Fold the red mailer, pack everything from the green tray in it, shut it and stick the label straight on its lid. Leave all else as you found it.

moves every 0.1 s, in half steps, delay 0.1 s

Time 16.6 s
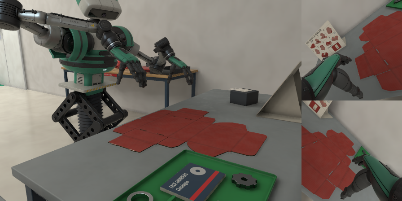C514 R475535474500600500589501454096t515488623i521606624m504606625r487607622l472604602e372472462 L531548557500600499411500546096t515512623i521394624m504394625r488393622l472396602e505533648

hold
B497498494
B491493479
B483488461
B478484450
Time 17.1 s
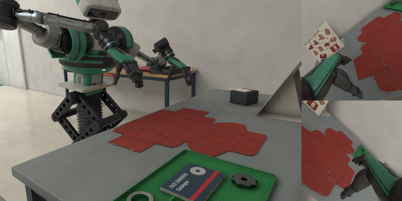C514 R467535471499600500586501450096t515488623i521606624m504606625r487607622l472604602e362472464 L526548550499600499414500551096t515512623i521394624m504394625r488393622l472396602e504533642

B477484451
B483488462
B491494480
hold
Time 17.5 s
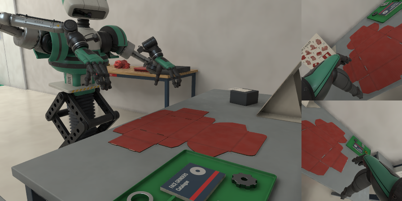C514 R443535464501600501581500441096t515488623i521606624m504606625r487607622l472604602e341472469 L511547537501600499420501560096t515512623i521394624m504394625r488393622l472396602e501533630

hold
hold
hold
hold
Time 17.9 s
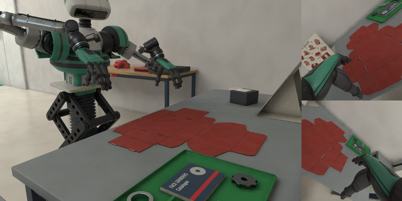C514 R445535464500600500581501441096t515488623i521606624m504606625r487607622l472604602e341472469 L513548537500600499420500560096t515512623i521394624m504394625r488393622l472396602e501533631

hold
hold
hold
hold
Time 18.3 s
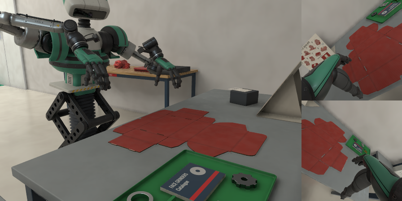C514 R445535464500600500581501441096t515488623i521606624m504606625r487607622l472604602e341472469 L513548537500600499420500560096t515512623i521394624m504394625r488393622l472396602e501533631

hold
Lt517492501i501493497m500513501r500508501l500508504
Lt517484502i502494497m500515501r499514503l497512506
Lt512468503i502494497m499513501r497515502l496513506
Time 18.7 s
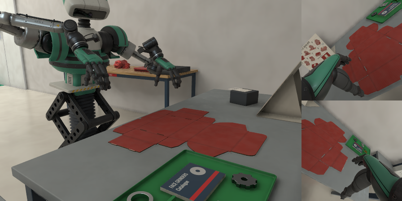C514 R445535464500600500581500441096t515488623i521606624m504606625r487607622l472604602e341472469 L512548537500600499420500560091t528504625i522391623m504404626r487401623l471403606e501533631

Lt502467501i501494497m499514499r496515501l497513504
Lt500464496m500514499r498515500l498513504
Lt501465491m501514498r500514499l499513503
Lt501467487i501494497m501514497r502514498l500513502
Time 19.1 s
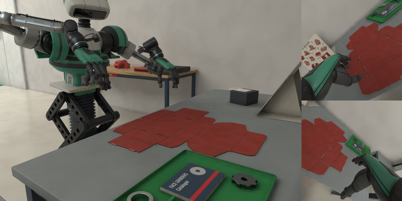C514 R445535464500600500581500441096t515488623i521606624m504606625r487607622l472604602e341472469 L512548537500600499420500559040t531460623i523390622m504422625r484420624l467419612e501533631

Lt501470482m501513496r502514498l502513501
Lt500473479i501494497m501513495r502513497l504512500
Lt500478478i500494497m500512495r502513496l504512499
Lt500485482i500494497m500512494r502513495l505511498
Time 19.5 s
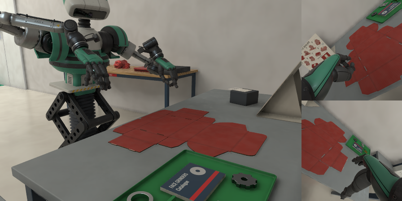C514 R445535464500600500581501441096t515488623i521606624m504606625r487607622l472604602e341472469 L512548537500600499420500559000t532424599i523386621m505439619r487438620l471436612e501533631

Li500494497m500511494r501512495l505511498
Li500494497m500511493r501512494l504511497
Rt517508501i501507497m500487501r500492501l500492504 Lt503500498i500495497m500510493r501511493l504511496
Rt517516502i502506497m500485501r499485503l497488506 Li501495497m501510492r502511493l504511496
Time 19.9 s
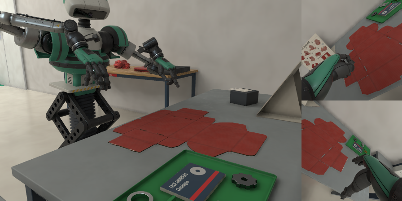C514 R445535464500600500581501441096t519490624i521607624m504603626r488605622l472602603e341472469 L512548537500600499420500560000t533417588i523380617m505453611r488454612l476450609e501533631

Rt512532503i502506497m499487501r497485502l496487506 Lt504500498i501495496m500509491r502510492l505510495
Rt503533501i501506497m499486499r496485501l497487504 Lt504500499i501495497m500508491r502509492l507509495
Rt500536496m500486499r498485500l498487504 Lt504500498i500495496m500508490r501509491l507508495
Rt501535491m501486498r500486499l499487503 Lt504500498m500507490r501508491l507507495
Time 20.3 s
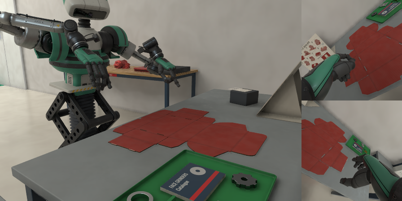C514 R445535464500600500581501441053t531528626i523610623m503583626r484584624l468585611e341472469 L512548537500600499420500560000t539417586i524375615m505464599r491466602l475459605e501533631

Rt501533487i501506497m501486497r502486498l500487502 Lt504500498i500495496m500506490r501508490
Rt501530482m501487496r502486498l502487501 Lt504501499m500505490r501507490l507504496
Rt500527479i500506497m501487495r502487497l504488500 Lt495501503i501495496m500504491r501506490l505501497
Rt500522478i500506497m500488495r502487496l505488499 Lt490501503i501495496m500502492r500503492l504500498
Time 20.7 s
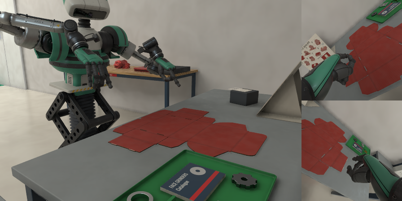C514 R445535464500600500581501441006t532568606i523613621m505565621r486566622l469568613e341472469 L512548537500600499420500560000t541417585i524374614m505472586r492476589l481466600e501533631

Rt499515482i500506497m500488494r502487495l505489498 Lt490500503i501495496m500500494r500501494l504500497
Ri501506497m500489494r502488494l504489498 Li500495496m500499496r500500495l504500497
Ri501506497m500489493r501488494l504489497 Li500495496m500498496r500500495l504501497
Rt503500498i501505497m500490493r501489493l504489496 Li500495496m500498496r500499496l504501497
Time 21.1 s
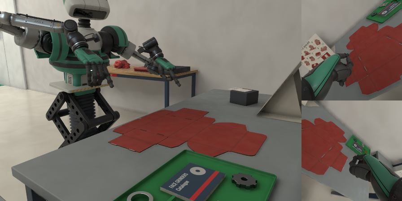C514 R445535464500600500581501441000t531583588i524619618m505550613r488549614l476554610e341472469 L512548537500600499420500560000t532417588i524372612m505471579r492477581l482468596e501533631

R499498494i500505497m501490492r501489493l504489496 Li501495496m500498496r500499496l504501497
R497494479498504498500t504500498i500505496m500491491r502490492l505490495 Li501495496m500498496r500499496l504500497
R497488459499508496500t504500499i500505497m500492491r501491491l507490495e486526498 Lm500498496r500499496l504500497
R492486438499512496500t504500498i500505496m500492490r501491491l507492495e485542495 Li500499499m500498497r500499496l504500497
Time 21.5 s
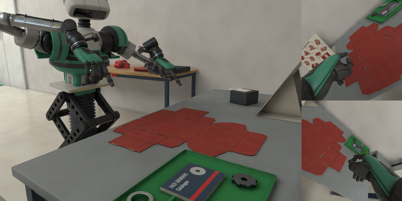C514 R445534460501600500579499439000t536583586i524623616m505538602r490536604l475542606e340474468 L513548537500600499420500560000t532417588i525366608m505468573r492475576l483469593e501533631

R487486421497514495500t504500499m500493490r501492491l507494495e481556495 Lm500498497r499499496l504500497
R483490408499516496500t504500498i501505496m500494490r501493490e483572493 Li500501501m500498497r499498496l504500496
R480498401501516496500t504500499i501505496m500495490r501493490l507497496e487582494 Lm500498497r499498496
R480512401505514497500t495499502m500496490r501495490l505498497e497592493 Lm500497497r500498497l504500496
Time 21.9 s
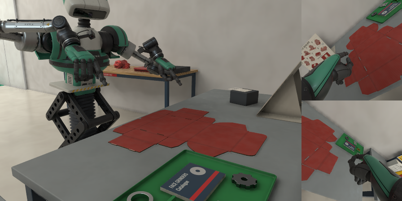C514 R442532443504600499572497431000t542584584i524626614m505530589r491526591l480535601e336488467 L512548537500600499420500560000t532417588i525367608m505465569r491473570l483470590e501533631

R484526410508510499500t491499503i500505496m500498492r501497492l505499497e513598492 Lm500497497r500498497l504501496
R494544424512506504500t490499502i500505496m500500494r500499494l504499497e535604487 Lr500498497l504501496
R514554441513500508500t495500501i500505496m500501496r500500495l504500497 Li500500499m500497497r499498497l504501496
R532564463514492510500i501505496m500502496r500500496l504500497 Lr499498497l504500496
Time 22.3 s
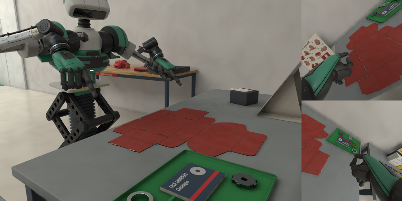C514 R441540427503600507569503428000t532583587i524628612m505529580r492523582l482532597e342509465 L512548537500600499420500560000t532417588i525368609m505462566r491470566l484471587e501533630

R555564487514484512500i501505496m500502496r500501496l504500497 Li500498498r499498497l503500496
R574560508514476514500i501505496m500502496r500501496l504499497 Lr500497497l503500496
R587552525512470516500i500505496m500502496r500501496l504499497 Lr500497497l503500496
R595538538509464518500i500503497m500502496r500501496l504500497 Lr500497498l503500496
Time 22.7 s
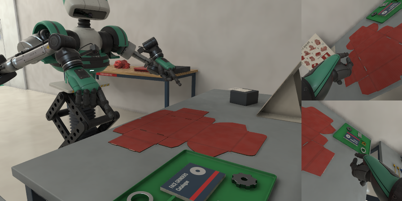C514 R454552428491598517578518441000t531583587i525633608m505531574r492525577l483531594e363523463 L512548537500600499420500559000t532417588i525368609m505460564r491466562l485471583e501533630

R595524548505462517500i500501499m500502496r500501496l504500497 Lr499497498l503500496
R589510553501464516500i500499501m500502497r499501496l504500497 Lr499497498l502500496
R578500553499466516500i500499501m500503497r499502496l504500496 Ll502500496
R565494547498470514500m500503497r499502496 Ll502500496
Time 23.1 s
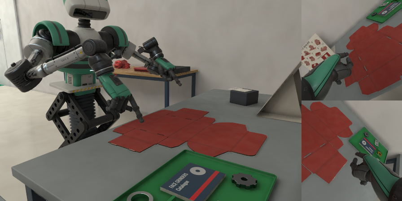C514 R471555437475596516588529462000t531583587i525633608m505534570r492527572l483530591e385525463 L513548537500600499420500559000t532417588i525368609m505460564r490462558l485472579e501533630

R552490539496476510500i500500499m500503497r500502497l504500496 Ll502500496
R538490529497482508500i500502498m500503497r500502496l504500496 Ll501500496
R523492518497488506500i500503497m500503497r500502497l504500496 Ll501500496
Rm500503497r499502497l504500496 Ll501500496
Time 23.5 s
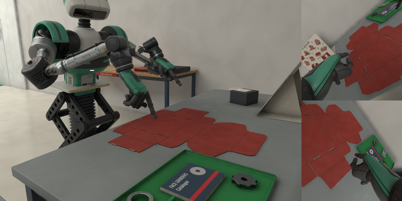C514 R479553443467594510590534474000t531583587i524631610m505539565r492530567l484530587e395523465 L513548537500600499420500560000t532417588i525368609m505460564r490462558l484472576e501533630

R502500502r499502497l504500496 Ll501500496
Rr499502497l504500495 Ll501500496
Ri501504497r500503497 Ll500500496
Rr500503497l504500495 Ll500499497
Rr499503497l504500495 L513500504502504502500l500499497
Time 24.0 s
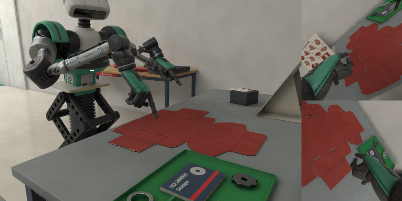C514 R479553444467594509590535475000t531583587i525632609m505540564r491534562l485529583e396523465 L512548537500600499420500560000t532417588i525368609m505460564r490462558l483472571e501533630

Ri500501499r499503498 L549506510509512510500l501499497
Rr499502498l503500496 L583510516516520515500l501499497
Rl503500496 L598512518519524517500l500499497
Rl502500496 L599512516519524517500l500499497
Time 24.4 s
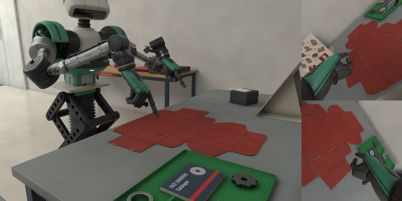C514 R479553444467594509590534475000t531583587i525633609m505540564r490538558l485529579e396523465 L523549539493600507426490567000t532417588i525368609m505460564r490462558l483471567e503530631

Rl502500496 L597512516517524517500l500499497
Rl502500496 L595512514517524517500l500498497
Rr500500501l502500496 L595512512517524517500l500498497
Rl502500496 L582512509514520512500l500498497
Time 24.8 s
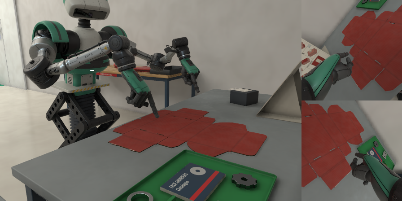C514 R479553444467594509590534475000t531583587i525632609m505540564r490538558l484528576e396523465 L542552543483596522441472575000t532417588i525368609m505460564r490462559l481469563e507525623

Rl501500496 L548506506507510507500l500498497
Rl501500496 L516502503l500498497
Rl501501496 L500498502500500498500l500498497
Rl500501497 Ll500498497
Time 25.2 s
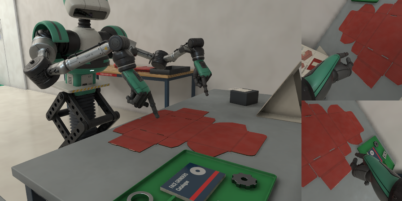C514 R479553444467594509590535475000t531583587i525632609m505540564r490538558l484528572e396523465 L551553544480594528447466578000t532417588i525368609m505460564r490462559l480467560e508523619

R500502500l500501497 L500502500l500498497
R502532498l500501497 L502536498l500498498
R503574496500500498500l500501497 L506576499l500498498
R502602498l500501497 L504604501l500498498
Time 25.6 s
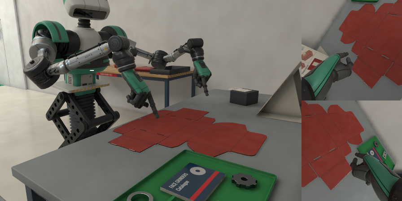C514 R479557443467594509590534475000t531583587i525633609m505540564r490538558l483529568e395525466 L551557544481594528447466578000t532417588i525367609m505460564r490462559l480464556e507525620

R502604498l500501497 L504604501
R500578500l500501497 L500580502l500499499
R498544500l501501497 L500546502
R498520500l501502497 L500520500
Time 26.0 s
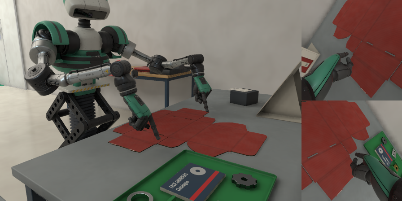C514 R480575443467594510591534475000t531583587i525633609m505540564r490538559l481530564e394531468 L552575544480594528447465578000t532417588i525367608m505460564r490462559l479463554e504531620

R500516500l500502497 L500516500
R500512500l500502497 L500512500
R500506500l500502497
Rl500502497
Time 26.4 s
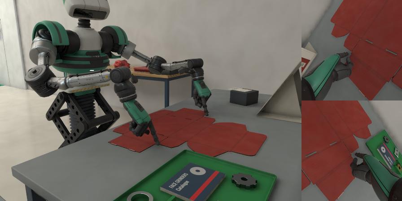C514 R480578443468594510591534475000t531583587i525633609m505540564r490538559l481532561e394531469 L552578544481594528447466578000t532417588i525367608m505460564r490462559l479462554e504531620

hold
Rl500502498
Rl500502498
Rl500502498
Rl500502498 L500500502
R500500500l500502498
R500502500
Rl500501499 Li500499499
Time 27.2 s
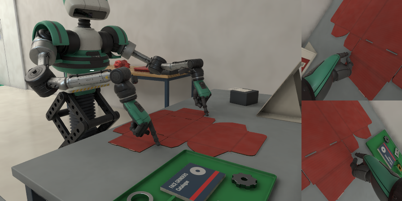C514 R480578443468594509591534475000t531583587i525633608m505540564r490538559l479537555e394531469 L552578544481594528447466578000t532417588i525367608m505460564r490462559l479462554e504531620

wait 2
R500500502
hold
R500502500 L500500500
R500502500
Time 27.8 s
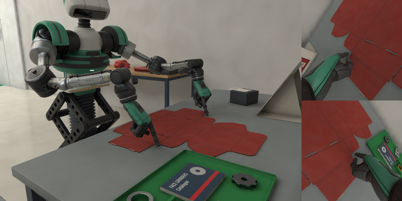C514 R480579443468594509591534475000t531583587i525633608m505540564r490538559l479538555e394532469 L552578544481594528447466578000t532417588i525368609m505460564r490462559l479462554e504531620

R500502500
L498500500i500495496
hold
Li500496496
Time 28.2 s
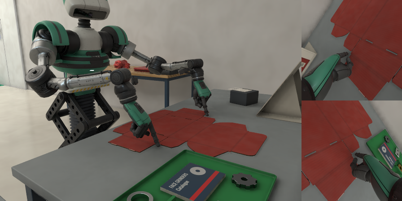C514 R480579443468594509591534475000t531583587i525633608m505540564r490538559l479538555e394532469 L552579544481594528447466578000t532417588i525364605m505460564r490462559l479462554e504531620

Li500502502
Li500504504
hold
R500502500 L500500500
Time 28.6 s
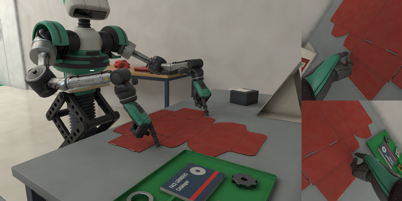C514 R480579443468594509591534475000t531583587i525633608m505540564r490538559l479538555e394532469 L552579544481594528447466578000t532417588i525366608m505460564r490462559l479462554e504531620

Li500499499
Li500496496
R498502500i500505495
Li500495496
hold
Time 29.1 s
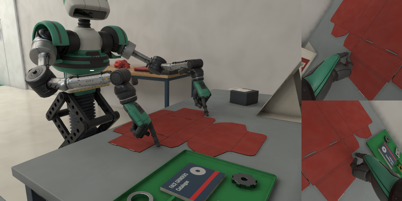C514 R480580443468594509591533475000t531583587i525634607m505540564r490538559l479538555e394532469 L552579544481594528447466578000t532417588i525365606m505460564r490462559l479462554e504531620

Ri500505495 Li500501501
Li500504504
R495500505i500505495 L493500505
R479500517i500502498 L479500517
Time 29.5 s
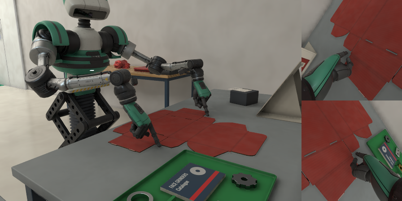C514 R480580443468594509591534475000t531583587i525637605m505540564r490538559l479538555e393532469 L552579544481594528447466578000t532417588i525365607m505460564r490462559l479462554e504532621

R461500530i500498502 L463500530i500500499
R447500538i500496504 L449500538i501497498
R440500543i500496503 L440500543i501495496
R436502546500502502500i501497503 L438500544502502500500
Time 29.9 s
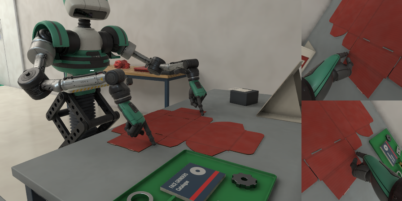C514 R472580449468594509591533474000t531583587i524636605m505540564r490538559l479538555e382535468 L544579550481594528447466578000t532417588i525364606m505460564r490462559l479462554e501533631

R436502546i501496503 L440500545i501499499
R440502543i501492506 L443500541i500501501
R445502540 L449500538
R449502538i501492506 L454500535i500501501
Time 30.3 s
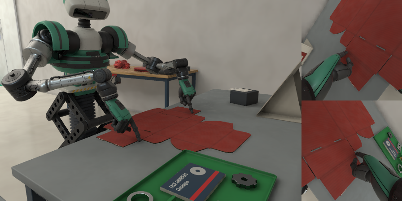C514 R460580458469595509591533473000t531583587i525633608m505540564r490538559l479538555e368534468 L532579558482594528447467578000t532417588i525362604m505460564r490462559l479462554e498533644

R454504535 L458502532502502502500
R459504530i500495504 L463500528
R468504523502502502500i500496503 L470500521
Ri500497503
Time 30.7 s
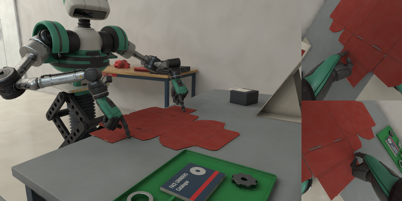C514 R451580464469595509591532473000t531583587i525631610m505540564r490538559l479538555e359532468 L524579564482594528448466578000t532417588i525363604m505460564r490462559l479462554e495530651

Ri500498502
Ri500500501
Ri500501499
Ri501505496 L500500500
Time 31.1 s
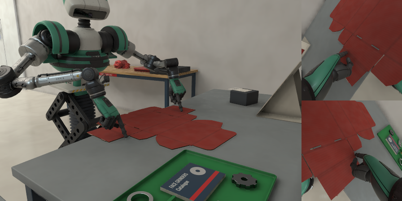C514 R450580465469595509591532472000t531583587i524631610m505540564r490538559l479538555e358532468 L523579565481594529448466578000t532417588i525363604m505460564r490462559l479462554e495530652

R505484495 L505482497
R512462488502498502500i501505496 L510460491500500500500
R524462467498488486500i501505495 L491462480489502494500
R531482444495474467500i500500499 L459484469476506486500
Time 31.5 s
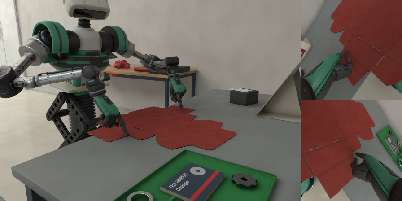C514 R451575464469595509591533474000t531583587i525636606m505540564r490538559l479538555e360531467 L524574564482594528448467579000t532417588i525363605m505460564r490462559l479462554e496529651

R535506433496464453500i499497503 L433502463467508480500
R540518432499460447500i499496504 L428504460463508478500
R548530433503462446500 L430506458463510480500
R553536434507462446500 L436508457465510480500
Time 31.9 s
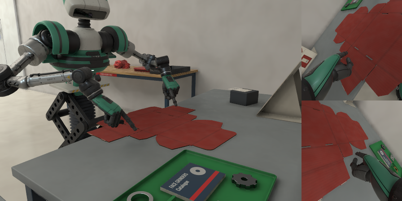C514 R460577451498600504600502497000t531583587i525634608m505540564r490538559l479538555e356532469 L512574556496600507449492586000t532417588i525364605m505460564r490462559l479462554e491530659

R559540437507462446500 L457506469476506486500
R563540439506462448500 L480504485489502494500
R559534451506468454500 L496500497
R551526464504474462500
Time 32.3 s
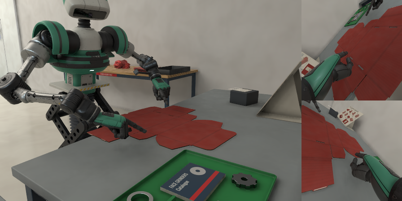C514 R473584439531594514592467522000t531583587i524633608m505540564r490538559l479538555e372542473 L505575550504600493453508588000t532417588i525364605m505460564r490462559l479462554e488531660

R544520469503480470500
R537516474502482474500
R523510485501488484500 L500500500
hold
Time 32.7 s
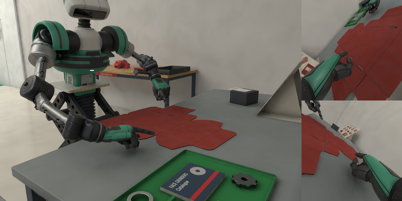C514 R482587434547585522579448533000t531583587i524633608m505540564r490538559l479538555e391539473 L505575550504600493453508588000t532417588i525364605m505460564r490462559l479462554e488531661

hold
hold
R500500500
Lt500501500
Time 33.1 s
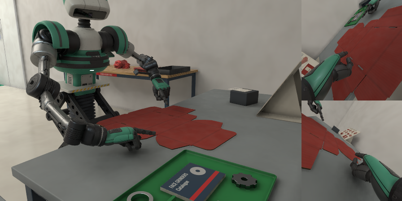C514 R483588434548585522578448534000t531583587i524633608m505540564r490538559l479538555e391539473 L505575550504600493453508588000t532417588i525364605m505460564r490462559l479462554e488531660

Lt501500500i500499499m500500501
Lt508495501i501497497m500502518r500504506l500500502
Lt516490499i501495495m500475554r499493541l500501518
Lt519485493m499418555r494447561l493480544
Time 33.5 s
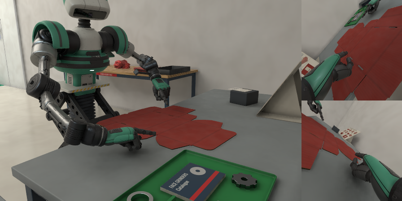C514 R483588434547585522578448534000t531583587i524633608m505540564r490538559l479538555e391539473 L505575550504600493453508588000t536414589i526362603m505463576r490465563l479463556e488531660

Lt516484486i501496495m499388516r494398535l482436541
Lt508488486m499415483r493403496l481419512
Lt501493491i500497496m500473486r497455485l489442490
Lt500499498i499499499m500499498r500491493
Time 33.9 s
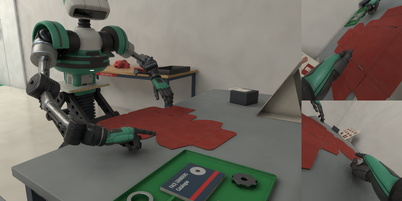C514 R483588434547585522578448534000t531583587i524633608m505540564r490538559l479538555e391539473 L505575550504600493453508588026t556397575i527359601m504353609r483365607l461393598e488531660

Lt501509506i493522517m499527515r501510507l500495496
Lt497523512i490557529m500570511r502548514l502521511
Lt486537512i492582522m502593476r505586491l511562506
Lt473545502i498566507m502568454r506580454l517574476
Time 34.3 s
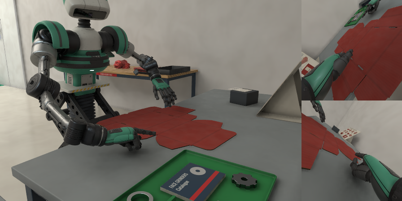C514 R483588434547585522578448534000t531583587i524633608m505540564r490538559l479538555e391539473 L505575550504600493453508588000t553411585i517397625m504408625r485397620l462397599e488531660

Lt474537495i501534498m503528460r505543451l512550459
Lt481524496m501505485l508516468
Lt490511498i500505498m500502493r500501492
Lt496502498i501506498m500501495r500499495l501500495
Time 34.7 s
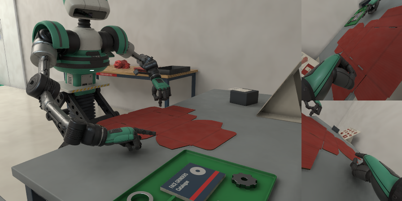C514 R483588434547585522578448534000t531583587i524633608m505540564r490538559l479538555e391539473 L505575550504600493453508588000t524454583i517446626m506456579r490461570l477462564e488531660

L526498492498504500500t498501497m500500496l500499496
L564498482496508497500i501503499
L596500473494510497500
L604500471492512497500
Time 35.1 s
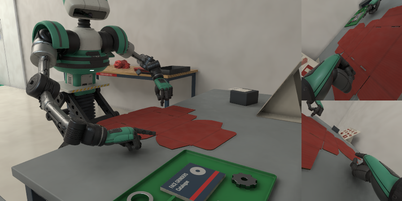C514 R483588434547585522578448534000t531583587i524633608m505540564r490538559l479538555e391539473 L513575548504600491456510589000t521455580i518453624m506456575r490460566l477461560e490532657

L604500471494510497500i500501500
L602504470494508497500
L597516467i499500500
L590530468i499499500
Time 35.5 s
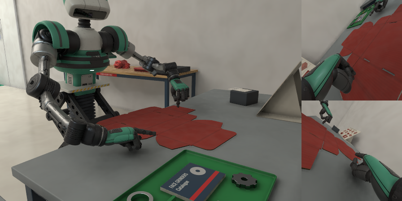C514 R483588434547585522578448534000t531583587i524633608m505540564r490538559l479538555e391539473 L534575541505599487462514591000t521455580i518454624m506456575r490460566l478461560e495534648

L565536476
L532534491
L506522499
R498498502
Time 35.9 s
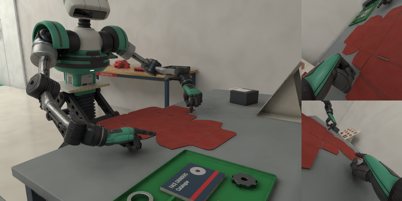C514 R483588434547585522578448534000t531583587i524633608m505540564r490538559l479538555e391539473 L545582537505599487462514591000t521455580i517453624m506456575r490460566l478461560e496537641

L498506502i500497501
hold
Li499497501
Li499496501
hold
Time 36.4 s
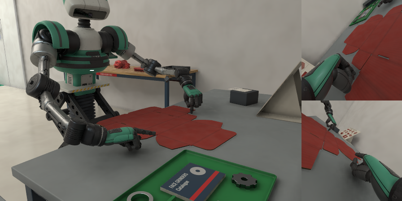C514 R483588434547585522578448534000t531583587i524633608m505540564r490538559l479538555e391539473 L545582537506599486462515591000t521455580i517452624m506456575r490460566l478461560e496537641

hold
Li499494502
Li500500501
Li499494502
Li499497501
Li500498500
Li499497501
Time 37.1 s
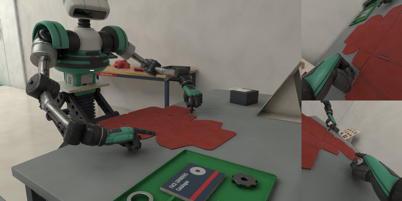C514 R483588434547585522578448534000t531583587i524633608m505540564r490538559l479538555e391539473 L545582537506599486462515591000t521455580i517452624m506456575r490460566l478461560e496537641

hold
L493506507i500502499
L485506516i500499500
L480506523i500501500
L477506527i501506498
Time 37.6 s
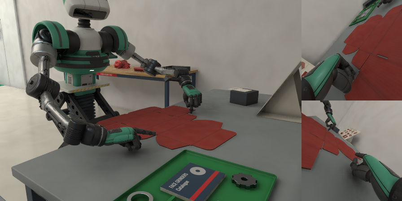C514 R483588434547585522578448534000t531583587i524633608m505540564r490538559l479538555e391539473 L543582539506599486462515591000t521455580i517451624m506456575r490460566l478461560e495536644

L477506527i501508497
L477506527i502509496
L477504527i501505498
L477504527i501504498
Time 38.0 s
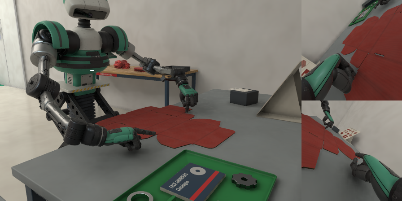C514 R483588434547585522578448534000t531583587i524633608m505540564r490538559l479538555e391539473 L539582544506599486462515591000t521455580i518458622m506456575r490460566l478461560e493535650

L481504519i500503499
L490504511i500503499
hold
hold
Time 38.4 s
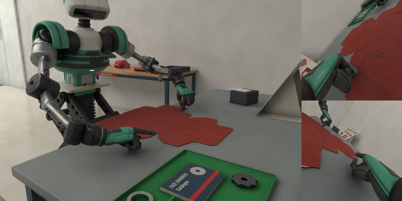C514 R483588434547585522578448534000t531583587i524633608m505540564r490538559l479538555e391539473 L537582546506599486462515591000t521456580i519460621m506456575r490460566l478461560e492533653

R507500507 L502482498
R512500514498500498500 L499464494i500501499
R510500512 L466462484498498500500i500499501
R503500505 L425480477496498499500i499494503
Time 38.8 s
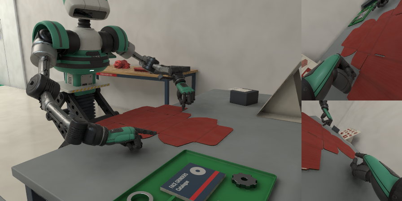C514 R484588435548585521578447534000t531583587i524633608m505540564r490538559l479538555e391540474 L537578546506599487462514591000t521456580i519461621m506456575r490460566l478461560e493532653

L397492471496496497500i499493503
L393492470496494497500
L393494470496494497500
L395494471494496497500
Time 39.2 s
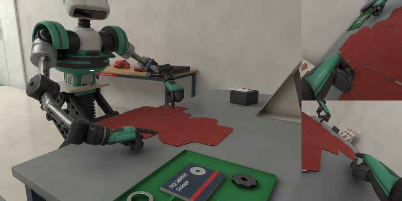C514 R484588436548585521578447534000t531583587i524633608m505540564r490538559l479538555e391540474 L517576540508598484459518589000t521456580i518454624m506456575r490460566l478461560e489538653

L396494469494496497500
L396492469496496499500
L393492470496496499500
L393494470496494497500
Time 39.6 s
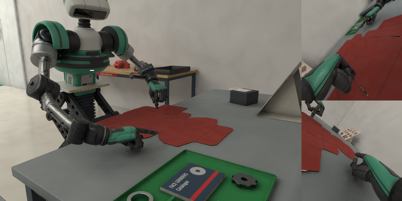C514 R484588436548585521578447534000t531583587i524633608m505540564r490538559l479538555e391540474 L496574534509598481457521588000t521456580i518454624m506456575r490460566l478461560e482547648

L393494470496494497500
L399498471496496497500
L418522478496498499500
L442546484498498500500
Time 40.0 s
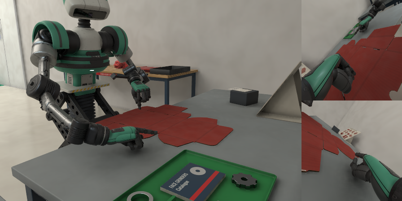C514 R484588436548585521578447534000t531583587i524633608m505540564r490538559l479538555e391540474 L476574528512597478454525585000t521456580i518454624m506456575r490460566l478461560e473557641

L471546493
L490528498
L500514500
L500512500
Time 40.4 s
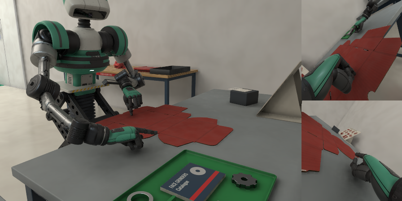C514 R484588436548585521578447534000t531583587i524633608m505540564r490538559l479538555e391540474 L470581527512597478453525585000t521456580i518454624m506456575r490460566l478461560e469559641

L500512500
L500514502500500500500
L500516502i499498501
L500514500i499497501
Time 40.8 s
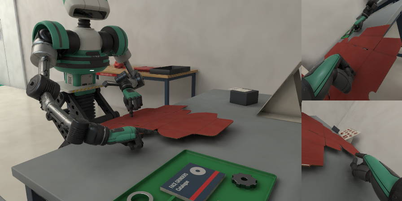C514 R484588436548585521578447534000t531583587i524633608m505540564r490538559l479538555e391540474 L470583527512597478453525585000t521456580i518454624m506456575r490460566l478461560e468559641

L500512500i499497501
R504500503 Li499497501
R520500511
R539500523 Li499497501
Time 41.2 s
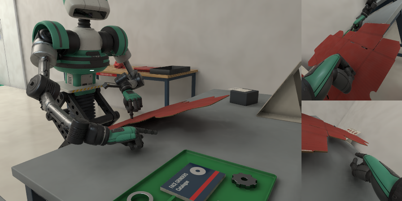C514 R485588436548585521578447534000t531583587i524633608m505540564r490538559l479538555e392541475 L470584527512597478453525585000t521456580i517453624m506456575r490460566l478461560e468559642

R550498531
R553498533500500498500 L502502500
R553496533503500494500
R551498535504500490500 Li499497501
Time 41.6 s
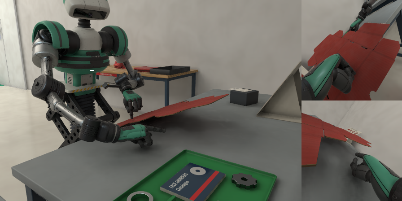C514 R495588442549584522577446534000t531583587i524633608m505540564r490538559l479538555e398541477 L470584527512597478453525585000t521456580i517453624m506456575r490460566l478461560e468559642

R551496535504500488500
R549496532504500490500 L502500500
R533496522503500494500 L502492500i499496501e509496497
L502482500
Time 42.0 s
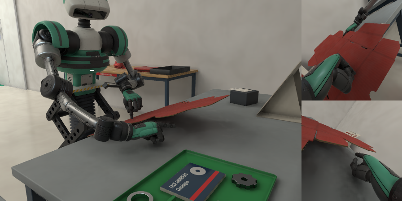C514 R505587449554580524574441532000t531583587i524633608m505540564r490538559l479538555e404540480 L470584527512597478453525585000t521456580i517453624m506456575r490460566l478461560e469559642

Ri500501499 L502474498
Ri501504496 L500468498498498500500i500499500
L511454494489490492500i500499500
Ri501504496 L527446486478482486500i500499500
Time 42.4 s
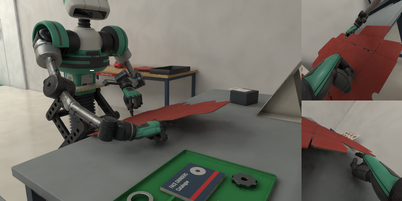C514 R505587449555580524573440532000t531583587i525635606m505540564r490538559l479538555e404540480 L471579526513596477453526584000t521456580i517453624m506456575r490460566l478461560e469559640

Ri500499500 L544460477476478484500
Ri500495504 L556484469480480487500i500498501
R500500500i499492507 L562500466484480487500i500498501e498508477
Ri499495504 L560508467486482488500
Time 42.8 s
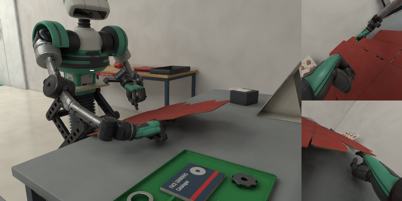C514 R505587449555580524573440532000t531583587i525633607m505540564r490538559l479538555e404540480 L480572521526590466445543572000t521456580i518453624m506456575r490460566l478461560e467561637

Ri499495504 L540532478491488490500
Ri499496503 L518552489495494495500
Ri499496503 L504550499
Ri499500501 L500532500
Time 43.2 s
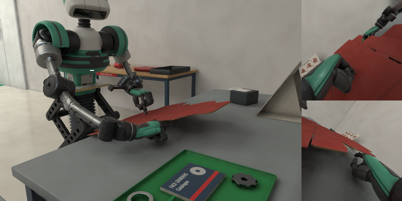C514 R505587449555580524573440532000t531583587i524626613m505540564r490538559l479538555e404540480 L488579517533587463442550565000t521456580i518451625m506456575r490460566l478461560e465562636

Ri500504497 L500524502
Ri501510492 L500524500i500502499
Ri502511491 L500522500i500503499
Ri503511490
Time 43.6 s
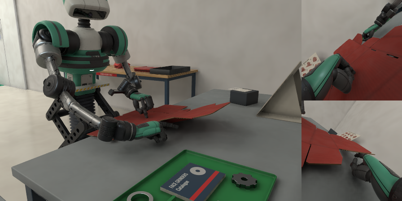C514 R505587449555580524573440532000t531583587i524631609m505540564r490538559l479538555e404540480 L488581517534586462443551564000t521456580i517450625m506456575r490460566l478461560e464562636

Ri503509491 L500514502
Ri503503496 Li500504499
Ri502503497 Li501505498
Li501506498
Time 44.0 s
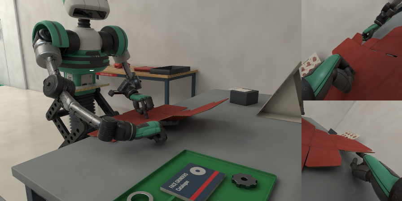C514 R505587449555580524573440532000t531583587i527639602m505540564r490538559l479538555e404540480 L488582517534586462443551564000t521456580i517450625m506456575r490460566l478461560e464562636

L500514502
L498516502i500504499
R495486505501498494500
R488470510504496488500 Li501505498
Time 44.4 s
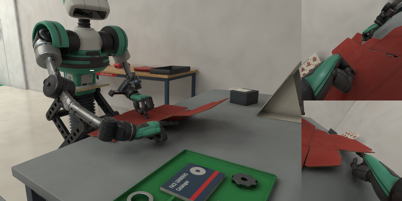C514 R505587449555580524573440532000t531583587i527639602m505540564r490538559l479538555e403541480 L488582517534586462443551564000t521456580i517450625m506456575r490460566l478461560e464562636

R479452515506488491500 Li501506498
R473440514503482496500 Li501507498
R467434517500476502500i501502498e467490476
R462436522500476502500 Li501508497
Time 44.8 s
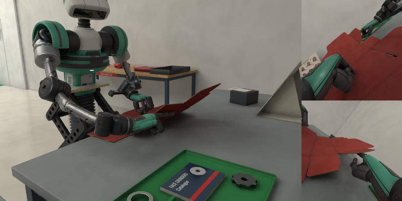C514 R501577452556577531567436537000t531583587i527640602m505540564r490538559l479538555e397542478 L488582517534586462443551564000t521456580i517450625m506456575r490460566l478461560e464562636

R457442525500476502500i502502497
R455450529500476502500 Li501508497
R450456530499472506500i502502497
R448462532500470510500 Li501509497
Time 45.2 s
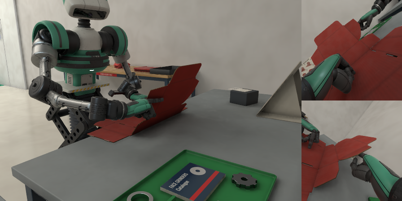C514 R492566458549578539562438548000t531583587i527639603m505540564r490538559l479538555e390541475 L488582517534586462443551564000t521456580i517450625m506456575r490460566l478461560e464562636

R446466532499468518500
R444470533496466524500 Li502510497
R438474534493472527500t500500499
R431482539493482527500t500498500e452488482
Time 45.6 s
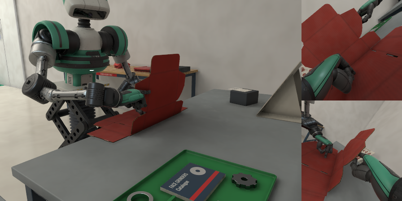C514 R480560465529584545557447563000t531583587i527638603m505540564r490538559l479538555e386538472 L488582516534586462443551564000t521456580i517451625m506456575r490460566l478461560e464562636

R428492541493490527500t499495502 L497516504
R428498541493492527500t499494503i502503496 Li501510496
R433506540491492527500t499495502
R435514540490494527500t500498499
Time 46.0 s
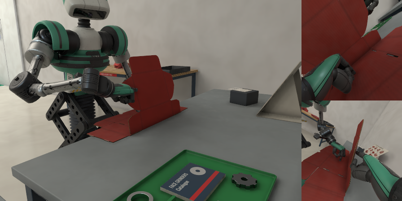C514 R465558473509590542561462569000t530578589i527639602m505540564r490538559l479538555e374537469 L488582517534586462443551564000t521456580i517451625m506456575r490460566l478461560e464562636

R439524539490496521500t501503495
R443530537491498515500t501505495
R461524526495498507500t501505498 Li502511496
Rt500503500i502503496
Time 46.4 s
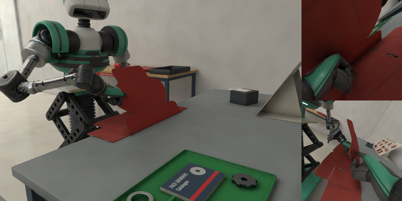C514 R452563480497593535564475572000t531581585i526640601m505540564r490538559l479538555e363536470 L488582517534586462443551564000t521456580i517451625m506456575r490460566l478461560e464562637

R497506504t500502501
Rt500501501 Li502511496
R500504500498498502500t500500501
Rt500500499 Li501510496
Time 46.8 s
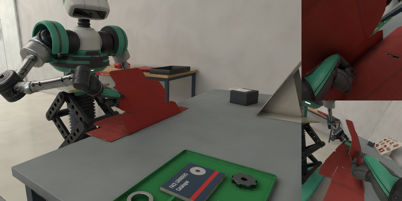C514 R451564481496593536565475572000t531583586i526642599m505540564r490538559l479538555e362536470 L488582517535586461443552564000t521456580i518453624m506456575r490460566l478461560e464562637

Rt500498499 Li501509497
Rt500499499
Rt500500501i504500500
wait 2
R502502502t500500499
Rt499500498 Lm500500499
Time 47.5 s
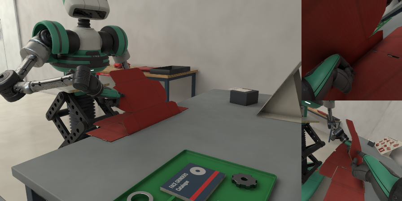C514 R451564481496593536565475572000t531583585i526643598m505540564r490538559l479538555e362536470 L488582517534586461443552564000t521456580i517452625m506456574r490460566l478461560e464562637

hold
Rt500500501
hold
Rt501500502
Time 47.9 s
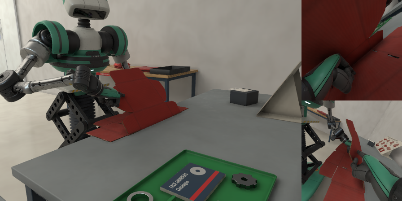C514 R451564481496593536565475572000t531583585i526643598m505540564r490538559l479538555e362536470 L488582517534586461443552564000t521456580i517452625m506456574r490460566l478461560e464562637

Rt501500500 Lm500500501
Rt500500498
Rt500498500
Rt500499500
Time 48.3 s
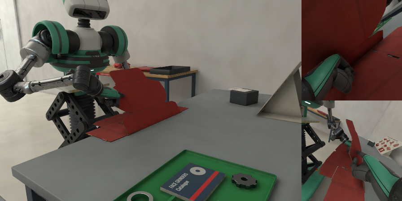C514 R451564481496593536565475572000t531583584i526643598m505540564r490538559l479538555e362536470 L488582517534586461443552564000t521456580i517452625m506456574r490460566l478461560e464562637

Rt500500501
Rt500501499
R504502501t499501497
R525488486503496496500
R552472468508498489500t500500501
R577468454511500480500t501500503i502500499
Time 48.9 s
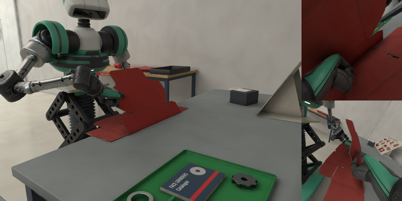C514 R454562479497593537564473572000t530583582i528642599m505540564r490538559l479538555e367537470 L488582517534586462443552564000t521456580i517452624m506456574r490460566l478461560e464562637

R583478449511504471500i501501498
R587492450509506467500t500500502i501502497
R587502450509510467500t500500502i502503496
R587514452508518465500
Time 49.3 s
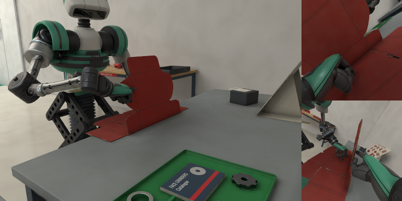C514 R471558470516588544559456567000t531583586i529641601m505540564r490538559l479538555e383538471 L488582517534586462443551564000t521456580i517453624m506456574r490460566l478461560e464562636

R583524453508528465500e542510515
R579534454505534470500
R570540455502536478500 L500516502
R523532445498528488500 L500500502i501508497
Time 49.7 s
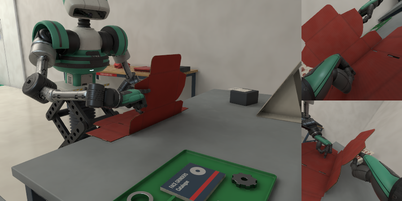C514 R487563461541580544559440554000t531583587i530641600m505540564r490538559l479538555e391540474 L488582517534586462443551564000t521456580i517453624m506456574r490460566l478461560e464562636

R465516431 L500480502
R424502419 L502472502506512503500
R414498421 L504478503508528503500i500502499e558470518
R410502441502500502500 L509492506512538502500i499496501
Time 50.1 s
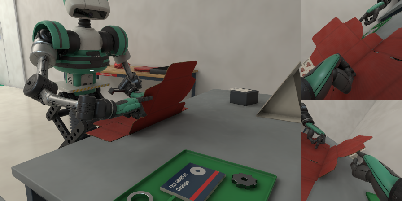C514 R481566447548578539562438549000t531583587i530641600m505540564r490538559l479538555e386538472 L488578517531588463445548568000t521456580i518457623m506456575r490460566l478461560e469560637

R408508469507502507500 L512496504512540502500i499496502
R408516507512502512500e414516504 L510496504512540504500i499495502
R410520542518504515500e394522517 L508496503512540504500i500498501
R412522565521504518500 L508498503512540504500
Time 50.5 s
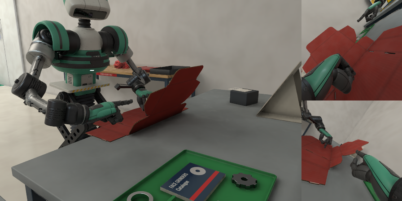C514 R462568443544579543566439545000t531583587i530641600m505540564r490538559l479538555e371540472 L490578518520591463465542584000t521456580i517452625m506456575r490460566l478461560e483550641

R413520571521504518500 L510496504512540504500
R413522571522504516500 L510496504512540504500
R415522571522504516500 L510496502512540504500
R414520569523504518500 L508496501512540504500
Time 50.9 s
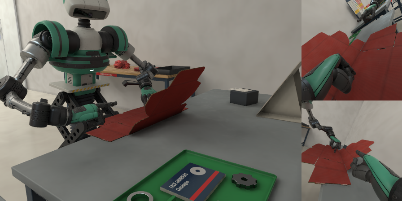C514 R444572457537577552574442534000t531583587i530641600m505540564r490538559l479538555e349542479 L491577518509594467489534593000t521456580i518453624m506456575r490460566l478461560e494538641

R414520569523504518500e409478538 L508498501512540504500
R413520571523504518500 L510498502512540504500
R413518571523504518500 L510496502512540504500
R411516570523504518500 L508496501514540502500
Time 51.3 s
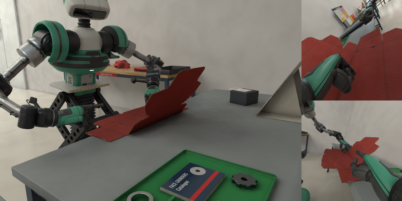C514 R427575472530573562582447522000t531583587i530641600m505540564r490538559l479538555e331537488 L492577519499596473514527595000t521456580i518453624m506456575r490460566l478461560e502529638

R413518571523504518500e432476558 L506498501512540504500
R421524574525504518500e442478557 L502506500508528503500
R434530580528506517500e452482557 L502518500504514503500
R455542588532506517500 L498524502
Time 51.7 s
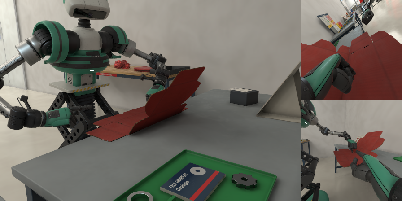C514 R410579487524565572589455511000t531583587i530641600m505540564r490538559l479538555e319533500 L493578519492598481535521591000t521456580i518453624m506456575r490460566l478461560e504527633

R478552596536506518500 L500522502
R494556598538504518500 L500518500
R496556597536504518500 L500518498
R497540566524504514500 L500516500i499498501
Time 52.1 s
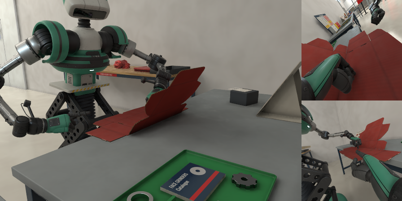C514 R406588506520548585594465498000t531583587i530641599m505540564r490538559l479538555e317536508 L493581519492598481536521591000t521456580i518454624m506456575r490460566l478461560e503529632

R499518530
hold
R502500498500500500500
Li499496501
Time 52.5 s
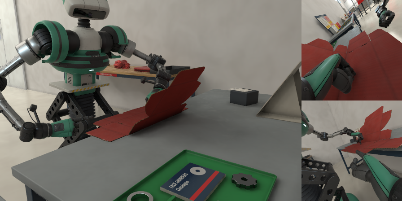C514 R405592513519543588595470494000t531583587i530642599m505540564r490538559l479538555e317536509 L493581519492598480536521591000t521456580i518455624m506456575r490460566l478461560e503529632

R506506513506502503500 Li499495502
R512524549521504510500i501502497e506514511
R527538580536508514500e514530525 Li499495502
R546540591542512515500e525544534
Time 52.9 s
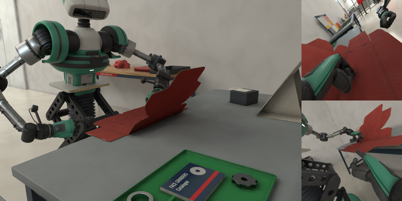C514 R407595519519535592596474490000t531583587i531641600m505540564r490538559l479538555e318539512 L493581519492598480536521591000t521456580i518454624m506456575r490460566l478461560e503529632

R568528582540512513500 L502516502
R586514569531510509500 Li499494502
R599502553519506505500 Li499494502
R605492540508504503500 Li499493502
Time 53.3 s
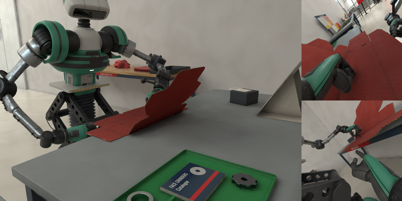C514 R421598535524512596596486478000t531583587i531641600m505540564r490538559l479538555e327550518 L493581519492598481536521591000t521456580i518454624m506456575r490460566l478461560e503529632

R593488527
R555492513
R520498503 Li498493502
hold
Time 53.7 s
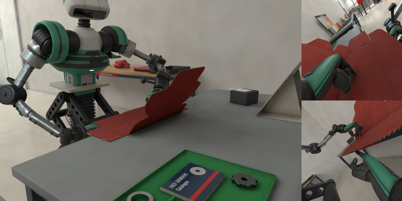C514 R436597540525511596596487477000t531583587i531641600m505540564r490538559l479538555e333555519 L493581519492598481536521591000t521456580i518454624m506456575r490460566l478461560e503529632

Li498492502
hold
hold
R501500496 Li498491503
hold
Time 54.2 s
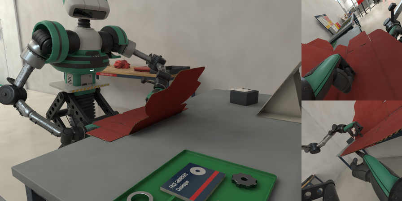C514 R436597540525511596596487476000t531583587i531641600m505540564r490538559l479538555e332555519 L493581519492598481536521591000t521456580i518454624m506456575r490460566l478461560e503529632

R501502496 Li498490503
hold
hold
hold
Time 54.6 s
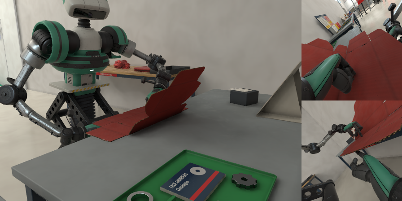C514 R436597540525511596596487476000t531583587i531641600m505540564r490538559l479538555e333555519 L493581519492598481536521591000t521456580i517453624m506456575r490460566l478461560e503529632

R498486510496502501500 Li498492502
R495472519492506501500e469476501
R496458512483504503500e462468488 Li498490503
R503450494477500504500e467464468
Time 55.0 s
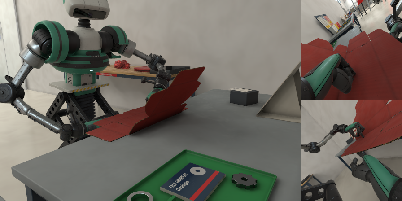C514 R435593542527517595596487475000t531583587i529641600m505540564r490538559l479538555e328551518 L493581519492598481536521591000t521456580i517454624m506456575r490460566l478461560e503529632

R513444480470498507500e477464445
R523442473468496509500e486460427 Li498489503
R530444464464496512500e502456401
R537446458461494516500
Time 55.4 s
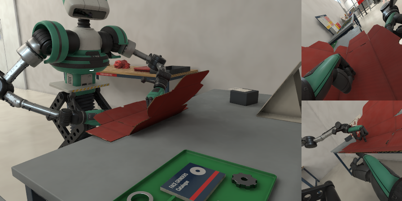C514 R438583538523539589597490480000t531583587i525637604m505540564r490538559l479538555e324543504 L493580519492598480535522591000t521456580i517452625m506456575r490460566l478461560e504529632

R542454452461492518500
R547462449463492518500
R548476445463492516500
R548488445465492515500 Li499496501
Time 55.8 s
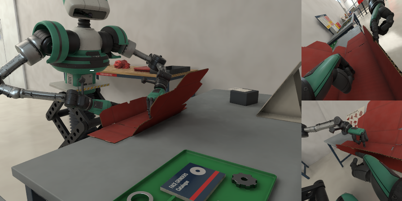C514 R445577528510563577599499487000t531583587i529635606m505540564r490538559l479538555e333535483 L494581519492598480535521591000t521456580i516446626m506456575r490460566l478461560e504529632

R547502447467492513500 Li499498500
R544510453474494512500
R530510466485498508500 Li500501500
R515506482493500503500
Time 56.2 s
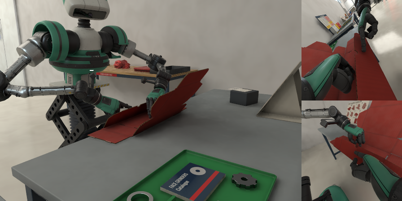C514 R452579520501576566600505493000t531583587i534637604m505540564r490538559l479538555e343539479 L494581519492598480535522591000t521456580i516446626m506456575r490460566l478461560e503529632

Li500502500
Li500502499
Li500501500
Li500502499
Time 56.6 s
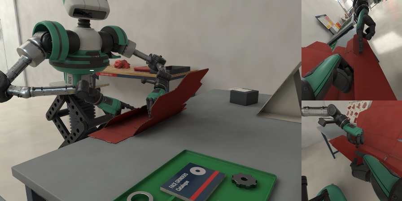C514 R452579520502576565600504493000t531583587i534638602m505540564r490538559l479538555e343539479 L494581518492598480535522591000t521456580i516448626m506456575r490460566l478461560e503529632

hold
Li500503499
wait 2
Li500503499
R498502500502504500500 Li501504499
R481496517513508496500
R461492540528510488500 Li501505498
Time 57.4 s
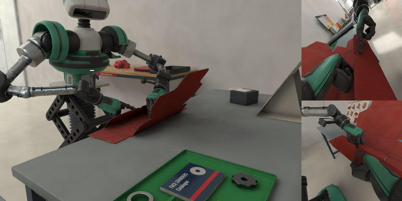C514 R452579520503576565600503492000t531583587i534639601m505540564r490538559l479538555e341538480 L494581518492598480535522591000t521456580i517449626m506456575r490460566l478461560e503529632

R446500558539512482500i499504495 Li501507498
R443518564546512477500i500503496e426498565
R447542562551510474500i501503496e435540613 Li501508498
R451554551551508474500e452564644
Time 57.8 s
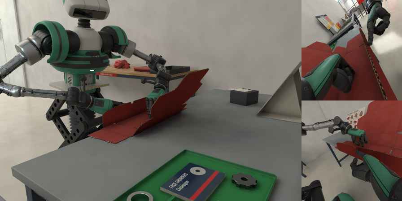C514 R442579532517554582598493484000t531583587i533641600m505540564r490538559l479538555e327537492 L494581518492598480535522591000t521456580i517450625m506456575r490460566l478461560e503529632

R454542509528504480500e465534600 Li501508497
R454524462501500492500e474492532 Li501505498
R453514431484496499500e478468488
R454512425480494501500i501502497e479464482 Li501505498
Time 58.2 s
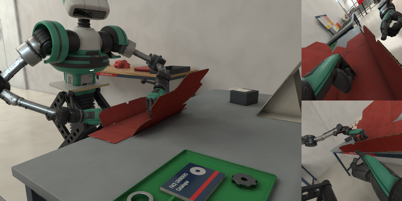C514 R433585532524540588597485480000t531583587i533641599m505540564r490538559l479538555e321539504 L493581519492598480535522591000t521456580i518454624m506456575r490460566l478461560e503529632

R454512425480494501500e483466483 Li501505498
R453510427480494501500e484468485 Li500502499
R453510427480494501500e486472490
R457508428480494501500e488472486 Li500501500
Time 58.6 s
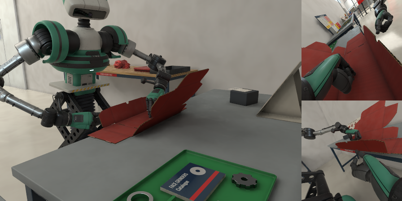C514 R423588517521552582597482486000t531583587i534641600m505540564r490538559l479538555e318533501 L493581518492598480535521591000t521456580i518455623m506456575r490460566l478461560e503529632

R472492426478496511500e493460468
R491472430476496520500 Li500503499
R522450441475496530500 Li500502499
R548442455475498530500 Li500501499
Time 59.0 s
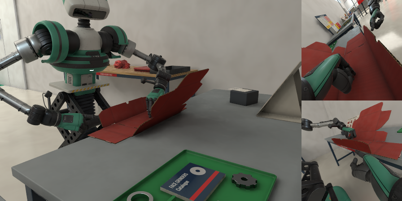C514 R418586502514566574599489491000t531583587i534641600m505540564r490538559l479538555e317522492 L493581519492598480535521591000t521456580i517454624m506456575r490460566l478461560e503529632

R567452477479492517500e553434401
R574468492482486501500e568446408 Li500502499
R561486496481480491500e567452424
R545496495480480487500e545486459
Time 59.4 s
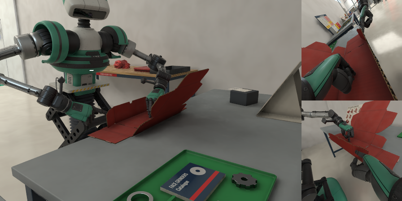C514 R430578498502577564600498499000t531583587i534638603m505540564r490538559l479538555e329510473 L493581518492598480535521591000t521456580i518455623m506456575r490460566l478461560e503529632

R533504495482478485500i501505494e524534492 Li500498500
R536506502481474483500e518574511
R545512511475466480500 Li499496501
R546514516473464477500 Li499495502
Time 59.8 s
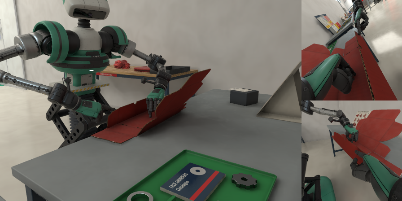C514 R437579497502585553598488517000t531583587i535640601m505540564r490538559l479538555e335521474 L494581519492598480535521591000t521457580i518456623m506456575r490460566l478461560e503529632

R513504504493490495500i500503496 Li499494502
R474494484514520512500i501503496
R459498451514524510500 Li499497501
R472512422503508496500i501503496 Li499497501
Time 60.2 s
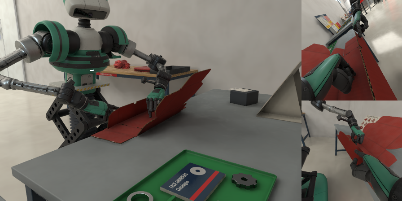C514 R437579496501586551597486520000t531583587i537640600m505540564r490538559l479538555e333519474 L494581519492598480535521591000t521456580i518455623m506456575r490460566l478461560e503529632

R490520403492494487500 Li499496501
R503522395490490484500i500503496
R520518394496494489500 Li499496501
R533516396501500494500 Li499495501
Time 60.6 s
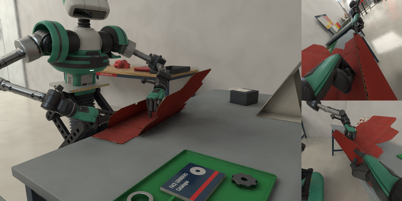C514 R436583478508588547595478525000t531583587i542639600m505540564r490538559l479538555e337527475 L494581519492598480535521591000t521456580i518455623m506456575r490460566l478461560e504529632

R541514397503504496500 Li499495501
R545514400502506498500 Li499494501
R561510411500506502500i496504497 Li499493502
R577506430495502507500
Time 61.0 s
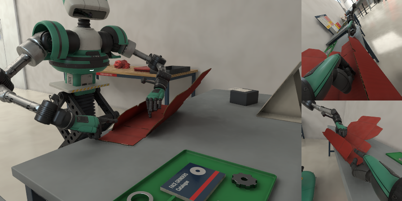C514 R444586457511586549594475522000t531583587i539640599m505540564r490538559l479538555e353537473 L494581519492598480535521591000t521456580i517452624m506456575r490460566l478461560e503529632

R587502452490500511500 Li499493502
R585502476490500514500
R571504522487502516500
R553506561485502518500e511498498 Li499494501
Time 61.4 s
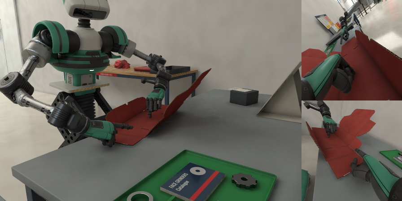C514 R460586449504589545596484523000t531583587i539643596m505540564r490538559l479538555e371538470 L494581519492598480535521591000t521456580i517451625m506456575r490460566l478461560e503529632

R529504557488500512500e492498499
R512500524 Li499493501
Li499494501
hold
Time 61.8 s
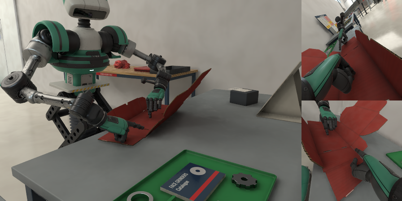C514 R464587458498592538597492524000t531583587i539643596m505540564r490538559l479538555e370538470 L494581519492598480535521591000t521456580i517451625m506456575r490460566l478461560e503529632

Li499493501
R491504505505500493500
R472512512515500480500 Li499492502
R459506528518500477500
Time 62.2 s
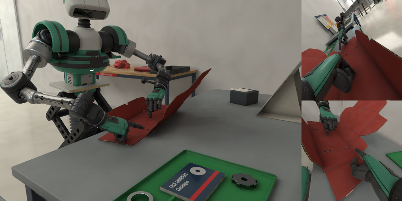C514 R464587458501591541596488524000t531583587i539643596m505540564r490538559l479538555e367539471 L494581519492598480535521591000t521456580i517451625m506456575r490460566l478461560e503529632

R462484546 Li499492502
R481468568 Li498491502
R505468578 Li498490502
R528482578 Li498490502
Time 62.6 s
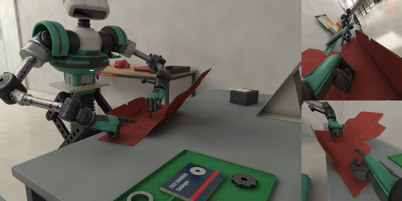C514 R458584469509588546595478522000t531583587i539643596m505540564r490538559l479538555e356538473 L494581519492598480535521591000t521456580i517451625m506456575r490460566l478461560e503529632

R547496571 Li498490502
R530502537502500498500
R484502489504502499500 Li498490502
R433504463510508500500e443474499
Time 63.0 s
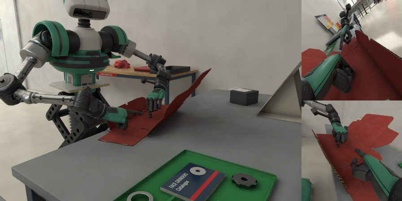C514 R464583480509588547595478522000t531583587i539643596m505540564r490538559l479538555e357540474 L494581519492598480535521591000t521456580i517451625m506456575r490460566l478461560e503529632

R408512471518514499500
R398520489525518498500
R397524499529522497500 Li498489502
R398520514535522500500
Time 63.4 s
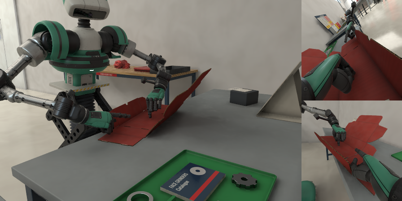C514 R446585476516581556596475509000t531583587i539643596m505540564r490538559l479538555e339534478 L494581519492598480535521591000t521456580i517451625m506456575r490460566l478461560e503529632

R402516530540524501500
R404512543545524499500
R398518552550526502500l499500500
R400512550553528501500i501500500
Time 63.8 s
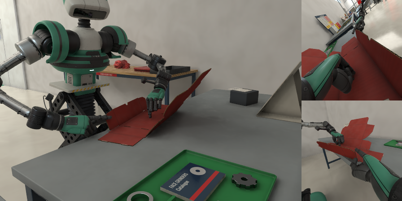C514 R427586482527564572596475486000t531583587i539643596m505540564r490538559l479538555e323530490 L494581519492598480535521591000t521456580i517450625m506456575r490460566l478461560e503529633

R403502549553528501500i501500499e438504605
R417516547551524496500l501500500e465534616
R444544543552522490500i501501498e498558599
R476576533545516483500
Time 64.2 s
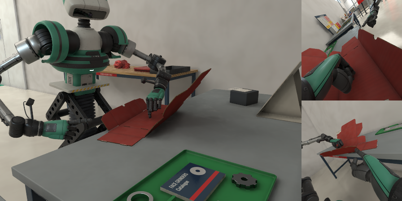C514 R410587492543537582590482461000t531583587i539641598m505540564r490538559l479538555e316536511 L493581519492598480535521591000t521456580i517450625m506456575r490460566l478461560e503529632

R503598517531508475500
R535584498516502476500
R566548479507498485500
R564494470500496500500
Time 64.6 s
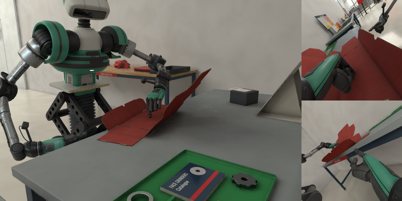C514 R412603495552513585585477452000t531583587i540642598m505540564r490538559l479538555e331552513 L493581519492598480535521591000t521456580i517450625m506456575r490460566l478461560e503529633

R533444473492496511500e476470472
R508422477476494512500
R511426471454492507500
R527442462439486502500
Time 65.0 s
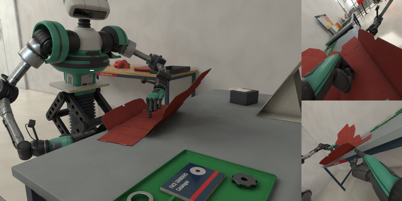C514 R419593490547524585588477458000t531583587i540642598m505540564r490538559l479538555e325545507 L493581519492598480536521591000t521456580i517450625m506456575r490460566l478461560e503529632

R538450454434480497500
R545452449434474493500
R551454450437470492500e528478426
R556454453439464492500
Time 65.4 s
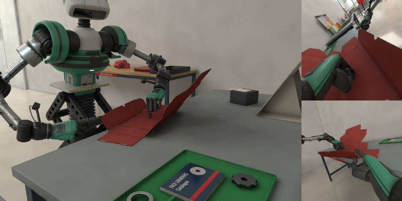C514 R426584480537559572591461486000t531583587i540642597m505540564r490538559l479538555e328540495 L493581519492598480535521591000t521456580i517450625m506456575r490460566l478461560e503529632

R564452454441462490500
R567452460443460489500
R566452470443458487500
R564454480446456485500
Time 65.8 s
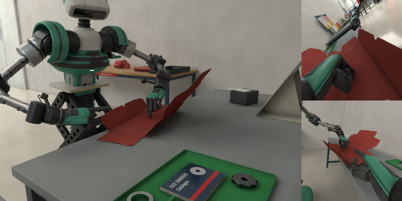C514 R438576471525583551586457528000t531583587i540642597m505540564r490538559l479538555e339537480 L493581519492598480535521591000t521456580i517450625m506456575r490460566l478461560e504529633

R567454489448456485500
R568458505453458488500
R571458524462460498500
R558468528473470504500
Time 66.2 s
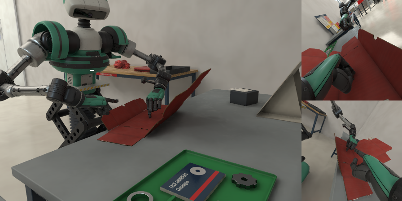C514 R451568470521594526568467565000t531583587i540642597m505540564r490538559l479538555e354536472 L493581519492598480535521591000t521456580i517450625m506456575r490460566l478461560e504529632

R532482515
hold
R500500498500500500500
hold
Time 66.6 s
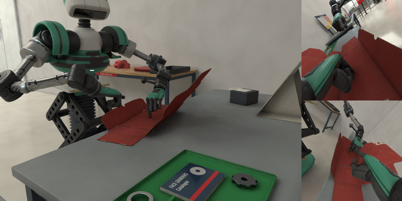C514 R456565473516597520562474574000t531583587i540642597m505540564r490538559l479538555e359536470 L493581519492598480536521591000t521456580i517450625m506456575r490460566l478461560e504529632

hold
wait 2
Li499491502
hold
hold
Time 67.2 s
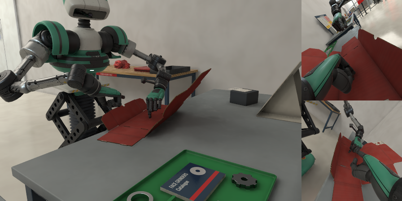C514 R456564472516597519562475574000t531583587i540642597m505540564r490538559l479538555e360536470 L494581519492598480535521591000t521456580i517450625m506456575r490460566l478461560e504529632

hold
R484512489509508497500
R454528474523524496500i500502497 Li498491502
R432542471535538498500
R428544482544544505500
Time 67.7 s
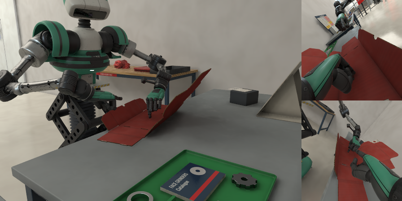C514 R449569469522593529571464561000t531583587i540642598m505540564r490538559l479538555e350536474 L493581519492598480536521591000t521456580i517450625m506456575r490460566l478461560e504529632

R433546501551544512500
R435548514554544515500 Li499492501
R435550524556542515500e432502554
R436550532557540513500
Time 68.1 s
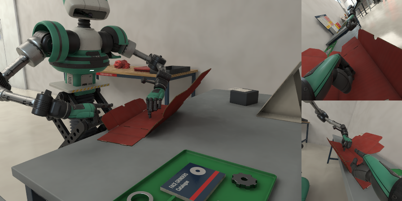C514 R436577472527580554587456521000t531583587i540641598m505540564r490538559l479538555e335537483 L493581519492598480535521591000t521456580i517450625m506456575r490460566l478461560e503529633

R441548539559538512500 L498502502i498491502
R444548543559538510500 L495476503502504498500
R462534522553532509500 L493450503504498499500
R490512484541524509500 L491428507507482497500i500502499
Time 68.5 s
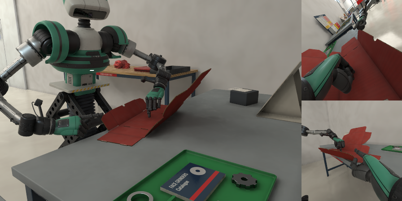C514 R425585480539557573591462481000t531583587i540641598m505540564r490538559l479538555e326540497 L493577519492598482536520591000t521456580i516444627m506456575r490460566l478461560e504527633

R516492450531516507500 L484428510511468498500i501507498
R527486437527514507500e530504464 L482428509513464496500
R531486436527514507500 L482430509514464498500i500501500
R538490429527514509500l499500502 L484436510514464498500e512472490
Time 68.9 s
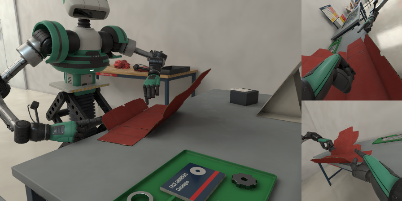C514 R429581471546543578589472464000t531583587i540641598m505540564r491538558l481537552e329541494 L489562523498599488515512598000t521456580i517453624m506456575r490460566l478461560e506521634

R552494428529512507500l497501504 L485454504516464503500i500499500
R565498436530508505500 L486476500517464505500
R573492453528508505500l497501504 L481488503517466507500
R573488463527508507500l498501504 L476488508517466505500
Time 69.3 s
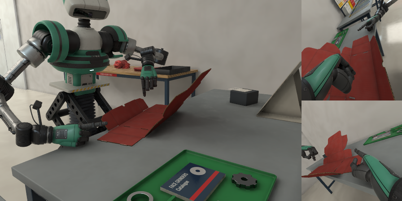C514 R441578459551532580586483452000t531583587i540641598m505540564r490538559l479538554e339543487 L486556524497600498490501600000t521456580i517452624m506456575r490460566l478461560e508519631

R573484465526508504500l499501504 L476488510517466505500
R573480461526508504500l500501502e559508471 L476490510517466507500
R576478460524510504500l501500499e559504471 L478490511517466507500
R574476459523512506500l502499497e559502473 L476488510517466507500
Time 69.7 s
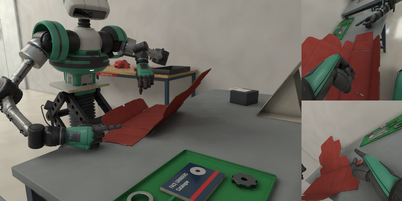C514 R455574451555520581583495445000t531583587i540641598m505540564r490538559l478539557e351545481 L481553527492599509467489594000t521456580i517452624m506456575r490460566l478461560e509519624

R573476461524512504500l501499497e562502480 L476488512517466507500
R571476461523512506500 L476490512517466507500
R558482467517510505500 L482492509513474504500
R531490483
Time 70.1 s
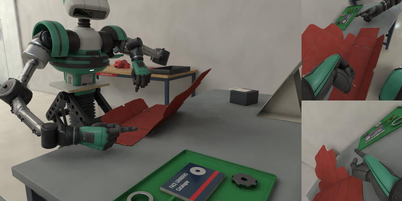C514 R469569444560509579579507439000t531583587i540641598m505540564r490538559l479538554e363545477 L476551529485597516448478583000t521456580i517452624m506456575r490460566l478461560e509518617

hold
L498500500502500500500
hold
hold
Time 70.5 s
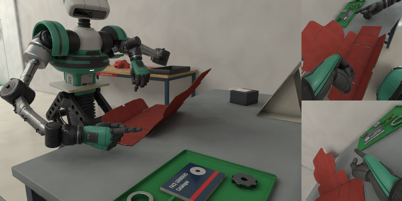C514 R470569443561509579578507438000t531583587i540641598m505540564r490538559l479538554e364545477 L476551530484597518447476581000t521456580i517452624m506456575r490460566l478461560e509518615

hold
R500500500
hold
R500500502
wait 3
L491496505506486503500
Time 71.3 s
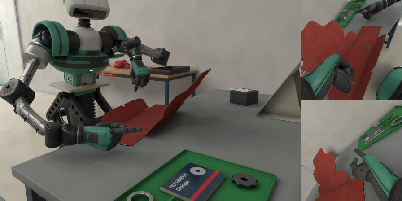C514 R470569443561509579578507438000t531583587i540642598m505540564r490538559l479538554e364545477 L476551529484597518447476581000t521456580i517452624m506456575r490460566l478461560e509518615

L482492509511474506500
L476490512515466507500e500492462
L478490511517468505500e502482462
L487494508512480504500e500484474
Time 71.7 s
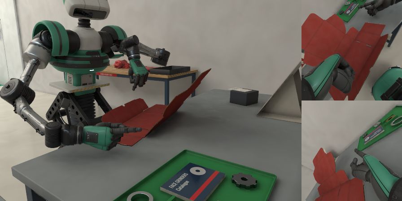C514 R470569443561509579578507438000t531583587i540642598m505540564r490538559l479538554e363545477 L472550531477595522435469569000t521456580i517452624m506456575r490460566l478461560e509517609

hold
hold
R500498502 L500498500500500500500
L500498500
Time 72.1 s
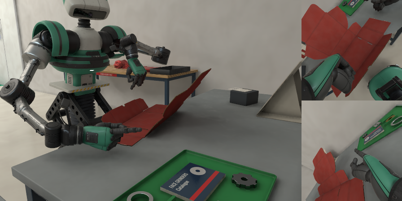C514 R470569443561509579578507438000t531583587i540642598m505540564r490538559l479538554e363545477 L471549532475594524431465564000t521456580i517452624m506456575r490460566l478461560e509516608

hold
Rt494487516i489494508m501500507r500500507l501500506
Rt493479524i489492510
Rt492478523i489491510m501501508r499500507l499500506
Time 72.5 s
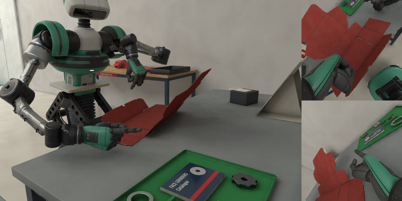C514 R470569443561509579578507438001t527572601i531636605m506540569r490538564l479537559e363545477 L471549532475594524431465564000t521456580i517452624m506456575r490460566l478461560e509516608

Rt493476518i493489509m500501508r498501508l499500506
Rt495470516i495488509m499502508r498501508l499501506
Rt498467512i497488508m499502508r499502508l500501507
Rt499465508i498487507m500503508r500503508l500502507
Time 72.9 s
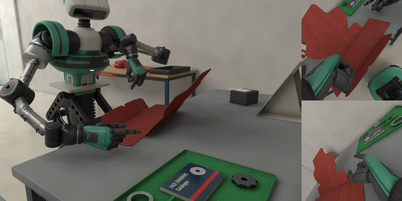C514 R470569443561509579578507438029t520538624i524622616m505542579r488539574l478538567e363545477 L471549532475594524431465564000t521456580i517452624m506456575r490460566l478461560e509516608

Rt498464502i499487506m500504508r500503508l500502507
Rt497466498i499486505m500504508r500504508l500503507
Rt496469495i499486505m500505508r500504508l500504507
Rt497477495i499486504m500505508r500505508l499504507
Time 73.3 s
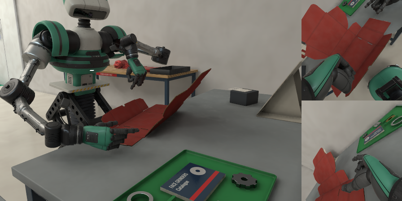C514 R470569443561509579578507438066t517495625i522604624m505547590r488543584l478541576e363545477 L471549532475594524431465564000t521456580i517452624m506456575r490460566l478461560e509516608

Rt498485495i499486503m500506508r500506508l499505506
Ri500490501m499507507r500506507l500505506
Ri500492500m500507507r500507507l500506506 Li500502500
Ri500494500m500508507r500507507l500506506 Lt499500508i499493502m500500504r500500501
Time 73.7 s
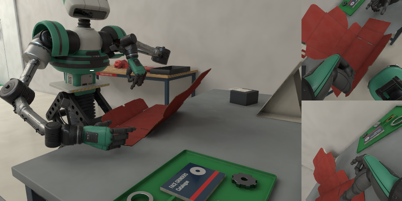C514 R470569443561509579578507438077t515480620i521589626m505555600r488551594l477548584e363545477 L471549532475594524431465564000t521456580i517452624m506456575r490460566l478461560e509516608

Ri500494499m500508506r500508506l500507505 Lt498507527i499475505m499497520r500502513l501502505
Ri500494499m500509506r500508506l500507505 Lt496530542i501455503m498476542r498490539l501500526
Ri500495499m500510505r500509506l500508505 Lt495553533i504457499m498446544r496453553l497475546
Rm500510505r500509505l499508504 Lt496548515m499449527r496436539l491442538
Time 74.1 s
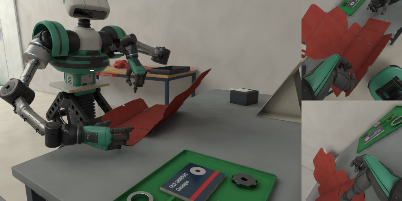C514 R470569443561509579578507438080t515479620i521581625m505567608r488561603l477557591e363545477 L471549532475594524431465564047t517484624i518411628m504433618r488448608l477460589e509516608

Rm499511504r500510505l499509504 Lt498526500i503484496m500467507r500454515l492439514
Rm499509504r500510504l499509503 Lt499510498m500483500r501480499l498461496
Rm500506503r500510503l499509503 Lt500504499r501489498l501485494
Rm500504503r500508503l499510502
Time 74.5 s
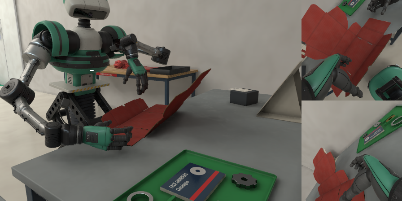C514 R470569443561509579578507438085t515479620i521580625m504578613r488574609l475568596e363545477 L471549532475594524431465564096t515512623i521395624m504395626r487398622l471398604e509516608

Rm500503503r500506503l499508502 Lt500507498r500495499l502500500
Rm500503503r500504503l499506502 Lt498516493
Rm500503503r500503503l500504502
Rm500503503r500503503l500504502
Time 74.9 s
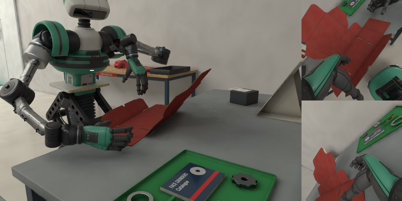C514 R470569443561509579578507438087t515480620i521580625m504583617r488581613l474577599e363545477 L471549532475594524431465564096t514523619i521395624m504394626r487393621l473398603e509516608

Rm500503503r500504502l500504501
Rm500503502r500504502l499504501
Rm500504502r499504502l499504501
Rm500504502r499504502
Rm500503502r500504502l500503501
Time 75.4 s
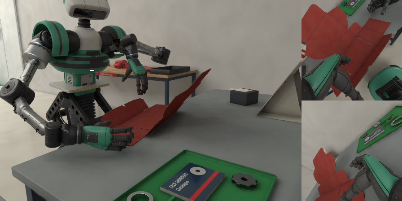C514 R470569443561509579578507438089t515480620i521580625m504588621r488587616l473583601e363545477 L471549532475594524431465564096t514525618i521395624m504394626r487393621l473398603e509516608

Rm500503502r500504502l500503501
Rm500503502r500504502l500503501
Rm500504502r500504501l500503501
Rm500504502r500504501l500503501 Lt500503498
Rt512502501i500506500m500494501r500493503l498495503
Rt516514504i499505501m500489501r499491502l496495504
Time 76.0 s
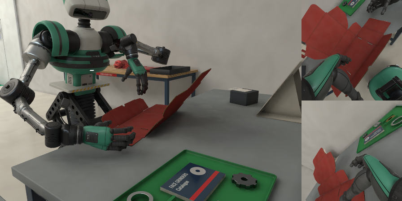C514 R470569443561509579578507438093t516480620i521580625m504595625r488594619l473589603e363545477 L471549532475594524431465564096t514528616i521395624m504394626r487393621l473398603e509516608

Rt515518504i500514499m498494503r495494503l498488501
Rt506529505i501514499m499486498r497486499l499488501
Rt500529504i502514498m500486498r499486499l499488500
Rt499533499i502514497m502486497r501486498l500488499
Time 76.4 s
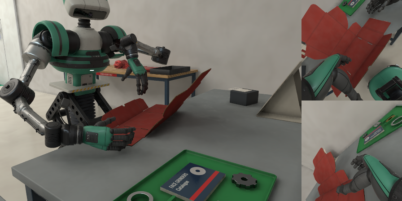C514 R470569443561509579578507438069t532504626i522597625m503579625r484579621l470575606e363545477 L471549532475594524431465564096t514528616i521395624m504394626r487393621l473398603e509516608

Rt500535494i501514496m501487496r502487497l502489498
Rt501534490i501514495m501487495r502487496l503490498
Rt501531485i501513494m500488494r502488496l504490497
Rt500529481i501513493m500488494r502488495l504490496
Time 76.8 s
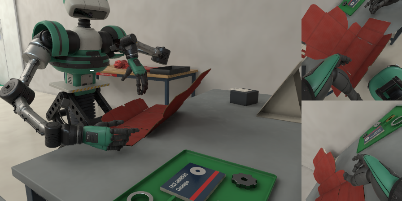C514 R470569443561509579578507438026t531547619i523614620m505562620r487562617l472561604e363545477 L471549532475594524431465564096t514528616i521395624m504394626r487393621l473398603e509516608

Rt500526478i501513492m500489493r502489494l504491496
Rt500521478i501511492m501489492r501489494l503491495
Rt500514484i500508494m501490492r501490493l503492495
Ri500504497m500491492r501490492l503492494
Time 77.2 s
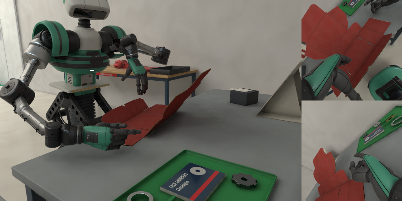C514 R470569443561509579578507438000t532579593i525630610m506547611r488547610l477549598e363545477 L471549532475594524431465564096t514528616i521395624m504394626r487393621l473398603e509516608

R498502500494496499500m500491491r502491492l502492494 L505510507
R496508497484486499500t503500499m500492491r501491491l504493494 L519532521
R495510495474478500500m500493490r501492491l507494494 L526556527500498500500
R497510495469474501500t504499499m500493490r501493491l508495493 L519570519
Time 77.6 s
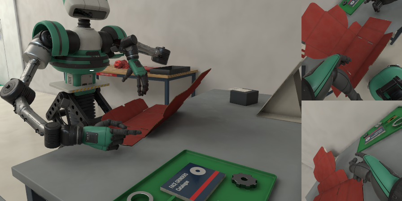C514 R470570443556514581582503443000t534584587i525633608m505536599r490535599l477538590e367544475 L473553534475594523431466564096t514528616i521395624m504394626r487393621l473398603e509518614

R497512495469474501500t497499500m500494490r501494490l507495492 L507578507
R495512493469476501500m500495490r501494490l505495492 L500580502
R495510491469476501500t496500501m500497492r501495490l505496491 L498570500
R497506491470474499500m500499493r500496490l505496491 L498548502500500500500
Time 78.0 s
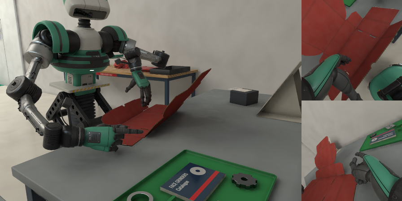C514 R468573442542532585590492458000t532583587i525633608m505528586r492527587l482532581e375540472 L475569536474594524431465563096t514528616i521395624m504394626r487393621l473398604e507524618

R499506492470474499500m500500495r500498492l504497492 L500530502
R501506492469474501500m500501496r500499494l502499494 L502522500
R501504492467476501500m500502496r500500495l501500496 L500518500e500500502
R502502490467476501500m500502496r499501496l500500497 L500514500
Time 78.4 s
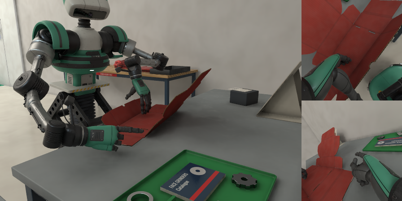C514 R468575440527550583596486477000t531583588i525633608m505529579r492524579l485529571e385535469 L475575536474594524431465563096t514528616i521395624m504394626r487393621l473398604e506526619

R502502490469474501500m500502496r499501496l499501497 L500508500
R506500491469474501500m500502496r499502497l499501497
R508500491469474501500m500502497r500502497l499501497
R508500491467476501500m500502497r500502497l499501497
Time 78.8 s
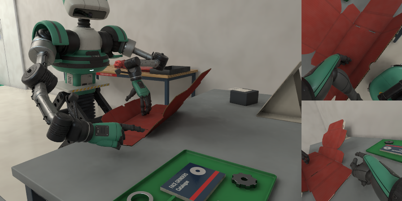C514 R468576438513567573598483498000t531583588i525633608m505532574r492525574l483530567e395527467 L475576536475594523430466563096t514528616i521395624m504395626r487393621l473398604e507525619

R508498491470476499500m500502497r500502496l499501497
R508496491469474501500m500502497l500501497 Lm500498500
R510492491469474501500m500502497r500502497l500501497
R511492492467474501500m500503497r499502497l500502497
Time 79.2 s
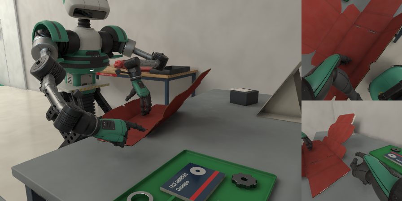C514 R469577436502581559597484518000t531583588i525633608m505534570r492527570l482531563e405519468 L475576536475594523430467563096t514528616i521395624m504395625r487393621l473398604e507525619

R510494491467476501500m500503497r499502497l499502497
R513492494470476499500m500503497r499502497l499502497
R513492496470474499500m500503497r500502497l499502497
R514490498470474499500r500502497
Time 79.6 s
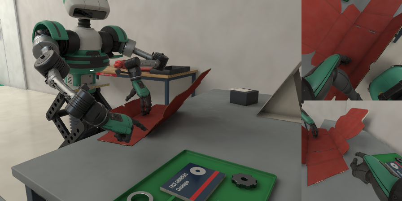C514 R471576434494591540592490538000t531583588i525633608m505538566r491530566l480534559e405518467 L475576536475594523430467563096t514528616i521395624m503395625r487393621l473398604e507525619

R511502508469476501500r500503497l500502498
R505528529471480503500l499502498
R502540539477486502500r499503497l499502498e441536490
R499526528489492502500r499503497e464518496
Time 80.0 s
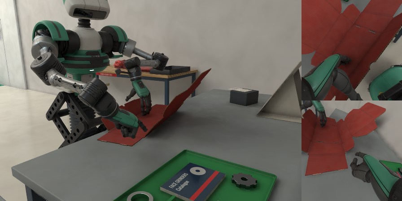C514 R472579436488597518585501553000t531583588i525633608m505540564r491533563l479537556e397523466 L475576536475594523430466563096t514528616i521395624m504395625r487393621l473398604e507525619

Rl500501499
Rr500503498
hold
hold
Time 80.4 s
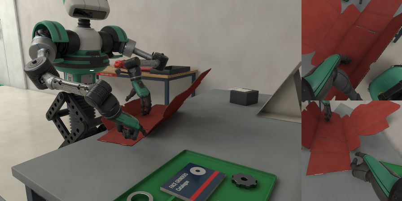C514 R472581438487598516584503555000t531583588i525633608m505540564r490537559l479538554e396524466 L475576536475594523430467563096t514528616i521395624m504395625r487393621l473398604e507525619

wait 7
R500512500
R500524502
R501532504
R501530504
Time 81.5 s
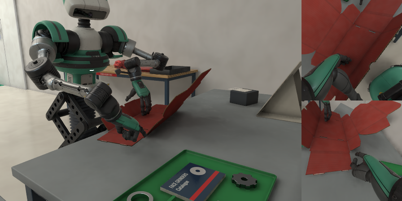C514 R472584439487598516584503555000t531583588i525633608m505540564r490538559l479538554e397525467 L475576536475594523430467563096t514528616i521395624m504395625r487393621l473398604e507525619

R500520502
hold
hold
Ri500498502
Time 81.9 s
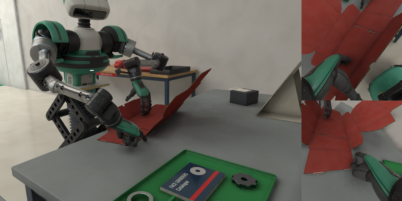C514 R472587439487598516584502555000t531583588i525633608m505540564r490538559l479538554e397525467 L475576536475594523430467563096t514528616i521395624m504395625r487393621l473398604e507525619

R500502500i500497503
R500504500i500496504
hold
Ri500498502
Ri500504497
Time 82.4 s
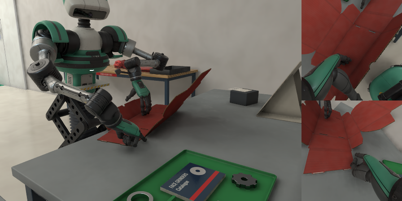C514 R472587439488598516584502555000t531583588i525632609m505540564r490538559l479538554e397525467 L475576536475594523430467563096t514528616i521395624m504395625r487393621l473398604e507525619

Ri500505496
Ri499505496
R502502500i499505496
Ri499504496
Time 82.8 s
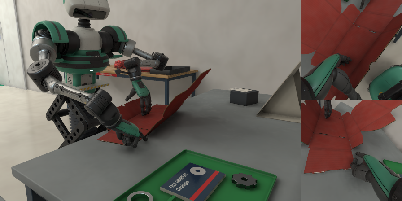C514 R472587439487598516584502555000t531583588i524637604m505540564r490538559l479538554e398526467 L475576536475594523430467563096t514528616i521395624m504395625r487393621l473398604e507525619

Ri500501499
R490500500i500496504
R471502503i501494506
R456504507 L498504502
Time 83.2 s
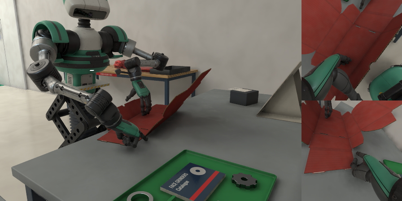C514 R470587439487598516584503555000t531583588i524636605m505540564r490538559l479538554e394526467 L475576536475594523430466563096t514528616i521395624m504395625r487393621l473398604e507525619

R450506510
R454506509500500500500
R458506507
R465504504i502497503
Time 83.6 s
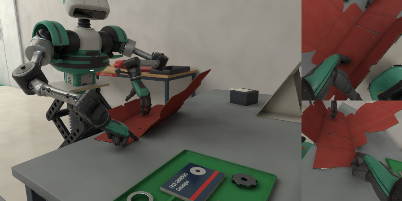C514 R461588441488598516584502554000t531583588i524637605m505540564r490538559l479538554e382529465 L475576536475594523430466563096t514528616i521395624m504397626r487393621l473398604e507525619

R467504505
R469506505
R469506505
R469504505
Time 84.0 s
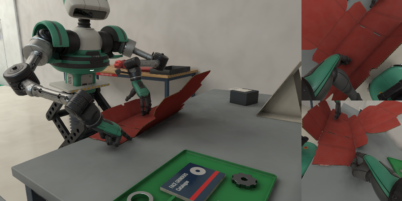C514 R456588442488598516584502554000t531583588i524637604m505540564r490538559l479538554e375529465 L475576536475594523430466563096t514528615i521395624m504398626r487393621l473398604e507525619

R469504505
R475504506
R485504504
hold
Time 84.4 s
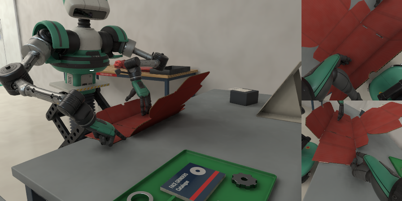C514 R451588443488598516584501554000t531583588i524637604m505540564r490538559l479538554e370528464 L475576536475594523430466563096t514528615i521395624m504398626r487393621l473398604e507525619

R498504500
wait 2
Re503512507
Re506524513
Re509532518
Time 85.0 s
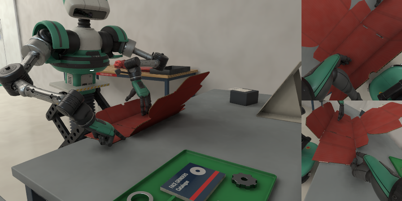C514 R451588443488598516584501554000t531583588i524637604m505540564r490538559l479538554e371531466 L475576536475594523430466563096t514528615i521395624m504398626r487393621l473398604e507525619

Re511534520
Re515534521
R500502500e517530521 L500500500
R502484498e514514510 L502492500
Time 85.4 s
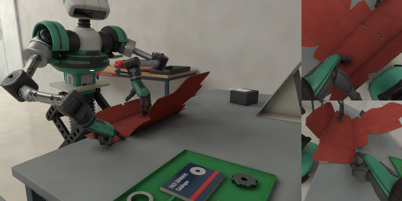C514 R451588443488598516584501554000t531583588i525637605m505540564r490538559l479538554e373537469 L475576536475594523430466563096t514528615i521395624m504398626r487393621l473398604e507525619

R502466498500500502500 L500484498
R489462508508512501500 L494486489500498500500
R472472522518526499500 L483492479500494500500
R459480530525532498500 L480496474502492500500
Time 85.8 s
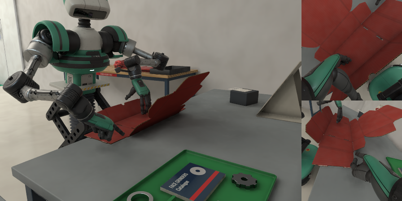C514 R449582445489597522588499547000t531583588i526634608m505540564r490538559l479538554e369538470 L474574534474594523430466562096t514528616i521395624m504394626r487393621l473398604e506525616

R456482533525534496500 L478498472502494500500
R450488542527532498500 L482500473500496500500
R443494551529528499500 L484504475
R431502564531522497500 L485508481
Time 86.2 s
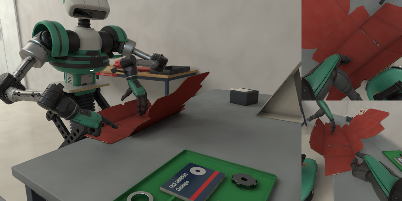C514 R439579453498591540596491526000t531583588i526634608m505540564r490538559l479538554e352539475 L470574529473594523428465559096t514528616i521395624m504394626r487393621l473398604e505527609

R419510574533518495500 L488514486
R414514579535516498500 L493514493
R414514581535514498500 L496512497
R418520582535514498500 L498512502
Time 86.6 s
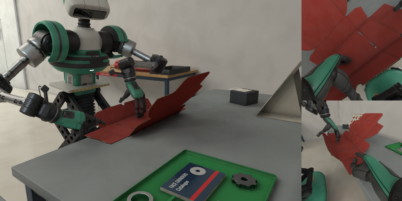C514 R423580469506580559598484511000t531583588i526634608m505540564r490538559l479538554e333539487 L468576526474594522427466559096t514528616i521395624m503395625r487393621l473398604e504528606

R421528584535512498500 L498514502
R431532588535510498500
R445534590533510497500
R489534589522506500500
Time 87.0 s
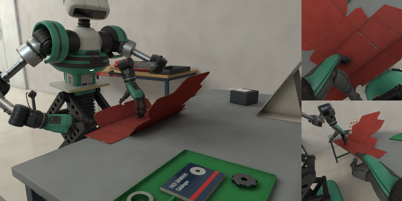C514 R410585487514565575598481498000t531583588i526634608m505540564r490538559l479538554e322542506 L468576526475594521427467560096t514528616i521395624m502396625r487393621l473398604e504528606

R532532578
R541520549
hold
R504500501
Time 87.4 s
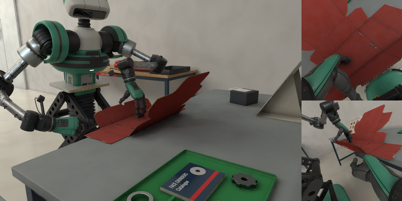C514 R415589498514561578598482497000t531583588i526634608m505540564r490538559l479538554e323544510 L469576526475595521427467560096t514528616i521395624m503396625r487393621l473398604e504528606

hold
hold
L497512504
L497516504
hold
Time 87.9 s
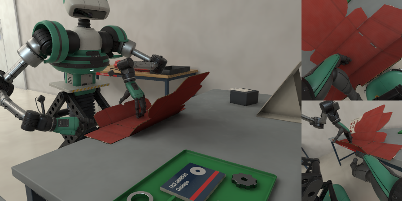C514 R414589498514562578598482497000t531583588i526634608m505540564r490538559l479538554e323544510 L469576526475595521427468560096t514528615i521395624m502397625r487393621l473398604e504528606

L497516504
L497516504
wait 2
R511478482492500511500
R524456465484500522500e495470446 L495518505
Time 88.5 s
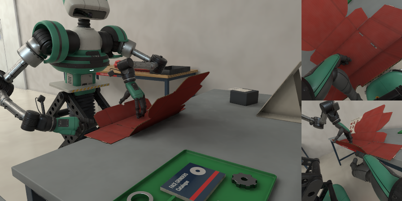C514 R414589498514562577598482497000t531583588i526634608m505540564r490538559l479538554e323543509 L469577526476595520426468560096t514528615i521395624m503397625r487393621l473398604e504528606

R537442460479500527500e500460427
R546446469480500525500
R554454482485500518500 L497518504
R558466493490498509500i501500500
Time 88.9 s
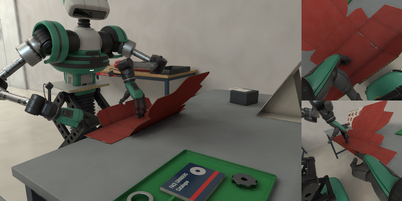C514 R421579491501573568600499499000t531583588i525632609m505540564r490538559l479538554e325537495 L469577526476595520426469560096t514528615i521395624m502397624r487393621l473398604e504528606

R559480500487488496500i501500500
R561490502480474485500
R560500508474464475500
R557506513472460473500
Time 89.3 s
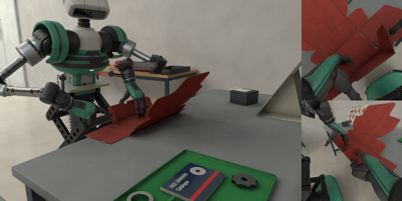C514 R433576491497580560599496511000t531583588i525631610m505540564r490538559l479538554e334538486 L469577526476595520426469560096t514528615i521395624m502398625r487393621l473398604e504529606

R549512520470460471500
R539512521476466476500
R505504505497494495500
R473494477516522515500 L495518505
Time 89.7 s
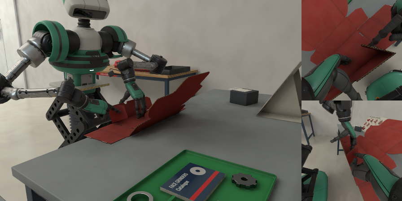C514 R442578494499590544591483537000t531583588i525631610m505540564r490538559l479538554e341542484 L469577526476595520426469560096t514528615i521395624m502398625r487393621l473398604e504529606

R463498443516524513500i501500500
R473512418503506496500i501499501
R492522403492492487500
R508522400490488484500
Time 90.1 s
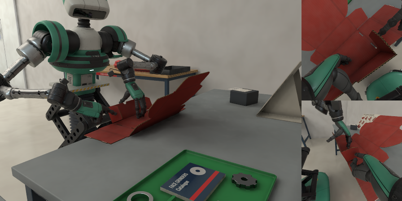C514 R435579482501587550595484526000t531583588i526631610m505540564r490538559l479538554e339540484 L469577526476595520426469560096t514528615i521395624m502398624r487393621l473398604e504529606

R525518399494494487500
R537514401499500492500
R545512402503504496500
R550510407503504496500
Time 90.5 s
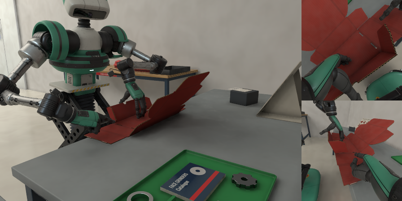C514 R441582462506588548593478530000t531583588i526631610m505540564r490538559l479538554e353543478 L469577526476595520426469560096t514528615i521395624m502398624r487393621l473398604e504529606

R562510417498504500500
R576508433495502505500
R587504454490500511500
R587504476488500514500
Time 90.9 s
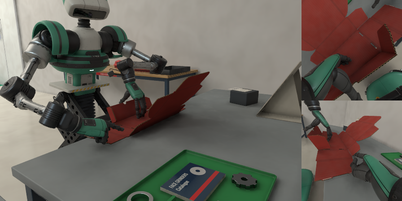C514 R454584447506588548593478528000t531583588i526631610m505540564r490538559l479538554e374541472 L469577526477595520426469560096t514528615i521395624m502398624r487393621l473398604e504529606

R573504522483500519500
R553506559480502521500
R529504556486502514500
hold
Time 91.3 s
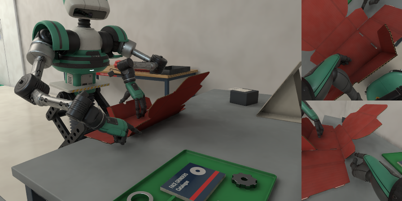C514 R466585452494592538595494530000t531583588i526631610m505540564r490538559l479538554e380541473 L469577526476595520426469560096t514528615i521395624m502398624r487393621l473398604e504529606

R502500502
hold
L495520505
R491502505505500493500
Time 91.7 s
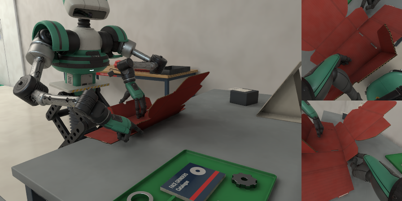C514 R467585454494593537595495529000t531583588i526631610m505540564r490538559l479538554e379541473 L469577526476595520426469560096t514528615i521395624m502398624r487393621l473398604e504529606

R473506514518500479500 L495518505
R459500526520500475500
R460482536515500484500
R472466546e438504508
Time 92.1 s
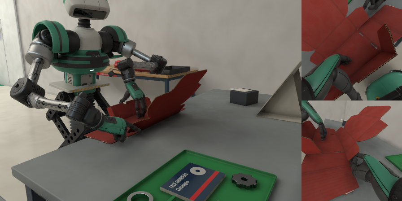C514 R462584458505589546594480528000t531583588i526631610m505540564r490538559l479538554e370545476 L469577526476595520426469560096t514528615i521395624m502398624r487393621l473398604e504529606

R489466557502500498500e450500506
R504474563
R518482564
R531492560
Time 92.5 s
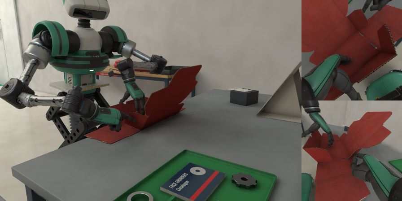C514 R460578469506588546594479527000t531583588i525630611m505540564r490538559l479538554e362545477 L469577526476595520426469560096t514528615i521395624m502398624r487393621l473398604e504529606

R542504556
R524506528502500500500
R481502481502502500500
R436502455508506499500
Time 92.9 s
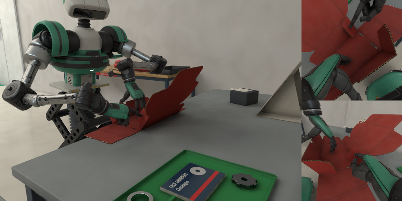C514 R465578477506588547594479527000t531583588i526631610m505540564r490538559l479538554e363547479 L469577526476595520426469560096t514528615i521395624m503398624r487393621l473398604e504529606

R409512463516514499500
R400520481524518500500
R398522489528520501500
R401518500532522501500
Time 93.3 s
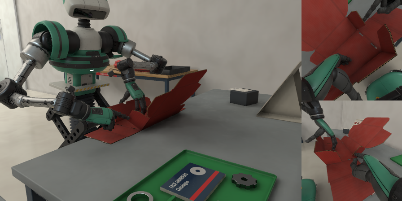C514 R447580471512582556596475515000t531583588i526631610m505540564r490538559l479538554e347545483 L469577526476595520426469560096t514528615i521395624m502398624r487393621l473398604e504529606

R398516514538524502500
R398512528544526503500
R397510534548526504500
R399508536550526504500
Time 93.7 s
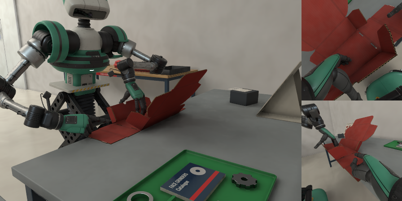C514 R427582475523565573597476491000t531583588i526631610m505540564r490538559l479538554e331544496 L469577526476595520426469560096t514528615i521395624m502398624r487393621l473398604e504529606

R401504534550526502500e438486581
R416518533551526500500
R438544530552524494500
R468574523545518485500
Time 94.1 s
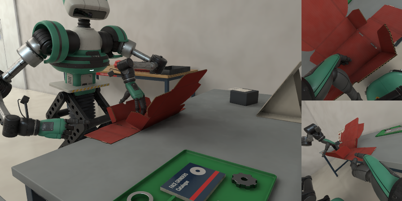C514 R409583483537539584593483467000t531583588i526631610m505540564r490538559l479538554e322544512 L469577526476595520426469560096t514528615i521395624m502398624r487393621l473398604e504529606

R494596511532508477500
R529586497520502479500
R562552482510500486500
R563500476500498498500
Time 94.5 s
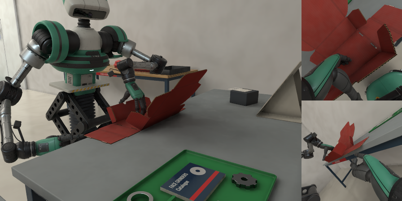C514 R411599484546514587588479457000t531583588i526631610m505540564r490538559l479538554e336555511 L469577526476595520426469560096t514528616i521395624m502398624r487393621l473398604e504529606

R534446479490494509500
R513420484476492512500e450460484
R515422480455490505500e455460478
R531438473440486496500
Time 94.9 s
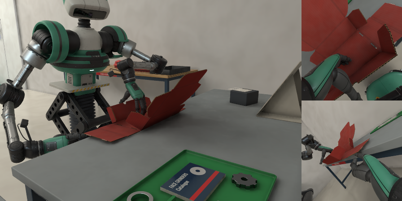C514 R417589480542525587590478463000t531583588i526631610m505540564r490538559l479538554e331550507 L469577526476595520426469560096t514528615i521395624m502398624r487393621l473398604e504529606

R542446466432482493500
R551448464435474491500 L497520506
R555450464437468490500
R560452467439464486500
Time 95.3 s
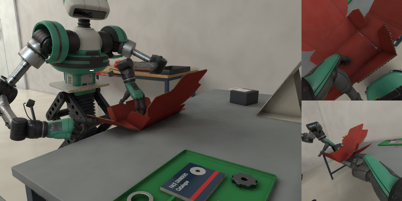C514 R425580474532560573592462491000t531583588i525630611m505540564r490538559l479538554e334547496 L469577526477595520426469560096t514528616i521395624m502398624r487393621l473398604e504529607

R566452470441460486500
R567454477443458487500
R566456482444458485500
R562458494446456483500
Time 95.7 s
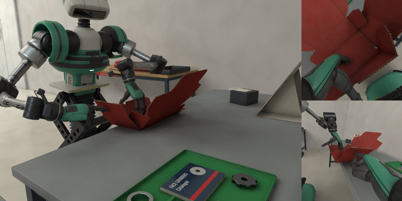C514 R437571467521583551585458533000t531583588i526630611m505540564r490538559l479538554e346544483 L469577526477595520426469560096t514528615i521395624m502398624r487393621l473398604e504529607

R561460502448454481500
R562462516456456487500
R565464533462460496500
R555472535473470504500
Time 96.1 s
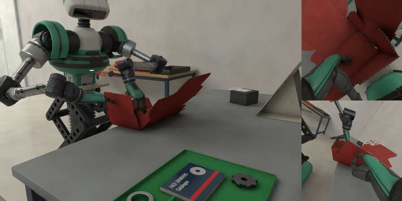C514 R449564468518595527565468569000t531583588i526630611m505540564r490538559l479538554e359541475 L469577526477595520426469560096t514528615i521395624m502398624r487393621l473398604e504529607

R531484519
R510496504
hold
hold
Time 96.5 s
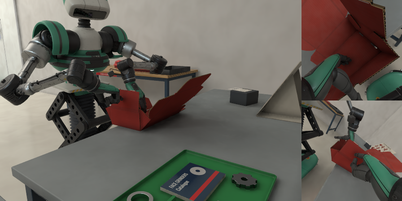C514 R454561471514597520558476578000t531583588i526630611m505540564r490538559l479538554e363540473 L469577526477595520426469560096t514528615i521395624m503398624r487393621l473398604e504529607

hold
hold
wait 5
R486510490508508499500
R458526471521522495500
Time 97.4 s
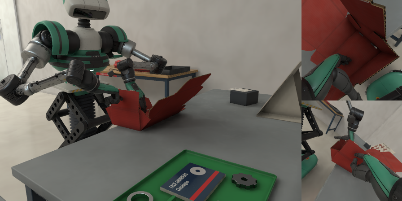C514 R454561471515597520558475577000t531583588i526630611m505540564r490538559l479538554e362541473 L469577526477595520426469560096t514528615i521395624m503398624r487393621l473398604e504529607

R437538463535538500500
R436540471543546509500
R439540488548546516500
R441542502552544517500
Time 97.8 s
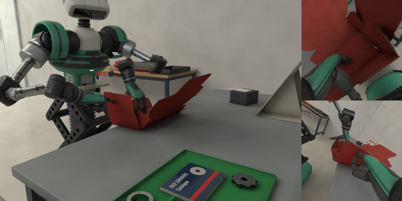C514 R443568466520590539576461552000t531583588i526631610m505540564r490538559l479538554e348543480 L469577526477595520426469560096t514528615i521395624m502398624r487393621l473398604e504529607

R439546512554542517500e435510552
R438546518556540515500
R440546522558540516500
R443546529559538514500
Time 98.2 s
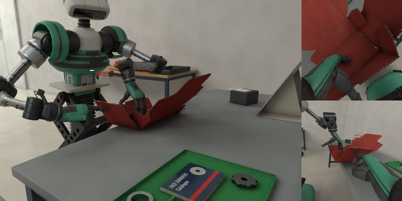C514 R431576470527573563590458511000t531583588i526631610m505540564r490538559l479538554e336545492 L469577526477595520426469560096t514528615i521395624m503398624r487393621l473398604e504529607

R462536512553532511500
R494514477539524508500
R521496447529516509500
R533490435525512508500
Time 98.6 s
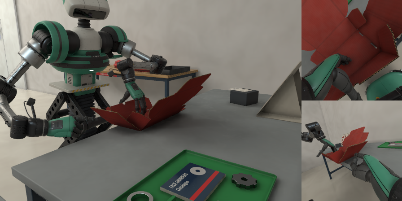C514 R425580470537552577592466479000t531583588i526631610m505540564r490538559l479538554e335548497 L469577526477595520426469560096t514528615i521395624m503398624r487393621l473398604e504529607

R533492435525514508500
R533490436525514508500
R542488444523514508500
R558488455523514508500e544500467
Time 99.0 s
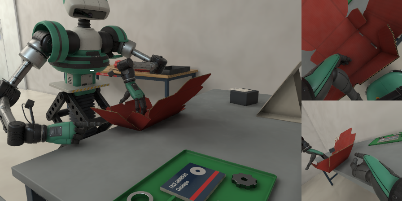C514 R432577458541539582591476466000t531583588i526631610m505540564r490538559l479538554e343548489 L469577526477595520426469560096t514528615i521395624m503398624r487393621l473398604e504529607

R571490463523512508500
R574490468523512508500
R576488468523512508500
R576488468523514508500
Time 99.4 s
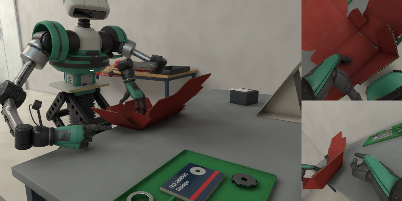C514 R446575451546528584589487455000t531583588i526631610m505540564r490538559l479538554e354549484 L469577526477595520426469560096t514528615i521395624m503398624r487393621l473398604e504529607

R579488466523514506500
R579488466523514506500
R561490474517510505500
R533494485
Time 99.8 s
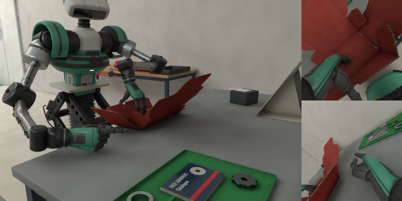C514 R461571444552516584585499447000t531583588i526631610m505540564r490538559l479538554e366549480 L469577526477595520426469560096t514528615i521395624m503398624r487393621l473398604e504529607

R509500495502502502500
hold
hold
hold
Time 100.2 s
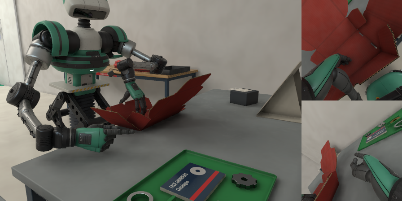C514 R463571443553515583584501446000t531583588i526631610m505540564r490538559l479538554e367549480 L469577526477595520426469560096t514528615i521395624m503398624r487393621l473398604e504529607

hold
R502502498
R502504498
hold
R502502498
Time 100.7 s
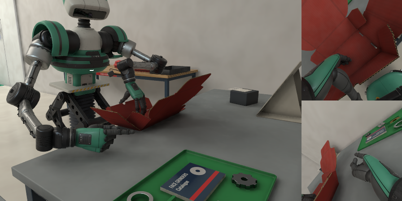C514 R463571443553515583584501446000t531583588i526631610m505540564r490538559l479538554e367549480 L469577526477595520426469560096t514528615i521395624m503398624r487393621l473398604e504529607

hold
hold
R531496485510504504500
R555490475517508505500
R550490478513508504500
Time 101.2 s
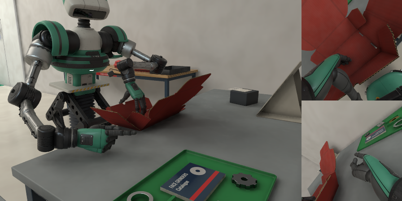C514 R469570441555511583583505444000t531583588i526631610m505540564r490538559l479538554e372548479 L469577526477595520426469560096t514528615i521395624m503398624r487393621l473398604e504529607

hold
hold
R500502498500500500500
R500502498
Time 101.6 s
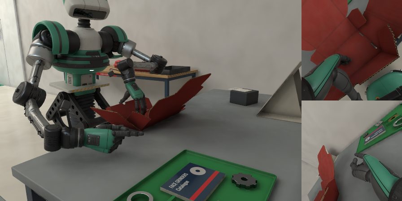C514 R471569439556510582582507443000t531583588i526631610m505540564r490538559l479538554e374548478 L469577526477595520426469560096t514528615i521395624m503398624r487393621l473398604e504529607

hold
Rt494487516i496489508m500500508r500500507l501500506
Rt493479524i496488508m501500508
Rt492478522i497488508m501501508r499500507l499500506
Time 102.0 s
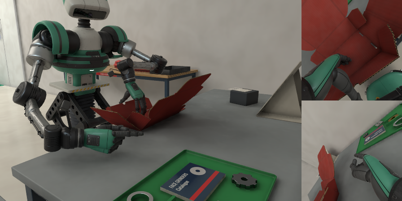C514 R471569440556510582582507443000t527573602i523622616m506539570r490537565l480538559e374548478 L469577526477595520426469560096t514528615i521395624m503398624r487393621l473398604e504529607

Rt494477517i499487506m500502508r498501508l499500506
Rt495469515i500487506m499502508r498501508l499501506
Rt498467512i500487505m499503508r499502508l500501507
Rt499465508i500494502m500503508r500503508l500502507
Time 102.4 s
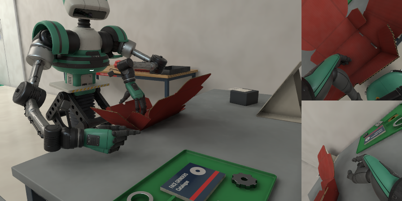C514 R471569440556510582582507443020t520538623i522603625m505542580r488538574l478538566e374548478 L469577526477595520426469560096t514528615i521395624m503398624r487393621l473398604e504529607

Rt498464503m500504508r500503508l500502507
Rt497466498m500505508r500504508l500503507
Rt496469495m500505508r500504508l500503507
Rt497476494m500506508r500505508l499504507
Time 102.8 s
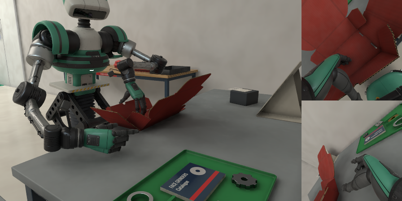C514 R471569440556510582582507443063t518495625i522599626m505547591r489543585l478541576e374548478 L469577526477595520426469560096t514528615i521395624m503398624r487393621l473398604e504529607

Rt498485495m500506507r500506508l499505506
Rm500507507r500506507l500505506
Rm500508507r500507507l500506506
R510502504m499508507r500507507l500506506
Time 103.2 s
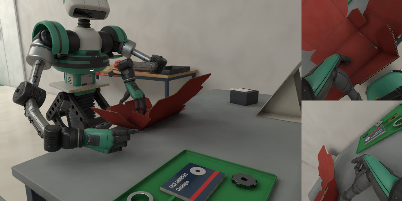C514 R471569440556510582582507443082t516480620i522599626m505556601r489551595l477547584e374548478 L469577526477595520426469560096t514528615i521395624m503398624r487393621l473398604e504529607

R519504507m500509506r500508506l500507505
R523504510m500509506r500509506l499507505
R521504510m500510505r500509506l499508505
R515502507m500510505r500510505l499508504
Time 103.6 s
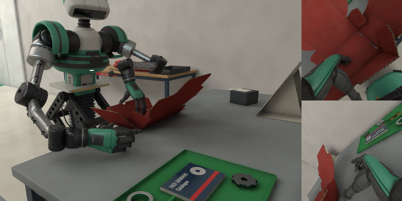C514 R475570441556510582582507443089t516480620i522599626m505568609r489562603l476557591e376548479 L469577526477595520426469560096t514528615i521395624m503398624r487393621l473398604e504529607

Rm499511504r500510505l499509504
Rm500508504r500511504l499509503
Rm500506503r499510503l499509503
Rt500499500m500504503r500508503l499510502
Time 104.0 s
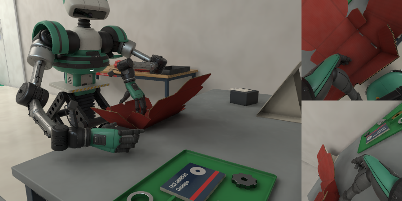C514 R476570442556510582582507443094t516480620i522599626m505579614r488575609l475568596e377548479 L469577526477595520426469560096t514528615i521395624m503398624r487393621l473398604e504529607

Rm500503503r500505503l499508502
Rm500503503r500503503l500506502
Rm500503503r500503503l500504502
Rm500503503r500504502l500504502
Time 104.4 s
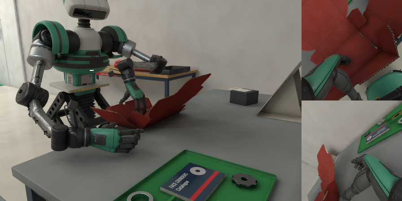C514 R476570442556510582582507443096t516480620i522599626m505583618r488581613l474577599e377548479 L469577526477595520426469560096t514528615i521395624m503398624r487393621l473398604e504529607

Rm500503503r500504502l500504501
Rm500504503r500504502l500504501
Rm500504502r500504502l500504501
Rm500504502r500504502
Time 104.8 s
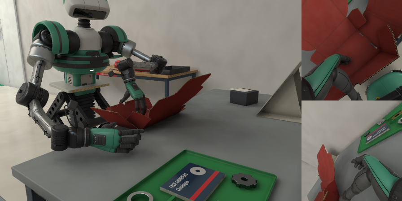C514 R476570442556510582582507443096t516480620i522599626m504588622r488586616l474583601e377548479 L469577526477595520426469560096t514528615i521395624m503398624r487393621l473398604e504529607

Ri500501500m500504502r500504502l499503501
Rm500504502r500504502l499503501
Rm500504502r500504502l499503501
Ri500499500m500503501r500504501l500503501
R507500507r500504501l500503501e494498499
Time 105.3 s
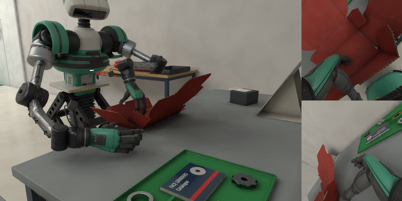C514 R476570442556510582582507443096t516480620i522600626m504595625r488593619l473587602e377548479 L469577526477595520426469560096t514528615i521395624m503398624r487393621l473398604e504529607

R518500525i500497500r500504501l500504500
R528500539i499495501r500504501l499504500
R533498546i499494501r500504501l499504500
R533494544i500494500r499504501l499503500
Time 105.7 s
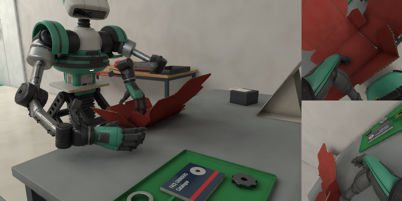C514 R479570447556510582582507443096t516480620i522595627m504595625r488598620l472592603e375550481 L469577526477595520426469560096t514528615i521395624m503398624r487393621l473398604e504529607

R532494542i500497500r499504500l500503500
R530496539i500497500r500505500l500503500
R527498535502496500500i500495500r500505500l500503500
R521502532500494500500i500496500r500504500l499503500
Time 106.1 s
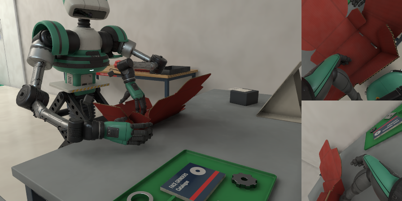C514 R485568456556510582582507443096t516479620i521590627m504595625r487604621l472596603e375552484 L469577526477595520426469560096t514528615i521395624m503398624r487393621l473398604e504529607

R519504530500494500500t500502500i500496499r500504500l499504499
R521502530500494500500t500504501i500497499r500504500l499504499
R523502530500494500500t501507502i500496499r500503500l500504499
R521502530500494500500t504507503i500496499l500503499
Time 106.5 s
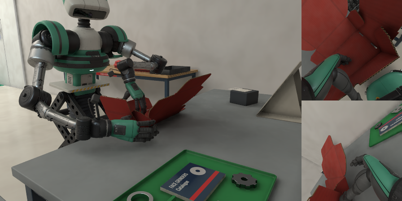C514 R489569462552510585585507447093t516481620i521584626m504595625r487610621l471601602e378553485 L469577526477595520426469560096t514528615i521395624m503398624r487393621l473398604e504529607

R521502530500494500500t504504502l499503499
R518502523t504504502l499503499
Rt504504501l499503499
R504502503t501504501l499503499
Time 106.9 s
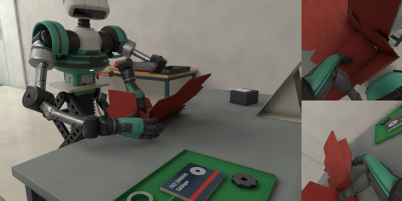C514 R492569467549510587586507450088t521485622i521580625m504595625r487611620l470606600e380553486 L469577526477595520426469560096t514528615i521395624m503398624r487393621l473398604e504529607

Rt500504501l499503498
Rt500504501l499504498
R500502500t500504501
R490502509502498502500t500504501l500503498e483500495
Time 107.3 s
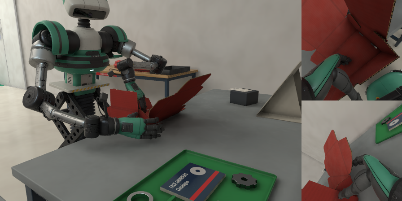C514 R492569468549510587586507450086t521487622i521580625m504595625r487611620l468611598e380554486 L469577526477595520426469560096t514528615i521395624m503398624r487393621l473398604e504529607

R481502517t500504501e470502499
R474502522502498502500t500504501
R472502524t501504501
R471502526502498502500t501504501
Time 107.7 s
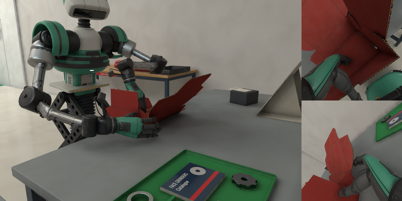C514 R488569471548510587587509451081t521493624i521581625m504595625r487611620l469611598e373554486 L469577526477595520426469560096t514528615i521395624m503399624r487393621l473398604e504529607

R471502526502496502500t501504501i499499500
R472502524t500503501i499497500
R472502524500496502500
R471502526t499499500i500495500
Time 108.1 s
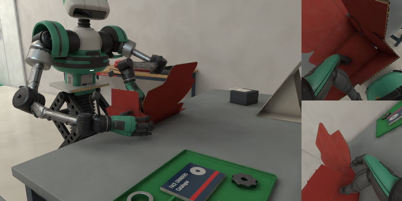C514 R482569476546510588588510453075t522498625i521581625m504595625r487611620l469611598e366555488 L469577526477595520426469560096t514528615i521395624m503399624r487393621l473398604e504529607

R474502524502496502500t499494499i500495501
R483504517t499490498i500494501
hold
Rt498479492i500502499
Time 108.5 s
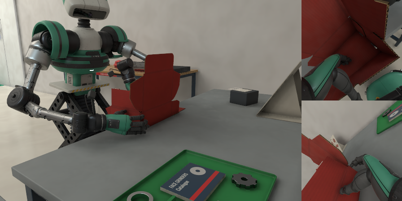C514 R477569479544510589588511455080t520492624i521578626m504595625r487611620l469611598e362555489 L469577526477595520426469560096t514528615i521395624m503398624r487393621l473398604e504529607

Rt499478490i501506498
Rt500481490
Rt501490493i500505498
Rt499495496i499500499
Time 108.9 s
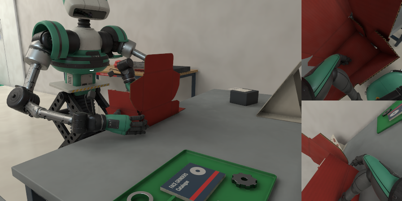C514 R477569480544510589589511455096t519469614i522584624m504595625r487611620l469611598e362555489 L469577526477595520426469560096t514528615i521395624m503398624r487393621l473398604e504529607

Ri499495501
hold
R500500500
hold
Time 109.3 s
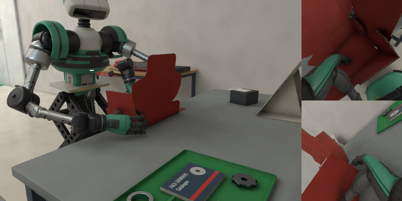C514 R477569479544510589589511455096t518465611i521583625m504595625r487611620l469611598e362555489 L469577526477595520426469560096t514528615i521395624m503398624r487393621l473398604e504529607

hold
Lt500502499
Lt500497502
Lt501488506
Lt502482508
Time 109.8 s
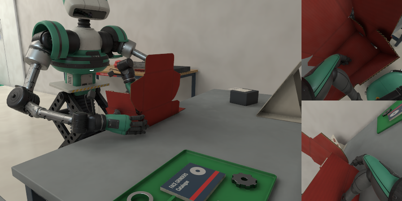C514 R477569479544510589589511455096t518465611i521583625m504595625r487611620l469611597e362555489 L469577526477595520426469560096t514525618i521395624m503398624r487393621l473398604e504529607

Lt503479507
Lt504470506
Lt502470505
Lt500472503
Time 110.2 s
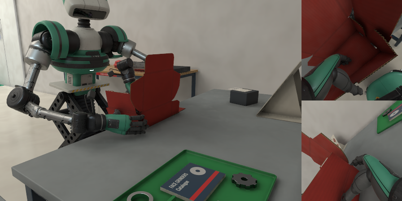C514 R477569479544510589589511455096t518465611i521583625m504595625r487611620l469611597e362555489 L469577526477595520426469560083t519494626i521395624m502398624r487393621l473398604e504529606

Lt499472499
Lt499472497
Lt500472495
Lt502473493
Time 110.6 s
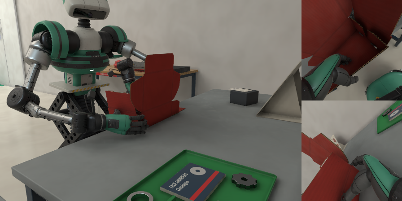C514 R477569479544510589589511455096t518465611i521583625m504595625r487611620l469611597e362555489 L469577526477595520426469560052t518463625i521395624m502398624r487393621l473398604e504529606

hold
Lt499500499
Lt498508501
L497518504t498513501
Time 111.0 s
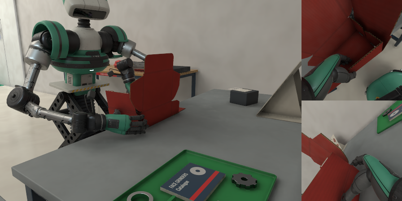C514 R477569479544510589589511455096t518465611i521583625m504595625r487611620l469611597e362555489 L469577526477595520426469560047t518458624i521395624m502398624r487393621l473398604e504529607

L497516504t498512501
L497514506t498508500
Lt500496498
Lt502484496
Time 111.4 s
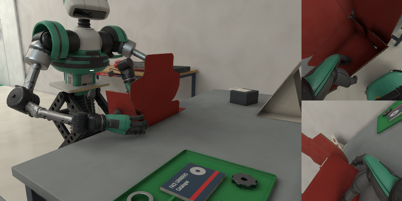C514 R477569479544510589589511455096t518465611i521582625m504595625r487611620l469611597e362555489 L469577526476595520426469560057t516468624i521395624m503398624r487393621l473398604e504529607

Lt504474492
Lt504475491
Lt504475489
Lt504477489
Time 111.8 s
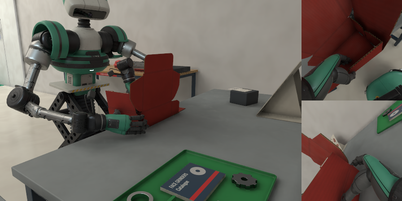C514 R477569480544510589589511455096t518465611i521582625m504595625r487611620l469611597e362555489 L468577527476595520427469560043t518452621i521395624m503395624r487393621l473398604e504529607

Lt504480490
L502514498t504485492
Rt501505504i500497500
Rt504508506i501495500
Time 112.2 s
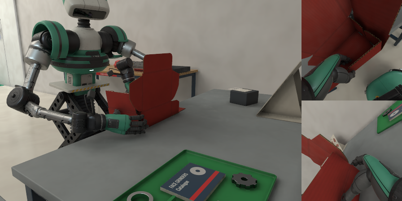C514 R477569480544510589589511455096t518466612i521582625m504595625r487611620l469611597e362555489 L468576527476595521427469560041t518450621i521395624m503393624r487393621l473398604e504529607

Rt505507505i501493500 L504512499
Rt506505503i501492500
Rt506503502i500491500
Ri499491500
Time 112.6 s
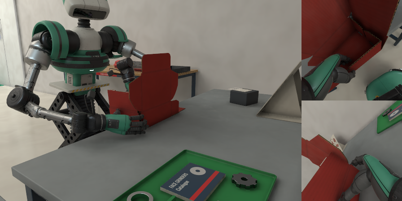C514 R477569479544510589589511455096t522471615i522580626m504595625r487611620l469611597e362555489 L468576527476595521427468560041t519450621i521395624m503393624r487393621l473398604e504529607

hold
hold
hold
hold
R500496500506510511500
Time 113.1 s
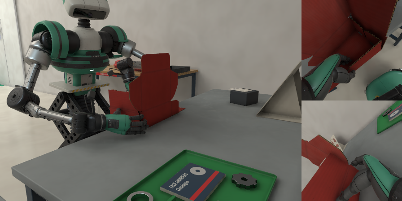C514 R477569479544510589589511455096t524473617i521579626m504595625r487611620l469611597e362555489 L468576527476595521427468560041t519450621i521395624m503393624r487393621l473398604e504529607

R498488500514518525500
R499478506517520531500e451460468
R504472515517518529500
R510478524511514518500
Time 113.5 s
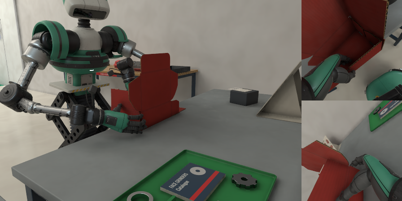C514 R477566480553510584579531447096t524473617i521579626m504595625r487611621l469611597e354549483 L468576527476595521427468560042t519450621i521395624m503393624r487393621l473398604e504528607

R517490531505508507500
R521504534502504500500
R523510534500502500500t502500500i500501499
R523518534496500497500
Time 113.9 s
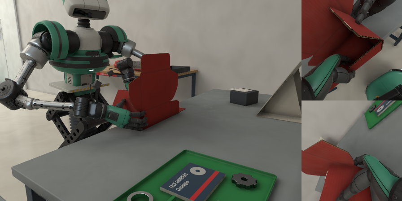C514 R480565485556509583576534445096t526473617i522580626m504595625r487611621l469611597e354548483 L468576527476595521427468560041t518450621i521395624m503393624r487393621l473398604e504528607

R523522530491498494500i498503498
R523528522480496499500i498500498
R519528517475494504500i498498499
R513520508481496505500i499496501
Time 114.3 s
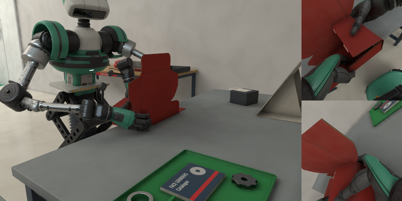C514 R484570490553518583579527444096t529473617i520582624m504595625r487611621l469611597e358550484 L468576527476595521427468560041t519450620i521395624m503392624r487393621l473398604e504529607

R506514503491498503500i501494502l497503497
R504510501t496501501i502494502l495503497
Ri503494502l494503498
Ri503494501l493503498
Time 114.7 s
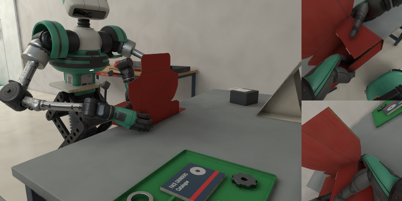C514 R484570490552521583579525444096t531474617i522580626m504595625r487611621l470611598e358550483 L468576527476595521427468560041t519449620i521395624m503392624r487393621l473398604e504529607

Rl492502498 Lt499506502
Ri499499499l491502498 L502510498t500502501m500501501
L502504498t500499500m500499500
L495492503t501498499i500499500m500497500l500499499
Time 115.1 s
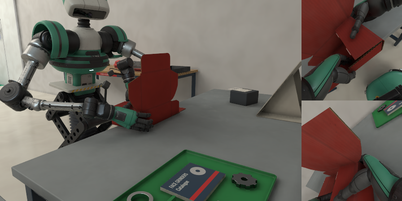C514 R485570490552522583579525444096t530473617i522579626m504595625r487611621l469611598e358549483 L468576526475595521427468560044t518453622i521395624m503393624r487393621l473398604e504528606

R502512500502500502500t496501501i498501498l499504497 L490476509t501500499i500498499
Ri497503498l500504497 L494444509t500505500i500498499l500498499
R502510500i496503498 L503418509t498516502i500501500m501501500
Rl497503497 L507402507t497524503i500501500m501503500l500501501e516458488
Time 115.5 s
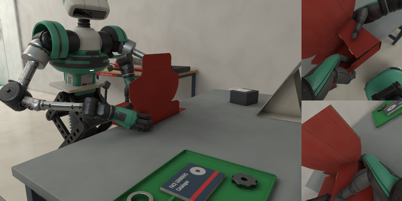C514 R485571490551522583579526444096t531474617i519583624m504595625r487611621l472613596e358549483 L467567528474594522427466560048t518457621i521397625m503391624r487393621l473396602e505526606

Ri499498501l494503497 L507404505500502500500t497527503i500502500m501505501r500501500e524438490
Ri502494502l491503497 L506430489486520500500t498524502i500501500m500505501r500503500l499502501e521446508
L505460468470540497500i500500499m500505501r500504500l499502501e515474531
Ri502497500l498498502 L503482458460552495500t500508500i501497498m500505500r500504500l500503501e506508548
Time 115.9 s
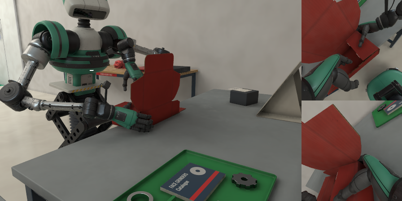C514 R485570490552522583579525444096t531474617i520582626m504595625r487611621l470613595e358549483 L468552526477596516436472571072t515487625i520404627m504397625r487396621l472399604e509517607

Rt496501501i503496499l497495504 L503486458456556495500i501499498m500505500r500504500l500503502e501520555
Ri503494499l496495504 L503488460454556496500t500502500i501498498m500504500r500504500l500504502
Ri502493499l494495504 L502486462454556496500i500503499m500504500r500504500l500504502
Rl493495504 L502486466454556496500i500505499m500504500r500504500
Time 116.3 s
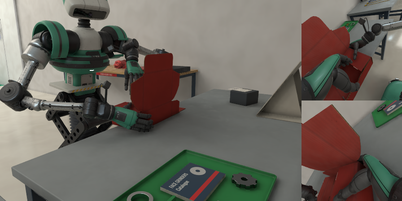C514 R485571490552522583579525444096t531474617i523580625m504595625r487611621l471609599e358549483 L468549517482598495468499595072t515491625i521404626m504402625r487401621l472403606e509520618

Ri498494500l492496503 L501486468454556494500i500506500m500505500r500504500l500503501
Ri496496501l491501499 L501488472454556496500i500505500m500505500r500504500l500503501
L500488474454556496500i500504500m500505500r500504500l501504502
L502490478456554497500i500505500m500504500r500505500l500503501
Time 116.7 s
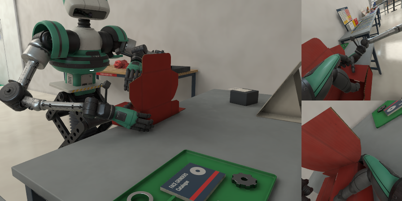C514 R485570490552522582579525444096t530474617i520578626m504595625r487611621l469608600e358549483 L468546511479594472506529595066t515491625i521411625m504409625r487407621l472407608e508522626

L504492478458552497500i500505500m500504500r500505500l500504501
L502496478456550499500i500503500m500504500r500505500l500504501
L500502474453546500500m500504500r500504500l500503501
L493520470456530507500m500503500r500504500
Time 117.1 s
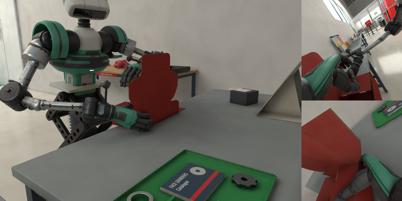C514 R485570490552522582579525444096t530474617i520578626m504595625r487611621l469608600e358549483 L468544506468583455537555575061t515491625i521416625m504414625r488413621l472412609e506526627

L483540469463514514500l500501500
L482562477475502514500
L488572488487500508500
L495564495
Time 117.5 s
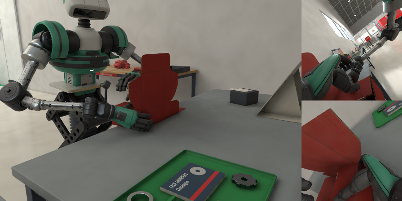C514 R485570490552522582579525444096t530474617i520578626m504595625r487611621l469608600e358549483 L464554501459571442536571561060t515490625i521416625m504415625r488415621l472413609e496542625

Ri501503499l499505496 L498546500
Rt501500500i503506499l500508494 L500532500
Ri504506498l501509492 L500528500
R504504499507502509500i503505499l499508493 L500520500t500505500
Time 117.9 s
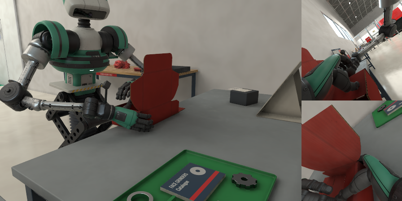C514 R485571490552522583579525444096t530475618i523584625m504595625r487611621l472615595e358549483 L464561501459570442536571560057t515487625i521416625m504415625r488415621l472413609e493546625

R509498497513506518500i501501500l494506495 Lt500506500
R511496496520508528500t500499500i498497501l490502498 Lt500506499
R510496491521508530500i497495501 Lt500506499
R496500475516506523500t501498499
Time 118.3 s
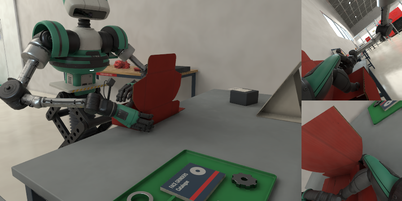C514 R487569489552522583572541444096t530478619i522582625m504595625r487611621l473616593e361546478 L464562501459571442536571561060t515491624i521416625m504415625r488415621l472413609e492546625

R489504478510504514500 L498502498t500504500
R490508484
hold
hold
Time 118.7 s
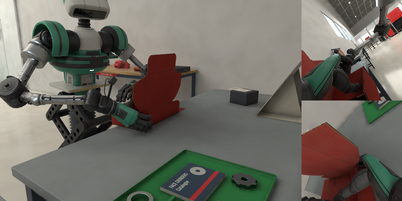C514 R486568487552522583569546444096t531476618i521580625m504595625r487611621l473613596e360544477 L464562501459571442536571561062t515492624i521416625m504415625r488415621l472413609e492546625

R500500500500500500500 L500500498t500502501
hold
R500502498 Lt500501501
Rl493503497
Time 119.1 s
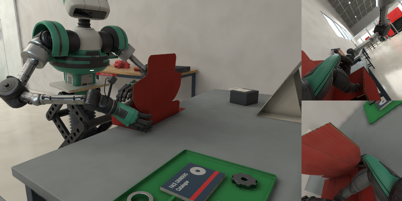C514 R486568487551523583570545444096t531475618i521580625m504595625r487611621l469613596e360544477 L464562501459571442536571561062t515492625i521416625m504415625r488415621l472413609e492546625

hold
R492506487504502503500l492502498 L500498500498500498500t500500499
R476508462507504505500 L498492500497500495500
R462508435509504506500 L496490499495500495500t500499499
R451506417 L496494499
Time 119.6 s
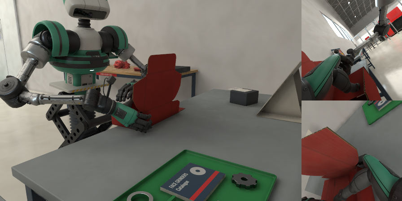C514 R484568483552522583569546444096t531475618i521580625m504595625r487611621l469612597e358543476 L464561501461571441538571560061t515491624i521416625m504415625r488415621l472413609e492546626

R448504410 L497500495505500495500
R446502408l492504496 L494504489520500487500
R449492417 L492506485530500481500t500501501
R457470430 L492508485534500477500
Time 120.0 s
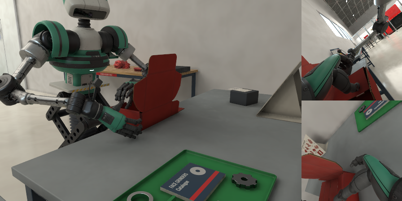C514 R474567466552521583568548445096t531475617i521580625m504595625r487611621l468612597e354540475 L463561500465577447542564565060t515491624i521416625m504415625r488415621l472413609e498540622

R463448443 L492510487534500477500t500501501
R467436452l497502498 L492512489534500477500t500501500
R474446463 L493516491536498478500
R485470479 L493520491536498478500e514458439
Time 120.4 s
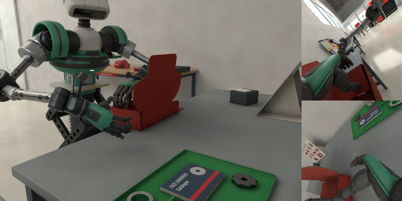C514 R467557455553521583568549445096t531475617i521580625m504595625r487611621l462613596e351534472 L462564498479592467551539577060t515490625i521416625m504415625r488415621l472413609e504529612

R495490491 L495518491527498482500e508466449
L499510496514500490500t500501500e503482472
L500504500505500497500
hold
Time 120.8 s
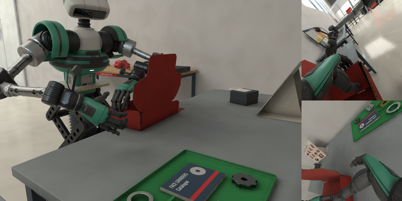C514 R465555453552520583568549445096t531475617i521580625m504595625r487611621l461614595e351534472 L461567498489598483553521582060t515491625i521416625m504415625r488415621l472413609e505525605

Lt499501500
hold
hold
hold
R500500502
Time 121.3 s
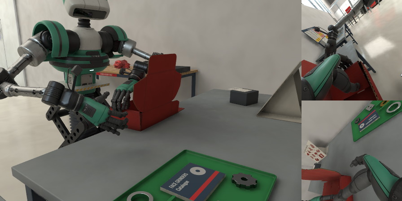C514 R465555454552520583568549445096t531475617i521580625m504595625r487611621l461614595e351534472 L462567498489598483553521582061t515491625i521416625m504415625r488415621l472413609e505525605

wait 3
L501510496506500499500t500496500i500505500m500505500r500505500l500505500
L501520494512500498500
L502526490517500497500t500496500i500505500m500505500r500505500l500505500
L502528490519498497500t499496500i500505500m500505500r500505500l500499500
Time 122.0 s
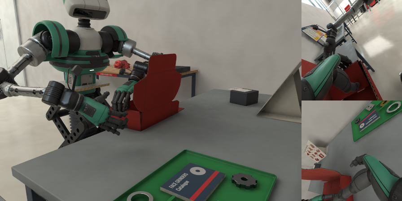C514 R465555454552520583568549445096t531475617i521580625m504595625r487611621l461614595e351534472 L462569497490599488553516583053t516488624i521420625m504420625r488419621l472417609e505524602

L504528490517498497500t499501500i500501500m500501500r500505500l500501500
L506526491512500498500t499494500i500503500m500501500r500504500
L506524489510500500500r500501500l501500500
L508524489510500502500t500492499i500504499m500502499r500501500l500501500
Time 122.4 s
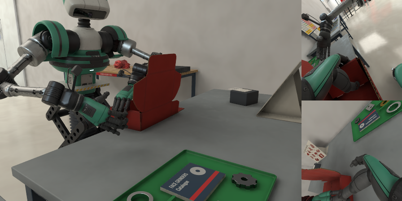C514 R465555454552520583568549445096t531475617i521580625m504595625r487611621l461614595e351534472 L463575496492600499553505585047t516485625i521423625m504422625r488424621l472419609e503524596

L510524489508500501500t499493499i500504499m500503499l500501500
L508524489508500501500i500504500m500504500l499500500
L507516493l500501500
L502510498502500500500t499496500i500503500m500502500r500501500
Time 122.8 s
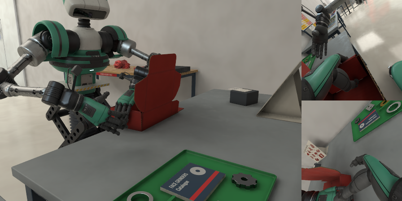C514 R465555454552520583568549445096t531475617i521580625m504595625r487611621l461614595e351534472 L464579494491599505553500585038t516479624i521427625m504426625r488424621l472419609e501525592

L502504500t499495500i500503500m500502500l500501500
Lt499494500i500504500m500503500
Lr500501500l500501500
Li500505499m500503500
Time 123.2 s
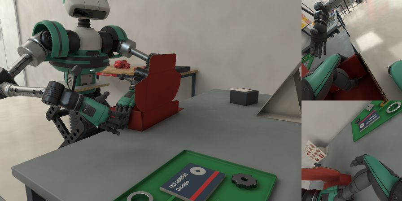C514 R465555454552520583568549445096t531475617i521580625m504595625r487611621l461614595e351534472 L464579493491599505553500585033t516477624i521429626m504428625r488425622l473419609e501525592

Lt500492498i499507498m500504499r500501500l500501500
L500502498t500489497i499508498m500505499r500501500l500502500
Lt500488497i500508499r500502500
L497500495t500489497i500507499m500504499
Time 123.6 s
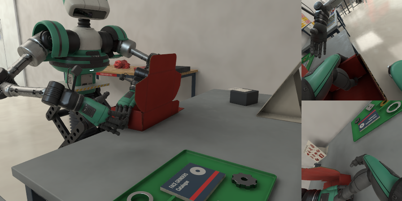C514 R465555453552520583568549445096t531475617i521580625m504595625r487611621l461614595e351534472 L464580493491599505553500585027t516473623i521432624m504431625r488427621l473421609e501525592

L497500495t501489497i500508498m500504499r500502500l500501500
L497500495t501488497i500508498r500502500l500501500
L497500495t501487497m500503500
L497500495t501486497i500508499m500503500r500502500l500502500
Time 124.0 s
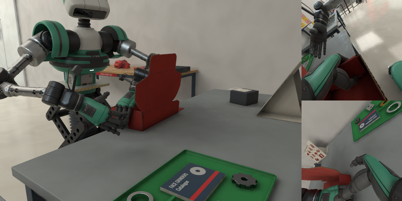C514 R466555453552520583568549445096t531475617i521580625m504595625r487611621l461614595e351534472 L464580492491599505553500585021t516470623i521435624m504434624r488429621l473422609e500525591

L497500495t501485496i499509498m500504499r500502500
L497500495t501484495i499510498m500505499r500502500
Lt501483494i499511497m500506499r500503499l500502500
Lt502482494
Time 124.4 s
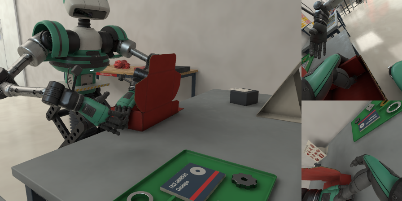C514 R465555453552520583568549445096t531475617i521580625m504595625r487611621l461614595e351534472 L463580491491599505553501585015t516467623i521438624m504437624r488431621l473424609e500526590

Lt502481493i500511497m500505499r500502500
Lt502480493i500511497m500505499l500502500
Lt502479491i500512496m500506498r500501500
Lt502477491i499513496r500502500
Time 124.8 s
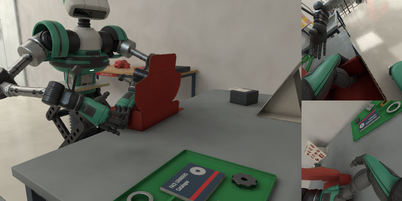C514 R465555453552520583568549445096t531475617i521580625m504595625r487611621l461614595e351534472 L463580491491599505553501585012t516466623i521440624m504439624r488434621l473427609e500526590

Lt503476490i499514495m500507498r500503500l500502500
hold
Lt503473489i499515495m501508498r500503499
Lt503472488i499516494m501508497r500503499l500502500
Lt504471487i499517494m501509497
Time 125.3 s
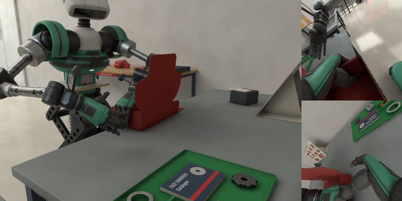C514 R465555453552520583568549445096t531475617i521580625m504595625r487611621l461614595e351534472 L463580491491599505553501585011t516465623i520440625m504439625r488438620l473429609e500526590

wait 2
Lt502481493i500511496m500506498r500501500l500501500
Lt500497499i500502499m500501499r501500500l500499500
Lt500501500i500499500m500499500r500499500
Lt500501500i500498500m500498500r500498500l500498500
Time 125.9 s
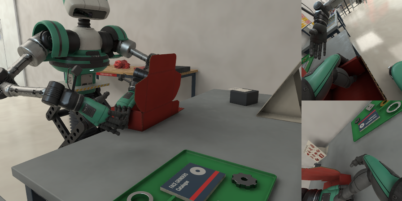C514 R465555453552520583568549445096t531475617i521580625m504595625r487611621l461614595e351534472 L463580491491599505553501585013t516468624i520439625m504439625r488438621l473430609e500526590

Lt500500499i500498500m500498500r499497500l500497500
Lt500500499i500498500m500498500r500497500
Lm500498500r500499500l500499500
Lr500502500l500502500
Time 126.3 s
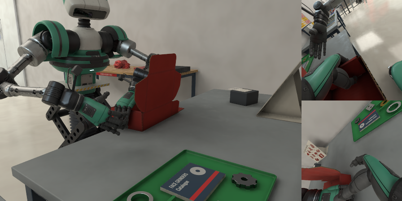C514 R466555454552520583568549445096t531475617i521580625m504595625r487611621l461614595e351534472 L463580491491599505553500585020t515471624i520436625m504436625r488435621l473427609e500525590

Lt500498500l500504500
L498498502l500504500
L498498502502500498500t500497500m500501500l500503500
Ll500502500
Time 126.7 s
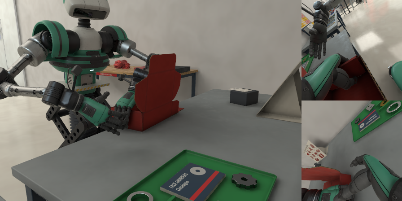C514 R466555453552520583568549445096t531475617i521580625m504595625r487611621l461614595e351534472 L463580491491599505553500585020t515471624i520436625m504435625r487436621l473431609e500525590

L500500500t501497499
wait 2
Li500501499r500502499
Lt500499500i500501500r500499500l500501500
Lt501487496i500507498m500504498r500501500l500506500
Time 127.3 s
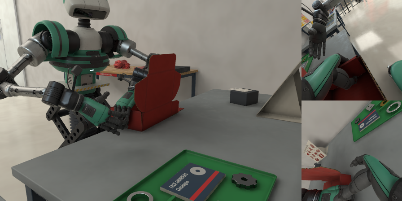C514 R465555453552520583568549445096t531475617i521580625m504595625r487611621l461614595e351534472 L463580491492599506553499585020t516470624i520436625m504435625r487436621l473432609e500525589

L500498500t502475491i500513496m500507497
Lt503470487i500516494m500509496r500503499
Lt503477490r500503499
Lt503478490i499516494m500509497l500502500
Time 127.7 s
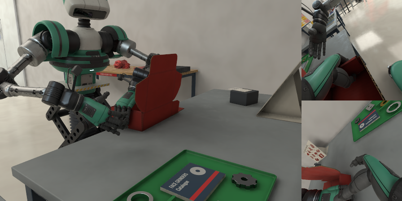C514 R465555453552520583568549445096t531475617i521580625m504595625r487611621l461614595e351534472 L463580491492599506553499585006t516461621i521440624m504439623r487438620l473438609e500525589

L498498500
hold
L498498498t503477490i500515495m501508498l500502500
hold
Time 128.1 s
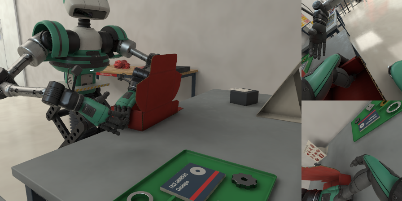C514 R466555453552520583568549445096t531475617i521580625m504595625r487611621l461614595e351534472 L463579491492599506553499585006t516461622i521441624m504440624r487439620l473440609e500525589

hold
Lt502476489i499517494m500509497l500502499
hold
hold
Lt503475488i498517493m500509496
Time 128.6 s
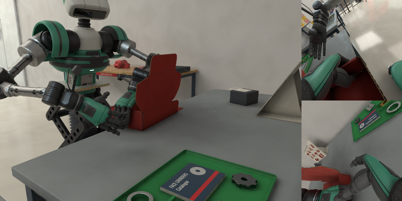C514 R465555453552520583568549445096t531475617i521580625m504595625r487611621l461614595e351534472 L463579491492599506553499585004t516461622i522443625m504442625r487439620l473441609e500525589

hold
hold
L502496502496502512500t503477490i500514494m501508497
L501494504492502523500t502482493i501512496m501506498r500500501l500500501
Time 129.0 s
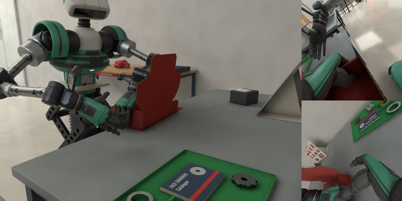C514 R465555453552520583568549445096t531475617i521580625m504595625r487611621l461614595e351534472 L463579491491599506553499585004t515461622i520443625m504442625r487439620l472442608e500526590

L503492507489502529500t502486495i500510497r500499501l500499501
L503492505489502529500t501488496i500509497m500505498
L503492505491504531500t500490497r500501500l500502500
L503494505491504531500t500492497i500508497m500504498r500501500
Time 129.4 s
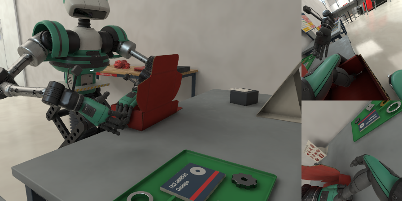C514 R466555454552520583568549445096t531475617i521580625m504595625r487611621l461614595e351534472 L462578492472596499553516583004t516461623i521442625m505442625r487438621l473441609e498531594

L501494504491504531500t500492497
L501496504491502529500t500493498m500502499
L501498504495500519500i499507497
hold
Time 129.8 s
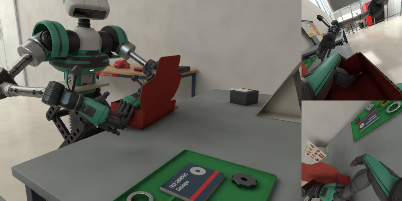C514 R465555453552520583568549445096t531475617i521580625m504595625r487611621l461614595e351534472 L462576492455589495551531580005t516463623i521442625m504444624r487439621l473443609e496536596

Li500506498m500499500
Ll501501500
Lt500492498m500501500
L500506500
L500512500i499506498l499501500
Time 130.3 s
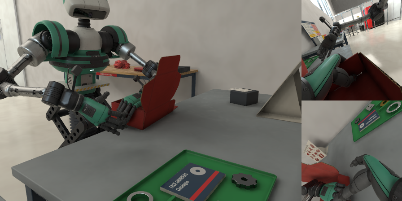C514 R465555453552520583568549445096t531475617i521580625m504595625r487611621l461614595e351534472 L462576492454589495551531580006t516464624i521442625m504443624r487439621l473443609e496536596

L500516502
L500518502
L500520502
L502520502
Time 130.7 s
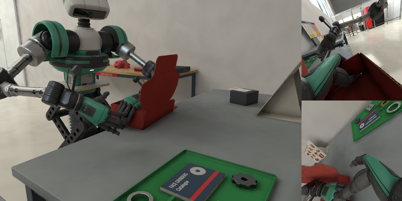C514 R465555454552520583568549445096t531475617i521580625m504595625r487611621l461614595e351534472 L462577492455589494551531580006t515464624i520442625m504444624r487439621l472444609e495537596

L502520502t502491497i500505498
R502500498 L502522502
L502524502
hold
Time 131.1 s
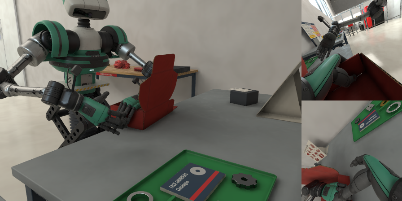C514 R465555454552520583568549445096t531475617i521580625m504595625r487611621l461614595e351534472 L462578492456590493552532579006t515465624i520442625m504444624r487439621l472444609e495537596

L504524503
L504524503
L504526503
L504524503
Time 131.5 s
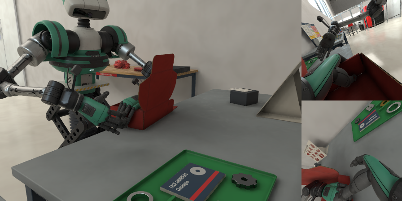C514 R465555454553520583568549445096t531475617i521580625m504595625r487611621l461614595e351534472 L462578492457590492552532579006t515465624i520442625m504444624r487439621l472444609e495537596

hold
hold
L506520503507498517500t502488496i500506498l500501500
L506516503505498519500t502487496m500501499
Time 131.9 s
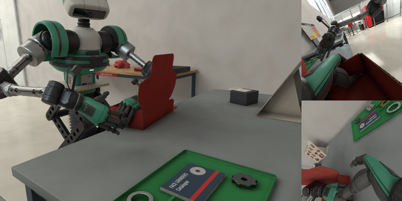C514 R465555454553520583568549445096t531475617i521580625m504595625r487611621l461614595e351534472 L462578492457590492552532579006t515465624i520442625m504444624r487439621l472444609e495538596

L508516503505498521500
L507514505503498521500
L507514505502496523500
L505514507500496522500
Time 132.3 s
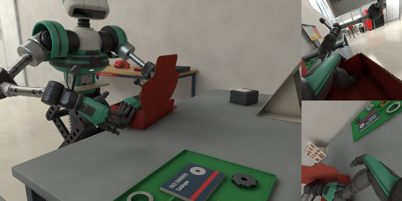C514 R465555453553520583568549445096t531475617i521580625m504595625r487611621l461614595e351534472 L462577492452587491551536578007t515466624i521443625m504445624r487439621l472444609e494539596

L505512507500496522500
L505512509500496522500
hold
hold
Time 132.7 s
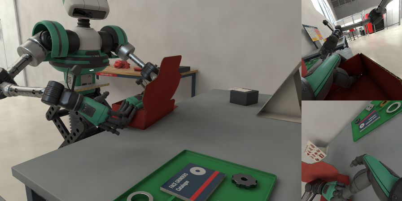C514 R465555453553520583568549445096t531475617i521580625m504595625r487611621l461614595e351534472 L463576492448585490549539578008t514467624i520443624m504445624r487439621l472444609e494539596

hold
L501520506t503476491i500510497m500502499r500501500
L501526506t505467485i500515494m500505498r500502499l500501499
L501528506r500503499
L501530506t505467485i499514494
L501532506
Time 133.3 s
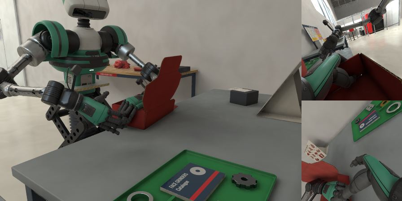C514 R465555454553520583568548445096t531475617i521580625m504595625r487611621l461614595e351534472 L463577492449585490550539578006t515466624i522444624m504447623r487442620l472445609e494539596

hold
L501532506
hold
L501532506
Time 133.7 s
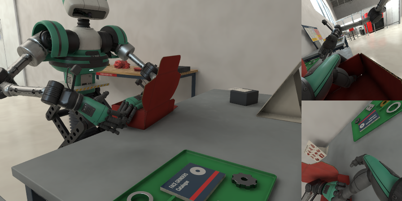C514 R465555454553520583568548445096t531475617i521580625m504595625r487611621l461614595e351534472 L463577492450586490551539577005t515466624i522444624m504447623r487443620l472445609e494539596

hold
L501532506
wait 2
Lt502482494i499507497m500501499
Lt501500500i500501500m500501500
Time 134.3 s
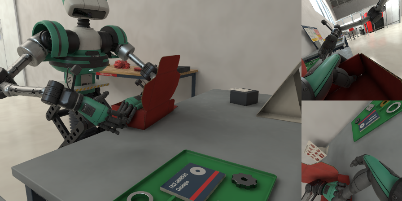C514 R465555454553520583568548445096t531475617i521580625m504595625r487611621l461614595e351534472 L463577492451586489551539577006t515467624i521444624m504447623r487443620l472445609e494540597

Lt500501500i500499500m500499500r500499500l500499500
Lt500501500i500498500m500498500r500498500l500498500
Lt501500499i500498500m500497500r500497500l500497500
Lt501500499i500497500m500496500r500496500l500497500
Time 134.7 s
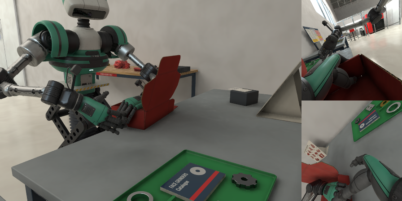C514 R465555454553520583568548445096t531475617i521580625m504595625r487611621l461614595e351534472 L462577492449585487550541576013t513471625i521442624m504445623r487441620l472443609e493541597

L507532505t502503499i500491500m500491501r500493501l500488500
Li500493501m500491502l500488500
Lm500493502l501490500
Lt501499500m500496501r500499501l502493500
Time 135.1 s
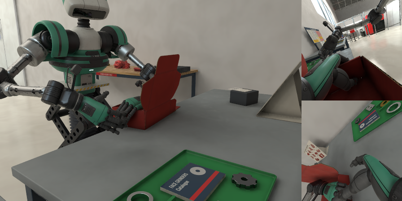C514 R465555454553520583568548445096t531475617i521580625m504595625r487611621l461614595e351534472 L462578492448585487549542576025t515475624i521434625m504436624r487434621l472431609e493541598

Lt501498500r500499501
L506530503510498516500r500501501
L506528503513498510500t500494499i499502499m500501500r500505500l500499500
L504528503518496499500t500490498i499504499m500503500
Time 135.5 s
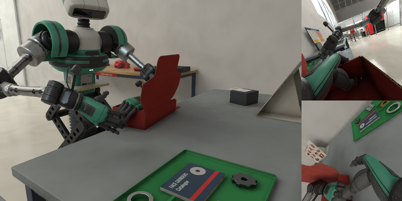C514 R465555454553520583568548445096t531475617i521580625m504595625r487611621l461614595e351534472 L462578492449585486549542577025t515474624i521434625m504434625r487435622l473427609e493541598

L500526502524494490500t501486497i499506499m500504499l500501500
L498524502527494484500i500504499
L494520501525494484500t500492499i500502500r500502500
L492518501523496482500t499498500m500500501r500502500
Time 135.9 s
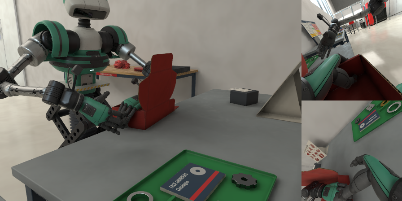C514 R466555454552520583568549445096t531475617i521580625m504595625r487611621l461614595e351534472 L463579493463593495551525583011t517464623i521440624m504438624r487439622l472427609e497536597

L488514500524498480500t498501501i500499501r500503500
L488512500524498478500t498503501m500501501
L490510500519498481500r500502500
Lt499507501i500496501m500497500r500493500l501504500
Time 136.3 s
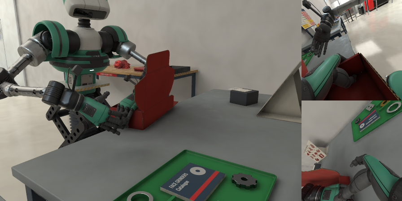C514 R466555453552520583568549445096t531475617i521580625m504595625r487611621l461614595e351534472 L462580493478597506551506586012t515465623i521439625m504438625r487442622l472428609e498530592

Lt500509501i500495500m500495500r500491500l500504500
Lt501510501i500496500r500493500
Lt501510501
L500506502
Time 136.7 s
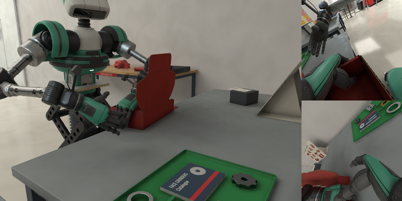C514 R465555453552520583568549445096t531475617i521580625m504595625r487611621l461614595e351534472 L462581493478597508551504586022t515471623i521434625m504434625r487433622l472431609e498530591

Lt500507501
L502508502500496498500t500506502
L506512503501492496500e507496509
L507516505501486496500e510496512
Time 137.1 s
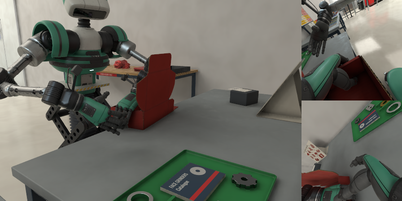C514 R465555453552520583568549445096t531475617i521580625m504595625r487611621l461614595e351534472 L462580492479597507549504587024t516472624i521434625m504434625r487433622l472431609e498529591

L509520506501484494500
L507520505501488496500
L505520505500494498500t497508502
L505520505t496509502
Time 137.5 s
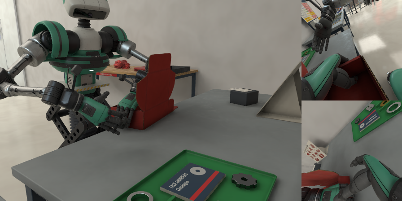C514 R465555454553520583568549445096t531475617i521580625m504595625r487611621l461614595e351534472 L463581492481598506542503591022t518471624i521434625m504434625r487433622l472431609e500528593

Lt495509502
Lt495510501
Lt494511501
Lt493511501
hold
R504502499 Lt492512502
hold
Lt491512501
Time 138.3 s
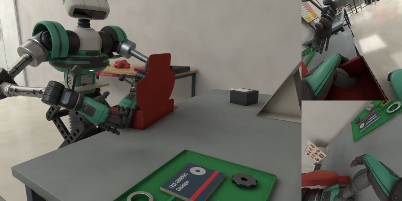C514 R466555454552520583568549445096t531475617i521580625m504595625r487611621l461614595e351534472 L463581492481598505542503591022t517471624i521434625m504434625r487433622l472431609e500528593

Lt491513501
hold
Lt494505501i500501500m500503500r500503500l500503500
Lt497499500i500504500m500505500r500505500l500505500
Lt498498500r500505500
Li500504500m500505500r500505500l500505500
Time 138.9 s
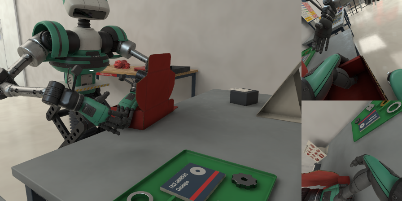C514 R466555454552520583568549445096t531475617i521580625m504595625r487611621l461614595e351534472 L463581493481598506542503591017t518469624i521437625m504438625r487438622l472436609e500528593

Lt497499501i500504500m500505500r500505500l500504500
Lt497499501i500504500m500501500r500500499l500504500
L504520503t497497500i500504500m500499499r500499499l501500500
Lt497496500i500499500l501499500
Lt497495500
hold
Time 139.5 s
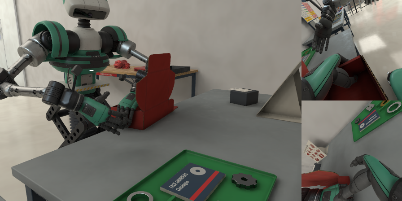C514 R466555454552520583568549445096t531475617i521580625m504595625r487611621l461614595e351534472 L463580493481598506542503591014t518468625i521439625m504438625r487438621l473437609e500528593

Lt497494500
Lt497494499
Lt497493499
Lt497492499
hold
Lt497491499
Lt497494498
Lt498482494i500507498m500503499
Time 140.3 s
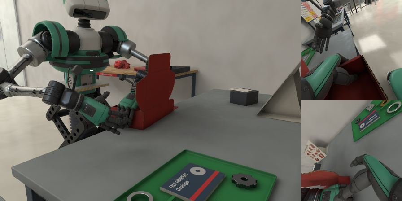C514 R466555454552520583568549445096t531475617i521580625m504595625r487611621l461614595e351534472 L463580493481598506542503591013t519466626i521438626m504437625r487437622l473437609e500528593

Lt500470487i500514495m500507497r501503499
Lt501462481i499518493m500509496r501504499l500502500
Lt501470484
hold
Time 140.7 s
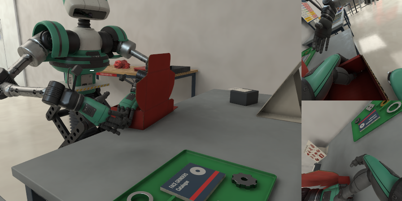C514 R466555454552520583568549445096t531475617i521580625m504595625r487611621l461614595e351534472 L463581493481598505543503590004t518458624i520440625m504439624r488438621l472438609e500528593

Lr500504499l501502499
L502518500502498500500
hold
hold
Ll500501500
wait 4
L502516502
L501516504502502500500
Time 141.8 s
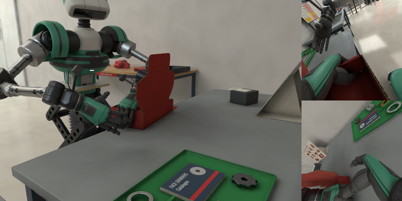C514 R466555454552520583568549445096t531475617i521580625m504595625r487611621l461614595e351534472 L463581493481598505543504590004t518458624i520440625m504439624r487438621l472438609e500528593

L501516504502508500500
L501516506502512500500
L501516508502512500500
L499516508502512500500
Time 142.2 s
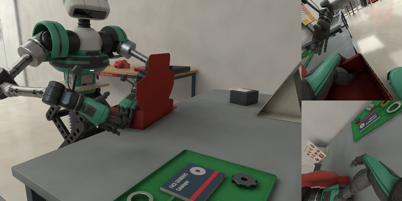C514 R466555453552520583568549445096t531475617i521580625m504595625r487611621l461614595e351534472 L463581493481598506549504587003t518457623i520439625m503439624r487439621l472439609e500529593

L498514510502512500500i500519492l501501500
L498514512504512501500
L498514512504512499500
Lt500474486
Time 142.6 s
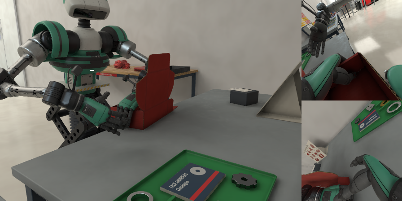C514 R466555453552520583568549445096t531475617i521580625m504595625r487611621l461614595e351534472 L463581494482598508556504583003t518457623i519438625m503439624r488440621l473440609e499529592

L499514506502504498500
hold
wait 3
R500498500
hold
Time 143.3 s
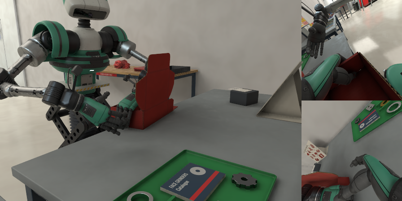C514 R466555453552520583568549445096t531474617i521580625m504595625r487611621l461614595e351534472 L463581494482598508557504582003t518457623i519438625m503439624r488441621l473440609e499529592

hold
hold
L501506506t499486494i501511497m501504499r500501500
R500500500 L501498506t500499500i500501500m500501500r500501500
L499492504t500501500i500499500m500499500r500499500l500499500
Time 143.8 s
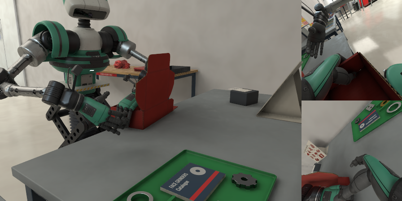C514 R466555453552520583568549445096t531474617i521580625m504595625r487611621l461614595e351534472 L463581495482598508557504582004t518457623i519438625m504439624r488441621l473440609e499529592

R500500502 L500486502t500501500i499498500m500498500r500498500l500498500
L500486500t500501499i500498500m500497500r500497500l500497500
Lt500501499i500497500m500497500r500496500l500496500
Lt498514500i501491500m500491500r500491500l500491500
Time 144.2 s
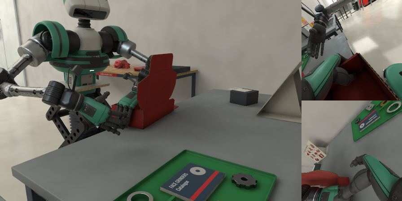C514 R466555454552520583568549445096t531474617i521580625m504595625r487611621l461614595e351534472 L463579495482598509557503582009t518460623i519435625m504437624r488438621l473437609e500528592

Lt498518501i501489500m500489501r500490500l500490500
Lt498515501i501493500m500493501l500491500
Lt498507501i501499500m500499501
Lt499503500i501502500
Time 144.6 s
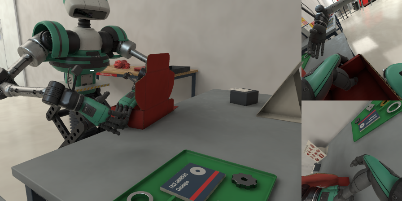C514 R466555454552520583568549445096t531474617i521580625m504595625r487611621l461614595e351534472 L463579495482598509557503582036t516477624i520425625m504427625r488428621l473426609e500528592

R498498500494494497500t484518507i500494500m500494500r500491501l511487509 L496484501501494506500t499501500i501502500r500499501
R494494497487484494500t484524507i500489500m500488500r500485501l511483511 L489454504505484517500
R493492495479474490500t489521505i500493500m500488500r500486501l508485509 L487424508505478519500e517478519
R492490497476470488500t497514501i500495500m500488500r500488500l502491504 L486406512505480509500
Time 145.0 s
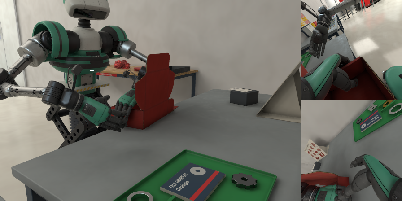C514 R465555453547524585573544447072t516492624i521572625m504587625r487599622l471600605e353534471 L462573495475596509551505586036t515478624i521427625m504428626r487427622l473425609e501526594

R492490497476468488500t500507499m500488500r500488500l501491503 L485398516501486494500
R490492498476468488500t500507499m500488500r500488500l500491503 L485394518499492480500
R490492496476470488500t500511500m500495500r500488500l500490502 L490414513498498475500
R492492499475470490500t500513500m500496500r500488500l500487501 L495454505
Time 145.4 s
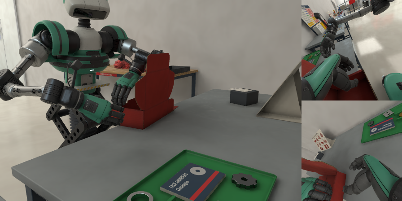C514 R463553453531535588586529459051t515505624i521570625m504572625r487584622l472588609e359535470 L459553498480598507543502590036t515478624i521427625m504428626r487427622l473425609e506516595

R492490497475470490500t500512500r500488500l500489500
R492490497478470488500t500511500r500495500l500490499
R492490499478470488500t500502500i500498500r500496500
R492490499476470488500t501512498i500492498m500496499l500497500
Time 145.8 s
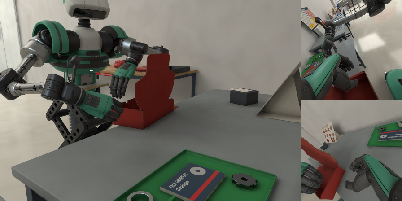C514 R460552452516547587595516474035t515520624i521570625m504570625r487572622l473574609e365534468 L459550499484599507544500590036t515478624i521427625m504428626r487427622l473425609e506515595

R492490499475468490500t500503500i501500500m499500500
R492490499475468490500t500507499i500499500m500499500
R492490501476470488500t499499501i500504501m500502501
R490490500476470488500
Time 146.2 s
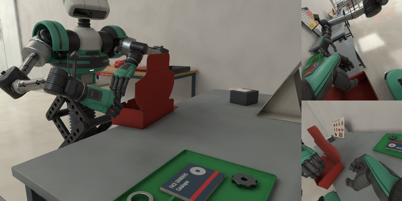C514 R458551451502561579600505493026t516526624i521567625m504568625r487570622l473572609e370531466 L459550499484598507544500590036t515478624i521427625m504428626r487427622l473425609e506515595

R490492500478470488500
R490490500477470490500i500501500
R492490501475468490500
R490490500476468488500
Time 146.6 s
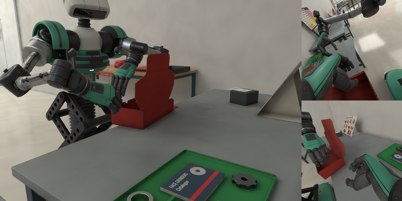C514 R456549451492573568599498514030t515524625i521569625m504569626r487570622l473572609e373529465 L459550499484598507544500590036t515478624i521427625m504428626r487427622l473425609e506515595

R490490500478470488500
R489492502478470488500
R489492502476470488500
R489492502476468488500
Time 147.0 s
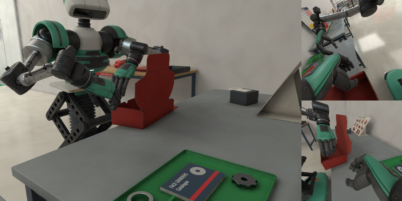C514 R454548451486584552593494536030t515524625i521569625m504569626r487570622l473572609e375527464 L459550499484598507544500590036t515478624i521427625m504428626r487427622l473425609e506515595

R488490500475470490500e497484491
R488490502477470490500
R488490502476470488500
R488492502476470488500 L500498502
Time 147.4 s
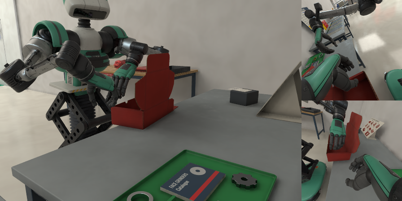C514 R451547450484593534583494555030t515524625i521569625m504569626r487570622l473572609e374525463 L459550499484598507544500590036t515478624i521427625m504428626r487427622l473425609e506515595

R488492502476470488500
R488492502478468488500
R488492502477468490500
R488494500477470490500
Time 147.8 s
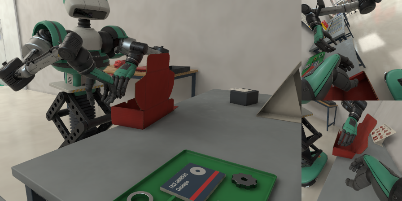C514 R449546450487598515569498573030t515524625i521569625m504569626r487570622l473572609e373524462 L459550499484598507544500590036t515478624i521427625m504428626r487427622l473425609e506515595

R488492502476470488500e481486495
R486492502476470488500e473476491
R488494502481476491500e477478494
R494498501
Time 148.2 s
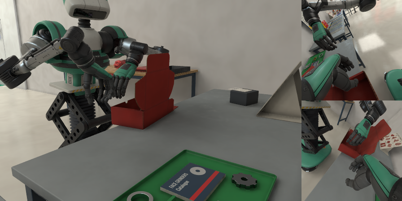C514 R446545449493600496552507585030t515524625i521569625m504569626r487570622l473572609e368520461 L459550499484598507544500590036t515478624i521427625m504428626r487427622l473425609e506515595

hold
R500500500500500500500
hold
hold
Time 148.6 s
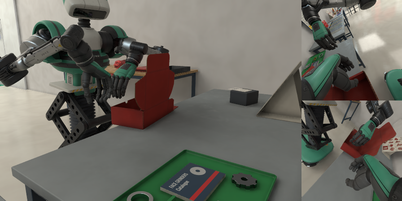C514 R446544449495600493550508586030t515524625i521569625m504569626r487570622l473572609e368520461 L459550499484598507544500590036t515478624i521427625m504428626r487427622l473425609e506515595

hold
R500500500
Lt514487500i500487500m500507501r499508501l499509501
Lt514478496i499488501m501513495r499513496l500512499
Lt513469488i500486500m501513495r500513496l500512499
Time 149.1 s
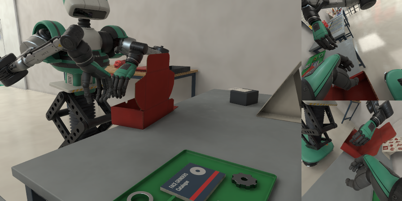C514 R446545449495600493550508586030t515524625i521569625m504569626r487570622l473572609e368520461 L459550499484598507544500590026t526467624i521418626m504435625r487434622l472433609e506515595

Lt506469484i501486499m501513494r501513495l502512498
Lt503472480i502486498m501512493r502512494l503511497
Lt501477480i502486498m500511493r502512494l504510496
Lt500482482i501486496m500511492r502511493l504510495
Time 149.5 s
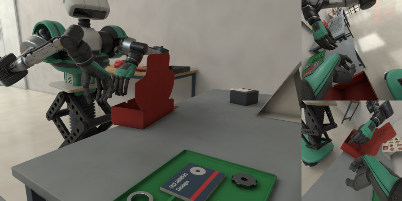C514 R446544449495600493550508586030t515524625i521569625m504569626r487570622l473572609e368520461 L459550499484598507544500590000t532430602i522400624m505451616r489451614l475447606e506515595

Lt500486487i501486496m500510492r501510492l504510495
Lt500492493i501486495m500510491r501510492l503509494
Lt500496499i501487494m500509491r501509491l503509494
Lt500499500i501487493m500508490r501508491l503508494
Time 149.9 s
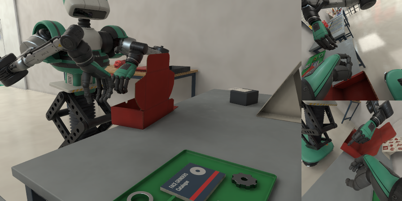C514 R446544449495600493550508586030t515524625i521569625m504569626r487570622l473572609e368520461 L459550499484598507544500590000t532417590i524382618m505464605r490464604l477461598e506515595

Lt502500497i501488492m500507490r501508491l505507493
Lt503500496i501489492m500507489r501507490l508505492
Lt503501498m500505491r501506490l508503493
L498498500t497501501m500502493r501506490l506503493
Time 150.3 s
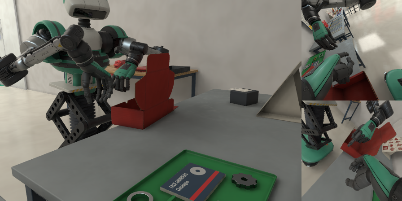C514 R446544449495600493550508586030t515524625i521569625m504569626r487570622l473572609e368520461 L459550499484598507544500590000t535417587i525368609m505473591r492473591l481470589e506515595

L494496501499500504500t496500501m500500495r500504491
L489494504499500508500m501499495r500503492l506500495
L485490506496502512500m501499496r500501494l505500496e497522508
L483486507494504513500m500499496r500500495l505500496e492534511
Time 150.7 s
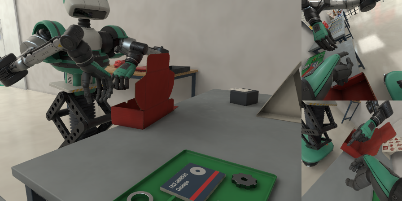C514 R446545449495600493550508586030t515524625i521569625m504569626r487570622l473572609e368520461 L457549499480598506544503590000t531417588i525367608m506473584r492476582l483472584e506516596

L482482511493504517500m500499496r500500495l505500496e490544514
L484478514492504521500m500499496r499499496l504500496e487548518
L485476518490502525500m500499496r499499496l504500496e484556524
L489472520490502527500m500498496r499499496l503500496e479560529
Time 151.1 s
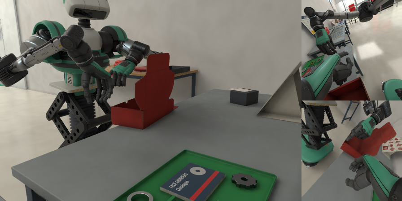C514 R446545449495600493550508586030t515524625i521569625m504569626r487570622l473572609e368520461 L453544502467594501545515588000t531417588i525367608m506471579r492475576l483473580e503526599

L496472524487500528500m500498496r499499496l503500496e474564534
L503472529485498528500m500498496r499498496l503500496e467566539
L515476535485496530500m500498496r499498497l502500496e462568544
L524478540485494528500m500498497r500498497e455568549
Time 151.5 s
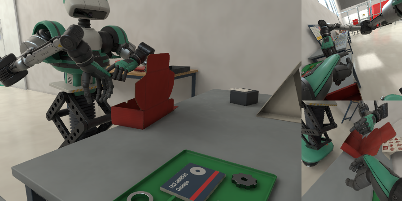C514 R446544449495600493550508586030t515524625i521569625m504569626r487570622l473572609e368520461 L453538507449586492540532586000t531417588i525367608m506469574r492473571l483473576e497539607

L535484546485492528500m500498497r500498497l502499496e450566555
L544490554486488526500m500498497r499498497e445562562
L551500561486486524500m500498497r499498497l501499497e438558567
L553510570487482520500m500497497r499498497l501499496e433552572
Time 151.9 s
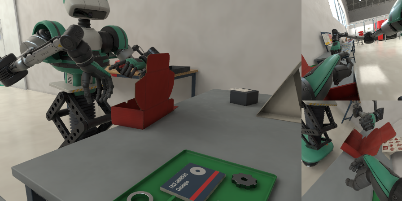C514 R446545449495600493550508586030t515524625i521569625m504569626r487570622l473572609e368520461 L461536517436574478525547584000t531417588i525367608m506466570r491470567l482472572e487552620

L556516578489480516500m500497497r499498497e431544576
L557524586492480513500m500497497r499497497l501499496e428534577
L554530592496480510500m500497497l501499496e426524579
L547536597499478506500m500497497r500497498e424514581
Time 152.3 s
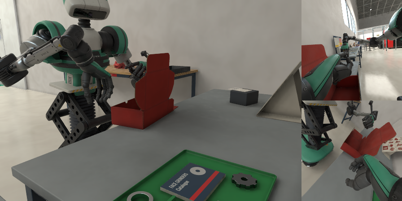C514 R446544449495600493550508586030t515524625i521569625m504569626r487570622l473572609e368520461 L472540533434565464508555583000t531417588i525367608m506462565r491467562l482471568e472559635

L540538602502478502500r500497498l501499497e426506581
L534538603504480499500r500497498l501498497e428496579
L525534604509482497500r499497498l501498497e433486574
L520532603511484496500l500498497
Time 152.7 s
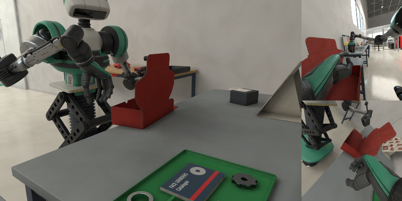C514 R446544449495600493550508586030t515524625i521569625m504569626r487570622l473572609e368520461 L480547553440566455495553585000t531417588i525367608m506460564r491463559l482469564e457559652

L512528599513486494500l500498497
L507524592513490492500l500498497e447468562
L502520585514492490500l500498497e454464557
L497516579516494490500l500498497e459462552
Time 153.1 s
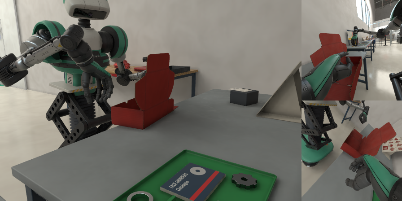C514 R446544449495600493550508586030t515524625i521569625m504569626r487570622l473572609e368520461 L482553572448573456489546588000t531417588i525367608m506460564r490462559l481467560e445553664

L494512572515496492500l500498497e464462545
L494508562515498492500l500498497e471462540
L494506552513500494500l500498497e476466533
L493504543511500494500l500498498e482472525
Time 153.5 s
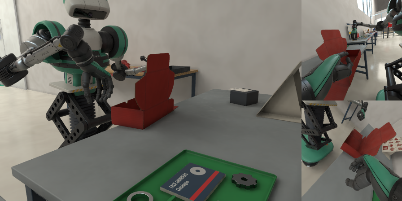C514 R446544449495600493550508586030t515524625i521569625m504569626r487570622l473572609e368520461 L481555585453580462489538592000t531417588i525367608m506460564r490462559l480465556e438545672

L494502534509500495500l500498498e485476520
L496500524507500497500e490482514
L497498516504500499500l500499499e496486510
hold
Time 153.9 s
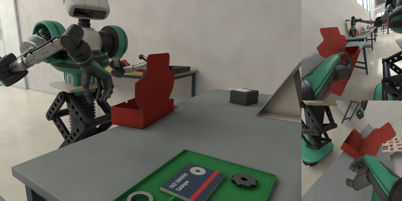C514 R446544449495600493550508586030t515524625i521569625m504569626r487570622l473572609e368520461 L481555591455583466490533594000t531417588i525367608m506460564r490462559l479463555e435542676

hold
hold
hold
L498506502
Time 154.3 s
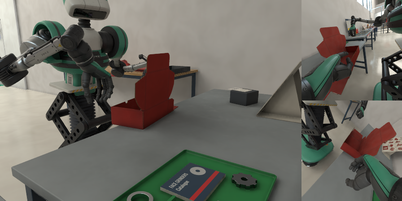C514 R446544449495600493550508586030t515524625i521569625m504569626r487570622l473572609e368520461 L481555591455583466490533594000t531417588i525367608m506460564r490462559l479462554e435541676

L493530503499498508500
L489560504495494515500
L487574504495492517500
L488574502497492516500
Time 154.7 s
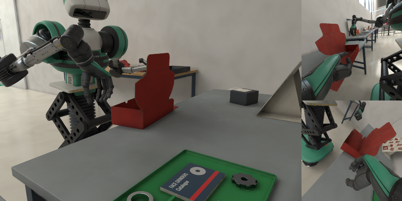C514 R446544449495600493550508586030t515524625i521569625m504569626r487570622l473572609e368520461 L479565592450578463484534593000t531417588i525367608m506460564r490462559l479462554e430543674

L488570496502492512500
R501500504 L489568490509492510500
R507502532500506500500 L495560481513496504500
R514504561500510500500 L504550474516500499500
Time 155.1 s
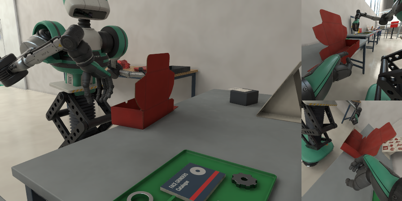C514 R447545451495600493551508586030t515524625i521569625m504569626r487570622l473572609e368520461 L476578590446576464477529593000t531417588i525367608m506460564r490462559l479462554e429544673

R517506580500512500500 L515526480515502496500
R519506582500512500500 L524506490511502496500
R519506582502514500500 L529496495505504497500
R521506581502514500500 L531496497500508498500
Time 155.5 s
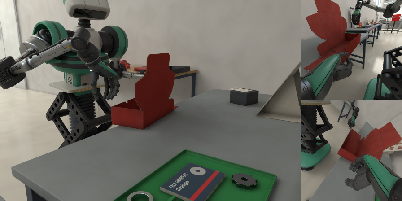C514 R450546467494600493558509581030t515524625i521569625m504569626r487570622l473572609e365523462 L480582587447579471480522596000t531417588i525367608m506460564r490462559l479462554e436545672

R526508577502510500500 L533498497500508500500
R532512576500506500500 L533500495500508500500
R539514573 L533500495500510500500
R541514570500502498500 L533498495500510500500
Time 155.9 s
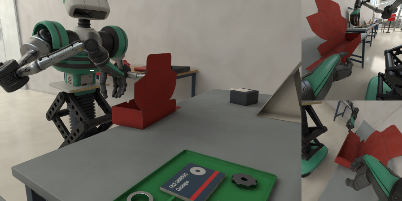C514 R456548482493600494562509578030t515524625i521569625m504569626r487570622l473572609e369527464 L487582586445579474486522597000t531417588i525367608m506460564r490462559l479462554e445547671

R544514568 L534498493500510500500
R544516568 L534498493500508500500
R544520568 L532498493500508500500
R544522566 L530500493500508500500i499500500
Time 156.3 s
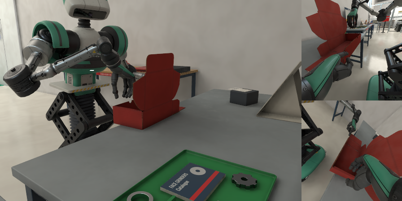C514 R465551496493600494563509577030t515524625i521569625m504569626r487570622l473572609e379531466 L493582585443579478493522597000t531417588i525367608m506460564r490462559l479462554e455548668

R544526566 L519500495500506500500
R543524562
R526514541
R509504518e510498502
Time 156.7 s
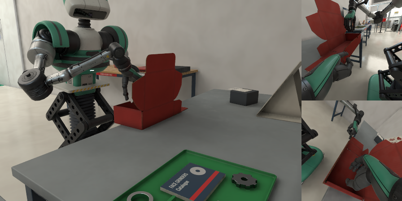C514 R473556508493600494563509577030t515524625i521569625m504569626r487570622l473572609e388535470 L496582585442579480495522597000t531417588i524367608m506460564r490462559l479462554e458548667

hold
hold
hold
R517534505500498500500
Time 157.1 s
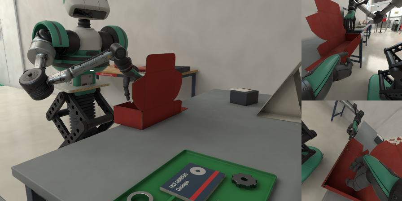C514 R473556508494600494563508577030t515524625i521569625m504569626r487570622l473572609e388534469 L496582584443579479495522597000t531417588i524367608m506460564r490462559l479462554e458548667

R533568509
R531596509
R517596505
R504576501
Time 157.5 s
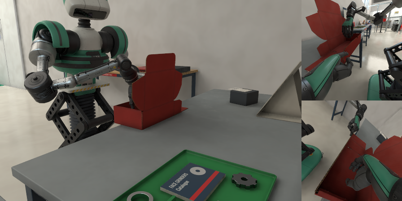C514 R478572509493600494562509578030t515524625i521569625m504569626r487570622l473572609e389539473 L496582585442579479495522597000t531417588i524367608m506460564r490462559l479462554e458548667

R500548500
R498530500
R500526502
R500520500
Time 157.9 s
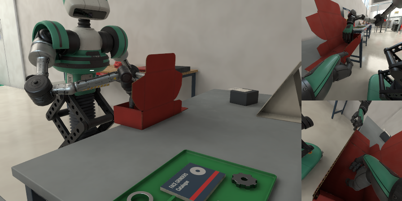C514 R478580510494600494562508578030t515524625i521569625m504569626r487570622l473572609e388542475 L496582585443579479495522597000t531417588i524367608m506460564r490462559l479462554e458548667

R500512500
R498512498
R498514498i500502501
R498516498 L502500498
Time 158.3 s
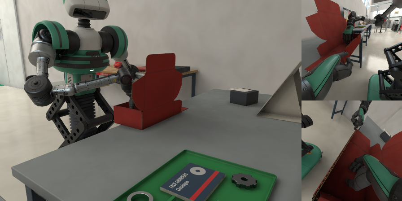C514 R478581510495600495562507578028t515524625i521567625m504568625r487570622l473572609e388542475 L496582585443579479495522597000t531417588i524367608m506460564r490462559l479462554e458548667

Ri500503501m499503501
Ri500504501
hold
Ri500505502m500504501
Ri500506502
hold
Ri500507502m500504502 L502500498
hold
Ri500508502
hold
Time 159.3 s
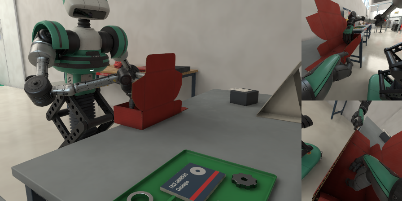C514 R478581510495600495562507578029t515524625i521567625m504570625r487570622l473572609e387542475 L496582585443579479495522597000t531417588i524367608m506460564r490462559l479462554e458548667

R498516498i500508501
Ri500509501
hold
R498518498
Ri500510502
hold
R498520498
Ri500511502 L502500498
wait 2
Ri499512502m500503502 L517492481507498495500
L532482463513496492500
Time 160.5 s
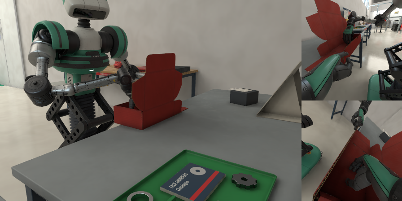C514 R478581510495600495562506578029t515524625i521567625m504570625r487570622l473572609e387542475 L496581584443580480495521598000t531417588i524367608m506460564r490462559l479462554e459548666

Ri499513502 L535482445511498494500i501500500
L529492438503504494500i501498498
L524498431494520489500i501496497
Ri500514502 L522498429489534480500i500496497
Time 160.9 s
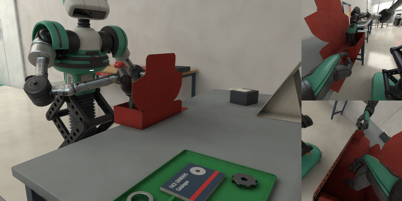C514 R478581510495600495562506578029t515524625i521568625m504570625r487570622l473572609e387542475 L502579572447584486501517598000t531417588i525368609m506460564r490462559l479462554e470549659

L514498429484544475500
Ri500514501m500502501 L501500433482544475500i499497498
R498520498497500504500i500515501 L487502441483544479500i500498498
L476504451485540483500
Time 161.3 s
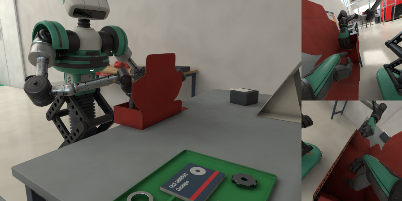C514 R478581510495600495562506578030t515524625i521568625m504570625r487570622l473572609e387542475 L503579559458590490533525591000t531417588i524366607m506460564r490462559l479462554e479551646

Rm500502502 L465506468491534490500i502495496
L460506485497528495500i503495496
Ri500514502 L470502495i503496496
L488500498500506500500i503498498
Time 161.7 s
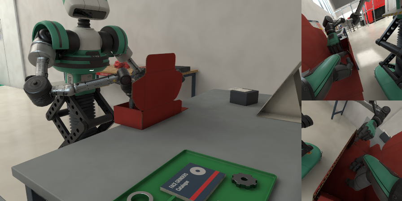C514 R478581510496600495562506578030t515524625i521570625m504570625r487570622l473572609e387542475 L496580555461592495552527581000t531417588i525363605m506460564r490462559l479462554e480552641

Rm500501502 Li503497497
hold
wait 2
Li502499499
hold
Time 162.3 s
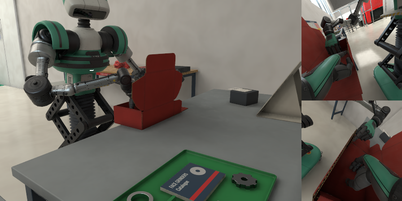C514 R478581510496600496562506578030t515524625i521570626m504569626r487570622l473572609e387542475 L496580555461592495551526582000t531417588i526361603m506460564r490462559l479462554e480552641

hold
Ri500512502
Rm499501501
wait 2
L506500501500498500500
L527498510502484502500
L549496522505468507500
L547498544512454516500
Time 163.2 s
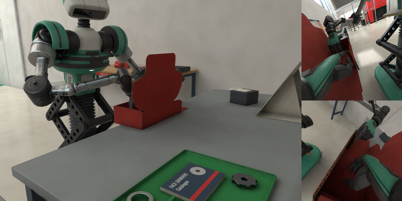C514 R478581510496600496562506578030t515524625i521570626m504570626r487570622l473572609e387542475 L500579557460591492542526587000t531417588i527360602m506460564r490462559l479462554e480551644

Ri500511502 L535500560517448521500i501499499
L533498568515454517500
L544496564511466508500
Ri501511501m500501500 L565494551507480497500
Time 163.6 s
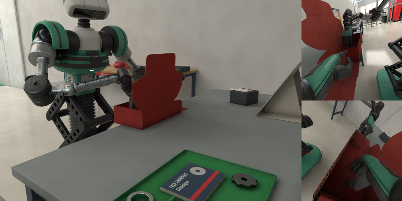C514 R478580510496600496562506578030t515524625i521570626m504570626r487570622l473572609e387542475 L508578570454588486510521597000t531417588i528360601m506460564r490462559l479462554e475548656

L583492536506492489500
R498520500 L595488516512496486500
R498520500 L596486498520494489500
Rm501501500 L592486485524492492500
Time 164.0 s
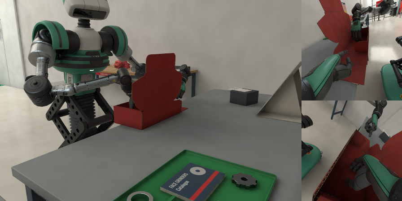C514 R478581510495600496562506578030t515524625i521570626m504569626r487570622l473572609e387542475 L525576574461592491506512599000t531417588i528360601m506460564r490462559l479462554e483544653

L588490472522494491500
L577498452515496492500
Ri500510501 L560504433511498496500
L513508423507500497500
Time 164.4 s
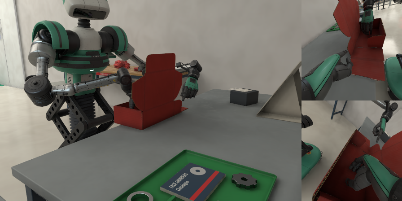C514 R479581510495600496562506578030t515524625i521570625m505570625r487570622l473572609e387542475 L540575566464593501503500600000t531417588i528360601m506460564r490462559l479462554e495540638

L472508426505500497500
Rm499500500 L463506453
L483502481500500498500
hold
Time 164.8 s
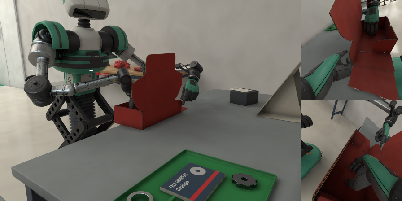C514 R478581510495600496562506578030t515524625i521570625m504570625r487570622l473572609e387542475 L536576557466594503503498600000t531417588i528360601m506460564r490462559l479462554e495542634

hold
hold
L490508521
L479514539
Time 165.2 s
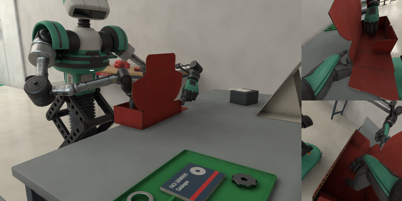C514 R478581510495600496562506578030t515524625i521570625m504569625r487570622l473572609e387542475 L535576558466594503504498600000t531417588i528360601m506460564r490462559l479462554e494542635

L462512544498500500500
Rm500500501 L448506532495500503500
Ri500509502 L439508514487500508500i501500500
L436514497478500511500
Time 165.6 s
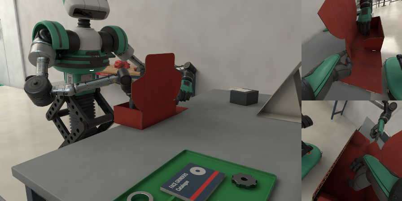C514 R479581510495600496562506578030t515524625i521570625m504569625r487570622l473572609e387542475 L526578564465593499503502600000t531417588i527359600m506460564r490462559l479462554e487544646

L434518481474498512500
L436516467474494512500
L443514454476492512500
Ri500510502m501501501 L452510445480490509500
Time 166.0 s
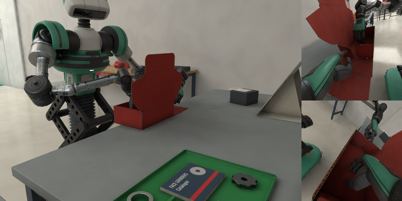C514 R479581510495600496562506578030t515524625i521569625m504569625r487570622l473572609e387542475 L513581558458589481498520598000t531417588i527359601m506460564r490462559l479462554e477551650

L466508438487490506500
Rm500502500 L481506434496490501500
Rm500502500 L497504435500492500500
L510504441500492500500
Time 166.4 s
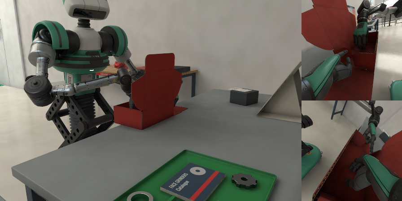C514 R478581510495600496562506578030t515524625i521569626m504570625r487570622l473572609e387542475 L508582546457587474491525596000t531417588i529360601m506460564r490462559l479462554e475555644

Rm499500500 L510504461
Rm500499500 L507502483
hold
hold
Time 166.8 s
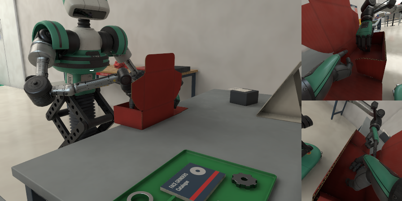C514 R478581510495600496562506578030t515524625i521569626m504569625r487570622l473572609e387542475 L509582541458586472489525596000t531417588i529360601m506460564r490462559l479462554e476555640

hold
L502502498500498500500i501499499
Li501499498
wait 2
Li501497497
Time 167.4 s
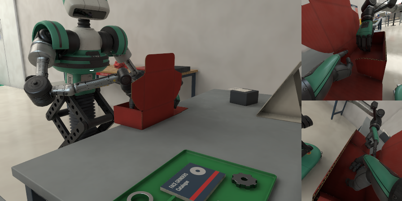C514 R478581510495600496562506578030t515524625i521569626m504569625r487570622l473572609e387542475 L509582541458586472489526596000t531417588i530361602m506460564r490462559l479462554e475556641

hold
Ri501510501
Li501499498
L501500506
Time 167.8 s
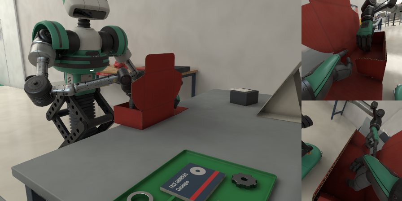C514 R479581510495600496562506578030t515524625i521569625m504569625r487570622l473572609e387542475 L509582541458586472489526596000t531417588i532359600m506460564r490462559l479462554e475556641

L500498538500506500500
Ri500509502 L502496575502512500500i501497497
L521492593509516497500
L540490592517514497500
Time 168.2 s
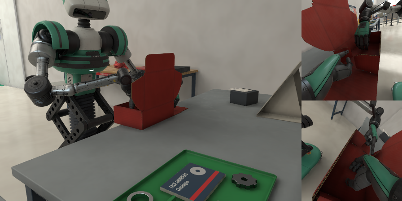C514 R479581510495600496562506578030t515524625i521570625m504569625r487570622l473572609e387542475 L509582550457587475493525597000t531417588i533360601m506460564r490462559l479462554e475553648

L531484592517504507500i501499499
L508478597513492518500
L485474601508484528500
L474474599503480533500
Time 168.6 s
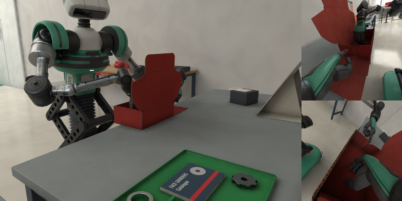C514 R479581510495600496562506578030t515524625i521569625m504569625r487570622l473572609e388542475 L513578570452586483492515599000t531417588i534359600m506460564r490462559l479462554e474546659

L455488590493472541500
L438502581484466548500
L427510573477460551500
L426510569475458551500
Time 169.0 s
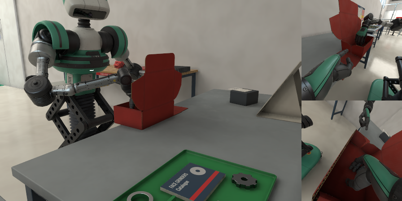C514 R479581510495600496562506578030t515524625i521569625m504569625r487570622l473572609e387542475 L503575587436569466468517593000t531417588i534359600m506460564r490462559l479462554e453546670

L425508563475458553500
L430506555476462549500
L456502535484474534500
L481502515
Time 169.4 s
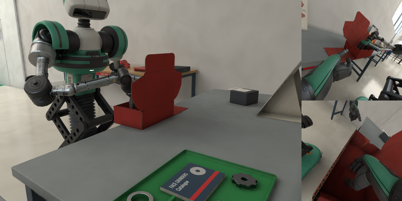C514 R479581510495600496562506578030t515524625i521569625m504569625r487570622l473572609e388542475 L488575598432538438438516577000t531417588i534359600m506460564r490462559l479462554e428546670

hold
L502502498
hold
L502518498495500503500
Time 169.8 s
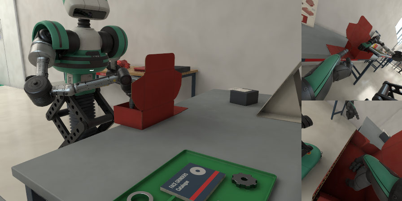C514 R479581510495600496562506578030t515524625i521569626m504569625r487570622l473572609e388542475 L487575599432535436436514576000t531417588i534359600m506460564r490462559l479462554e428546670

L502552500490496511500
L502580500486494514500
L502590500484494514500
L505592493480496511500
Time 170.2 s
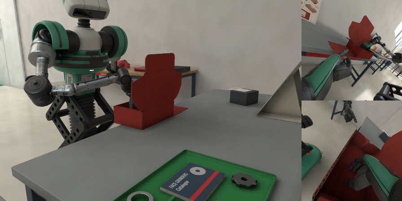C514 R479581510495600496562506578030t515524625i521569626m504569625r487570622l473572609e387542475 L487586599432526432433516573000t531417588i534359600m506460564r490462559l479462554e430552664

L509592483477498506500
L522572465479500503500
L539534448
L542486454502502498500
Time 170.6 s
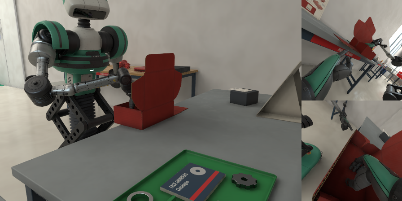C514 R479581510495600496562506578030t515524625i521569626m504569625r487570622l473572609e387542475 L490601594431512428432524569000t531417588i534359600m506460564r490462559l479462554e440560653

L528442480512502498500
Ri500510501 L521424497519504485500
L527428496521508461500e505472543
L541440486518514440500i501499499e532480530
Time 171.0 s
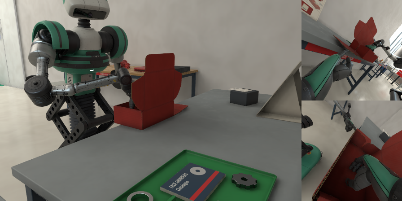C514 R478581510495600496562506578030t515524625i521570625m504569625r487570622l473572609e387542475 L496591590431523431435522573000t531417588i533359600m506460564r490462559l479462554e440557659

L551448476515520432500e550486516
L558452467511526433500
R496520497 L561452461509532435500
Ri501509502m500501500 L560454457506538436500
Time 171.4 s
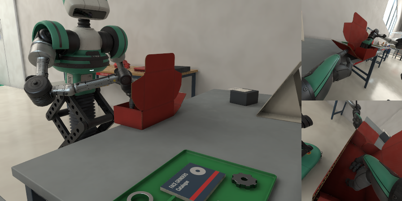C514 R479581510495600496562506578030t515524625i521569625m504569625r487570622l473572609e387542475 L506582586441559445461539584000t531417588i533359600m506460564r490462559l479462554e453554660

L559454451506540438500
L554454444506542440500
L546454443504542442500
L534454441501544443500
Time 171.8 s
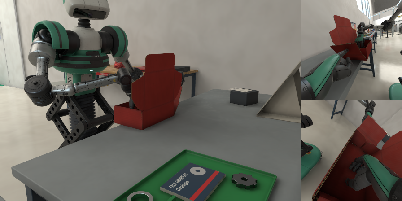C514 R479581510495600496562506578030t515524625i521569625m504569625r487570622l473572609e387542475 L518574577459583463505543590000t531417588i534359600m506460564r490462559l479462554e472551654

Ri500509502 L525454437499546443500
L511458431502544452500
L494462426508540465500
L486472439511528480500
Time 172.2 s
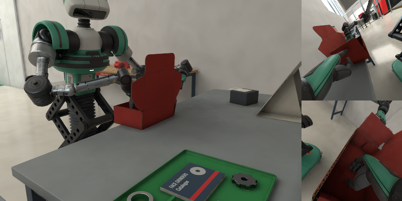C514 R479581510495600496562506578030t515524625i521569625m504570625r487570622l473572609e387542475 L522565564481595474546532583000t531417588i534359599m506460564r490462559l479462554e485546645

L489486466
L498498489
hold
hold
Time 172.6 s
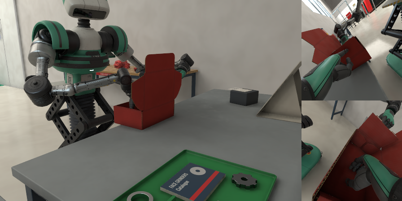C514 R479581510495600496562506578030t515524625i521569625m504570625r487570622l473572609e387542475 L521563558485597479555525579000t531417588i534359599m506460564r490462559l479462554e488546642

L502500498500500500500
Lt498516517i493525519m500502517r500503516l501503512
Lt488559536i487573524m499476554r498482552l500495540
Lt486574533i487569519m499456557r497448559l495469553
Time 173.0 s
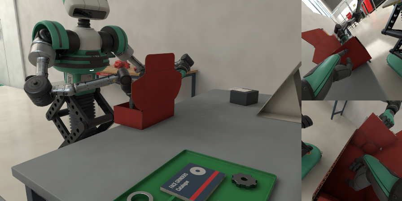C514 R479581510495600496562506578030t515524625i521569625m504570625r487570622l473572609e387542475 L521562558485597479555526579000t530425598i530374613m506463575r490466569l479466562e488545642

Lt488565517i492540504m499446537r498442540l496436535
Lt493541503i496501504m499462511r500460512l495442508
Lt497526498i500474502m500472502r500474500l496465492
Li502471499m500476498r500484499
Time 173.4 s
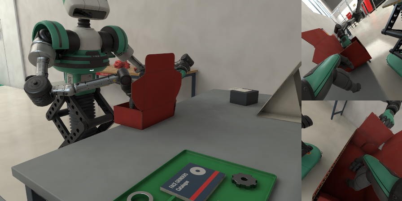C514 R479581510495600496562506578030t515524625i521569625m504570625r487570622l473572609e387542475 L521563558485597479555526579072t516502625i518423628m504407626r488407622l473404607e488545642

Li502479497m500480497l499494497
Li501489497m500486496r500497500
Li501494499
Lm500497499
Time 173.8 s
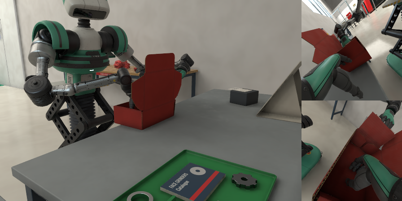C514 R479581510495600496562506578030t515524625i521569625m504570625r487570622l473572609e387542475 L521563558485597479555526579096t515512623i520397625m504384623r488393622l472396603e488545642

L498500500498500502500t500495501i500505500m500513502r500506500l500505503
L493496503495500503500t500489501i500511501m500521503r500512500l501509505
L489494506493500505500t500487501i500515501m500519502r500511500l501509504
L489494506491500507500t499487500i500513500m500513500r500511500l501509504
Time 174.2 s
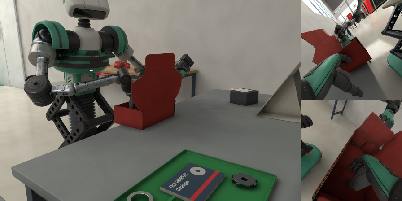C514 R479581510495600496562506578030t515524625i521569625m504570625r487570622l473572609e387542475 L520562559484596477555528579087t516504624i521404625m504400625r488403622l472403606e487546643

L489496506491500507500t499488500i500511500m500511500r500511500l500507503
L489494506491500507500t500495500i500505500m500512500r500510500l500509502
L489494506491500507500t500496500i500503500m500505500r500505500l500506501
L489494506491500507500t500501500i500501500r500503500l500503500
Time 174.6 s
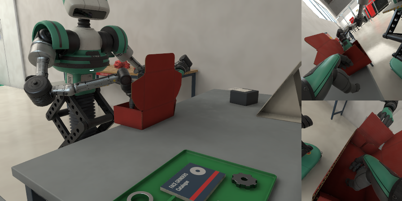C514 R479581510495600496562506578030t515524625i521569625m504570625r487570622l473572609e387542475 L517560560480593471553536577061t515492624i521416625m504415625r488415622l473414610e484548645

L489494506493502507500t500492500i500505500m500501500
L489494508493502507500t501482498i500510499m500504499
L489494506493500507500t502474496i500513499m500507499
L489494506491500507500t500505500i500496500m500501500
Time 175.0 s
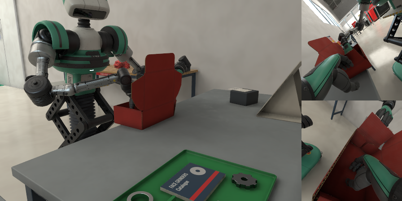C514 R479581510495600496562506578030t515524625i521569625m504570625r487570622l473572609e387542475 L514559562476591465552542574043t516479624i521424625m504418625r488417622l473415610e481549647

L489494506491500507500
L489494506491500507500m500497501
L486494498493500505500
Ri500510501 L484496485495500503500m500498500
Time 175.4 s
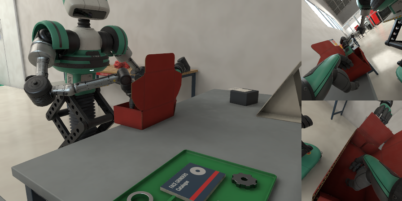C514 R479581510495600496562506578030t515524625i521569625m504570625r487570622l473572609e387542475 L511557563472587459550549572054t515488624i521418625m504418625r488417622l473415610e478551648

L482496475m500498500
L481496470498500502500
L481494470498500502500
Ri500509502 L482494473
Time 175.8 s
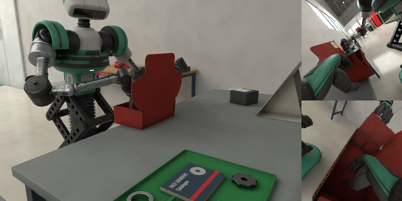C514 R479581510495600496562506578030t515524625i521570625m504570625r487570622l473572609e387542475 L507556559471586458549551570056t515489624i521418625m504417625r488417622l473415610e477552646

L482496473498500502500
L483498471
L481502470
L481506470500500502500
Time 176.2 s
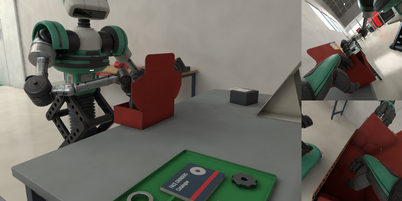C514 R479581510495600496562506578030t515524625i521569625m504570625r487570622l473572609e387542475 L503555553470585457549552570056t515489624i521418625m504417625r488417622l473415610e477554644

L482510473m500499500
L482514473502500500500
L484516475505500497500
L484520475507500495500i500497500
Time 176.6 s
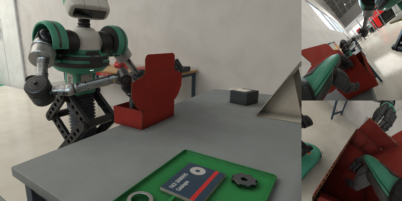C514 R479581510495600496562506578030t515524625i521569625m504570625r487570622l473572609e387542475 L500557548470585457548552570055t515489624i521420625m504418625r488417622l473415609e476555642

L485522477507500495500i500496501m500499501
L487524480507500495500
L491526482509500493500
Ri500509502 L492528485511500492500
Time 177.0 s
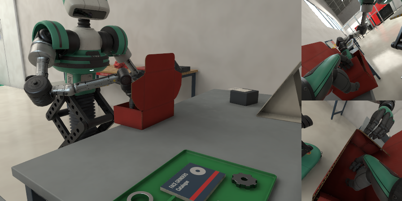C514 R478581510495600496562506578030t515524625i521569625m504570625r487570622l473572609e387542475 L497561544473588461550547572056t515489624i521416626m504418625r488417622l473415610e476555640

L494528489514500490500i500501499
L495528491516500488500
L499522494514500490500i500501500
L501512496
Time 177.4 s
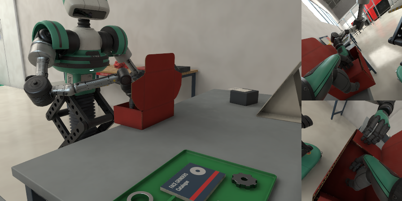C514 R478581510495600496562506578030t515524625i521569625m504570625r487570622l473572609e387542475 L495567543479593470553536576057t515489624i521417625m504417626r488417622l473415609e478554640

hold
Ri501509502 L502502498502500500500m500501500
Lm500501499
hold
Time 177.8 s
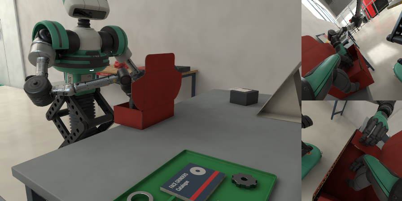C514 R479581510495600496562506578030t515524625i521569626m504570625r487570622l473572609e387542475 L495567543481594472554534577057t515489624i521417626m504416626r488417622l473415609e478554640

L502504498502500500500t500497500i500502500r500503500l500502500
L507512495512500498500t500495500i500500499m500501500r500505500l500504500
L511522492525502496500t500495500i500499500m500500501r500505500
L514528490529502495500t500495500i500499500r500504500l500503500
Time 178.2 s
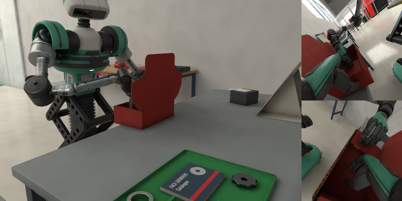C514 R479581510496600496562506578030t515524625i521569626m504570625r487570622l473572609e387542475 L496569542481595477554530578053t515486624i521418625m504416625r488421622l473418610e481553637

L513530492530502493500i500503500m500501500r500501500l500502500
L511530494528502492500t500494499i500506499m500503499l500502500
Ri500509501 L511530496526500490500i500506500m500503499l500502500
L509532497522500489500t500495500i500504500m500503500l500503500
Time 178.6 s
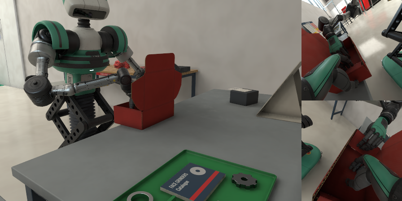C514 R479581510496600496562506578030t515524625i521569626m504570625r487570622l473572609e387542475 L498574542486599496557511581045t515480624i521421625m504418625r488421622l473421610e485551632

L506530499516500490500t500497500i500504500m500503500
L504520499509500493500t500497500i500504500m500503500l500503500
L504508499t500497500i500504500m500503500r500501500l500503500
Lt499506501i500501501m500503501r500503500l500498500
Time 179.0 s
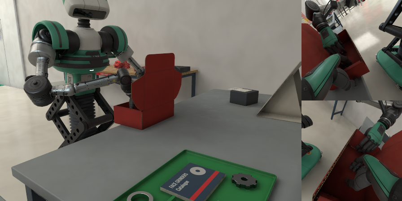C514 R478581510495600496562506578030t515524625i521570625m504570625r487570622l473572609e387542475 L499579542492599506557500582038t516476624i521424625m504422625r488422622l472424610e486551630

Ri500508502 Lm500502500
Lm500502500
Lt500495500m500500499l500504500
L504502501t500494500l500503500
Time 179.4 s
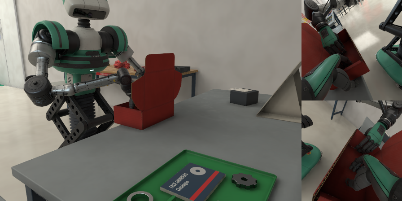C514 R478581510495600496562506578030t515524625i521569626m504570625r487570622l473572609e387542475 L499579542492599506557500582042t515481625i521424626m504423625r488424622l472422610e486550631

L506502503l500504500
L505502505t500495499l500504500
L505502505t500496500m500500501
L506500503t500496500i500501499l500504500
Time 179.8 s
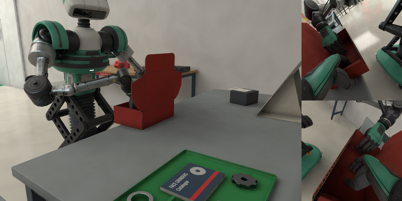C514 R479581510495600496562506578030t515524625i521569626m504570625r487570622l473572609e387542475 L500579543492600506557500582035t515474624i521424626m504423625r488424622l472428610e486550631

L506500503l500499500
Ri500508501 L508500503t500496500
L507502505
L507502505t500497500i500500501m500500499
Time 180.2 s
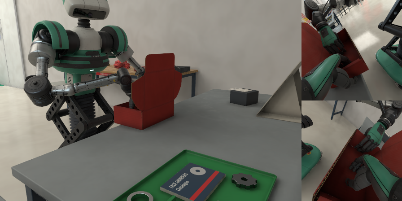C514 R478581510495600496562506578030t515524625i521570625m504570625r487570622l473572609e387542475 L500579543492599506557500582032t515470624i521424625m504422626r488423622l472426610e487550632

Lt500497500i500500501r500501500
Lt500497500i500501500r500501500l501500500
Lt500497500m500501500
Lt500497500m500501500r500501499l500499500
Lt500497500m500501500
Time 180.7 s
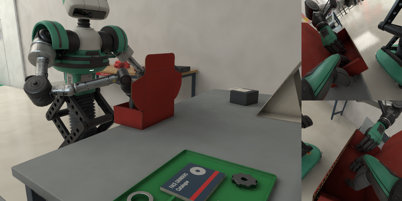C514 R478581510495600496562506578030t515524625i521570625m504570625r487570622l473572609e387542475 L500579544492600506557500582028t515465624i521422626m504421625r488421622l473425610e487550632

Ri501507502 Lt500497500i500501500r500501500l500499500
Lt500497500m500501500r499500500l500499500
Lt500495498i500505499m500502499r500501500
Lt502484493i499512498m500506499r500503499
Lt503473487i499518497m500510498r500505499
Lt504471485i499519496m500511498r500505499
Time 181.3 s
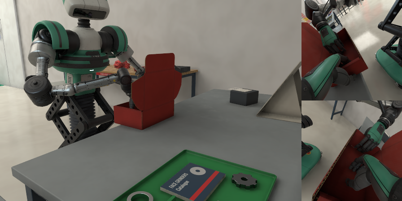C514 R479581510496600496562506578030t515524625i521569626m504570625r487570622l473572609e387542475 L501579544492599506557500582024t515461623i521423625m504421625r488421621l473423610e487550632

Lr500505500
Ri500508501 Li500518496r500505500
Lr500505500
Lt502484493i500508498m500503499r500502500
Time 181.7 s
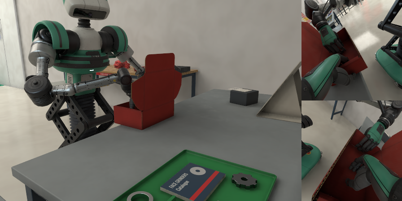C514 R479581510495600496562506578030t515524625i521569625m504570625r487570622l473572609e387542475 L501580544492599506557500582015t516458622i521429625m504427624r488426621l473423610e487550632

R496520497 Lt500498499i499500500m500499500r500498500
Lt500502500i499497500m500497500r500497500l500499500
Lt500502500i500496500m500496500r500496500l500498500
Ri500509502m500499501 Lt500502500i500496500m500496500r500496500l500497500
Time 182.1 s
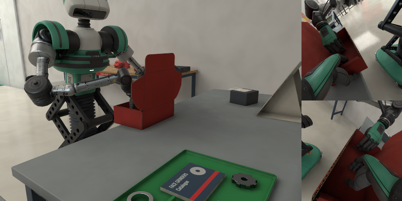C514 R479581510495600496562506578030t515524625i521569625m504570625r487570622l473572609e388542475 L501579544492600506557500582021t515461623i521426625m504424624r488424621l473422610e487550632

Li500498500m500499500r500499500l500499500
Li500501500m500502500r500501500l500502500
L502500498i500503500m500503500r500503500l500503500
L505500497502498502500i500504500m500504500r500504500l500504500
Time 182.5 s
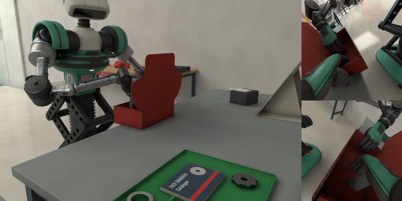C514 R479581510496600496562506578030t515524625i521569625m504570625r487570622l473572609e388542475 L501579544492600506557500582022t515462623i521426625m504425624r488423621l473423610e487550632

Rm499499500 Li500505500m500504500r500505500l500504500
L502502498m500504500r500505500l500504500
Ri500510502 Lr500503500l500503500
hold
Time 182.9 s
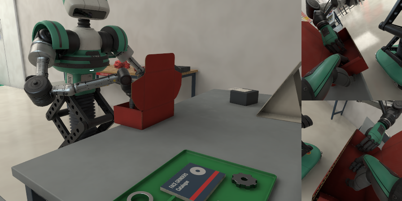C514 R479581510495600496562506578029t515524625i521569625m503569625r487570622l473572609e388542475 L501579544491599506556500583018t515463623i521430625m504429624r488429621l473428610e487550632

Lm500501500
Rm501501500 Li500501500m500502500
Lt500498499
L502504500
hold
Lt500498500i500502500m500502500
Lr500501499
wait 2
Ri500510501 Lt500499500i500502500r500499501l500503500
L504502501t502487495i500508498m500505499r500501501l500504500
Lt503476489i500515496m500508498r500502500
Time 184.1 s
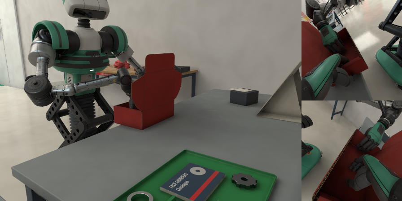C514 R479581510495600496562506578030t515524625i521569625m504570625r487570622l473572609e388542475 L501579544491599506556500583017t515462623i521431625m504430625r488428621l473430610e487550632

Lt503474487i500516495m500509497r500504499
Lr500504499l500503499
Li499514496m500507498
Ri500510502 L499498496r500502500
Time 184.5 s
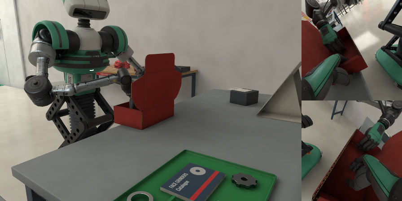C514 R479581510495600496562506578029t515524625i521569625m504569625r487570622l473572609e388542475 L502580545491599506556500583004t516456621i521437623m504435623r488432621l473433609e487550632

L501496496m500505499r500502500l500501500
Lt503479490i500512497r500502500
L501498496i500512496r500502500
Rm499500501 Lt503478489i500513496m501506498r500502500
Lm501507498r500502500
Li499513496r500503500
Rm500501501
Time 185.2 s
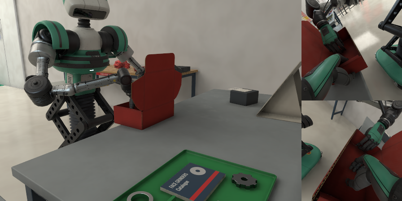C514 R479581510495600496562506578029t515524625i521569625m504569625r487570622l473572609e387542475 L502580545491599506556500583004t515456622i521438624m504436624r487435621l473434609e487550632

hold
Lt503477488i500513495r500504499
hold
Lt503478489i500513496
Ri501511503m500502501 Lt501489495i499506498m500503499r500501500
Lt500500499i499500500m500499500r500499500
Lt500501500i500499500l500499500
Ri500511501 Lt500501500i500498500m500498500r500498500l500497500
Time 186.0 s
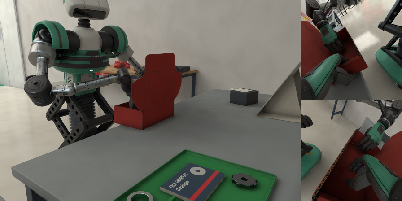C514 R479580510496600496562506578030t515524625i521569626m504570626r487570622l473572609e388542475 L501579544491599506556500583008t515459622i521437625m504435624r487435621l473434609e487550632

Rm500499500 Li500498500m500498500r500497500
Rm500499499 Lm500498500r500498500l500499500
R496520497i500511501 L500500498t500500499m501500500r500501500l500501500
L499500496498502498500i500501500m500502500
L497500495t500499499i500503500m500504500
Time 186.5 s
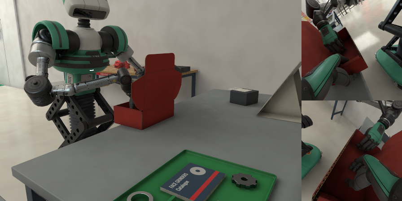C514 R479581510495600496562506578030t515524625i521569626m504569625r487570622l473572609e387542475 L501579544491599506556500583011t515460622i521435625m505434624r487433621l473432609e487550632

Li500503500
hold
Lt501496499
hold
Ri500510501 Lt500507502i500500501m499501501r500503500l499502500
Li500502501m499503501r500505500l499504500
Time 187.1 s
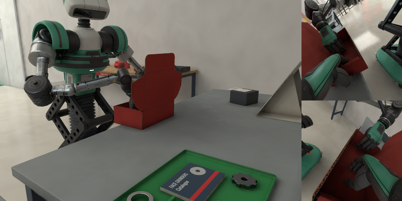C514 R479581510495600496562506578030t515524625i521570626m504569625r487570622l473572609e387542475 L501579544492600506557500582009t515461622i521438625m505437624r487434621l473433609e487550632

L502500498t500507502i500503501m500504501r500505500l500504500
Li500505500m500505500r500505500l500505500
Li500506500m500500499r500505500l500504500
R498518500 Li500507499m500499499r500506500l500504500
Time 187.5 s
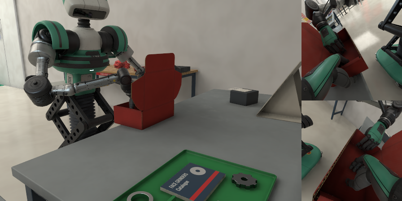C514 R478581510495600496562506578030t515524625i521570625m504569625r487570622l473572609e387542475 L501579544492600505557500582013t515469624i521441626m504440626r487440622l473438609e487550632

Ri500509502 Lt501492498i500505498m500503499r501502499l500506500
R498520500i500508502 Lt502479493i500511495m500507498r501505498
Lt504470487i499516493m501510497r501506498l500501500
Lt503472486i499517492m501509496r501505498l501503499
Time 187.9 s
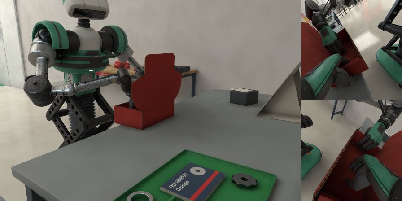C514 R478581510495600496562506578030t515524625i521570625m504569625r487570622l473572609e387542475 L501579543492600505557500582004t515462623i521444625m504443625r487442622l472442609e487550632

Lt503473487i499517492m501509496
Li499518492r501506498
L506500503r500505498
Lt503473487
L505500505
Ri500508501
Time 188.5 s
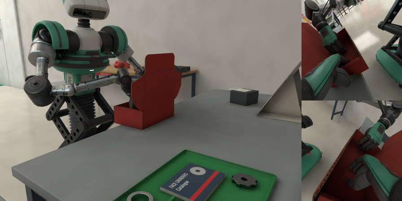C514 R479581510495600496562506578030t515524625i521570626m504569625r487570622l473572609e388542475 L501579544492600505558500582004t516462623i523444625m505443625r488443622l473443609e487550632

Ri500507501 L506500503
hold
hold
Ri500506501
Ri500505501
hold
Ri500504502
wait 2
R496518497i500504501
R494508497
R495492495493500505500 L506498501
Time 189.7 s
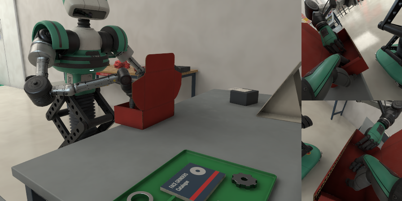C514 R479580510495600496562506578031t515524625i521571626m504569625r487570622l473572609e388542475 L501579544492600505558500582004t516462623i523444625m505443625r487443622l473443609e487550632

R496472487i500502500 L513498496
R501454480 L520498487
R502444474498500502500i500496499 L523498482
R502444474 L525500482
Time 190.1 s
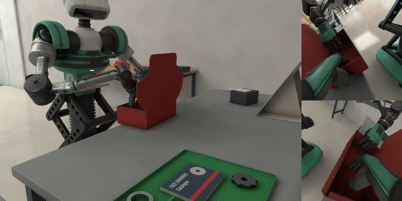C514 R478575507494600493562509578032t515524625i521573626m504569625r487570622l473572609e389539473 L504579542492600506557500582004t517462623i523444625m505444625r488444621l473444609e488549629

R503444472498500502500i500497499 L525500484
R504444474 L525500484
R505444472 L523500482500500500500
R502448476 L525500482
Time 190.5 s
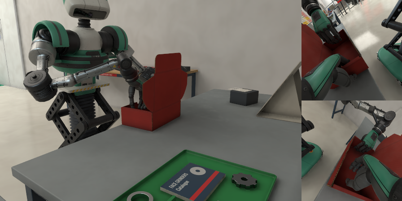C514 R479563502493599492562511578030t515524625i521569625m504569625r487570622l473572609e391535470 L509579539492599506557500582004t517462623i523444625m505444624r488444621l473444609e490548624

R501466484498500500500 L523500482
L523500484
R500500500 L514500490500500500500
L507500495
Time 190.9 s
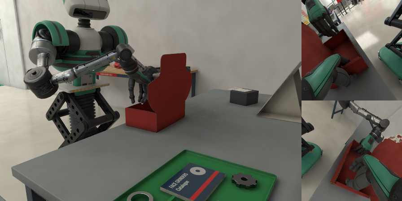C514 R479557499493599491562511578030t515524625i521569625m504569625r487570622l473572609e392533469 L514579535492599506557500582004t517462623i523444625m505444624r488444621l473444609e492547620

hold
L500498500
hold
Lt501485494i498510496m500504498r500502499l501500500
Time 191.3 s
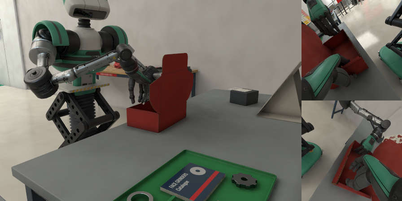C514 R479558499493599491562511578030t515524625i521569625m504569625r487570622l473572609e392533469 L514579535492599506557500582004t517463623i523444625m505444624r488444621l473444609e492546620

Lt500501500i500501500m500501500r500501500l501500500
Li500499500m500499500r500499500l500499500
Lt500501500i500498500m500498500r500498500l499498500
Lt500501500i500498500m500497500r500497500l499497500
Lt500502500i500497500m500497500r500497500l499497500
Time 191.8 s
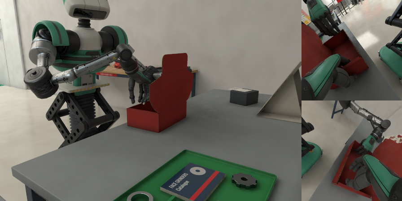C514 R479558499493599491562511578030t515524625i521569625m504569625r487570622l473572609e392533469 L514579535492599506557500582008t517465623i523442625m505442625r487442621l473443609e492546620

Lt499509500i500490499m500492500r500491500l500492500
Lt499514501i499486500m500487501r500487500l499487501
Li498487500m499488500r500490500
Lt499507500i498493500m499492500r500492500l500489500
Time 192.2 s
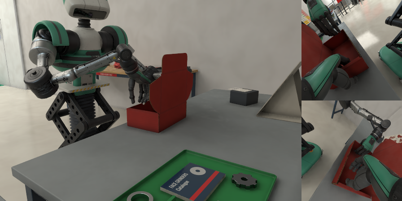C514 R479558499493599491562511578030t515524625i521569625m504569625r487570622l473572609e392533469 L514579535492599506557500582031t516476624i523430625m505431625r487431621l473432609e492546620

Lt499503500
hold
Lr500499500
hold
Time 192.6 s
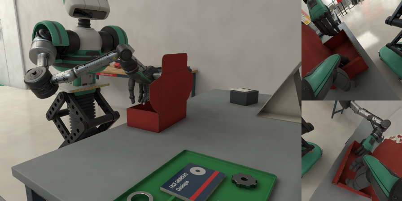C514 R479558499493599491562511578030t515524625i521569625m504569625r487570622l473572609e392533469 L514579535492599506557500582040t515481624i521426625m504426625r487426621l473424609e492546620

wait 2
L500496500
L500488500
L500480500
L500474500
L495458507503500505500
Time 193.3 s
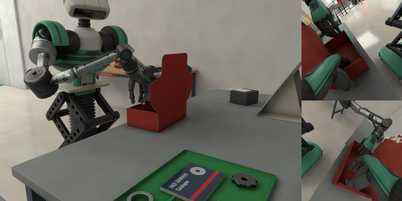C514 R479558499493599491562511578030t515524625i521569625m504569625r487570622l473572609e392533469 L514576535492599506557500582040t515481624i521426625m504426625r487426621l473424609e493546619

L485436520510498514500
L480416525511498518500
L484408524508498511500e525470506
L491424517e528466513
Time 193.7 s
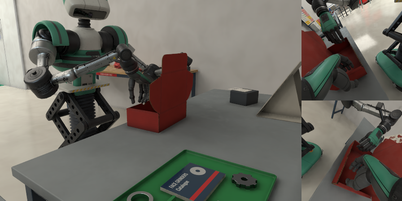C514 R479558499493599491562511578030t515524625i521569625m504569625r487570622l473572609e392533469 L511561539483598511557500582040t515481624i521426625m504426625r487426621l473423609e496542620

L496458510e518476511
L497490504502500502500
hold
hold
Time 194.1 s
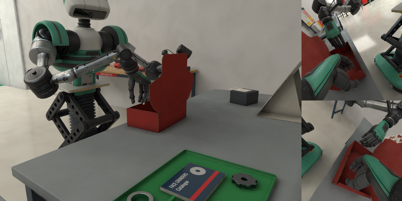C514 R479558499493599491562511578030t515524625i521569625m504569625r487570622l473572609e392533469 L510556541483598512556500583040t515481624i521426625m504426625r487426621l473423609e498539621

hold
L500498500
L498496500
hold
hold
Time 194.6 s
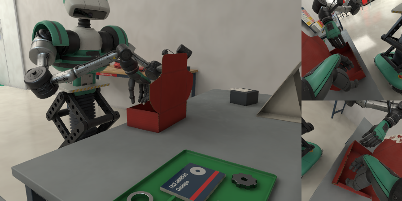C514 R479558499493599491562511578030t515524625i521569625m504569625r487570622l473572609e392533469 L510555540482598512556500583040t515481624i521426625m504426625r487426621l473423609e498539621

hold
R476494508506510491500 L479498507493488493500
R453490517509522481500 L456496511486478486500
R436488522512528476500 L441494517483472481500
R435488524510526475500 L439492514481472481500
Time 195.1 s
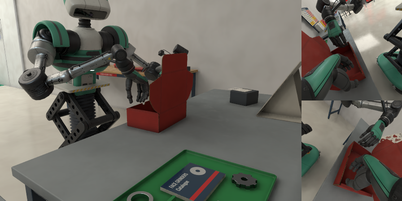C514 R474557501500600495570503572030t515524625i521569625m504569625r487570622l473572609e379535468 L505555541488599505548502588040t515481624i521426625m504426625r487426621l473423609e495542630

R443498525506526479500 L441496515481472483500
R455510529499528480500 L443500513483472483500
R464524533493530481500 L447506514485472481500
R470534534488528484500 L449512512487472482500
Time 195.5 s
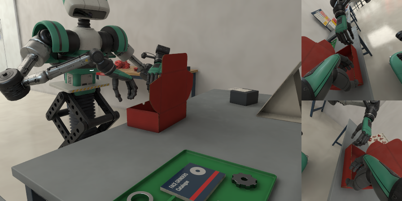C514 R464557506515599496581489557030t515524625i521569625m504569625r487570622l473572609e359534469 L494554544501600491530508595040t515481624i521426625m504426625r487426621l473423609e487545645

R482556525492520489500 L451522512487470480500
R491574515495510493500 L458534507489472482500
R500588502496504497500 L469556505492480487500
R502584498 L486574502497488491500
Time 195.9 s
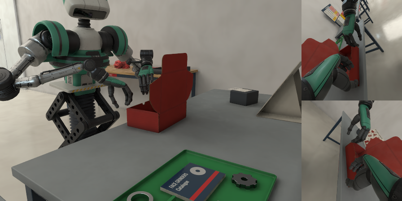C514 R461569510522597489587486547030t515524625i521569625m504569625r487570622l473572609e352537473 L485559545516597484513514598040t515481624i521426625m504426625r487426621l473423609e477548655

R505556497 L496588501
R504522499 L504584499500498498500
R513502494 L515556492
R522498487 L525522486
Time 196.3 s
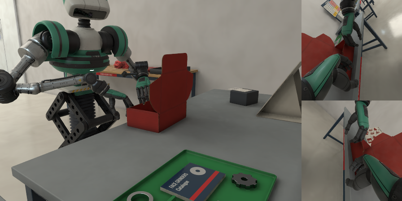C514 R462578510522597488587486547030t515524625i521569625m504569625r487570622l473572609e352539475 L485576545519597485509514599040t515481624i521426625m504426625r487426621l473423609e471549658

R531498485 L533502483
R535500485500502500500 L535498485500502500500
R541500486 L543498487
R547498485500502500500 L551498486498502500500
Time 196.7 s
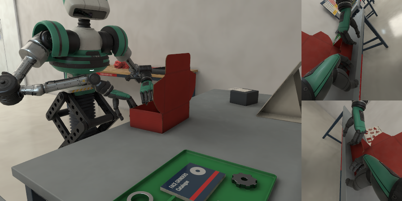C514 R468578507521597488587486547030t515524625i521569625m504569625r487570622l473572609e358542476 L491577542519597485510514599040t515481624i521426625m504426625r487426621l473423609e474549654

R553498484500502500500 L558500481498502500500
R558498481500504500500 L562500480
R560500481 L562498480500502500500e524504467
R560500481 L562498480500504500500e522502467
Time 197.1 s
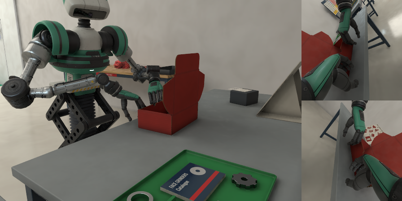C514 R479578504521597487588487545030t515524625i521569625m504569625r487570622l473572609e369546477 L503577539519597484511514598040t515481624i521426625m504426625r487426621l473423609e479549649

R560500481500502498500 L562498480
R560496481500504498500 L564498480500502500500
R558498483 L562500482500502500500
R556498483500502500500 L558500481
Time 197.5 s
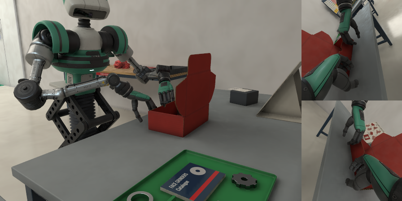C514 R491578500521597488589486543030t515524625i521569625m504569625r487570622l473572609e380547478 L515577534518597484513514598040t515481624i521426625m504426625r487426621l473423609e484549642

R549500484500502500500 L554500482500502500500
R545500485 L547500483
R536500488 L541498486
R530498491500502498500 L530498491498502498500
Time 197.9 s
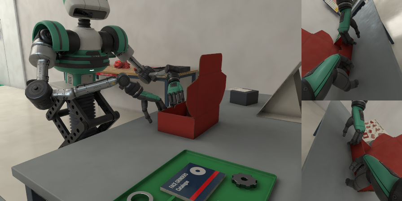C514 R501578497520597488589487543030t515524625i521569625m504569625r487570622l473572609e389546479 L526577531518597484514514598040t515481624i521426625m504426625r487426621l473423609e488548636

R517498497 L517498495
hold
R500498500498500500500
hold
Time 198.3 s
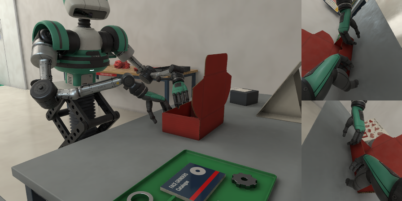C514 R504578496521597488590486542030t515524625i521569625m504569625r487570622l473572609e390546480 L529577530519597483516514598040t515481624i521426625m504426625r487426621l473423609e489547635

hold
R473470479505508505500t500494500i500505500m500506500r500505500l500505500 L485468506503492507500
R448440457509518510500t500489500i500511500m500511500r500511500l500509500 L475438514506486511500
R433426436511526510500t500484500i500515500m500515500r500513500l500515500 L482424534508484511500
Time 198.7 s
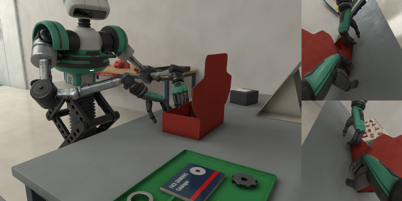C514 R501575493519598488591487539036t515521625i521572625m504573625r487573622l473575609e387545477 L527573531517597484512514598040t515481624i521426625m504426625r487426621l473423609e489546636

R432436430511530510500t500483500i500517500m500517500r500515500l500517498 L501438555509484510500
R438450423509536510500t500482500i500517500m500517500r500517500l500516496 L521454570507482509500
R444460422509540508500t500484500i500514501m500517500r500516500l500513494 L532466578505484507500
R446466420509540508500t500485498i500514499m500515500r500513500l500510495 L537474581503484507500
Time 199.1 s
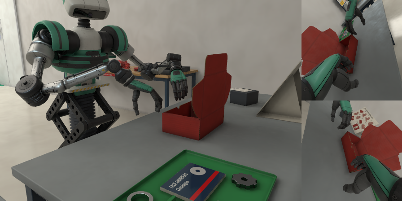C514 R488563480511599491598491517080t515500625i521595626m504594625r487594622l473596607e378540472 L528562542512599491500509600040t515481624i521426625m504426625r487426621l473423609e491541644

R444466420509540508500r500508500l499507496 L537472581503484507500
R444464420509540508500r500507499 L538472579503484507500
R444466420507540507500 L538472579505486507500
R446466420507540507500r500502500 L539474581505486505500e491474541
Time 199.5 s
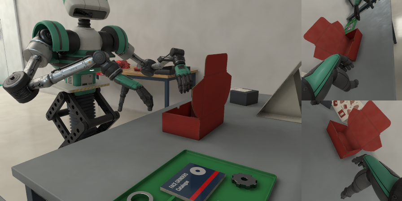C514 R476556464504600496599495489096t515488623i521604625m504606625r487606622l472602603e369535469 L536557558509599493488508599040t515481624i521426625m504426625r487426621l473423609e490535655

R442468422507540505500 L539474581503486505500
R431474428508540503500 L537474581503484507500
R416484433506540499500 L538472579505484507500
R403492439505540497500 L538472579505484505500
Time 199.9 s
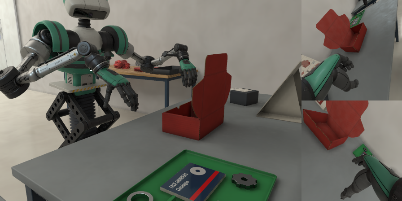C514 R464551449501600500592499462096t515488623i521604625m504606625r487607622l472602604e359530467 L543551575505600496478505597040t515481624i521426625m504426625r487425621l473423609e487530662

R396496442505540495500 L536472579505486505500
R397496449505538495500e401458522 L536474579503486507500
R401496451503538494500e423496538 L534474575503486507500
R401496451503538494500e441532551 L524484551503490505500
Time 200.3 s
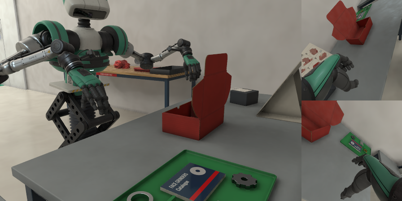C514 R444550438506600503578497438096t515488623i521604625m504606625r487607622l472602604e339523471 L550546590501600498468502595040t515481624i521426625m504426625r487426621l473423609e486527667

R395498446505540495500 L511492522
R392500444505540495500
R389500445505540495500
R391500448505540495500
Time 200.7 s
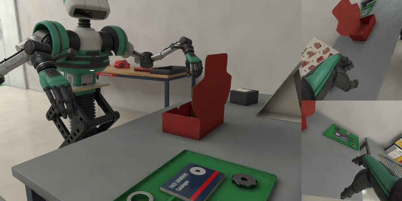C514 R423549427512599503559495419096t515488623i521604625m504606625r487607622l472602604e332533483 L553545595500600500465500594040t515481624i521426625m504426625r487425621l473423609e486526667

R391500448505540495500
R393500448505540497500
R393500448505540497500
R393500446505540495500
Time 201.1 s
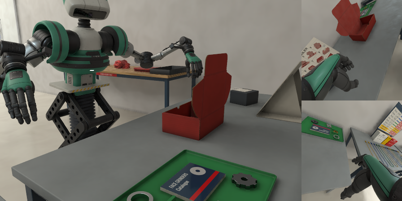C514 R402548417517599502534496406096t515488623i521604625m504606625r487607622l472602604e329539491 L553545595500600500465500594040t515481624i521426625m504426625r487425621l473423609e486526667

R397502449505538495500e492510521
R429502466503526496500e494504513
hold
hold
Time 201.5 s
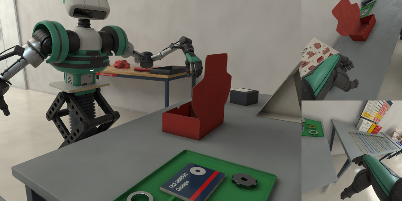C514 R385548408521598500513497401096t515488623i521604625m504606625r487607622l472602604e328540494 L553544595500600500465500594040t515481624i521426625m504426625r487425621l473423609e486526667

R502502500
hold
hold
B500498504
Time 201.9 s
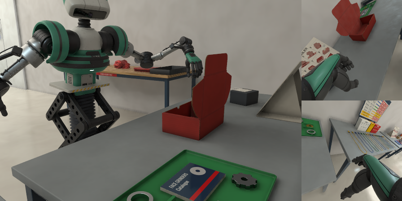C514 R385548408521598500513497401096t515488623i521604625m504606625r487607622l472602604e328540494 L553545595500600500465500594040t515481624i521426625m504426625r487425621l473423609e486526667

B500493512
B501486523
B501479533
B502473544
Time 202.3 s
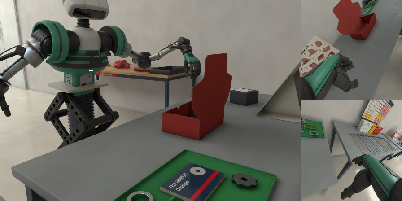C514 R393548404521598501518497402096t515488623i521604625m504606625r487607622l472602604e330540486 L549545600500600500460500592040t515481624i521426625m504426625r487425621l473423609e478526668

B502467553
B503462562
B503458569
B504454576
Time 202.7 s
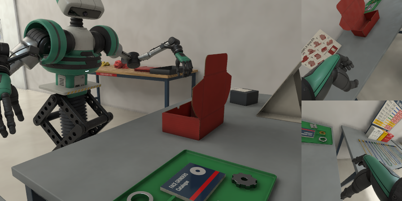C514 R414548393520598505534497406096t515488623i521604625m504606625r487607622l472602604e339540464 L536545612500600500445500584040t515481624i521426625m504426625r487425621l473423609e455526667

B504451581
B505448585
B505447587
B506446587
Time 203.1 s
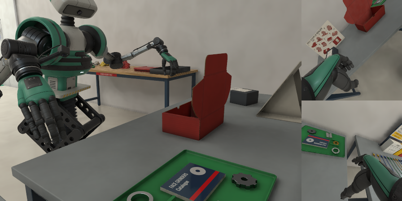C514 R447548384519598509555497417096t515488623i521604625m504606625r487607622l472602604e358540436 L516544625500600500428500569040t515481624i521426625m504426625r487425621l473423609e424526661

B505447587
B505448585
L502500500 B505451582
B505454576
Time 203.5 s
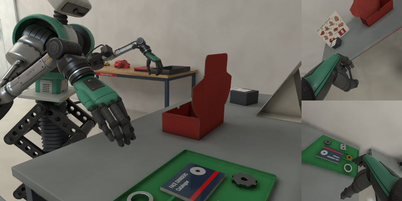C514 R482548382516598513573498432096t515488623i521604625m504606625r487607622l472602604e383540413 L492544633500600500413500550040t515481624i521426625m504426625r487425621l473423609e395526646

B504457570
B502461563
B502466555
B502473546
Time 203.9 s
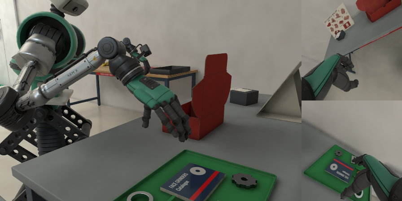C514 R509549387513598516584498446096t515488623i521604625m504606625r487607622l472602604e406540399 L473544636500600500406500534040t515481624i521426625m504426625r487426621l473423609e375526631

B501478535
B500485525
B500491514
hold
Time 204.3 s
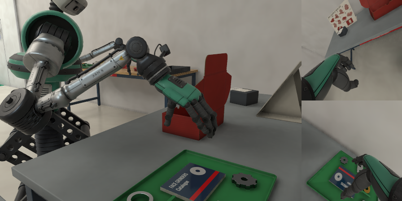C514 R520549391512598517588498453096t515488623i521604625m504606625r487607622l472602604e416540395 L465544636500600500403500526040t515481624i521426625m504426625r487426621l473423609e368526624

hold
hold
hold
hold
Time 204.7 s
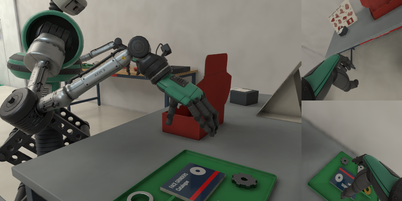C514 R520548391512598517588497453096t515488623i521604625m504606625r487607622l472602604e417540395 L465545636500600500403500526040t515481624i521426625m504426625r487425621l473423609e368526623

hold
Rt500499500i500502499
Rt500494498i500509496m500504498r500502499
Rt500487493i500516491m500512493r500508496l499506496
Rt501481488i500522486m500517489r500512492l498513491
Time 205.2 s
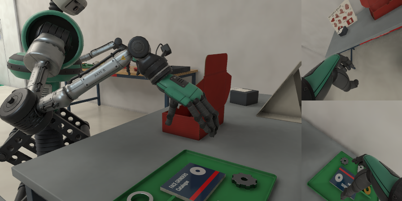C514 R520548391512598517588497453096t515484622i521607624m504609624r487608621l472602603e416540395 L465545636500600500403500526040t515481624i521426625m504426625r487425621l473423609e368526623

Rt501483487i500520485m500516488r500519486l498516487
Rt502489490r500513490l498516486
Rt499495495m500508494r500508494
Rt497498498r500505495
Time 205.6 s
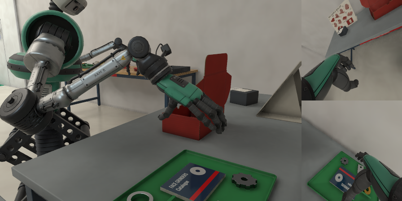C514 R520549391512598517588497453096t516465608i521629608m504627611r487626608l470619590e416540395 L465544636500600500403500526040t515481624i521426625m504426625r487425621l473423609e368526623

Rt499499499l499504495
R503508494
R509526481
R517544470
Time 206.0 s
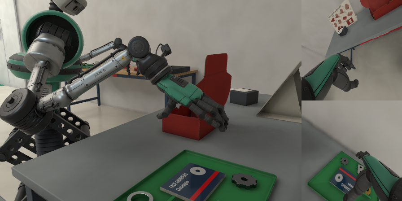C514 R520550390512598517588497453096t515463606i521630607m504631609r487630604l470623586e416540395 L465544636500600500403500526040t515481624i521426625m504426625r487425621l473423609e368526623

R518552466
R515542472
R509522485
R503504494
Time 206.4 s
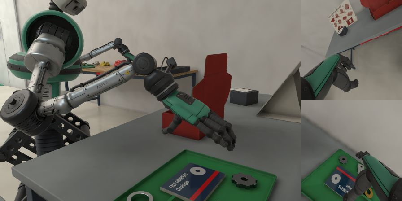C514 R523559384511598517588498453096t515463606i521630607m504631609r487631604l470624585e417541395 L465544636500600500403500526040t515481624i521426625m504426625r487425621l473423609e368526623

hold
hold
R498524500t500502502i500496503m500496502r500498502l501497503
R498548500t500508507i500490508m500491507r500493507l502493508
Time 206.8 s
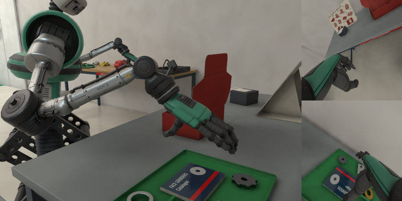C514 R524559384512598517588497453096t515463606i521630608m504631609r487630604l470624585e417542396 L465545636500600500403500526040t515481624i521426625m504426625r487425621l473423609e368526623

R496562497t500512509i500487510m500487510r500489510l502495506
R496560497t500511508i500494505r500489509l501495505
R496560497t500507505i500495504r500494504
R496558497t500499500i500497501m500500499r500497502l500498502
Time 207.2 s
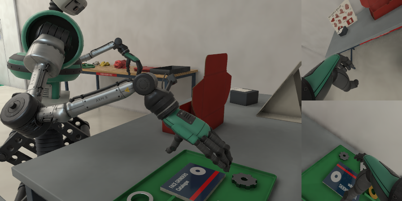C514 R523571384512598517588498453096t515475616i521619617m504618619r487619615l472615594e414545399 L465544636500600500403500526040t515481624i521426625m504426625r487425621l473423609e368526623

R496546497t500500499i500493503m500498500
R498536500t500497498i500499500m500499501
R500528500t500502501
R500524500t500505502i500499500
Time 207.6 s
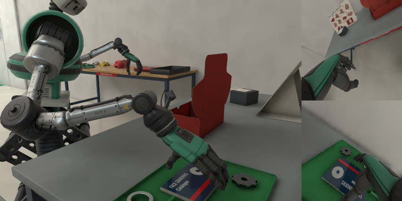C514 R523580383512598517588498453096t515475616i521614619m504616619r487617616l472614595e413547401 L465544636500600500403500526040t515481624i521426625m504426625r487425621l473423609e368526623

R500516500t500501501i500501500
Rt500500501
Rt500499500
hold
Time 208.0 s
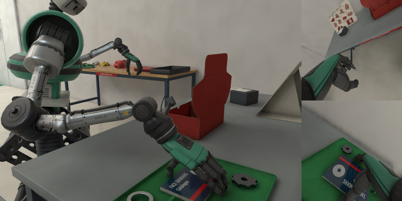C514 R523582384512598517588497453096t515477618i521616618m504617619r487617616l472614595e412547401 L465544636500600500403500526040t515481624i521426625m504426625r487425621l473423609e368526623

Rm501500500
Rt494503501i501497502m500497503r500492503l498495504
Rt495511505r499491503
Rt497508504i501497502m500497503r497491503l499496503
Rt500509504i501497502m500495503r497491502l500497502
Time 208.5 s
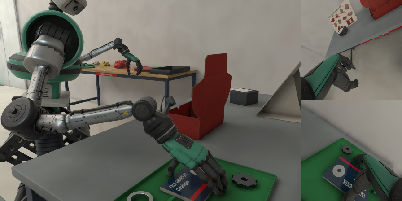C514 R523582384512598517588497453096t511482620i522613620m504616622r486609618l470609599e412547401 L465545636500600500403500526040t515481624i521426625m504426625r487425621l473423609e368526623

Rt502519506i500499501m500491502r497491502
Rt501517505i500501500m500493501r497491502l501497502
Rt500511503i500503499m500497500r497491502
Rt499506502i500503499m500502500r499491501l501498502
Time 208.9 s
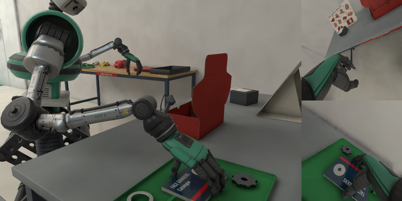C514 R523581384512598517588497453096t512489623i522614620m504609623r483603620l471606601e413547401 L465545636500600500403500526040t515481624i521426625m504426625r487425621l473423609e368526623

Rt499505501i500504498m500496501l501498502
R500508498502500500500t499505501l502497502
R498508500t498505501r500494502
Rm500498500
Rt497505501m500499500r500495501
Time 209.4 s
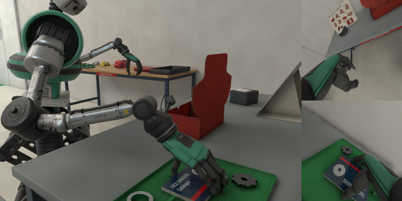C514 R523581384513598517588496453096t512488623i522616620m504607624r483602620l471603603e412547401 L465545636500600500403500526040t515481624i521426625m504426625r487425621l473423609e368526623

Rt497503501
R500502500t497502500m500498500
R498494500m500495501r500496501
R498486500l501500500
R500476500t499505501m500495500
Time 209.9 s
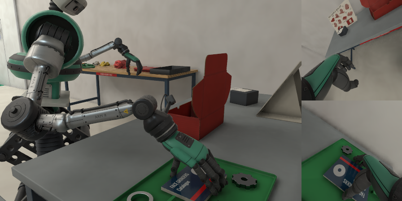C514 R523581384512598517588497453096t510487622i522616620m504605624r483601620l471603603e412547401 L465545636500600500403500526040t515481624i521426625m504426625r487425621l473423609e368526623

R500454500t500506502m500496500r500496501
R500438500e505482483
R500452500r500496501
R500480500t498506501
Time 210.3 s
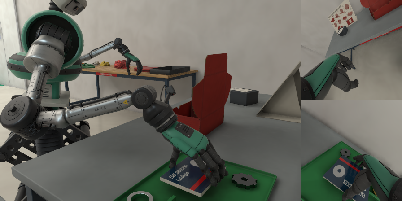C514 R523572383512598517588497453096t510486622i522616620m504604624r483601620l471603603e413545398 L465544636500600500403500526040t515481624i521426625m504426625r487425621l473423609e368526623

Rm500497500
hold
hold
R500466502
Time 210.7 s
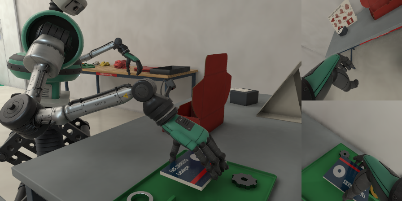C514 R523571384512598517588498453096t509487622i522616620m504604624r483601620l471603603e413544398 L465544636500600500403500526040t515481624i521426625m504426625r487425621l473423609e368526623

R496436510
R489432531
R479454555
R472474572500498500500
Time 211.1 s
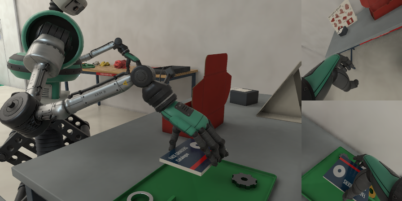C514 R521561387512598517588497453096t509487622i522616620m504605624r483601620l471603603e413543397 L465544636500600500403500526040t515481624i521426625m504426625r487425621l473423609e368526623

R471482578
R471488580
R471488580e483504505
R471488580
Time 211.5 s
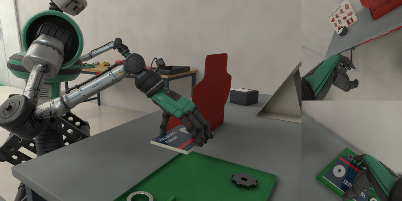C514 R515557403513598517588497453096t509487622i522616620m504605624r483601620l471603603e409546399 L465544636500600500403500526040t515481624i521426625m504426625r487425621l473423609e368526623

R471488580
R474490581500498502500
R478492584
R482492584
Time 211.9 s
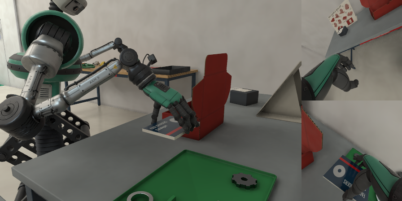C514 R510555419512598517589497454096t509487622i522616620m504605624r483601620l471603603e409546400 L465544636500600500403500526040t515481624i521426625m504426625r487425621l473423609e368526623

R484494585502498500500
R490494586503498505500e540494492
R498496585503498507500e559488489
R509496583500500502500
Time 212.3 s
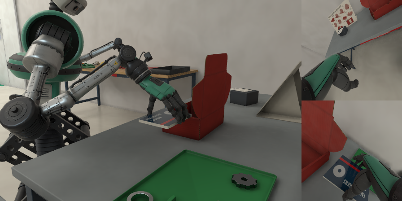C514 R507554436510598518589499455096t509487622i522616620m504605624r483601620l471603603e416546399 L465544636500600500403500526040t515481624i521426625m504426625r487425621l473423609e368526623

R515498583499500496500
R521498582
R527498582
R536498577
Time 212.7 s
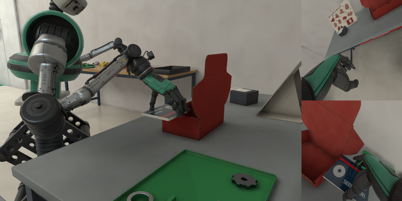C514 R510554453512598517589497454096t509487622i522616620m504605624r483601620l471603603e431544401 L465544636500600500403500526040t515481624i521426625m504426625r487426621l473423609e368526623

R545500572
R549500569
R552500567
R554502566502500498500
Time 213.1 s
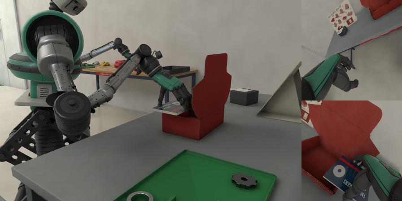C514 R519554467511598516589497454096t509487622i522616620m504605624r483601620l471603603e447546410 L465544636500600500403500526040t515481624i521426625m504426625r487425621l473423609e368526623

R556504564
R559506562
R559508560
R558520556
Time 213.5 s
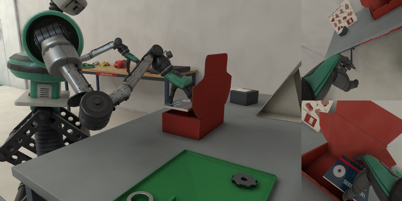C514 R531556480512598517589497454096t509487622i522616620m504605624r483601620l471603603e458547423 L465544636500600500403500526040t515481624i521426625m504426625r487425621l473423609e368526623

R552534551
R539556537
R525572520
R511582508e482516499
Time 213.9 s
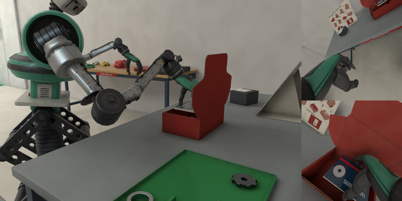C514 R540564489511598517589497454096t509487622i522616620m504605624r483601620l471603603e460548431 L465545636500600500403500526040t515481624i521426625m504426625r487425621l473423609e368526623

R502582502e479514492
R498564498
R498540498
R498524500
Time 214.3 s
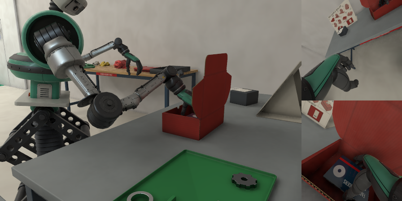C514 R541578490512598517589497454096t509487622i522616620m504605624r483601620l471603603e457551430 L465544636500600500403500526040t515481624i521426625m504426625r487425621l473423609e368526623

R498520500
hold
R500504498
R500500500
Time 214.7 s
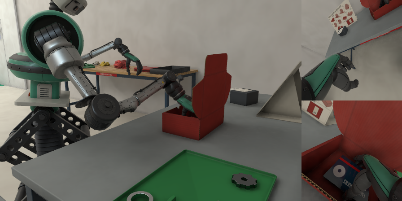C514 R541581490512598517589497454096t509487622i522616620m504605624r483601620l471603603e456551430 L465545636500600500403500526040t515481624i521426625m504426625r487425621l473423609e368526623

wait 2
Rt497491496m500508498r500505499
Rm500509498r500507498
Rt498491496m500509498r499508498
Rt499494497m500506499r499503500
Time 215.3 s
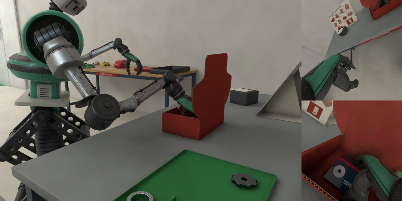C514 R541581490512598517589497454096t506479618i522616620m504611622r483606619l472603603e456551430 L465545636500600500403500526040t515481624i521426625m504426625r487425621l473423609e368526623

Rt500498499
Rt501498499m500502500r500500501
Rm500501501
Rm500500501
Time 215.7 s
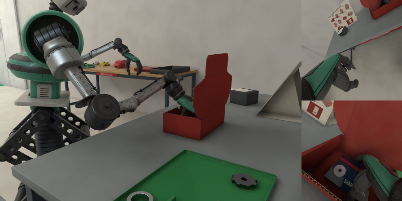C514 R541581490512598517589497454096t506478617i522616620m504613623r483609620l472603603e456551430 L465545636500600500403500526040t515481624i521426625m504426625r487425621l473423609e368526623

Rt502498500m500500501
Rt503499500
hold
R500500500t502498499m500500499
Rt502499500
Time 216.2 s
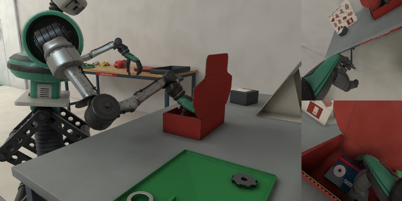C514 R541581490512598517589497454096t509478618i522616620m504612623r483609620l472603603e456551430 L465545636500600500403500526040t515481624i521426625m504426625r487425621l473423609e368526623

R500476500
R500434500t502499500
R498398498t502499500
R493390495m499502499
R477404480
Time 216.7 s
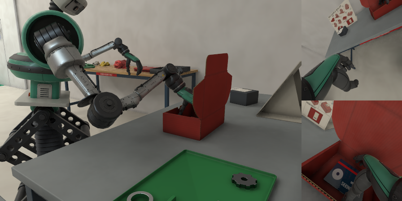C514 R541568489512598518589497454096t511478619i522616620m504612623r483609620l472603603e460548431 L465545636500600500403500526040t515481624i521426625m504426625r487425621l473423609e368526623

R452426460498498502500m500500501e498484461
R433452438493496505500r502500501e478486438
R427478425489494508500r503500501e465488427
R426494419484492510500m500500501r503500501e458486424
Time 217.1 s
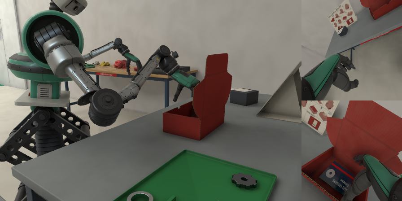C514 R531554481511598515590497456096t511478619i522616620m504613623r484610620l472603603e457546421 L465544636500600500403500526040t515481624i521426625m504426625r487425621l473423609e368525623

R427504417482490513500r502500500e452482421
R431504416482492513500
R435504412484494512500r501500500
R447504406489502508500
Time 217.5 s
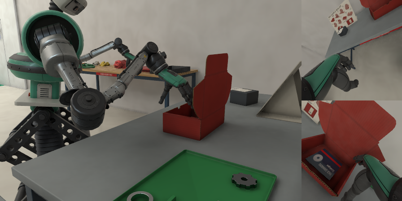C514 R517554464503600504592499461096t511477618i522616620m504613624r486610620l472603603e446541405 L465544636500600500403500526040t515481624i521426625m504426625r487425621l473423609e368526623

R462502398493510505500
R477504391497518504500
R486504388498520502500
R502506389498518502500
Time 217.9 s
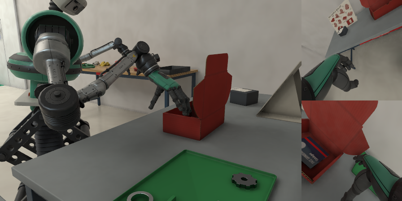C514 R510555443501600501589500455096t511477618i522616620m504613624r487610621l472603603e431538396 L465544636500600500403500526040t515481624i521426625m504426625r487425621l473423609e368526623

R525506395498514502500
R545510398500510502500
R555510402
R558510404498500500500
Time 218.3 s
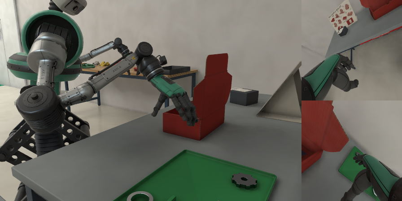C514 R515556423499600501585501447096t511477618i522616620m504613624r487610621l472603603e426539395 L465545636500600500403500526040t515481624i521426625m504426625r487425621l473423609e368526623

R562510407498494498500e508484489
R565508415498484498500
R565508426498470498500
R565506436498462498500
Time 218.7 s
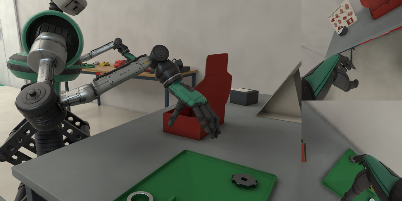C514 R528558405499600500589501454096t511477618i522616620m504613624r487610621l472603603e429535393 L465545636500600500403500526040t515481624i521426625m504426625r487425621l473423609e368526623

R565508438500460498500
R567506440500460498500
R565506440500458498500
R565506440498458498500
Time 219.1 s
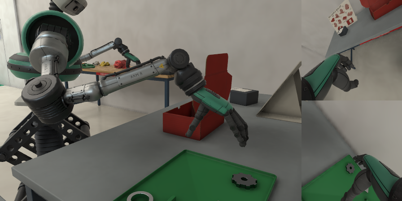C514 R541560393499600501598501480096t511477618i522616620m504613624r487610621l472603603e436528391 L465544636500600500403500526040t515481624i521426625m504426625r487425621l473423609e368526623

R565506438498460498500
R553504448498470498500
R529502470501484496500
hold
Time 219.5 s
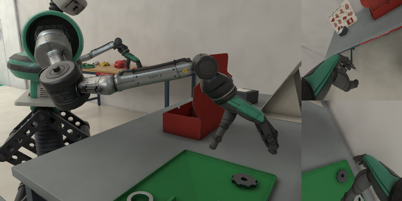C514 R552561383499600500600501505096t511477618i522616620m504613624r487610621l472603603e447522392 L465544636500600500403500526040t515481624i521426625m504426625r487425621l473423609e368526623

hold
R498498500498500500500
hold
hold
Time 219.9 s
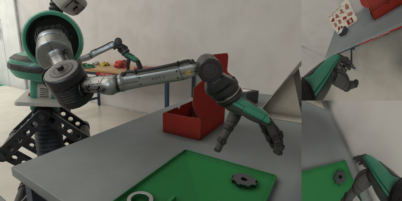C514 R552561382500600500600500506096t511477618i522616620m504613624r487610621l472603603e446522392 L465544636500600500403500526040t515481624i521426625m504426625r487425621l473423609e368526623

Rt501501500i501499500r500498501
Rt502504502i501496502m501498500r500478502l500492504
Rt503508504i502493504m502495501r501445488l503464505
Rt503509504i501494503m502494501r503436457l507440485
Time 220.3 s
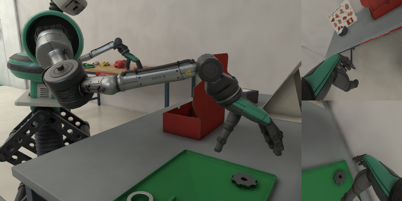C514 R552561382500600500600500506096t513479619i523612622m504612624r487594623l472597606e446522392 L465544636500600500403500526040t515481624i521426625m504426625r487425621l473423609e368526623

Ri501495502m502495501r503459447l506448457
Rl503477454
Rr500499488l501497475
Rr500500498l500501492
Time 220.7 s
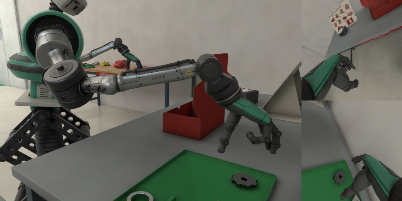C514 R552561382500600500600500505096t515487623i524606624m506606625r490540570l478538565e446522392 L465544636500600500403500526040t515481624i521426625m504426625r487425621l473423609e368526623

Rr500500498l500501497
Rr500501497l500501497
Rr500500498
Rr500500499
Rr500500499
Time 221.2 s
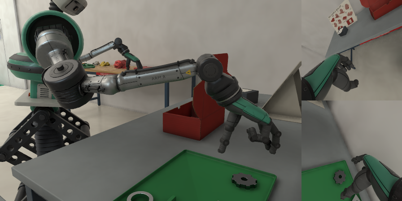C514 R552561382500600500600500505096t515488623i524606624m507606625r490540566l479539559e446522392 L465544636500600500403500526040t515481624i521426625m504426625r487425621l473423609e368526623

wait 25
R500504500t500503501i500498501
R502530500t500510502i500491501m500494500
R504558503i500486501m500488500
R503576505m500488500
R503576505t500503500i500497500m500495500
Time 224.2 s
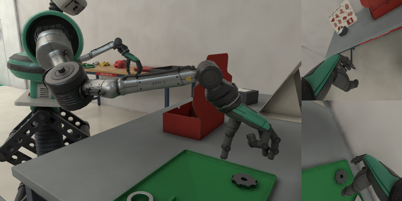C514 R553568383500600500600500506084t515497625i524593626m506597625r490540566l479539559e447526394 L465544636500600500403500526040t515481624i521426625m504426625r487425621l473423609e368526623

R504558503t500503500i500499500m500496500
R502538500m500498500
R500528500498500500500t500503500
R498524500t500506500i500497500m500497500r500500499
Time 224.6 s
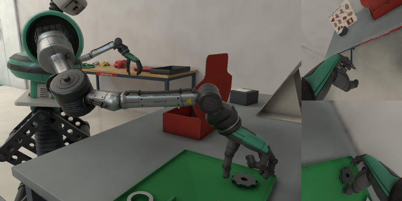C514 R553579383500600500600500506077t515500625i524591626m506592625r490540566l479539559e447529397 L465544636500600500403500526040t515481624i521426625m504426625r487425621l473423609e368526623

R500516500t500500499i500501500m500499500r501500500
Rt500502500i500499500m500498500r500500499
Rt500498500i500502500m500501500r500500501
hold
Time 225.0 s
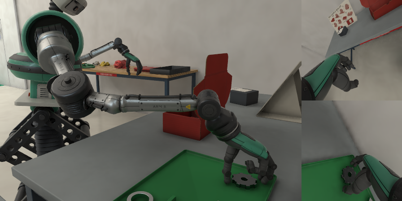C514 R553581383500600499600500506074t515503625i524592626m507591625r490540566l479539559e448530397 L465545636500600500403500526040t515481624i521426625m504426625r487425621l473423609e368526623

Ri500501500m500502500
R498504500t500505500i500494500m500494501
Rt500510500i500489500m500489501
Rt500510500i500489500m500488500
Rt500510500i500489500m500488500
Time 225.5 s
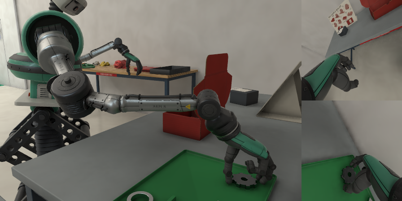C514 R553581383500600499600500506059t515509625i524582626m507582626r490540567l479539559e447530397 L465545636500600500403500526040t515481624i521426625m504426625r487425621l473423609e368526623

R498506500t500497500i500488500m500488500
Rt500499500i500498500m500499500r500500499
Rt500510499i499500499m500496498r500500498l500500499
Rt501523498i499499499m500495498r500500497l500500497
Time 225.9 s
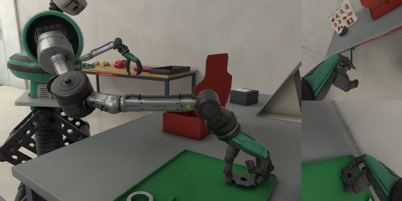C514 R553581383500600499600500506055t515507625i524575625m507579625r490540566l479539559e447530397 L465545636500600500403500526040t515481624i521426625m504426625r487425621l473423609e368526623

Rt501527497i499494499m499491498r500500497l501500497
Rt501524497m499489498r500500497
Rt501525496i499488498m500485497r500500497l501501498
Rr500500497l500500498
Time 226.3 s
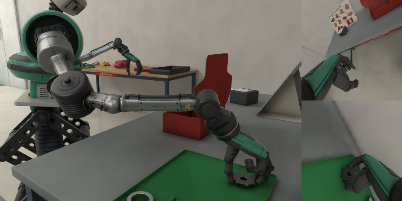C514 R553581383500600499600500506046t515515624i524576625m506577625r490540562l479540556e447530397 L465545636500600500403500526040t515481624i521426625m504426625r487425621l473423609e368526623

Rt501523496i499486498m500486497r500500497l500500498
Ri498485498m500489498r500500497l500500498
Rt502523495m501493498l500501498
Rt502524495r500501498l500501498
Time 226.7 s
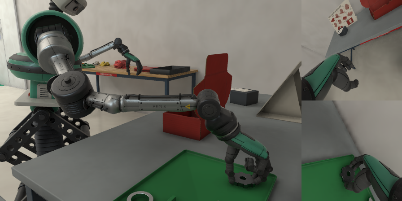C514 R553581383500600499600500505043t515515624i525575626m506571625r491540558l479540553e447530397 L465545636500600500403500526040t515481624i521426625m504426625r487425621l473423609e368526623

hold
hold
R500492500i497485497r499501499l500501499
R498474502
R492440509500502500500
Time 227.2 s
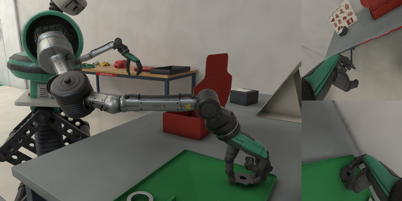C514 R553580383500600499600500506043t515515624i525575626m506572625r490541557l478542551e447529396 L465545636500600500403500526040t515481624i521426625m504426625r487425621l473423609e368526623

R482416521500506500500r500502499
R462422546500510500500
R442450569500514500500
R430472582502518500500
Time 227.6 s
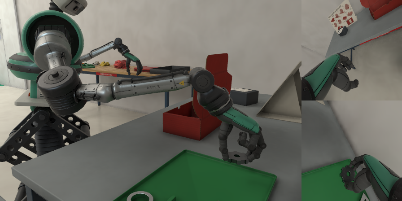C514 R546566391500600499600500499043t515515624i525575626m506572625r490543556l478542551e438527391 L465544636500600500403500526040t515481624i521426625m504426625r487425621l473423609e368526623

R427476583502520500500
R427478583502520502500
R427478583500520502500
R427478583500520502500
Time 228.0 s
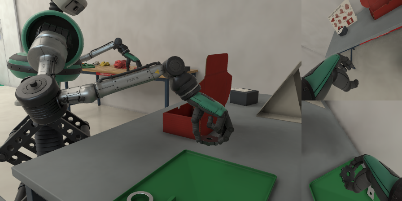C514 R532562407500600499599499485043t515515624i525575626m506572625r490543556l478542551e427533391 L465544636500600500403500526040t515481624i521426625m504426625r487425621l473423609e368526623

R427476583502520502500
R427478585502520502500
R429478586500520502500e489506502
R435480589500518502500e504498499
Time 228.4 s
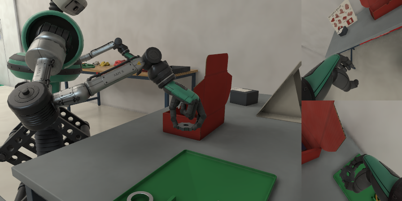C514 R518558424500600499596499472043t515515624i525575626m506572625r490543556l478542551e423536392 L465544636500600500403500526040t515481624i521426625m504426625r487425621l473423609e368526623

R446482594502516502500e527490498
R471488603502510502500
R498492609
R515496608t504524495i497484496m501493498
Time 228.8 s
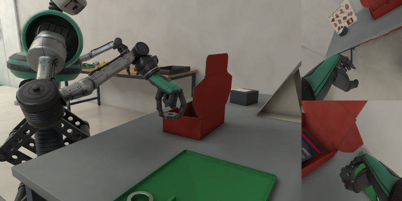C514 R511555444500600499594500465043t515515624i525575626m506572625r490543556l478542551e433533392 L465544636500600500403500526040t515481624i521426625m504426625r487425621l473423609e368525623

R525498606500502500500e601512551
R540498602
R555500598
R566500590
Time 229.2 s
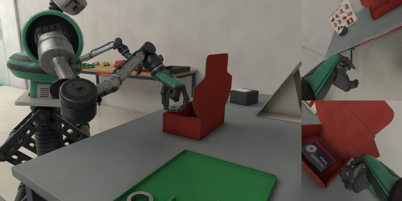C514 R519555464500600499593500464043t516515624i525576626m506572625r490543556l478542551e452537406 L465545636500600500403500526040t515481624i521426625m504426625r487425621l473423609e368526623

R571502587
R573502585
R571504585
R571504585t501523495i497483496
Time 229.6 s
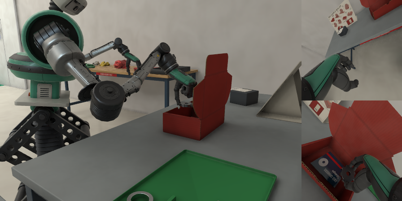C514 R533556481499600499593500464043t516515624i525576626m506572625r490543556l478542551e465540425 L465544636500600500403500526040t515481624i521426625m504426625r487425621l473423609e368526623

R571506583
R569522576
R560544567
R543574546e505506541
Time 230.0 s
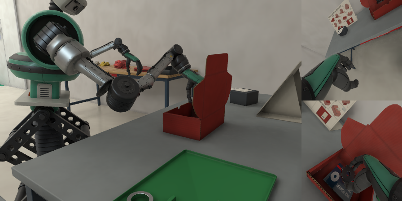C514 R546561497499600499593500464043t515515624i525575625m506572625r490543556l478542551e473538442 L465545636500600500403500526040t515481624i521426625m504426625r487425621l473423609e368526623

R528590525e494514521
R513578506
R504550501
R498534498
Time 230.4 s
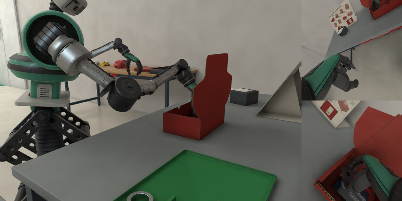C514 R550575500500600499593500464043t515515624i525575625m506572625r490543556l478542551e472541445 L465545636500600500403500526040t515481624i521426625m504426625r487425621l473423609e368526623

R498530500
hold
R500506500
hold
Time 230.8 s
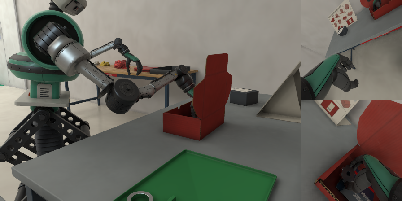C514 R550579500500600499593500464043t515515624i525575625m506572625r490543556l478542551e471542445 L465545636500600500403500526040t515481624i521426625m504426625r487425621l473423609e368526623

hold
Rt502518497i497487497m501495499
Rt501506500i499496500m500498500
Rt500499500i500501500m500501500
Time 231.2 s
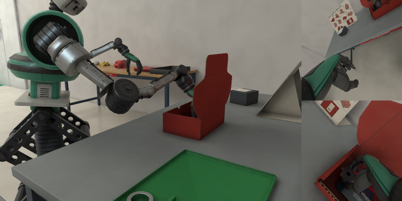C514 R550579500500600499593500464044t515515624i525576625m506572625r490543556l478542551e470542445 L465545636500600500403500526040t515481624i521426625m504426625r487425621l473423609e368526623

Rt500499500i500501500m500501500
Rt500499500i500502500m500502500
Rt500498500i500502500m500503500
Rt500495500i499506500m501508500r500499501l500499501
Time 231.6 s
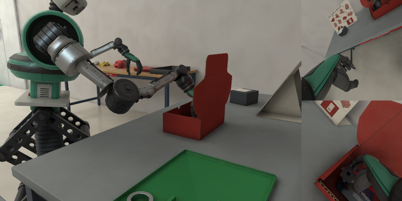C514 R550579500500600499593500464048t515513624i525578626m505574625r490543556l478542551e470542445 L465545636500600500403500526040t515481624i521426625m504426625r487425621l473423609e368526623

Rt500490500i499512500m501516500r500499502
Rt500492500i498512499m501518500r500498506l501498505
Rt500497500i497509499m501515500r500499504l500499503
Rm501509499l501499505
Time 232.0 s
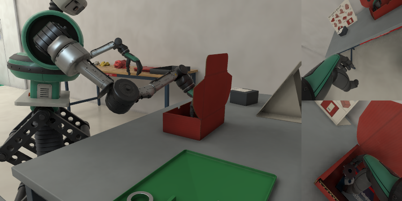C514 R550579500500600499593500464073t515504624i525592625m506592625r490541561l478540555e470542445 L465545636500600500403500526040t515481624i521426625m504426625r487425621l473423609e368526623

R500500500r500498503l500499504
R498494500i500497500m500496500r500498503l501499504
R498456500i501495501m500493501r500499503
R495414495
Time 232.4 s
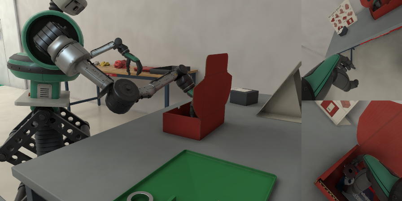C514 R550576500500600499593500464071t515505624i523591625m507592625r490539564l479539559e471541445 L465545636500600500403500526040t515481624i521426625m504426625r487425621l473423609e368526623

R484392485r500501501
R468402470r500501501
R450434445r500501501e492494440
R435466426e475504417
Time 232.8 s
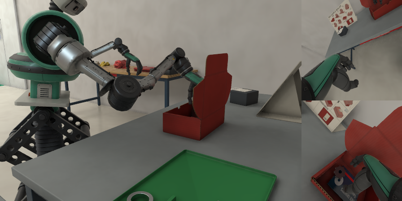C514 R544558495501600500593499464069t515505624i524588626m507589625r490540565l479539559e472538439 L465545636500600500403500526040t515481624i521426625m504426625r487425621l473423609e368526623

R427488413
R426494411
R426496411
R423496412
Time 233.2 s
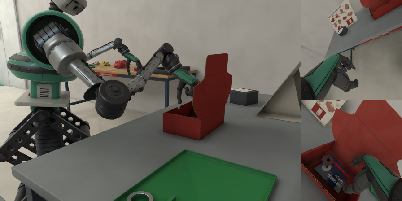C514 R530556478501600500593499464069t515505624i524588626m507589625r490540566l479539559e463540420 L465545636500600500403500526040t515481624i521426625m504426625r487425621l473423609e368526623

R423496412
R428496409500502502500
R439498405500510502500
R452500399500520502500
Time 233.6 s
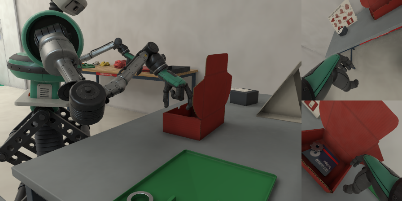C514 R516555460501600500592499462069t515505624i524588626m507589625r490540566l479539559e448536402 L465544636500600500403500526040t515481624i521426625m504426625r487425621l473423609e368526623

R467500395500532502500e437460439
R479500395500538502500
R489502395498542502500
R497504396498544502500
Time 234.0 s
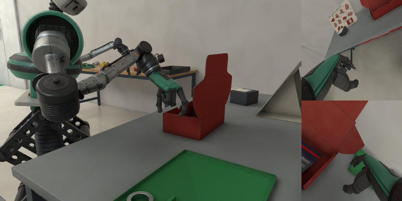C514 R511555439500600500581500441069t515505624i524588626m507589625r490540566l479539559e436531392 L465545636500600500403500526040t515481624i521426625m504426625r487425621l473423609e368526623

R511506396498544502500
R523506398500544502500
R533508400500544500500e500498500
R535506400498544500500e508492499
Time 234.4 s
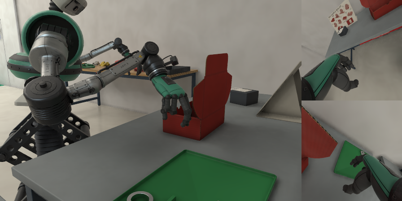C514 R514556420500600501560501420069t515505624i524588626m507589625r490540566l479539559e433532392 L465544636500600500403500526040t515481624i521426625m504426625r487425621l473423609e368526623

R535506400498542500500e514488498
R535506400498542500500
R535506400498542500500
R534506402498542500500
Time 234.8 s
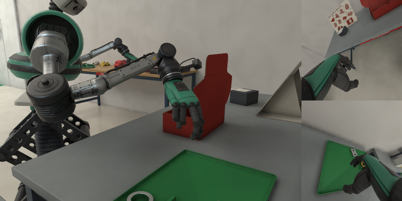C514 R521557400499600500535500406069t515505624i524588626m507589625r490540566l479539559e436530392 L465545636500600500403500526040t515481624i521426625m504426625r487425621l473423609e368526623

R534506402498542500500
R534506402498544498500
R533506400498544498500e543478507
R533506400498542498500
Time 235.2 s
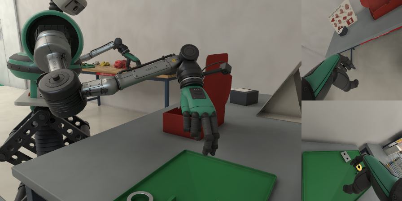C514 R528559381499600500506500400069t515505624i524588626m507589625r490540566l479539559e444527393 L465545636500600500403500526040t515481624i521426625m504426625r487425621l473423609e368526623

R535506400498542500500
R534506402498542500500
R531506408498540498500
R530506416498536498500
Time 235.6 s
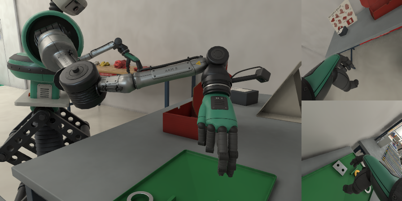C514 R535560361499600500477500403069t515505624i524588626m507589625r490540566l479539559e457523399 L465544636500600500403500526040t515481624i521426625m504426625r487425621l473423609e368526623

R522504439498526500500
R511502471498514500500
hold
hold
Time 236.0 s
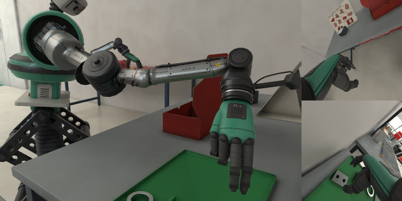C514 R538560353499600500466500406069t515505624i524588626m507589625r490540566l479539559e466518405 L465545636500600500403500526040t515481624i521426625m504426625r487425621l473423609e368526623

hold
R498530500t500501500i500499500m500499500
R496560501t500505500m500498500
R493580503500502500500t500501500m500499500
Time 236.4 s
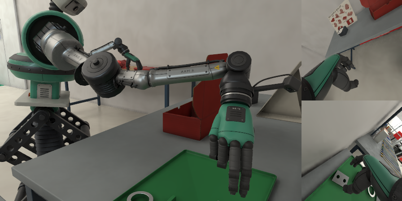C514 R537566354500600500466500406066t515506624i524588626m507588625r490540566l479539559e465520406 L465545636500600500403500526040t515481624i521426625m504426625r487426621l473423609e368526623

R496576501t500504500i500499500m500497500
R496560499t500499500m499500500
R498540502
R498526500m500501500
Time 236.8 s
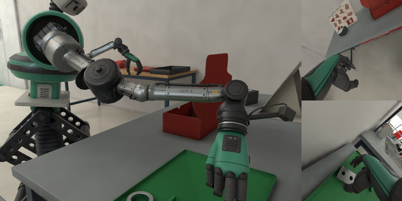C514 R537578354500600500465500406064t515508625i523587626m506587625r490540566l479539559e465524408 L465545636500600500403500526040t515481624i521426625m504426625r487425621l473423609e368526623

R500524500
R500516500t500499500
hold
hold
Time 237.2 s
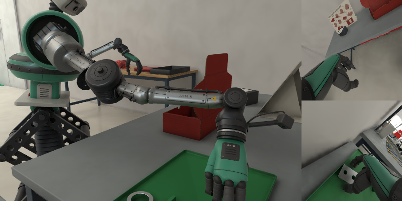C514 R536581354500600499465500406065t515507624i523587626m506587625r490540566l479539559e466524409 L465545636500600500403500526040t515481624i521426625m504426625r487425621l473423609e368526623

R500506500500500500500i500501500
hold
Rt500499500
Rt500505500i500496500m500495501
Rt500511500i500490500m500489501
Rt500512500i500490500m500488500
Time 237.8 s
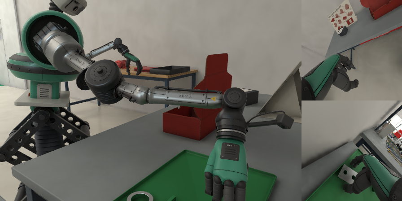C514 R536581354500600499465499406063t515508624i523585626m506586625r490540566l479539559e466524409 L465545636500600500403500526040t515481624i521426625m504426625r487425621l473423609e368526623

Rt500511500i500489500m500488500
Rt500498500i500488500m500488500
R500506498i500487500m500494500
Rt500508499i500498499m500498499
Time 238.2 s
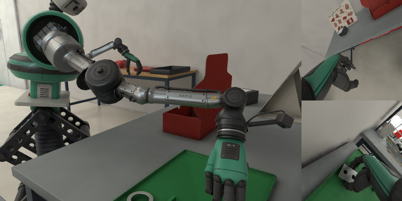C514 R536581354500600499465499406046t515512625i524573626m506573626r490540566l479539559e466524409 L465545636500600500403500526040t515481624i521426625m504426625r487425621l473423609e368526623

Rt501521497i499497498m500498498r500500497l500500498
Rt502529494i499494497m500494497l501500497
Rt502525495i499491498r500500497
Rt502525495i499487497m499488496r500500497l501501497
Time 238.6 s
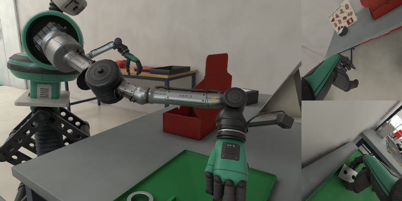C514 R537581354500600499465500406043t515516624i524574625m507574625r490540563l479539557e466524409 L465545636500600500403500526040t515481624i521426625m504426625r487425621l473423609e368526623

Rm499487497
Rr500500497l500500498
Rt502524495i499487498m500488497r500500497l500500498
hold
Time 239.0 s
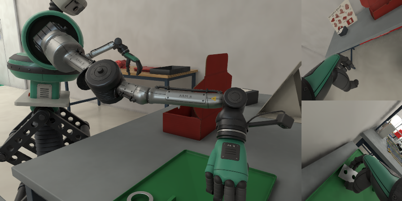C514 R537581354500600500465500406042t515516624i524573625m506573625r491540560l479539554e466524409 L465545636500600500403500526040t515481624i521426625m504426625r487425621l473423609e368526623

hold
R500492500r499501498l500501498
R498474500
R497440508500496500500
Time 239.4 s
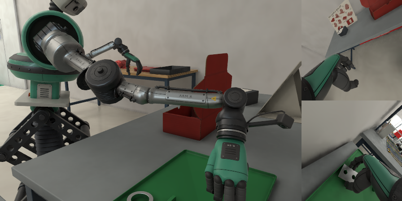C514 R537580354500600499465500406042t515516624i524573626m507573625r490541557l479540552e465524408 L465545636500600500403500526040t515481624i521426625m504426625r487425621l473423609e368526623

R490416521500490500500t503525495r500502499l500501499
R482426546500478498500e440504447
R474454569500468500500e426508445
R472478585500460502500
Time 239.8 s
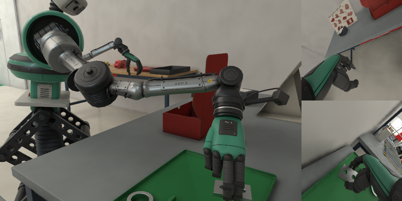C514 R535567360501600499474499403042t515516624i524573626m507573625r490543556l478541551e454525399 L465544636500600500403500526040t515481624i521426625m504426625r487425621l473423609e368525623

R472484587502458502500
R472484587502458500500
R470484586502460500500
R470484586502460502500
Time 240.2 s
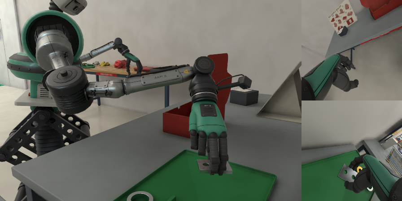C514 R529565377501600499502499400042t516516624i524573626m507573625r490543556l478541551e442527392 L465545636500600500403500526040t515481624i521426625m504426625r487425621l473423609e368526623

R470484586502460502500
R470484586502460502500
R470486586502460500500e467506492
R472484585500460500500e471504493
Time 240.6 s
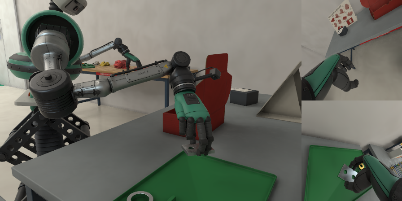C514 R523562394500600499529499404042t516516624i524573626m507573625r490543556l478541551e434528390 L465544636500600500403500526040t515481624i521426625m504426625r487425621l473423609e368526623

R472484585500460500500e477504494
R470486584502460502500e480506497
R470486586502460502500e484504497
R472484585502460500500e488502498
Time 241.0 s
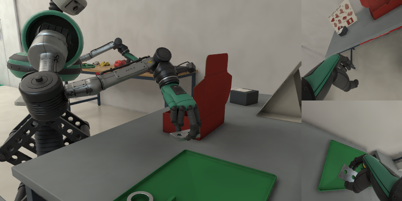C514 R517559410500600499554499416042t516516624i524573626m507573625r490543556l478541551e430529390 L465545636500600500403500526040t515481624i521426625m504426625r487425621l473423609e368526623

R472486585500460500500e492500497
R472486585500460500500e498498498
R475486589500460500500e509492497
R486488595502462502500e531482499
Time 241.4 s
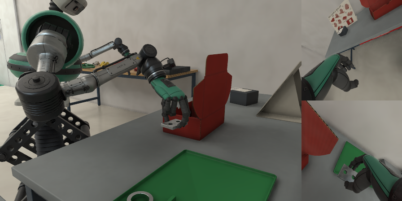C514 R511556427501600499575498434042t516516624i524573626m507573625r490543556l478541551e430528389 L465544636500600500403500526040t515481624i521426625m504426625r487425621l473423609e368526623

R499492603502464502500
R509494605502466500500
R517496606502470500500
R530498600502478500500e574540557
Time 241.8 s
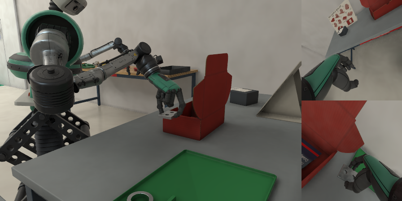C514 R511555448500600499589499454042t516516624i524573626m507573625r490543556l478541551e442524391 L465544636500600500403500526040t515481624i521426625m504426625r487425621l473423609e368526623

R545500599e577564584
R558504593502502500500
R567502588500512498500
R569504584500516498500
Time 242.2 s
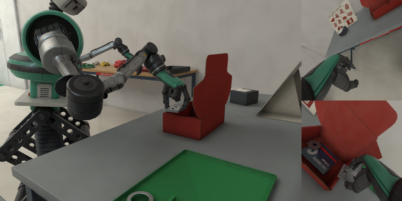C514 R520556467500600499591500459042t516516624i524573626m507573625r490543556l478541551e458536410 L465544636500600500403500526040t515481624i521426625m504426625r487425621l473423609e368526623

R568508582500516498500
R563524573500514498500
R557546562500512498500
R542574541502508498500t501524495
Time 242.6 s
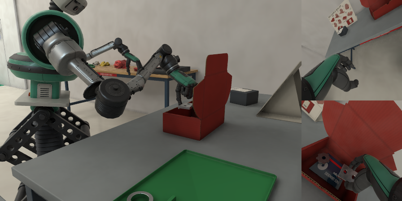C514 R534560483500600499587499450042t516516624i524573626m507573625r490543556l478541551e468540430 L465545636500600500403500526040t515481624i521426625m504426625r487425621l473423609e368526623

R529588523
R513576506e489516504
R504548501e492508497
R499532496
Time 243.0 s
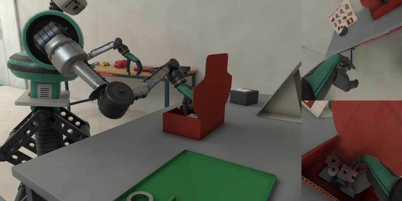C514 R539574487500600500585500448042t515516624i524573626m507573625r490543556l478541551e467543433 L465545636500600500403500526040t515481624i521426625m504426625r487425621l473423609e368526623

R498528498
R500518498
hold
hold
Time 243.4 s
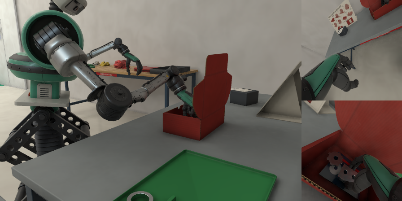C514 R539579487501600500585499448042t515516624i524573626m507573625r490543556l478541551e466544433 L465544636500600500403500526040t515481624i521426625m504426625r487425621l473423609e368526623

Rt501518497i499490498m499491497
Rt500506499i500497499m500497499
R498502500t500499500i500501500m500501500
Rt500499500i500501500m500501500
Rt500499500i500502500m500502500
Rt500498500i500502500m500502500
Rt500495500i500507500m500507500r500499501l500499501
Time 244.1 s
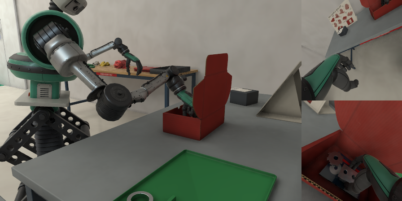C514 R538579487501600500585499448047t515514624i524576626m507576625r490543556l478541551e465544432 L465545636500600500403500526040t515481624i521426625m504426625r487425621l473423609e368526623

Rt500492500i499510500m500510500r500497503l501498503
Ri499510500m500510500r500498506l501498505
Rt500495500i499507499
Ri500503499r500500503
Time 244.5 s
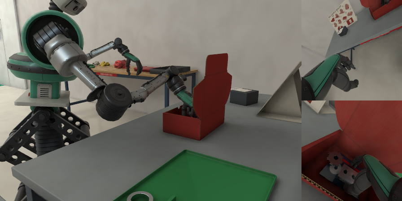C514 R538579487501600500585499448065t515507624i523587625m507586625r490540561l479539555e465544432 L465545636500600500403500526040t515481624i521426625m504426625r487426621l473423609e368526623

Rt500504500m499500500r500500505l500500504
R500494500t500513500i500495501m500495500r500500503l500500502
R500460498t501522498i500490500m500491499r500501499l500501499
R498420498t501525497i499487500m500488498r500500497l501500497
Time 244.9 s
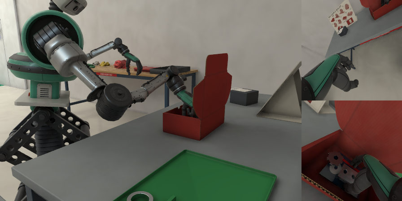C514 R538577487500600500585500448049t515518624i523582625m506581625r490540564l479539558e466543432 L465545636500600500403500526040t515481624i521426625m504426625r487425621l473423609e368526623

R488396488t500492500i500501500m500502500r500500502l500500502
R472402475498498500500m500506501r500500502l500499502
R455430452498492502500r500500502l500500502e491480444
R440460433500488502500r500500501l500500501e469484416
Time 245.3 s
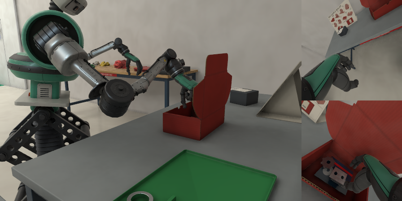C514 R533558482501600499586499450056t515512624i523583625m506583625r490540565l479539559e467539427 L465545636500600500403500526040t515481624i521426625m504426625r487426621l473423609e368526623

R430482420500484502500
R429492415500484502500
R429494413500482502500
R435494416500482502500
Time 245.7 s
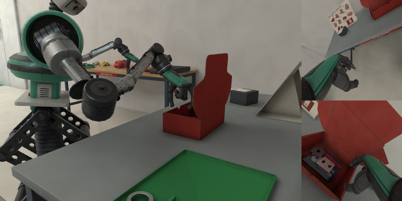C514 R520556466501600500591499459058t515510624i523583625m506583625r490540566l478539559e455535406 L465544636500600500403500526040t515481624i521426625m504426625r487425621l473423609e368526623

R451496427500482500500
R472498439500484500500e441408417
R482500448500486502500e448420437
R486498451500484502500e439470462
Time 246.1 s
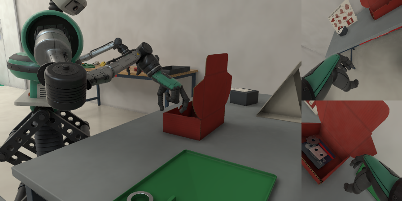C514 R513555453501600500595499470058t515510624i523583625m506583625r490540566l478539559e442519389 L465544636500600500403500526040t515481624i521426625m504426625r487425621l473423609e368526623

R486500439500480502500e412538483
R487500419500476500500
R488502401498472500500
R489504393498470500500
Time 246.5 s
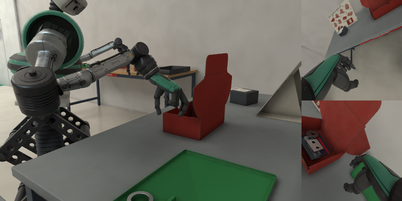C514 R510555439500600500599500486058t515510624i523583625m506583625r490540566l478539559e422529388 L465544636500600500403500526040t515481624i521426625m504426625r487425621l473423609e368526623

R492504389498466500500
R496504390498464500500
R498506390498462500500
R498508390498462500500
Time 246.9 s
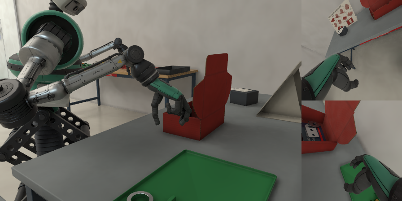C514 R509557416500600500599500510058t515510624i523583625m506583625r490540566l478539559e408534391 L465545636500600500403500526040t515481624i521426625m504426625r487425621l473423609e368526623

R498506390498462500500
R498506392498462500500
R498506392500462500500
R498506392500462500500
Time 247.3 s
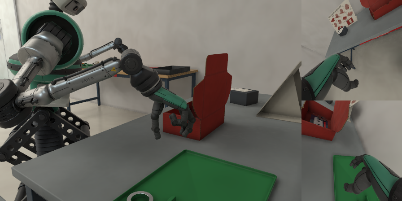C514 R508558395501600500593499536058t515510624i523583625m506583625r490540566l478539559e407533390 L465544636500600500403500526040t515481624i521426625m504426625r487425621l473423609e368526623

R500506392498462500500
R498506392498462500500
R498506390498462500500
R498506390498462502500e562448478
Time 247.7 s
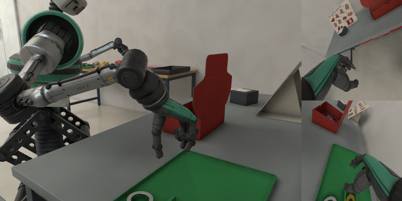C514 R508559373501600500581499559058t515510624i523583625m506583625r490540566l478539559e415528387 L465544636500600500403500526040t515481624i521426625m504426625r487425621l473423609e368526623

R499508396498462502500e570436479
R500506403498466502500
R498506416498472500500
R496500449498484500500
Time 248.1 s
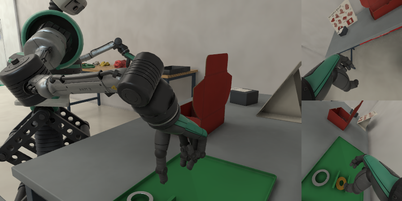C514 R508561354500600501564499577058t515510624i523583625m506583625r490540566l478539559e431515384 L465544636500600500403500526040t515481624i521426625m504426625r487425621l473423609e368526623

hold
hold
hold
R502532502m500501500
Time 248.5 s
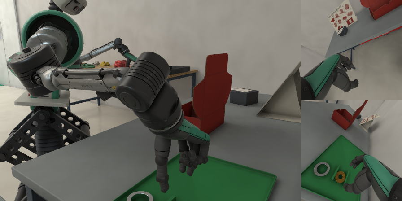C514 R507560351500600500562500578058t515510624i523583625m506583625r490540566l478539559e433513384 L465545636500600500403500526040t515481624i521426625m504426625r487425621l473423609e368526623

R505564505t500496500i500504500m500504500
R505582505
R505576505
R504558503498502500500
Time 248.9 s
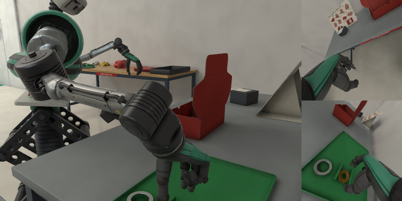C514 R508574352500600500562500578065t515507624i523587625m506587625r490540566l478539559e435517386 L465544636500600500403500526040t515481624i521426625m504426625r487425621l473423609e368526623

R500540502
R500526500
R500524500500500500500
R500516500
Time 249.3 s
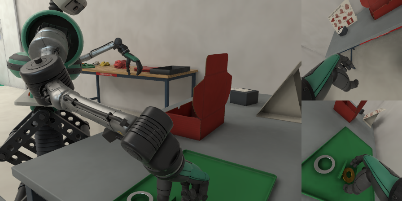C514 R508581353500600499563501578065t515506624i523587625m506587625r490540566l478539559e437519387 L465544636500600500403500526040t515481624i521426625m504426625r487426621l473423609e368526623

hold
hold
hold
Rt500508500i500494500m500495500
Rt500513500i500488500m500489500
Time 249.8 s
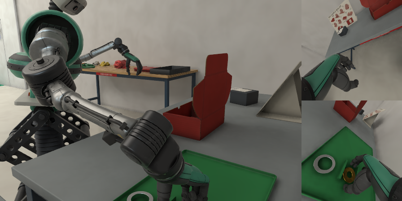C514 R508581353501600500563500578064t515508624i523586625m506586625r490540566l478539559e437519387 L465545636500600500403500526040t515481624i521426625m504426625r487425621l473423609e368526623

Rt500514500i500488500m500488500
Rt500512500i500488500m500489500
R498508498t500496500i500488500m500492500
Rt500502500i500499500m500499500
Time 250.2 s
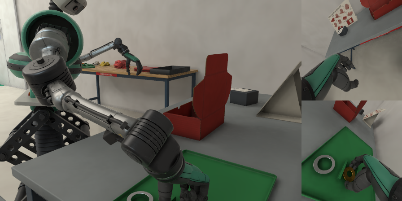C514 R509581353501600500563500578045t515515624i524577626m506575626r490540566l478539559e437519387 L465545636500600500403500526040t515481624i521426625m504426625r487425621l473423609e368526623

Rt500513498i499497499m500497498r500500498l501501498
Rt501524496i499494499m500495498r500500497
Rt502525495i499491498m500491497l501500497
Ri499487498m500488497r500500497l500500498
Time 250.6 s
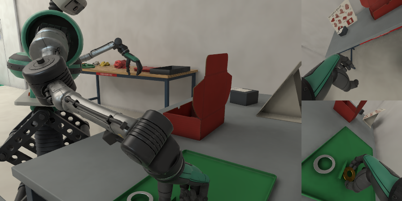C514 R508581353500600500563500578043t515518624i524577625m506576625r490540563l479540557e437519387 L465545636500600500403500526040t515481624i521426625m504426625r487425621l473423609e368526623

Rm499487497r500500497l500500498
Rr500500497l500500498
hold
Rt502523495r500500497l500501498
hold
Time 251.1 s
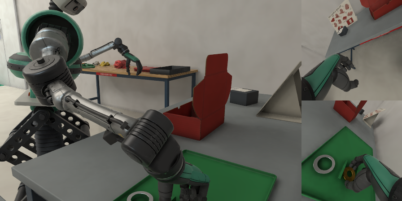C514 R509581353500600500563500578043t515518624i524577625m506575625r490540560l479540554e437519387 L465545636500600500403500526040t515481624i521426625m504426625r487426621l473423609e368526623

Rr500501497l500501498
hold
R498506498
R498492498r499501499l500501499
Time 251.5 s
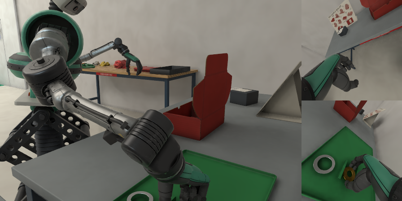C514 R509581353500600500563500578043t515518624i524577625m506575625r491541557l478541552e437519387 L465545636500600500403500526040t515481624i521426625m504426625r487425621l473423609e368526623

R498474500
R502442512500504500500
R501420531500510500500t501523495r500502499
R500430559500522500500e421516487
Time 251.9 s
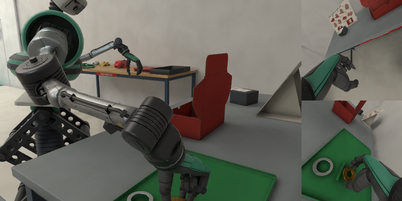C514 R509572355500600499565501576043t515518624i524576625m506575625r490542556l478542551e431518385 L465544636500600500403500526040t515481624i521426625m504426625r487425621l473423609e368526623

R498458583500532500500e411534498
R498476597502538500500
R501480602502540498500
R503482606502540498500
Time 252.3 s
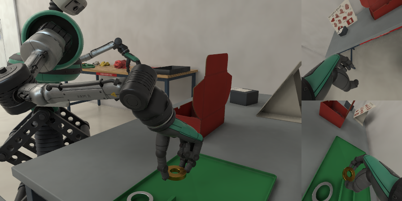C514 R509565373500600499582501558043t515518624i524576625m506575625r490543556l478542551e414525386 L465544636500600500403500526040t515481624i521426625m504426625r487425621l473423609e368526623

R500482608502538500500
R501482606502538500500
R501482606500540500500
R503482606500540498500e479500503
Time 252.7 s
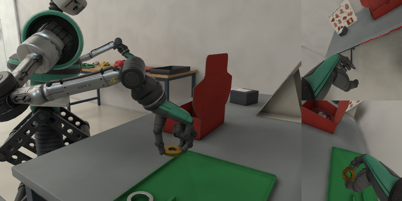C514 R509562394499600499594501533043t515518624i524576625m506575625r490543556l478542551e405529388 L465544636500600500403500526040t515481624i521426625m504426625r487425621l473423609e368526623

R501484606502540498500
R501484604502540498500
R501482604502540500500
R503482604502540500500
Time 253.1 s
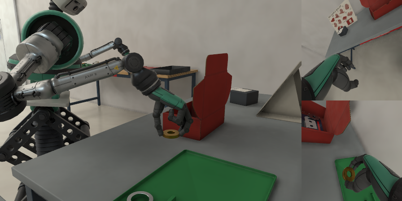C514 R509559414500600499600500506043t515518624i524576625m506575625r490543556l478542551e406528388 L465544636500600500403500526040t515481624i521426625m504426625r487425621l473423609e368526623

R503482606502540500500
R504486608502536500500e586460482
R507488607502532500500
R509492593500526500500
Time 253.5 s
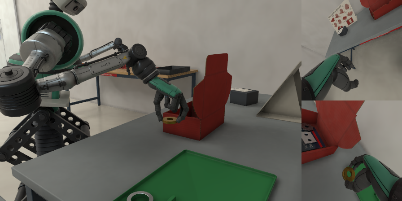C514 R510556436500600500598500482043t515518624i524576625m506575625r490543556l478542551e422521384 L465545636500600500403500526040t515481624i521426625m504426625r487425621l473423609e368526623

R511494579500518500500
R511496571502514500500
R512496561502514500500
R514496549500514500500
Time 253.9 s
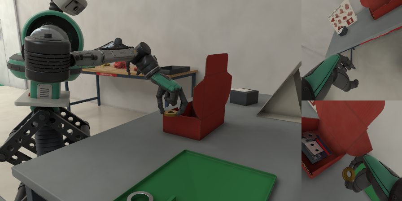C514 R512556450500600499595500470043t515518624i524576625m506575625r490543556l478542551e443498385 L465544636500600500403500526040t515481624i521426625m504426625r487425621l473423609e368526623

R517498547500512500500e580362556
R516500551502510500500e570412564
R529502557502512500500
R550502565502516500500
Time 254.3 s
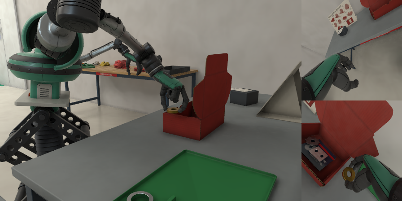C514 R516556460500600499592500462043t515518624i524576625m506575625r490543556l478542551e459475398 L465544636500600500403500526040t515481624i521426625m504426625r487425621l473423609e368526623

R565516572502520500500
R566534568502518498500
R551560549500514498500
R531584523
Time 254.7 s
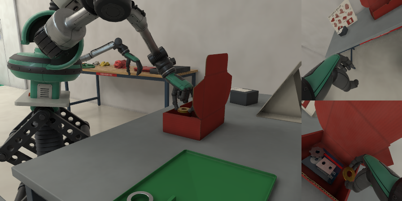C514 R528563473500600499587500451043t515518624i524576625m506575625r490543556l478542551e475470419 L465545636500600500403500526040t515481624i521426625m504426625r487425621l473423609e368526623

R512584504
R503562496
R501536496
R499528496
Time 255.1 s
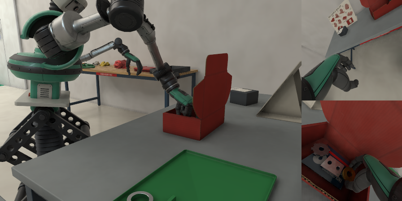C514 R530576474500600499587500450043t515518624i524576625m506575625r490543556l478542551e480476425 L465544636500600500403500526040t515481624i521426625m504426625r487425621l473423609e368526623

R500524498t500523495i498488498m501489497
R506516503
R505508505502500500500
R503508505
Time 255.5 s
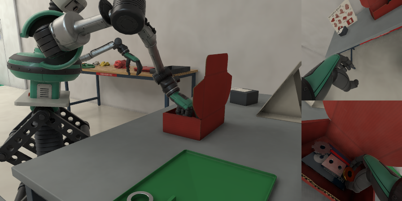C514 R531578475500600499587499450042t514518624i523576625m506574625r490543556l478542551e481477427 L465544636500600500403500526040t515481624i521426625m504426625r487425621l473423609e368526623

hold
hold
hold
hold
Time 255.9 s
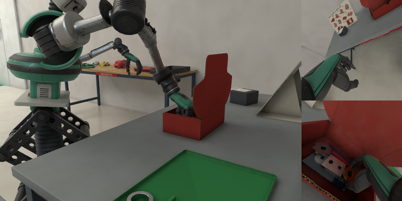C514 R531578475501600500587499450042t514518624i523576625m506574625r490543556l478542551e481477427 L465544636500600500403500526040t515481624i521426625m504426625r487425621l473423609e368526623

hold
R502500500500500500500
Rt503523495
hold
hold
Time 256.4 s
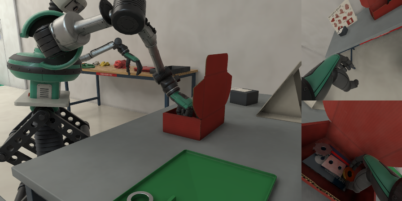C514 R531578475501600499587499450042t514518624i523576625m506574625r490543556l478542551e481477427 L465545636500600500403500526040t515481624i521426625m504426625r487425621l473423609e368526623

hold
R500500500
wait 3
Rm500491498
R500500498500500500500t501511498i499495499m500496499
Rt500499500i500501500m500500501
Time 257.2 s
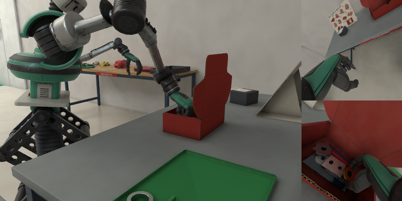C514 R531578475501600499587499450043t514517624i523577625m506574625r490543556l478542551e481477427 L465544636500600500403500526040t515481624i521426625m504426625r487425621l473423609e368526623

Rm500501500
Rt500499500i500501500m500502500
Rt500499500i500502500m500502500
Rt500497500i500504500m500503500
R500500500t500493500i500507500m500508500r500499502l500500502
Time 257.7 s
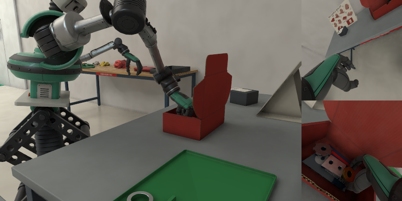C514 R531578475501600499587499450048t514515624i523579625m506576625r490543556l478542551e481477427 L465544636500600500403500526040t515481624i521426625m504426625r487425621l473423609e368526623

Ri500505500r500498506l500499503
Rt501497500r500498504l501497504
Rr500497504l501498505
Rr500498504l500500503
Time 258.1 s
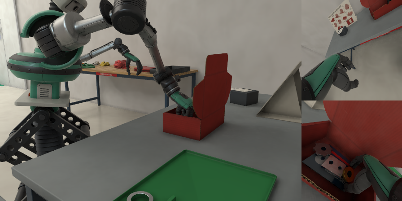C514 R531578475501600499587499450060t515509624i523584625m506584625r490541560l478540555e481477427 L465544636500600500403500526040t515481624i521426625m504426625r487425621l473423609e368526623

Rl500500503
R498476500500500502500
R496442497r500500502
R491412492l501500501
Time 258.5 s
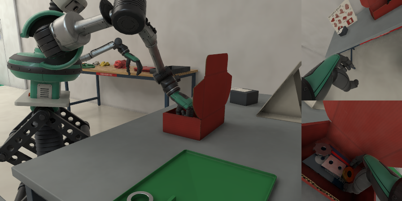C514 R531575475500600499587499450060t515509624i523584625m506584625r490539564l478539558e479475425 L465545636500600500403500526040t515481624i521426625m504426625r487425621l473423609e368526623

R480402485500498500500r500501501
R463418466500492502500r500501501
R444446446500486502500
R433474428500482502500
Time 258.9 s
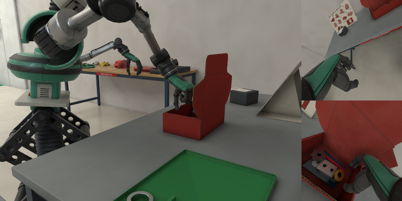C514 R526558471500600499588500453060t515509624i523584625m506584625r490540566l479539559e469469412 L465545636500600500403500526040t515481624i521426625m504426625r487425621l473423609e368526623

R431486418498480500500
R444494424500480500500
R464500435500484502500
R482502446500488502500
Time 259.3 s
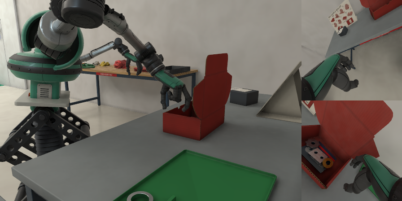C514 R514555456501600500594500465060t515509624i523584625m506584625r490540566l479539559e450484390 L465544636500600500403500526040t515481624i521426625m504426625r487425621l473423609e368526623

R488504449498490502500e414670455
R488504439500488500500e396680479
R484504410498484502500e373656495
R479504391498482500500e365616510
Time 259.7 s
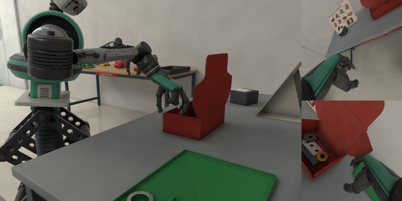C514 R511555445500600501596500474060t515509624i523584625m506584625r490540566l479539559e430517384 L465545636500600500403500526040t515481624i521426625m504426625r487425621l473423609e368526623

R476506389498480500500
R474508390498478500500
R473508394498474500500
R471508396498474500500
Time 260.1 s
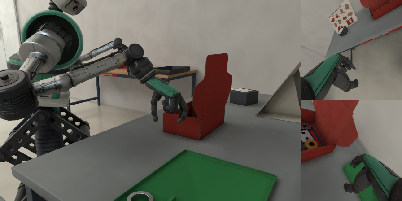C514 R506557423500600500599500488060t515509624i523584625m506584625r490540566l479539559e406530389 L465544636500600500403500526040t515481624i521426625m504426625r487425621l473423609e368526623

R471508396498474500500
R471508396498474502500
R470508398500474502500
R470506398500474500500
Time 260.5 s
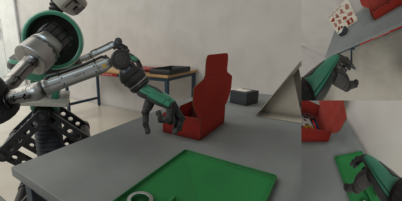C514 R501558402500600500600500507060t515509624i523584625m506584625r490540566l479539559e395532392 L465544636500600500403500526040t515481624i521426625m504426625r487425621l473423609e368526623

R472506398500474500500
R472508398498472500500
R472508398498472500500
R470508398498474500500e510484487
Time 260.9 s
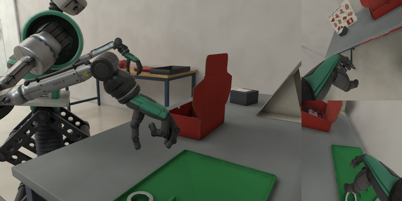C514 R495560382500600500597500525060t515509624i523584625m506584625r490540566l479539559e394532392 L465544636500600500403500526040t515481624i521426625m504426625r487425621l473423609e368526623

R472506398500474502500
R478504425500482502500
hold
R497500493498498500500
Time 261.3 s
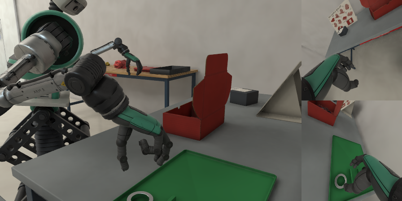C514 R490561365500600500592500539060t515509624i523584625m506584625r490540566l479539559e397529390 L465544636500600500403500526040t515481624i521426625m504426625r487425621l473423609e368526623

hold
R500500500
R500510500t500496500i500504500m500504500
R500538500t500492500i500508500m500508500
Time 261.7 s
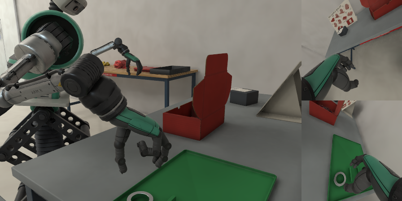C514 R490561365500600499592500539060t515509624i523585625m506584625r490540566l479539559e397529390 L465545636500600500403500526040t515481624i521426625m504426625r487425621l473423609e368526623

R500564498
R500576498
R498572498
R498554498
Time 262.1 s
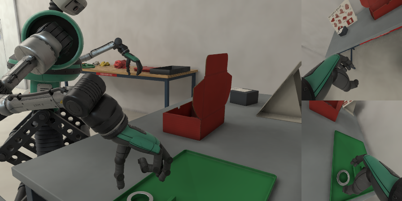C514 R490573364500600500592500539075t515502624i523592625m506592625r490540566l479539559e397533392 L465545636500600500403500526040t515481624i521426625m504426625r487425621l473423609e368526623

R500536500500500500500
R500526500
R500522500
R498514500
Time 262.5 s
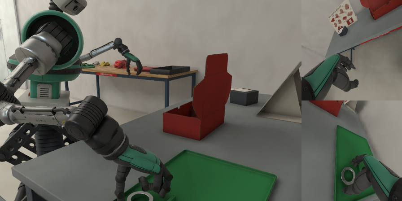C514 R490581364500600500592500539076t515501624i523592625m506592625r490540566l479539559e397535393 L465544636500600500403500526040t515481624i521426625m504426625r487425621l473423609e368526623

Rm500501501
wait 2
Rm501502501
Rt500501500i500499500m500499501
Rt500507500i500493500m500493500
Rt500512500i500488500m500488500
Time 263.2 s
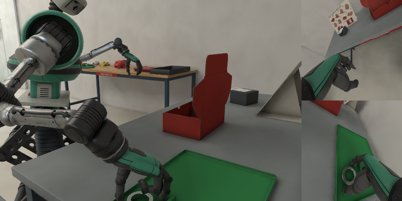C514 R490581364501600500592499539075t515502624i523592625m506591625r490540566l479539559e397535393 L465545636500600500403500526040t515481624i521426625m504426625r487425621l473423609e368526623

Rt500512500i500488500m500488500
Rt500512500i500488500m500488500
Rt500512500i500488500m500488500
Rt500499500i500501500m500489500
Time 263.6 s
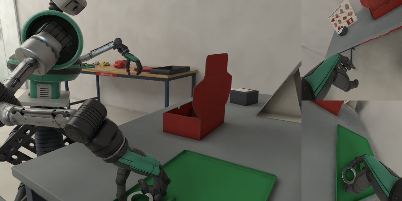C514 R490581364500600499592500539054t514509624i523578626m506578625r490540566l479539559e397535393 L465545636500600500403500526040t515481624i521426625m504426625r487425621l473423609e368526623

Rt501507500i500498500m500501500r500500499
Rt502518499i499495499m500498499r500500497l500500498
Rt502528496i499490498m500494498
Rt502525497i499488498m500492498r500500497l500500497
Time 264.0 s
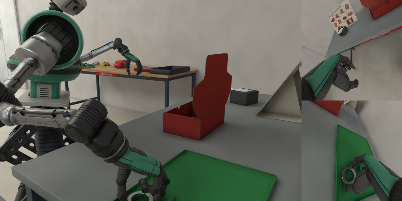C514 R490581364500600500592500539053t515510624i523578626m506577625r490540564l479539558e397535393 L465545636500600500403500526040t515481624i521426625m504426625r487425621l473423609e368526623

Rt502525496i499485497m500488497r500500497
Rr500500497l501501498
Rr500500497l501501498
hold
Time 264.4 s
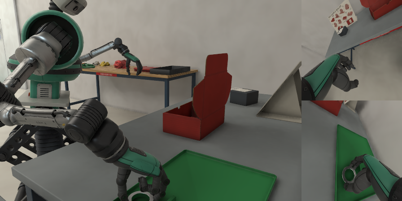C514 R490581364500600500592500539051t515511624i524577625m506577625r491540560l479540554e397535393 L465545636500600500403500526040t515481624i521426625m504426625r487425621l473423609e368526623

Ri499486498r500501497l500500498
hold
Rl500500498
hold
Rr499501499l500501498
R498504500
R498490500
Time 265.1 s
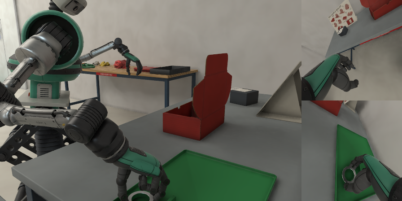C514 R490581364500600500592500539051t515511624i524577625m506577625r490541557l478541551e397535393 L465545636500600500403500526040t515481624i521426625m504426625r487425621l473423609e368526623

R500468502r500501499l500501500
R506432513500502500500e494480489
R511416534500508500500e487478490
R518432566500516500500e480488499
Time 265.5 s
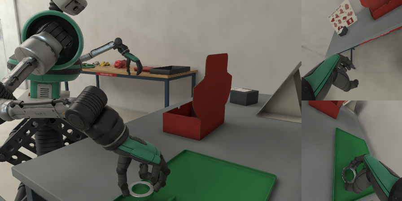C514 R491570367500600500593500537051t515511624i524577625m506577625r490542556l478542551e396532392 L465544636500600500403500526040t515481624i521426625m504426625r487425621l473423609e368526623

R523460591500522500500
R529476604500524500500
R531480605500526500500
R529480604502526500500
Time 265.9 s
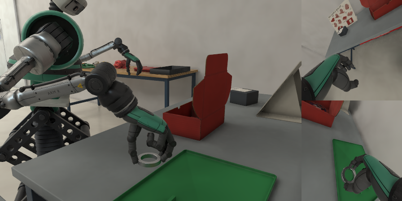C514 R496564386500600499598501522051t515511624i524577625m506577625r490542556l478542551e393532393 L465544636500600500403500526040t515481624i521426625m504426625r487425621l473423609e368526623

R527480604502526500500
R529480604502524498500
R529480604500524498500
R529480606502526500500
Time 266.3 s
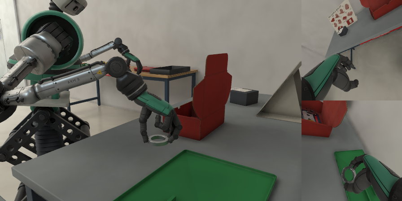C514 R502560407500600499600500504051t515511624i524577625m506577625r490542556l478542551e397532392 L465544636500600500403500526040t515481624i521426625m504426625r487425621l473423609e368526623

R529478604502526500500
R529480604502526500500e583472473
R529480606500526500500e598462472
R527484608500524500500e613448476
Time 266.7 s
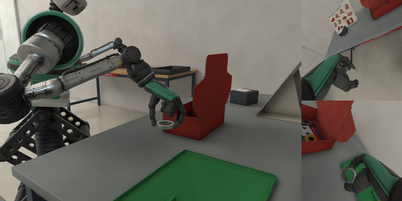C514 R508557428499600500599501486051t515511624i524577625m506577625r490542556l478542551e413528387 L465545636500600500403500526040t515481624i521426625m504426625r487425621l473423609e368526623

R522488603500522498500e614434482
R515494582500518498500
R510496564502514500500
R507496554502512500500
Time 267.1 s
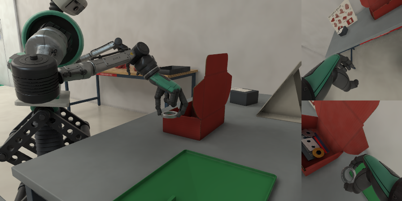C514 R511555445500600499597500474051t515511624i524577625m506577625r490542556l478542551e434513384 L465544636500600500403500526040t515481624i521426625m504426625r487425621l473423609e368526623

R510496552502510500500e589342515
R514496551500510500500e591320537
R519496554500510500500e586352559
R520500564502506500500e579404572
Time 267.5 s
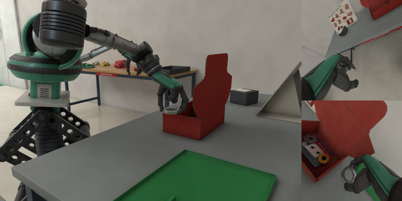C514 R514555455500600499594500467051t515511624i524577625m506577625r490542556l478542551e452482391 L465544636500600500403500526040t515481624i521426625m504426625r487425621l473423609e368525623

R533502568502504500500e576428579
R550500575
R563502583
R569504586502500498500
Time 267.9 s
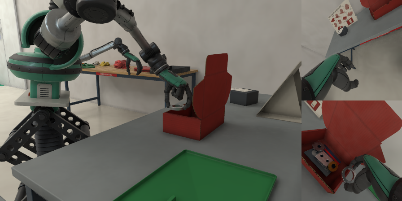C514 R523556470499600499594500465051t515511624i524577625m506577625r490542556l478542551e467470409 L465544636500600500403500526040t515481624i521426625m504426625r487425621l473423609e368525623

R569510586
R568520580
R555546562
R539576537
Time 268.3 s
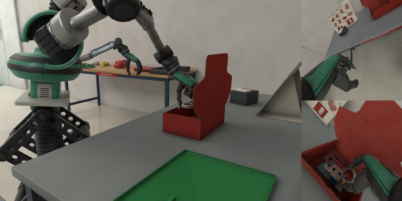C514 R535561486499600500594500465051t515511624i524577625m506577625r490542556l478542551e479470428 L465545636500600500403500526040t515481624i521426625m504426625r487425621l473423609e368526623

R522578514
R510558502
R505534497
R499528496
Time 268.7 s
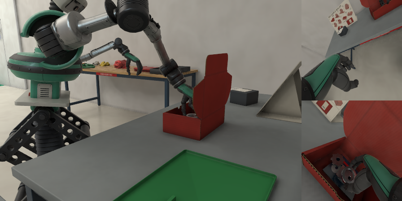C514 R538574488500600500594500465051t515511624i524577625m506577625r490542556l478542551e483476435 L465545636500600500403500526040t515481624i521426625m504426625r487425621l473423609e368526623

R500520498500500500500
R500510498
hold
hold
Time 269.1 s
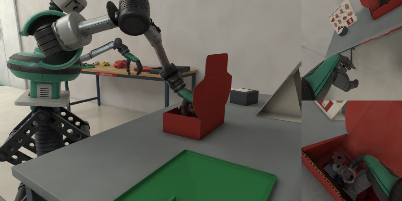C514 R538577488500600500594500465051t515511624i524577625m506577625r490542556l478542551e483478435 L465545636500600500403500526040t515481624i521426625m504426625r487425621l473423609e368526623

hold
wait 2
Rt503525496i498485498r500501500
hold
R500496500
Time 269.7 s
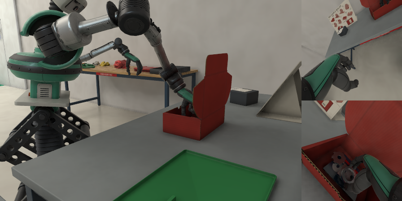C514 R538577488500600500594500465051t516511624i524577626m506577625r490543556l478542551e483478435 L465545636500600500403500526040t515481624i521426625m504426625r487425621l473423609e368526623

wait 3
R498500500t501518498i498490498m500492498
Rt500505500i500497500m500498500
Rt500499500i500501500m500501500
Rt500499500i500501500m500501500
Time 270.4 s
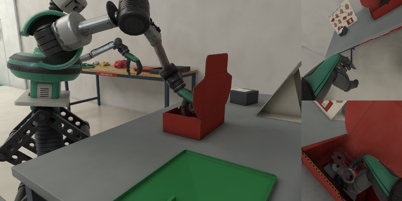C514 R538576488500600500594500465053t516510625i524578626m506577625r490543556l478542551e483478435 L465545636500600500403500526040t515481624i521426625m504426625r487425621l473423609e368526623

Rt500499500i500502500m500502500
Rt500498500i500502500m500502500
Rt500495500i500508500m500508500r500499502l500499501
Rt500494500i500509500m500509500r500498503l500498503
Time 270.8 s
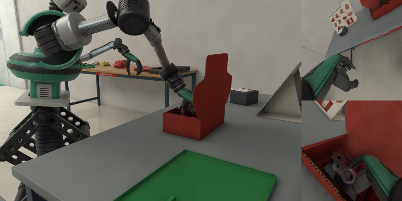C514 R538576488500600500594500465058t516507625i524580626m506580625r490543556l478542551e483477435 L465545636500600500403500526040t515481624i521426625m504426625r487425621l473423609e368526623

Rt500497500r500499503l501498506
Rt500501500r500499506l500499504
Rr500499505l500500502
Rr500499505l500500502
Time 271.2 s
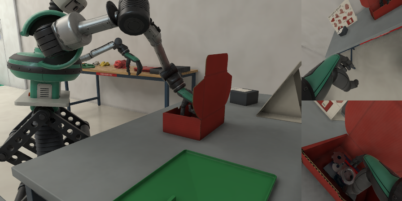C514 R538576488500600500594500465069t516504625i524589626m506588625r490541562l478540556e483477435 L465545636500600500403500526040t515481624i521426625m504426625r487425621l473423609e368526623

R500490498r500500502
R498454498r500500502
R495418495l501500501
R482402487500496500500
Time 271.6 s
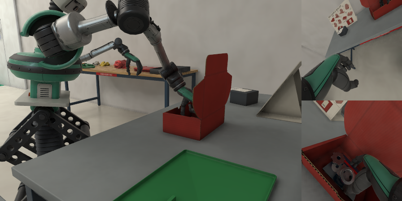C514 R538571488500600500594500465068t516505625i524589626m506588625r490540566l478540558e481473432 L465545636500600500403500526040t515481624i521426625m504426625r487425621l473423609e368526623

R466412472500488500500
R449436455500478500500l500499501
R437460441500468502500
R432474434498462502500
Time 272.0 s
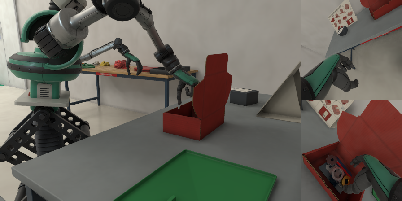C514 R531555481500600500597500475068t516505625i524589626m506588625r490540566l479539559e471467416 L465545636500600500403500526040t515481624i521426625m504426625r487425621l473423609e368526623

R433478436498460502500e417542379
R443482442500462502500e413568386
R452486445500462502500e409592398
R464488447500462500500
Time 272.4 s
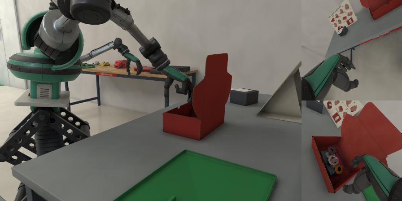C514 R518551469500600500600500501068t516505625i524589626m506588625r490540566l479539559e454480393 L465545636500600500403500526040t515481624i521426625m504426625r487425621l473423609e368526623

R467492452500460502500
R469494456500460502500
R468492458500460502500
R469492454498462500500
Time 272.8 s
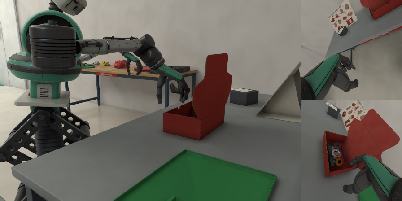C514 R512549460500600501596500529068t516505625i524589626m506588625r490540566l479539559e436513385 L465544636500600500403500526040t515481624i521426625m504426625r487425621l473423609e368526623

R473492455498464500500
R483496471498478502500
hold
R500500498
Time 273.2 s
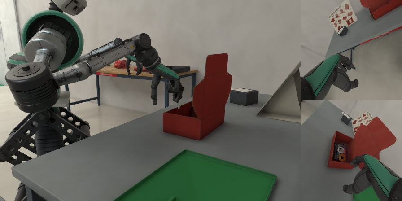C514 R507547453500600500588500547068t516505625i524589626m506588625r490540566l479539559e427523386 L465544636500600500403500526040t515481624i521426625m504426625r487425621l473423609e368526623

R502500500500500500500
R500498500
hold
R498492500 L498492500
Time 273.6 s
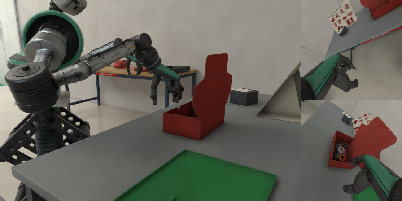C514 R507547453500600500588500547068t516505625i524589626m506588625r490540566l479539559e427523386 L465545636500600500403500526040t515481624i521426625m504426625r487425621l473423609e368526623

R500478500e500508510 L498476500e503488496
R500458500e501502516 L498458500500500498500e503472494
R500444500500500498500e501486518 L500444500e503456494
R496446497e502476512 L498448500e503452496
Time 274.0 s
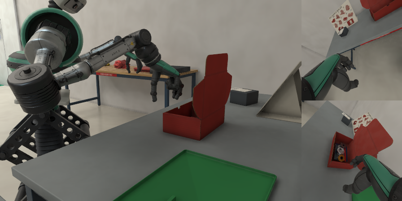C514 R507541453500600500588500547068t516505625i524589626m506588625r490540566l479539559e428522388 L465538636501600500403501526040t515481624i521426625m504426625r487425621l473423609e368521623

R498450500e504474513 L500450500e505454497
R502462500e500474512 L500462500500500502500e503460496
R502480500500500502500e496482512 L502478500e501468494
R500496500e496496510 L502496500e501486496
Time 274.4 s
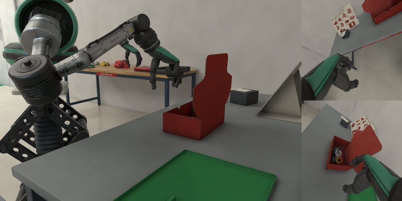C514 R507532453501600500588500547068t516505625i524589626m506588625r490540566l479539559e428517391 L465529636500600500403500526040t515481624i521426625m504426625r487425621l473423609e369512622

R500502500
hold
hold
L500496500
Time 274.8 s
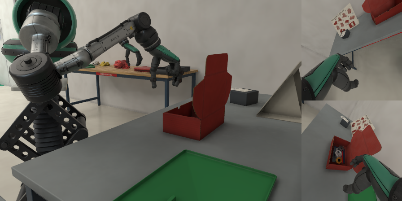C514 R507532453500600500588500547068t516505625i524589626m506588625r490540566l479539559e428518391 L465530636500600500404500526040t515481624i521426625m504426625r487425621l473423609e369512622

hold
B502503495
B505507486
B509513474
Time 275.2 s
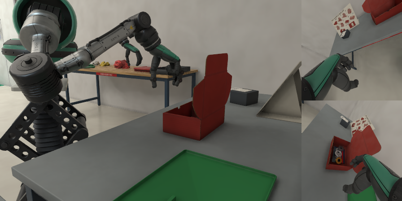C514 R507532452500600500589500546068t516505625i524589626m506588625r490540566l479539559e426518392 L466529636500600500404500527040t515481624i521426625m504426625r487426621l473423609e371512623

B512518464
B516524454
B520528444
B524532436
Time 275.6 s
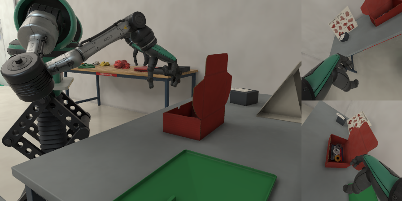C514 R504532449500600500593500536068t516505625i524589626m506588625r490540566l479539559e416518398 L483529636500600500407500537040t515481624i521426625m504426625r487426621l473423609e389512635

B526535429
B529538423
B531540417
B532542414
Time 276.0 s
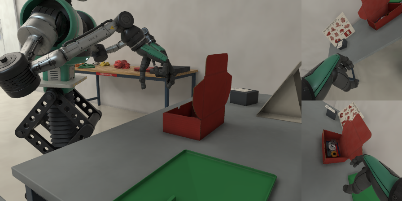C514 R497532443500600500599500517068t516505625i524589626m506588625r490540566l479539559e400518411 L514529630500600500417500555040t515481624i521426625m504426625r487426621l473423609e424512648

B532543413
B533543413
B532542414
B531541416
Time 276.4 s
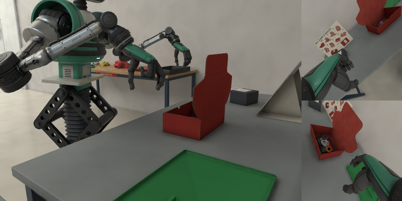C514 R488532439500600500600500493068t516505625i524589626m506588625r490540566l479539559e386518431 L549529616500600500432500573040t515481624i521426625m504426625r487425621l473423609e466512655

B529539421
B527536426
B524533433
B522530441
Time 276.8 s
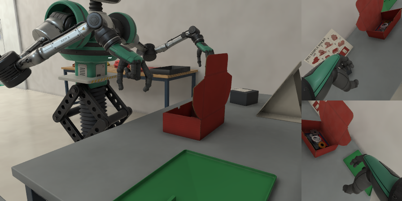C514 R479532436500600500596500471068t516505625i524589626m506588625r490540566l479539559e378518449 L577530596500600500450500586040t515481624i521426625m504426625r487425621l473423609e502512652

B518525450
B514520460
B510515470
B507510482
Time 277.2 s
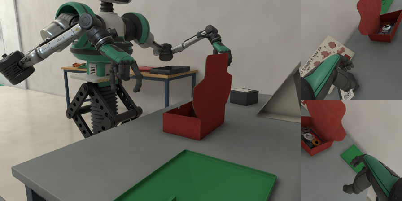C514 R473532435500600500591500459068t516505625i524589626m506588625r490540566l479539559e375518461 L592530581500600500461500592040t515481624i521426625m504426625r487425621l473423609e523512647

hold
hold
hold
hold
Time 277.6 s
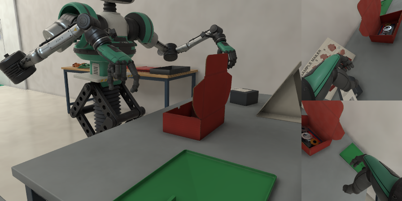C514 R472532435500600500590500457068t516505625i524589626m506588625r490540566l479539559e375518462 L594529578500600500464500593040t515481624i521426625m504426625r487425621l473423609e525512647

hold
hold
hold
hold
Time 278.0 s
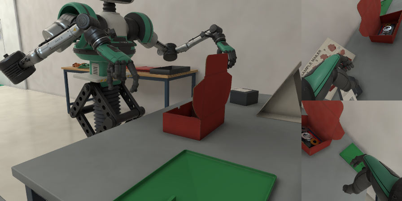C514 R472532435500600500590500457068t516505625i524589626m506588625r490540566l479539559e375518462 L594529578500600500463500593040t515481624i521426625m504426625r487425621l473423609e525512647

hold
Rt499500500i500501500m500501500
Rt499496500i499506500m500504500r500500503l500500502
Rt500489500i498511500m499510501r499503528l502496514
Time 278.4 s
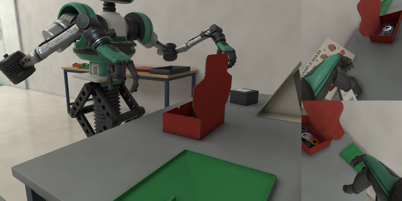C514 R472532435500600500590500457071t515504625i524591626m506589625r490540567l479539560e375518462 L594529578500600500463500593040t515481624i521426625m504426625r487425621l473423609e525512647

Rt500485499i497511499m498514500r496530552l498512540
Rt500488498i498510498m498513499r497555549l493546545
Rr497562524l492562526
Ri500504499m499504500r501533504l495548503
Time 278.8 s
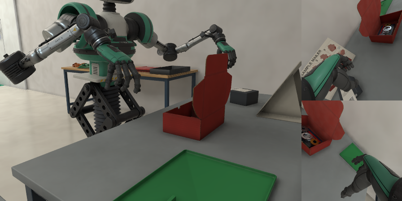C514 R472532435500600500590500457096t515489623i521605624m504605625r487591624l473579609e375518462 L594529578500600500463500593040t515481624i521426625m504426625r487426621l473423609e525512647

Rr501516497l499526493
hold
hold
Rr500502500
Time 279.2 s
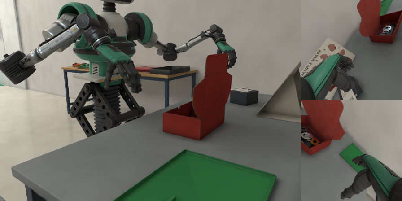C514 R472532435500600500590500457096t515488623i521606624m504606626r487607622l472603603e375518462 L594529578500600500463500593040t515481624i521426625m504426625r487425621l473423609e525512647

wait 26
R513506508498486500500 L479516468484484487500t500504500i500497500m500496500r500496500l500496500
R524514516494470499500 L456530436468466474500t500509500i500491500m500491500r500490500l500493500
R529520521492462499500 L443540418459456467500t500514500i500486500m500486500r500486500l500487499e389610496
R529518521492462497500 L445536416457454465500t500517500i500483500m500484500r500484500l500485498e381612472
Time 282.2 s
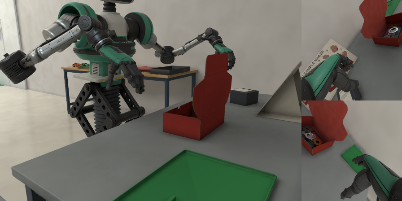C514 R475534437500600498595499469096t515488623i521606624m504606626r487607622l472603603e376517461 L589533570512598487451517586052t515487624i521419625m504419625r487419621l473418609e512525647

R531518521494464497500 L450538411457456467500t500518500i500485500m500483500r500484500l499485496e375610447
R533518522494464497500 L453534407457458467500t500517499i500487500m500483500r500486500l499487494e366604417
R531520519494462499500 L457518404459464467500t500511498i500491500m500488500l499491495e370592391
R531520519492462499500 L461498404463472466500i500495500r500494500l500495497e382570381
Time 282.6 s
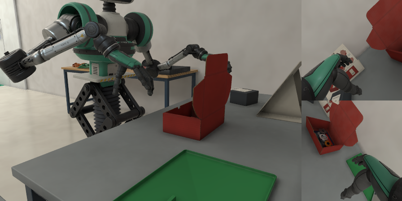C514 R482538441502600493600497494096t515488623i521606624m504606626r487607622l472603603e378515458 L581539551540585467437552558096t515509624i521399625m504397626r487399622l472399604e487545633

R531520519492462497500 L466474409471484469500i500497499r500496500e428540411
R531518521494462497500 L471456416478494472500r500497500e474516449
R531518521494464497500 L476448423482500473500e503506470
R533518524494464497500 L480448426482500475500e508508467
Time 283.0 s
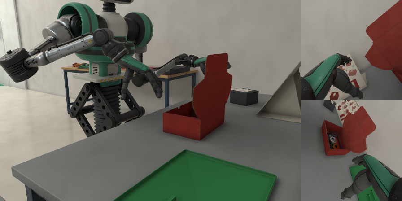C514 R488542445505599490598497521096t515488623i521606624m504606626r487607622l472603603e383515455 L575533533560568457445574540096t515512623i521395624m504394625r487393622l472396602e478551619

R533518522494462497500 L478448423480500474500e507510457
R531518521492462499500 L479448421482500475500e505510448
R531518519492462499500 L477450419484500475500e500506439
R529520521494464497500 L475454417485500477500e497504433
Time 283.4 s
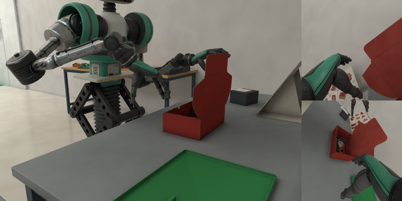C514 R495546449510599487589498546096t515488623i521606624m504606626r487607622l472603603e391518453 L571521517570550450459587529096t515512623i521395624m504394625r487393622l472396602e479553609

R531518521494464497500 L470472412488502486500e499502433
R531518521494462497500 L465490407e508500440
R531518519492462499500 L463502405498500498500e519498448
R527518519494466499500 L461504404e532494453
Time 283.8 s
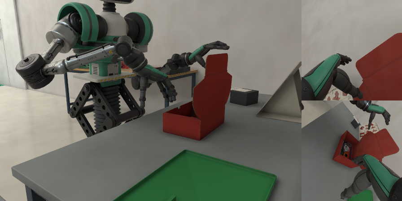C514 R501549453515598486574498568096t515488623i521606624m504606626r487607622l472603603e400522453 L564516499574541446467591524096t515512623i521394624m504394625r487393622l472396602e480553596

R518512513496478499500 L461506404e548492457
L464506411e559488463
L475516443e553490486
L487524482e541494511
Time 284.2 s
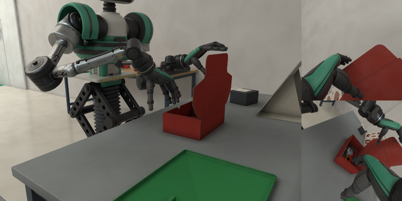C514 R504551455517597485564500577096t515488623i521606624m504606626r487607622l472603603e403523453 L557518481574540447467591524096t515512623i521394624m504394625r487393622l472396602e490551589

L489526506498500498500e526498529
L486522514495500495500e517500531
L490528509492500489500e523498530
L500538502488500484500i500505502e540492527
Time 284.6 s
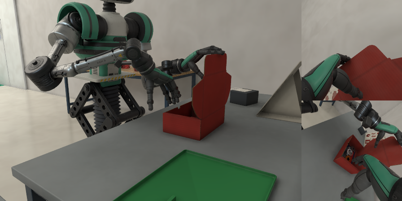C514 R504551456517597485564500577096t515488623i521606624m504606626r487607622l472603603e403523453 L554522481575537446470593521096t515512623i522389622m504394625r487392621l472396602e495550594

L509548495489500482500i499508503e552486519
L511556494488500484500i499512505r501505502e543486507
L511562494492502487500i499516507m500505501r501508503e528492501
L509570495494502489500i499521509m500509502r501513504
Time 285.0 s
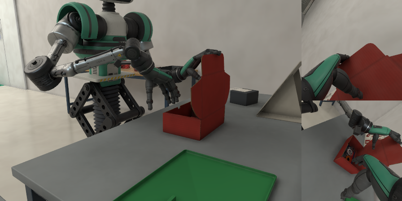C514 R503551456517597485564500577096t515488623i521606624m504606626r487607622l472603603e403523453 L554525481580519443484598511096t515512623i521380618m504386624r487383618l472396602e504547596

L507570497495500491500i499525509m500511502
L502538502493500493500i500520507r500510503
L489490520503500507500i500513503m500499500r500501500e474510522
L483448542515498521500i500506501m500497500r500496499
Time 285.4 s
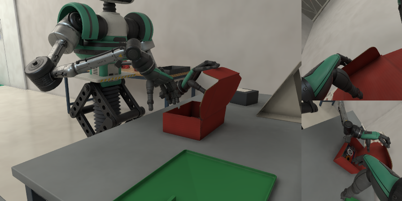C514 R504552455517597486564500577096t515488623i521606624m504606626r487607622l472603603e403523453 L555535481580512441491599507096t515512623i521402627m504397625r488398623l472396602e504548597

L503442569518498525500i499502500
L532464588518500523500i499498500
L551482596516500523500i499496499
L555484594516500523500i500494499e509486583
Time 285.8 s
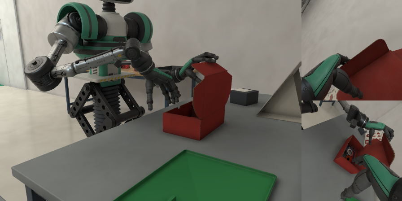C514 R504551455517597486564500577096t515488623i521606624m504606626r487607622l472603603e403523453 L556526495577532444475595519096t515512623i521403627m504394626r488394622l472396602e497549612

L551488596516500523500i500495498e528472586
L549494595520504526500i501492498e549454597
L545506595527508535500i501493498e567428608
L541518594534512542500e584396615
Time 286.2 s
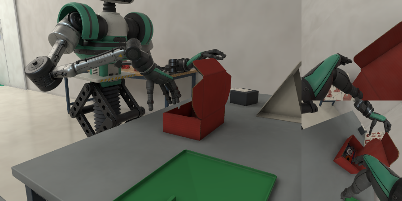C514 R504551455517597486564500577096t515488623i521606624m504606626r487607622l472603603e403523453 L567525514569551448460586531096t515512623i521399626m504394625r488394622l472396602e506541631

L540526592537514545500i500497499e587364614
L540528588539516545500
L537522571539526537500
R500500500 L530518554538536531500
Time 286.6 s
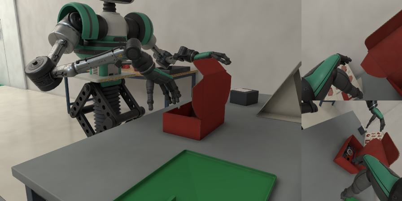C514 R504551455517597486564500577096t515488623i521606624m504606626r487607622l472603603e403523453 L574532533545580460443560556096t515512623i521395624m504394625r488394622l472396602e521511651

L526512539533540524500
L524508528529540521500
L523506520526540516500
L526506514528546517500
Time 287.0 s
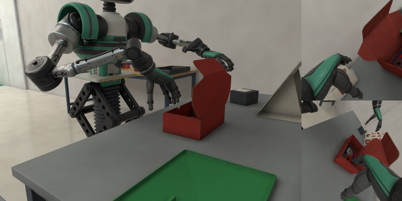C514 R504551455517597486564500577096t515488623i521606624m504606626r487607622l472603603e403523453 L578535540522593470454537581096t515512623i521395624m504394625r488394622l472396602e528492653

L527508510529552519500
L528512501532558517500
L534516489533560511500
L540522478534562506500
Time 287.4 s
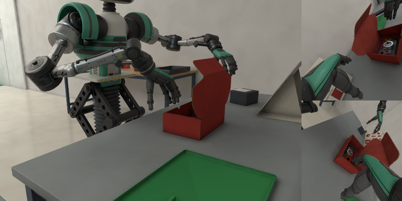C514 R504551456517597485564500577096t515488623i521606624m504606626r487607622l472603603e403523453 L584537543504599486484514598096t515512623i521395624m504394625r488394622l472396602e535503640

L543522471534564502500
L530516477524548500500
hold
L502502502504504499500
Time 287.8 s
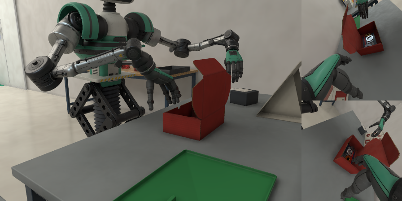C514 R504552455517597486564500577096t515488623i521606624m504606626r487607622l472603603e403523453 L591541538500600504520496598096t515512623i521395624m504394625r488394622l472396602e543506620

L499500504
hold
hold
hold
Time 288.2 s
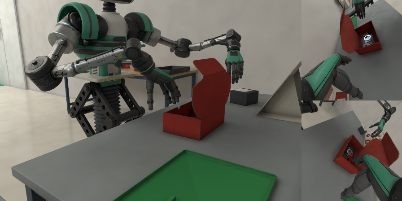C514 R504551456517597485564500577096t515488623i521606624m504606626r487607622l472603603e403523453 L591541539501600505521495598096t515512623i521395624m504394625r488394622l472396602e543506619

hold
hold
hold
hold
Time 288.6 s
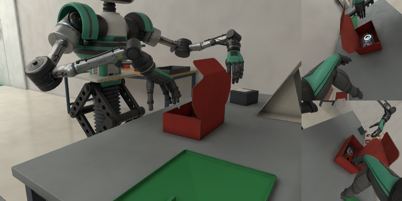C514 R504551455517597486564500577096t515488623i521606624m504606626r487607622l472603603e403523453 L591541539501600505521495598096t515512623i521395624m504394625r488394622l472396602e543506620

hold
R525504533 L520498465
R550508565 L532498430
R567512586 L507500410500502500500
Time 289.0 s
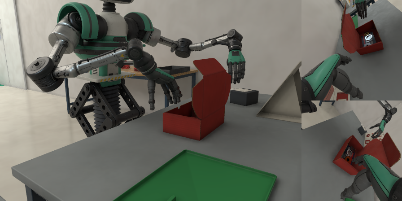C514 R509552462517597486564500577096t515488623i521606624m504606626r487607622l472603603e407525454 L594540532501600505521495598096t515512623i521395624m504394625r488394622l472396602e545505612

R569512582 L473502418
R567510586 L466500450
R565508588 L481496481
R565508588
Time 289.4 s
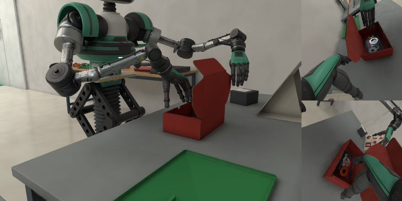C514 R522555478517598486564500576096t515488623i521606624m504606626r487607622l472603603e421530459 L590541521501600506521494598096t515512623i521395624m504394625r488394622l472396602e545506605

R564514581
R557534562
R546560538
R535584512
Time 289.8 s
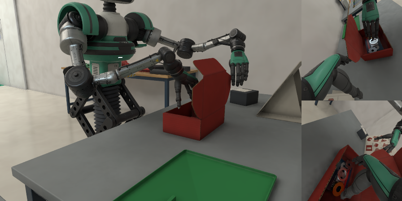C514 R534561491516598485564501576096t515488623i521606624m504606626r487607622l472603603e433533465 L590541522501600505521494598096t515512623i521395624m504394625r488394622l472396602e545506605

R523592496
R510576491
R503550494
R498524498
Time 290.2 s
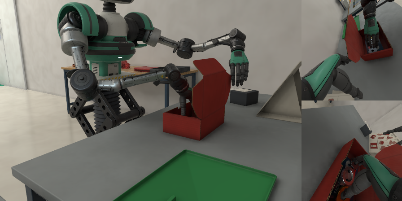C514 R537576491517598486564500577096t515488623i521606624m504606626r487607622l472603603e433536469 L590541521501600505521495598096t515512623i521395624m504394625r488394622l472396602e545506605

hold
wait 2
R500502498t501500500
hold
R500508498t502501500
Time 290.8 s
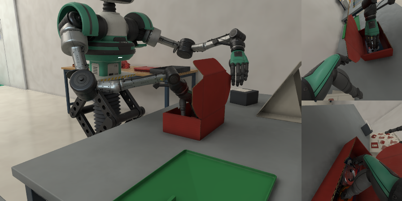C514 R537577491517597486564500577096t514487622i521606624m504607625r487607622l472603603e433536469 L590541522501600505521495598096t515512623i521395624m504394625r488394622l472396602e545506605

R500510500
R498512500m501499500
hold
R500512498t502502501m501499500
R500512500t502503501
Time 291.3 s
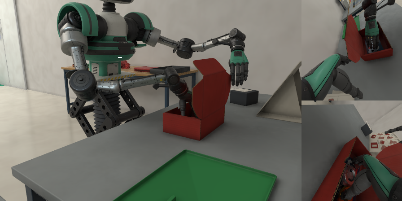C514 R537577491518597486564499577096t515487622i521606624m504607625r487607622l472603603e433536469 L590541522501600505521495598096t515512623i521395624m504394625r488394622l472396602e545506605

Rt503505501
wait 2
R500514500t503504501m501498501
L497500506500504500500
L484500514500512500500
Rm500497502 L472502520500522500500
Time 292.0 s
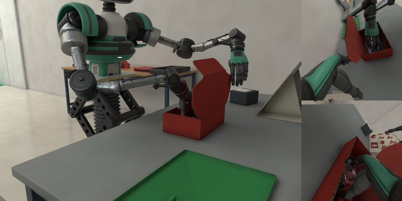C514 R537577490518597485564500577096t515488622i521606624m504607624r487607622l472603603e433536469 L589540522502600505523494597096t515512623i521395624m504394625r488394622l472396602e545506606

R498516500 L465502516500532500500
L462502508500538502500i500499500
L458502495500536502500i501499500
L457502489500528502500
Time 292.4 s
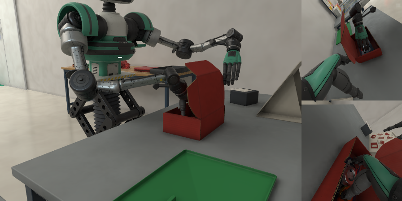C514 R537577491518597486564499577096t515488622i521606624m504607625r487607622l472603603e433536469 L582541525503600504543495590096t515512623i519396625m504394625r488394622l472396602e545507607

Rm501496501 L458502487500520502500i503496499
L458500487502512502500i503494498e499500504
L457500489502508500500i503494498
L462498486i503494498
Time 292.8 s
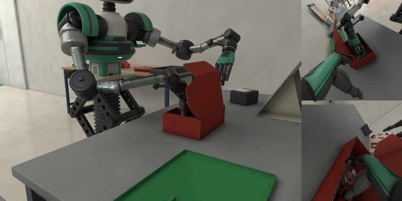C514 R537577491518597486564499577096t515488622i521606624m504607625r487607622l472603603e433536469 L573541523503600505554494584096t515512623i521396625m503395626r488394622l472396602e544508608

Rt503504501 L468500472500504502500
L477498468i500499499m502495498
L486498475i499502501m502494498
Rm501496502 L498500489m501496499l500498499
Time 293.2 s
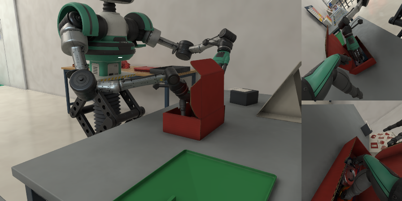C514 R537577491518597486564499577096t515488622i521606624m504607625r487607622l472603603e433536469 L568541519503600505555495583096t515512623i522393623m504394625r488394622l472397603e544509606

Lm500499500r499498500l500498499
Rm501495502 Lm500501500
Lr499498499
Rm501495501 Ll500497498
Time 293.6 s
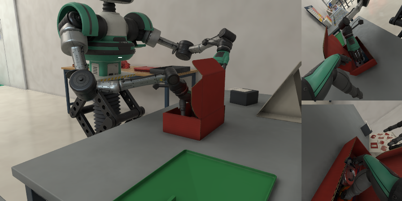C514 R537577491519597486564499577096t515488622i521606624m504607626r487607622l472603603e433536469 L568541519503600504555495583096t515512623i522394624m504393625r487394622l472398603e544509606

hold
Lr500497499
Lr500497499l499496498
Lr500497499l499496498
hold
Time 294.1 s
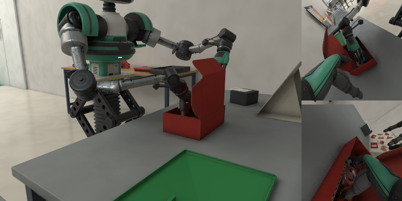C514 R537577491519597486564499577096t515488622i521606624m504607625r487607622l472603603e433536469 L568541519503600505555495583096t515512623i522394624m504393625r487394621l472397603e544509606

Ll500497498
R496502501
R491464505m501494501 Ll500498498
R487426508499498504500 Ll500497498
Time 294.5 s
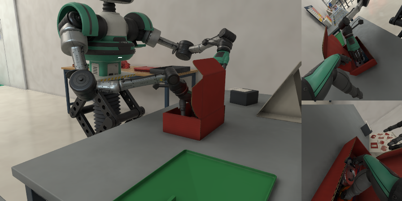C514 R537577491518597486564500577096t516489623i521606624m504605626r487607622l472603603e432536469 L568541519503600505555495583096t515512623i522394624m504393625r487393621l472397602e544509606

R483398505t500500501m500501499 Lr500498500l500497498
R473406491t498497500m499504499 L494500511l501501501
R458436461m499504499 L481500539l501503502
R444464432502500502500 L468504560498500498500l501502502
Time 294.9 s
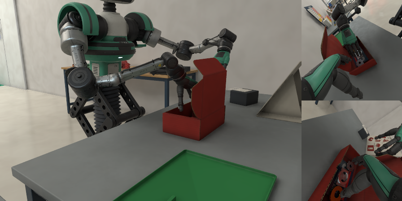C514 R533559490517597485564501577096t516489623i521606624m504604625r487607622l472603603e431532463 L567541520503600505556495583096t515512623i522394624m504394625r487392622l472396602e544509609

R439482417m500501500 L460508558497500495500r500501500l500500501
R439484415m500501500 L454516535493500493500m499500500r500502500l499498499
R437488415 L450526494486498488500
R441488413500502502500 L448536459483496483500
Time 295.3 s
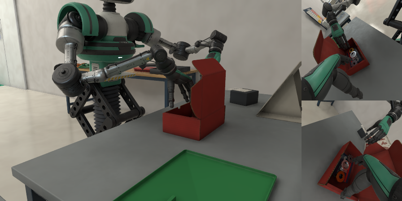C514 R521555474516598486564501577096t516488623i521606624m504606625r487607622l472603603e418528457 L559543529507600501555496583096t515512623i522394624m504394625r487393621l472398603e540511623

R450484409503508505500 L447538443481496481500
R461480404505516509500 L445534438483498483500
R472476402508522513500 L448526433
R480474399510526516500 L450520425494500497500
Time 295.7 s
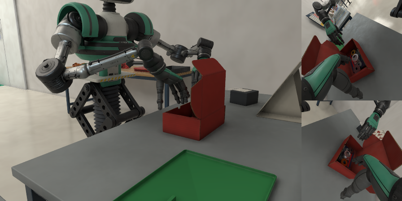C514 R511551456512598487569501572096t516488623i521606624m504606625r487607622l472603603e411523452 L549550517519598489553499585096t515512623i522394624m504394625r487393621l472397603e537517620

R484474398512530516500 L452516421
R485474396512530516500 L452516421
R482474398510530516500 L450514421
R499476409508524513500 L459524428
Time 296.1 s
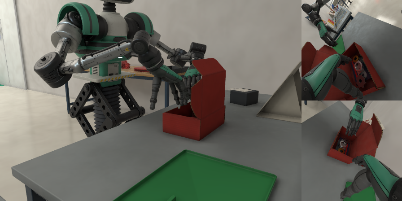C514 R507546436499600494581504558096t516488623i521606624m504606625r487607622l472603603e415517449 L539554501519597488553500585096t515512623i522394624m504394625r487393621l472397603e537522606

R544484432505510507500 L478548448
R582492471502498502500 L499572467
R594498522498494500500 L513588482
R575500549 L516584488
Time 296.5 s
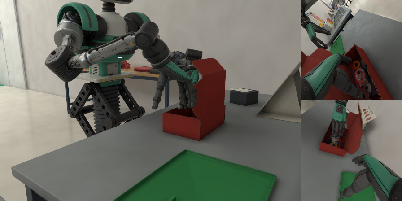C514 R516544425494600499585506553096t516488623i521606624m504606625r487607622l472603603e431513449 L535564491519597488553500585096t515512623i522394624m504394625r487393621l472397603e533526599

R540500539 L507562495
L500536500
hold
R500500502 L500504500
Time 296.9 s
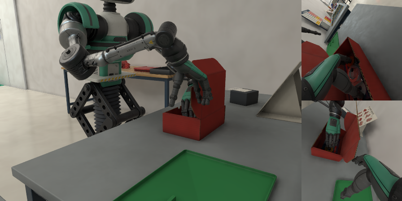C514 R523544431494600497584506553096t516488623i521606624m504606625r487607622l472603603e434513450 L537576490519597488553500585096t515512623i522394624m504394625r487393621l472397603e531529598

R502500502
hold
hold
hold
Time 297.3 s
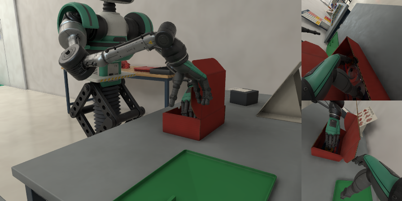C514 R523544431495600497584506554096t516488623i521606624m504606625r487607622l472603603e434513450 L537576490519597488553500585096t515512623i522394624m504394625r487393621l472397603e531529598

hold
L500504500
L500510502
L500514502
L500514500
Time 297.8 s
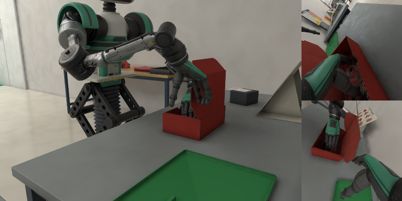C514 R523544431495600497584506554096t516488623i521606624m504606625r487607622l472603603e434513450 L537577490519597487553501585096t515512623i521393624m504394625r487393621l472397603e531529598

L500514500i500501500
hold
Li501503501
hold
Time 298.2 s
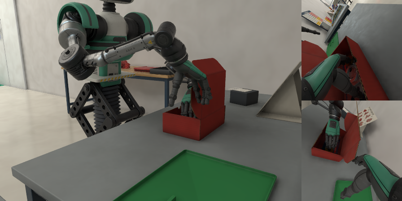C514 R523544431495600497584506554096t516488623i521606624m504606625r487607622l472603603e434513450 L537577490519597486553502585096t515513623i520391623m504394625r487393621l472397603e531529598

Li501505502
L500512502
R500500500500498500500 L500514502t501499500i502506502
R489502508500490502500
R476502522500482502500 L500516502i502507502
R474504534500470500500 Lt501498501
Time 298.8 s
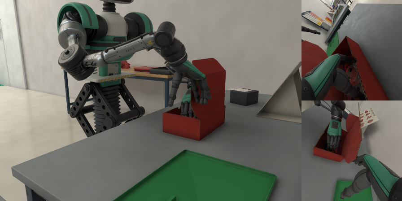C514 R521544433494600496581507559096t516488623i521606624m504606625r487607622l472603603e433514450 L537577490519597486553502585096t515514622i520392623m504394625r487393621l472397603e531529598

R481502541502460500500 Lt501497501i502508503
R491502545502462500500 Li502509503
R498502550502472500500 Lt502496501i502510503
R497502552502482500500 Lt502495501i502511503
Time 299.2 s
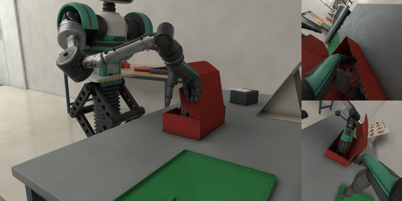C514 R518544442496600495565506576096t516488623i519602625m504606625r487607622l472603603e432515451 L537577490518597485553503585096t516512623i520393623m504394625r487393621l472397603e531529598

R497500552502490500500i503505498 Lt500498501i502512503
R506500548502494500500i503506498 Lt499502500i502513503
R521500546 Li502514504
R524498536500496500500i501502500m503507499 Li502514504
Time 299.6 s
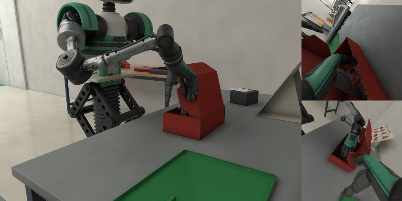C514 R518545450496600496562506578096t516488623i522608623m502600627r487607622l472603603e432518452 L536577489518597484553504585096t516512623i520401626m504394625r487393621l472397603e531529599

R516498525i499499501m503509498
Rm503507498 L503520505i502506501
Ri499498501
Li503506501
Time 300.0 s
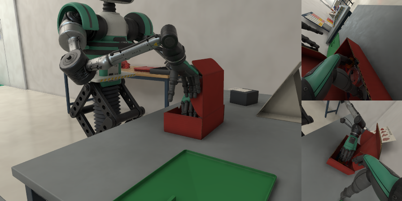C514 R520544453496600496561506579096t516488623i521606624m506609625r487606622l472603603e433518452 L537577490518597484553504585096t515512623i521401626m504394625r487393621l472397603e531529599

Rm500501499 L501518504
R504500499
R497500491m499500499 L501504508509500495500
R484502473500498502500 L493466515511498496500
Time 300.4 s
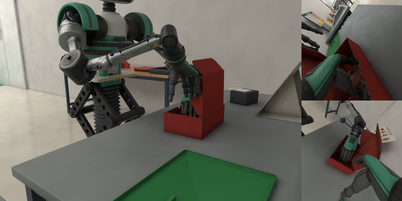C514 R520544453496600496561506579096t515488623i521604625m505608624r487607622l472603603e433518452 L537577490518597485553503585096t515512623i521400626m504394625r487393621l472397603e531529599

R469502454m499500500 L488428522511496496500
R462500445500498500500 L484398524509496495500i499497499
R470496446m499499501 L492406533i498490498
R496490451500502500500 L516430553504498499500i498490497
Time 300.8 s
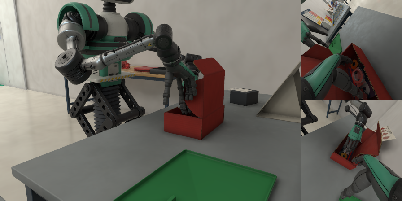C514 R514544443496600496560506580096t515488623i521604625m504608625r487607622l472603603e429516450 L534561495521597491551497586096t515512623i522401626m504394625r487393621l472397603e535525602

R523482457500506500500m500498501 L542458576i499494498
R542476464500508502500 L556474588502500500500
R543478475498508502500 L558482591
R527486486 L558484589
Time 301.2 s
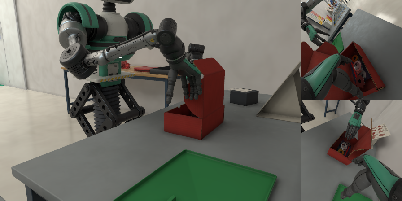C514 R520541435495600496563506577096t515488623i521604625m504606625r487607622l472603603e438511450 L544554511521597491550497586096t515512623i521399626m504394625r487393621l472397603e537519616

L556484588502500500500
L556482588
L559482587
L563482583
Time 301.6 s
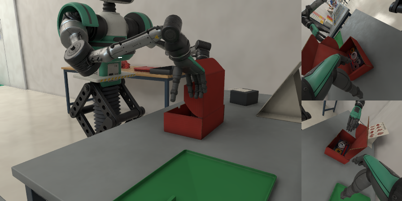C514 R521540434495600496564507577096t515488623i521604625m504606625r487607622l472603603e439510450 L556550529521597492551496586096t515512623i521399626m504394625r487393621l472397603e536512631

L571480573
L582474556
L588468531504500503500
L586462494511496510500
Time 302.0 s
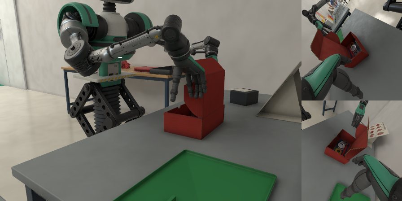C514 R521540435495600495564507577096t515488623i521604625m504606625r487607622l472603603e439510450 L571545541521598492550496586096t515512623i521399626m504394625r487393621l472397603e536508635

L578462460517494519500
L568460432522492524500
L550466429523494522500
L524478453516496513500
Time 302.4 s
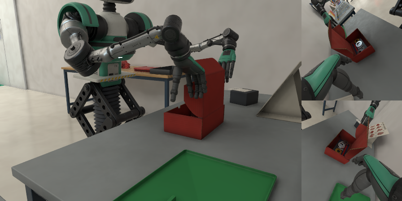C514 R522540434495600495564507577096t515488623i521604625m504606625r487607622l472603603e439510450 L585538531506600505548493587096t515512623i521399626m504394625r487393621l472397603e545506610

hold
hold
hold
hold
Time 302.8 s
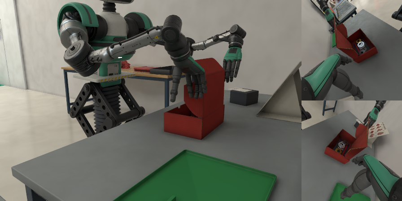C514 R521540435495600495564507577096t515488623i521604625m504606625r487607622l472603603e439510450 L585537529504600509547491588096t515512623i521399626m504394625r487393621l472397603e546505606

hold
R500502498 L501500496
R500502498 L500500498
hold
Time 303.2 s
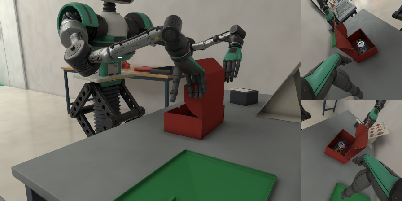C514 R521540434495600496564507577096t515488623i521604625m504606625r487607622l472603603e439510450 L585537528504600509547490588096t515512623i521399626m504394625r487393621l472397603e546505606

L500500500
hold
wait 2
Li500493497r499488496l498495497
Lr498486495l496496498
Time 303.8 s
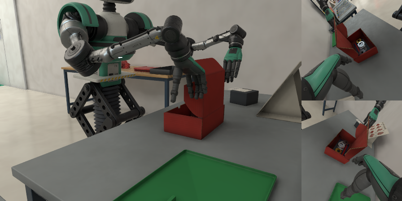C514 R522540434495600496564507577096t515488623i521604625m504606625r487607622l472603603e439510450 L586537528504600509547490588096t515512623i521398625m504394625r487390621l472395602e546505606

Li501493497r498486494l497496498
Li501493497r498487493l497496497
Lr499487492
Ll499496497
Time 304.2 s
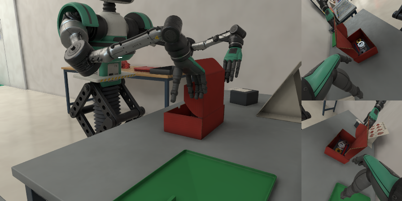C514 R522540434495600496564507577096t515488623i521604625m504606625r487607622l472603603e439510450 L586537528504600509547490588096t515512623i521395624m504394625r485371612l468392600e546505606

Ll499496497
Ll499496497
Ll499496497
Ll499496497
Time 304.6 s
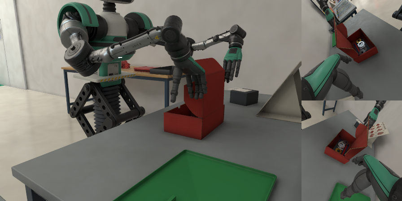C514 R522540434495600495564507577096t515488623i521604625m504606625r487607622l472603603e439510450 L586537528504600509547490588096t515512623i521394624m504394625r485367609l467388597e546505606

Ll499496497
Ll499496497
Ll499497497
Ll499498498
Ll499497497
L500498502
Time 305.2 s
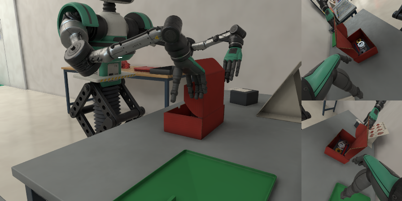C514 R522540434495600496564507577096t515488623i521604625m504606625r487607622l472603603e439510450 L586537528504600509547490588096t515512623i521394624m504394625r485367609l466383593e546505606

hold
hold
hold
Ri500506498r499507498l499504497
Rr498514495l497504498
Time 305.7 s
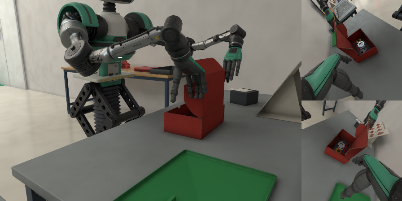C514 R522540434495600496564507577096t515488623i521605624m504606625r487609621l472604603e439510450 L586537529504600509547490588096t515512623i521394624m504394625r485367609l465381591e546505606

Rr498514494
Rr498513493l497504498
Rr499513492l498504497
Rr499511493l499504497
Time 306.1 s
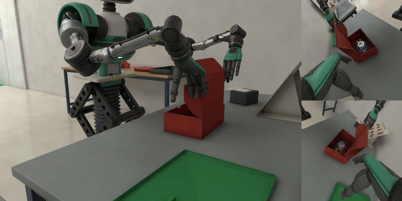C514 R522540434495600496564507577096t515488623i521609623m504606625r485628613l468608600e439510450 L586537529504600509547490588096t515512623i521394624m504394625r485367609l465381591e546505606

Rl498506496
Rl498507494
hold
Rl499504497
hold
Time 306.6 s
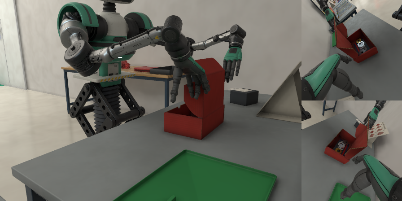C514 R522540434495600496564507577096t515488623i521609623m504606625r484634608l467614595e439510450 L586537529504600509547490588096t515512623i521394624m504394625r485367609l465381591e546505606

Rl499504497
Rl499502498
hold
Rl499502498
R498498502
hold
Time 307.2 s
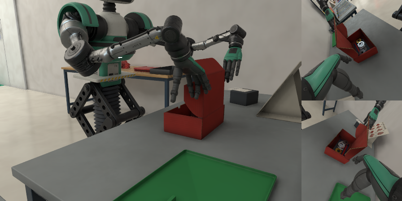C514 R522540434495600495564507577096t516488623i521609623m504606625r484634608l465618592e439510450 L586537529504600509547490588096t515512623i521394624m504394625r485367609l465381591e546505606

hold
hold
R516498525 L482500477
R531498546 L467502456e501502484
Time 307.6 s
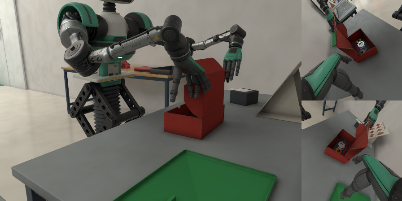C514 R521540434495600495564507576096t516488623i521609623m504606625r484634608l465619591e439510450 L585537529504600509547490588096t515512623i522394624m504394625r485367609l465381591e546505605

R530500550 L463502453
R518500535 L474500471
R510500528 L479500480
R505500529i501504498 L476502484i500495498
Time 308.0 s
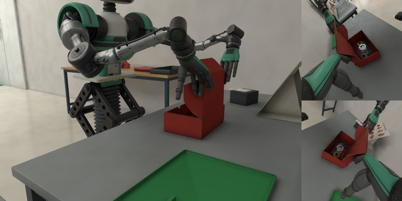C514 R527540443495600495564507576096t516488623i521607624m504606625r484634608l465619591e441512452 L579538521504600509547490588096t515512623i521394624m504394625r485367609l465381591e546505603

R491504529i502507497 L470506497i500494497
R478510533i502506498 L462510510
R468514535500498500500 L456514519i500494498
R464516533i502506497 L456516521m500494499
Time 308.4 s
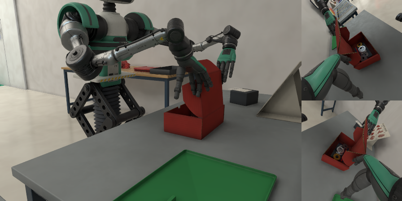C514 R524541448495600496565506576096t516488623i522607624m503600627r484634608l465619591e436516452 L574539522504600508547491588096t515512623i521393624m504400627r485367609l465381591e544508608

R465520531i502509496 L458518519i502494498
R465522529i501511495 L462520520i502492496
R467526527i500505498 L464524520i503492497
R469530527i499501500 L466528521
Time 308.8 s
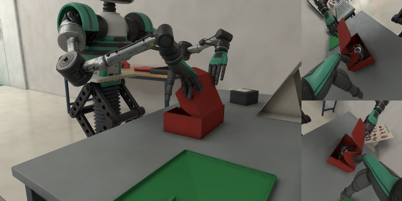C514 R517545452496600496565506576096t515488623i522611622m503601626r484634608l465619591e428520452 L567543526504600508547491588096t515512623i522390622m504398627r485367609l465381591e542510616

R471532526i498496502m501505499 L468532521
R470534523i498494502 L470532521i500497499
R470534521 L470530521i498505502
R468532521i501501500 L470530521i497506502
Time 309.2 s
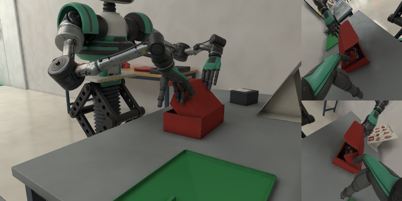C514 R511551456496600496565506576096t515488623i520605624m503601626r484634608l465619591e420523453 L561549531504600509547490588096t515512623i523388621m503396626r484366608l465381591e539512622

R468532521e461504502 L470532523i497506502r500500499
R467528517i501504499r501499500 L473528526i499504502r501500499
R468512497i501503499 L491512531i501501501r502501500
R468492472r503498501 L514490539i502496499r504502502
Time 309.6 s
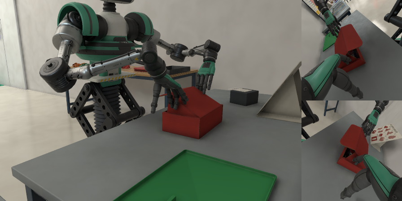C514 R505557460496600496565506576096t515488623i521608623m504604626r483636606l465619591e413524453 L556555535504600508547491588096t515512623i520395624m504395626r483365606l465381591e537512629

R462466445r504495503 L536462555i501495498r505504503
R456452434r504494504 L544448564r504505504
R467460452r500498502 L533460546r500501501
Rr498502500 L513482518r497498499
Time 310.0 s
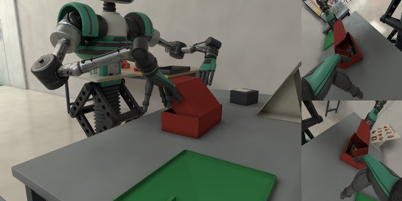C514 R497550449496600496564506576096t516488623i522610623m504606625r487630610l465619591e408519450 L563548546504600508547491588096t515512623i521392623m504394626r488369610l465381591e536507635

Rr497503498
Lr498498499
Rr499501499
hold
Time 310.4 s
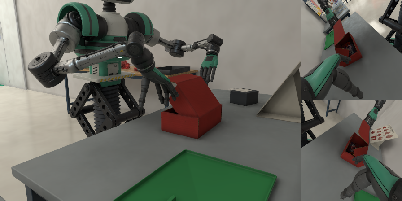C514 R496549448495600496564506576096t515488623i522610623m504606625r484633608l465619591e408519450 L563547547504600508547491588096t515512623i521392623m504394626r485366608l465381591e536507635

R504502499i499496502r503476513l505490508 L496494497498498500500t500493502i500504502m500503500r503527513l504509508
R525514486500506498500l507487511 L485472479496484497500t500488502i500510502m500508500r503536513l507520515
R549528474502512498500 L474446459494466497500t500485501i500513502m500511500r502533509l506521514e505484505
R564536466502516498500r501492503l502495503 L466428446494456497500i500512501m500511500
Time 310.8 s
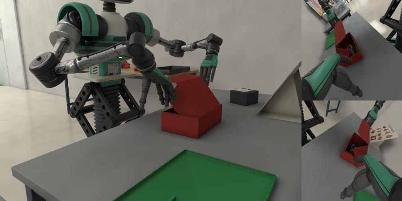C514 R499551447496600496566506575096t516488623i521606624m504606625r487612620l470608600e412520451 L562543544504600507541492591088t515503625i521400626m504399626r487396621l470395602e537505636

R566538466502518498500 L465426443494456497500t500492500i500511500m500511500r500512500l501507503
R566538466501518496500 L465424443492456497500t500493500i500510500m500511500r500512500l501508503
R564538466501516496500 L464426445490456496500t500492500i500509500m500512500r500512500l501509502
R564538466501516496500l501499501 L464432445490456496500t500492500i500510500m500512500r500512500l500511502
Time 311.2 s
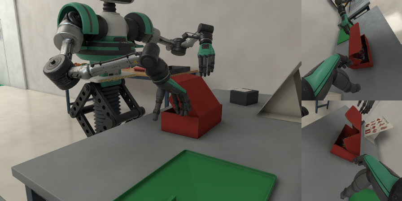C514 R513559440496600499574504567096t515488623i521606624m504606625r488607622l472604602e424522453 L555528533505600504511495599062t515491625i521415626m504414626r487414621l472409608e540504632

R566536470501516496500 L464444445492456497500t500492500i500509500m500505500r500505500l500512500
R564534492501514496500l501500500 L464466445492454497500t500499499i500505499m500505499r500505500l500505500
R562528518499510496500l500501500 L464488445492454497500t500498499i500502499l500504500
R555522546498506498500 L464500447492456497500i500502500m500501500l500501500
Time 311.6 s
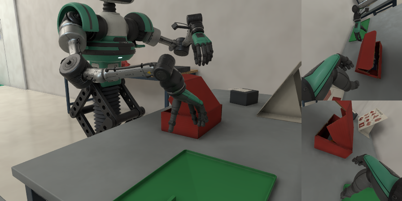C514 R526566437498600501581501559096t516488623i521606624m504606625r488607622l473604603e436522456 L548519522506600501480501598046t515485624i521424625m504423625r487423622l473421609e543505622

R549516561 L464502447492456497500t500491499i500505500m500501500
R544516568 L464500447492456497500t499500500i500499500m500499500
R541516572 L464502447492454497500t500492499i500503499m500503499
R534514575 L464502445492454497500t500502500i500498500m500501500
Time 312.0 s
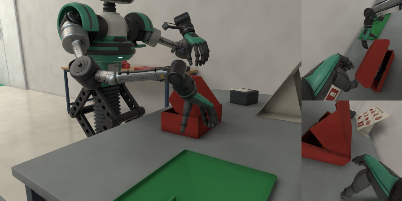C514 R535570448498600500582501558096t516488623i521606624m504606625r488607622l472605602e441524460 L541519511508600498452506587040t515480624i521426625m504424625r487424622l473422609e544509607

R527510571 L464504445492456497500t500502501
R514504549 L464502447493456495500t500504501m500499501
L466508450493458495500
L481534456494468497500i500499500
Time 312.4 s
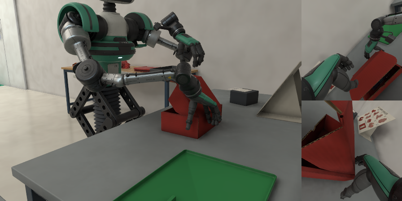C514 R540572460498600500582501558096t516488623i521606624m504606625r488607622l472605602e442527463 L534520501512599496427511568042t515482624i521425625m504425625r487424622l473422609e542511589

L497562467498478500500
L500564486e490520500
L493548503
L488538512498500498500
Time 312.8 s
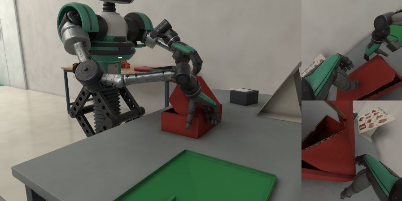C514 R540572460499600500582501558096t516488623i521606624m504606625r488607622l472605602e442527463 L532530495513599496419512557042t515482624i521425625m504425626r487424622l473422609e539514586

L486538514
L488538512495500491500
L488542510490500484500
L490542509484502477500t499498500
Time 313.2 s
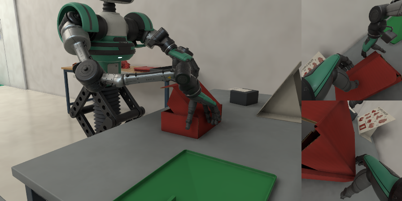C514 R540572460499600500582501558096t516488623i521606624m504606625r488607622l472605602e442527463 L530538498516598494420517557044t516483625i521425625m504425626r487424622l473422609e538518590

Ri501500500 L493540507480502472500
L502540502479502470500
L511540496480502472500t499496499e496510524
L515540494485502479500t499495499e497506518
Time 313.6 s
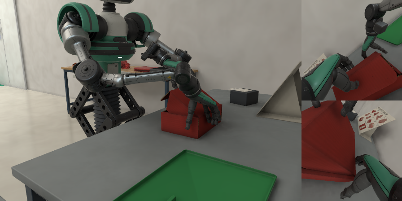C514 R540572460499600500582501557096t516488623i521606624m504606625r488607622l472605602e442527463 L529545498533592481425538554046t515485625i521425625m504425626r487424622l473422609e537521596

Ri501499500 L511538496488500484500t501493499
Ri502499500 L501540504487500482500t502492500
L494542509482500475500t502491500
L490544513479500468500
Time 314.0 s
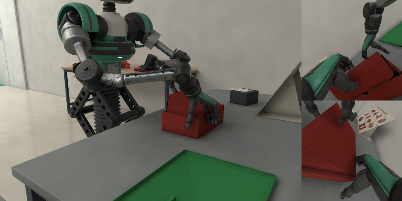C514 R540572460499600500582501557096t516488623i520605624m504606625r488607622l472605602e442527463 L530552498544585473431552551045t513484624i521425625m504425626r487424622l473422609e535524598

Ri503501500 L490540511479502468500t502492500
Ri503499500 L495528507485502477500
Ri503498501 Lt502494500
Ri502495502 L504502499
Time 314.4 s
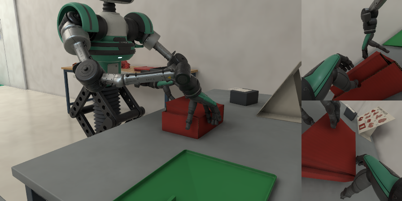C514 R540572460499600500582501557096t516488623i521604624m504606625r488607622l472605602e442527463 L528558500557573463442568544041t515480624i521425625m504425626r487424622l473422609e532528600

Ri502494502
Lt501496500
Lt501497500
Ri502496501
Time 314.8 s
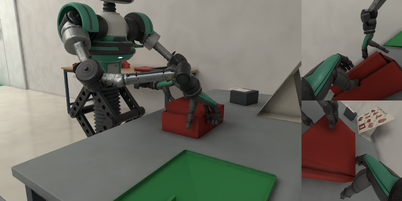C514 R540571460499600500582501557096t516488623i520600626m504606625r488607622l472605602e442527463 L528558500557573463442568544040t515480625i521425625m504425626r487424622l473422609e532528600

Lt501498499
hold
Ri502496501
Lt501498500
Ri502496501
Ri502495501
hold
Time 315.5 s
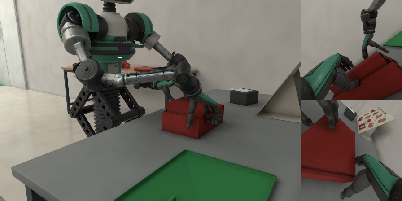C514 R540571460499600500582501557096t516488623i521598626m504606625r488607622l472605602e442527463 L528558500558573463442568544042t515482624i521425625m504425626r487424622l473422609e532528600

hold
Ri502496501 Lt501497501
Ri502496501
Ri502495502
hold
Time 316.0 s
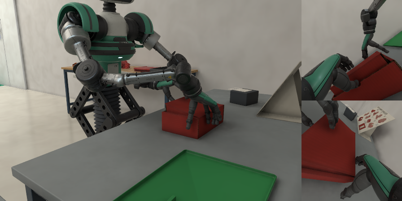C514 R540571460499600500582501557096t516488623i521597626m504606625r488607622l472605602e442526463 L528558500558573463442568544043t515482625i521425625m504425626r487424622l473422609e532528600

hold
Ri502497500
Ri503498500 Lt501496499
Ri503500500
Ri502502500
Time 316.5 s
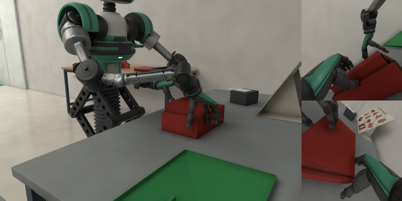C514 R540571460499600500582501557096t516488623i521595627m504606625r488607622l472605602e442527463 L528558500558573463442568544043t515482625i521425625m504425626r487424622l473422609e532528600

hold
Ri502500500
Ri502500500
Ri502501500
hold
Ri501501500
hold
Ri501501499 Lt502495500
hold
Ri502502499
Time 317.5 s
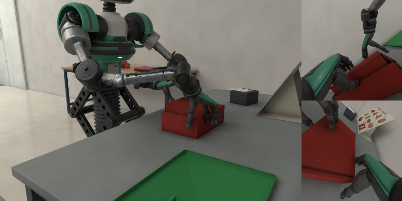C514 R540571460499600500582501557096t516488623i521599626m504606625r488607622l472605602e442527463 L528558500558573463442568544042t515482624i521425625m504425626r487424622l473422609e532528600

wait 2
Ri501500500
hold
Ri501499500
Ri502499501
Ri502499501
Ri502498501
Lt501495499
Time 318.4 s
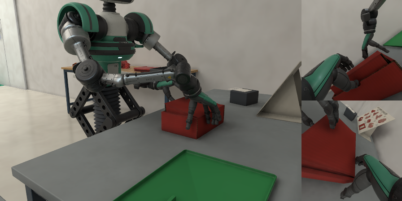C514 R540571460499600500582501557096t516488623i521599626m504606625r488607622l472605602e442527463 L528558500558573463442568544042t515482625i521425625m504425626r487424622l473422609e532528600

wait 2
Ri501499500
hold
Ri501500500
Ri502500500
hold
L504498499501500504500e507492497
L506496501515500521500e512484500
L506494503530500539500t501496500
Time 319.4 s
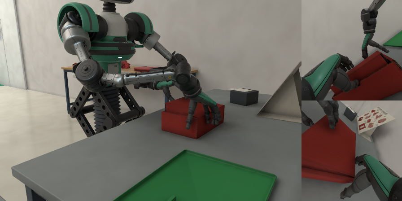C514 R540571460499600500582501557096t516488623i521598626m504606625r488607622l472605602e442527463 L528559500556575464440566545042t515481624i521425625m504425626r487424622l473422609e533526600

L503494505537502549500
L499498508535504548500
Ri501499500 L496508510530502541500t499502500e511486496
Ri500499500 L495520507521500532500t499504500e507492493
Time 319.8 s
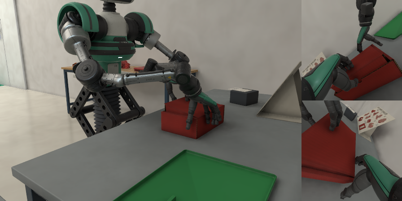C514 R540572460499600500582501557096t516488623i522598626m504606625r488607622l472605602e442527463 L527559502528594483425533558039t516478624i521424625m504423626r487424622l473422609e536523600

L495522503511498518500m500503499
L498518502505500507500
L500516502502500500500
Ri500499500 L499516504
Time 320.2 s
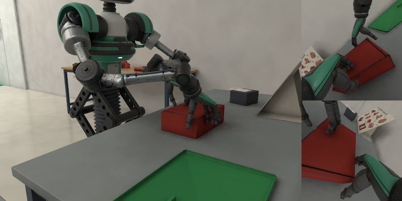C514 R540572460499600500582501557096t516488623i521597626m504606625r488607622l472605602e442527463 L526563503518598491422520560042t515481624i521424625m504425625r487424622l473422609e536523600

L499516504i500501500
L499518504m500499500
Ri501499501 Li500502500
Li500503501
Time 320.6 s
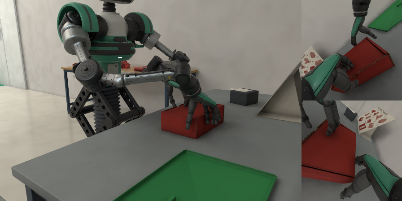C514 R540572460499600500582501557096t516488623i520596626m504606625r488607622l472605602e442527463 L526564503519598490423522560043t515482624i521423625m504425625r487424622l473422609e535524600

Ri502498501 Lm500500501
R500502500
Li500504500
hold
R500502498i501499500 L500512502
R510502491 L495488503
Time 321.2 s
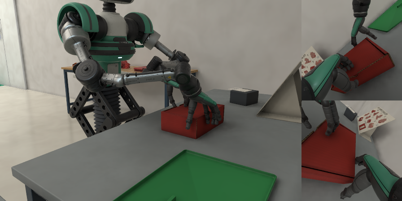C514 R540572460499600500582501557096t516488623i521597627m504606625r488607622l472605602e442527463 L526564503520597489423522559043t515482624i521423626m504425625r487424622l473422609e535524600

R511496482 L491462505i501505500
R494470464i501504499 L491436505i500503500
R466444448498504500500i500508498 L489434504i500499500e512480488
R447432441500506500500i500508498 L491456503i500497500
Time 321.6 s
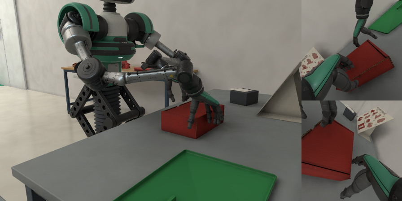C514 R539567454499600500582501557096t516488623i522600626m504606625r488607622l472605602e442524461 L524554504518598491422520560041t515482624i521427626m504424626r487424622l473422609e537522599

R438436443500510500500i499506499
R429452452500516500500
R418466458500524500500
R407476464500530500500
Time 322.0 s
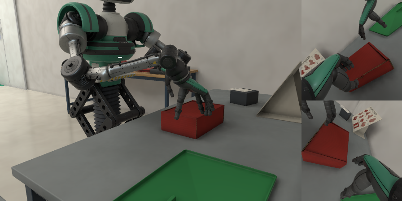C514 R525556444499600499588501548096t516488623i521604625m504606625r488607622l472605602e428524455 L524552504518598491422520560042t515482624i521425626m504424626r487424622l473422609e537521598

R404476468500532500500
R404478470500530502500e393486484
R404478470502530502500
R404480468502532502500
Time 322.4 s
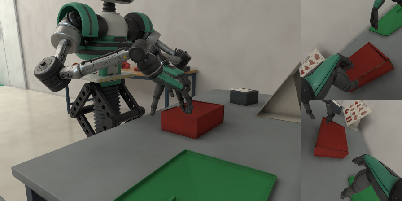C514 R505552437499600499596501527096t515488623i521604625m504606625r488607622l472605602e406522452 L523552504518598491422520560042t515482624i521425626m504424626r487424622l473422609e537521598

R413482472502528500500
R444488481500518500500
hold
hold
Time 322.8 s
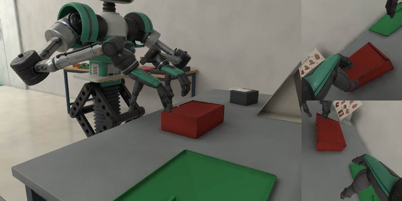C514 R493549433500600500599500514096t515488623i521604625m504606625r488607622l472605602e392517452 L523552504518598491422520560042t515482624i521425626m504424626r487424622l473422609e537521598

hold
hold
hold
hold
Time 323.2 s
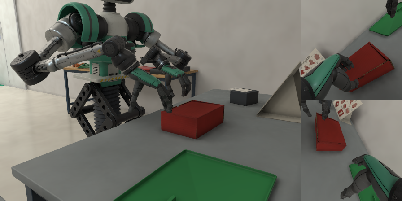C514 R494549433499600500599501514096t515488623i521604625m504606625r488607622l472605602e393517452 L524552504518598491422520560042t515482624i521425626m504424626r487424622l473422609e537521598

Lt500501501i500498500
Lt500507502i500491502m500495501r500506498l500502500
Lt500518501i501482501m501485501r501522487l503516497
Lt500524499i502475498m502476500r502533467l506535481
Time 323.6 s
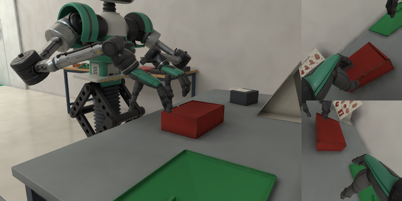C514 R494549433499600500599501514096t515488623i521604625m504606625r488607622l472605602e393517452 L524552504518598491422520560058t515490626i522414627m504418627r488434617l473427609e537521598

Lt500523497i502483498m502476499r502527454l506534463
Li501490498r501511463l504520458
Li501496499m501493499r501502480l501505475
Ll500500490
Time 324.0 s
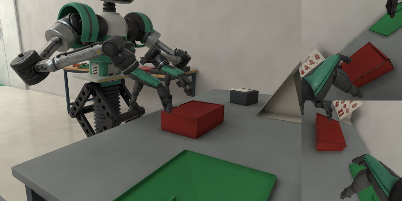C514 R494549433499600500599501514096t515488623i521604625m504606625r488607622l472605602e393517452 L524552504518598491422520560096t515512623i523396625m506395626r490460569l479462565e537521598

Lr500500498
Lr500500498l501500498
hold
Ll500500498
hold
hold
Ll500499499
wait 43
L537496522496502497500t500489502i500508501m500505500
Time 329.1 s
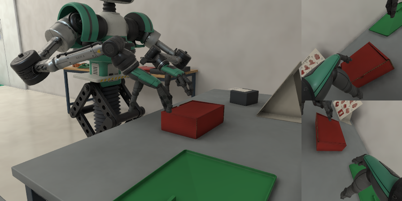C514 R494549433499600500599501514096t515488623i521604625m504606625r488607622l472605602e393517452 L524552504518598491422520560096t515513623i524394624m506394625r490460566l479461560e537521598

L572492542495504495500t500484502i500513501m500511500
L596490556493506493500t500485501i500513500m500512500
L594490556493506493500t500490500i500511500m500512500e511450603
L592488554493506493500t500490500i500512500m500512500
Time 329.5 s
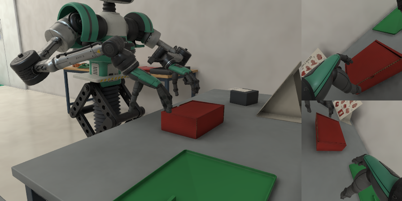C514 R494549433499600500599501514096t515488623i521604625m504606625r488607622l472605602e393517452 L538551512521597487425525561074t515496625i524409625m506406625r490460566l479461560e540514616

L590488553493506493500t500487500i500512500m500512500
L590488555493506493500t500488500i500512500m500512500
L589490561491506492500t500490500i500512500m500512500
R500498502 L582490570491506492500t500492500i500505500m500512500
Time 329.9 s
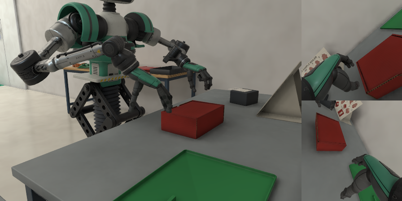C514 R494549433499600500599501514096t515488623i521604625m504606625r488607622l472605602e393517452 L556548522526595482429531563045t515483625i524424626m506421626r490460566l479461560e538504635

L572490581491506492500t500497500i500505500m500505500
L558488589491506492500t500497500i500502500m500504500
L549488595493506493500t500494498i499505499m500503499r500500499l500500499
L543488598493506493500t500498500i500501500m500501500r500499500
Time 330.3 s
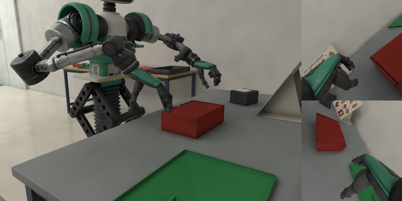C514 R494549433499600500599501514096t515488623i521604625m504606625r488607622l472605602e393517452 L570546539529592475433539564032t515477625i524430625m506430625r490460566l479461560e530490652

L540488600491506492500
L538488600491506492500r500500501
L538488600491508492500t500501500i500499500
L537488595493508493500e441460537
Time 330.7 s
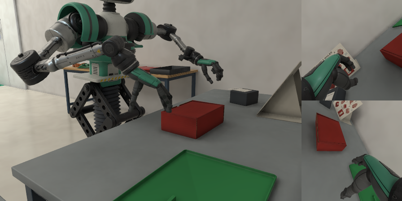C514 R494549433499600500599501514096t515488623i521604625m504606625r488607622l472605602e393517452 L578544558533589469439546564030t515475625i524431625m506430625r490460566l478461559e518475662

L536490591493506495500
L529490572495504495500
L519496554496502497500
L516496539496502497500
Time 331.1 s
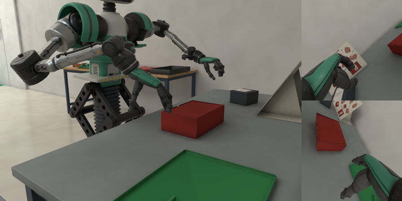C514 R494549433499600500599501514096t515488623i521604625m504606625r488607622l472605602e393517452 L585542575535586464443551565030t515476625i524431625m506430625r490460566l478461559e508475668

L514496537496502497500
L514496537
L516496541498502498500
L521494554497504495500
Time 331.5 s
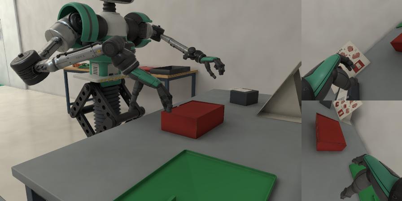C514 R494549433499600500599501514096t515488623i521604625m504606625r488607622l472605602e393517452 L588541582536585462444552565030t515476625i524431625m506430625r490460566l478461559e500485671

L529492570493506493500
L533490582491506492500
L536488591491506492500
L539488598493506493500e485556483
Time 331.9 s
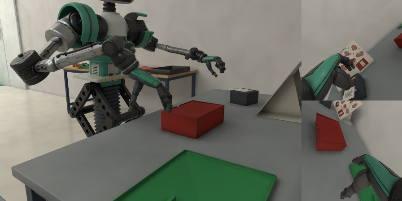C514 R494549433499600500599501514096t515488623i521604625m504606625r488607622l472605602e393517452 L593540597538582457449557564030t515476625i524431625m506430625r490460566l478461559e490503670

L540488600493506493500e501546482
L540488600493506493500e515534482
L540488600493506493500e527522484
L530490576495504495500
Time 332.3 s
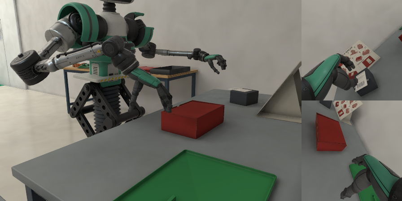C514 R494549433499600500599501514096t515488623i521604625m504606625r488607622l472605602e393517452 L601537616540577451455563563030t515476625i524431625m506430625r490460566l478461559e492511667

L514496539496502497500
hold
hold
hold
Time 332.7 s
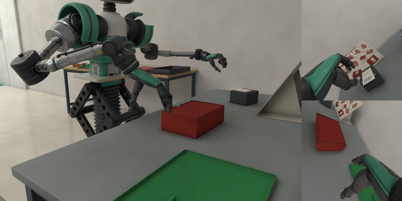C514 R494549433499600500599501514096t515488623i521604625m504606625r488607622l472605602e393517452 L604536624541575448458566562030t515476625i524431625m506430625r490460566l478461559e494511666

L500500500
hold
hold
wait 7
Le503480509
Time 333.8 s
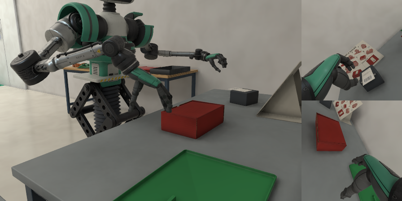C514 R494549433499600500599501514096t515488623i521604625m504606625r488607622l472605602e393517452 L604537623541575449458566562030t515476625i524431625m506430625r490460566l478461559e494511666

Le505458517
Le507450519
Le510452516
Le512456512
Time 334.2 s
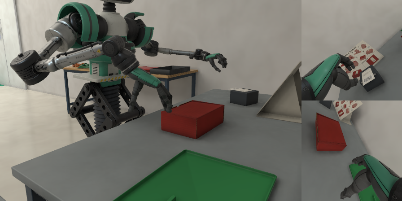C514 R494549433499600500599501514096t515488623i521604625m504606625r488607622l472605602e393517452 L604537624541575449457566562030t515476625i524431625m506430625r490460566l478461559e495503669

L502498500e513454510
Le513456508
Le513458506
Le513462504
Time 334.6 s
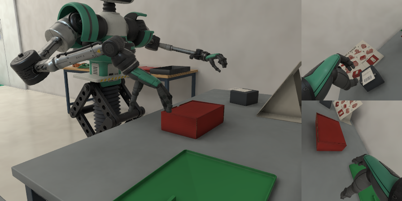C514 R494549433499600500599501514096t515488623i521604625m504606625r488607622l472605602e393517452 L604536623541575449458566562030t515476625i524431625m506430625r490460566l478461559e497494671

Le510460504
Le512458502
Le514462500
Re500498502 L500498500e514464498
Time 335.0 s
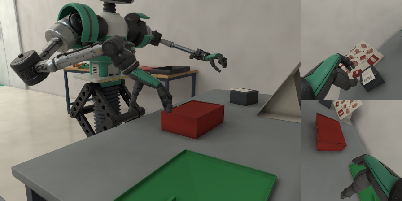C514 R494549433499600500599501514096t515488623i521604625m504606625r488607622l472605602e393517452 L604537623541575449457566562030t515476625i524431625m506430625r490460566l478461559e500486671

Le513468496
Le515468494
L500498500502500500500e517466495
Le515472494
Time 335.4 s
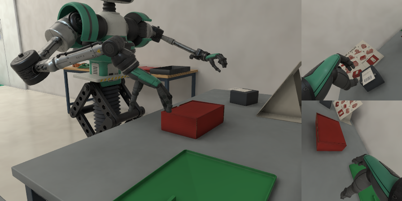C514 R494549433499600500599501514096t515488623i521604625m504606625r488607622l472605602e393518452 L604537624541575449457566562030t515476625i524431625m506430625r490460566l478461559e503479670

Le515474494
Le515474492
L500498500e518470491
Le518474491
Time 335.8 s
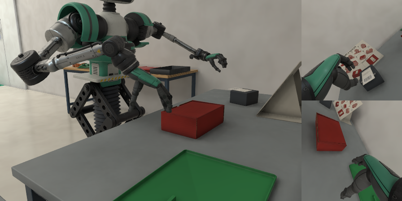C514 R494549433499600500599501514096t515488623i521604625m504606625r488607622l472605602e393518452 L604537624541576449457565563030t515476625i524431625m506430625r490460566l478461559e506474669

Le516476490
Le518476489
Le518474487
Le516478488
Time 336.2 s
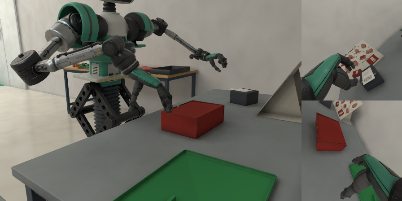C514 R494549433499600500599501514096t515488623i521604625m504606625r488607622l472605602e393517452 L604537624541576449457565563030t515476625i524431625m506430625r490460566l478461559e509469667

Le518478487
Le519476485
Le519478485
Le519478483
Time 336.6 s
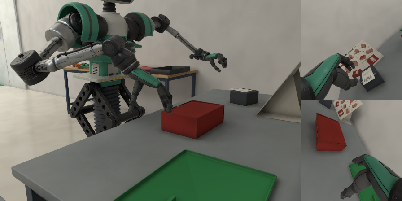C514 R494549433499600500599501514096t515488623i521604625m504606625r488607622l472605602e393517452 L604537624541576449457565562030t515476625i524431625m506430625r490460566l478461559e513464664

L503508496496502497500e523494484
L505532493489502492500e528532490
L510552491482502489500e527562494
L511558492480500487500
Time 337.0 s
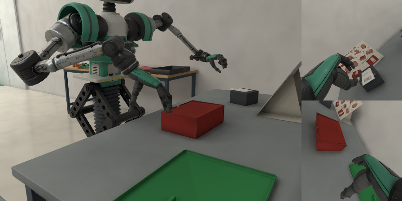C514 R494549433499600500599501514096t515488623i521604625m504606625r488607622l472605602e393517452 L605540622543572445460570560030t515476625i524431625m506430625r490460566l478461559e518469662

L511560492480500485500
L510560489480500485500
L512558488480500485500
L512558488480500487500
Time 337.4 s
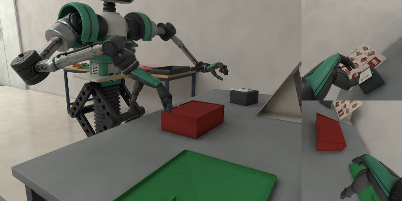C514 R494549433499600500599501514096t515488623i521604625m504606625r488607622l472605602e393517452 L608551620549559436468581549030t515476625i524431625m506430625r490460566l478461559e523486659

L515554482482500487500
L521546473484500489500
L523532471489500490500
L513516482495500495500
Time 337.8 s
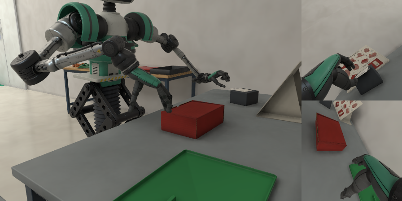C514 R494549433499600500599501514096t515488623i521604625m504606625r488607622l472605602e393517452 L611561616553546429475589539030t515476625i524431625m506430625r490460566l478461559e526504651

hold
L500498500
hold
hold
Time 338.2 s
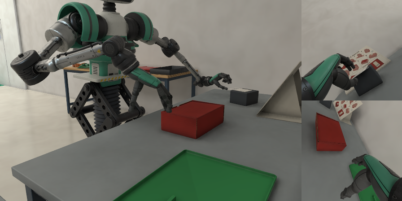C514 R494549433499600500599501514096t515488623i521604625m504606625r488607622l472605602e393517452 L612562614554544428477590538030t515476625i524431625m506430625r490460566l478461559e526506650

hold
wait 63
L502500498
L503500496
L505498495
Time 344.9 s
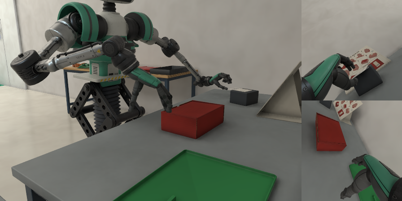C514 R494549433499600500599501514096t515488623i521604625m504606625r488607622l472605602e393517452 L613562614554544428477590538030t515476625i524431625m506430625r490460566l478461559e526506649

L505498495
hold
L500500498
hold
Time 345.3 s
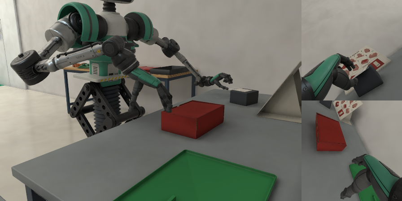C514 R494549433499600500599501514096t515488623i521604625m504606625r488607622l472605602e393517452 L613562613554544428477590538030t515476625i524431625m506430625r490460566l478461559e526506649

hold
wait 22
L500506498498500502500
L501514496496500501500
L501518494494500501500
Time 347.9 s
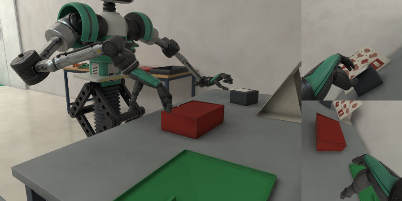C514 R494549433499600500599501514096t515488623i521604625m504606625r488607622l472605602e393517452 L613563613554544428476590537030t515476625i524431625m506430625r490460566l478461559e526508648

L503516494494500501500
L508510487
L515504480
L518500475
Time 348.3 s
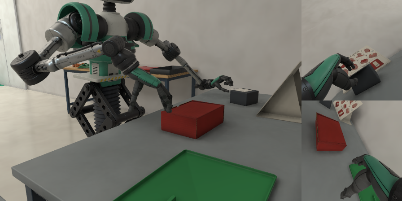C514 R494549433499600500599501514096t515488623i521604625m504606625r488607622l472605602e393517452 L615566610553542426476591534030t515476625i524431625m506430625r490460566l478461559e527512644

L518498477
L511498484
hold
L500500500
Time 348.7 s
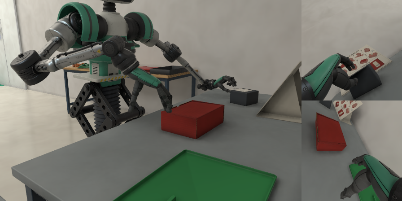C514 R494549433499600500599501514096t515488623i521604625m504606625r488607622l472605602e393517452 L617566607553542426476591534030t515476625i524431625m506430625r490460566l478461559e528513642

hold
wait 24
Lt500496500i500503500m500504500
Lt500494500i500505500m500505500
Li500505500m500506500
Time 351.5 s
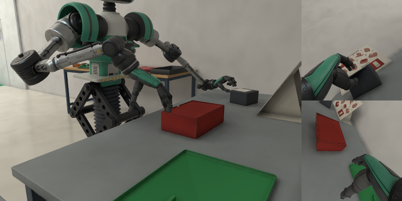C514 R494549433499600500599501514096t515488623i521604625m504606625r488607622l472605602e393517452 L617566607553542427476591534027t515474625i524432625m506432626r490460566l478461559e528513642

Lt500495500i500505500m500506500
Lt500496500i500505500m500506500
Lt500495500i500505500m500506500
Lt500495500i500506500m500506500
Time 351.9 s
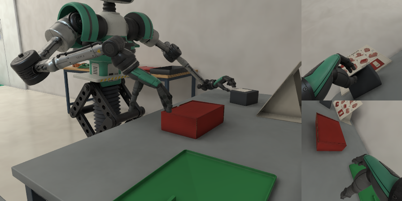C514 R494549433499600500599501514096t515488623i521604625m504606625r488607622l472605602e393517452 L617566607553542427476591534013t515468625i524439626m506440626r490460566l478461559e528513642

Lt500495500i500506500m500506500
Lt500495500i500506500m500506500
Lt500495500i500506500m500505500
Lt500495500m500501499
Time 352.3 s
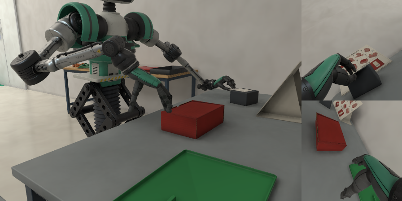C514 R494549433499600500599501514096t515488623i521604625m504606625r488607622l472605602e393517452 L617566607553542427476591534001t515462625i524446626m506446626r490460566l478461559e528513642

Lt500495498i499503499m500504498r500500499
Lt501488495i498505497m499507496r500500497l501500498
Lt502483493i497508496m499510495
Lt502482493i498508496r500500497l501499497
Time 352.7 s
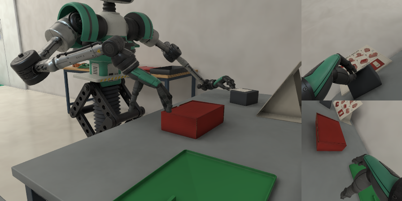C514 R494549433499600500599501514096t515488623i521604625m504606625r488607622l472605602e393517452 L617565607553542426476591534000t515461624i524447626m506447626r490460565l479461558e528513642

Lt502484494r500500497
Lr500500497l500500498
Lr500500497l500500498
Lr500500497l500500498
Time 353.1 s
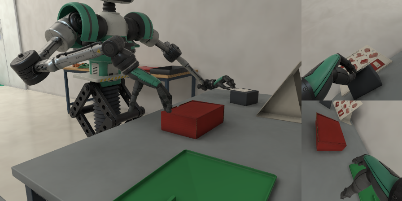C514 R494549433499600500599501514096t515488623i521604625m504606625r488607622l472605602e393517452 L617565607554541426476591534000t515460624i524447625m507447626r490460561l479460555e528513642

Ll500499498
Lr500499497l500499498
hold
hold
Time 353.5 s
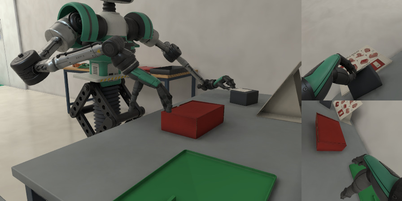C514 R494549433499600500599501514096t515488623i521604625m504606625r488607622l472605602e393517452 L617565607554541426476591534000t515460624i524447625m507447626r490459558l479459552e528513642

Lr499499499l500499499
L500502500
L498486502
L495464505r500498499
L492446509
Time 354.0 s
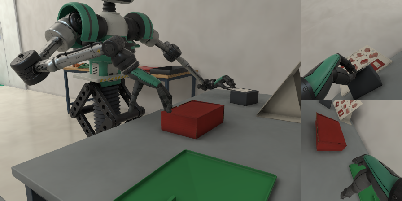C514 R494549433499600500599501514096t515488623i521604625m504606625r488607622l472605602e393517452 L617564607554542426476591534000t515459624i524448625m507448625r490458556l478458551e528510645

L490440514
L490440514
L490444513
L492444511
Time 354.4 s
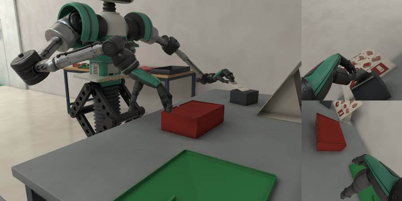C514 R493549433499600500599501514096t515488623i521604625m504606625r488607622l472605602e393517452 L615552610554542427476591534000t515459624i524448625m507448625r490457556l478458551e526498653

L490444511
L490442513
L490444513
L494460509
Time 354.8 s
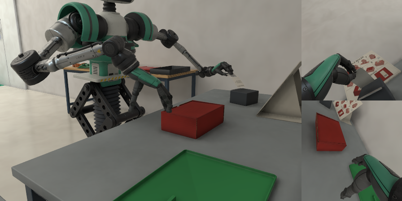C514 R494549433499600500599501514096t515488623i521604625m504606625r488607622l472605602e393517452 L614541612554542427475591534000t515459624i524448625m507448625r490457556l478458551e523487658

hold
L500498500
hold
hold
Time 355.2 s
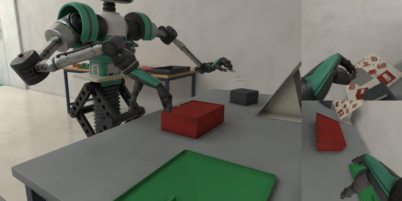C514 R494549433499600500599501514096t515488623i521604625m504606625r488607622l472605602e393517452 L613538613553542427476591534000t515459624i524448625m507448625r490457556l478458551e523485659

hold
hold
hold
hold
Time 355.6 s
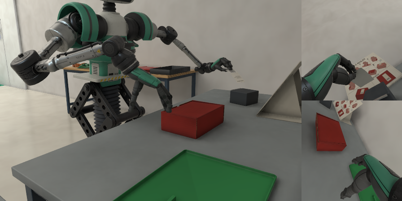C514 R494549433499600500599501514096t515488623i521604625m504606625r488607622l472605602e393517452 L613538613553542427476591534000t515459624i524448625m507448625r490457556l478458551e523485659

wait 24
Li499506498m499509495
hold
R509500508500498500500t500509502i500495501m500495500r500495500l500497502 L490498486
R528498525500492500500t500515502i500490501m500490500r500489500l500492504 L471498457500498500500
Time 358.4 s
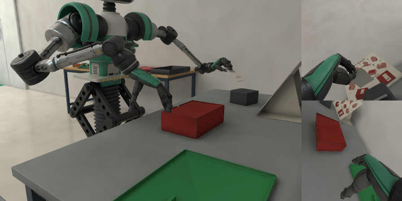C514 R494549433499600500599501514096t515488623i521604625m504606625r488607622l472604602e393518452 L613538613553542427476591534000t516459624i524448625m508449625r490457556l478458551e523485659

R546498540500486500500t499515501i500490500m500488500r500489500l500492504 L453498431500496500500
R555498546500484500500t499510500i500494499m500488500r500489500l500493503 L444498420500494500500
R555498546500484500500t500508499i500493499m500488500r500489500l500494503 L444498420
R555496548500486500500t500510500i500490500m500488500r500489500l501491503 L446498420500496500500
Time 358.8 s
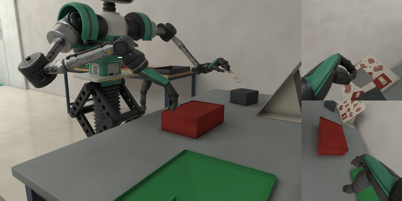C514 R503549441499600500597501523071t515505625i521591626m504591625r488592622l472595607e403521452 L604537599556542428474591533000t516459624i524448625m508449625r490457556l478458551e521478660

R553496547500486498500t500511500i500489500m500488500r500489500l501487502 L446498422500496500500
R553496547500486498500t500511500i500489500m500488500r500488500l500486501 L444498422500496500500
R553498545500484498500t500509500i500489500m500488500r500488500l500489500 L444498420500496500500
R555498546500484500500t500509500i500488500m500488500r500488500l500489500 L444498420500496500500
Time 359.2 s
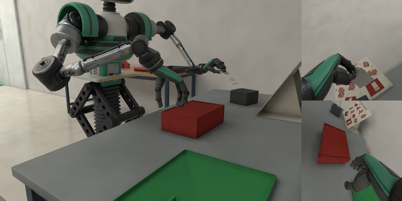C514 R513549450499600500595501533043t515518625i521577626m504575625r488577622l473579609e414523453 L593537584558542430473591532000t516459624i524448625m508449625r490457556l478458551e520476661

R555498546500484500500t500509500i500488500m500493500r500489500l500489500 L444498420500496500500
R555496546500486498500t500505500i500493500m500494500r500494500l500494500 L444498420500496500500
R544498538500488498500t500504500i500495500r500496500l500495500 L446498420500496500500
R523498522t500503499i500497499m500498499 L446498420500496500500
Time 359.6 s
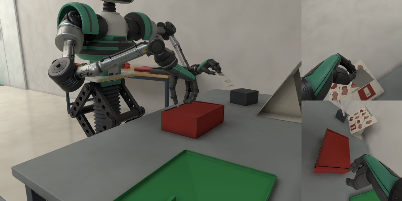C514 R525548459499600500591501543023t515527625i521565626m504565626r488565622l472568610e426524455 L582537568561542433472591532000t516459624i524448625m508449625r490457556l478458551e522480660

Rt501510497i500494498m500497499 L444498420
Rt500502500i501500500m500499500 L444496420500496498500
L444496420500496498500
Ri500503501 L446498422500496500500
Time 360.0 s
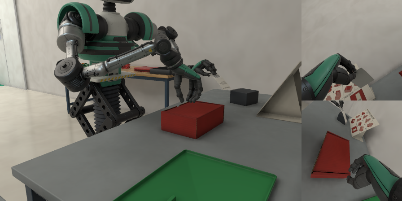C514 R526548461500600500590501544015t515532624i521562625m504563625r488564622l472566610e427524455 L572537552563542435471591531000t516459624i524448625m508449625r490457556l478458551e524490657

L446498422500496500500e518564466
L446498422500496500500e519566459
L444496420500496500500
L444498420500496500500
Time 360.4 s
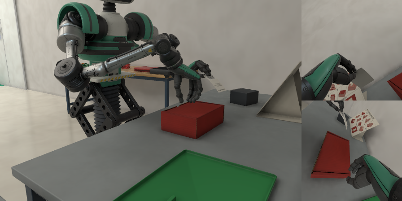C514 R526548461500600500590500544018t515530625i521563626m504563625r488564622l472565610e427524455 L561536536565542437470591530000t516459624i524448625m508449625r490457556l478458551e527503649

L444498420500496500500
L446498420500496498500
L446498422500494498500
L446498422500494500500e497572418
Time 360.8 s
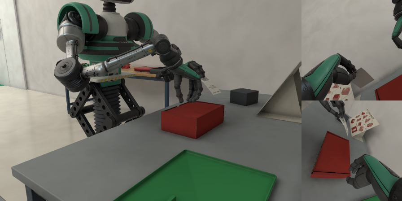C514 R526548461500600500590500544018t515530625i521563626m504563625r488564622l472565610e427524455 L550536520567542439470591529000t516459624i524448625m508449625r490457556l478458551e528520636

L444498420
L446498420500496500500
L450510425500496500500
L456532436500496500500
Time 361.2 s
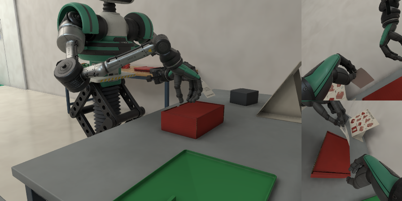C514 R526548461500600500590500544018t515530625i521563626m504563625r488564622l472565610e427525455 L539536504570542442469591528000t516459624i524448625m508449625r490457556l478458551e525533619

L467538452
L482524475
L495506493500500500500
hold
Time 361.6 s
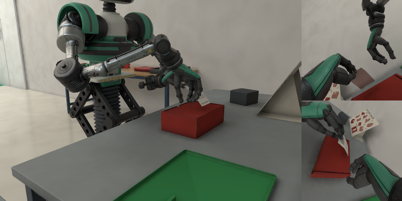C514 R526548461500600500590500544018t515530625i521563626m504563625r488564622l472565610e427525455 L534541496570542443468591528000t516459624i524448625m508449625r490457556l478458551e521537611

L500500502
hold
L502510500500502500500
L504522501500504500500
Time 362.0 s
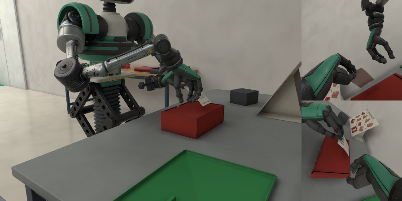C514 R526548461500600500590500544018t515530625i521563626m504563625r488564622l472565610e427525455 L534542496570542443468591528000t516459624i524448625m508449625r490457556l478458551e521537612

L500530502e504496503
L495530505500502500500
L493528507
R502500502 L490530509
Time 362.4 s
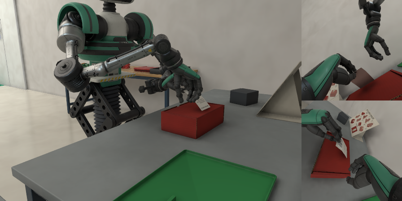C514 R526548461500600500590500544018t515530625i521563626m504563625r488564622l472565610e427525455 L534547497569542441469591528000t516459624i524448625m508449625r490457556l478458551e521537612

R515504519 L489528508
R530508537 L490528509
R541512549 L490528509
R542512552 L492528509
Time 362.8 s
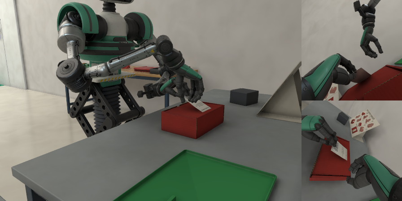C514 R530549466500600500590500544018t515530625i521563626m504563625r488564622l472565610e431526457 L532553498569542441469591528000t516459624i524448625m508449625r490457556l478458551e519539613

R540512553 L493530507
R540512551 L493528505
R540512551 L496520501
R540514551
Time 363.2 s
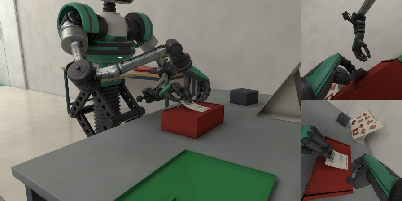C514 R538552476499600500590501544018t515530625i521563626m504563625r488564622l472565610e439527462 L530559499569542441469591528000t516459624i524448625m508449625r490457556l478458551e517540613

R539518549
R533526544
R523542530
R512554516
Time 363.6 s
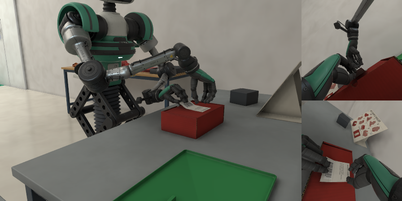C514 R546556485499600500590501544018t515530625i521563626m504563625r488564622l472565610e445528467 L530559499569542441469591528000t516459624i524448625m508449625r490457556l478458551e517540613

R503542505
hold
hold
R498510500m500501500 L500500500
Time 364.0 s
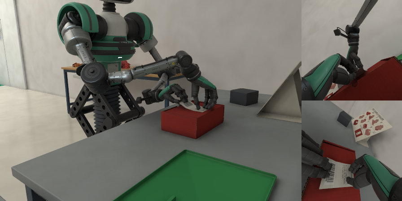C514 R547562486500600500590500544018t515530625i521563625m504563625r488564622l472565610e445529468 L530559499569542441469591528000t516459624i524448625m508449625r490457556l478458551e517540613

hold
Lt503486495
hold
R498508500i501501500
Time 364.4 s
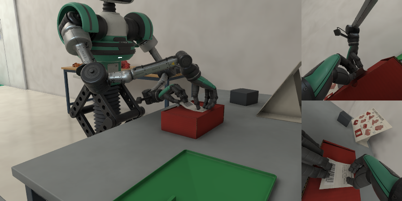C514 R547562487500600500590500544018t515530625i521563625m504563625r488564622l472565610e444529468 L530559499569542441469591528000t516459624i524448625m508449625r490457556l478458551e517540613

Rt501501499
hold
Rt501502500
Rt500501500i500502501
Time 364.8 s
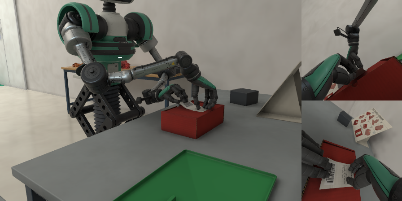C514 R547562487500600500590500544017t515530624i521563625m504563625r488564622l472565610e444529468 L530559499569542441469591528000t516459624i524448625m508448625r490457556l478458551e517540613

Rt500504499i500499500
Rt501508498i499496499m500498500
Rt500506498i499497499 Lt502489495i498505498m498507496
Rt499496501i500501500m500501500 L500494500t501496499i499502500m499503499
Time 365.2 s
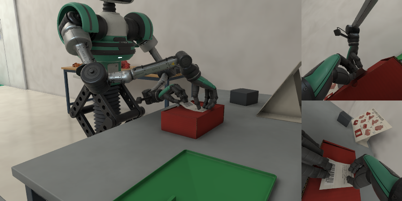C514 R547562487500600500590500544011t516536623i521561625m504562625r488564622l472565610e444529468 L530559499569542441469591528000t516459624i524448625m508448625r490457556l478458551e517540613

Ri500504501m500502501 L500490500t500501500i500499500m500499500
R496508499 Lt500501500
Ri500504502 L500496500t500502500i500498500m501498500
Rt500496501i501504501m500502501 L500500500t500502500i500497500m501497500
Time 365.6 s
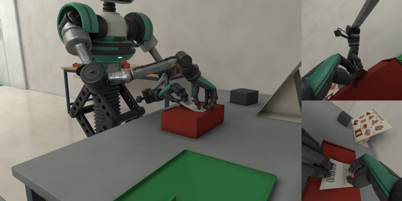C514 R547562487501600500590500544014t515533624i521561625m504563625r488564622l472565610e444529468 L530558499569542441469591528000t516461624i524447625m507447625r490457556l478458551e518540613

Ri501505502m500502502 Lt500505500i500494500m500494500r500501501l500500501
Rt500496501 L500496500t499509500i500493500m499491500r500502504l501502503
L500490500t499509500i500494500m499493500r500501503l500501503
Ri500505501m500503501 L500490500t499507500r500501506l501502505
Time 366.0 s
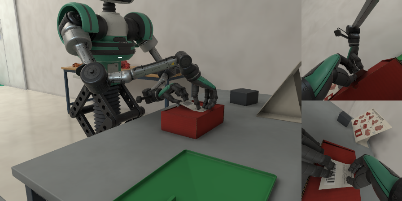C514 R547562487501600500590499544017t515530624i521562625m504563625r488564622l472565610e444529468 L530558499569542441469591528014t516468624i524440625m507439625r490458558l478459553e518540613

R498510500i500506501 L499494504t499504499m499499500l500500503
L490498511l500500503
R498508500m499503501 L479498517r500500502l500500502
Rt500500501 L472498522t498498500r500500502
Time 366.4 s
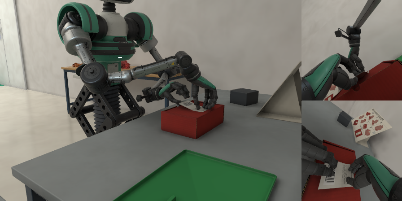C514 R547562487500600500590500544020t516529625i521563625m504563625r488564622l472565610e444529468 L530557500569542441469591528022t515474624i524438625m506437625r490459563l478460557e517540614

R498508498 L470496523t499497500r500500502
Rt499501500m500501501 L467496525t499496500l501500501
Rt497502499 L471494528502500502500t499496499r500501501
R499508496m501500500 L500486538505500507500t500496499l500501501
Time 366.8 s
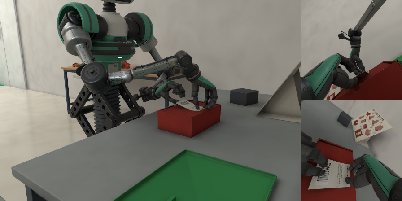C514 R547561487500600500590500544021t517528625i521565626m504565626r488564622l472565610e444529468 L525556504569542441469591528020t514472625i524438625m506437625r490459565l479460559e516540618

Rt497502499i499502500m500499500 L537480549508498511500t501497500e528464553
Rt499501500i499501500m500499500 L558476554512498514500e537450561
Rt501500500i499500500 L562474557512498516500e534442562
Rt501500500m500499500 L560476556512498516500
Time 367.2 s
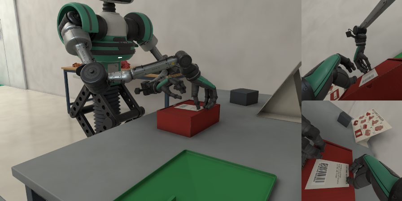C514 R547561487500600500590500544019t514530624i521565626m504564626r488564622l472565610e444529468 L531553514566551445462586533016t515469624i524438625m506437625r490460566l478461560e522531629

Ri500500501 L558474556510496514500
R498510498 L558474554512496514500
Ri500499500 L554476552510496514500
L537484532507498509500
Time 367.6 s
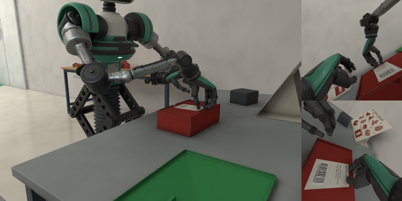C514 R547561487501600500590499544018t515531624i521564626m504563626r488564622l472565610e444529468 L542548526561562450452579539016t515468624i524438625m506437625r490460566l478461560e526518641

L514494514
hold
hold
Ri500499500
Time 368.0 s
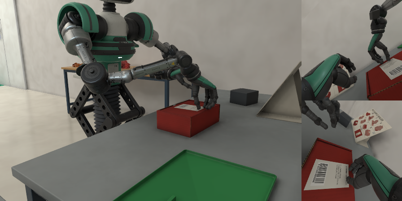C514 R547561487501600500590499544018t515531624i521564626m504563626r488564622l472565610e444529468 L545547529560564452450577540016t515468624i524438625m506437625r490460566l478461560e526515643

Rm500500499
Rt500499500 L502500498
L503502496
hold
Ri501498499
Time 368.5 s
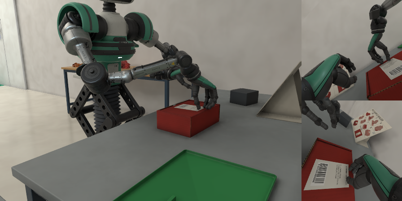C514 R547561487501600500590499544018t515530624i521564626m504563625r488564622l472565610e444529468 L546547529560564452450577540016t515468624i524438625m506437625r490460566l478461560e526515643

L502500500
hold
R496508497i500499500m500500501
R494508501
R485508508
R475508514i499500500
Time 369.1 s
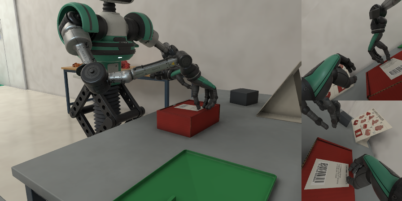C514 R547562487500600500590500544017t515531624i522562625m504563625r488564622l472565610e444530468 L546547529560564452450577540016t515468624i524438625m506437625r490460566l478461560e526515643

R470508519m500501500
R470508519t501498501
R472508520i500501501
R472508520m501500500
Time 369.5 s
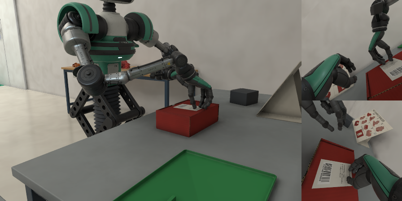C514 R542562490501600500590499544017t514532624i521563625m504564625r488564622l472565610e440532467 L546547529560564452450577540016t515468624i524438625m506437625r490460566l478461560e526515643

R470508521t502497501
R470508521m501499500
R470508521i500501500m501498500
R470508519
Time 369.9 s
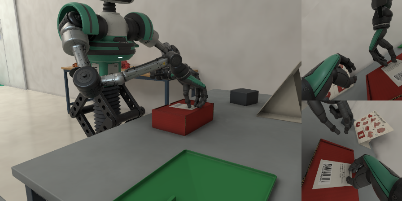C514 R537561494501600500590499544019t515530625i521563626m504565626r488564622l472565610e436533467 L546547529560564452450577540016t515468624i524438625m506437625r490460566l478461560e526515643

R470508519499498504500m501497499
R470508519
R472508522
R477508516m500497499
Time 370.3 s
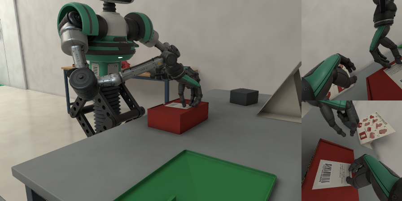C514 R533562497500600499590500544019t516530625i521563625m504565626r488564622l472565610e432535467 L546547529560564452450577540016t515468624i524438625m506437625r490460566l478461560e526515643

R484508510t500499500m500496499
hold
hold
R496484501t500497500i501504500m501499499r500503500l500503500
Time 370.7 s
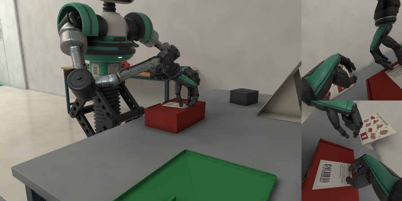C514 R531562499500600500590500544019t515529625i521563625m504564626r488564622l472565610e431535467 L546547529560564452450577540016t515468624i524438625m506437625r490460566l478461560e526515643

R490460496t500490500i501511500m501506499r500509500l500509500
R476448472t500486500i500515500m500513500r500513500l500512500
R455458444t500484500i500516500m500515501r500511500l500516500
R443466428t500484500i500515500m499517501r500516500l501514500
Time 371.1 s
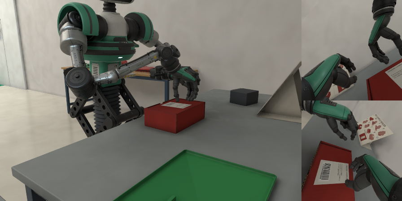C514 R526554494500600499590501544046t515516625i521578625m504575625r488576622l472579610e428533463 L546547529560564452450577540016t515468624i524438625m506437625r490460566l478461560e526515643

R439468425t500484500i500516500m500518500r500518499l501513498
R441468427t500483500i500516500m500519500r500517500l500512496
R441468427t500483498i500516499m500519499r500517499l500510496
R443468428t500488498i500511499m500513500r500511500l498514493
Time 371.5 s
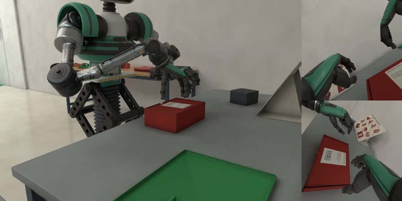C514 R514548479500600500590500545091t515494625i521600625m504599626r488598622l473594607e416528456 L546547529560564452450577540016t515468624i524438625m506437625r490460566l478461560e526515643

R446470432r500508500
R465480456r500504500
R485492481
L500500500
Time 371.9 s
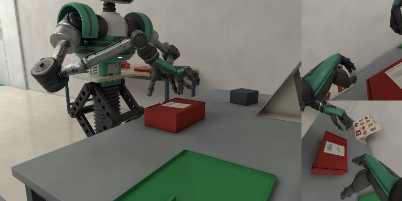C514 R507543470500600500590500545096t515488623i521604625m504606626r487606622l472601604e408524453 L546547529560564452450577540016t515468624i524438625m506437625r490460566l478461560e526515643

Ri500502499
hold
hold
hold
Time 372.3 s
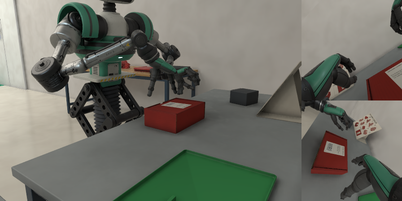C514 R507543470499600500590501545096t515488623i521602625m504606626r487606622l472601604e409524453 L546547529560564452450577540016t515468624i524438625m506437625r490460566l478461560e526515643

L498498502
L498498502
hold
hold
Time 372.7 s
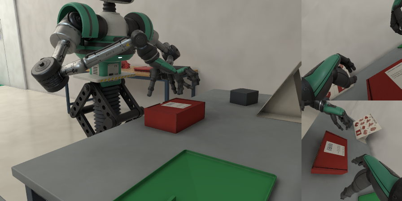C514 R507544470499600500590501545096t515488623i521602625m504606626r487606622l472601604e409524453 L545547529560564452450577540016t515468624i524438625m506437625r490460566l478461560e526515643

R506504513t500503501i500499500m500498500r500498500l500496502 L508492511t500503500i500497500m500497500
R514506527t500508502i500494500m500492500r500492500l500492504 L517484521t500509500i500491500m500492500
R518508535t500511501i500492499m500489499r500489500l500488504 L523480530t500514500i500486500m500487500
R518508535t500512501i500493499m500489500r500489500l500489503 L523482530t500517500i500484500m500484500
R516508535t500510500i500492500m500488500r500489500l500490501 L523482530t500518500i500483500m500483500
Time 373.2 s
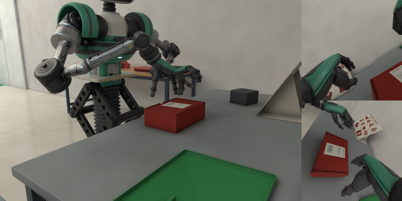C514 R509545475499600500590501545082t515498625i521593626m504596625r488597622l472589609e412526455 L549544533560564452450577540038t515479624i524426625m506427625r490460566l478461560e527508648

R516508535t500510500i500488500m500488500r500489500l500489500 L523480530t500518500i500483500m500482500
R517508533500500498500t500510500i500489500m500488500r500489500l500489500 L523480530t500518500i500483500m500482500
R516508535t500509500i500490500m500488500r500488500l500489500 L520482528t500517499i500483499m500483500
R516508535t500509500i500489500m500488500r500488500l500490500 L513488518t500513499i500488499m500487500
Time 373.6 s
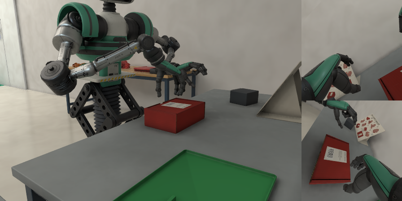C514 R513547482500600500590501545056t515510625i521581626m504582625r488583622l472575609e416528457 L553541539560564452450577540084t515503625i524404626m506404626r490460566l478461560e526499653

R518508535t500509500i500488500m500488500r500488500l500495500
R519508534t500510500i500489500m500489500r500488500l500497500
R517508533502498500500t500511500m500495500r500494500 L500500498
R517510533t500503499i500497499r500496500
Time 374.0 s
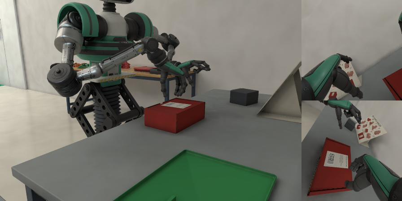C514 R516548489500600500589500545030t515521625i521567626m504567626r488567622l472568609e421530459 L555540541560564452450577540096t515512623i524395624m506394626r490460566l478461560e526498653

R516510535t501514497i500492498m500495499
R515512535t500504500i500499500m500498500
R511516534t500509498i500496499m500498499
R507520532t499498501i500503501m500501500
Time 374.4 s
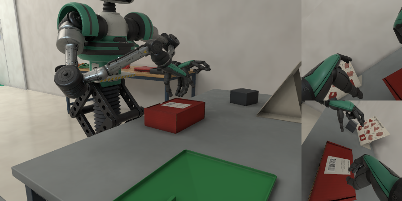C514 R520551496499600500589500545016t516531624i521562625m504563625r488565622l472567609e424532462 L555540541560564452450577540096t515512623i524395624m506394626r490460566l478461560e526498653

R505522531500500498500
R503522531
R503524533
R505524531t500499500
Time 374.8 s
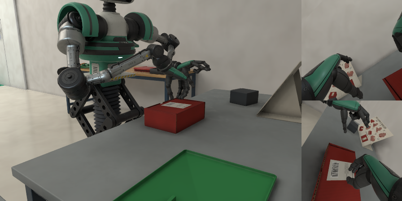C514 R521555502500600501589500545019t515530624i521564626m504564625r488565622l472567609e425535465 L555540540560564452450577540096t515512623i524395624m506394626r490460566l478461560e526498653

R505524529
R503518519
R499514508
R498512500
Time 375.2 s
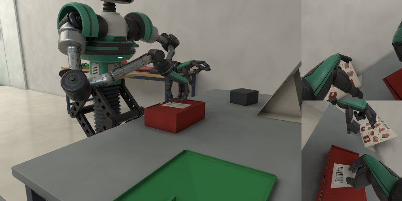C514 R521559507500600501589500545020t515529624i521564626m504564625r488565622l472567609e425536467 L555540541560564452450577540096t515512623i524395624m506394626r490460566l478461560e526498653

R500512498
R500512498
R500510500
hold
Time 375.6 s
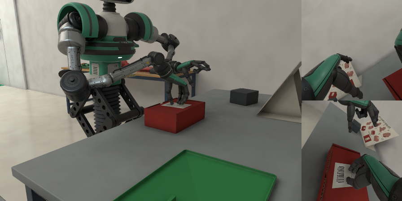C514 R521562507500600501589500545020t515529624i521564626m504564625r488565622l472567609e425537467 L555540540560564452450577540096t515512623i524395624m506394626r490460566l478461560e526498653

hold
R498494502i500501500
R495484503
R489482508
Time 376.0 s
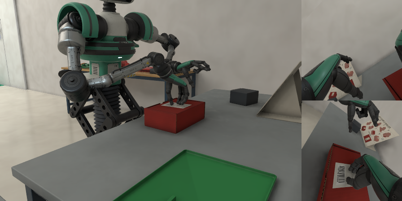C514 R521561507500600501589500545020t515529624i521564625m504564625r488565622l472567609e425537467 L555540540560564452450577540096t515512623i524395624m506394626r490460566l478461560e526498653

R482488513
R479494517
R479498519
R479502519
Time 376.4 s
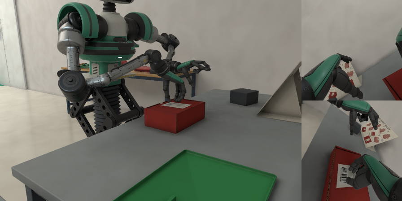C514 R517559510500600501589499545020t515529624i521564625m504564625r488565622l472567609e423537467 L555540540560564452450577540096t515512623i524395624m506394626r490460566l478461560e526498653

R479506517
R484514512
R491520505
R496516501
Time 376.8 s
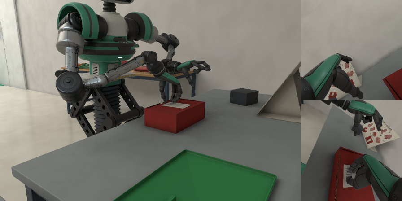C514 R514562512500600500589500545020t515529624i521564625m504564625r488565622l472567609e420538467 L555540541560564452450577540096t515512623i524395624m506394626r490460566l478461560e526498653

hold
hold
R499468496t500497500i500503500m500503500r500503500l500503500
R494438485t500490500i500510500m500509500r500509500l500508500
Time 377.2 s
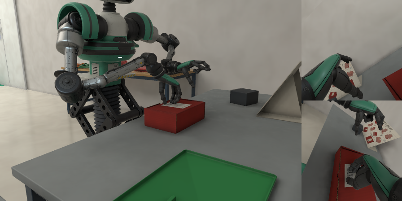C514 R514561512500600501589500545021t515529624i521565625m504565625r488566622l472568609e420538467 L555540540560564452450577540096t515512623i524395624m506394626r490460566l478461560e526498653

R488432460t500486500i500515500m500514500r500510500l500513500
R478454436t500484500i500516500m500515500r500511500l500516500
R473468418t500483500i500516500m500517500r500514500l501513500
R471472416t500483500i500516500m500517500r500516500l501512498e458474471
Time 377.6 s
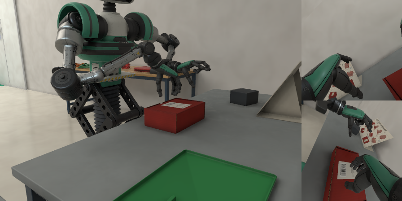C514 R510550501501600500589499545058t515510625i521584626m504583625r488580622l472586610e416532461 L555540540560564452450577540096t515512623i524395624m506394626r490460566l478461560e526498653

R471472416t501483500i500517500m500518500r500519500l501512496
R473474418t501483499i500516499m500517500r500518499l500513494
R473474417t500489498l500509496
R471474416r500508499l499507496
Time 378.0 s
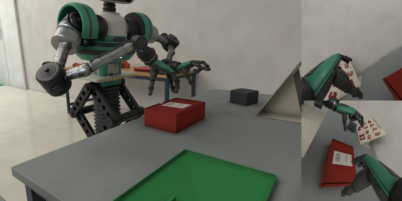C514 R505545485500600501589499545096t515489624i521604625m504605625r487603622l473600605e408527456 L555540541560564452450577540096t515512623i524395624m506394626r490460566l478461560e526498653

R471472416r500504500
R474474423
R484482449
Rl500499501
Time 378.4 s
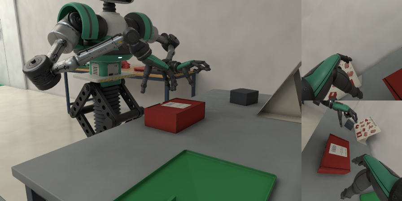C514 R500540470501600501589499545096t515488623i521604625m504606625r487607621l472604602e401521452 L555540540560564452450577540096t515512623i524395624m506394626r490460566l478461560e526498653

hold
R500500502l500501500
hold
hold
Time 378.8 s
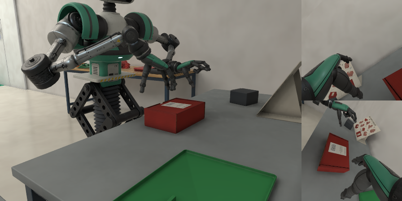C514 R500540470500600500589500545096t515488623i521604625m504606625r487607621l472604603e401521452 L555540541560564452450577540096t515512623i524395624m506394626r490460566l478461560e526498653

hold
hold
hold
hold
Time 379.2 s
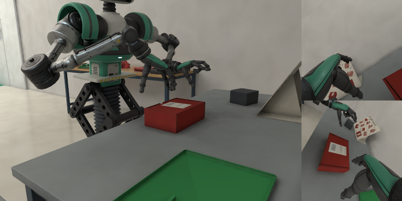C514 R500540470500600500589500545096t515488623i521604625m504606625r487607621l472604603e401521452 L555540540560564452450577540096t515512623i524395624m506394626r490460566l478461560e526498653

hold
hold
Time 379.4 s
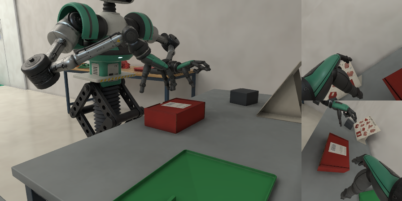C514 R500540470500600500589500545096t515488623i521604625m504606625r487607621l472604603e401521452 L555540540560564452450577540096t515512623i524395624m506394626r490460566l478461560e526498653

hold
hold
hold
hold
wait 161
done
